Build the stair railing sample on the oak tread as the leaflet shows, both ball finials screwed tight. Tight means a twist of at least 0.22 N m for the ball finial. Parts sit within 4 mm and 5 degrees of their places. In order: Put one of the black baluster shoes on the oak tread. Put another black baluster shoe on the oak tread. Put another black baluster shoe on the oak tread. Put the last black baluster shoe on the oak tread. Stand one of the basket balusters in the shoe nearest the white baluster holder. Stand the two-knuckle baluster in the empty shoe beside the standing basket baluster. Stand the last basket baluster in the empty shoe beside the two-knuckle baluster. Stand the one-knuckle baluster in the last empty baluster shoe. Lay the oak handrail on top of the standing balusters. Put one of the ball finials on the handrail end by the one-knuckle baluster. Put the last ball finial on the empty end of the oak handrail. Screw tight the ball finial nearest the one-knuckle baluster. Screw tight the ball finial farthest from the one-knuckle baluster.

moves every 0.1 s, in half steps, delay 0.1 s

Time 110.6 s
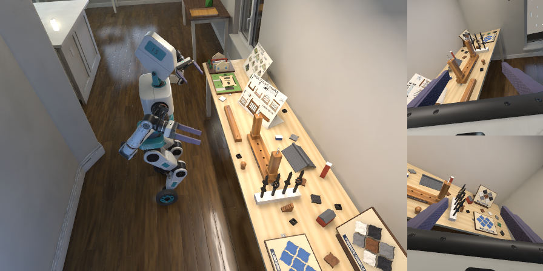C545 R490716467595529485499457410128e384758486 L477739645555529421416521450128e438789725

hold
B500500503
B501500511
B502500521
R502500501 B502500532
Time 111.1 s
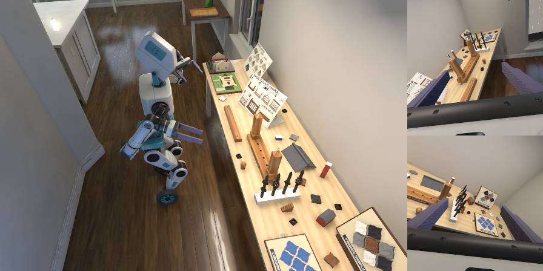C545 R495716470595529489502457410128e389758485 L476739648557529423418521447128e434789726

R502500501 B502500541
R502500501 L499500502 B503500550
B504500558
R503500503 B505500565
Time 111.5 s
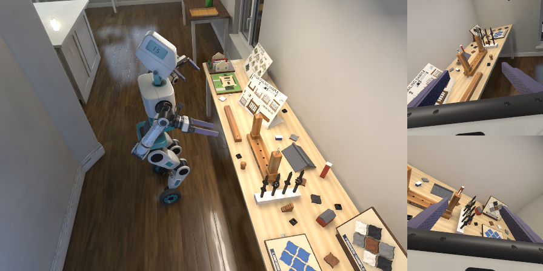C545 R513716483596529501514457411128e402758485 L471739657566529431425521437128e423789729

B505501570
B505501574
L499500502 B505500577
B505500578
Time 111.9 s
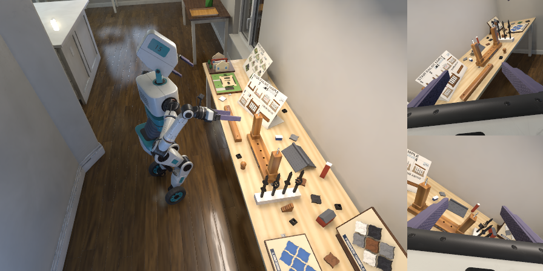C545 R540716512593529522533457416128e431758489 L461739673580529447441521422128e398789732

B505500577
B505501575
B504501572
B504500568
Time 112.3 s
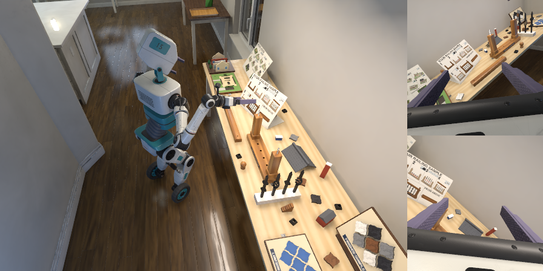C545 R560716549585529543552457426128e460758501 L446739686590529468461521410128e371789729

B504500562
B504500555
B503500546
R498500499 B502500537
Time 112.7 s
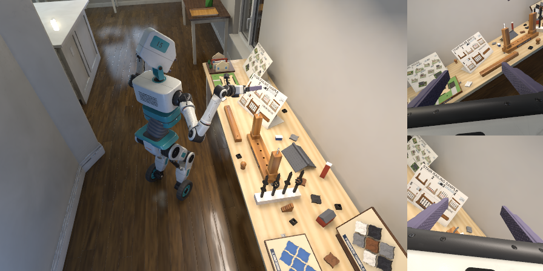C545 R570716580576529558564457437128e482758515 L432739694594529485478521405128e350789722

L501500498 B502500527
R500500497 B501500517
R500500497 L503500500 B501500507
B506500499
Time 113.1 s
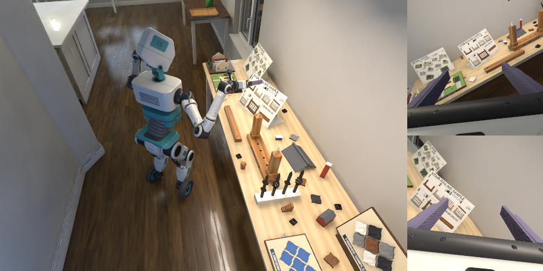C545 R572716592572529563569457442128e490758523 L427739696595529492485521403128e341789717

B516500495
B527500492
B537500490
B546500487
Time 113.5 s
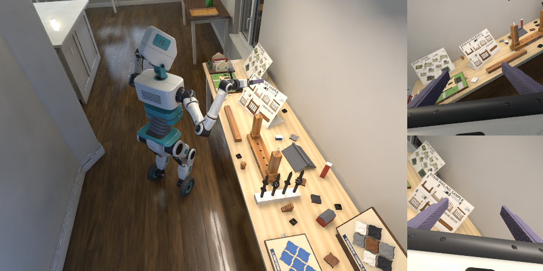C545 R576716596573529562568457440128e492758527 L432739703595529490484521404128e345789723

B554499485
B560499484
B563499483
B565499482
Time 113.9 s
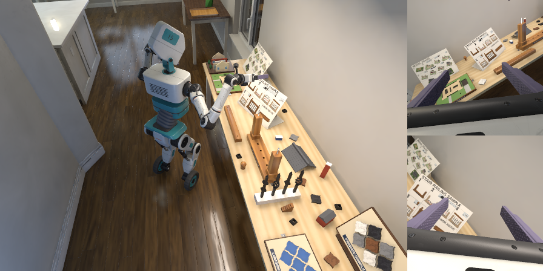C545 R587716610576529559565457437128e500758544 L449739723595529486479521404128e361789746

B565499481
B562499482
B558499484
B553499485
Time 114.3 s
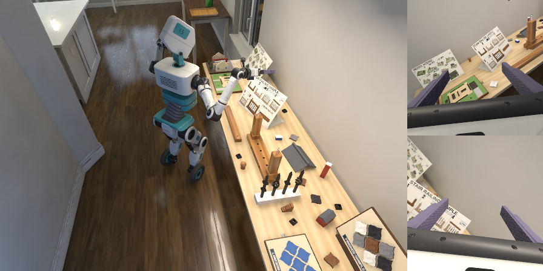C545 R601716625579529554561457434128e510758564 L469739746594529480474521406128e383789774

B545499487
B536500490
B526500493
B515500496
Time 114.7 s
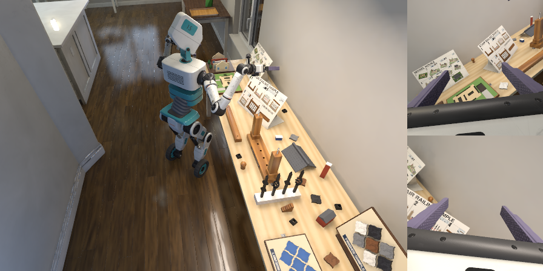C545 R610716634581529551559457431128e518758577 L483739760593529477470521407128e400789792

B505500498
B500500495
B499500488
B500500480
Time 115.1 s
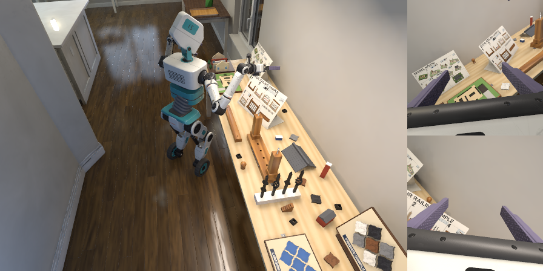C545 R610716632582529549557457430128e517758579 L486739760592529475468521408128e405789796

R501500498 B501500473
R500500497 B502500466
L501500498 B501500459
B501500453
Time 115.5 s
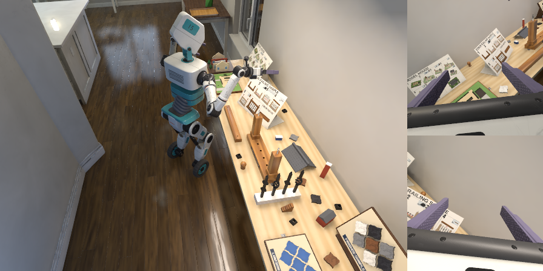C545 R606716619586529542551457425128e510758575 L492739757590529467460521411128e413789799

R498500499 B501500448
R498500499 B501500442
B501500436
B501500432
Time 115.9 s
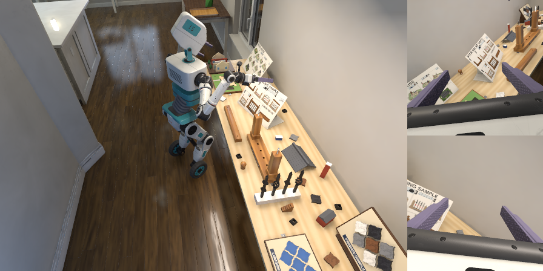C545 R590716590592529525536457417128e486758565 L507739748582529450444521420128e439789805

B501500428
B501500425
R500500497 B501500422
B501500420
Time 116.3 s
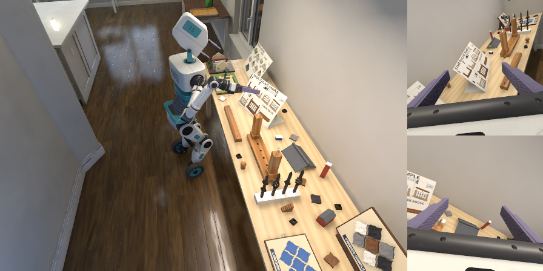C545 R569716564595529506519457411128e466758561 L519739736570529435429521433128e460789806

B502500419
L500500500 B502500419
B501500418
B501500419
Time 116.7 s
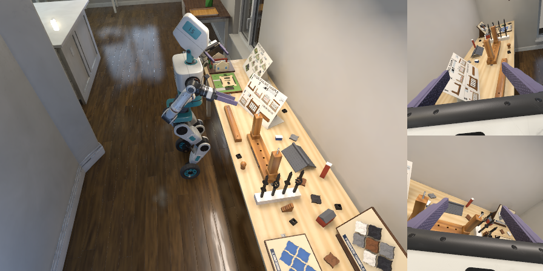C545 R536716539594529482496457410128e436759561 L531739717551529419414521453128e491789800

B501500420
B501500422
B501499425
B501499429
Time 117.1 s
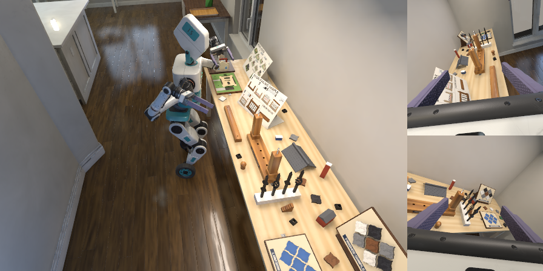C545 R499716522587529460474457413128e407759569 L537739697530529409405521475128e519789787

B501500433
R502500501 B501501437
B501500442
B501500447
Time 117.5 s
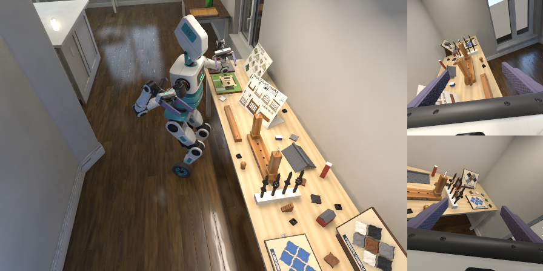C545 R465716516577529443457457420128e384759581 L538739680511529405402521495128e539789770

B501500453
R502500501 B501500460
B500500467
R501500498 B500500474
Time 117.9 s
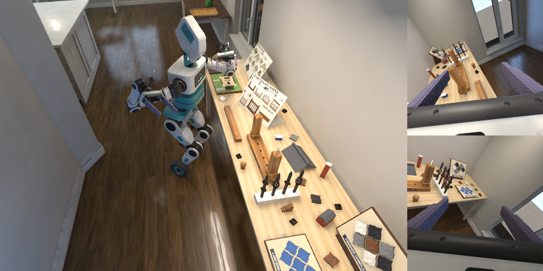C545 R443716516568529433446457427128e370759592 L537739668498529404403521508128e551789756

B500500481
R503500500 L502500501 B501500488
hold
R503500500
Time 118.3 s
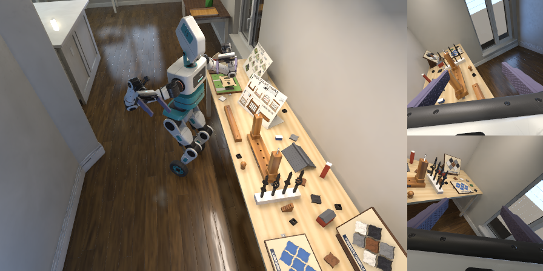C545 R435716516564529429443457430128e365758597 L536739663493529405403521513128e556789750

hold
hold
hold
L542510522503486505460
L582520542506472508460
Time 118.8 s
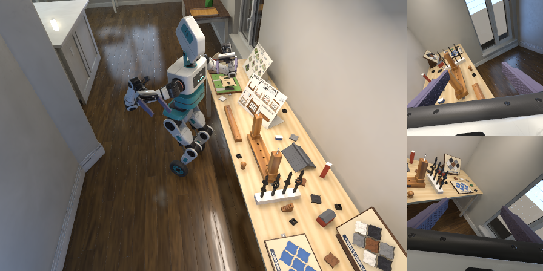C545 R435716516565529429443457430128e365758597 L537739664493529405403521513128e556789750

L596524551508468509460
L596524551508468509500e478508536
L598522551508468509500
L597524552509466510460
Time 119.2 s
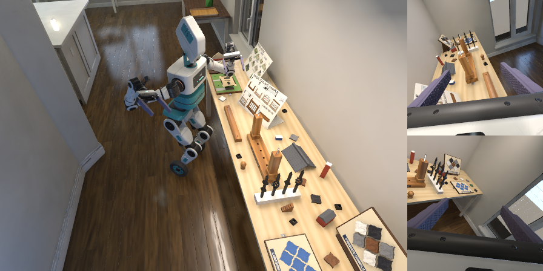C545 R435716516565529429443457430128e365758597 L556743674512534407401514492111e551792759

L594524552509466510480
L593522554508468509500
L593522557508468509500e491494524
L593524557508468509500e493490520
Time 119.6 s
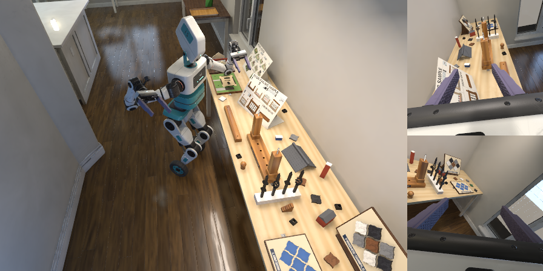C545 R435716516565529429443457430128e365758597 L577748685531541414405507469070e547791767

L590524557509468510500e495486522
L589524559509468510500e496482520
L589522561508468509500e499480520
L587524562508470509500e500480518
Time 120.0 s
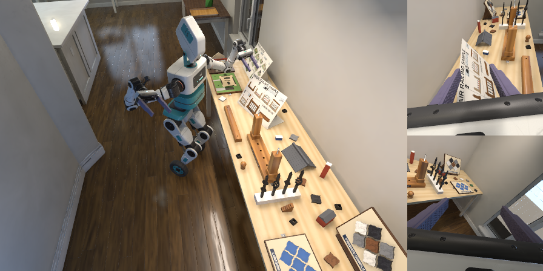C545 R435716516565529429443457430128e365758597 L598754698546550427415503448069e546788771

L587526562508470512500e503478515
L585528563508470512500e504474514
L581534562508470512500e504480511
L577542561510472513500e508480506
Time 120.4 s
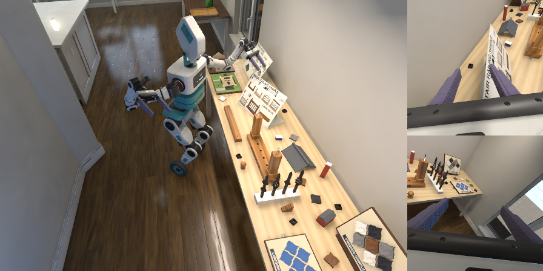C545 R435716516565529429443457430128e365758597 L619761714557560444430499428069e547782775

L572552557511472515500e507484504
L561558551508474515500e506490499
L535540529505482509500
hold
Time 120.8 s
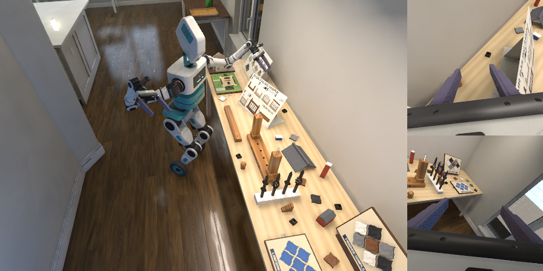C545 R435716516565529429443457430128e365758597 L633771724559569458444497417069e548780775

hold
hold
hold
hold
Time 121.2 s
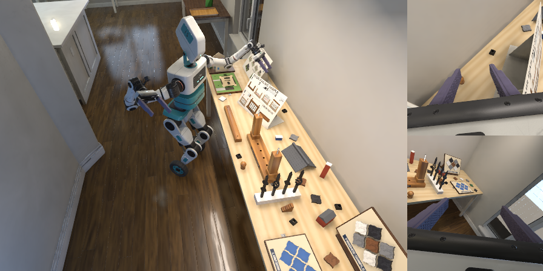C545 R435716516565529429443457430128e365758597 L634773726559570461447497415069e548780775

L500500503
R497500500 L499500504 B500500498
R494500501 L499500507 B500500495
R489500501500502500500 L498500509500498500500 B500500492
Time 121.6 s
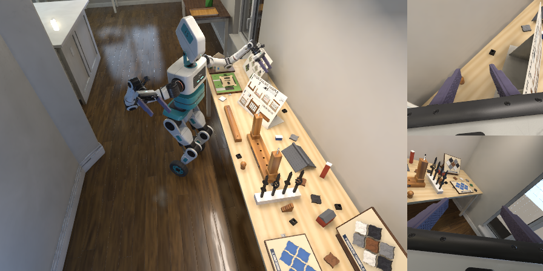C545 R434716516564529429442457430128e364758597 L634773725559570460446497416069e548780775

R486500501 L497500513 B500500489
R486500501500502500500 L495500519500496500500 B500500487
R486500501500504500500 L495500525500496500500 B500500485
R487500503 L493500530500496500500 B500500483
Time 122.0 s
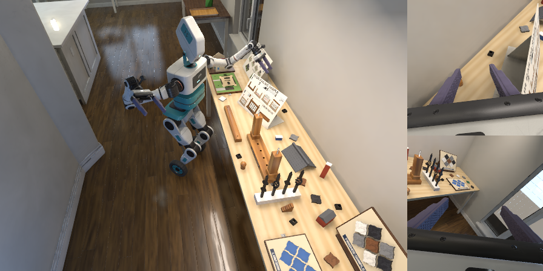C545 R425716518560529426439457433128e361759601 L635773723559570459445497416069e550780774

R490500502 L491500536500494500500e487508510 B500500481
R490500502500502500500 L490500541500494500500 B500500479
R492500501 L490502544500492500500 B500500478
R493498502 L490500549502492501500 B500500478
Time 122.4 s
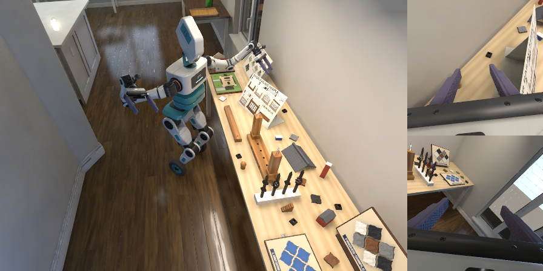C545 R413716520554529421434457438128e356759608 L635773720558570458444497417069e552782771

L489500554502492501500 B500500478
L488500555500492500500e484514510 B500500478
R500502500 L486500554500490500500e485518506 B500500478
L486502554502490501500 B500500478
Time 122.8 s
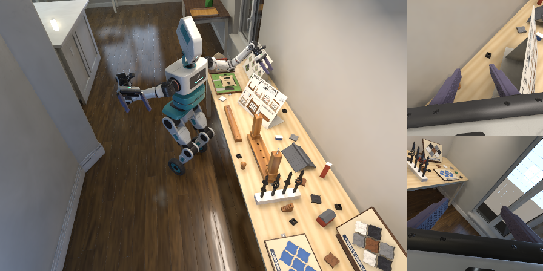C545 R400716524548529417429457444128e350759617 L636773719558570458444497417069e554785766

L488500552502492501500 B500500479
R501500498 L491500552500492500500 B500500480
R504500498 L489502551500492500500 B500500482
R507500498 L489502548502492501500 B500500484
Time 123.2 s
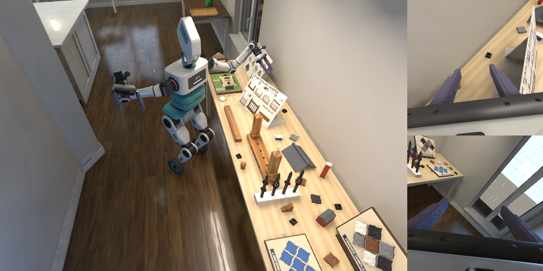C545 R391716527543529415426457448128e347759622 L636773719558570458443497418069e556787763

R510500498500498500500 L490500546502492501500 B500500486
R511500496 L492500540500492500500 B500500488
R509500495500498500500 L492500535500494500500 B500500491
R509500495500498500500 L494500529502496501500 B500500493
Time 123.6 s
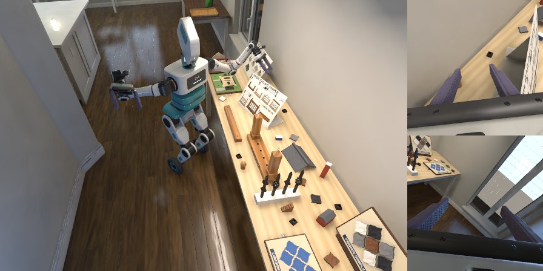C545 R387716529541529414425457450128e345759626 L635773721559570459445497417069e557789760

R512498495500498500500 L496500523500496500500 B500500496
R512500495500498500500 L496502517
R512500495500498500500 L496502515502498501500
R510500498500498500500 L498500512502498501500
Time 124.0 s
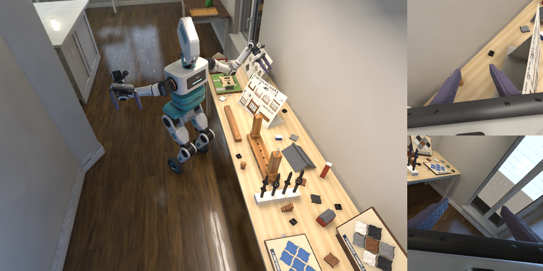C545 R388716529541529414425457449128e344758626 L635773724559570460446497416069e556790759

R506500499 L499498507
hold
R501500498
L500500500
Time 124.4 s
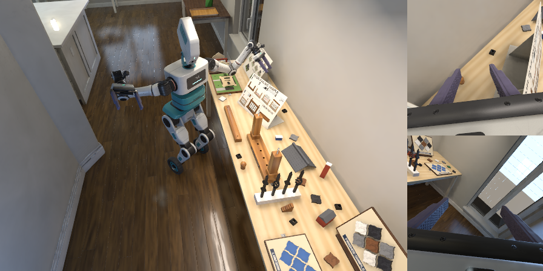C545 R389716528542529414425457449128e344758626 L634773726559570460447497416069e556790760

hold
hold
L523510470495512496494e494498510
L544522438491526490500e493502505
L552528429489530488500e502508488
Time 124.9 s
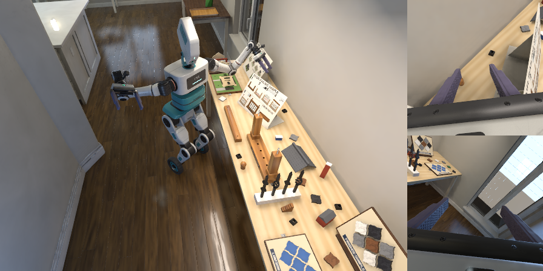C545 R389716528542529414425457449128e344758626 L636773723558569457443497418069e556789761

L550524427487530487504e511510478
L550524427487530487500e515508473
L549524429487530487500e520502470
L549524429487530487500e525498464
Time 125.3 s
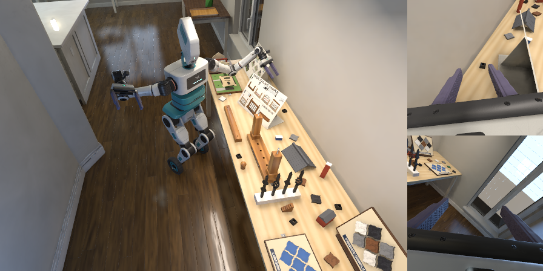C545 R389716528542529414425457449128e344758626 L647779707552560439426496433063e558790757

L550524427486530486500
L549522426486530486500
L545522433489526488500
L528512461494516492500
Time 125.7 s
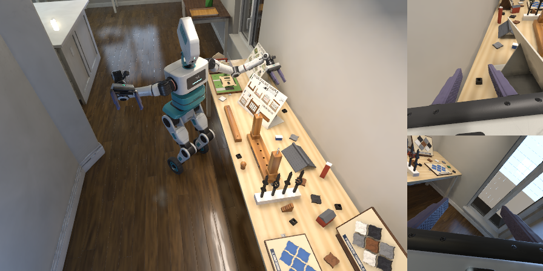C545 R389716528542529414425457449128e344758626 L658785691540549423412498453063e565788748

L509502486
L500498497
hold
hold
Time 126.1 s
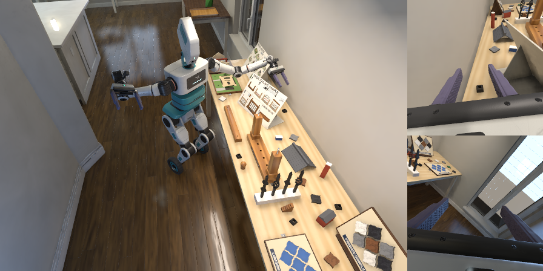C545 R389716528542529414425457449128e344758626 L661786686536546419409500459063e568785744

hold
Le498498509
Le494486529
Le493474543
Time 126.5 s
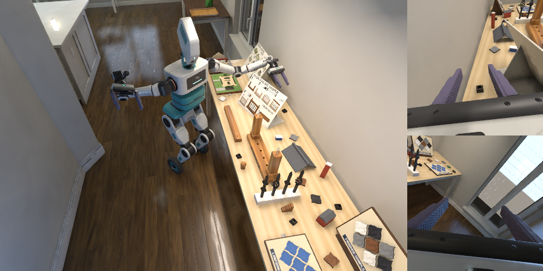C545 R389716528542529414425457449128e344758626 L661786686536546419409500459063e568785745

Le492468548
Le493464546
Le495460540
Le495458535
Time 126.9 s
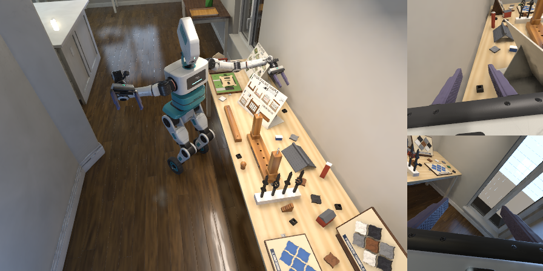C545 R389716528542529414425457449128e344758626 L661786686536546419409500459063e566779754

Le496458530
Le497458526
L500500500e499460520
Le500462516
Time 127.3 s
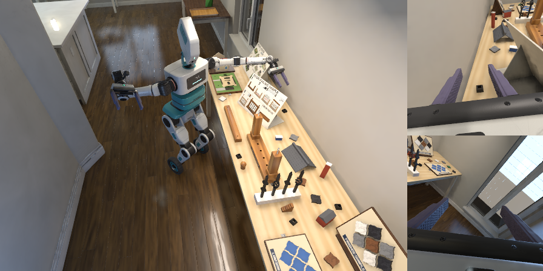C545 R389716528542529414425457449128e344758626 L661786686536546419409500459063e566767762

Le500466513
Le499468510
Le499472507
Le502476504
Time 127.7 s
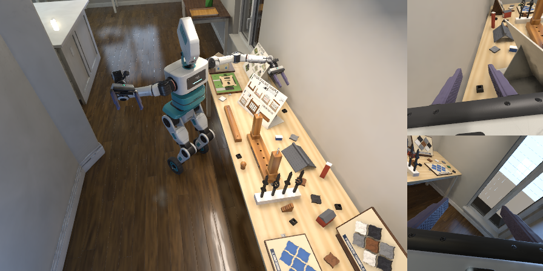C545 R389716528542529414425457449128e344758626 L661786686537546419409500459063e565760765

Le499480504
hold
Le502490501
hold
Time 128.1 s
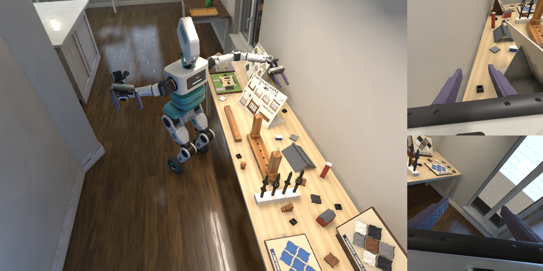C545 R389716528542529414425457449128e344758626 L661787686536546419409500459063e565757765

hold
hold
L500502500
R500508500e500506500 L500508500e500506500
R500518500e500518500 L500518500e500518500
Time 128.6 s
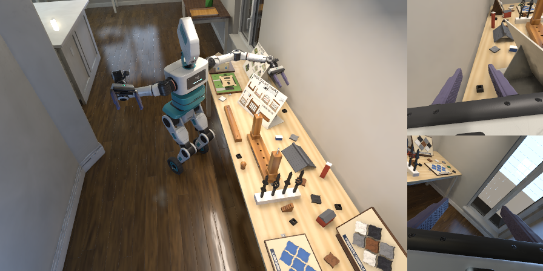C545 R389717528542529414425457449128e344759626 L661787686536546419409500459063e566757765

R500530500e500530500 L500528500e500532500
R500540500e500540500 L500540500e500540500
R500548500e500548503 L498550499e500544500
R500554500e501550506 L500552500e500544500
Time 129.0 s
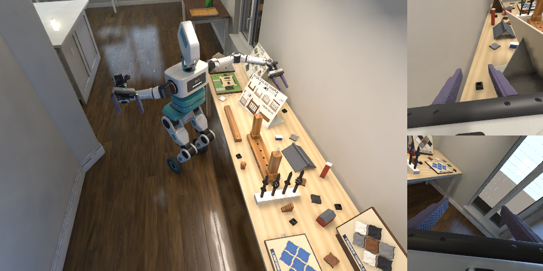C545 R389724528542529414425457449128e344764626 L661794686536546419409500459063e566763765

R500548500e500546503 L500548500e500542500
R500540500e500542500 L500542500e500542500
R500540500e500538500 L500538500e500540500
R500538500e500538500 L500538500e500538500
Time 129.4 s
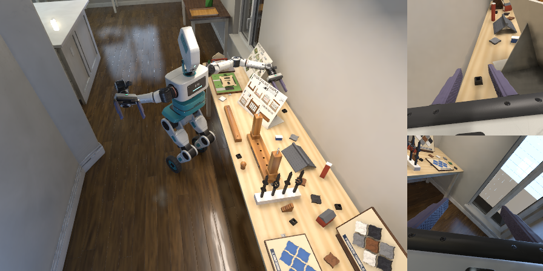C545 R389734528542529414425457449128e344775626 L661805686536546419409500459063e565772765

R500538500e501538498 L502538501e500538500
R500534500e500534497 L500534500e500534500
R500534500e498534499 L500534500e500536500
R500540500e500538500 L500538500e500542500
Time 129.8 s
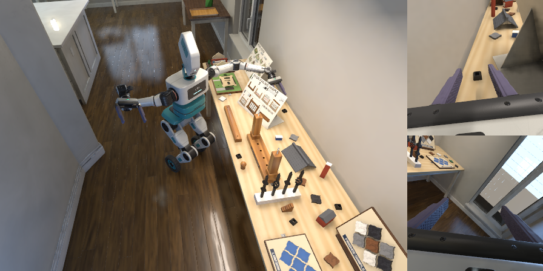C545 R389743528542529414425457449128e344783626 L661813686536546419409500459063e565780765

R502540501e500540500 L500540500e500540500
R500540500e500540500 L500542500e500540500
R500540500e500540500 L502540501e500542500
R500540500e500540500 L500540500e500542500
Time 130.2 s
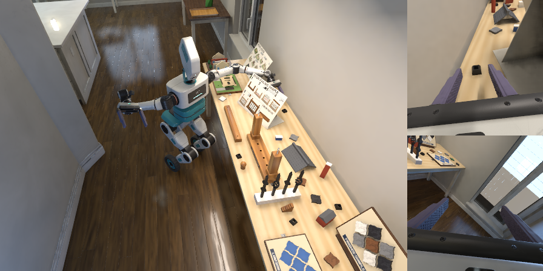C545 R389752528542529414425457449128e344792627 L661822686536546419409500459063e565789765

R500536500e500536497 L500536500e500540500
R500526500e501528493 L500526500e500534500
R501512498e499514494 L500512500e500520500
hold
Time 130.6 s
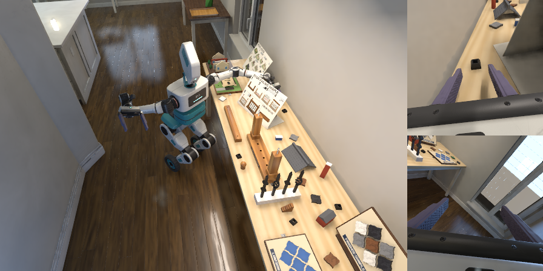C545 R389758528542529414425457449128e344800626 L661829686537546419409500459063e565798765

hold
hold
hold
L511514478
L520526454
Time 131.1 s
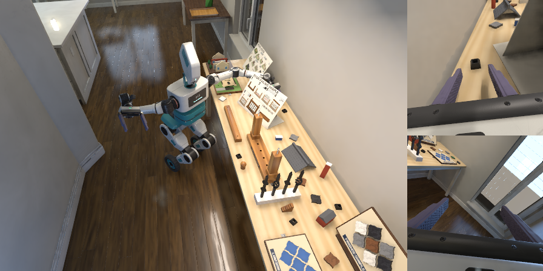C545 R389758528542529414425457449128e344800626 L661829686536546419409500459063e565799765

L525532445498502499500
L525530448
L523526451
L519524459
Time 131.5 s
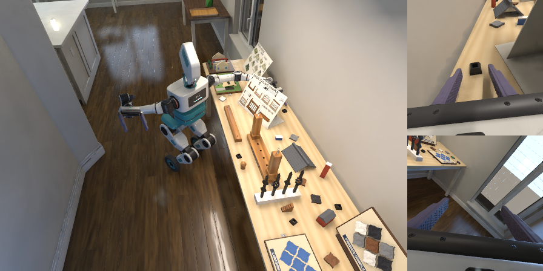C545 R389758528542529414425457449128e344800626 L667836674536545418408500460063e572806752

L515520466
L512514473
L506508487
hold
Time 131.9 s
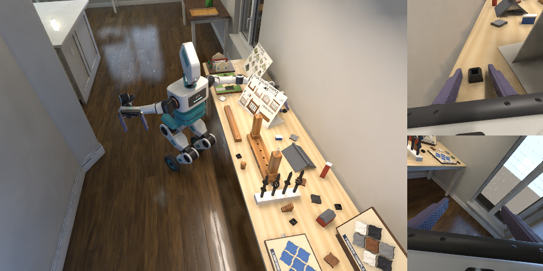C545 R389758528542529414425457449128e344800626 L670839667536545418408500460063e574808747

L500500500
L500500500500500500460
L500500500500500500460
L500500500500500500460
hold
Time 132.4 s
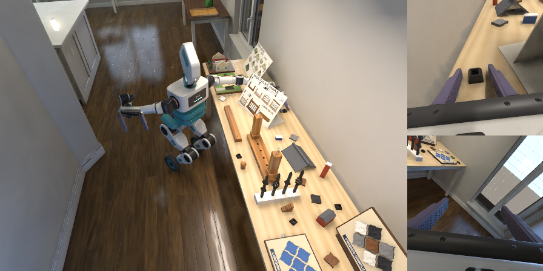C545 R389758528542529414425457449128e344800626 L670840667536545418408500460055e574808746

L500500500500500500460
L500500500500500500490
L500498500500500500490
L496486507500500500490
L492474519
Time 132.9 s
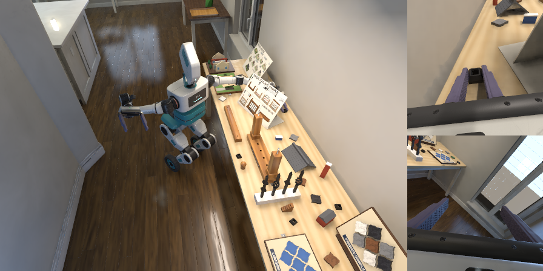C545 R389758528542529414425457449128e344800626 L670839667536545418408500460033e574808746

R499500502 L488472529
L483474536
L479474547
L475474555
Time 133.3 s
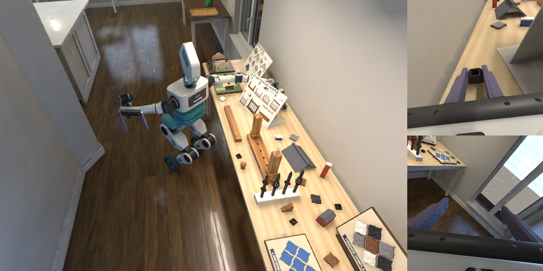C545 R389758528542529414425457449128e344800626 L667834673536545418409500459034e572805753

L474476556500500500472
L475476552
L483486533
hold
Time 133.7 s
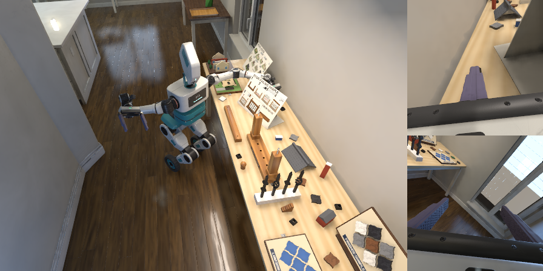C545 R389758528542529414425457449128e344800626 L662828685537545419409501459000e566799764

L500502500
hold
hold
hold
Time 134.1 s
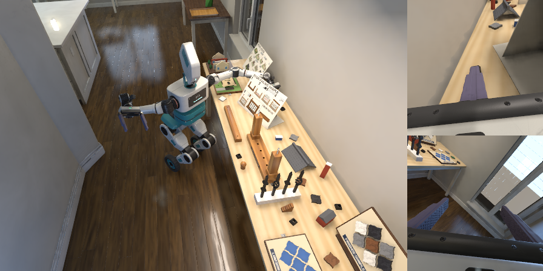C545 R389758528542529414425457449128e344800626 L661828687536545418409500459000e565799765

L500500500500500500540
L500500500500500500540
L500500500500500500540
L500500500500500500540
L500500500500500500540
L500500500500500500540
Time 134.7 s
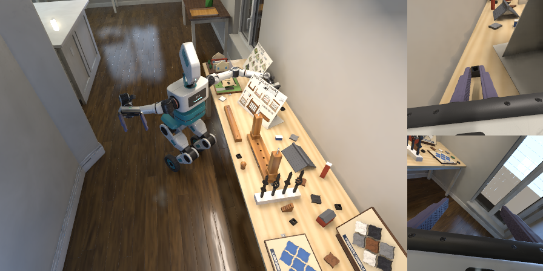C545 R389758528542529414425457449128e344800626 L661828687536545418409500459032e565799765

L500500500500500500524
hold
hold
hold
L510522482507500504500
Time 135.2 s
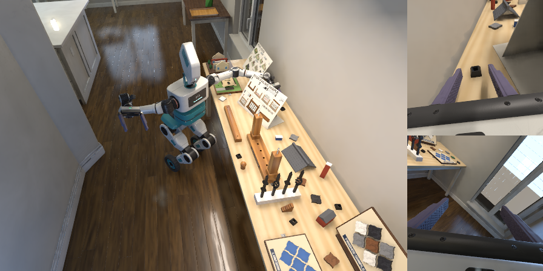C545 R389758528542529414425457449128e344800626 L661828687536545418409500459064e565799765

L519544464510500506500
L523550457510500506500
L520542460509500505500
L517530464
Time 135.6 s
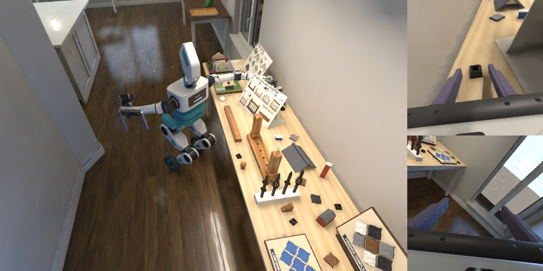C545 R389758528542529414425457449128e344800626 L665836679534552422408499460064e570803757

L513520472
L507510485501498498500
hold
hold
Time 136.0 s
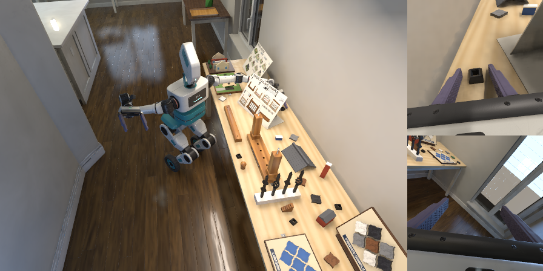C545 R389758528542529414425457449128e344800626 L667840674534553423409500459064e573806751

L502500501500500500460
L500500500500500500460
L500500500500500500460
L500500500500500500460
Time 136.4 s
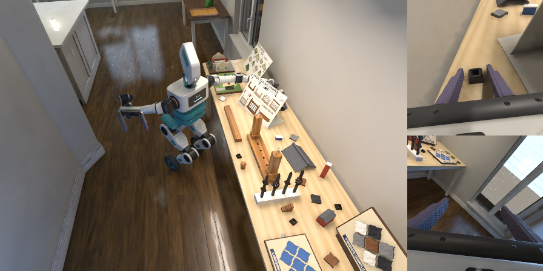C545 R389758528542529414425457449128e344800626 L667840674534553423409500459045e573806751

L500500500500500500466
hold
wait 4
L498488506
L497476510
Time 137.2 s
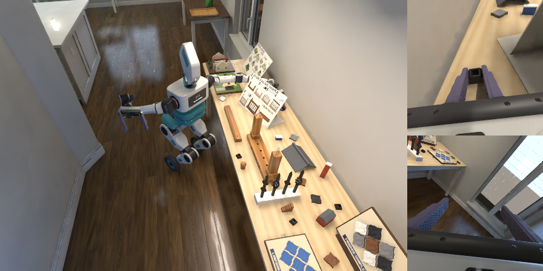C545 R389758528542529414425457449128e344800626 L667840674534553423409500459033e573805751

L493470518
L489472522
L486474533
L482474540
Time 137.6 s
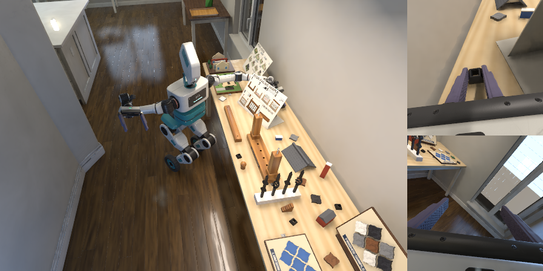C545 R389758528542529414425457449128e344800626 L666834678535553423409500459033e572803755

L480472543
L480474540
L487484525
hold
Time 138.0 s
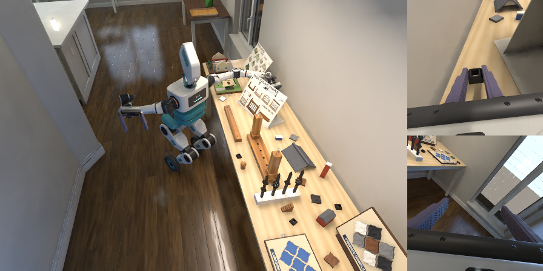C545 R389758528542529414425457449128e344800626 L661828688535553423409500459033e567799763

hold
hold
hold
R500496500 L500494500e502488501
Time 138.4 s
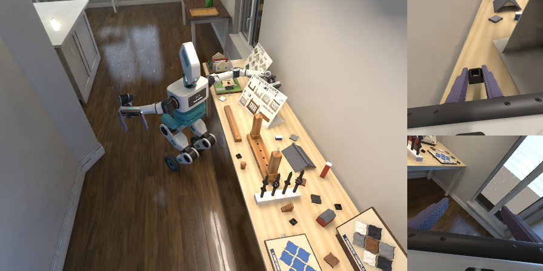C545 R389758528542529414425457449128e344800626 L661828688534553423409500459033e567799763

R500486500e500486500 L500486500e500482500
R500476500e500476500 L502474501e501476498
R500468500e500468500 L500470500e501468498
R500462500e500460500 L500460500e500458500
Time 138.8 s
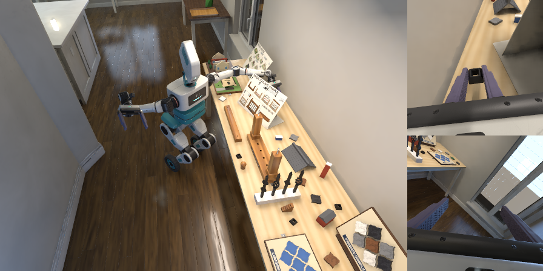C545 R389753528542529414425457449128e344795626 L661823688534553423409500459033e567793763

R500452500e498454499 L500452500e500454500
R500448500e499450494 L500448500e501458498
R500452500e500454497 L500452500e501460498
R500454500e500454500 L498454499e501458498
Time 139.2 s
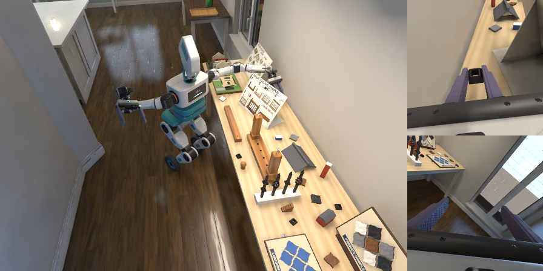C545 R389744528542529414425457449128e344787625 L661813688534553423409500459033e567786763

R500456500e500456500 L500456500e500456500
R500458500e500458500 L500458500e500456500
R501460498e500460500 L500458500e500456500
R500458500e500458500 L500456500e500456500
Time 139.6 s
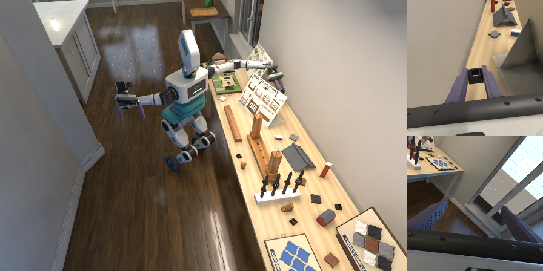C545 R389734528542529414425457449128e344777625 L661803688534553423409500459033e567776763

R500456500e500456500 L500456500e500456500
R500456500e500456500 L500456500e500456500
R500456500e500456500 L500458500e500456500
R500458500e500458500 L500458500e500456500
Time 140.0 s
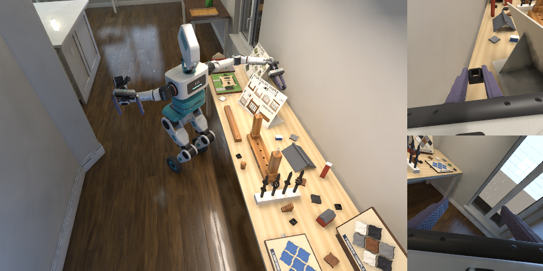C545 R389723528542529414425457449128e344765625 L661792688534553423409500459033e567764763

R500458500e500458500 L500458500e500458500
R500460500e500460500 L500458500e500460500
R500460500e500460500 L500460500e500460500
R500460500e500460500 L500460500e500460500
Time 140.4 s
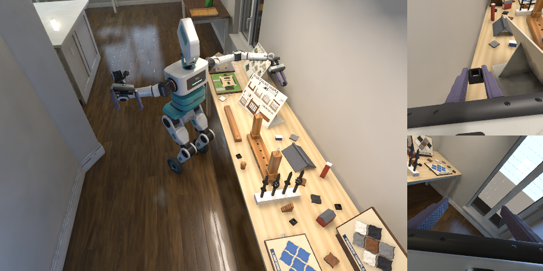C545 R389715528542529414425457449128e344758625 L661784688534553423409500459033e567757763

R500462500e500462500 L500462500e500460500
R500460500e500460500 L500460500e500460500
R500462500e500460500 L500460500e500460500
R500462500e500462500 L500462500e500462500
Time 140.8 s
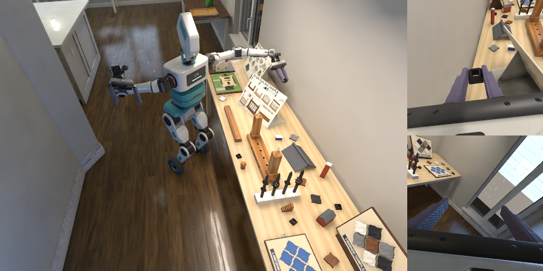C545 R389706528542529414425457449128e344749625 L661775688534553423409500459033e567748763

R500466500e500466503 L500464500e500464500
R500472500e501470506 L500472500e500464500
R500482500e501478506 L500482500e500472500
R500490500 L500490500e499486502
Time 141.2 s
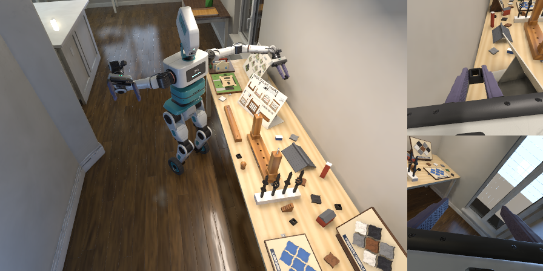C545 R389699528542529414425457449128e344742625 L661768688534553423409500459033e567740763

hold
hold
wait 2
L498498499
L494494492
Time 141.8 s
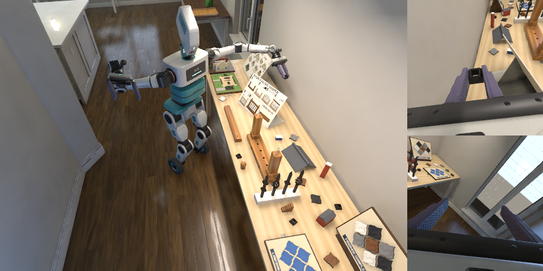C545 R389698528542529414425457449128e344740626 L661768688534553423409500459033e567738763

L487490484500502500500
L478482474500504500500
L468474463
L456468456500504500500
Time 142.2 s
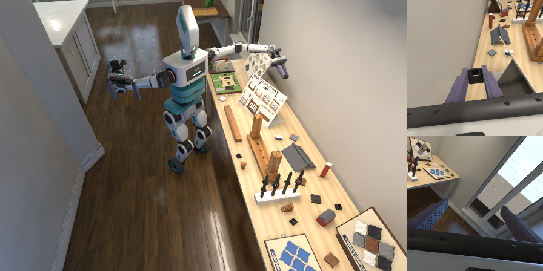C545 R389698528542529414425457449128e344740626 L658766684533553422408500461033e566737764

L446462450
L437458445500504500500
L428454443500506500500
L418450442
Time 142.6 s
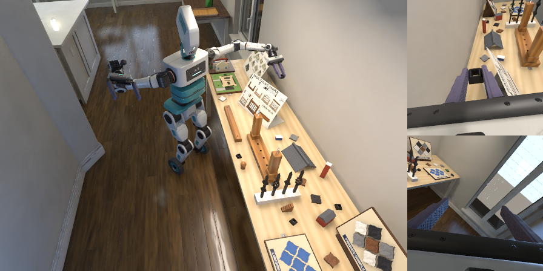C545 R389698528542529414425457449128e344740626 L647758674532554422407500463033e564735768

L410450443
L404454446499502502500
L399458452
L398462460
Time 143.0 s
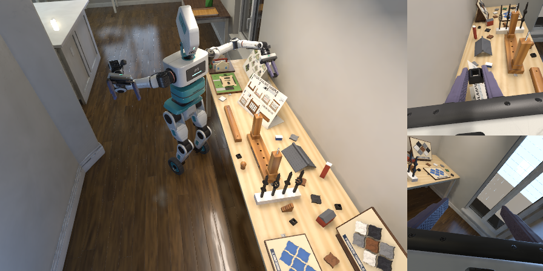C545 R389698528542529414425457449128e344740626 L627747661531553421407500464033e561732771

L402466465500500500500
L405472470
L413480477499500502500
L425486484
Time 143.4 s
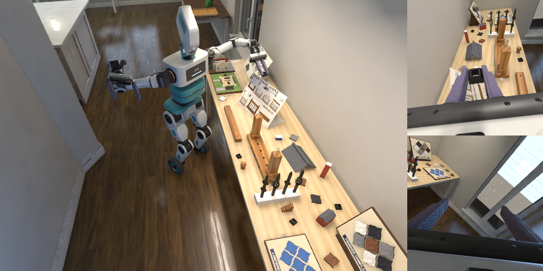C545 R389698528542529414425457449128e344740626 L605740653531553421407501464033e560730772

L438490490499500502500
L454494493
L471496494500500500500
R500500500 L487498497
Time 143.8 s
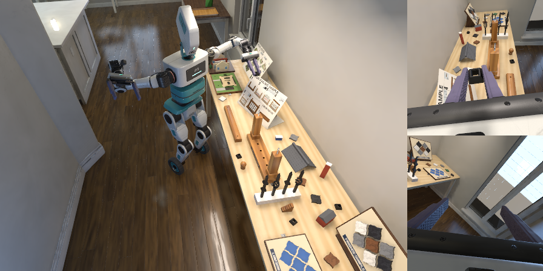C545 R389698528542529414425457449128e344740626 L591737651531553421407500463033e559730773

hold
hold
L500500500
B500500496
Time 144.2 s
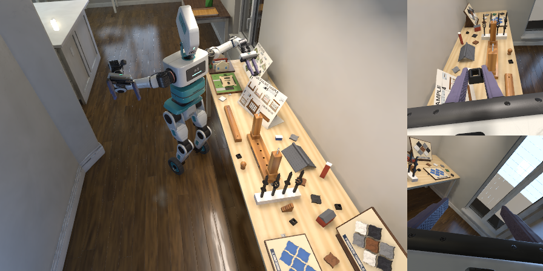C545 R389698528542529414425457449128e344740626 L589737651531553421407500463033e559730773

B499500487
B497500474
R496500502 L498500499 B496500461
B495500449
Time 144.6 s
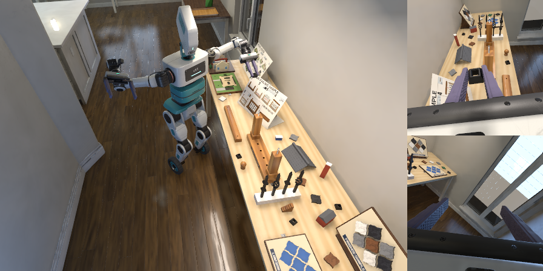C545 R380698532537529412423457453128e341740631 L587737643527553420405500468033e562730769

B494500440
L498500499 B493501433
R497500500 B493501429
R499500502 B493500427
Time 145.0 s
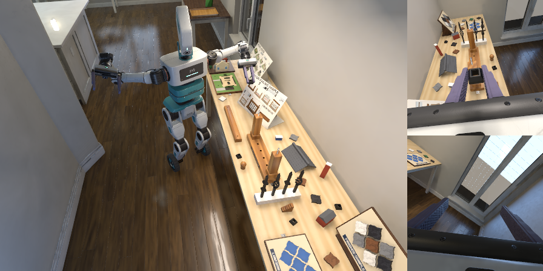C545 R350698552520529406415457469128e332740653 L575737621511553416401500487033e574730749

B493500427
L498498499 B493501429
B493501434
B494500442
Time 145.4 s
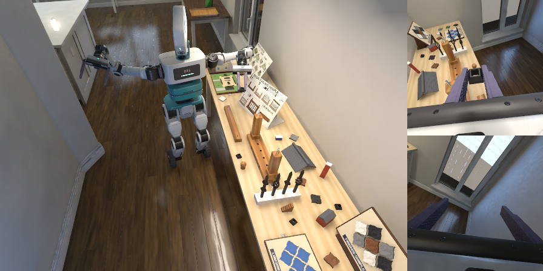C545 R322699580498529404410457488128e326741684 L556737597492553416400500509033e584730723

B495500452
L500500500 B496500463
R501500498 B498500475
L503500503 B499500488
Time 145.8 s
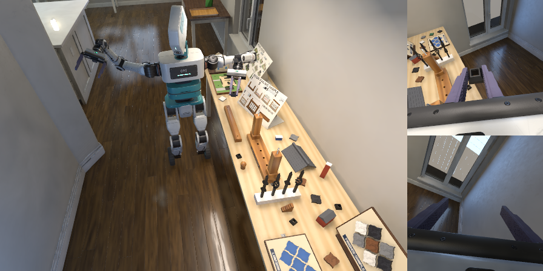C545 R307698601485529405410457501128e326741705 L541737586481553417403500523033e587730704

R502500494 B501500497
R503500497 B505500500
B510500500
L501502498 B515500499
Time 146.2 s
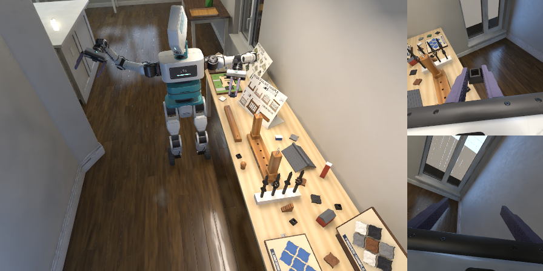C545 R307698601484529406410457502128e327740707 L541737584480553418403500524033e587730701

B520500499
B525500498
B529500498
B533500498
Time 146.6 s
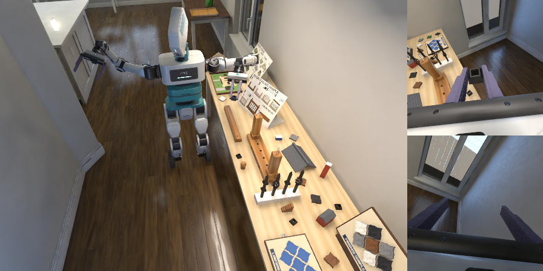C545 R308698590484529406410457502128e329740696 L543737572479553418403500525033e590730689

B537500498
B542500498
B546500497
B549500497
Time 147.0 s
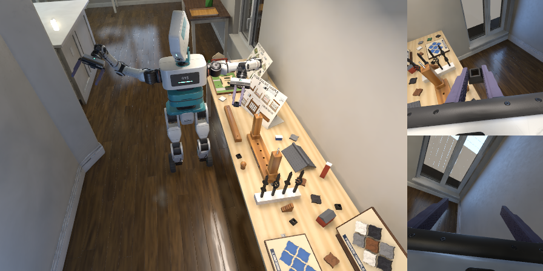C545 R311698576483529406410457503128e332740684 L545737557479553418403500525033e592730675

B552500497
B555500497
B559499496
B562499496
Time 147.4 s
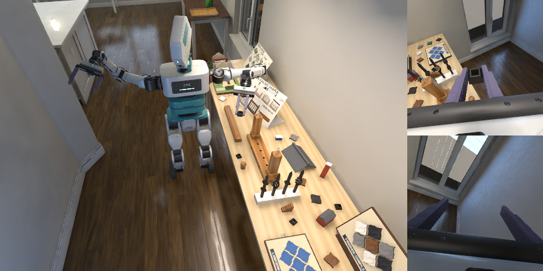C545 R314698554482529406410457504128e336740662 L548737532478553418403500526033e597730651

B564500496
B566500496
B568500496
B570500496
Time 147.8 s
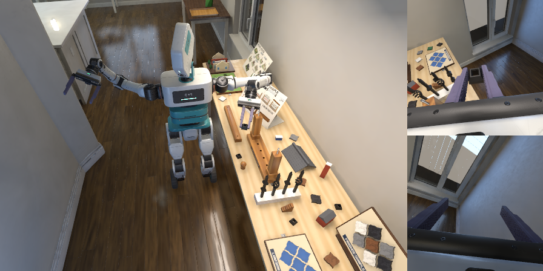C545 R318698527481529406410457505128e341740636 L552737503477553418404500527033e601730622

B571500496
B572500496
B573500496
B573499496
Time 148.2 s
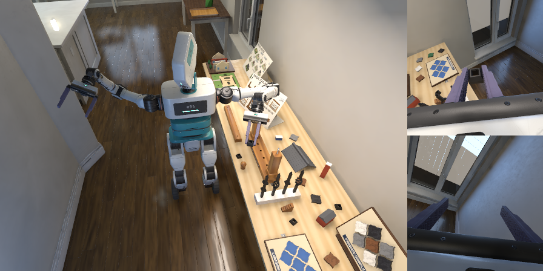C545 R322698498480529407410457506128e346740606 L555737470476553419404500528033e606730589

B573499496
B573500496
B573500495
B572500495
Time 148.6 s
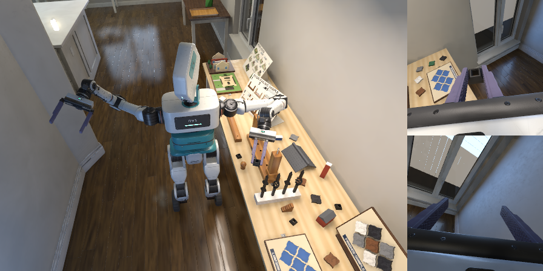C545 R325699467479529407410457507128e351740575 L558737436475553419405500530033e611730555

B571500496
B569500496
B568499496
B566499496
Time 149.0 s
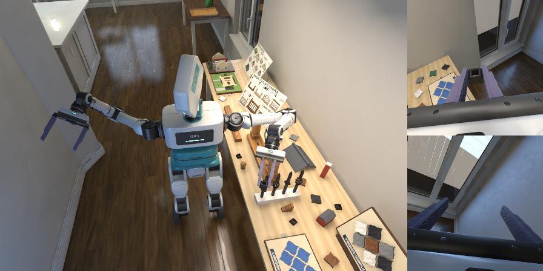C545 R329698438477529407410457509128e356740545 L561737404474553419405500531033e615730521

B563500497
B560500497
B557500497
B555500496
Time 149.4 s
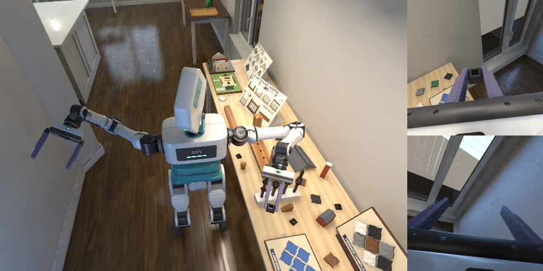C545 R331698412476529407410457509128e359740519 L563737376473553420405500532033e619730492

B552500497
B548500497
B543500497
B539500498
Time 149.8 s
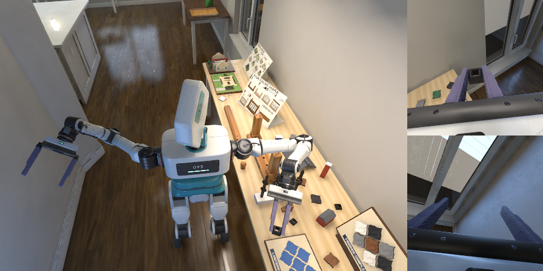C545 R333699391475529408410457510128e362740497 L564737352472553420406500533033e621730467

B536500498
B532500498
B527500498
B523500499
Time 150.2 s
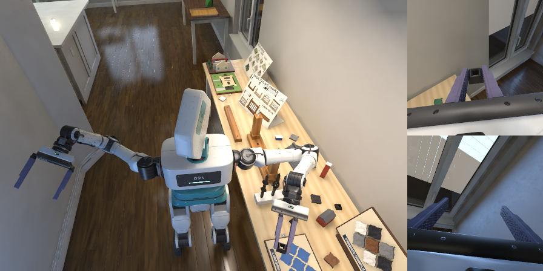C545 R334699375475529408410457511128e364740479 L565737335471553420406500534033e623730447

B518500499
B513500499
B508500500
B504500500
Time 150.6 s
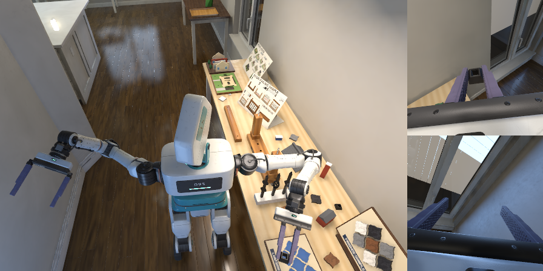C545 R334699370475529408410457511128e365740474 L565737329471553420406500534033e624730441

B501500502
B500500506
B500500512
B500500517
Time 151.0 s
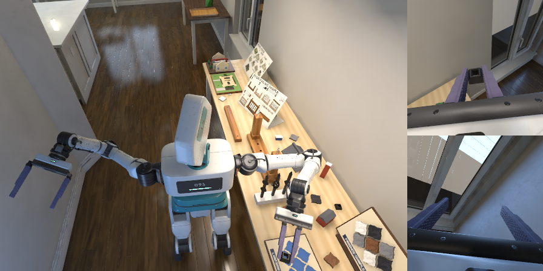C545 R335698368476529408410457510128e365740472 L567737330472553420405500533033e624730442

B500500522
R501500498 B500500527
L502500501 B501500532
B501500537
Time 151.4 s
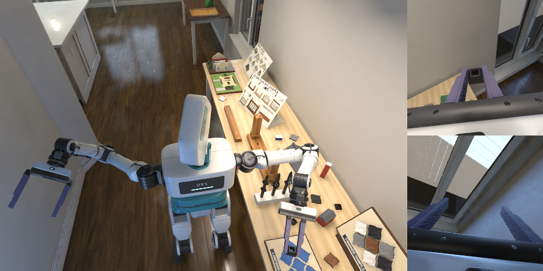C545 R341698357483529406410457503128e363740464 L575737336478553418403500526033e623730451

B500500542
B500500546
B500500550
R501500498 B500500555
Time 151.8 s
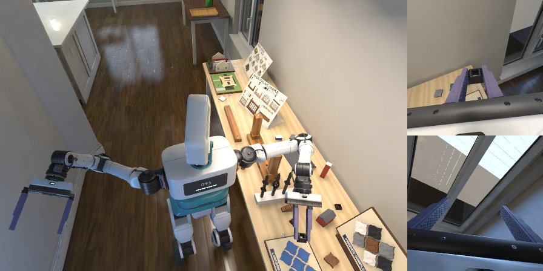C545 R354698338495529405410457491128e362740448 L589737349489553416401500512033e621730468

B500500559
L502500501 B500500562
B500500566
B500500569
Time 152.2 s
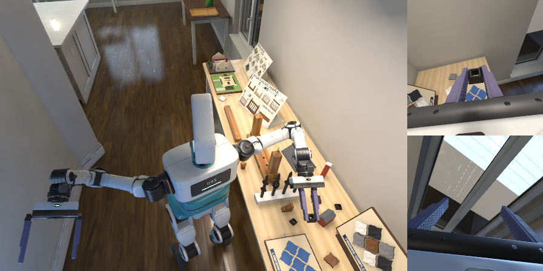C545 R376699315513529405413457475128e363740426 L604737370505553415400500494033e615730493

B500500572
B501500574
L500500500500498500500 B501500577
R501500498 L500500500 B500500579
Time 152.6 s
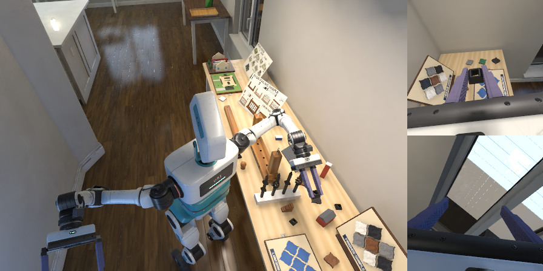C545 R408698294534529411421457456128e370740399 L618737399524553419404500471033e600729520

B500500581
B500500582
B500500583
B500500584
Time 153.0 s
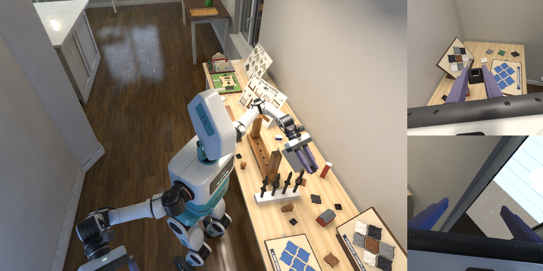C545 R448699279555529422435457437128e384740371 L625737433544553428415500448033e578729546

B500500584
B500500584
B501500584
B501500584
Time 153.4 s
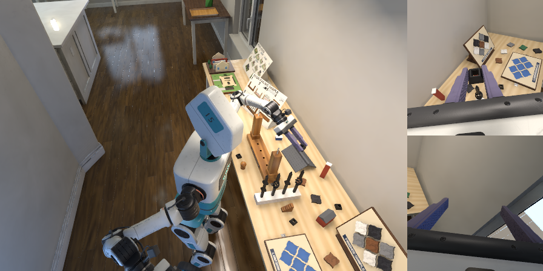C545 R491699275574529439453457423128e406740348 L622737470562553442431500427033e548729567

B500500583
B500500582
B500500580
B500500578
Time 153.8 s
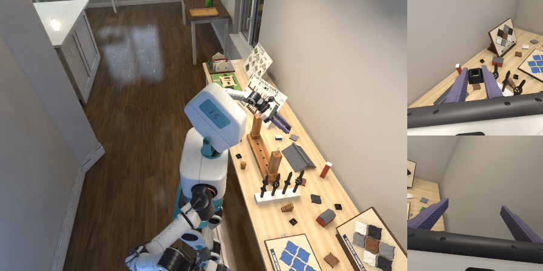C545 R539698284588529463477457413128e440740328 L609737508576553461455500411033e506729580

B500500576
B500500574
B500500571
B501500568
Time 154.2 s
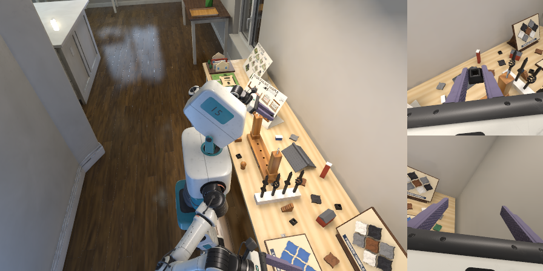C545 R570699298594529481495457410128e461740322 L594737532582553478474500404033e482729582

B501500565
B500500561
B500500557
B500500553
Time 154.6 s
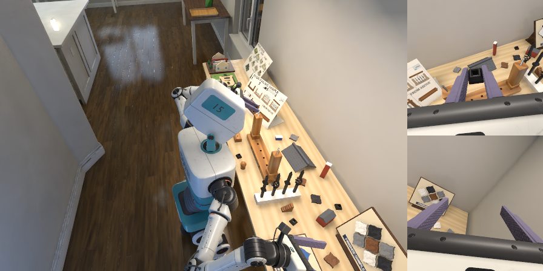C545 R597699317596529500513457410128e486740319 L574737551585553494493500400033e454729578

R498500499 B500500549
B500500545
L501500498 B500500540
B500500535
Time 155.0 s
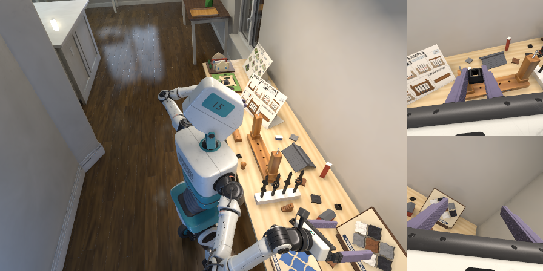C545 R616698337594529515527457414128e509740322 L556737564585553508509500400033e430730570

B500500530
R498500499 B500500526
B500500521
B500500515
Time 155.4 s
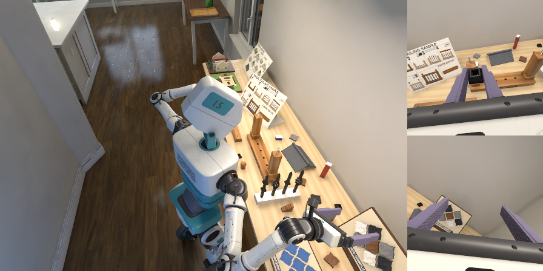C545 R623698347593529522534457416128e517740324 L547737569584553514517500401033e422730566

R500500497 L503500500500502500500 B500500509
B500500504
hold
hold
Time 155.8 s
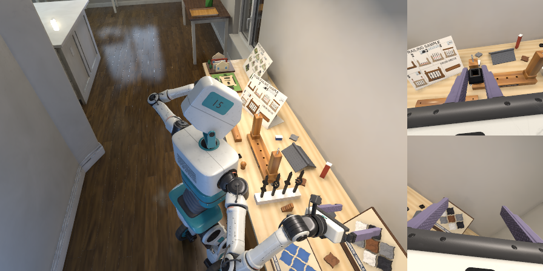C545 R625698350592529525536457417128e521740325 L544737570583553515518500402033e418730564

R502538520495486506460 L525538495
R504576539490474512460 L550574490500502500500
R507590548488470514460 L563588487
R506590546488468514460 L560586487500502500500
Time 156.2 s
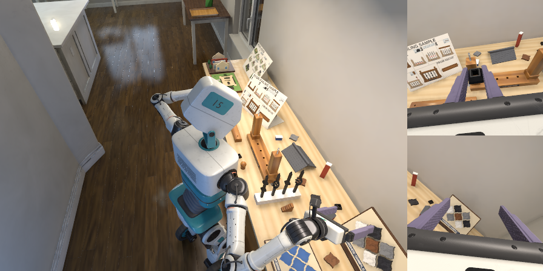C545 R626709355587536534548456424109e521743325 L551748569583553515517500402033e422732567

R503588544488468514466 L558586486
R503588544488470514500 L558586486
R503590544488470514500e514514502 L557586488
R503588544488468514500e523512501 L557588488
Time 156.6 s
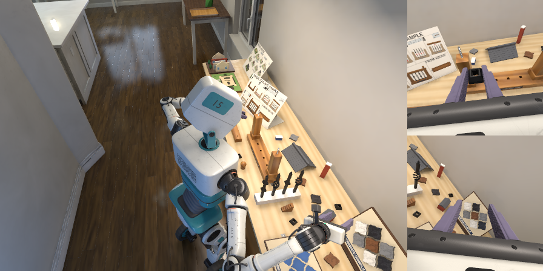C545 R627729366572548550569456442064e523748325 L564767566584553514516500401033e434742571

R501588543487468515500e524504499 L557588491501502498500
R501588543487470515500e523498498 L557588491
R499588541488470514500e527498499 L558588493
R501588540488470514500 L558588496
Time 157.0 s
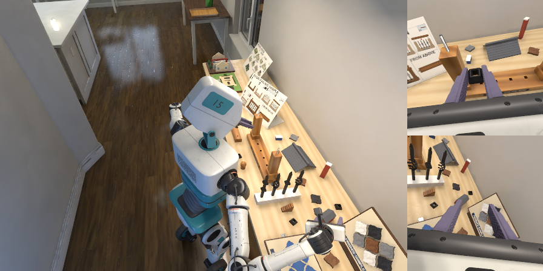C545 R627751376551561561586461468064e530749325 L579789563584553513515500401033e449759571

R501586540488470514500 L557588501500500500500e553550487
R501586540488470514500 L554588504
R499586538487470513500 L552586507
R499586538487470513500 L545586506
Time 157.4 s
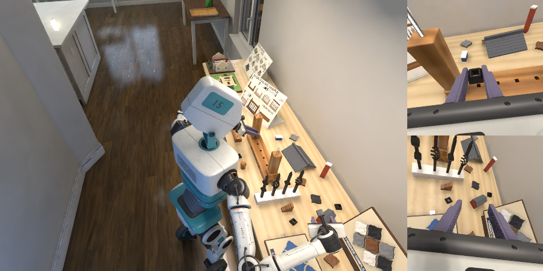C545 R628768384531569565594468489064e536748325 L589806563584553513515500401033e458767569

R501586537488470514500e562482507 L530572504
R502584535488470514500e566482511 L515558504
R500582534487470513500e572478516 L505546504
R500580534487470513500e576478522 L500538503
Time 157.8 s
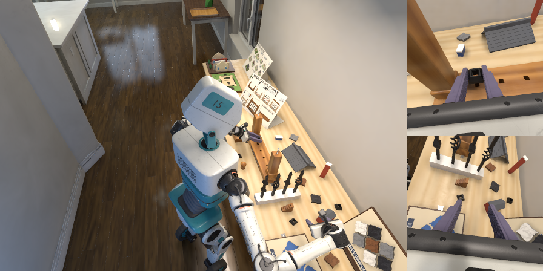C545 R628787392508577563596478515064e549743326 L595821564584553513515500401033e464775564

R503578531487470513500e582478529 L500522500
R504576529488470514500 L500508500
R504576529488470514500
R503578531488472511500
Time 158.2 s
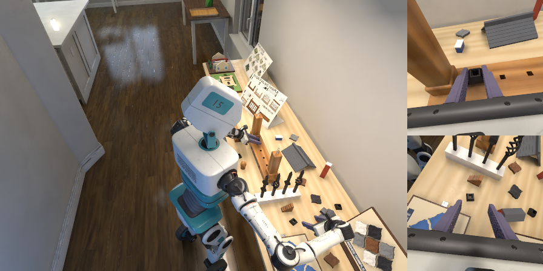C545 R628805399485582555592491539064e567738333 L595825564584553513515500401033e465778562

R500574531491476508500
R494568529492482506500
R490556525495492503500
R489542522
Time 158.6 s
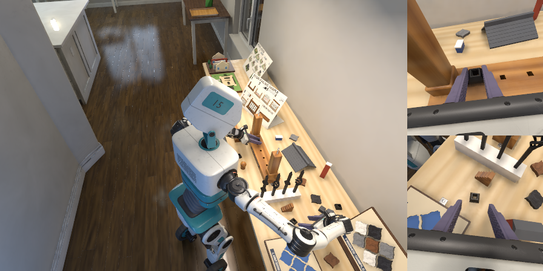C545 R628821406470584546584500554064e584734345 L595825564584553513515500401033e465778562

R491524514
hold
hold
hold
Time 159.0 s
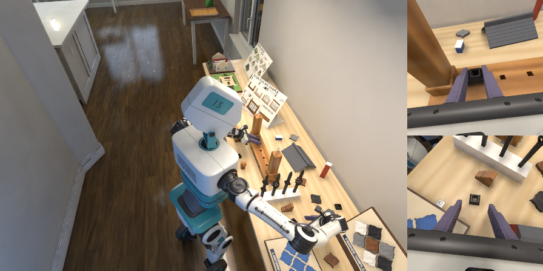C545 R626825409470584546584500554064e587734347 L595825564584553513515500401033e465778562

hold
hold
R490526515500498500500 L499508502
R480552530 L499518502500502500500
R477558533500498500500 L500520500
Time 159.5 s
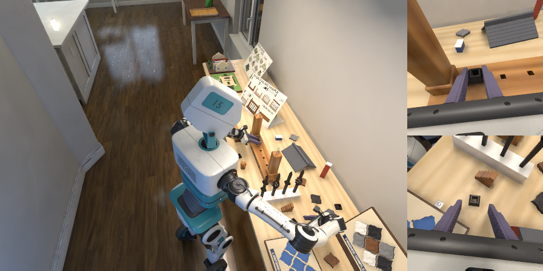C545 R625829411470584545584500555064e587734348 L595826564584553513515500401033e465778562

R480550527 L500516500
R483540520
R490528515 L500502500
R495516509
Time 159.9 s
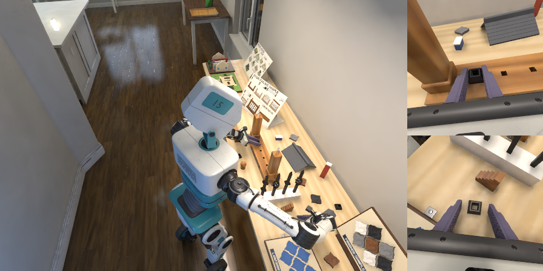C545 R621839416470584545583500555064e591737352 L595829564584553512514500401033e465779561

hold
hold
R498498499500500500460 L498500499500500500514
R500498500500500500460 L500500500500500500512
R500500500500500500460
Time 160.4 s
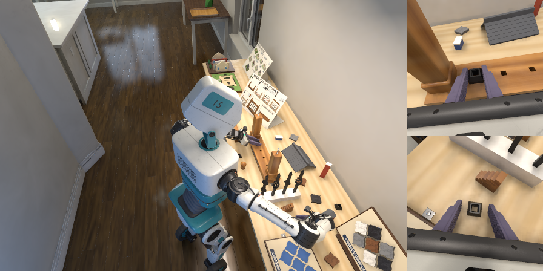C545 R620840417470584545583500555058e592737353 L595829564584553512515500401041e465779561

R500500500500500500460 L500500500
R500500500500500500463
hold
R501496498 L499498502
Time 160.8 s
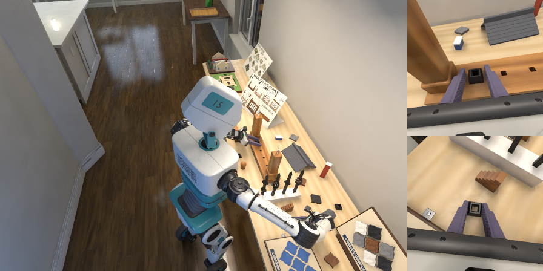C545 R620840417470584545583500555033e592737353 L595829564584553512514500401045e465779561

R500476500 L493482499
R500454500 L488462498
R500444500 L487452497e485474518
R500448500 L487458497
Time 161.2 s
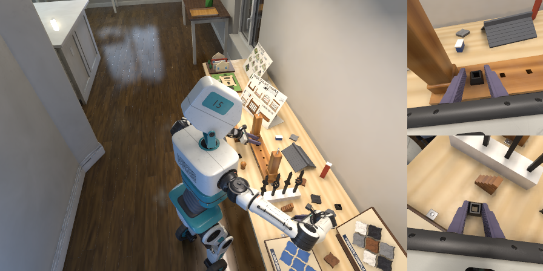C545 R620834417470584545584500555033e590736351 L593824564584553513515500401045e463777563

R500468500 L493474499
hold
hold
R500500500
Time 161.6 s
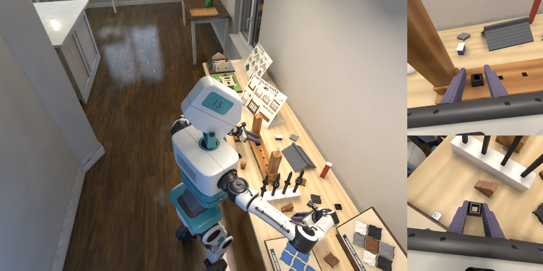C545 R620828417470584545583500555033e587735348 L592819564584553512515500401045e461774565

R499492502500502500500 L493500496499498502519
R496458515500514500500 L460502477497494510500
R493420530500526500500 L424502457495492519500
R489404535500532500500 L407502449494490523500e460482508
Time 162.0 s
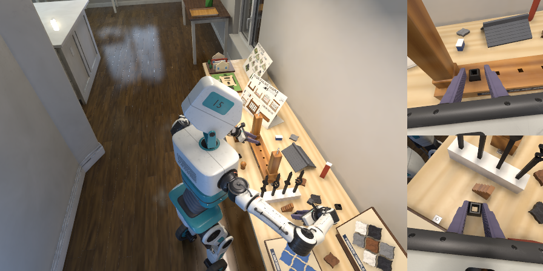C545 R620822419474584547587500549033e585734346 L586819560581558514517499402045e459774565

R488402537502534501500 L406502450494488526500
R488404537502534501500 L407504449494488526500
R486406538502534501500 L406504448492488525500
R484408541502534501500 L404498449494488523500
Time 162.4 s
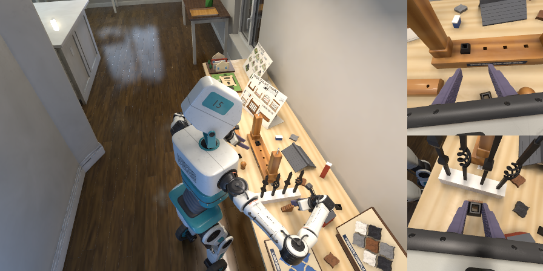C545 R617800427487584553597499525033e576735338 L565820549567572517526499403064e451771566

R485408543500536503500 L409492450494490523500
R483412546500536503500 L424500457495492522500
R479416550502536501500 L444512467496492517500e504500501
R476422553500536500500 L479528485497494510500
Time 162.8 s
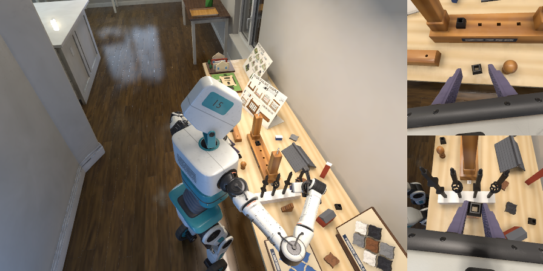C545 R614780437502584554600500497033e574734337 L547819539554582519533500406064e447769566

R473428558502536501500 L509536502499498504500
R466440566502536501500 L513526506
R460454570502534501500e555458556 L506508502
R453476575502532501500e559448567
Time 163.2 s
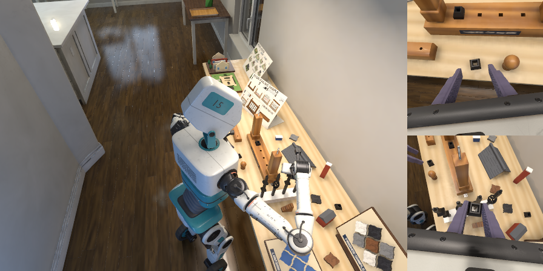C545 R607765451517584552595499470033e582730343 L547825539551584519535500406064e449772565

R451494581502530501500e560438587
R448510584502528501500
R450518586502526501500
R451524584502526501500
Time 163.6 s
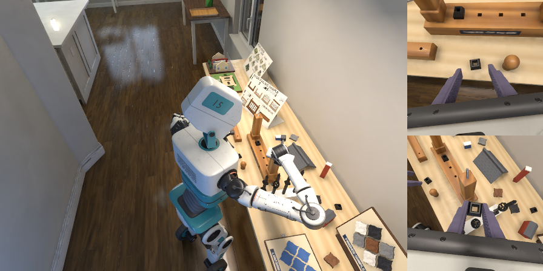C545 R596765469528584547586499450033e596717362 L547825539551584519535500406064e449772565

R455528582502526501500
R459534583502526501500e518464650
R462540583502526501500e503476653
R469548581502528501500e491494649
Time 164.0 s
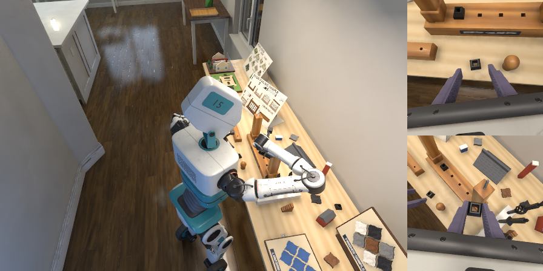C545 R587772488536584540575500434033e604707394 L547825539551584519535500406064e449771565

R477556577502530501500
R494564570501532498500
R510574560501534498500
R527580549502534501500
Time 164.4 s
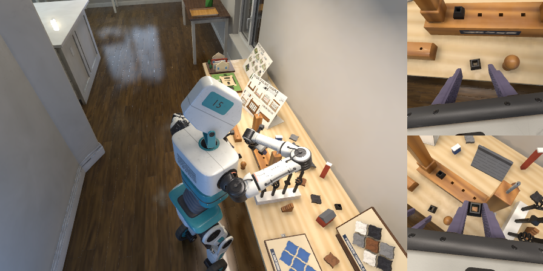C545 R583785504545584530557499418033e601708425 L547825539551584519535500406064e449772565

R543582536502534501500
R553584524502534501500e488552542
R556586518500534500500
R554584514500532500500 L500500500
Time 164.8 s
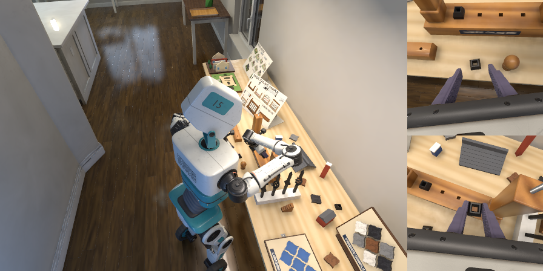C545 R593803512551584518533500406033e597720439 L547825539551584519535500406064e449772565

R549582510501528498500
R535568505503518500500
R520554501502508501500
R510544498500504500500
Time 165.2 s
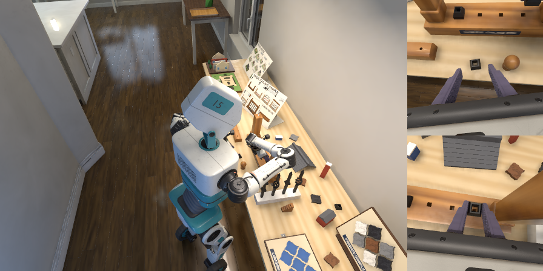C545 R601819514554584509516500401033e595732445 L547825539551584519535500406064e449772565

R504538498
R500522500
R500508500
hold
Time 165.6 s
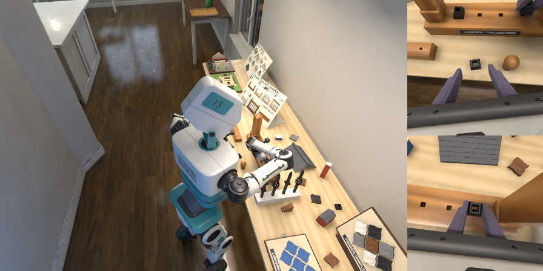C545 R602826514554584508515500401033e594737447 L547825539551584519535500406064e449772565

R501500498
hold
hold
R498506499499500502500 L518528507
R497516497 L534554513
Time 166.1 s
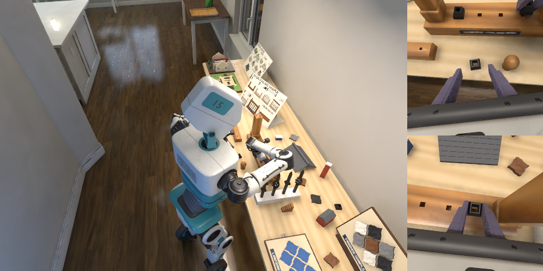C545 R602826514554584508515500401033e594737446 L548825539551584519535500406064e449772565

R498520499 L537558512
R500514500 L529550512500498500500
R498508499 L522540508
L518528507
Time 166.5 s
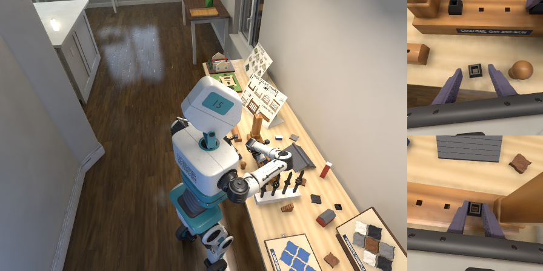C545 R602830513553584508515500401033e593739447 L555838542551584519536500407064e453777562

L509514505
L502504501
hold
R500500500500500500514 L500500500500500500460
R500500500500500500512 L500500500500500500460
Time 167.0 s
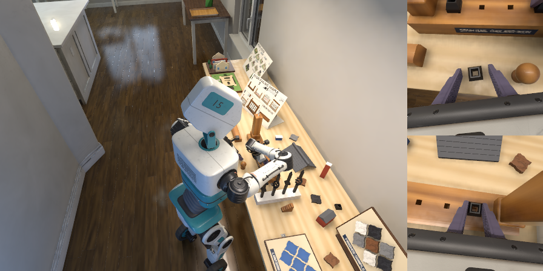C545 R602830513554584508515500401033e593739447 L557840542551584519536500407064e455779561

L500500500500500500460
hold
hold
hold
L500500500500500500460
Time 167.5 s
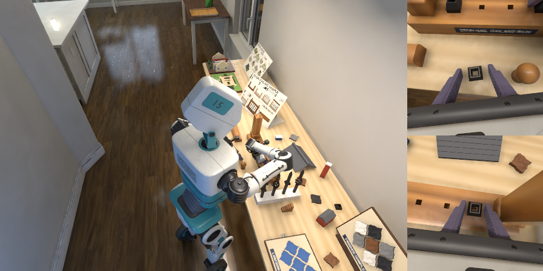C545 R602830513554584508515500401045e593739447 L557840542551584519536500407053e455779561

L500500500500500500467
R500496500 L500496500
R496478499 L500476500
R493458499e504470498 L500452500
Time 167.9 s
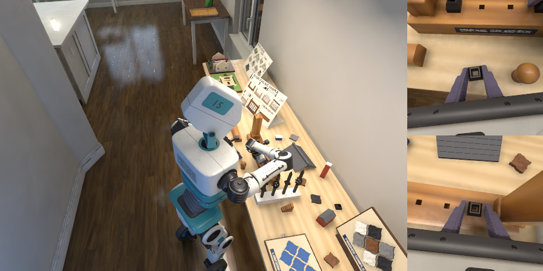C545 R602830513554584508515500401045e593739447 L557840542551584519536500407033e455779561

R491450498e505462497 L500444500e506478515
R491452498 L500448500
R496470499 L500468500
L500490500
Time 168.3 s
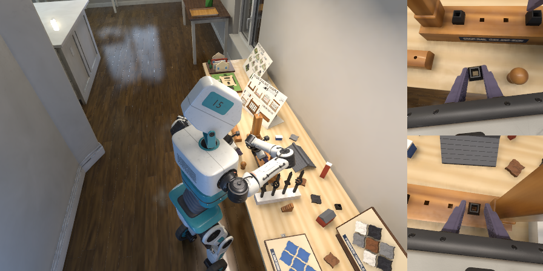C545 R600819513554584508515500401045e594732446 L557828542551584520536500407033e456775564

hold
hold
R518476531500510503519 L540494505500506500500
R542452559501520506500 L580486510500512500500
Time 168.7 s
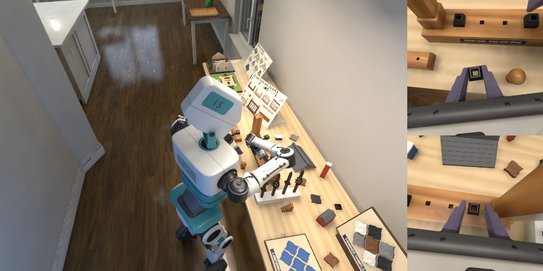C545 R600818513553584507514500401045e594732446 L557828542551584519535500406033e456775564

R558442559499522507500 L593482513500514500500
R567440538499520507500 L592480512498514499500
R577440514502516504500 L590478510500514497500
R586446494502514501500 L589476509501514498500
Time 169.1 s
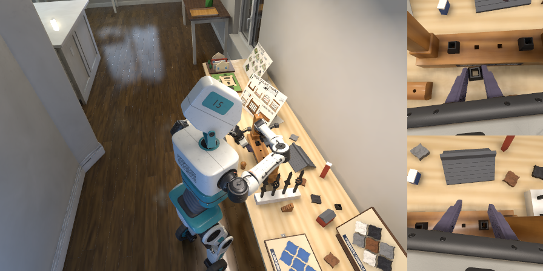C545 R614805524549587498498499400064e589730452 L578824545552584513525500403033e471775563

R590454471502510501500 L582472508501514498500
R588460456502506501500 L570472509500512500500
R586468447500506500500 L545496506
R583478441500506500500 L522524502501502498500
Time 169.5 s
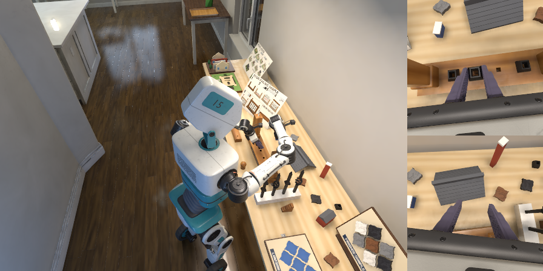C545 R633795517548588496491500400064e593726447 L595819547553584508516500401033e486772561

R581488434500504500500 L506536502
R576494428498504499500 L500532500
R572502422 L498520499
R568510421501502498500
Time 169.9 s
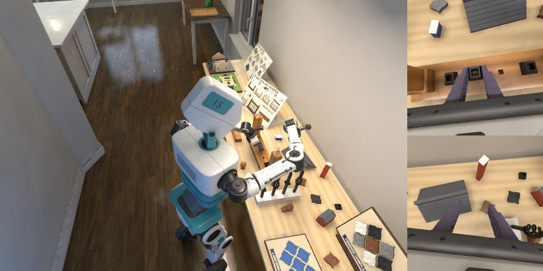C545 R650793502548588493487499401064e600724435 L596826547554584509515500401033e487774559

R563518418501504498500
R560522415
R556524417e517504439
R553528414500500497500
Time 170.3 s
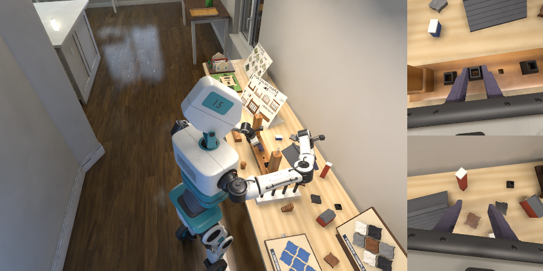C545 R664797483548587493486500401064e606725420 L596826547554584509515500401033e487774559

R549530413
R546534411500498497500 L500500500
R540536411499496494500
R533540410499494494500
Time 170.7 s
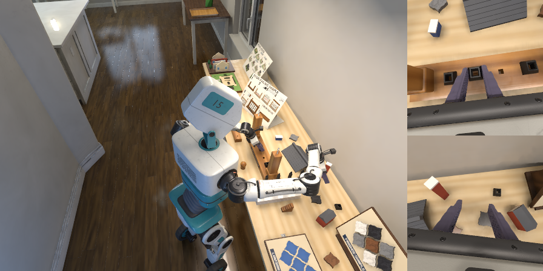C545 R675804464550586493487500401064e608728405 L596826547554584509515500401033e487774559

R527544411500494497500
R525548414500492497500
R525552427498492496500e493516450
R528552445498496496500e495518475
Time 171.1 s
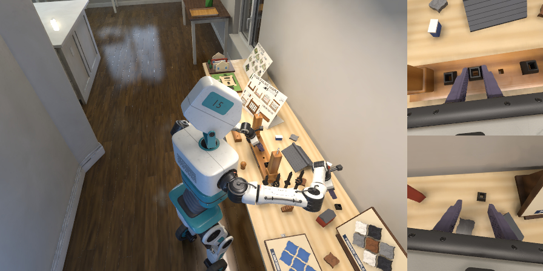C545 R681814444553585496492500400064e607732388 L596826547554584509515500401033e487774559

R530548470500498497500e500520500
R527542489
R516524500
hold
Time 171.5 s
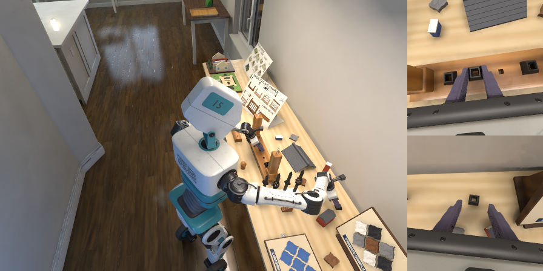C545 R687824438554584496494500400064e607736387 L596826547554584509515500401033e487774559

hold
hold
hold
R517528498 L499510502
R534556500502502501500 L499518502499502502500
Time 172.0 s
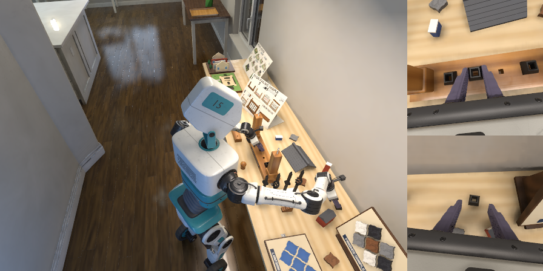C545 R687824439555584496494500400064e607737388 L596826547554584509515500401033e487774559

R537562502 L502522501
R533550501500502500500 L503516500
R524538499 L498508499
R518528500
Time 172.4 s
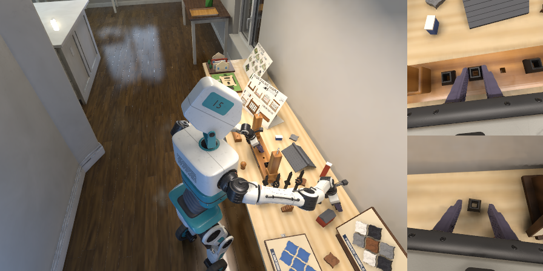C545 R694836438554584496492500400064e607745397 L596830547553584508514500401033e487775559

R511516499 L499502502
hold
hold
R500500500501500498460 L500502500500500500514
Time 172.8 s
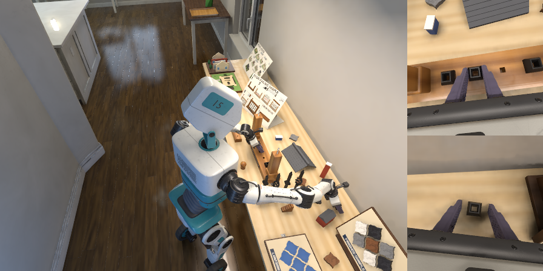C545 R697840438554584496492500400064e607749401 L596830547554584508514500401033e487776559

R500500500501500498460 L500502500500500500512
R500500500500500500460
hold
R500500500500500500460
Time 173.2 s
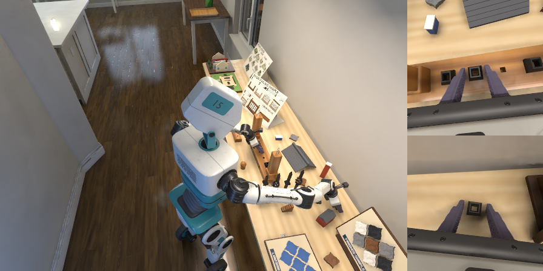C545 R697840438554584496492501400043e607749400 L596830547553584508514500401045e487776559

R500500500500500500490
R500496500500500500490 L500496500
R500476500500500500490 L497478500
R500454500 L493458499
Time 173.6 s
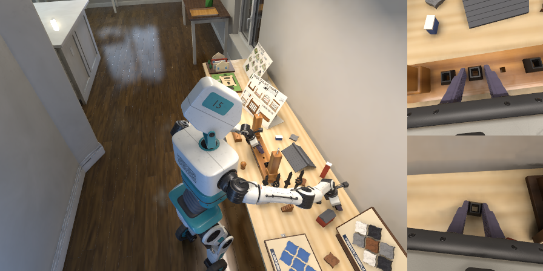C545 R697840438554584496492500400033e607749400 L596830547553584508514500401045e487776559

R500444500 L490448499
R500446500 L490452499e498476514
R500468500 L496472499
R500490500 L500490500
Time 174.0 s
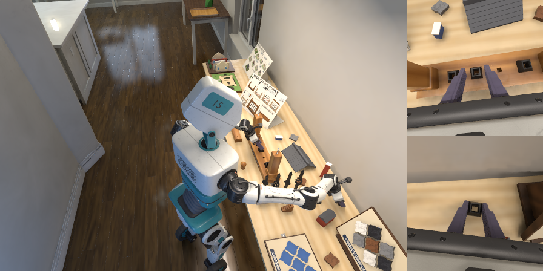C545 R697828438554584496492501400033e608742396 L594819547554584508514500401045e486772561

hold
L500500500
hold
hold
R482484537 L464494527500494500519
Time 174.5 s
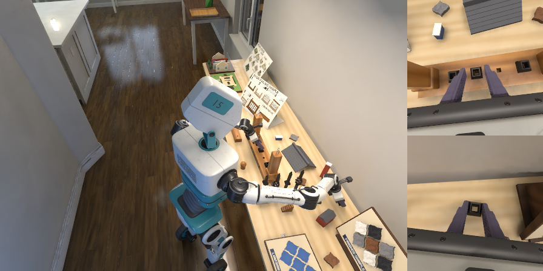C545 R697828438554584496492500400033e608741396 L594819547554584508514500401045e486771562

R466468576500498500500 L427488556500490500500
R457458592 L414484572500492500500
R458462588e501474545 L421484572499494502500
R458464585500498500500 L433482577
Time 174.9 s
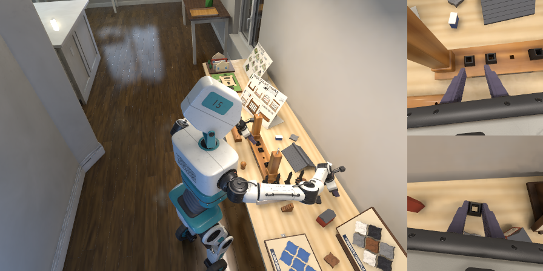C545 R689821454554584497493500400033e608739400 L579816559553584511520500402050e473769567

R457466586499496502500 L441482583
R454468587499496502500 L447480589
R453468588500496500500 L454480587500498500500
R451472587500496500500 L464482574
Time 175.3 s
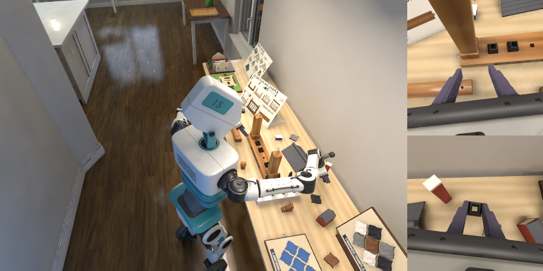C545 R680814473554584498496500400033e608734411 L567812578553584511521500402064e458762571

R447478586500496500500 L470486558
R444482583500494500500 L485490534
R439486582500494500500
R438488581500496500500 L500500500
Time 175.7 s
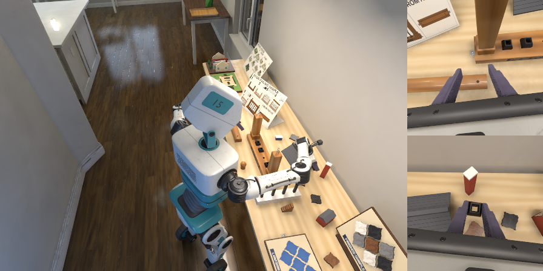C545 R668809492554584499500499400033e605732423 L562809588553584511522499402064e452758572

R436490580500496500500
R435492578
R433494577
R432496576
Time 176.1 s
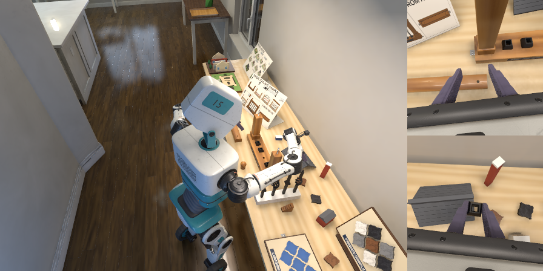C545 R652807512554584500502500400033e598733440 L562809588553584511522500402064e452758572

R429498573
R422502565
R416506555501498498500e462498546 Le502500501
R410512542501494498500
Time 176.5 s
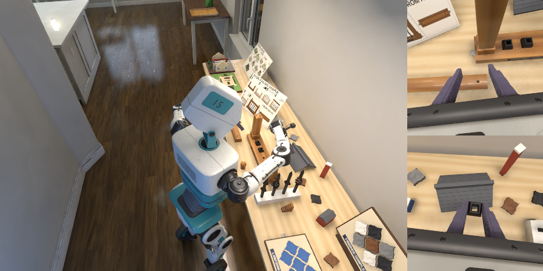C545 R635807526555584501502500400033e589734453 L562809588553584511522500402064e452758572

R405516530502492501500
R402524515500490503500
R402528502499490502500
R406534497500490500500
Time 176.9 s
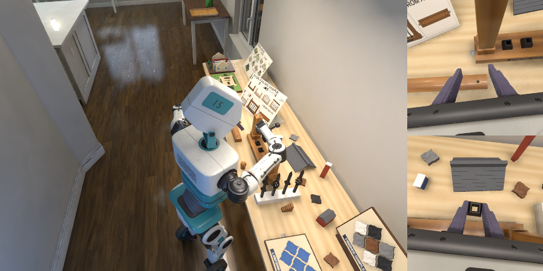C545 R616811531554584505508500400033e587734455 L562809588553584511522500402064e452758572

R416538498499490502500
R442540498499492502500
R469540497
R487540500500498500500
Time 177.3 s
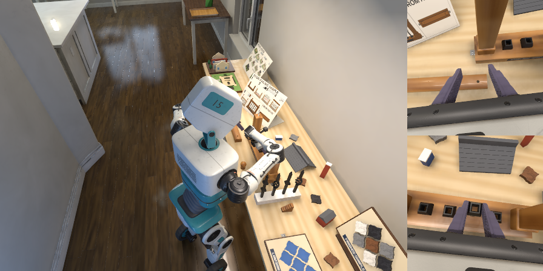C545 R600821530554584508515500401033e584738457 L562809588553584511522500402064e452758572

R497536500
R500522500
hold
R500500500
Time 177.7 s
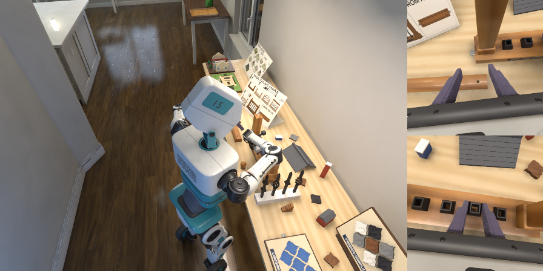C545 R599826530554584508515500401033e583741458 L562809588553584511522500402064e452758572

hold
R500502500
R500510500
R498518499499500502500
R498520499
R498518499
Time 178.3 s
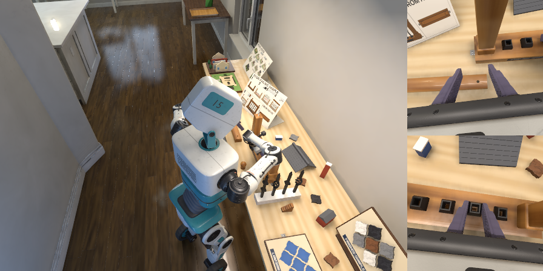C545 R599828530553584508515500401033e583742458 L562809588553584511522500402064e452758572

R500510500
hold
hold
R500504500500500500514
R500504500500500500512
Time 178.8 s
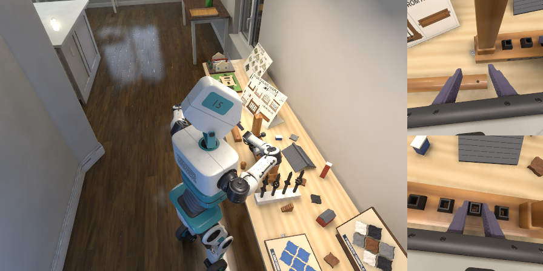C545 R599830530554584508515500401033e582743458 L562809588553584511522500402064e452758572

hold
hold
hold
hold
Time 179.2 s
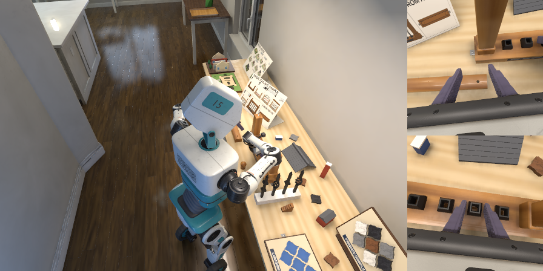C545 R599830530554584508515500401045e582743458 L562809588553584511522500402064e452758572

R497494500
R491458498
R490418497500500500493
R502402491
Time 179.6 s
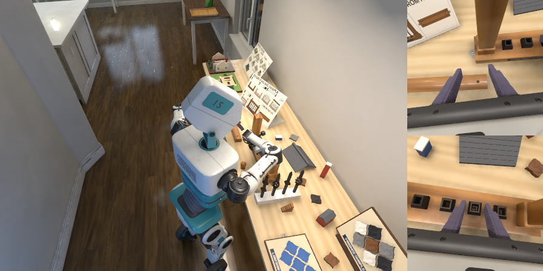C545 R598824530554584508515500401038e583741458 L562809588553584511522500402064e452758572

R517404486
R531406482
R539410478499502502500e524440468
R542412475
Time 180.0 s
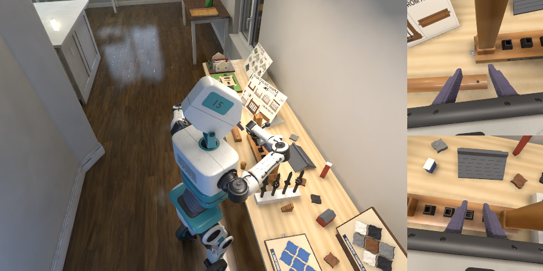C545 R602802526554584508515500401038e589728453 L562809588553584511522500402064e452758572

R544414472
R547418469
R548420464500500497500
R542428446501500496500
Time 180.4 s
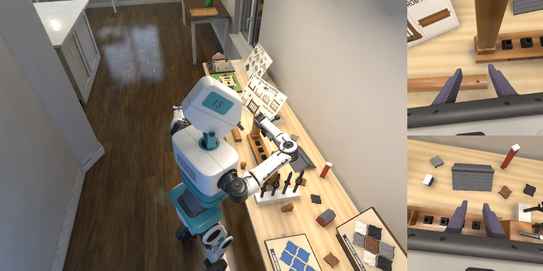C545 R612784520553584508515500401038e594717444 L562809588553584511522500402064e452757572

R535438430
R527452418500500497500
R519462412
R511474405500502497500
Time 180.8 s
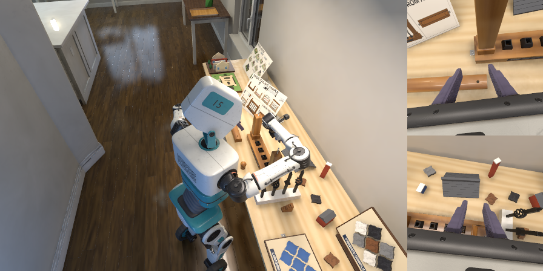C545 R619771504556583509516501401038e600709428 L562809588553584511522500402064e452757572

R507484401
R502492398498502499500
R499498398498500499500e504496407
R501502399498500499500
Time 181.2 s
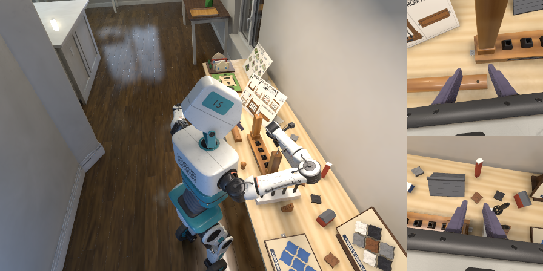C545 R620767482557581510515501401038e604707407 L562809588553584511522500402064e452757572

R501508402
R506516414498502499500
R514526433
R522536464
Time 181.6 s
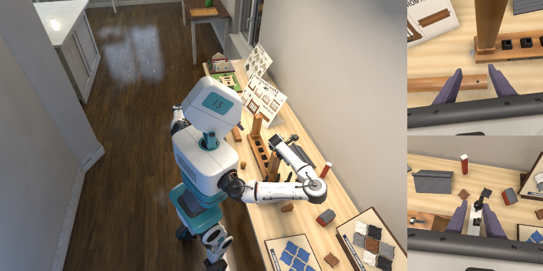C545 R621770460558581510515501401038e603711382 L562809588553584511522500402064e452758572

R528538492
R519524503
hold
hold
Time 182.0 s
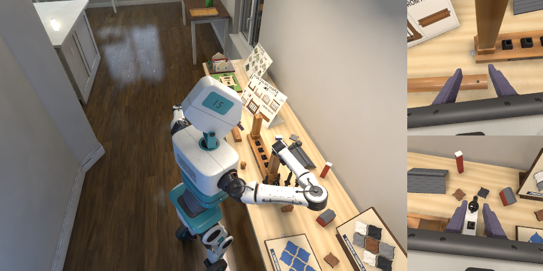C545 R625776460558581509515500401038e603714380 L562809588553584511522500402064e452758572

hold
R516522503
R533542504e504516498
R534546503e503514503
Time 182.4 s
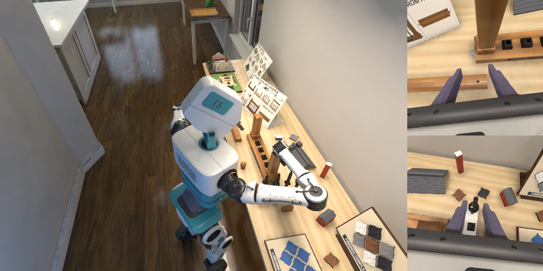C545 R627779460558581509515500401038e604715381 L562809588553584511522500402064e452758572

R529538503500498500500
R520530504
R516522503
R509512502
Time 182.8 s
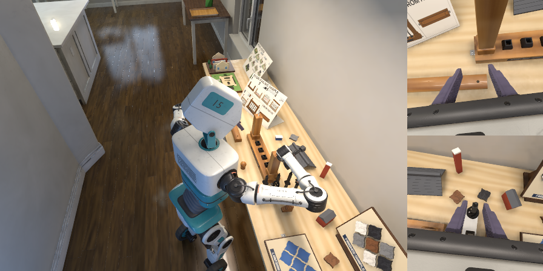C545 R633787460558581509516500401038e604718381 L562809588553584511522500402064e452758572

hold
hold
R500500500500500500462
R500500500
hold
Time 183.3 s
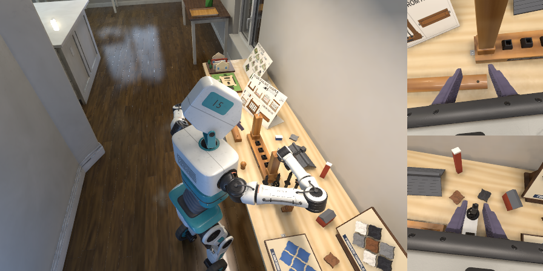C545 R634788461558581509516500401038e605719381 L562809588553584511522500402064e452758572

hold
hold
hold
R500496500
R500482500
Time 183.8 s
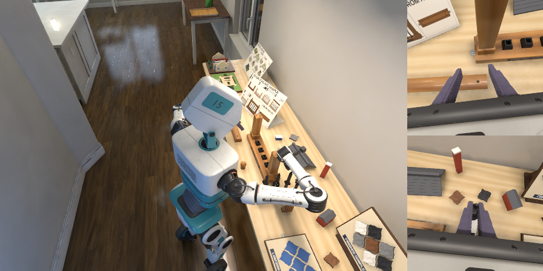C545 R634788461558581509516500401012e605719381 L562809588553584511522500402064e452758572

R500464500
R500456500
R499454502
R500452500
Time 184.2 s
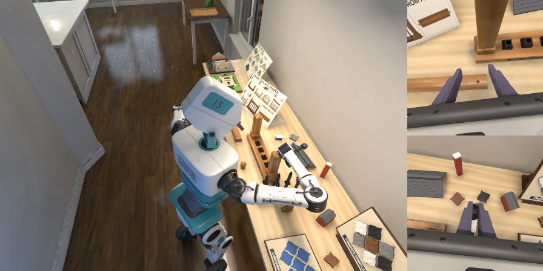C545 R634780461558581509516500401012e604717380 L562809588553584511522500402064e452758572

R500452500
R500470500
hold
hold
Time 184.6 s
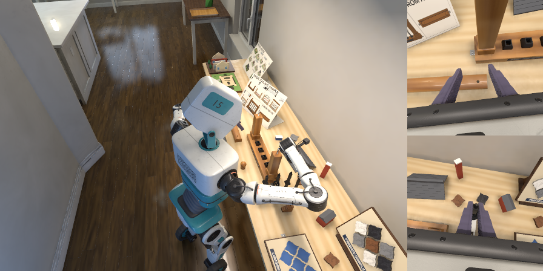C545 R634772461558581509516500401012e603714380 L562809588553584511522500402064e452758572

hold
R491488542e506478546
R482476584e509466589
R475472602e507470604
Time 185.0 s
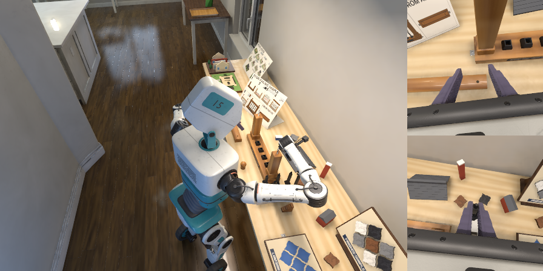C545 R633771467558581509516500401012e604712383 L562809588553584512522500402064e452758572

R475474599e498476602
R475474596
R472472596
R467474595
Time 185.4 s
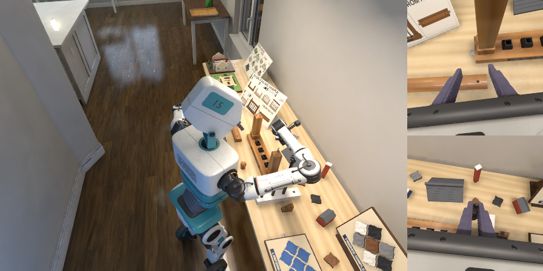C545 R627765489558581509515499401012e604707407 L562809588552584512522500402064e452758572

R463476594
R451476584
R437476570
R422480547
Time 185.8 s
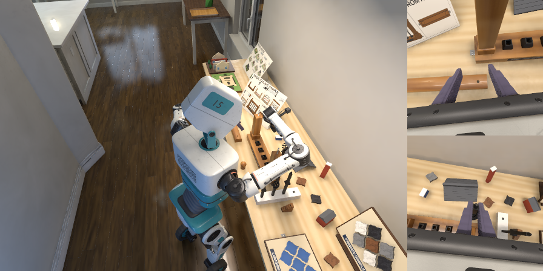C545 R618760508558581509516499401012e598704427 L562809588552584511522500402064e452758572

R417492525501500498500
R438514508 L500500500
R467532502e494504513
R488542498
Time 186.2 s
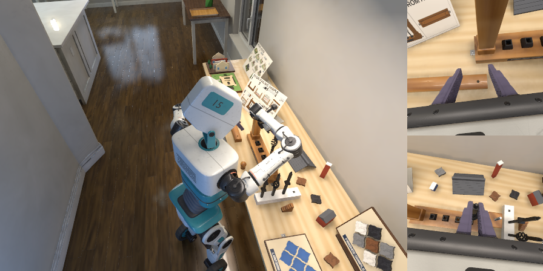C545 R602762513559581509516500401012e592703438 L562809588553584511522500402064e452758572

R497538500
R500522500
hold
hold
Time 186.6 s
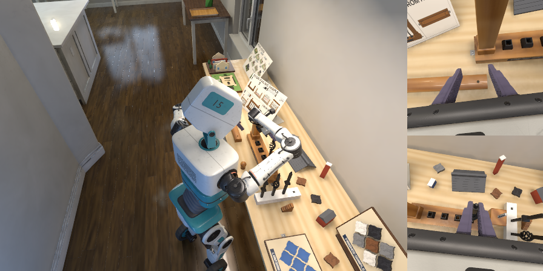C545 R602767513558581509516500401012e593705439 L562809588553584511522500402064e452758572

hold
R498510499
R497524497
R498532499
R499534502
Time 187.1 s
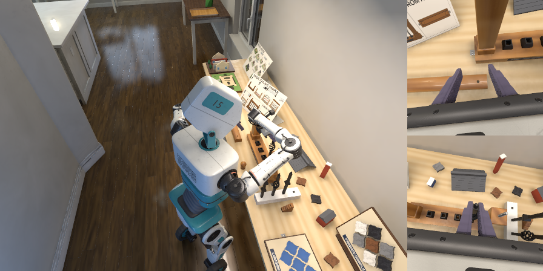C545 R602770513558581509515500401012e593706439 L562809588553584511522500402064e452758572

R497534500
R498530499
R500526500
R500522500
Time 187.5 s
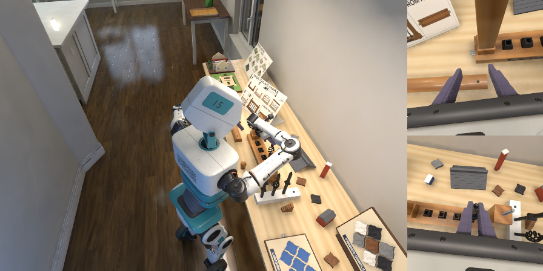C545 R602777513558581509516500401012e594710440 L562809588553584511522500402064e452758572

R500512500
hold
hold
R500516500
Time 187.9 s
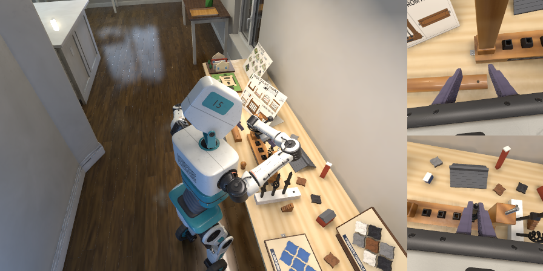C545 R602780513558581509516500401012e594711440 L562809588553584511522500402064e452758572

R500534500
R500534500
R500522500
R498512499
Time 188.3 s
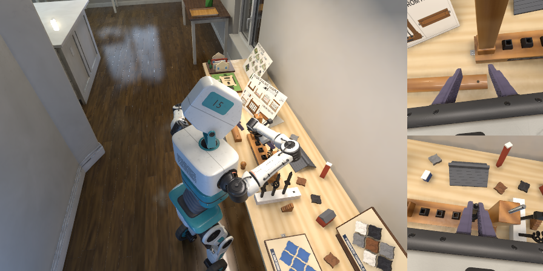C545 R602786513558581509516500401012e595714441 L562809588553584511522500402064e452758572

hold
hold
hold
R500502500499500502522
hold
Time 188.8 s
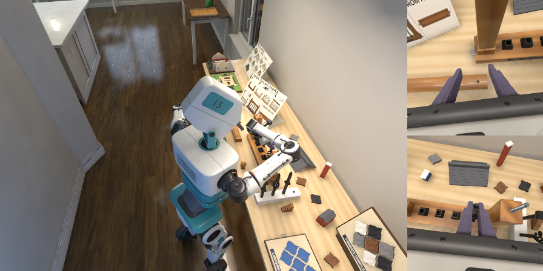C545 R602787513559581509516500401012e595715441 L562809588553584511522500402064e452758572

hold
hold
R497494500 L494500498
R480470496 L466498487
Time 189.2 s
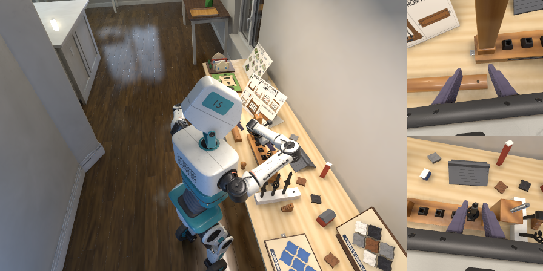C545 R602787513558581509516500401034e595715442 L562809588553584511522500402064e452758572

R461444494 L435498475
R451430493 L421498470
R454428496 L422498469
R459428499e475456508 L425500469500500500500
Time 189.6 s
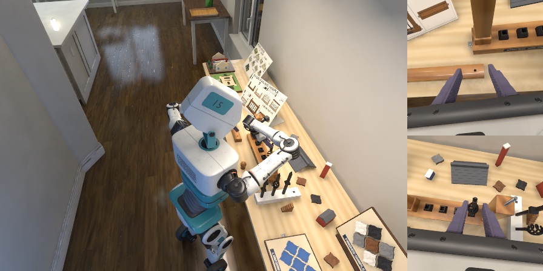C545 R594777512558581509516500401034e593709442 L550809584553584512522500402064e439753571

R463428503 L426500470
R468436504e474458507 L434500473
R475450502e470452501 L450500479
R486472501e480466499 L473500488
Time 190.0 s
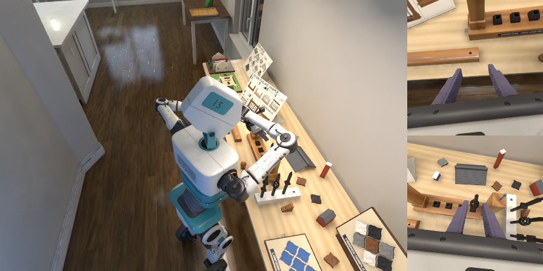C545 R586762513558581509516500401034e587700443 L534809577553584512522500402064e424740567

hold
L500502500
hold
hold
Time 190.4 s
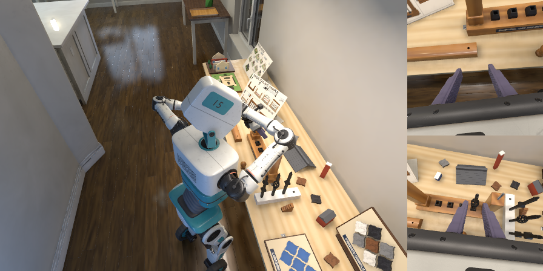C545 R584758513558581509516500401034e585696443 L530809576553584512522500402064e421737566

B499500493
B497500481
R501500498 B494500468
L501498498 B492500456
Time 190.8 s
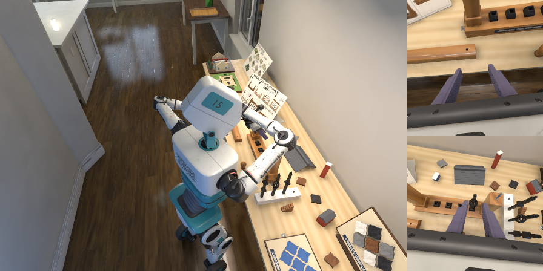C545 R585758510558581507513500401034e584696440 L533809575553584510519500402064e424737567

R500498497 L501498498 B490501445
R501500498 B489501437
R501500498 L501500498 B488501431
B487501427
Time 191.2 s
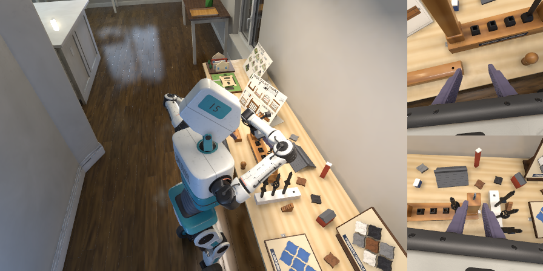C545 R592758491559581498497500400034e579696422 L551809563554584502503500400064e441737574

R500500497500502500500 B487501426
B488500429
B489500433
B489501439
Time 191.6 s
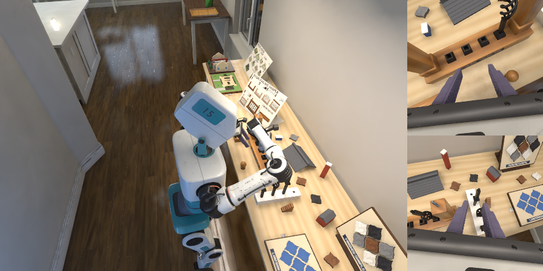C545 R595758462557581485474500404034e567696399 L571809542553584490481500402064e467737577

R500500503 B491501448
B493500459
R500500503 L500500503 B495500471
B497500484
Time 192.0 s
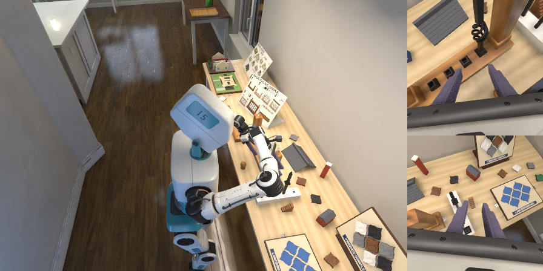C545 R593758442553581476458500409034e556696384 L582809525551584481465500406064e486737576

R499500504500498500500 L497500503
R500500503
hold
hold
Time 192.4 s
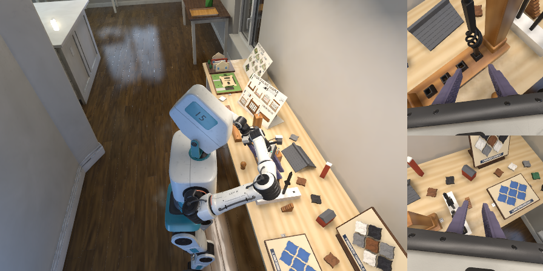C545 R592758439553581475457500410034e553696382 L584809522550584480463500407064e489737576

hold
hold
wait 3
Re500500500 Le497510500
hold
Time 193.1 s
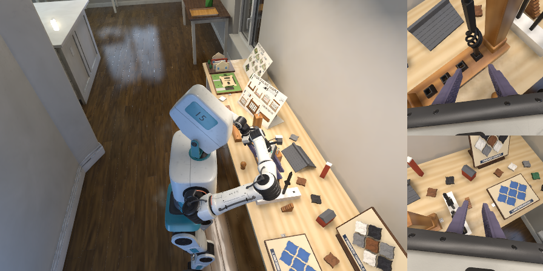C545 R592758439553581475457500410034e553696382 L584808522550584480462500407064e488737576

Le497514497
Le496516499
Le497522497
Le495530496
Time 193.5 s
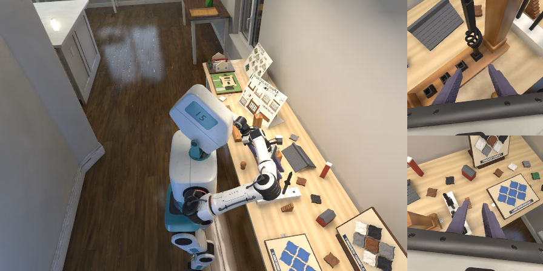C545 R592758439553581475457500410034e553696382 L584809522550584480463500407064e488740576

Le491538495
L500500500e491546492
Le492558488
Le490572481
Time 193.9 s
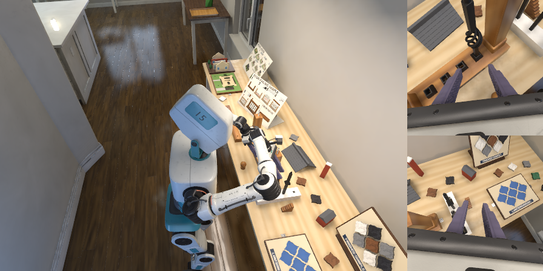C545 R592758439553581475457500410034e553696382 L584809522550584480462500407064e486748575

Le492580475
Le494580469
Le497580463
Le500556472
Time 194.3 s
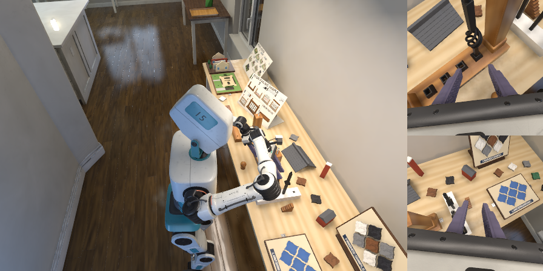C545 R592758439553581475457500410034e553696382 L584809522550584479462500407064e484769567

hold
hold
R536478501500488500530 L488464477501504511474
R570458501500474500500 L476428454502506525500e587482502
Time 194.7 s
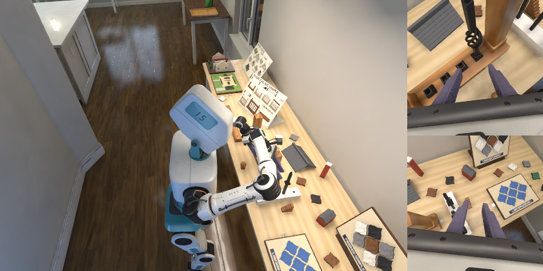C545 R595756440554581476460500408034e553696381 L583806520547586479461499408064e487770567

R582452498500470500500 L474416447504508529500e607490490
R580454501500470500500 L474418444502510525500e609484482
R578452503501470498500 L474426437e583468491
R580450501501470498500 L479438425498500499500e558456499
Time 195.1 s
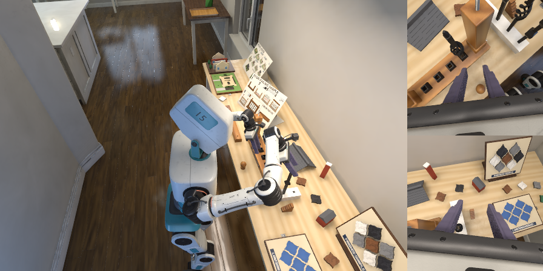C545 R611747440557581487479499402064e553696376 L578790509532593479457494410038e505768564

R578450500501470498500 L482452412501488490500e558456496
R576454503501472498500 L484462406500478487500e575462479
R566460503501476498500 L487468403497472487500e591468459
R553468502500480497500 L487470403497468487500e607462438
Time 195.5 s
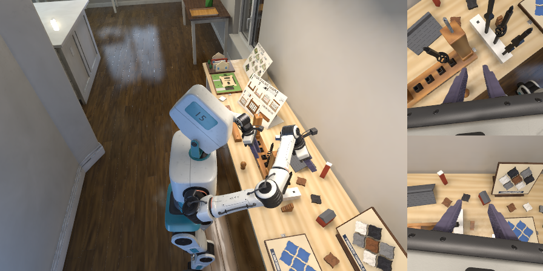C545 R628737439558582500500500400064e554697374 L574780490541590485468498405038e520759562

R530482502500488497500 L484470403499468489500e616448417
R510494501 L484470403499468489500e614432397
L486474405499466489500e602412384
L487476406499466489500e582396376
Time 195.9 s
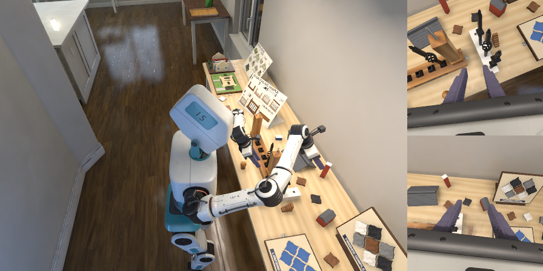C545 R633733440558581504508500400064e554697376 L570773469552586496492500400038e545747543

R500500500 L492486415501470490500e556402380
L501498428501474490500e533424395
L515516457499484494500e514460446
L523532488498494499500e500482497
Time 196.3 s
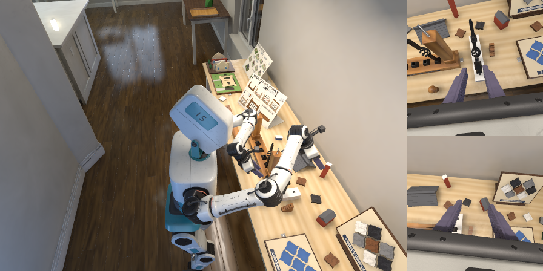C545 R633733439558581504507500400064e554697376 L570771452558581509514501401038e558727516

L517526501e497494513
Le498498512
hold
hold
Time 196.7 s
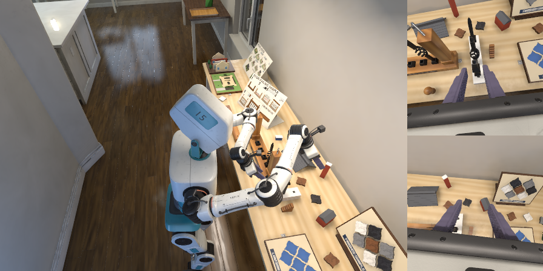C545 R633733440559581504507500400064e554697375 L573776451558581510515501401038e558724516

L517522504e496488515
L533542507497502500500e489478522
L535544505e492484522
L527538505e496496515
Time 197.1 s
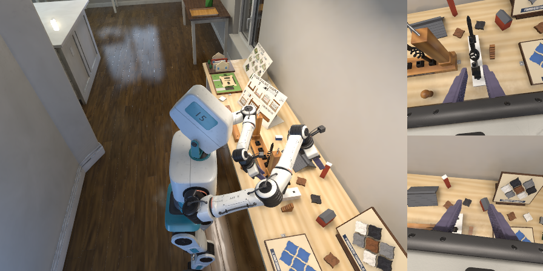C545 R633733440559581504507500400064e554697375 L577781452558581509515500401038e557721518

L522530502e499510507
L516522503
L509512502
hold
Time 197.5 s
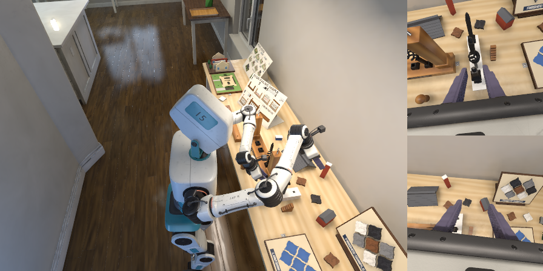C545 R633733440559581504507500400064e554697375 L582788453558581508515500401038e557723520

hold
L500500500500500500462
hold
hold
hold
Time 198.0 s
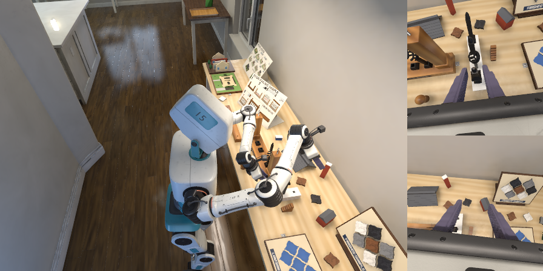C545 R633733440559581504507500400064e554697375 L582788453558581508515499401014e557723521

hold
hold
L500496500
L500480500
L500464500
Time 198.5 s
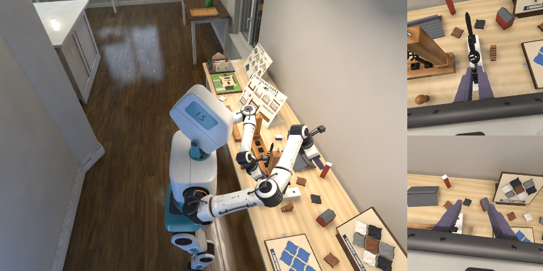C545 R633733440559581504507500400064e554697375 L582787453558581508515500401012e557723521

L498456499
L500454500
L500452500
L500454500
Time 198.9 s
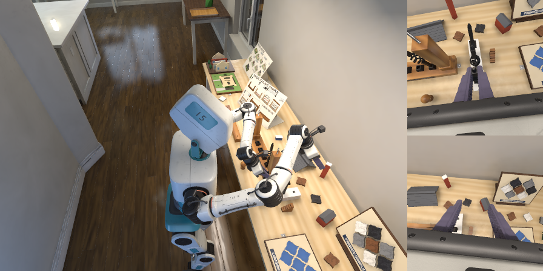C545 R633733440559581504507500400064e554697375 L582778453558581508515499401012e556718521

L500470500
hold
hold
hold
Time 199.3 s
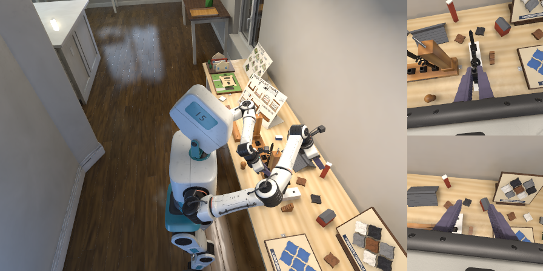C545 R633733440559581504507500400064e554697375 L582772453558581508515499401012e555715522

L500490544
L501478589
L503474609e442496610
L503478606e433498606
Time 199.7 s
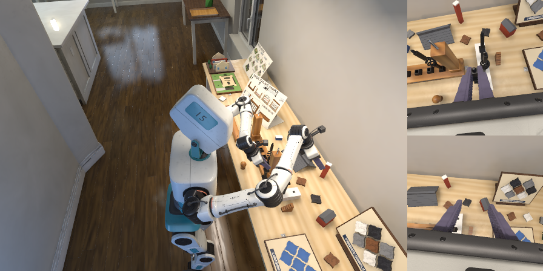C545 R633733440559581504507500400064e554697375 L582770465558581507514499401012e551715532

L502478603e424506598
L504478605e416514591
L505478606e410518583
L505480606e404520574
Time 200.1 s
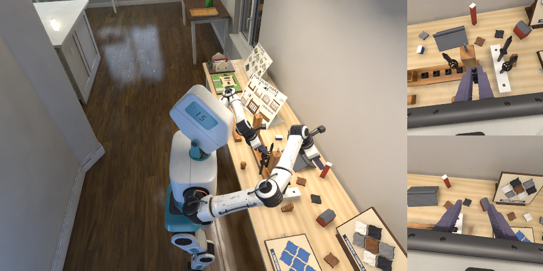C545 R633733440559581504507500400064e554697375 L583765489558581508514499401012e534717555

L505482606
L508480606
L514480605
L523480600503498500500
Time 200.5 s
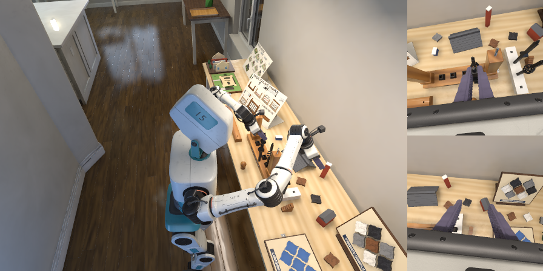C545 R633733440559581504507500400064e554697375 L585761512558581507514499401012e512722570

L549484582
L569494560
L559514536
L533532517
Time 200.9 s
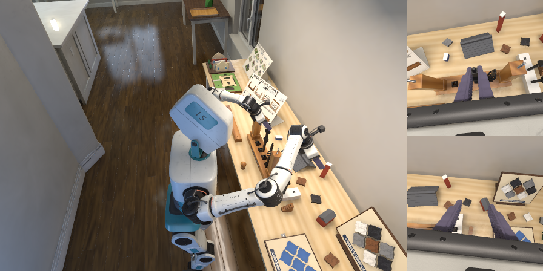C545 R633733440559581504507500400064e554697375 L596759529558581509515500401012e505725573

L513540506
L503538500
L500522497
hold
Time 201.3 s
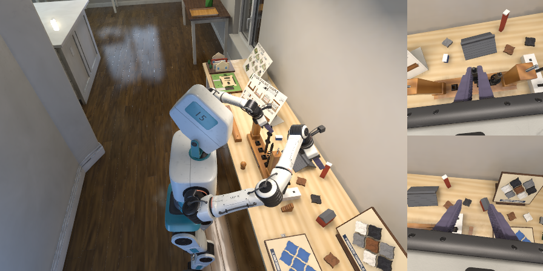C545 R633733440559581504507500400064e554697375 L599767530558581509515500401012e505728573

hold
L500512497
L500524497
L498532499
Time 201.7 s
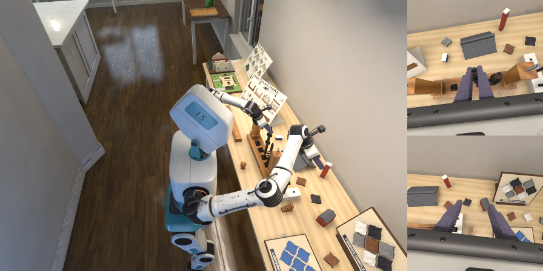C545 R633733440559581504507500400064e554697375 L599769530558581509515500401012e505728573

L498532499
L497534500
L499530502
L500526500
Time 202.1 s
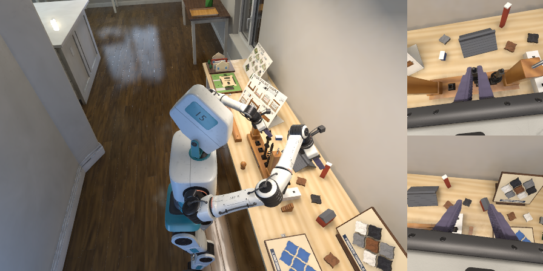C545 R633733440559581504507500400064e554697375 L599777530558581509515500401012e504730573

L500520500
L498512499
hold
hold
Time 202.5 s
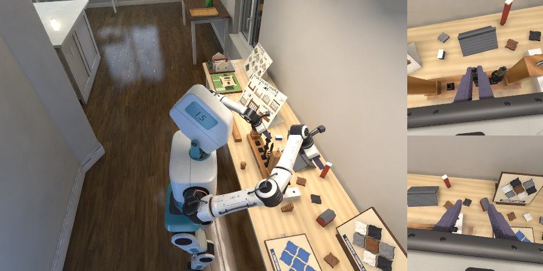C545 R633733440559581504507500400064e554697375 L599780530558581509515500401012e504731573

hold
L500516500e498496499
L500534500
L500534500
L500524500
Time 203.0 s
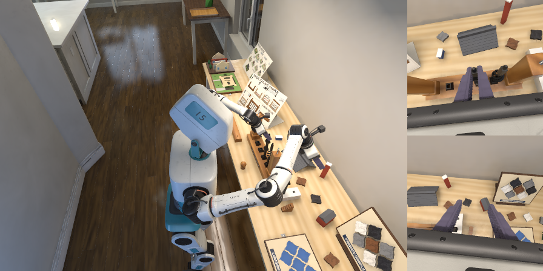C545 R633733440559581504507500400064e554697375 L599784530558581509515500401012e503731574

L498510499
L498502499
hold
hold
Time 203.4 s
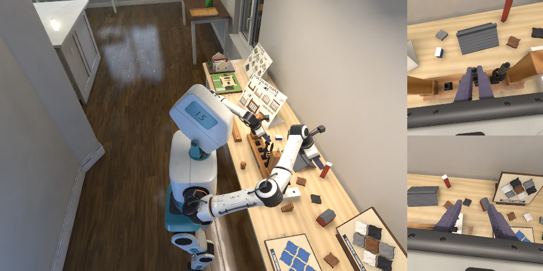C545 R633733440559581504507500400064e554697375 L599787530558581509515500401012e503732574

L500504500499500502522
hold
hold
hold
hold
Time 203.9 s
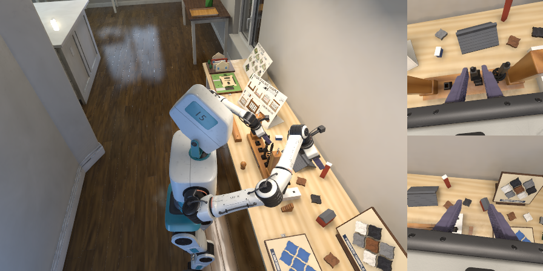C545 R633733440559581504507500400064e554697375 L599788530558581509515500401034e503732574

L500498500
R509500486500498500500 L487480497
R528500461500494500500 L465448495
R540500442500492500500 L451432480500500500504
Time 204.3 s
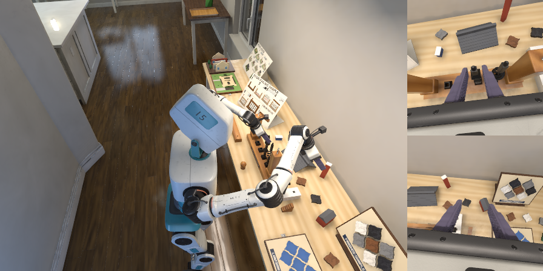C545 R635733437558581505509500400064e554697375 L597785530558581509515500401034e503731574

R544500438500492500500 L455436460
R540500445500492500500 L467450439
R534500453500492500500 L478468420e564478480
R523500467 L486480408e582472470
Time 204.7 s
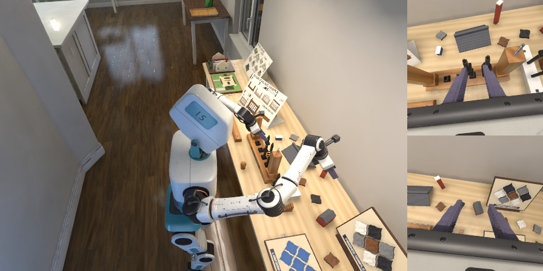C545 R644733425558581509515500401064e555700368 L588772519558581509515500401038e503729574

R510500485 L490484403e591470459
L491486404
L491486404
L495488402500500500500
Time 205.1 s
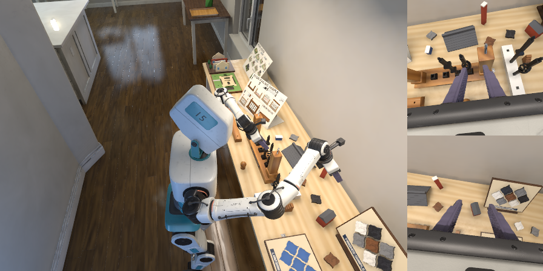C545 R646733422558581509516500401064e555702366 L586768498558581509515500401038e522723565

L495492402
L495492402e576470415
L495492402e567470410
R500500500 L498498402e561480408
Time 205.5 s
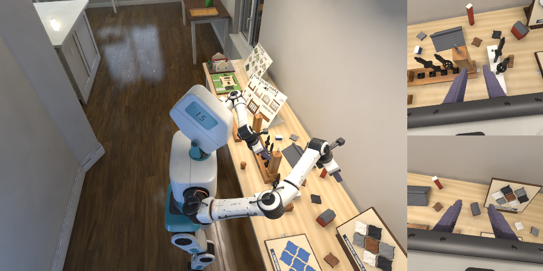C545 R646733422558581509516500401064e555701366 L584766476558581510516500401038e541716548

L503504403e554490404
L509516417e541498417
L517530439
L524538465
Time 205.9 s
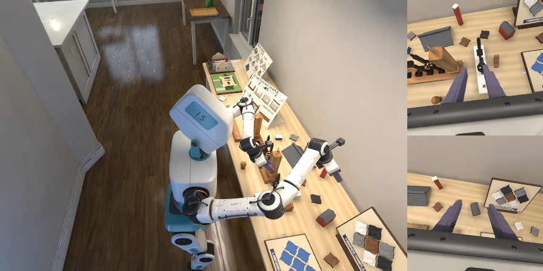C545 R646733421558581509516500401064e555701366 L585768457558581510516501401038e553713527

L527540489
L523530501
hold
L502502501
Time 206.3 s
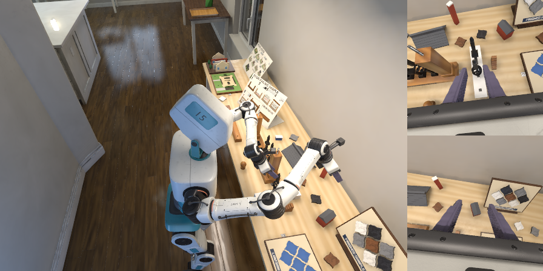C545 R646733422558581509516500401064e555701366 L590776454558581509516500401038e555718523

hold
hold
L517520504
L535542505
L535546505
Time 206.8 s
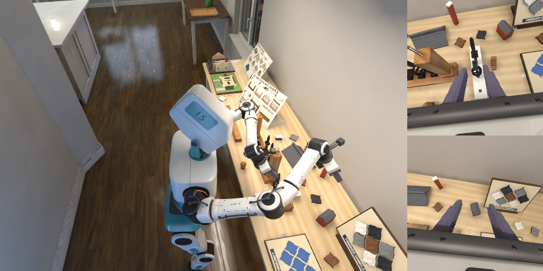C545 R646733422558581509516500401064e555701366 L592777455558581509515500401038e555719523

L527538505
L522528502
L516522503
L509512502
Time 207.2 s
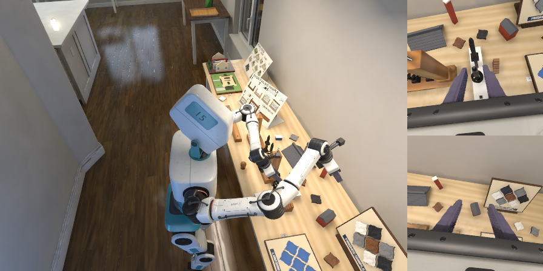C545 R646733422558581509516500401064e555701366 L598786455558581509515500401038e556724524

hold
hold
L498500499498500499462
hold
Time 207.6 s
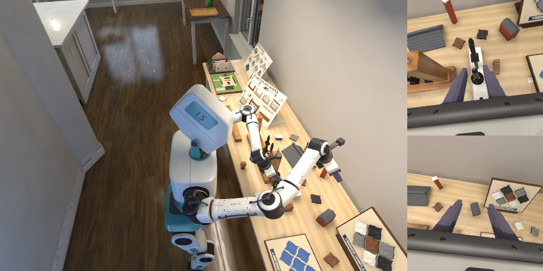C545 R646733422558581509516500401064e555701366 L599787456558581509515500401038e556725524

hold
hold
hold
hold
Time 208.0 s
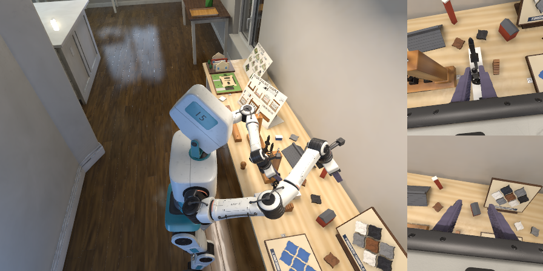C545 R646733422558581509516500401064e555701366 L599788456558581509515499401012e556725524

L500498500
L500482500
L500464500
L500456500
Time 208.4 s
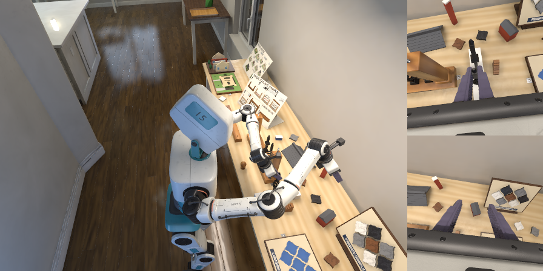C545 R646733422558581509516500401064e555701366 L599785456558581509515500401012e556725524

L500454500
L500452500e494468501
L501452498
L501470498
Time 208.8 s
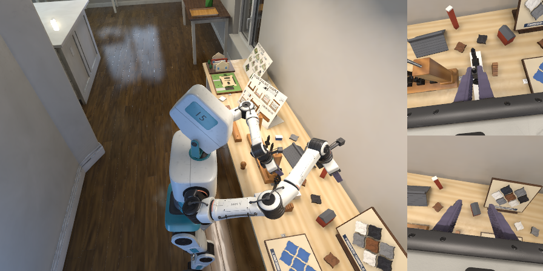C545 R646733422558581509516500401064e555701366 L599775456558581509515500401012e555719525

L500490500
hold
hold
L481490539
L463480579
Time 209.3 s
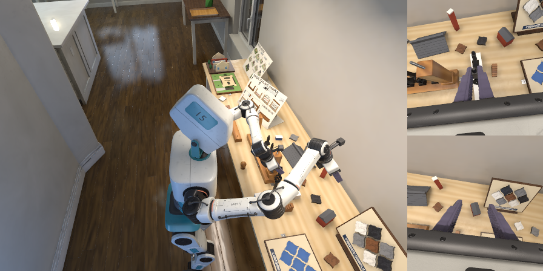C545 R646733422558581509516500401064e555701366 L599772456558581509515499401012e554717525

L456474593
L457476592502500501500
L460478592
L462478593e425498583
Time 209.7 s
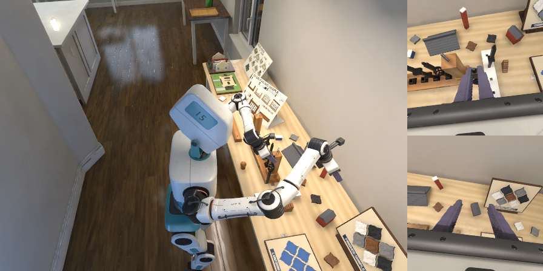C545 R646733422558581509516500401064e555701366 L590767477559581508515499401012e541717548

L466480597
L473482598
L482486600
L489486600
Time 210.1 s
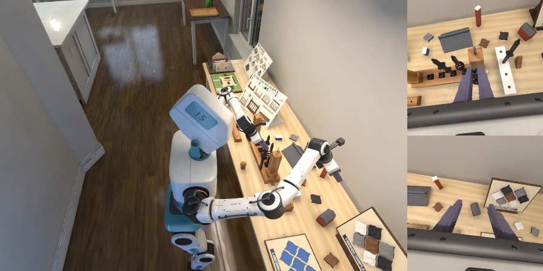C545 R646733422558581509516500401064e555701366 L584763495558581508515499401012e526718562

L492488600
L494488601
L495486603
L499486601
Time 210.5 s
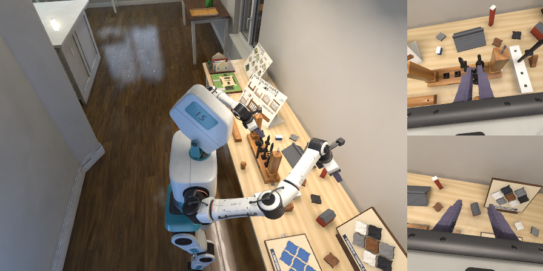C545 R646733422558581509516500401064e555701366 L582761518558581508515500401012e503725573

L515488598
L534488591
L556494573
L569504552
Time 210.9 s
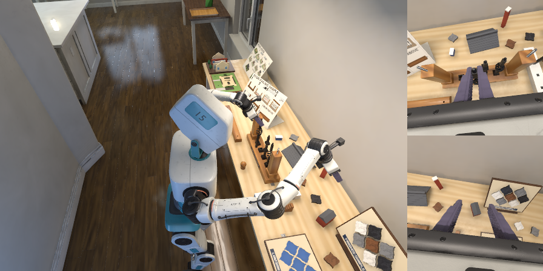C545 R646733422558581509516500401064e555701366 L587758541558581508515499401012e491729576

L554520529
L531532513
L513538503
L503536500
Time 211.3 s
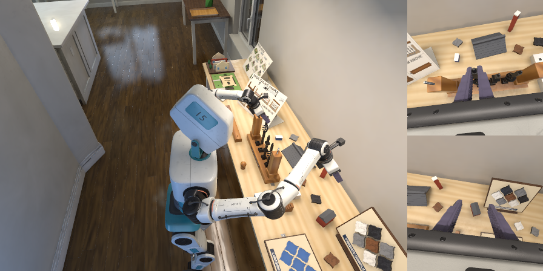C545 R646733422558581509516500401064e555701366 L597762547558581509515500401012e494729575

L498520499
hold
hold
hold
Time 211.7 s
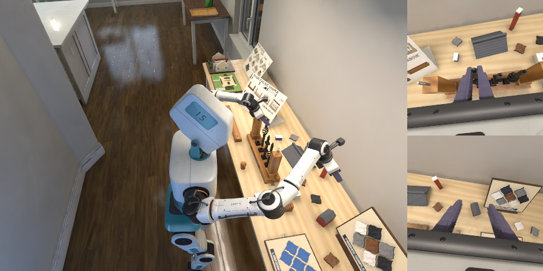C545 R646733422558581509516500401064e555701366 L597767548558581509515500401012e493730576

L498512499
L497526497
L496534499
L497534500
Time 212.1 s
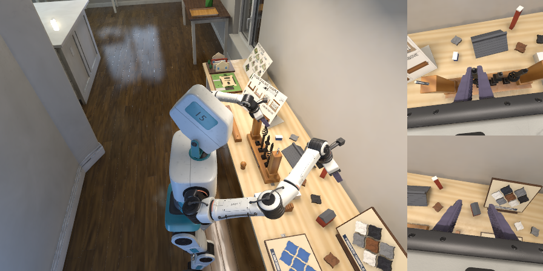C545 R646733422558581509516500401064e555701366 L597770547558581509515500401012e492731576

L498532499
L498530499
L498526499
L500522500
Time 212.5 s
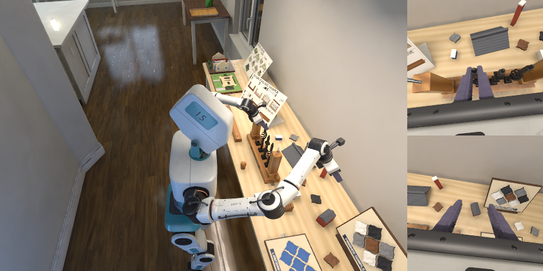C545 R646733422558581509516500401064e555701366 L597777547558581509515500401012e491731576

L500512500
hold
L498498499502500501500
hold
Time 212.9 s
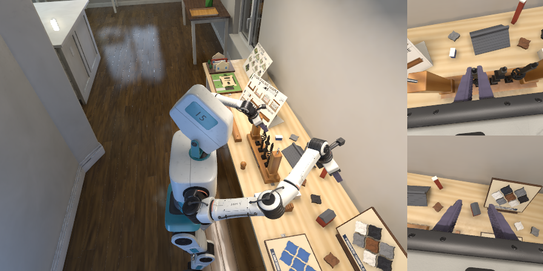C545 R646733422558581509516500401064e555701366 L597780547558581509515500401012e491732576

hold
hold
hold
L499518502
L499534502
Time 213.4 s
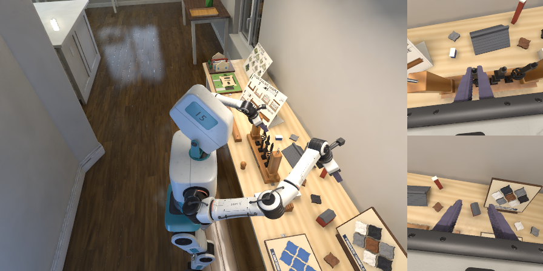C545 R646733422558581509516500401064e555701366 L597781547558581509515500401012e491732576

L499534502
L498524499
L498512499
hold
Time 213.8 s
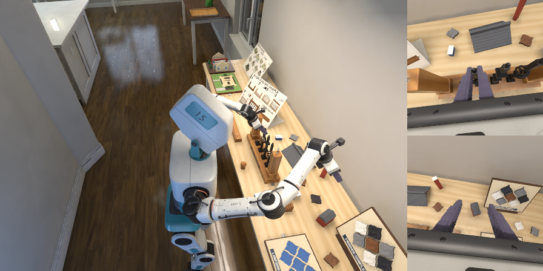C545 R646733422558581509516500401064e555701366 L597787547558581509515500401012e491733576

hold
L499504502499500502522
hold
hold
hold
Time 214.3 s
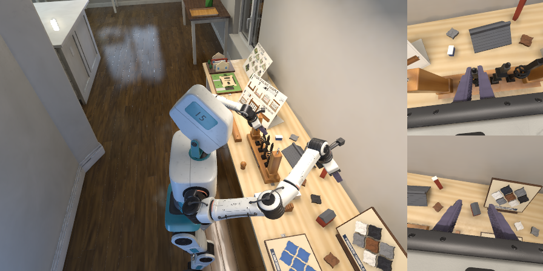C545 R646733422558581509516500401064e555701366 L596788547558581509515500401033e490733576

L496494499
L475464495
L455434488500500500504
L453428469
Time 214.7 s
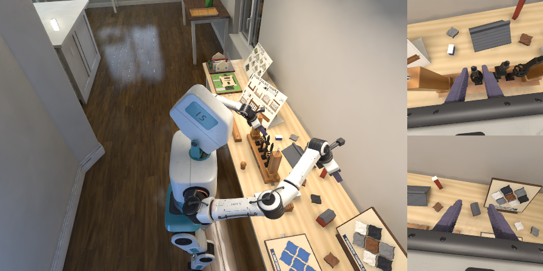C545 R646733422558581509516500401064e555701366 L593782546558581509515500401038e486732576

L465438445
L483458423
L497474407
L505482397
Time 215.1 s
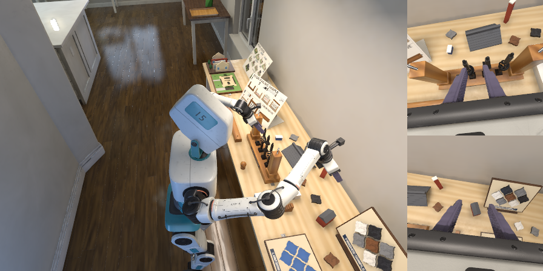C545 R646733422558581509516500401064e555701366 L586771536558581509515500401038e489731576

L508486397
L511490400e605480465
L512492398e604474456
L514490399
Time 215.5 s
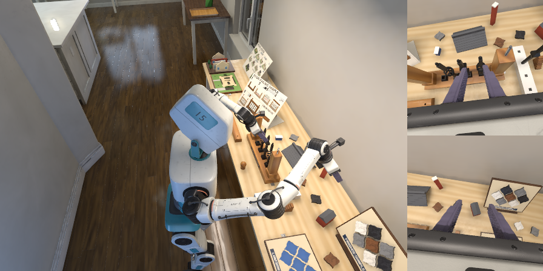C545 R646733422558581509516500401064e555701366 L588768513558581509515500401038e511728571

L515492401
L518494400
L521498400
L525500401
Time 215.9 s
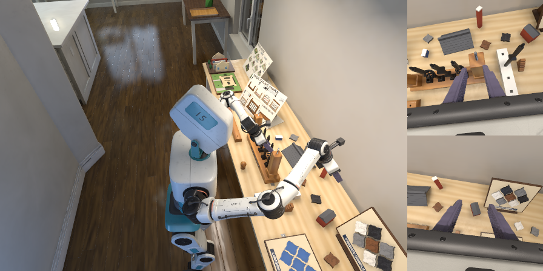C545 R646733422558581509516500401064e555701366 L591766491558581509515500401038e534724557

L529504402e568486416
L533506405
L536508410
L537520424
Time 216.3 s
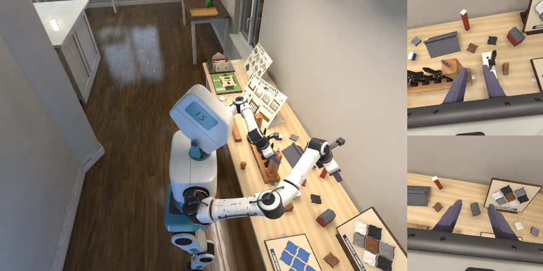C545 R646733422558581509516500401064e555701366 L597767469558581509515500401038e549721537

L539528444
L536534473
L529536496
L517524504
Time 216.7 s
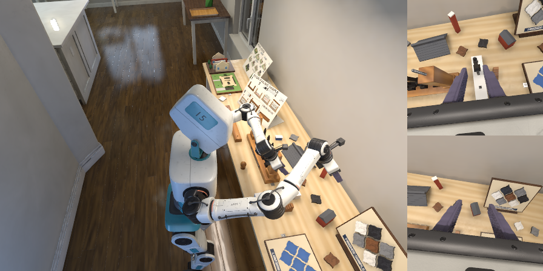C545 R646733421558581509516500401064e555701366 L605772456557581510516501401038e556723524

hold
L502500501
hold
hold
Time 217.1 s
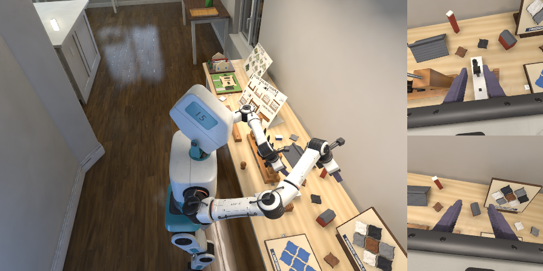C545 R646733422558581509516500401064e555701366 L607776457558581509515500401038e556725525

hold
L519520503
L536540504
L536546504
L529540506
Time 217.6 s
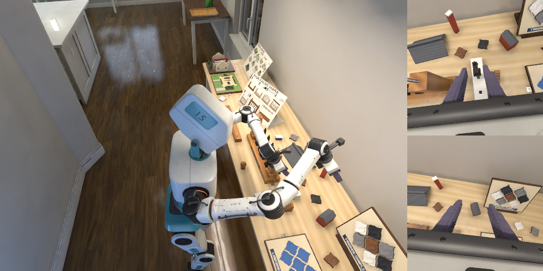C545 R646733422558581509516500401064e555701366 L611780457558581509515500401038e556728525

L523530504
L516522503
L507512501501500498500
L503504500
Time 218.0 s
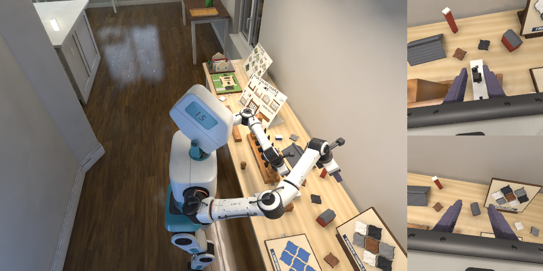C545 R646733422558581509516500401064e555701366 L616787458558581509515500401038e556731524

hold
hold
L500500500500500500462
hold
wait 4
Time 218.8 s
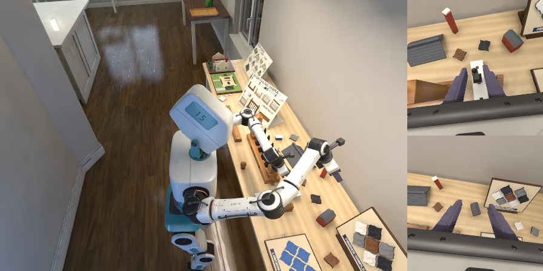C545 R646733422558581509516500401064e555701366 L617788458558581509515501401038e556732524

hold
hold
L500496500
L500482500
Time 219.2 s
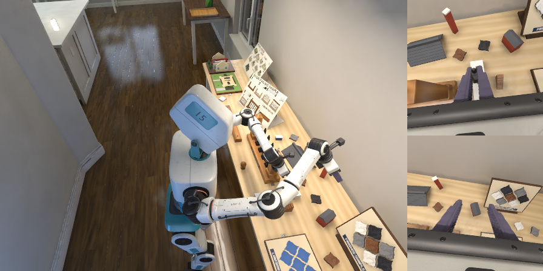C545 R646733422558581509516500401064e555701366 L617788458558581509515501401012e556732524

L500464500
L500456500
L500454500e497472503
L500452500e498472499
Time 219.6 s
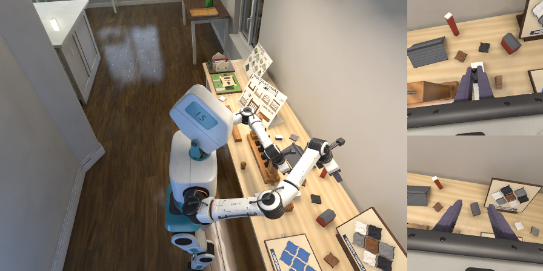C545 R646733422558581509516500401064e555701366 L617780458558581509515501401012e556729524

L498452499e497472500
L498470499
hold
hold
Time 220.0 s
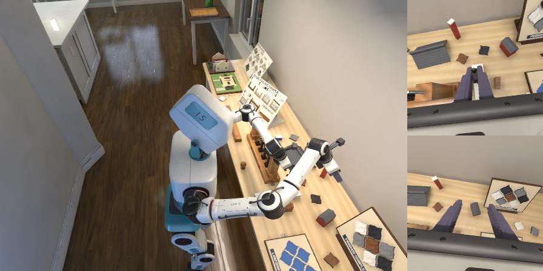C545 R646733422558581509516500401064e555701366 L617772458558581509515501401012e556723524

hold
L518486541
L533474582
L532470602
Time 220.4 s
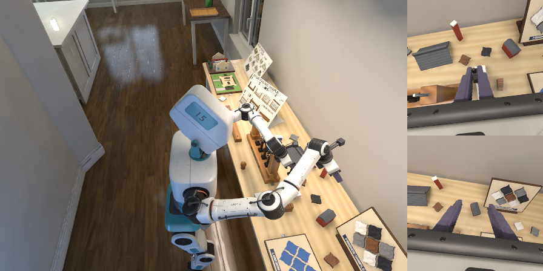C545 R646733421558581509516500401064e555701366 L619771464558581510515501401012e555723526

L526472603
L516476602
L508478603
L501482605
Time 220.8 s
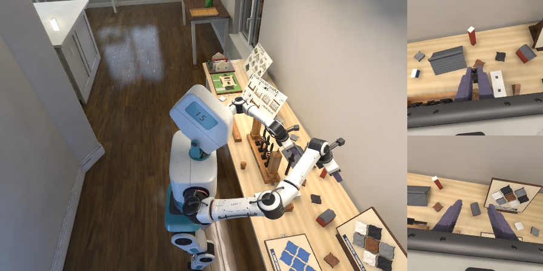C545 R646733422558581509516500401064e555701366 L624765487558581509515500401012e547723542

L493486606
L485490605
L480492606e433500559
L477494603
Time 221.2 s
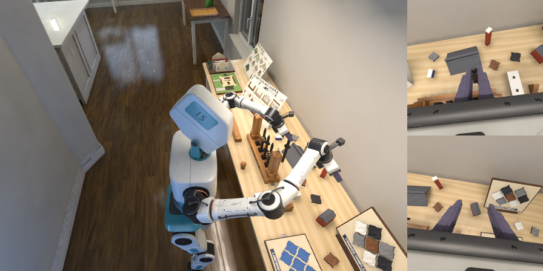C545 R646733422558581509516500401064e555701366 L623762510558581509515500401012e535724556

L477492603
L477494603
L477494606
L475494604
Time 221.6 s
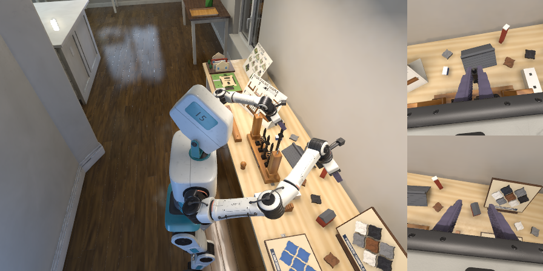C545 R646733422558581509516500401064e555702366 L618761533558581509515500401012e520726567

L474494603
L465492598
L450490588
L429490563
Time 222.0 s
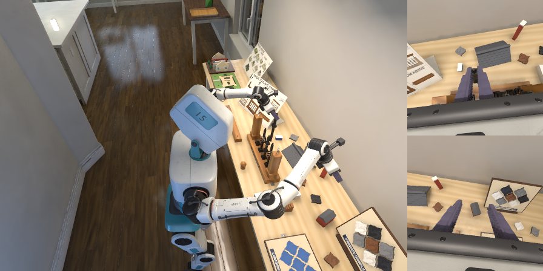C545 R646733422558581509516500401064e555701366 L609759558558581509515500401012e502729574

L417494540
L434510520
L461530509
L483540502
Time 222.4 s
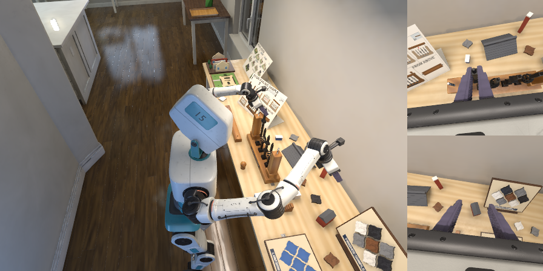C545 R646733422558581509516500401064e555702366 L596760564559580509515501401012e489731576

L496538499
L500522500
L500506500
hold
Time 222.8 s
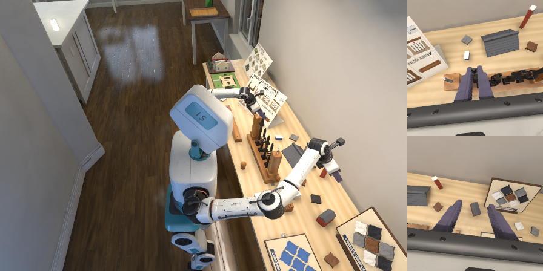C545 R646733422558581509516500401064e555701366 L595767564558581509515500401012e485731576

hold
L498512499
L497526497
L497532497
L498532499
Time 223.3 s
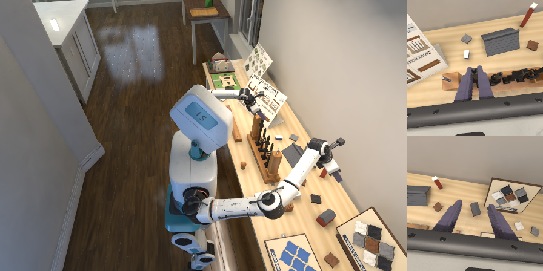C545 R646733422558581509516500401064e555701366 L594770564558581509515501401012e484732576

L498532499
L498532499
L500526500
L500522500
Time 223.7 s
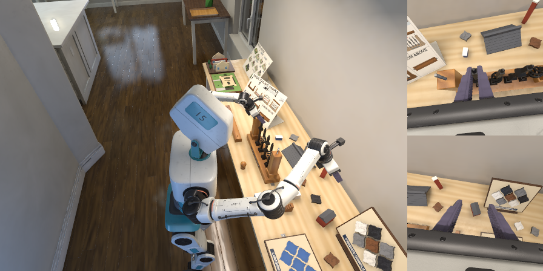C545 R646733422558581509516500401064e555701366 L594777564558581509515501401012e482732576

L499512502
L498504499499502502500
hold
L498498499499500502500
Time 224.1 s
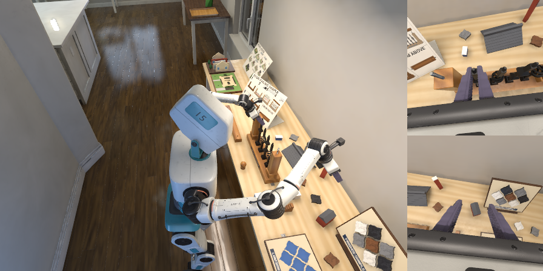C545 R646733422558581509516500401064e555701366 L594780564559581509515501401012e482732576

L498502499
L498518499
L498534499
L498532499
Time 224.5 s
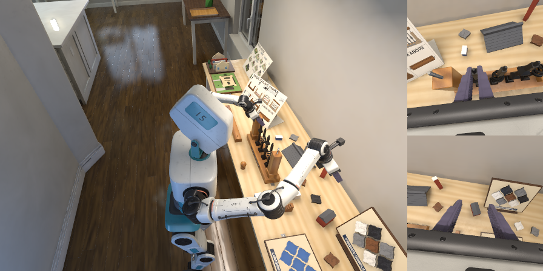C545 R646733422558581509516500401064e555701366 L594783564558581509515500401012e482732576

L498524499
L498512499
hold
hold
L498504499499500502522
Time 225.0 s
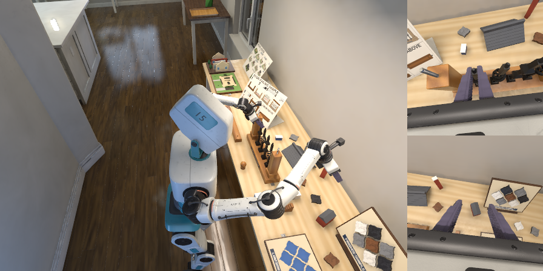C545 R646733422558581509516500401064e555701366 L594787564559580509515501401012e482732576

hold
hold
hold
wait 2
L497492500
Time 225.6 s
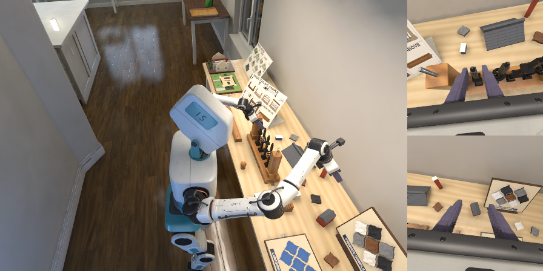C545 R646733422558581509516500401064e555702366 L594788564558581509515500401034e482732576

L476464498
L453436497500498500540
Re500498500 L440436513500490500540e450506495
L441454534499480502531
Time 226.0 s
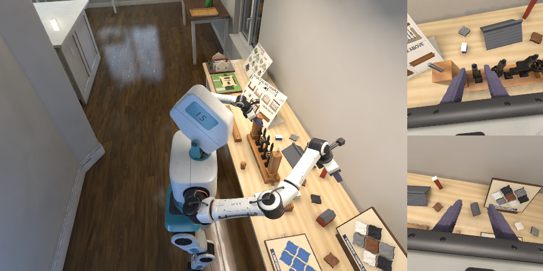C545 R646733422558581509516500401064e555701366 L589780563558581509515500401055e477732576

L448476553497472503500
L452492564497466503500
L455500569499464502500
L457504571499464502500
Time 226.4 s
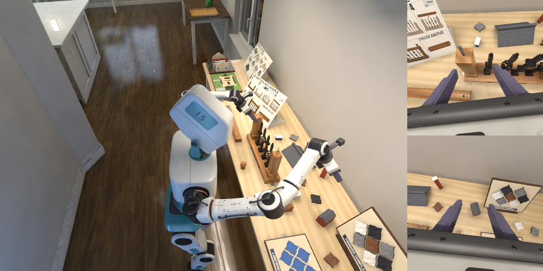C545 R646733422558581509516500401064e555701366 L577774574555582519535499406086e467733575

L458504569499464502500
L460506570499464502500
L460510573499464502500e487504494
L461512575499466502500e493504496
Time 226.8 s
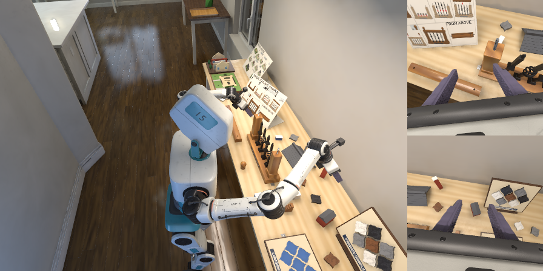C545 R646733422558581509516500401064e555701366 L567775589547582532559498419086e462733574

L463518579499466502500e497502497
L466528581499464502500e502498501
L469538584499464502500e510498501
L473544582497466503500
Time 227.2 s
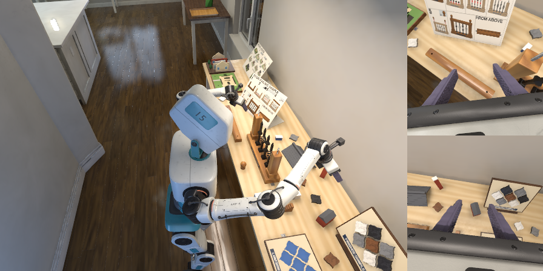C545 R646733422558581509516500401064e555701366 L559779607536583542579498438086e461733573

L477544575499466502500
L482544563499464502500
L486538545499464502500
L489532532500466503500
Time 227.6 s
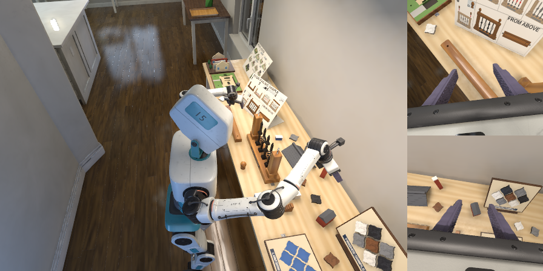C545 R646733422558581509516500401064e555701366 L554789623522585548592498462086e466732575

L491526524500466503500
L492524519499464502500
L493524518499464502500
L493528515499466502500
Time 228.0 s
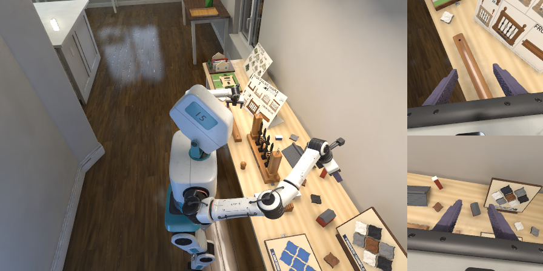C545 R646733422558581509516500401064e555701366 L552795629507586551599499488086e475732576

L494538513499470502500
L494546510499474502500
L498550506500484500500
L499546502
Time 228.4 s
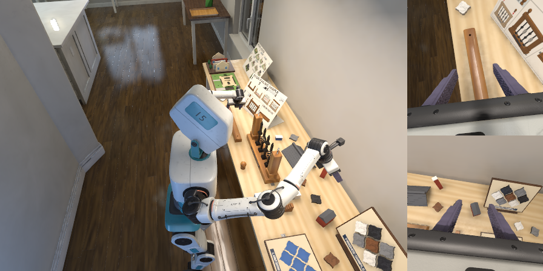C545 R646733422558581509516500401064e555701366 L550803633494586550599500512086e484733576

L498528499
hold
hold
L500500500
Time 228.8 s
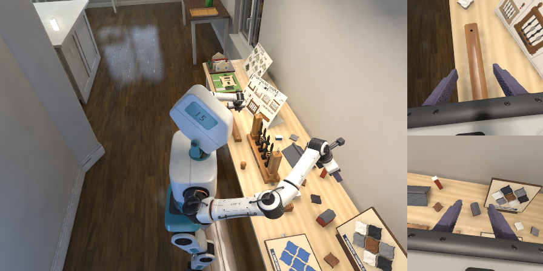C545 R646733422558581509516500401064e555701366 L550810633493586550599500514086e486734576

L502506501
L500536503
L500568503
L500582503498500499500
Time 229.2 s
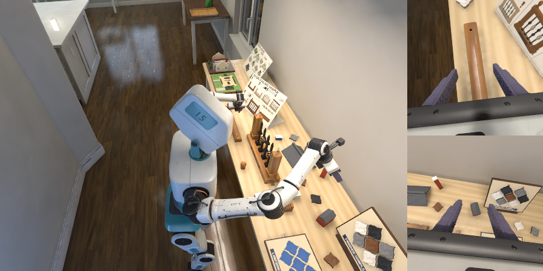C545 R646733422558581509516500401064e555701366 L550813633493586550599500514086e487734576

L500584500
L500578500
L500570500e537514497
L500554500
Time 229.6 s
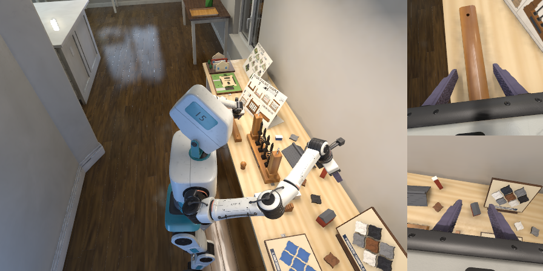C545 R646733422558581509516500401064e555701366 L550831633493587549599500514086e493738575

L503536500
L498522499
hold
hold
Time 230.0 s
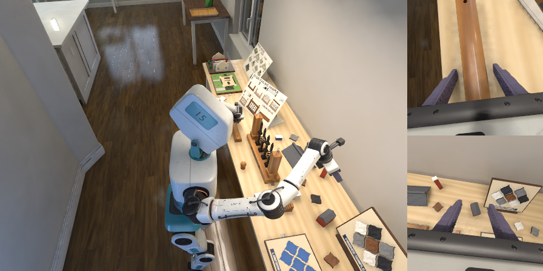C545 R646733422558581509516500401064e555701366 L550841633493587549599500514086e498740574

L500498500499500502460
L500498500499500502460
L502500501500500500460
hold
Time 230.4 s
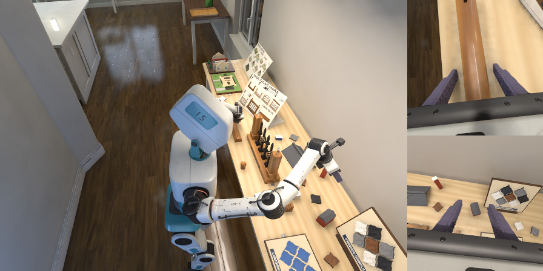C545 R646733422558581509516500401064e555701366 L550840633493587549599500514086e499740574

L500500500
L500500500500500500460
L501500498500500500490
L501500498500500500490
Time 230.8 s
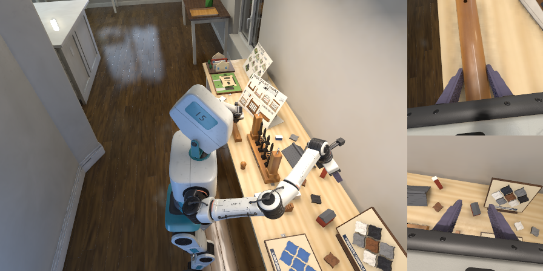C545 R646733422558581509516500401064e555701366 L550840634493587549599500514054e499740574

L501494498500500500490
L501470498
L500442500
L499428502
L500430500
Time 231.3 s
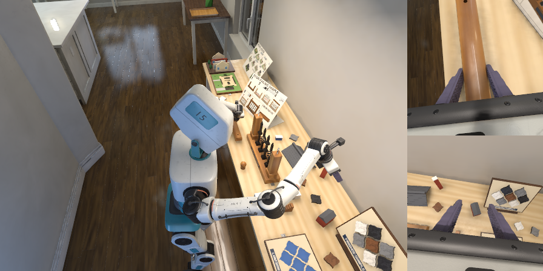C545 R646733422558581509516500401064e555701366 L551835633493587549599500514054e495738575

L500456500
L500484500
hold
hold
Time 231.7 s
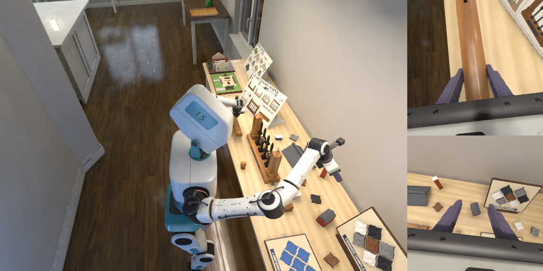C545 R646733422558581509516500401064e555701366 L550825633493587549599500514054e491736576

R477500525501484498500 L512458476500516500500
R454500553501470498500 L524422452500530500500
R443498562501466498500 L529406443501534498500
R445498563504466498500 L526408446500534500500
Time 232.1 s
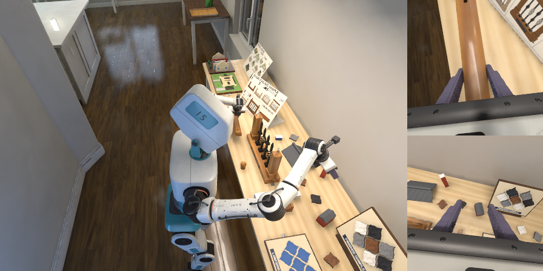C545 R639733429557580518530500405064e554702362 L554815627500587550600500499054e483733576

R446502565504466498500 L528410448500536500500
R443502562501466498500 L531408448500536500500
R443500562501464498500 L532406449502534501500
R443498562504464498500 L533406452502530501500
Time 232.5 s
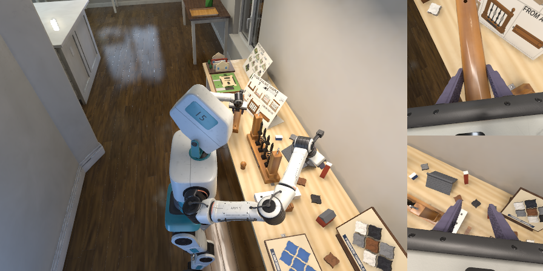C545 R629733442552579531551501414064e554703360 L559798617512587548597500475054e476732576

R443500562504466498500 L533404460501520498500
R443500562503466500500 L533402467
R443500562501466498500 L534404468500494500500
R444500560503466497500 L535408464500484500500
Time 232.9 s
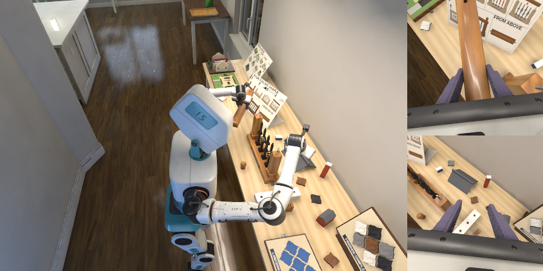C545 R615733458542578547574501433064e556705362 L567775607519587546592500461054e482731576

R443500562504466498500 L539420447501480498500
R442500561503466500500 L540436430501478498500e583482488
R441498558501466498500 L539454418503478500500e581478484
R443500556503466497500 L540466411501480498500e583476478
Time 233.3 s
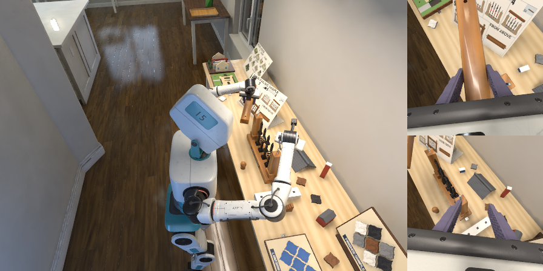C545 R604733470531576557587501451064e557707366 L574761597512587548597500475054e496729575

R449500551504470498500 L540474406500482500500e570462475
R459498544503476500500 L538478404500484500500e565440468
R475500524500486500500 L537480406501484498500e559436463
R491500505 L535484404500482500500e561438455
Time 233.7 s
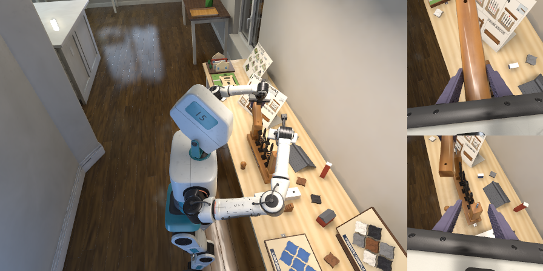C545 R592733482517575564596500474064e559709373 L583755574503586550600501493054e517717567

L537488403500482500500e562444447
L537490403501484498500e561452442
L535494404500484500500e557452435
R500500500 L532500412500486500500e549450432
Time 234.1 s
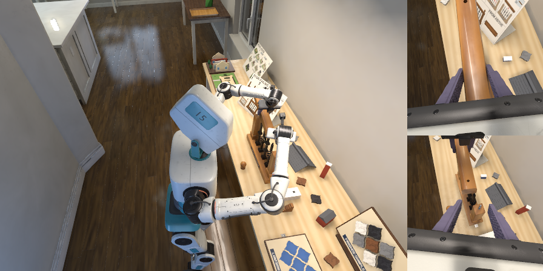C545 R592733482517575564597500474064e559709373 L590753555497586550600500506054e528708557

L524510434501490498500e534464447
L515520460500494497500e518482469
L506530484498498499500e509498489
L501532496e504508501
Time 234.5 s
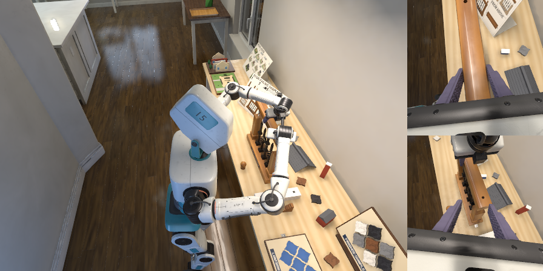C545 R592733482517575564597500474064e559709373 L596756540492586550599500515054e536700545

L500520500e500506503
hold
hold
hold
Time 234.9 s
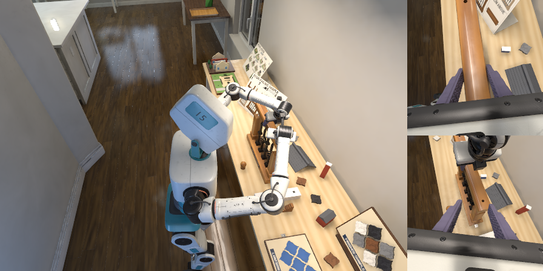C545 R592733483517575564597500474064e559709373 L596761540493587550599500515054e536701545

L498496499
hold
L498500499
L498504499
L500510500
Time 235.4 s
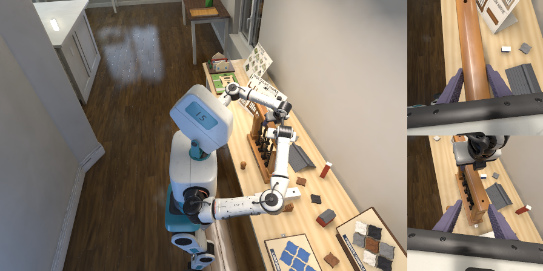C545 R592733482517575564597500474064e559709373 L596762540493587550599500515054e536702546

L500512500500498500500
L500512500
L500512500
L498514499
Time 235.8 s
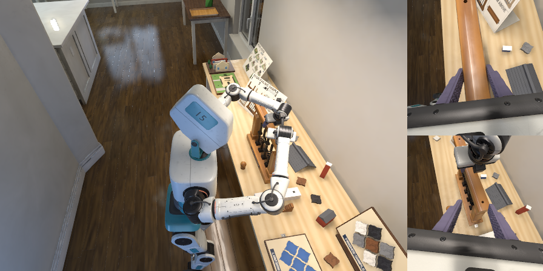C545 R592733483517575564597500474064e559709373 L596765540492587549599500516054e537703546

L498514499
L500508500
L500502500
L498498499
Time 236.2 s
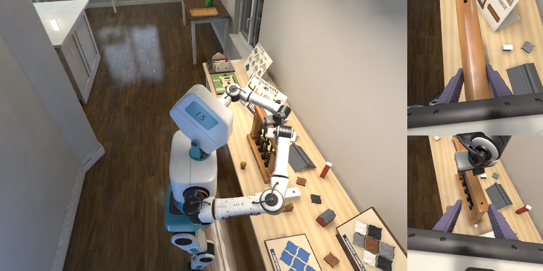C545 R592733483517575564597500474064e559709373 L596768540492587549599500516054e537704546

hold
hold
hold
L500510500
L500524500
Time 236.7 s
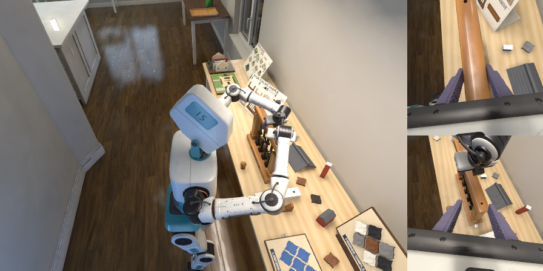C545 R592733483517575564597500474064e559709373 L596768540492587549599500516054e537704546

L498528499
L498520499
L498516499
L501514498
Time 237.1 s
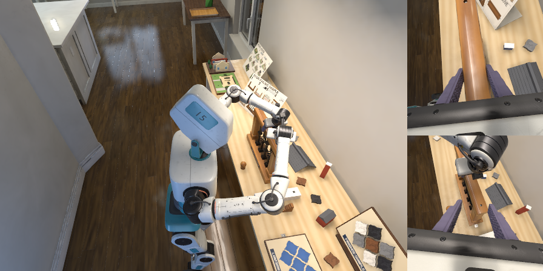C545 R592733483517575564597500474064e559709373 L596774540492587549599500516054e538707547

L501514498
L498512499
L498506499
hold
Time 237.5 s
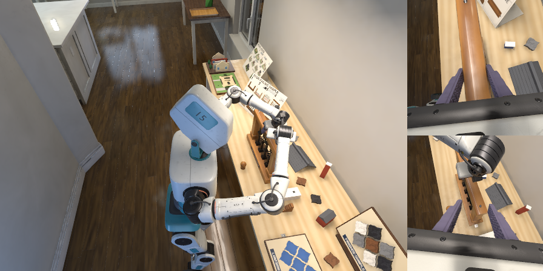C545 R592733483517575564597500474064e559709373 L596777540492587549599500516054e538708547

hold
L500502500500500500520
hold
hold
hold
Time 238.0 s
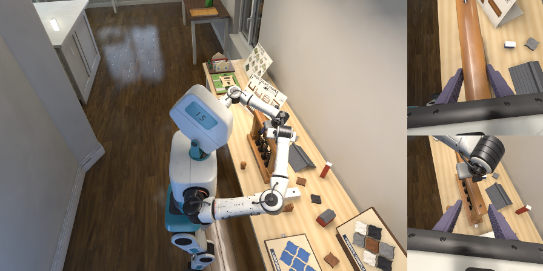C545 R592733482517575564597500474064e559709373 L596778540492587549599500516074e538708547

L498494499
L501462490
L503428481
L504412480
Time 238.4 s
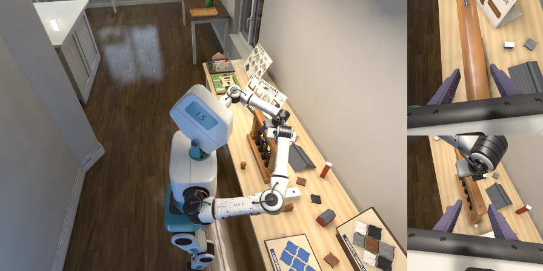C545 R592733483517575564597500474064e559709373 L596772539492587549599500516074e538707547

L502410486e495450475
L501412496e489442473
L500412500
L500422500
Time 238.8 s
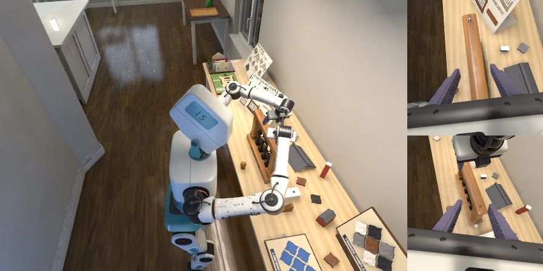C545 R592733482517575564597500474064e559709373 L596752537492587549599500516074e537697542

L500438500e491464477
L500466500e490470481
L500488500
hold
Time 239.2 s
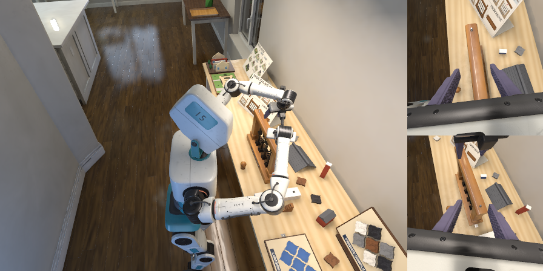C545 R592733482517575564597500474064e559709373 L596741536492587549599500516074e535690538

hold
hold
hold
B500500497
B500500491
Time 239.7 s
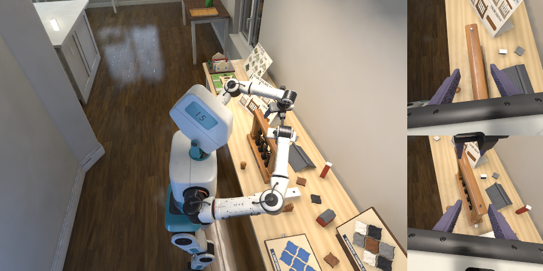C545 R592733482517575564597500474064e559709372 L596741536492587549599500515074e535690537

B500500483
B500500477
L501500498 B500500470
R501500498 L501500498 B500500464
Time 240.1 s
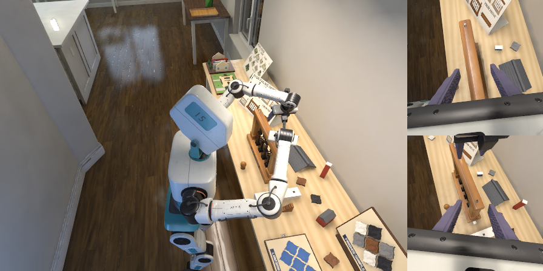C545 R594733475521575562595500469064e556709369 L602741529495587550600500510074e539690534

B500500458
R500500497 B500500453
B500500447
L501500498500502500500 B500500442
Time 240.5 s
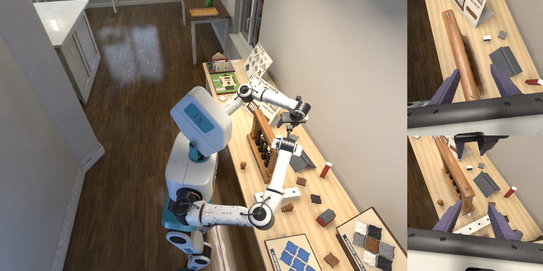C545 R598733455530575558589500454064e543709355 L614741507503587550600500494074e555690521

B500500437
B500500433
B500500429
B500500426
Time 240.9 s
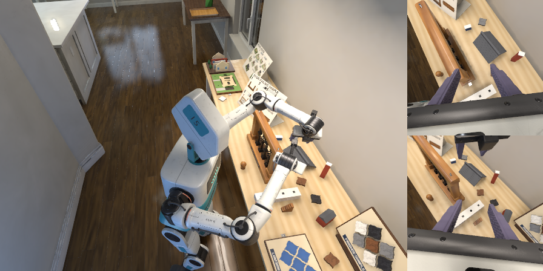C545 R599733433540575552579500439064e529709345 L625741481512587549597500476074e566690508

R500500497 B500500423
L498500499 B500500421
B500500420
B500500418
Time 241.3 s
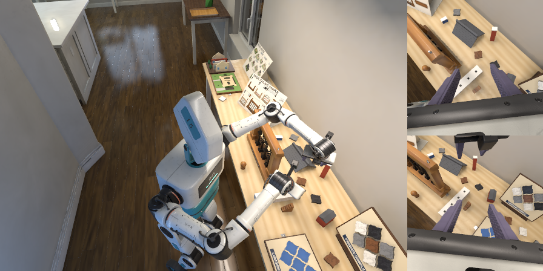C545 R593733398553575539560500420064e499710332 L630741438524587544587500451074e583690476

B500500417
B500500417
B499500418
B499500419
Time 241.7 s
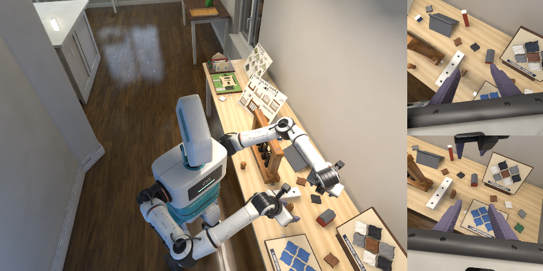C545 R581733372560575527540500409064e478710329 L626741402534587537574501432074e588690454

B500500421
B500500423
B500500425
B500500428
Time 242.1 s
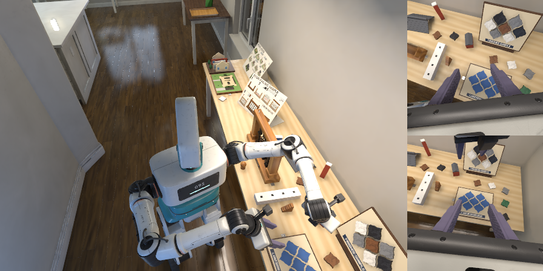C545 R559733345565575509514500401064e445710332 L610741362542587527553501415074e587690418

B500500432
R502500501 B500500436
B500500441
L502500501 B500500446
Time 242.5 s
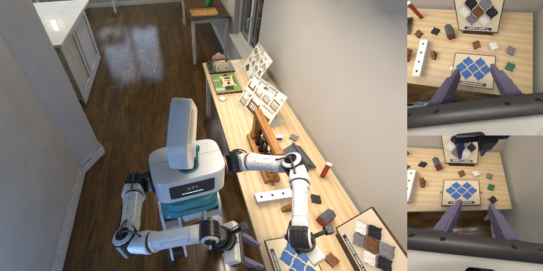C545 R541733331566575498496500400064e429710337 L594741338546587519537500407074e583690401

B500500451
B500500456
R502500501 B500500463
L502500501 B500500469
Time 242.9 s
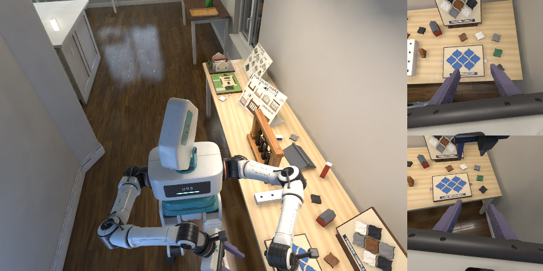C545 R524733322565575488482500402064e414710345 L579741321549587512523500403074e576690384

B500500475
B500500482
R503500500 L502500501 B500500489
hold
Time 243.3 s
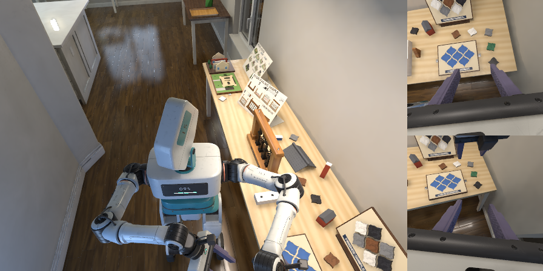C545 R516733318564575483475500403064e406709350 L570741314549587508515500401074e571690376

B498500499
B493500501
B488500501
B483500501
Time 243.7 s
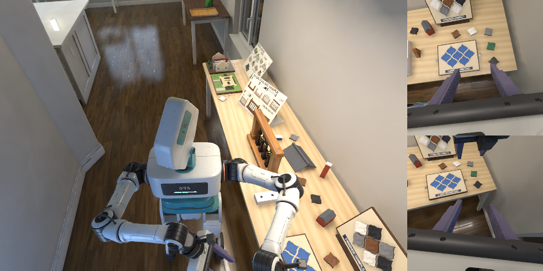C545 R516733320564575483475500403064e406709352 L570742316549587508516500401074e571690377

B478500502
B472500502
B468500503
B464500503
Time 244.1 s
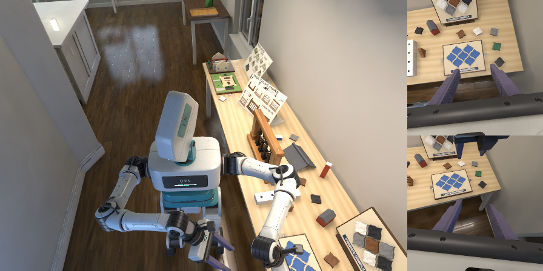C545 R517733333564575484476500403064e407709364 L571741329549587508516500401074e571690391

B459500504
B455500504
B451500504
B447500505
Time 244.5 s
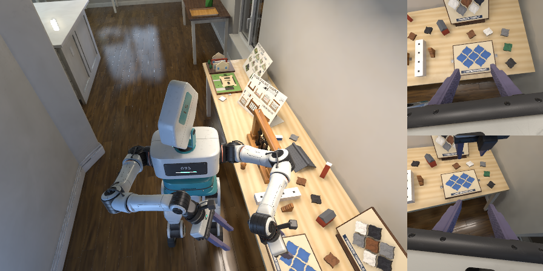C545 R518733350564575485477500403064e407709378 L572741347549587509517500402074e571690406

B444499505
B441499505
B438500506
B435500506
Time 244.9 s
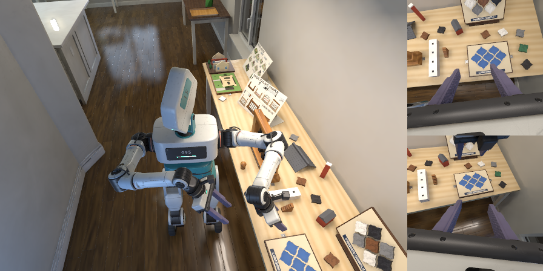C545 R518733380564575486478500402064e407709408 L572741378549587510519500402074e571690440

B433500506
B431500506
B430499506
B429499506
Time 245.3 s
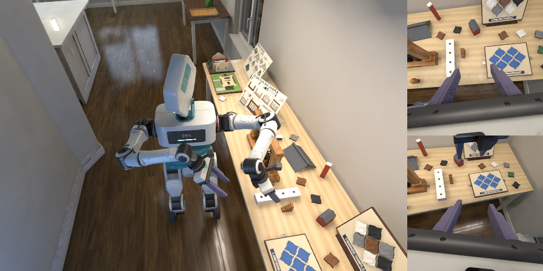C545 R518733408565575487480500402064e407709430 L573741407549587511521500402074e570690464

L500500500500498500500 B428500507
B427500507
L502500501500500500500 B427499507
B427499506
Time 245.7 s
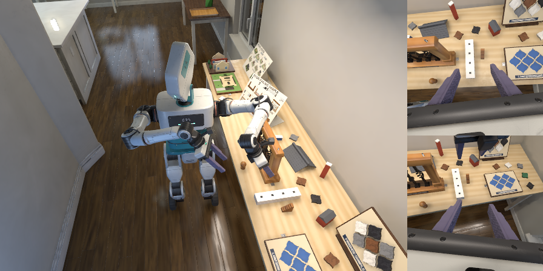C545 R518733441565575488482500402064e406709461 L572741441548587512524500403074e568690498

L498498499 B428500506
B429500506
B431500507
B432499506
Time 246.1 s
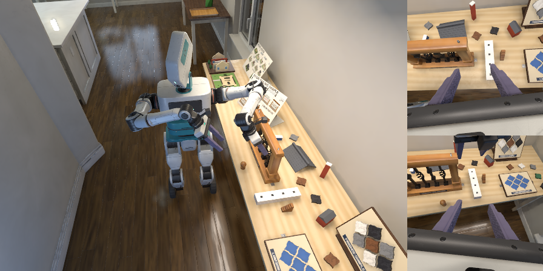C545 R517733474565575489484500401064e404709492 L571741475548587513525500403074e566690532

B434499506
B436500506
R500500500 B439500506
B442500505
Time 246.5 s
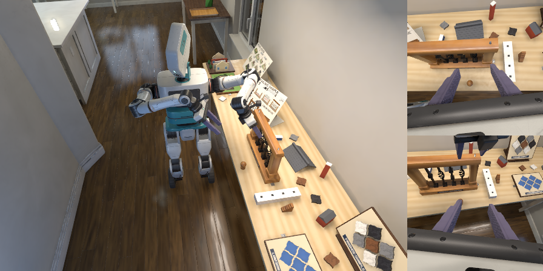C545 R515733504565575490486500401064e403709520 L569741506548587514527500404074e563690563

B446500505
B449500504
B453500504
B457500504
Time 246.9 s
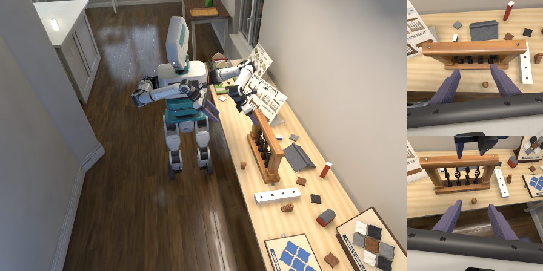C545 R514733528565575491487500401064e401709544 L568741531548587514528500404074e561690589

B462499504
B466499503
B470500502
B475500502
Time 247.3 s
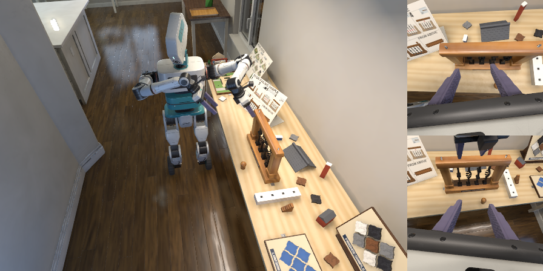C545 R512733545565575492488500401064e399709560 L566741549548587515529500404074e559690608

B480500502
B485500502
B490500501
hold
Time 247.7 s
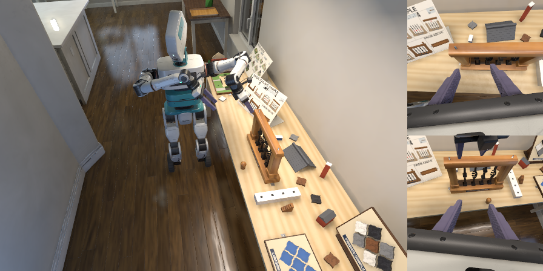C545 R511733554565575492489500401064e398709569 L566741557548587515530500405074e557690617

B499500504
B500500513
B500500526
R503500503500498500500 L502500504 B500500538
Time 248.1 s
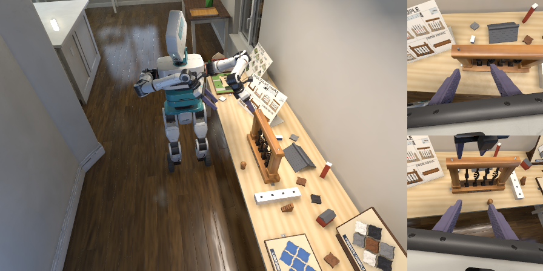C545 R514733556566575494492500400064e399709569 L568741561547587516532500405074e558690620

R503500503 B500500549
L502500501 B500500558
R502500501 L502500501 B500500565
B499500570
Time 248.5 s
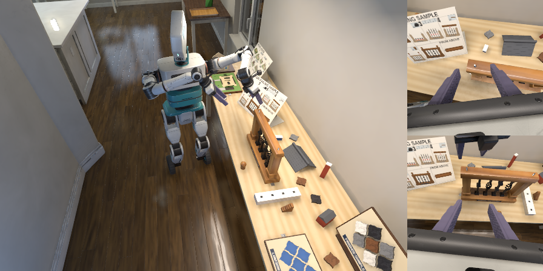C545 R531733568566575506508500400064e414710563 L584741581544587524547500412074e564690637

L502500501 B499500574
B500500575
B500500574
B500500572
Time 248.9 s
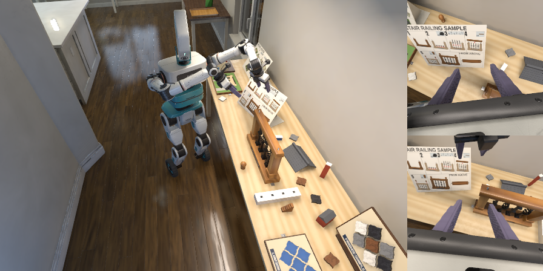C545 R552733589563575520531500405064e438710558 L600741615537587533566500425074e568690663

B500500567
B500500560
B500500552
B500500542
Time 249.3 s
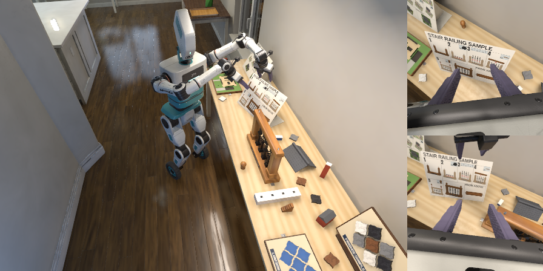C545 R565733611557575532549500413064e461710558 L607741645530587540580500439074e566690688

B500500530
L500500497 B500500518
R498500496
L498500496
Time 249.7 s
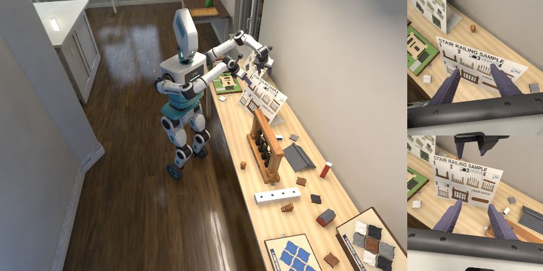C545 R569733621555575537556500417064e472709560 L608741658527587542584500446074e563690699

hold
hold
hold
L517522533500510500496
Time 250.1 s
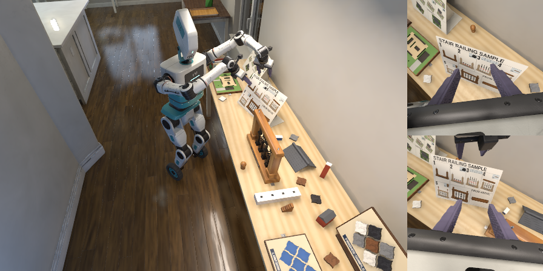C545 R569733620555575537556500417064e472710560 L608741657527587542584500446074e563690699

L534544565500522500500
L541552579500526500500
L540552577500526500506
L538550573500526500500
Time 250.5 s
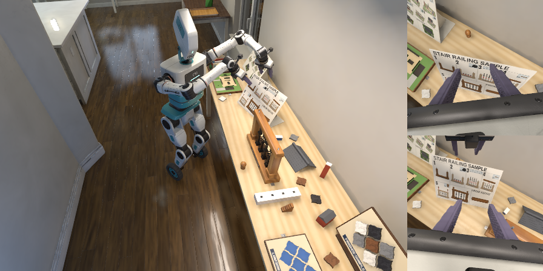C545 R569733620555575537556500417064e472710560 L615750671533587537575500434070e565694713

L538552573500526500500
L538552573500528500500
L538554573500528500500
L536554572500528500500e485576581
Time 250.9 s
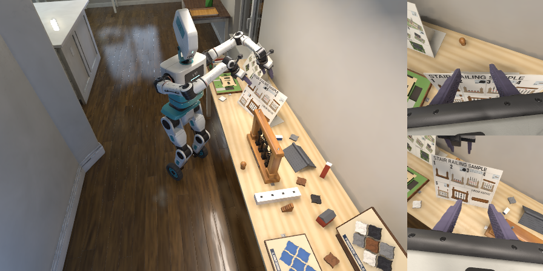C545 R569733620555575537556500417064e472710560 L624762687540587529559500419070e565704733

L536556572500528500500e479586579
L534558572500530500500e470584574
L532558571501530498500
L531560572501530498500
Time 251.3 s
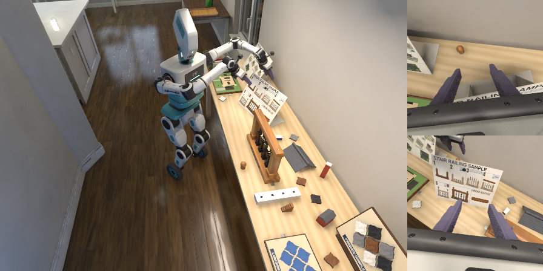C545 R569733620555575537556500417064e472710559 L633776705546587518537500407070e558725754

L529562568500532500500
L527562567500532500500
L526562569501532498500
L526562569501532498500
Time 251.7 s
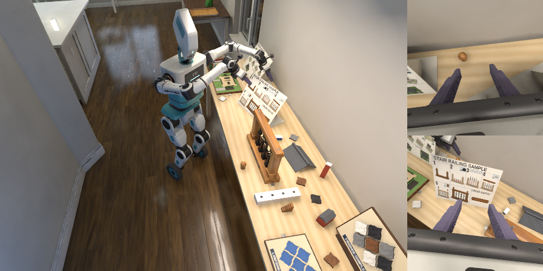C545 R569733620555575537556500417064e472710559 L638789718549587508516500401070e550734762

L527564567500532500500e465534523
L527566564500532500500e477522515
L528566560500530500500e488502508
L527562549500524500500e504486498
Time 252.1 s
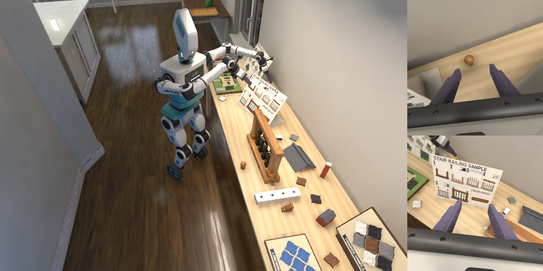C545 R569733620555575537556500417064e472710560 L645803733549587496492500400070e543740767

L528556531498518499500e520480488
L527550512e531478482
L523542501501502498500
L514524496
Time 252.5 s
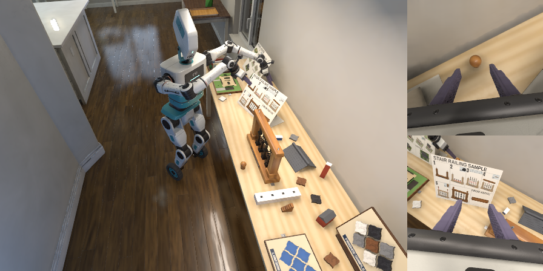C545 R569733620555575537556500417064e472710560 L651816739549587490481500402070e549736763

hold
hold
hold
L518532494
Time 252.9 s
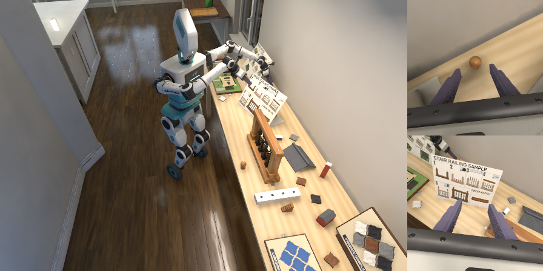C545 R569733620555575537556500417064e472710560 L652817739549587490481500402070e549735763

L536560491
Re500500500 L542566491e558506436
L535560493e545526443
L525554495
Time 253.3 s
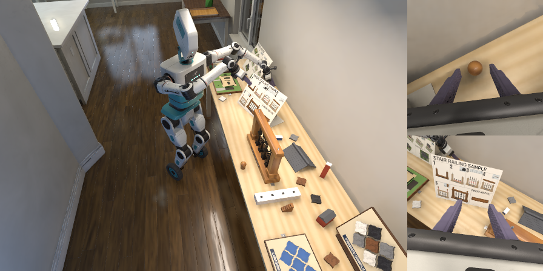C545 R569733620555575537556500417064e472710560 L659829737549587490481500402070e558734753

L519536495
L511518496
hold
hold
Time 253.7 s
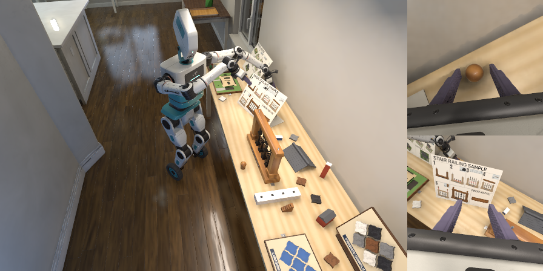C545 R569733620555575537556500417064e472710560 L662836736549587490481500402070e564740745

L500500503500500500460
L500500503500500500460
L500500500500500500460
L500500500500500500460
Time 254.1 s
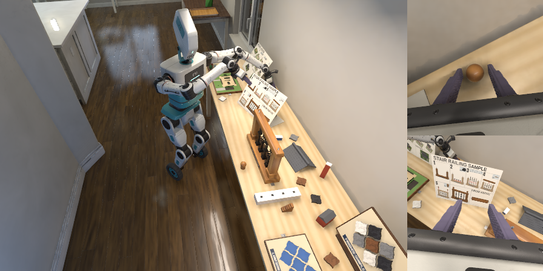C545 R569733620555575537556500417064e472710560 L662836736549587490481500402051e564740745

L500500500500500500460
hold
L500496500
L500472500
L500444500
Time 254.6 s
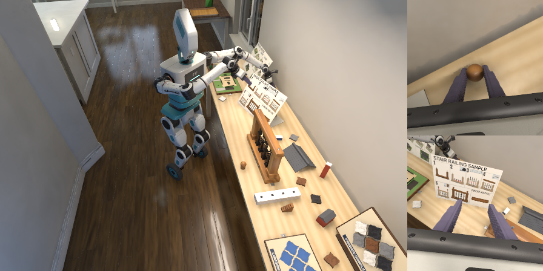C545 R569733620555575537556500417064e472710560 L662835736549587490481500402038e564740746

L500430500
L500436500
L500462500
hold
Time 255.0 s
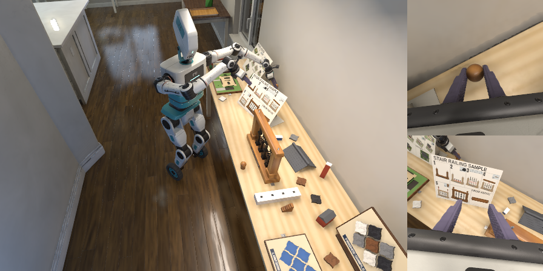C545 R569733620555575537556500417064e472710560 L662822736549586490481500402038e560735751

hold
hold
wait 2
L501500498
hold
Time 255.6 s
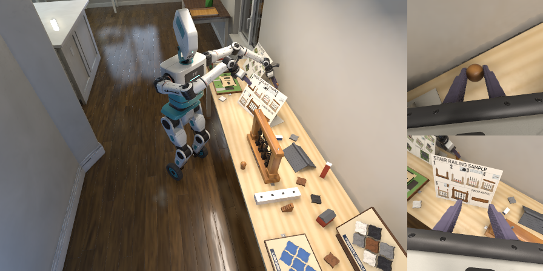C545 R569733620555575537556500417064e472710560 L662821736549587490481500402038e560735752

hold
hold
L483464473500504500500
L470430446500506500500
L465414439500504500500
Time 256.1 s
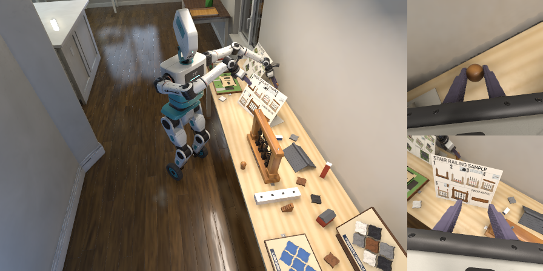C545 R569733620555575537556500417064e472710560 L661818734549587490480500402038e558734754

L466416441499504502500
L466418441499506502500
L466418441
L466416441502504501500
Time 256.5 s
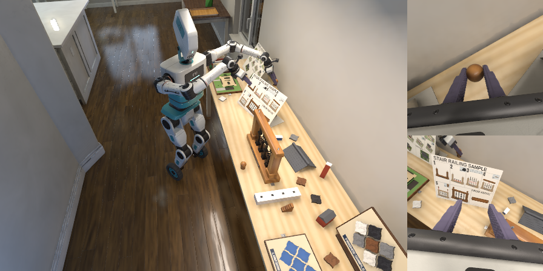C545 R569733620555575537556500417064e472710560 L653799721549586488476500403038e552733760

L465416439502506501500
L465418439
L465418439499504502500
L463420438499504502500
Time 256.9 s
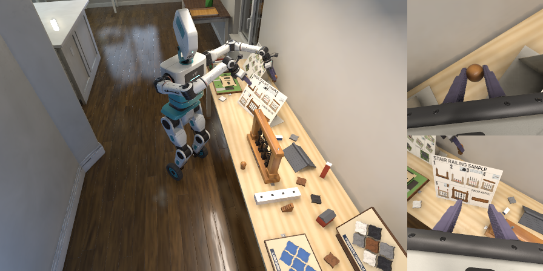C545 R569733620555575537556500417064e472710560 L645779706548587487473500404038e553731759

L460422435500504500500
L455430432500504500500
L451436431500504500500
L444446430499504502500e518476476
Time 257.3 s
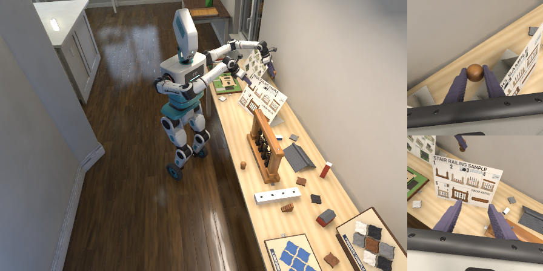C545 R569733620555575537556500417064e472710560 L637764694548586485470500405038e556729756

L438452428499506502500e516472477
L436456426e519470471
L435460425502504501500e521468465
L435460425502506501500e521466463
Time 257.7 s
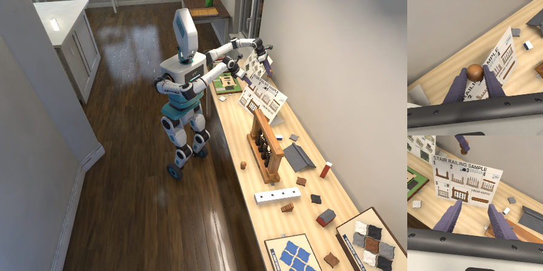C545 R569733620555575537556500417064e472710560 L623753678548586483467500406038e560723751

L436462426499506502500e519466461
L443466434499504502500e518466460
L451470443500504500500
L459474450500504500500
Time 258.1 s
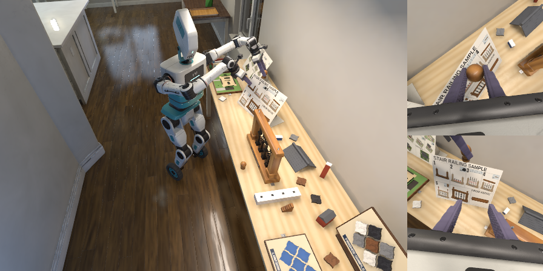C545 R569733620555575537556500417064e472710560 L609744662547587482464500407038e564715742

L465478458
L478488476
L494496492
L500500500499502502500
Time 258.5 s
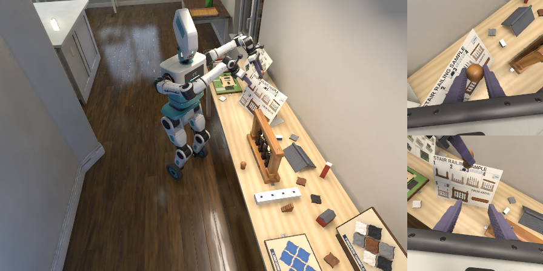C545 R569733620555575537556500417064e472710560 L602740653547587481462500407038e566710735

L502500501
hold
B500500499
B500500493
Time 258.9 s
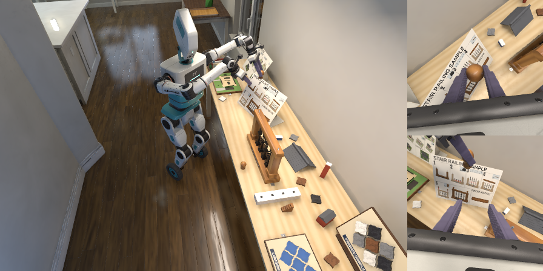C545 R569733620555575537556500417064e472710560 L602740653546587481462499408038e566711736

B500500483
B500500471
R498500496 L498500496 B500500460
B500500449
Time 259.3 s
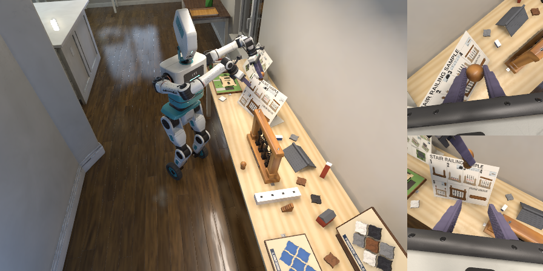C545 R567733614556575534552500414064e466710559 L601740646545587478457499410038e569711730

B500500441
L500498497 B500500434
B500500429
R498500499 B500500426
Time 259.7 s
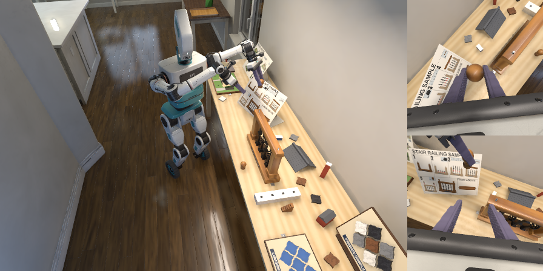C545 R555733594562575523536500407064e447710557 L595740619540587471442500419038e579710707

B500500425
B500500426
B500500428
B500500433
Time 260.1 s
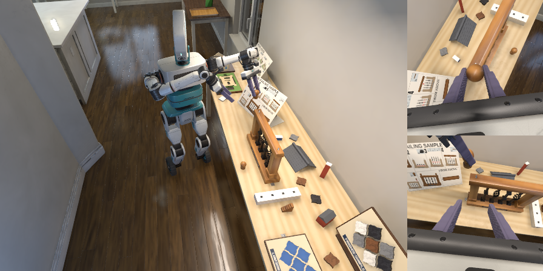C545 R533733569566575507511500401064e416710562 L578740583531587462423500436038e585710669

B500500440
R502500501 B500500449
L502500501 B500500458
B500500469
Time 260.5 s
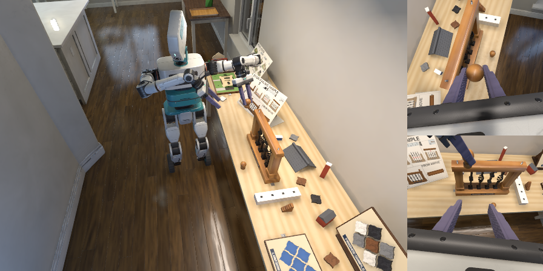C545 R516733557566575496495500400064e402710568 L562740564525587457414500449038e584710651

R502500501 L502500501 B500500480
L502500504
R503500503 B505500498
B515500498
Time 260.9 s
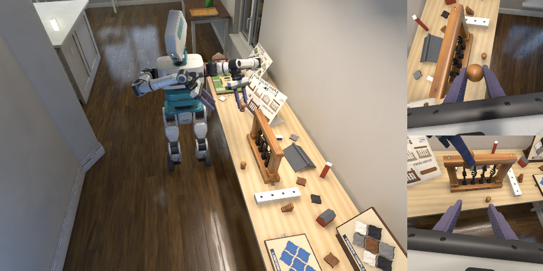C545 R509733553566575492488500401064e396710571 L556740557522587455411500455038e583711642

L501502496 B526500495
B536500493
B545500491
B552499490
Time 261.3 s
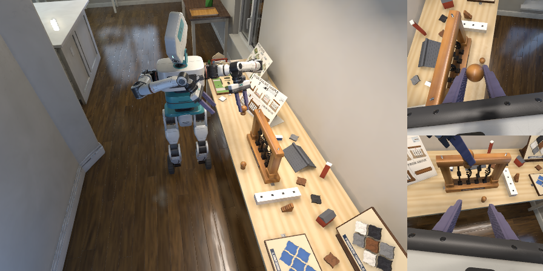C545 R509733542565575491487500401064e396710562 L556740545521587455410499457038e584711630

B558499489
B562499488
B565499487
B566499487
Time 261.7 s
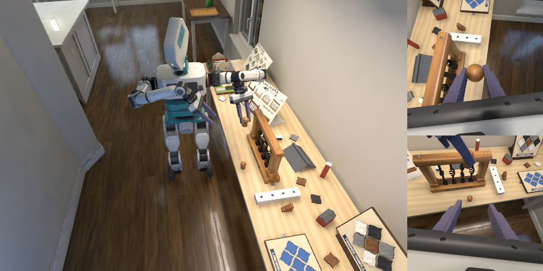C545 R508733515565575489483500401064e396710539 L555740517520587454409500460038e586711601

B565500488
B562500488
B558499489
B552499490
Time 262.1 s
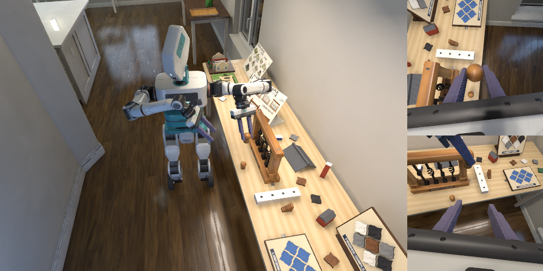C545 R506733484564575486479500402064e395710512 L553740484518587454407500463038e587711567

B545500491
B537500493
B527500495
B516500497
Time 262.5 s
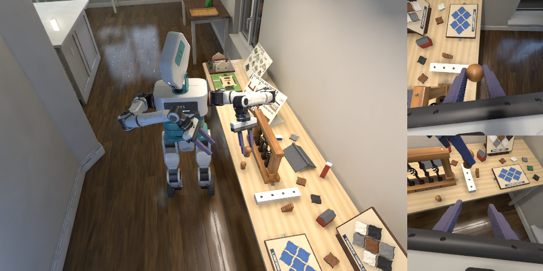C545 R504733462564575485477500403064e393710493 L551740461517587453406500466038e587711543

L499496504498500499500 B506500499
B501500503
L500498503 B501500510
B502500517
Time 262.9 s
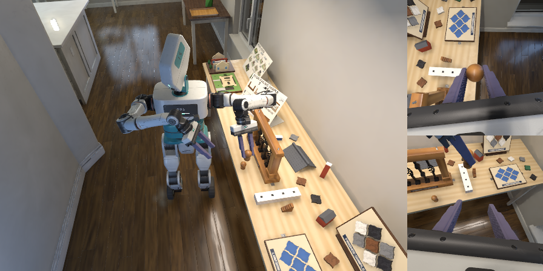C545 R504733458564575485477500403064e393710489 L550740457517587453406500466038e587710538

B503500524
R503500500 L502500501 B503500530
B504500537
L502500501 B505500543
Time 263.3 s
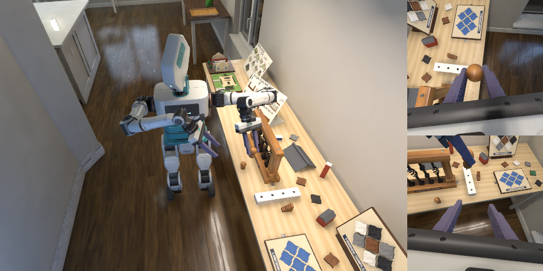C545 R512733461565575489483500401064e400710484 L559740462520587454409500459038e589711546

B505500549
B505500554
L500500503 B506500559
B506501564
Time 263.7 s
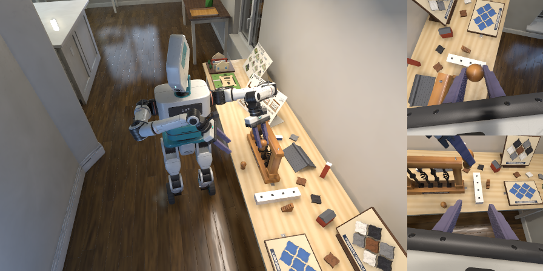C545 R529733468566575499498500400064e415710474 L575740477527587458416500446038e593711564

B507501568
R502500501 L502500501 B507500572
B507500575
B508501578
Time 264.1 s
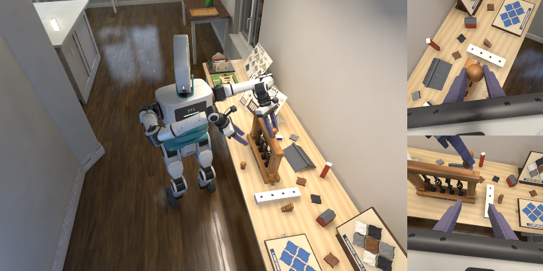C545 R551733482565575513519500402064e438709465 L594740501535587464429500430038e593711590

B508501580
R502500501 B508501581
B508500582
L499498502500498500500 B508500583
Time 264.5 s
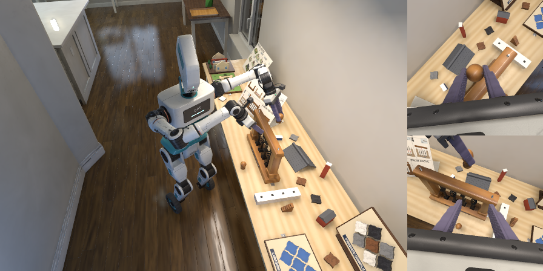C545 R572733505560575528543500410064e467709460 L609740533543587474448500415038e587711620

B508501583
B508501581
B508501579
B507500578
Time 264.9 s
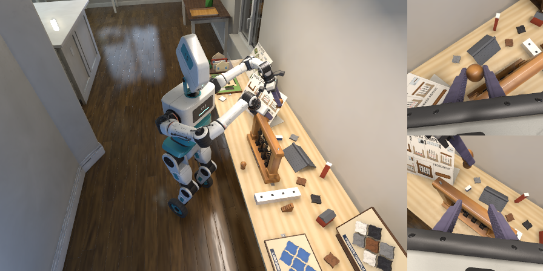C545 R587733533550575542564500423064e497709463 L616740570548587486472500404038e572711647

B507500576
L500500500 B507500572
B507501568
B506501564
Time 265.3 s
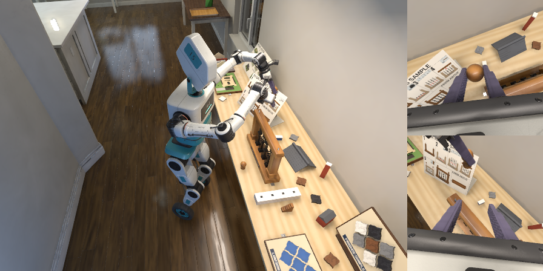C545 R594733561539575553580500440064e523709472 L614740603550586497495500400038e553711669

B506500560
B505500555
R500500497 L500500497 B505500549
B504500543
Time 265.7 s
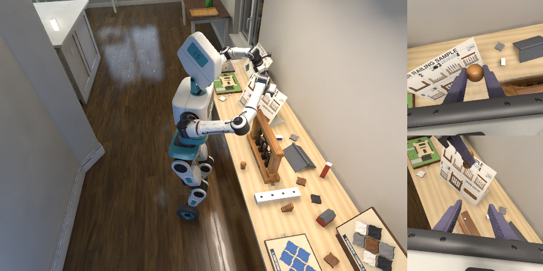C545 R596733584529575559590500456064e542709483 L607740630550587507514500401038e535711683

L501500498 B504500537
B503500531
B502500524
R501500498 B502500517
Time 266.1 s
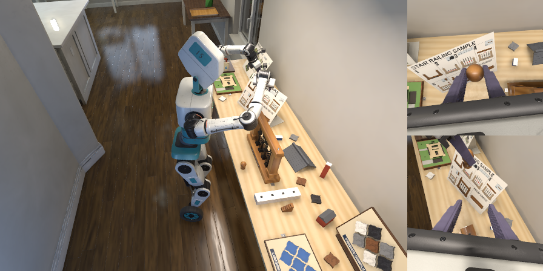C545 R594733599522575562594500467064e553709492 L600740645549587513526500403038e522711689

R500498497 L500498497500502500500 B501500510
hold
hold
R500500500
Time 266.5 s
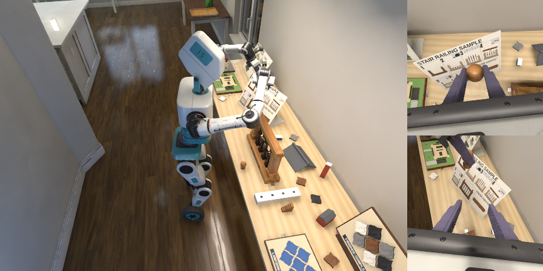C545 R593733603519575563596500471064e556709495 L598740649548587514528500404038e518711691

hold
hold
hold
R497504495499502502506 L498500493500502500500
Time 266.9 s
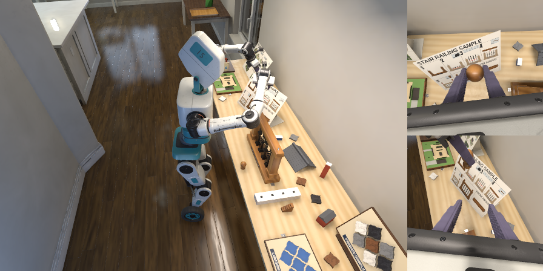C545 R593733603520575563596500470064e555710494 L598740649548587514528500404038e518711691

R481526463492510506500 L485506456500514500500
R465548429485520511500 L471514413500526500500
R458558413483524514500 L465516395500530500500
R456560412482524516500 L463516394500532500500
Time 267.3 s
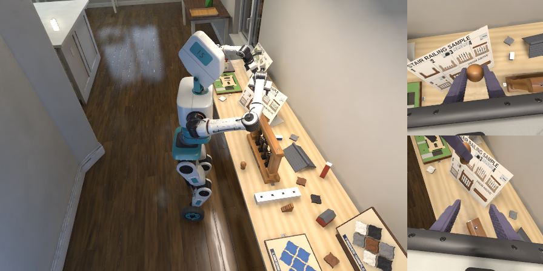C545 R588740592521581555592503461070e554709488 L593742637550586508515500401038e520710690

R457560414480524515500 L464518397499532502500e521482481
R454560415480524515500 L464516397499532502500
R452560413480524517500 L462514396499534502500
R455560413480524517500 L459512396499534502500
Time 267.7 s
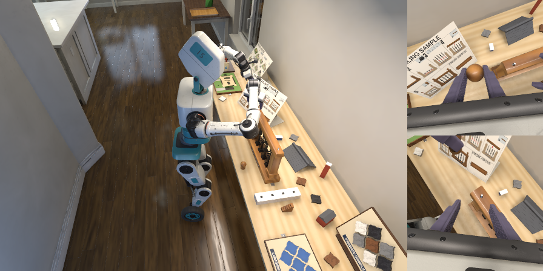C545 R577755571520590538581506441070e550710473 L584746611550587494487500401038e527706684

R461562415482522516500 L458506400500532500500
R467566415483520514500 L459504406500530500500e532474462
R472570414484518513500 L475516427499522502500
R475570417485516511500 L497528451499514502500
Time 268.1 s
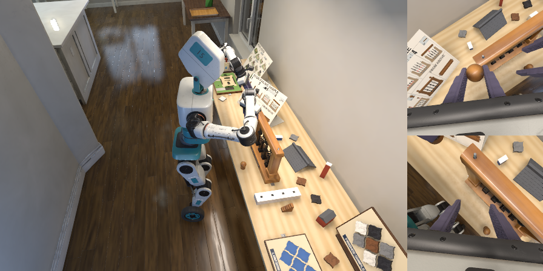C545 R570768555516596525571506430070e546712466 L576747592548586485468501405038e533702677

R478572420487514513500e475520455 L513536472
R483574421488514511500e473524457 L520534488
R483574421487514510500 L514520496
R482576422485516511500
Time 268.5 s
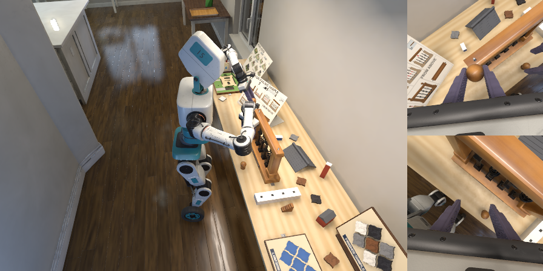C545 R565784537510598514562505422070e541718455 L579754587546587482464500407038e538703673

R482578425484518513500 L500500500
R482578428485516511500
R487576440490512509500
R490572455492510506500
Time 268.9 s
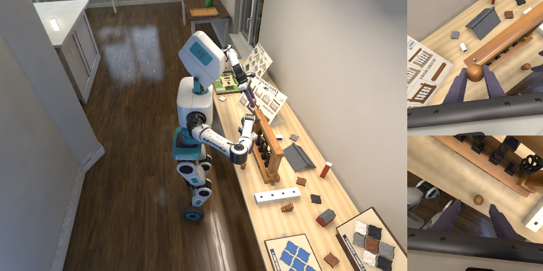C545 R561801520502600503552502414070e536725448 L579755587547587482464500407038e538704673

R495564478495506503500
R498552493e505516504
R500530500
hold
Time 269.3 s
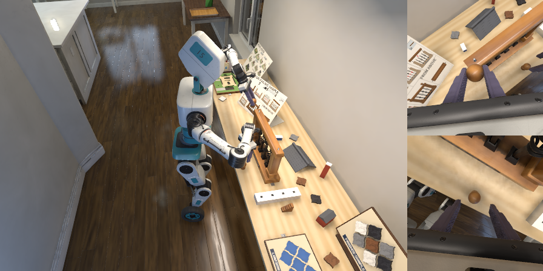C545 R560814516500600500548500412070e535731446 L579754587547587482464500407038e538703673

R500500500
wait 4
L499498502
hold
hold
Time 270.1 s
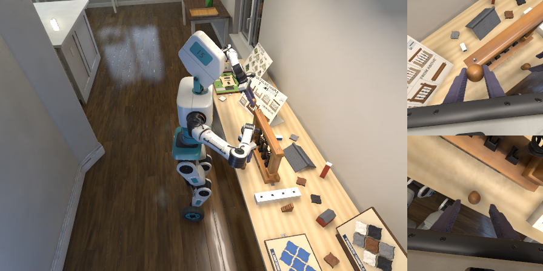C545 R560815516500600500548500412070e535731447 L579754587547587482464500407038e538703673

hold
L518506494
L534512487
L541514485
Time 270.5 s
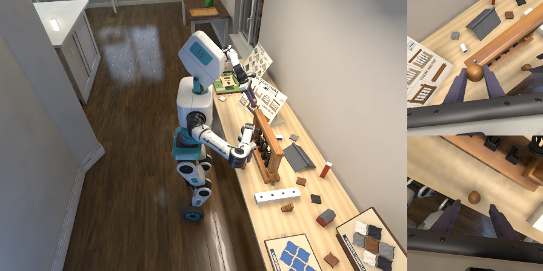C545 R560815516500600500548500412070e535731447 L581755586546587482464500407038e539704672

L538512485
L534512487
L529514490
L518516494
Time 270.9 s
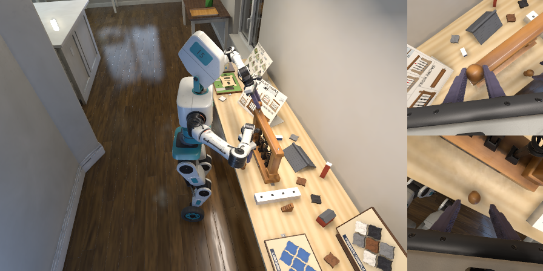C545 R560815516500600500548500412070e535731447 L589758583546587482464500407038e543706668

L507518498
L500520500
L500518500
L500510500
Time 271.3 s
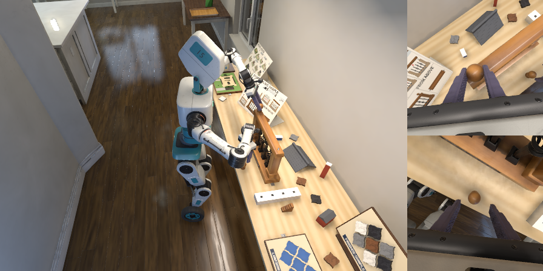C545 R560815516500600500548500412070e535731447 L591762582547587482464500407038e545708668

hold
hold
R500536500
R500572503499500502500
R500580503
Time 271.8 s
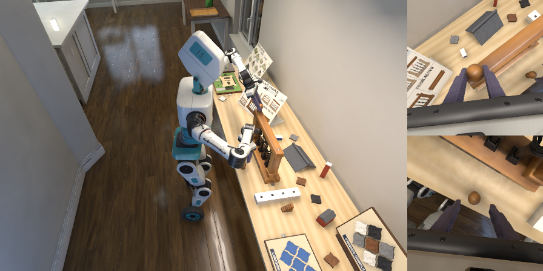C545 R560818516500600500548500412070e535733447 L591762582547586482464500407038e545708668

R499570502
R499554502
R500540500
R503522500
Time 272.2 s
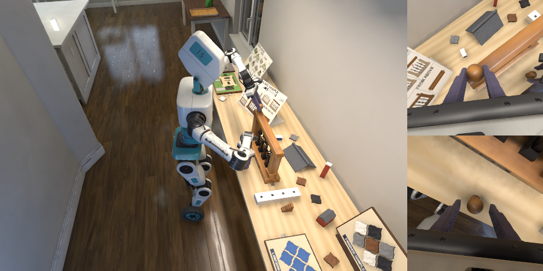C545 R560833516499600500548500413070e537741450 L591762582547586482464500407038e545708668

R503506500
hold
R500500500500500500460
R500500500500500500460
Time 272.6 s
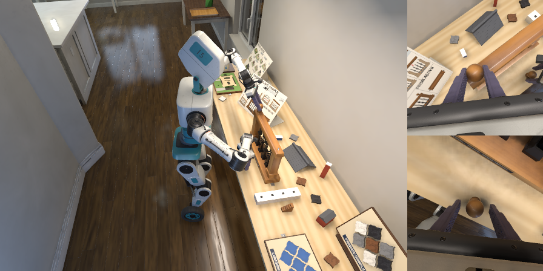C545 R560836516500600500548500413070e537742450 L591762582547586482464500407038e545708668

R500500500500500500460
R500500500500500500460
R500500500500500500460
R500500500500500500490
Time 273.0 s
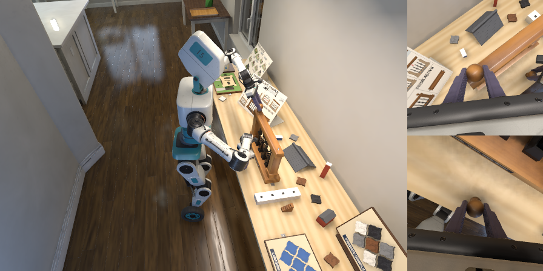C545 R560836516500600500548500413038e537742450 L591762582547586482464500407038e545708668

R500496500500500500490
R501472498500500500490e501478498
R503444500
R500432500
R500438500
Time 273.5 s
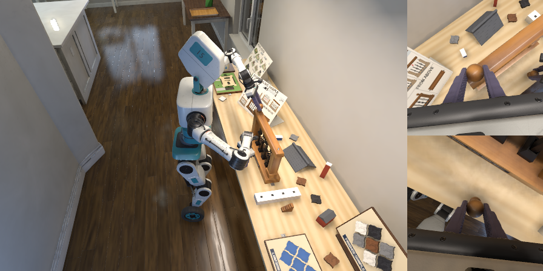C545 R560830516500600500549500413038e537738449 L591762582547586482464500407038e544708668

R500464500
R500488500
hold
hold
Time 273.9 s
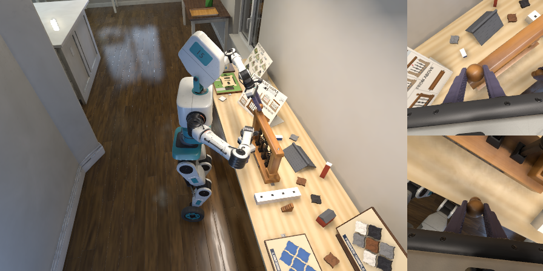C545 R560821516500600500548500413038e536734448 L591762582547586482464500407038e544708668

hold
hold
L500508500500500500518
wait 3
L501500498
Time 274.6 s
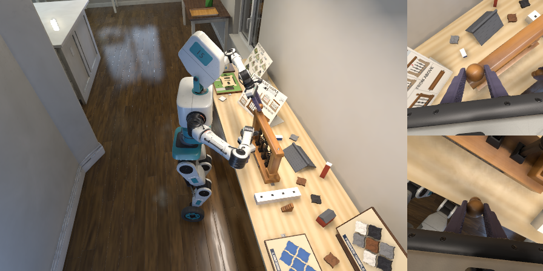C545 R560821516500600500548500413038e536734448 L591763582547586482464500407054e545708668

hold
R506478492500492500500 L493474502e490480502
R518442478500478500500 L484434507
R523418467500468500500 L481422507499494504500
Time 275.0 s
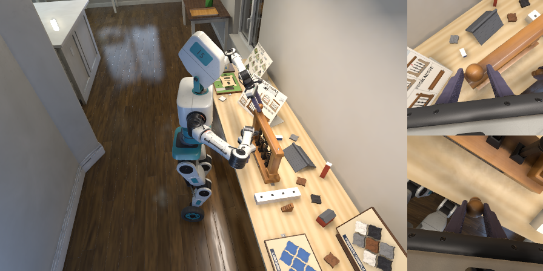C545 R560819516500600500551500414038e536733447 L590761582547586482464500407056e544707668

R524412465499466502500 L488446505500482513500
R525414466499464502500 L499476502500474518500
R527416468499464502500 L504492501499470520500
R525416466499464502500e484466492 L503498500499468520500
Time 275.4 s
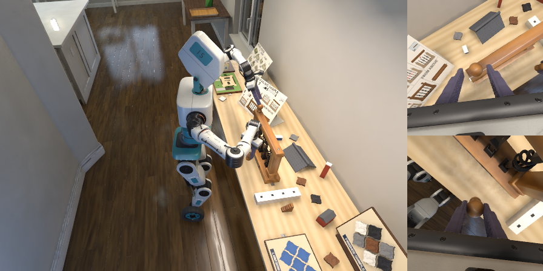C545 R566800508500600500571500430038e530726443 L588749584542590487475497403056e543700665

R526418469498464499500e487464497 L502496501499468520500
R527420471498466499500 L502494501499468520504
R527424471499466502500 L502492501499468520500
R529428472499464502500 L501490498499468520500
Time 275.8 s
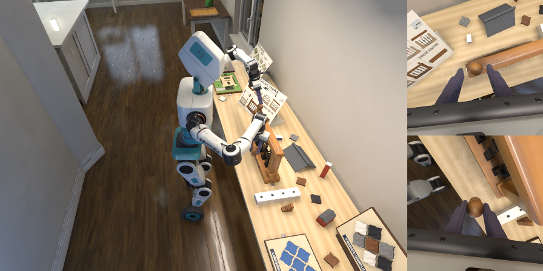C545 R571782501500600499587499451038e527719441 L588748584529595495501494400056e546698658

R532430474500464500500 L501490498497468519500
R538432477498464499500 L501490498497468519500
R541436479498464499500 L501486498499468520500
R545442480498464499500 L501486498499468520500
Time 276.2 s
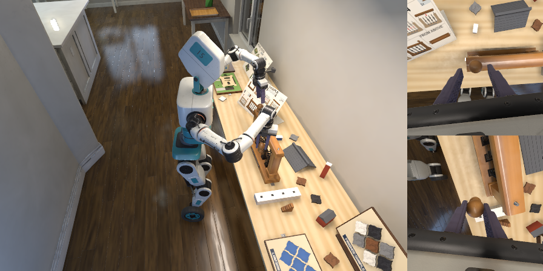C545 R578766496500600499597500477038e527714443 L589746583515599499526495404060e548696651

R549446481498464499500e519472527 L500490497499470520500
R548454486497466500500e517462530 L498506499500476516500
R547460487498466499500e517466530 L500530500
R543468489498464499500e511468527 L502534501
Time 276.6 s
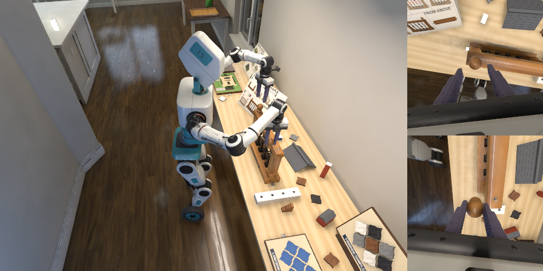C545 R589754491500600499600500504038e532708449 L589744583500600500547500412060e550696645

R539474491498464499500e514474527 L500518500500500500500
R538480492498464499500e517486527
R536488494500464500500
R534492497500466500500
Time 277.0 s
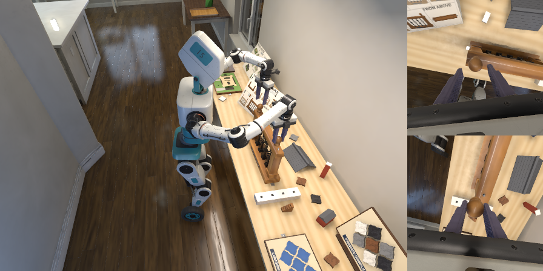C545 R599747489500600499594500535038e536703457 L589749583500600500548500412060e551698646

R533496498498466499500
R527506499498466499500 L500500500
R522520502500470500500
R512532505501480498500
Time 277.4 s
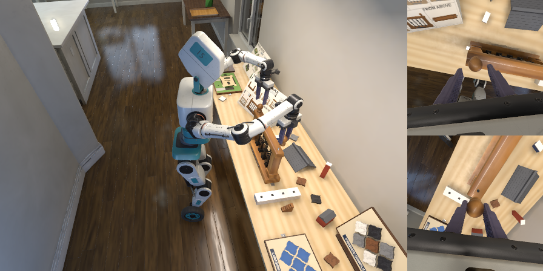C545 R605747489500600498583501555038e539703460 L589749583500600500548500412060e551697646

R502538507
R495532506
R497514503
hold
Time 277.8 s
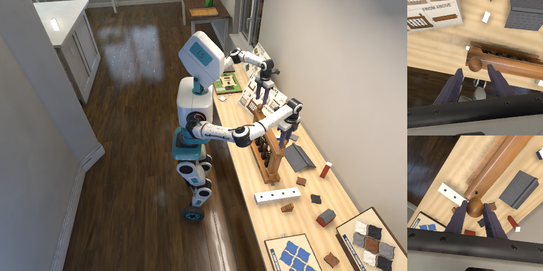C545 R606754490501600499578500562038e540707459 L589749583500600500548500412060e551697646

hold
hold
R491510511 L503522500
R485520521500500503500 L504544501
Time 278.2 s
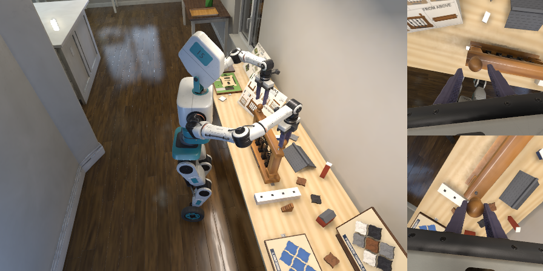C545 R606755490501600499578500562038e540707459 L589749583500600500548500412060e551697646

R487522518 L502548501497498500500
R493518512502498501500 L500540500
R495516506 L500536500500500500500
R496518502 L500534500e503506503
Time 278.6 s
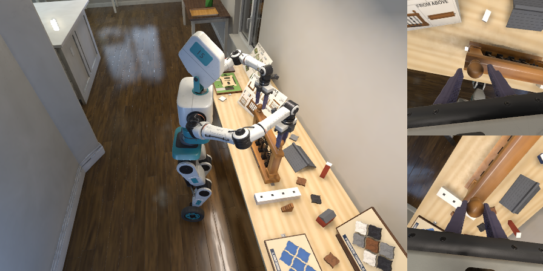C545 R603760494500600499578500563038e540709458 L589759583500600499549499413060e552702648

R498518499 L501522498
R500516500
R500510500
hold
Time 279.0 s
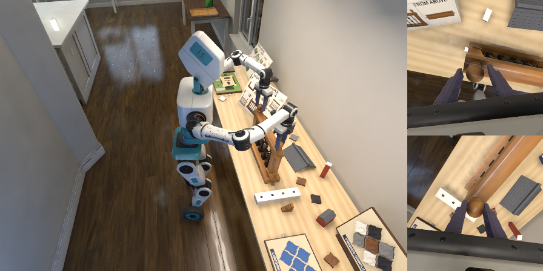C545 R603763494500600499578500563038e540710456 L589763583500600500549500413060e553703648

L500500500500500500460
L500500500500500500460
L500500500500500500460
L500500500500500500460
L500500500500500500490
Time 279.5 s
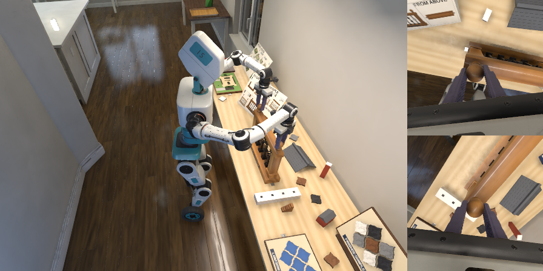C545 R603763494500600500578500563038e540710456 L589763583500600500549500413039e553703649

L500500500500500500490
R500504500500508500500 L500500500500506500490
R500504500500544500500 L500500500500540500500
R500504500500582500500 L500500500500576500500
R500504500500600500500e496488502 L500500500500592500500
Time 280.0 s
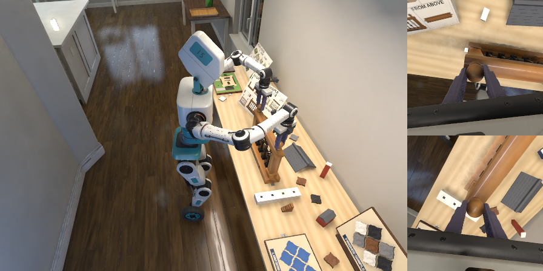C545 R603763494500600500586500551038e540710456 L589763583500600500537500407039e553703649

R500504500500602500500 L500500500500594500500
R500504500500602500500 L500500500500594500500
R501504498500604500500 L500500500500594500500
R501504498500604500500 L500500500500594500500
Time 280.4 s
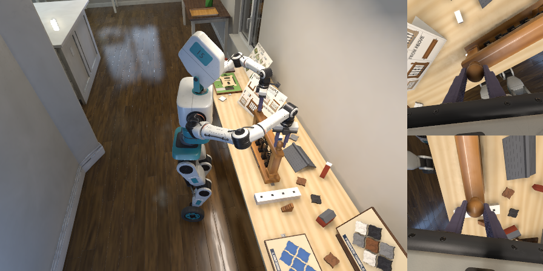C545 R603763494500600500598500478038e539708457 L589763583500600500467500405039e554707649

R501504498500602500500 L500500500500594500500
R501504498500602500500e496488502 L500500500500594500500
R501504498500604500500 L500500500500594500500e502504501
R501504498498604499500 L500500500500594500500
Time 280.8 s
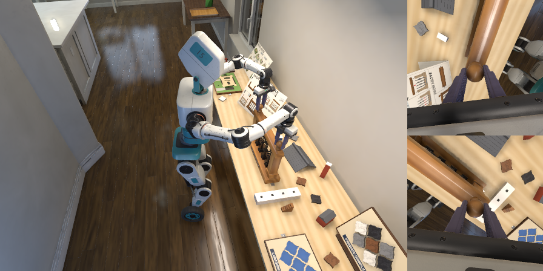C545 R603763494499600500546500411038e538705457 L589763583500600500409500459039e556710648

R501504498498604499500 L500500500498594499500
R501504498500604500500 L500500500498594499500
R501504498500602500500 L500500500500594500500
R501504498500602500500 L500500500501594498500
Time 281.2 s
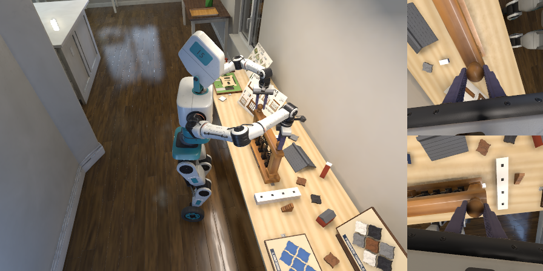C545 R603763494500600500479500402038e538704457 L589763583500600499402500520039e556712649

R501504498499604502500 L500500500501594498500e499502502
R501504498499604502500e496486507 L500500500500594500500e495486503
R501504498500604500500 L500500500500594500500
R501504498499604502500 L500500500500594500500
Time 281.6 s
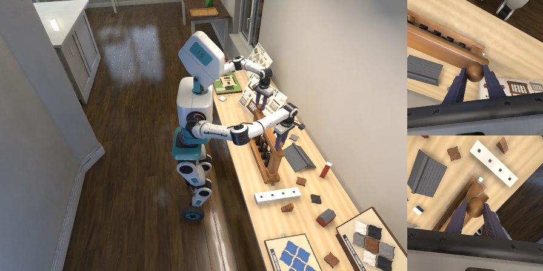C545 R603763494500600500416500445038e537702458 L589763583500600500440500580039e556712648

R501504498499602502500 L500500500500594500500
R501504498500602500500 L500500500500594500500e499498502
R501504498499604502500 L500500500500594500500e495486503
R501504498499604502500 L500500500500594500500
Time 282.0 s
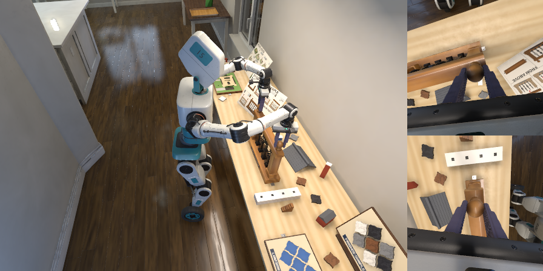C545 R603763494500600500402500520038e536700459 L589763583500600500507500600039e556713648

R501504498500596500500 L500500500500588500500
R501504498500560500500 L500500500500554500500
L500500500500518500500
hold
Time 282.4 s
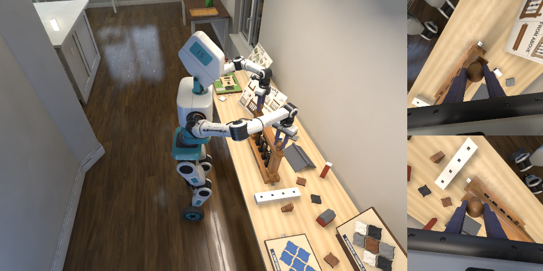C545 R603763494500600500434500575038e536698460 L589763583500600500562500578039e557713648

hold
R501504498499502502515 L500500500500500500514
R501504498499502502511 L500500500500500500510
R501504498500500500500
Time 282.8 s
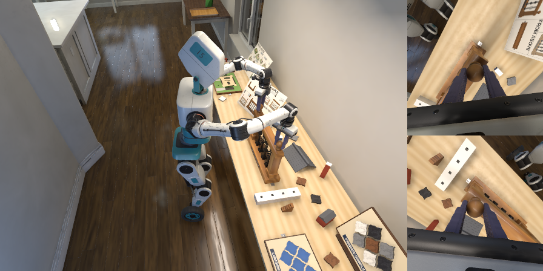C545 R603763494499600500435500576038e536698460 L589763583500600500563500578039e557713648

hold
R500504500
hold
R500498500500476500500e499496502 L500500500500476500500
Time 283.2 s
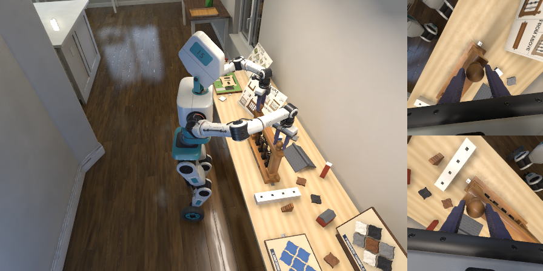C545 R603764494500600500434500576049e536698460 L589763583500600500563500578049e556713648

R500498500500432500500 L500500500500432500500e495486503
R499498502500404500500 L500500500500402500500
R500498500500396500500 L502500501500392500500
R500498500500394500500 L500502500499392502500
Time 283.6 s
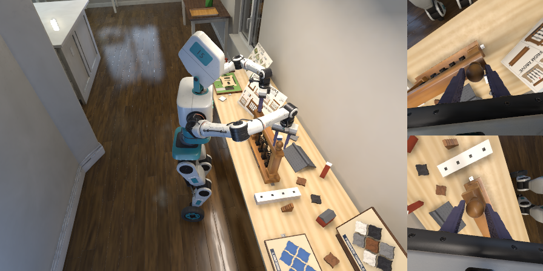C545 R603763494500600500405500531049e536699460 L589763583500600500513500599049e556711649

R500502500500394500500 L500500500499392502500
R500502500500394500500 L500500500500392500500e493482502
R501500498500394500500 L500500500500392500500
R500498500500394500500 L500500500500392500500
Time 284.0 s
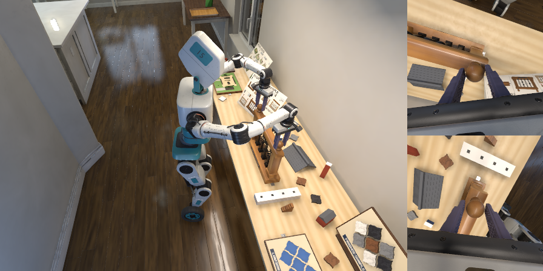C545 R603763494500600500417499444049e538703458 L589763583500600500428500569049e555707649

R500500500500394500500e500506497 L500500500500392500500
R500500500500394500500 L500500500500392500500
R500500500500394500500 L500498500500392500500
R500500500500394500500 L500500500500394500500e493480499
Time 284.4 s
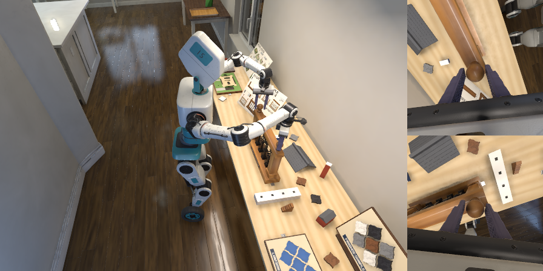C545 R603763494500600499474499403049e538704458 L589763583500600500400500504049e554705649

R500502500502394501500 L501500498500394500500
R500500500500394500500 L500500500500392500500
R500500500500394500500 L500500500500392500500
R500500500500394500500e501504498 L500500500500392500500e488478498
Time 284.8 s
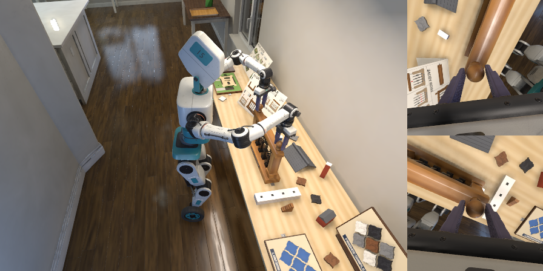C545 R603763494500600499553500415049e539707457 L589763583500600500429500429049e552701648

R500500500500394500500 L500500500500392500500
R500500500500394500500 L500500500500392500500
R500500500500394500500 L500500500500392500500
R500500500500394503500 L500500500500392500500
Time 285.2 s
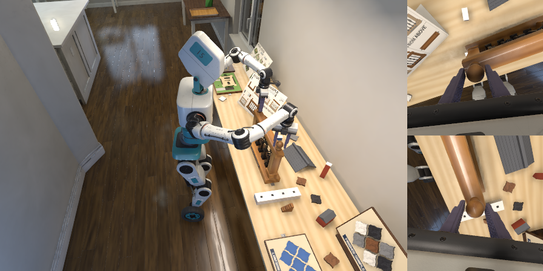C545 R603763494500600500600500490049e539709456 L589763583500600500515500401049e550696647

R500500500499394502500 L500498500500392500500e488474493
R500502500500394500500 L500500500500392500500
R498500499500394500500e497500497 L500500500500394500500
R500500500500394500500 L498500499500394500500
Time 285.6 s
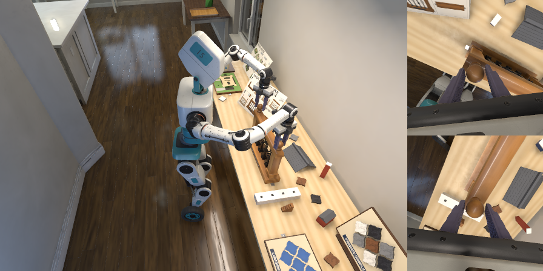C545 R603763494500600500582500558049e540710456 L589763583500600499576500436049e548692646

R502500501500394500500 L500500500500392500500
R500500500500418500500 L500500500500416500500
R500500500500462500500 L500500500500460500500
R500500500499490502500
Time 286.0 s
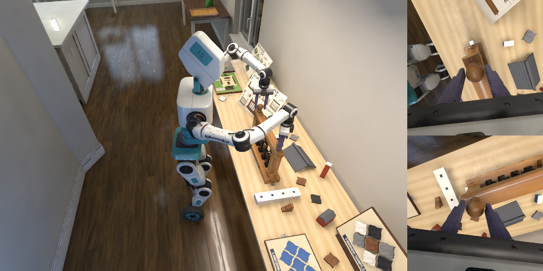C545 R603763494500600500528500596049e540711456 L589763583500600500600500499049e545687644

hold
R500500500500500500460 L500500500500502500460
R500500500501502498460 L500500500500500500460
R500500500500502500460 L500500500500500500460
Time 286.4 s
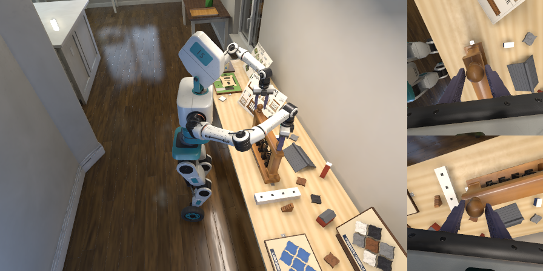C545 R603763494500600499527501596049e540711456 L589763583500600500600500499049e545687644

R500500500500500500500
hold
R500500500500500500490 L500500500500500500490
R500500500500524500490 L500500500500524500490
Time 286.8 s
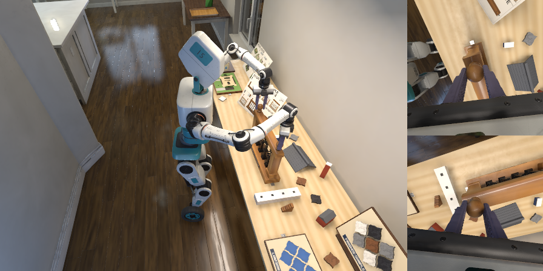C545 R603763494500600499527501596038e540711456 L589763583500600500600500499038e545688644

R500500500500568500490 L500500500500568500490
R500500500500596500500 L500500500500598500500e511518509
R500500500500604500500 L500500500500608500500
R500500500500606500500 L500500500500608500500
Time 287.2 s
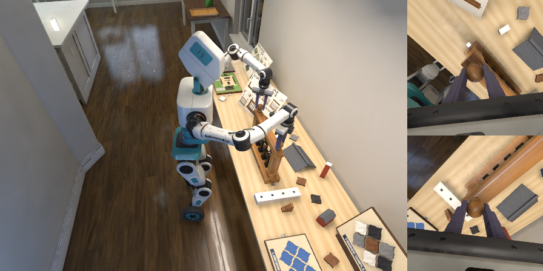C545 R603763494500600499573501569038e540711457 L589763583500600500585500447038e547690645

R500500500500608500500e494488501 L500500500500608500500
R500500500500606500500 L500500500500608500500
R500500500498606499500 L500500500500608500500
R500500500498606499500 L500500500500608500500e506514505
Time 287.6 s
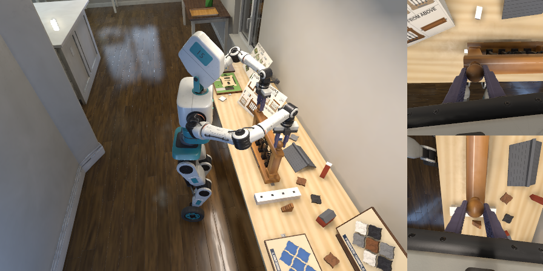C545 R603763494499600500600501494038e539709457 L589763583500600500518500402038e550696647

R500500500500606500500 L500500500500608500500
R500500500501606498500 L500500500501608498500
R500500500498606499500 L500500500498608499500
R500500500498608499500e496486502 L500500500500608500500
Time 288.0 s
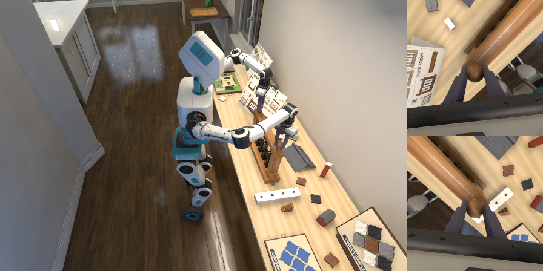C545 R603763494499600500564500424038e539708457 L589763583500600500440500420038e552700648

R500500500498608499500 L500500500500608500500
R500500500498606499500 L500500500498608499500
R500500500498606499500 L500500500498608499500
R500500500498606499500e496486505 L500500500500608500500e504512501
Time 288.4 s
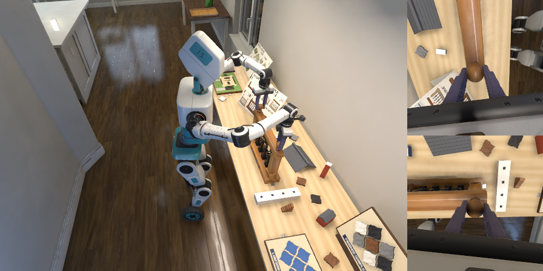C545 R603763494499600500488500401038e538705457 L589763583500600500400500490038e553704649

R500500500498606499500 L500500500500608500500
R500500500498606499500 L500500500498608499500
R500500500499606502500 L500500500498608499500
R500500500499606502500 L500500500498608499500
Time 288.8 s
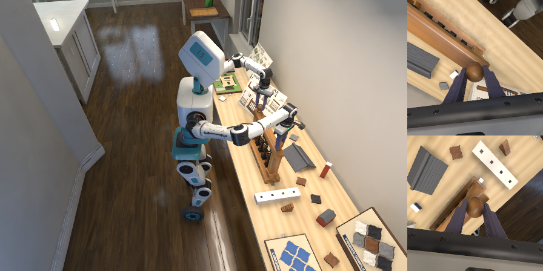C545 R603763494500600500420500440038e537703458 L589763583499600500425500567038e555708649

R500500500499606502500e496484507 L500500500498608499500e502508501
R500500500499606502500 L500500500498608499500
R500500500499606502500 L500500500498608499500
R500500500500606500500 L500500500498608499500
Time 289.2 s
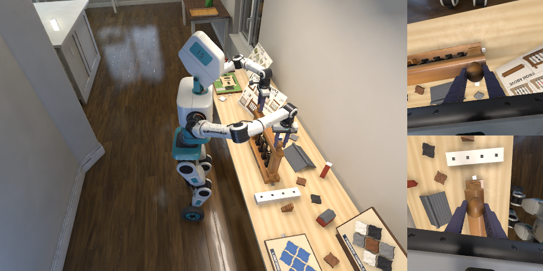C545 R603763494500600500402500517038e537700459 L589763583500600500499500600038e556710649

R500502500500606500500 L500500500498608499500
R500500500499582502514 L500500500500584500514
R500500500499540502511 L500500500500540500511
R500500500500510500500
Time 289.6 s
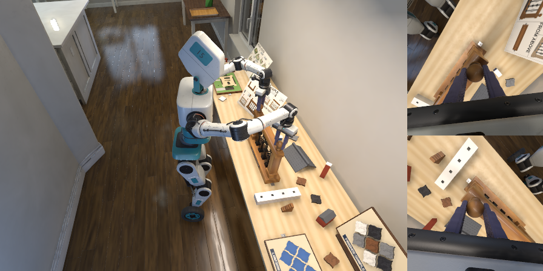C545 R603763494500600499433500575040e536698460 L589763583500600500562500578038e557713648

hold
L500500500
hold
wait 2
R500500500500454500500e500500500 L500500500500454500500e496490502
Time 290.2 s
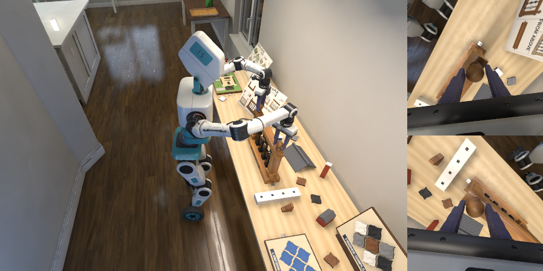C545 R603763494500600500435500576049e536698460 L589763583500600500563500578049e557713649

R500502500500410500500 L500500500500408500500
R500500500500396500500 L500500500500394500500
R500500500500394500500 L500500500499392502500
R500500500500394500500 L500500500499392502500
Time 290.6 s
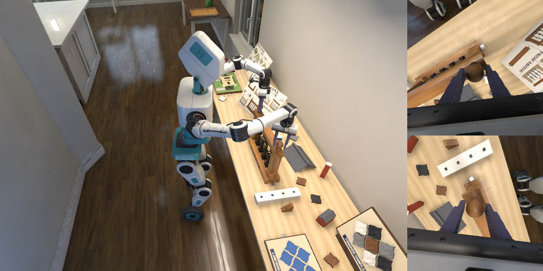C545 R603763494500600500405500531049e536699459 L589763583500600500513500599049e556711649

R500500500500394500500 L500500500500392500500e493482502
R500500500500394500500 L500500500500392500500
R500500500500394500500e501506498 L500500500500392500500
R500502500500394500500 L500500500500392500500
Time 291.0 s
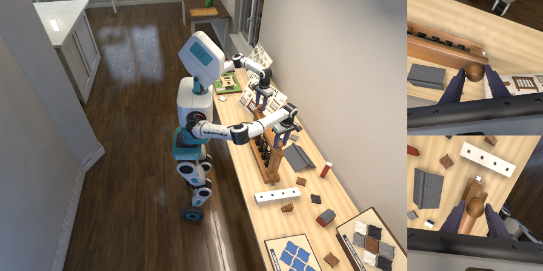C545 R603763494500600500412500452049e537703458 L589763583500600500436500577049e555708649

R500500500500394500500 L500498500500392500500
R500500500500394500500 L500500500500392500500e494484501
R500500500500394500500 L501500498498392499500
R500500500500394500500 L498500499500392500500
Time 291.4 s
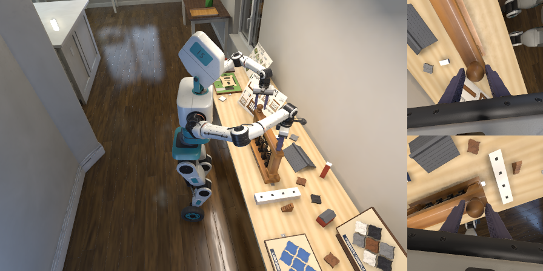C545 R603763494500600500474500403049e538705457 L589763583500600500400500504049e554705649

R500500500500394500500 L499500502499392502500e491478498
R500500500500394500500 L500500500500392500500
R500500500500394500500 L500500500500392500500
R500500500500394500500e503506500 L500500500500394500500
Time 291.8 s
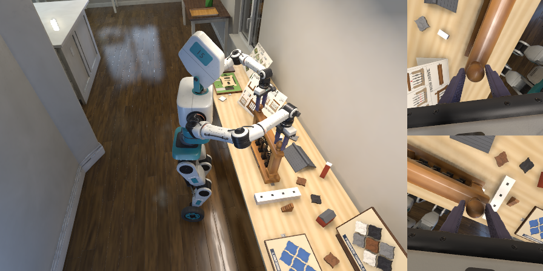C545 R603763494500600500561500421049e539708457 L589763583500600500437500422049e552700648

R500500500499394502500 L502500501500394500500
R500500500499394502500 L500500500500392500500
R500500500502394501500 L500500500500392500500
R500500500502394501500e500504497 L498500499500392500500e488474493
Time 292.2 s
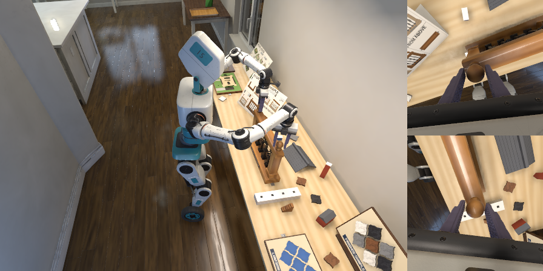C545 R603764494500600499598500480049e539709457 L589763583500600500504500400049e550697648

R500500500500394500500 L500498500500392500500
R500500500500394500500 L500498500500392500500
R500502500500394500500 L500500500500392500500
R500500500500394500500 L501500498500392500500
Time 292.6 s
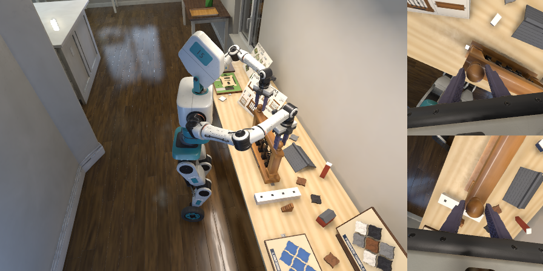C545 R603764494500600500582500558049e540710456 L589763583500600500577500436049e548692646

R500500500500400500500 L500500500500400500500
R500500500500438500500e500500500 L500500500500438500500
hold
R500500500500498500500
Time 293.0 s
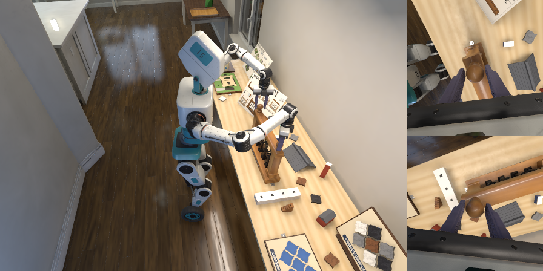C545 R603764494500600500528500596049e540712456 L589763583500600500600500498049e546688644

R502500501500500500460 L500500500500500500460
R500500500500500500460 L500500500500500500460
R500500500500500500460 L500500500500500500460
hold
R500500500500500500460 L500500500500500500460
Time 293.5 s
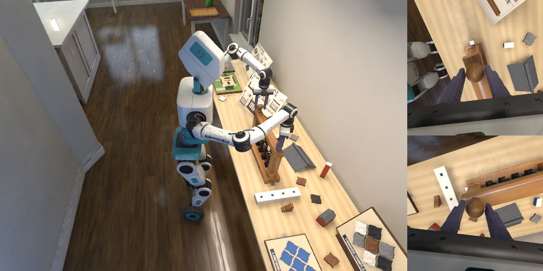C545 R603764494500600500527500596048e540712456 L589763583500600500600500499040e546688644

R500500500500500500490
R500500500500508500490 L500500500500508500500
R500500500500546500490 L500500500500546500500
R500500500500586500500 L500500500500588500500e508516506
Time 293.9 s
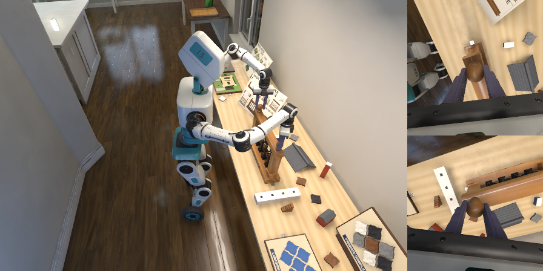C545 R603764494500600500529500596038e540712456 L589763583500600500600500497038e546688644

R500500500500602500500 L500500500500604500500
R500500500500606500500e496486502 L500500500500606500500
R500500500500606500500 L500500500500608500500
R500500500500606500500 L500500500500608500500
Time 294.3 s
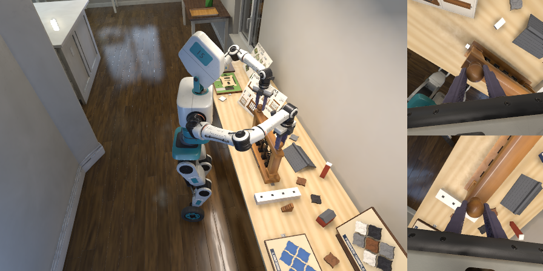C545 R603764494500600500590500543038e539710456 L589763583500600500565500424038e549694647

R500500500500606500500 L500500500500608500500
R500500500500606500500 L500500500500608500500
R500500500500606500500 L500500500500608500500e507516504
R500500500500606500500 L500500500500608500500
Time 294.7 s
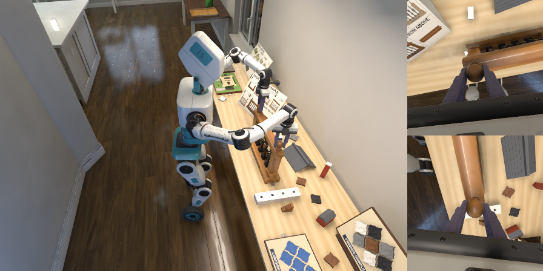C545 R603764494500600500597500474038e539709456 L589763583500600500498500400038e551698648

R500500500500606500500 L500500500500608500500
R500500500500608500500e497486503 L500500500500608500500
R500500500500608500500 L500500500500608500500
R500500500500606500500 L500500500500608500500
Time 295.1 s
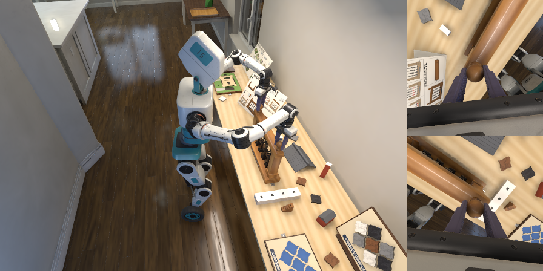C545 R603764494500600500538500407038e538706457 L589764583500600500418500442038e553703649

R500500500500606500500 L500500500500608500500e503512503
R500500500500606500500 L500500500498608499500
R500500500500606500500e499488504 L500500500500608500500
R500500500500606500500 L502500501501608498500
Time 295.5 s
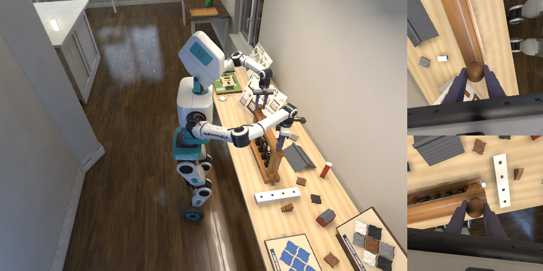C545 R603764494500600500469500405038e538705457 L589764583500600499401500511038e554705649

R500500500500606500500 L500500500500608497500
R500500500500606500500e498486506 L500500500498608499500
R500500500500606500500 L500500500500608500500
R500500500500606500500 L500500500498608499500
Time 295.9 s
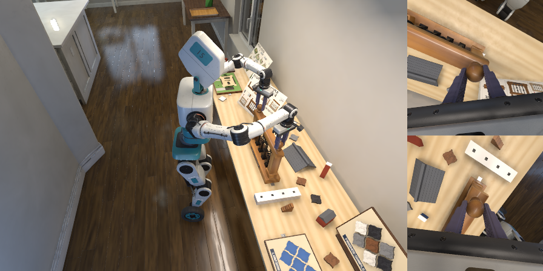C545 R603764494500600500409500458038e537702458 L589764583500600500441500580038e555709649

R500500500500608500500 L500500500498608499500e502510504
R500500500500608500500 L500500500500608500500
R500500500500606500500 L500500500498608499500
R500500500500598500514e497482510 L500500500498602499514
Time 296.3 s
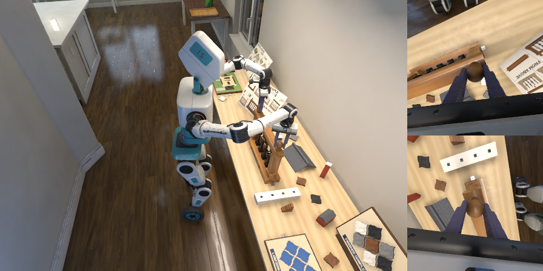C545 R603764494500600500407500537038e536700459 L589764583500600500519500598038e556712648

R500500500500560500511 L500500500500564500510
R500500500500522500500
hold
hold
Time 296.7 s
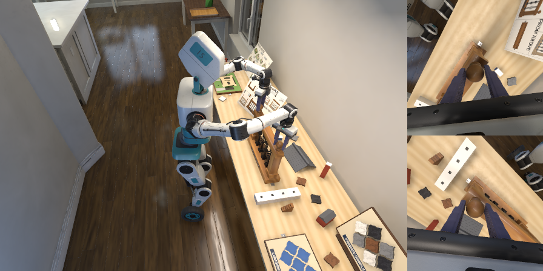C545 R603764494500600500435500576052e536697460 L589764583500600500563500578049e557714648

hold
hold
hold
R500500500499454502500 L500500500500454500500
R500500500499408502500 L500500500500408500500e495484503
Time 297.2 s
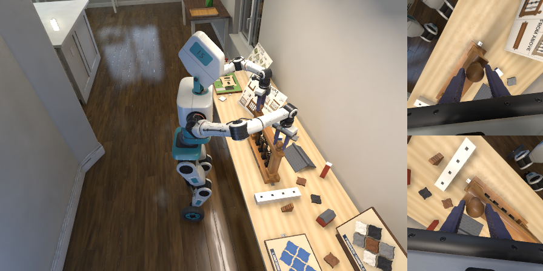C545 R603764494500600500435500576049e536697460 L589764583500600500563500578048e557714648

R500500500500394500500 L500500500500394500500
R500500500501394498500 L500500500500392500500
R500500500500394500500 L500500500500392500500
R500500500500394500500 L502500501500392500500
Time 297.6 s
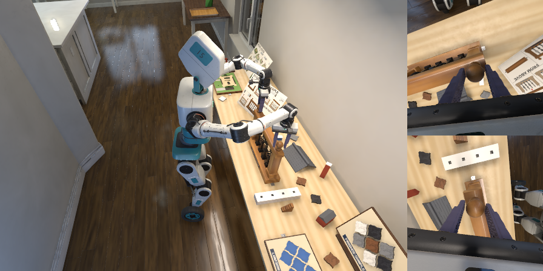C545 R603764494500600500401500511049e537700459 L589764583500600500492500600048e556711649

R501500498500394500500 L500500500498392499500e494482501
R498500499500394500500 L500500500498392499500
R500500500500394500500 L500500500499392502500
R500500500500394500500e503506500 L500500500499392502500
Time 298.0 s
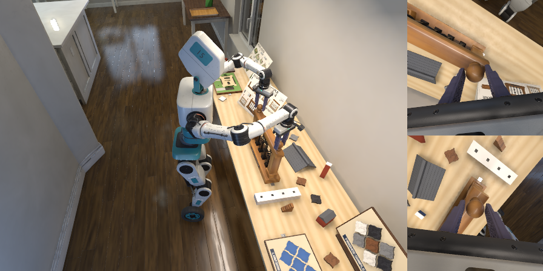C545 R603764494500600500424500435049e538703458 L589764583501600500421500562048e555708649

R500500500500394500500 L500500500500392500500
R500500500500394500500 L500498500500392500500
R500500500500394500500 L500500500500392500500e493480499
R500500500500394500500 L500502500500392500500
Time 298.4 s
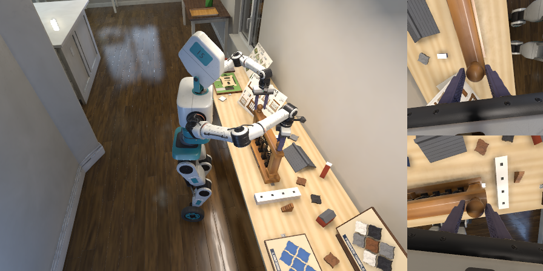C545 R603764494500600500495500400049e538706457 L589764583500600500401500483048e554705649

R500500500500394500500 L500500500500392500500
R500502500500394500500 L498500499500392500500
R500500500500394500500e503504500 L501498498500392500500e490476497
R500500500500394500500 L500500500500394500500
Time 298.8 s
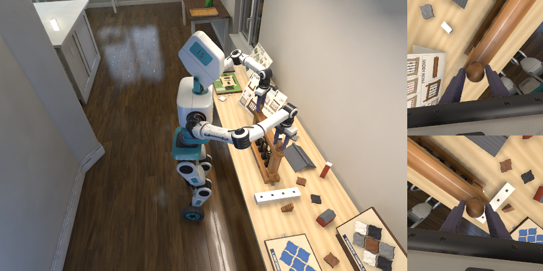C545 R603764494500600500569500428049e539708456 L589764583500600500446500416048e552701648

R500500500500394500500 L500500500500392500500
R500502500499394502500 L500500500500392500500
R500500500499394502500 L500500500500392500500
R500500500502394501500e502502501 L500500500500392500500
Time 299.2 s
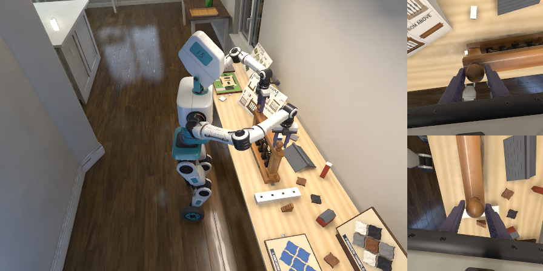C545 R603764494500600499600500501049e539710456 L589764583500600500525500403048e550696647

R500500500502394501500 L500500500500392500500e486474491
R500498500500394500500 L500498500500392500500
R500500500500392500500 L500498500500392500500
R500500500500400500500 L499500502500400500500
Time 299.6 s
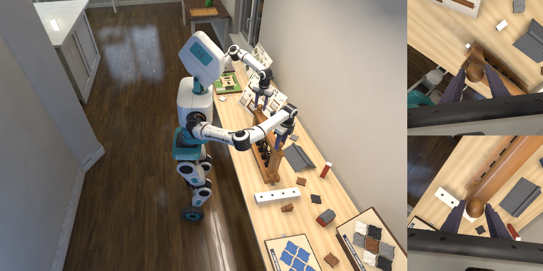C545 R603764494500600500568500573049e540711456 L589764583500600500588500453048e548691646

R500500500500440500500 L500500500500438500500
R500500500500480500500
hold
R500500500500500500460 L500500500500500500460
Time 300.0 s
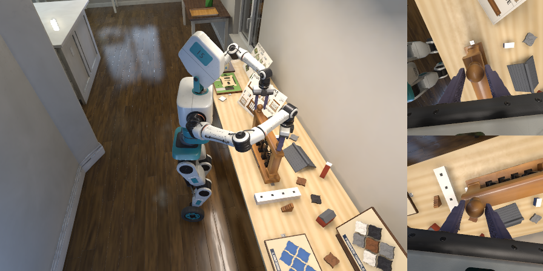C545 R603764494500600500526500596049e540712456 L589764583500600500600500500048e546688644

R500500500500500500460 L500500500500500500460
R500500500500500500460 L500500500500502500460
L500500500500502500490
R500500500500502500461 L500500500500500500490
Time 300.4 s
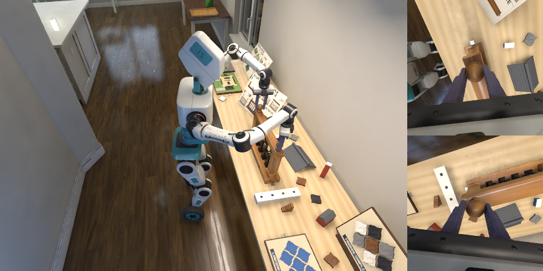C545 R603764494500600500526500597040e540712456 L589764583500600500600500499039e546689644

L500500500500500500490
R500500500500508500500 L500500500500508500500
R500500500500544500500 L500500500500546500500
R500500500498584499500 L500500500500586500500
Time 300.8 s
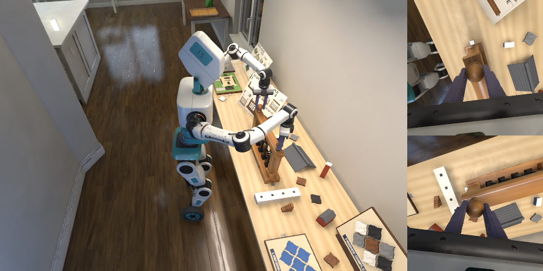C545 R603764494500600500529500596039e540712456 L589764583500600500600500497039e546689644

R500500500500602500500e499490502 L500500500500604500500
R500500500500606500500 L500500500500608500500
R500500500500608500500 L500500500500608500500e509518508
R500500500500606500500 L500500500500608500500
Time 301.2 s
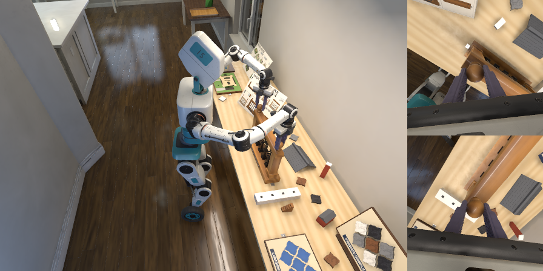C545 R603764494500600500585500553039e539711456 L589764583500600500572500431039e549694646

R500500500500606500500 L500500500500608500500
R500500500500606500500e499488504 L500500500500608500500
R500500500500606500500 L500500500500608500500
R500500500500608500500 L500500500500608500500
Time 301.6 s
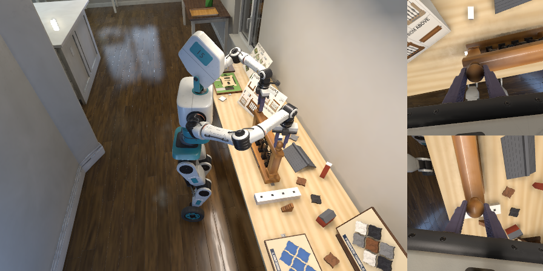C545 R603764494500600500597500475039e539709456 L589764583500600500498500400039e551698648

R500500500500608500500 L500500500500608500500e505514504
R500500500500606500500 L500500500500608500500
R500500500500606500500 L500500500500608500500
R500500500500606500500e497486503 L500500500500608500500
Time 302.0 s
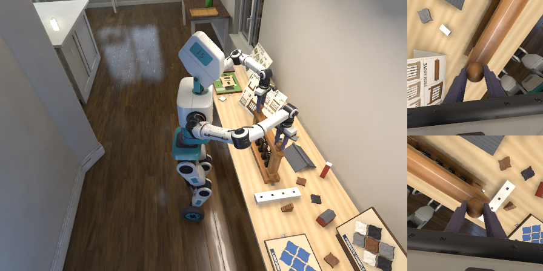C545 R603764494500600500548500412039e538707457 L589764583500600500425500434039e553702648

R500500500500606500500 L500500500500608500500
R500500500500606500500 L500500500500608500500
R500500500500606500500 L502500501498608499500e503510503
R500500500500606500500 L502500501498608499500
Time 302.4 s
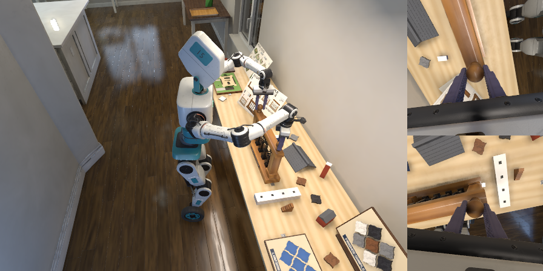C545 R603764494500600500459500409039e538704457 L589764583500600500402500521039e554707649

R500500500500608500500 L502500501500608500500
R500500500500608500500e496484505 L502500501501608498500
R500500500500606500500 L502500501500608497500
R500500500500606500500 L502500501498608499500
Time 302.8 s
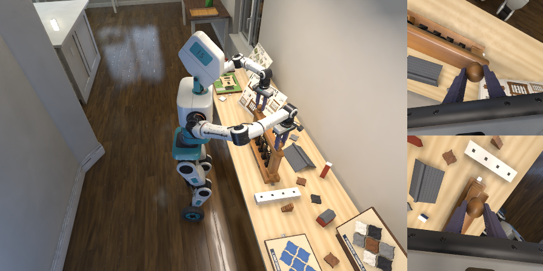C545 R603764494500600500405500467039e537702458 L589764583500600500449500586039e555710649

R500500500500606500500 L502500501500608500500
R500500500500606500500 L502500501498608499500
R500500500500606500500 L502500501498608499500e502508501
R500500500500600500515e495480509 L500500500500600500514
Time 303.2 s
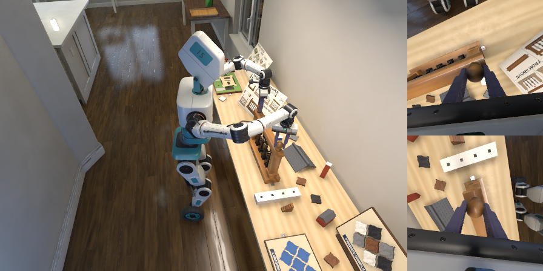C545 R603764494500600500407500537039e537700459 L589764583500600500519500598039e556713649

R500500500500562500510 L500500500500562500510
L500500500500522500500
hold
R500500500500500500500
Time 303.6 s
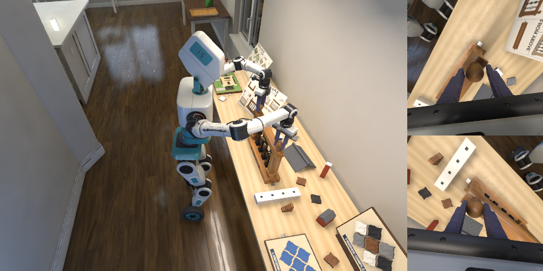C545 R603764494500600500435500576039e536698460 L589764583500600500563500578053e556713649

hold
hold
hold
R500500500500454500500 L500500500500454500500
R500500500500408500500 L500500500500408500500
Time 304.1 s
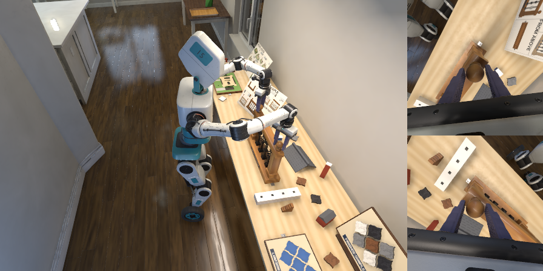C545 R603764494500600500431500573049e536698460 L589764583500600500559500581049e556713649

R500500500500394500500 L500500500500394500500
R500500500500394500500 L502500501500392500500
R501500498500394500500 L502500501498392499500e495484503
R500500500500394500500 L500500500497392500500
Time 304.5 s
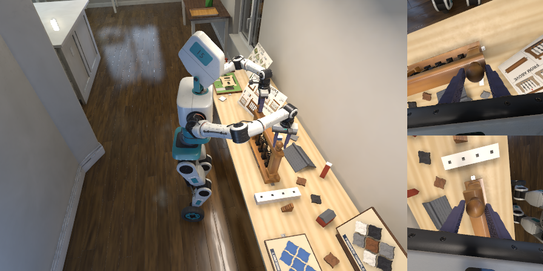C545 R603764494500600500401500511049e537701459 L589764583500600500492500600049e556712649

R500500500500394500500 L498500499499392502500
R500500500500394500500 L500500500500390500500
R500502500500394500500 L500500500500392500500
R500500500500394500500e500506497 L500500500499392502500e493482499
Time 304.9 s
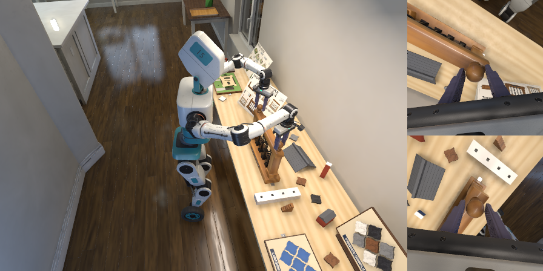C545 R603764494499600500424499435049e538704458 L589764583500600500421500561049e555709649

R500500500500394500500 L500500500500392500500
R500498500500394500500 L500500500500392500500
R500500500500394500500 L500500500500392500500
R500502500500394500500 L500500500500392500500
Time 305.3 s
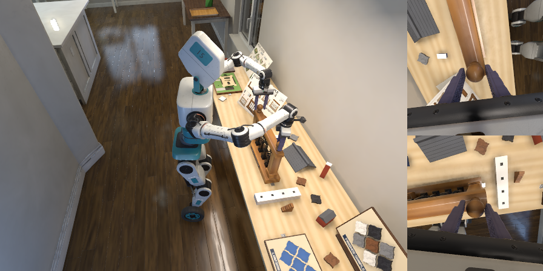C545 R603764494500600499505499400049e539706457 L589764583500600500404500473049e553704649

R500502500500394500500e500506497 L500500500500392500500e491478498
R500500500502392501500 L500500500500392500500
R500498500502392501500 L500498500500392500500
R500500500500394500500 L500500500500392500500
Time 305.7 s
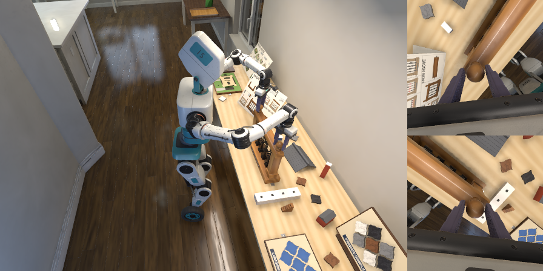C545 R603764494500600500570500428049e539708457 L589764583500600500446500416049e552701648

R500500500500394500500 L500500500500392500500
R500500500500394500500e500502500 L498500499500392500500e488476495
R500502500500394500500 L500500500500392500500
R500500500500394500500 L500500500500392500500
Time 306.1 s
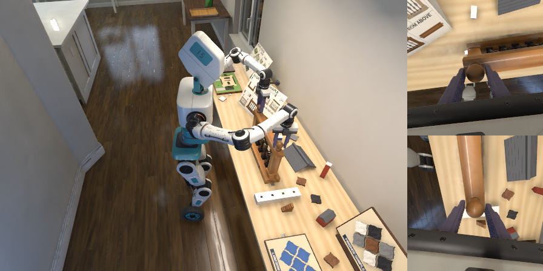C545 R603764494500600500599500512049e539710456 L589764583500600500535500407049e550695647

R500500500500394500500 L500500500500392500500
R500500500500394500500 L500500500500392500500
R500500500499394502500 L500500500500392500500
R500500500499400502500 L500498500500400500500e487474487
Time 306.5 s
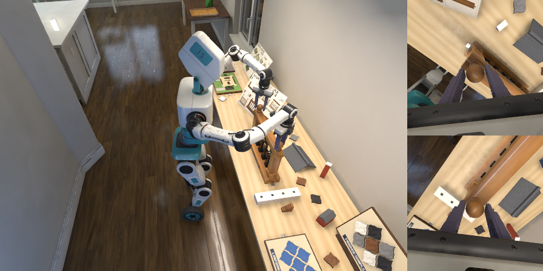C545 R603764494500600500568500574049e540712456 L589764583500600500589500454049e548692646

R502500501500438500500 L500500500500438500500
R500500500500480500500 L500500500
L500500500500498500500
R500500500500500500460 L500500500500500500460
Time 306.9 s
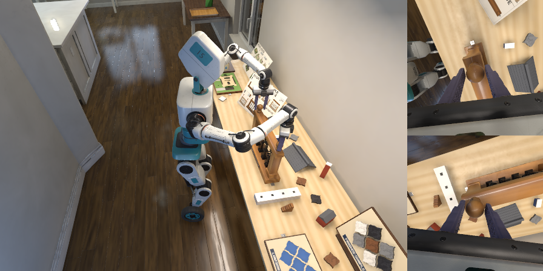C545 R603764494500600500526500597049e540713456 L589764583500600500600500500049e546689644

R500500500500500500460 L500500500500500500460
R500500500500500500460 L500498500500500500460
hold
R500500500500500500460 L500500500
R500500500500500500490 L500500500500500500490
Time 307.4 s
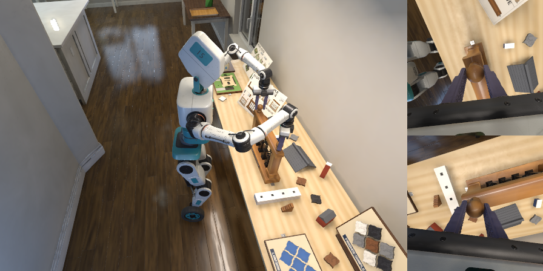C545 R603764494500600500525500597039e540713456 L589764583500600500600500501039e546689644

R500500500500508500490 L500500500500508500490
R500500500500546500490e497490500 L500500500500546500490
R500500500500586500500 L500500500500588500500
R500500500500602500500 L500500500500606500500
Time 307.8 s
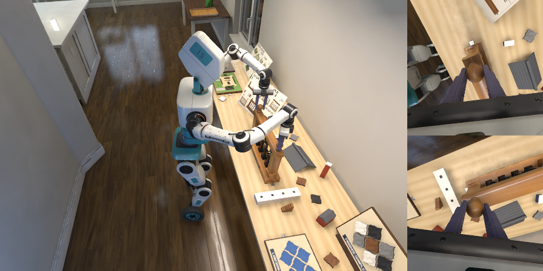C545 R603764494500600500540501592039e540712456 L589764583500600500599500485038e547690645

R500500500500606500500 L500500500500608500500
R500500500500606500500 L500500500500608500500
R500500500500606500500 L500500500500608500500
R500500500498606499500e496488502 L500500500500608500500e509518505
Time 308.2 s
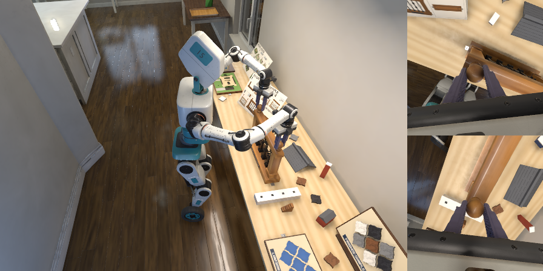C545 R603764494499600500593500536039e540711456 L589764583500600500557500418038e550695647

R500500500498608499500 L500500500500608500500
R500500500500608500500 L500500500500608500500
R500500500500606500500 L499500502500608500500
R500500500500606500500e496488502 L499500502500608500500
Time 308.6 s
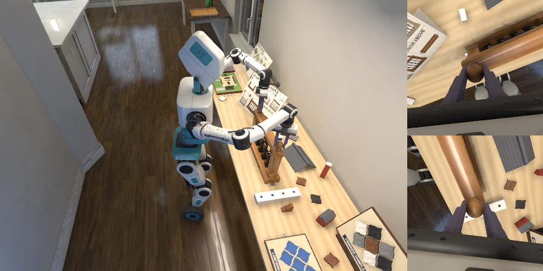C545 R603764494499600500590500456039e539709457 L589764583500600500478500402038e552700648

R500500500498606499500 L499500502500608500500e505514504
R500500500498606499500 L499500502500608500500
R500500500498606499500 L499502502500608500500
R500500500498606499500 L500502503500608500500
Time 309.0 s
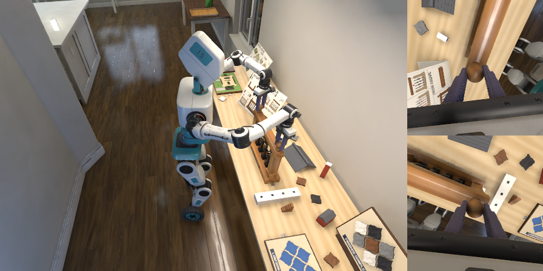C545 R603764494499600500530500405039e538707457 L589764583500600500413500450038e553704649

R500500500498606499500 L500502503500608500500
R500500500498606499500e496486505 L500502503500608500500e503510503
R500500500499606502500 L502502501500608500500
R500500500499608502500 L502502501500608497500
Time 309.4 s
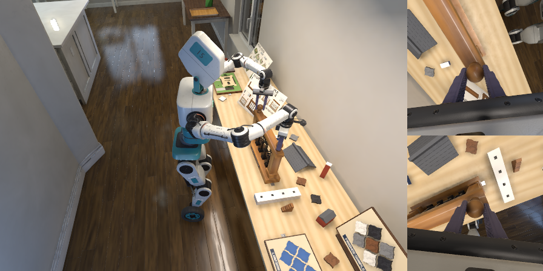C545 R603764494500600500451500413039e538705457 L589764583499600500405500531038e554707649

R500500500499608502500 L502502501498608499500
R500500500499606502500 L502502501500608500500
R500500500499606502500e496484507 L502502501498608499500
R500500500499606502500 L502502501498608499500
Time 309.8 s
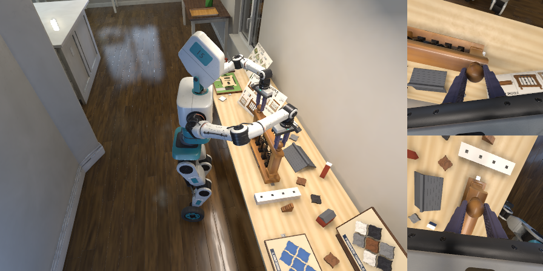C545 R603764494500600500403500476039e537703458 L589764583499600500458500591038e556711649

R500500500499598502500 L502502501498600499500e502506501
R500500500499562502500 L502502501500562500500
L502502501500522500500
hold
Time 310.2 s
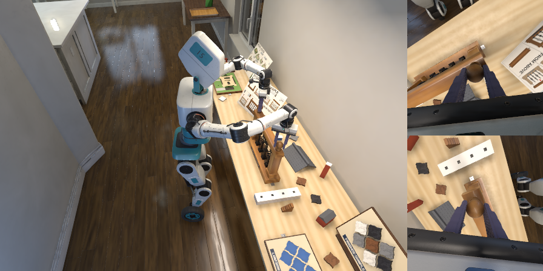C545 R603764494500600500409500540039e537700459 L589764583500600500523500597038e556712649

R500500500500502500500
hold
R500500500500504500500
R500500500500514500500
R500500500500522500500
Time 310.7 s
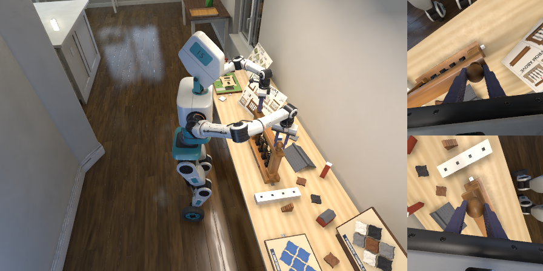C545 R603764494500600499410500543039e537700459 L589764583500600500524500597038e556712649

R500500500500516500500
hold
hold
R502500501500514500500
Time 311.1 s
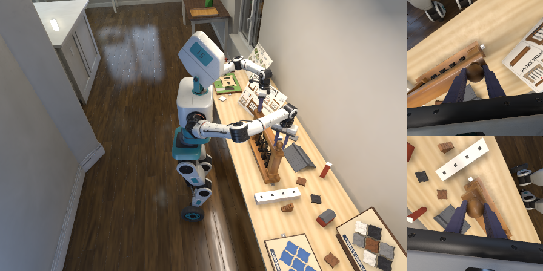C545 R603764494500600500414500551038e536700459 L589764583500600500525500597038e556712649

R502500501500524500500
hold
R500500500500508500500
hold
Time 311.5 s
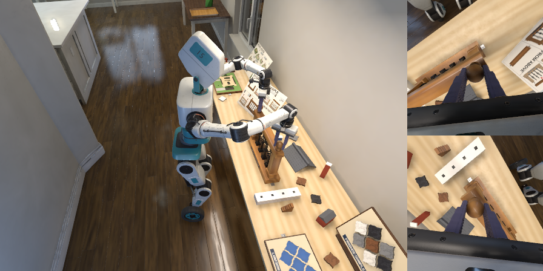C545 R603764494500600500419500559038e537699459 L589764583500600500525500597038e556712649

hold
L502500501500512500500
L502500501500520500500
L502500501500516500500
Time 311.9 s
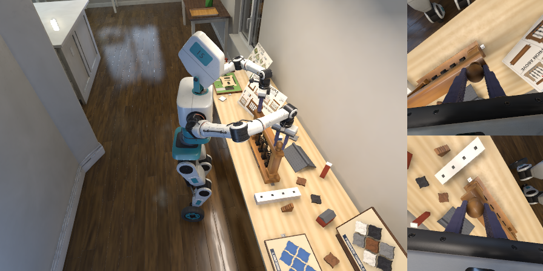C545 R603764494500600500420500560038e536699459 L589764583500600500529500596038e556712649

hold
hold
R500500500500502500518 L500500500500504500517
hold
hold
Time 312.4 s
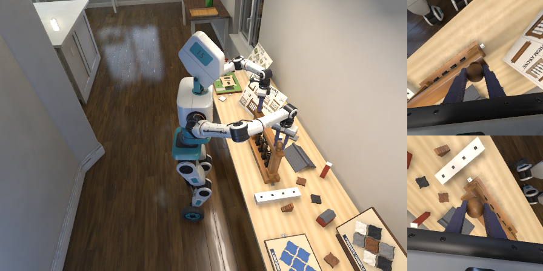C545 R603764494500600500420500560038e536699459 L589764583500600500533500594039e556713649

hold
hold
L500500500
R500494500 L500494500
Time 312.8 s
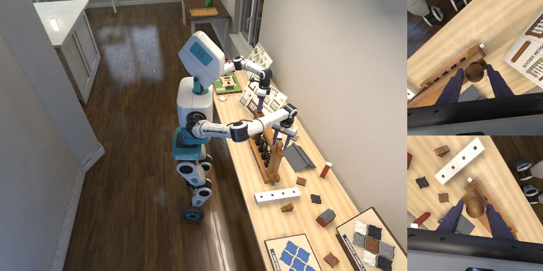C545 R603764494500600500420500560056e536699459 L589764583500600500534500594056e556713649

R500462500 L500462500
R497428500 L497430500e486448491
R480426502 L482426506e476434501
R462444505500500500524 L464442512500500500524e470444517
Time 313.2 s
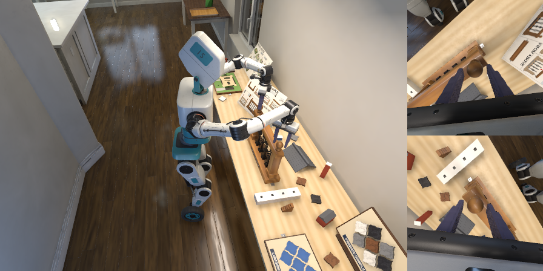C545 R603756494500600500420500560056e536696461 L589756583500600500534500594056e555707648

R439468504 L442468522e469468537
R421484504 L426484529e471486551
R412486505 L419486532500500500500e471492551
R417482506 L420482530e470492545
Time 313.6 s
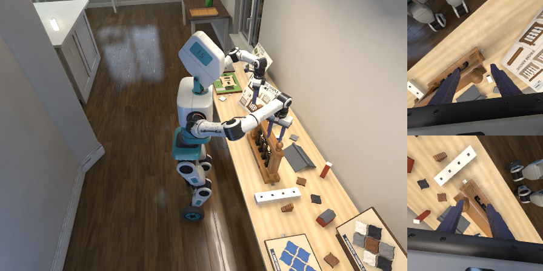C545 R590748495500600500420500560056e527692455 L578748588500600500534500594080e548699655

R428484505 L431482526e473492535
R442486504 L446486520
R467492502 L470492511
hold
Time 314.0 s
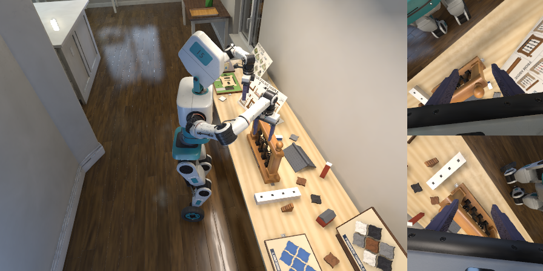C545 R574744496501600500420501560080e518692448 L562744594501600499534500594080e542697663

hold
hold
hold
hold
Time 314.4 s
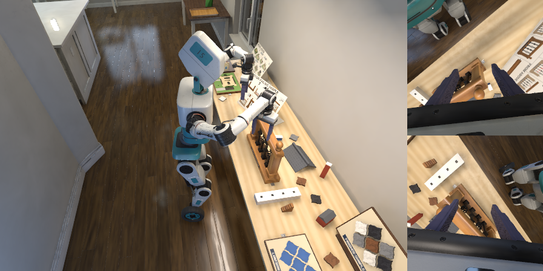C545 R573744496500600500420500560080e518692448 L561744594500600500534500594080e542697664

hold
hold
hold
hold
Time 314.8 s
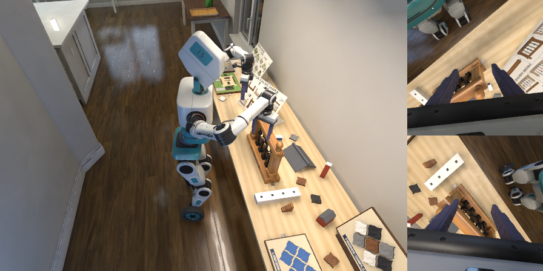C545 R573744496500600500420500560080e518692448 L561744594500600500534500594080e542697664

hold
hold
hold
hold
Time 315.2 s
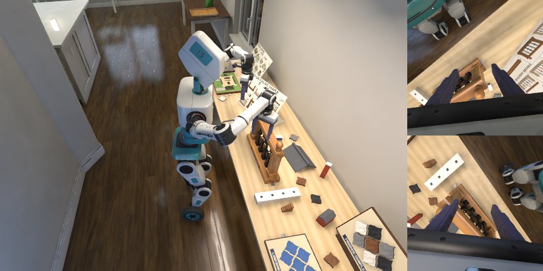C545 R573744496500600500420500560080e518692448 L561744594500600500534500594080e542697664

done
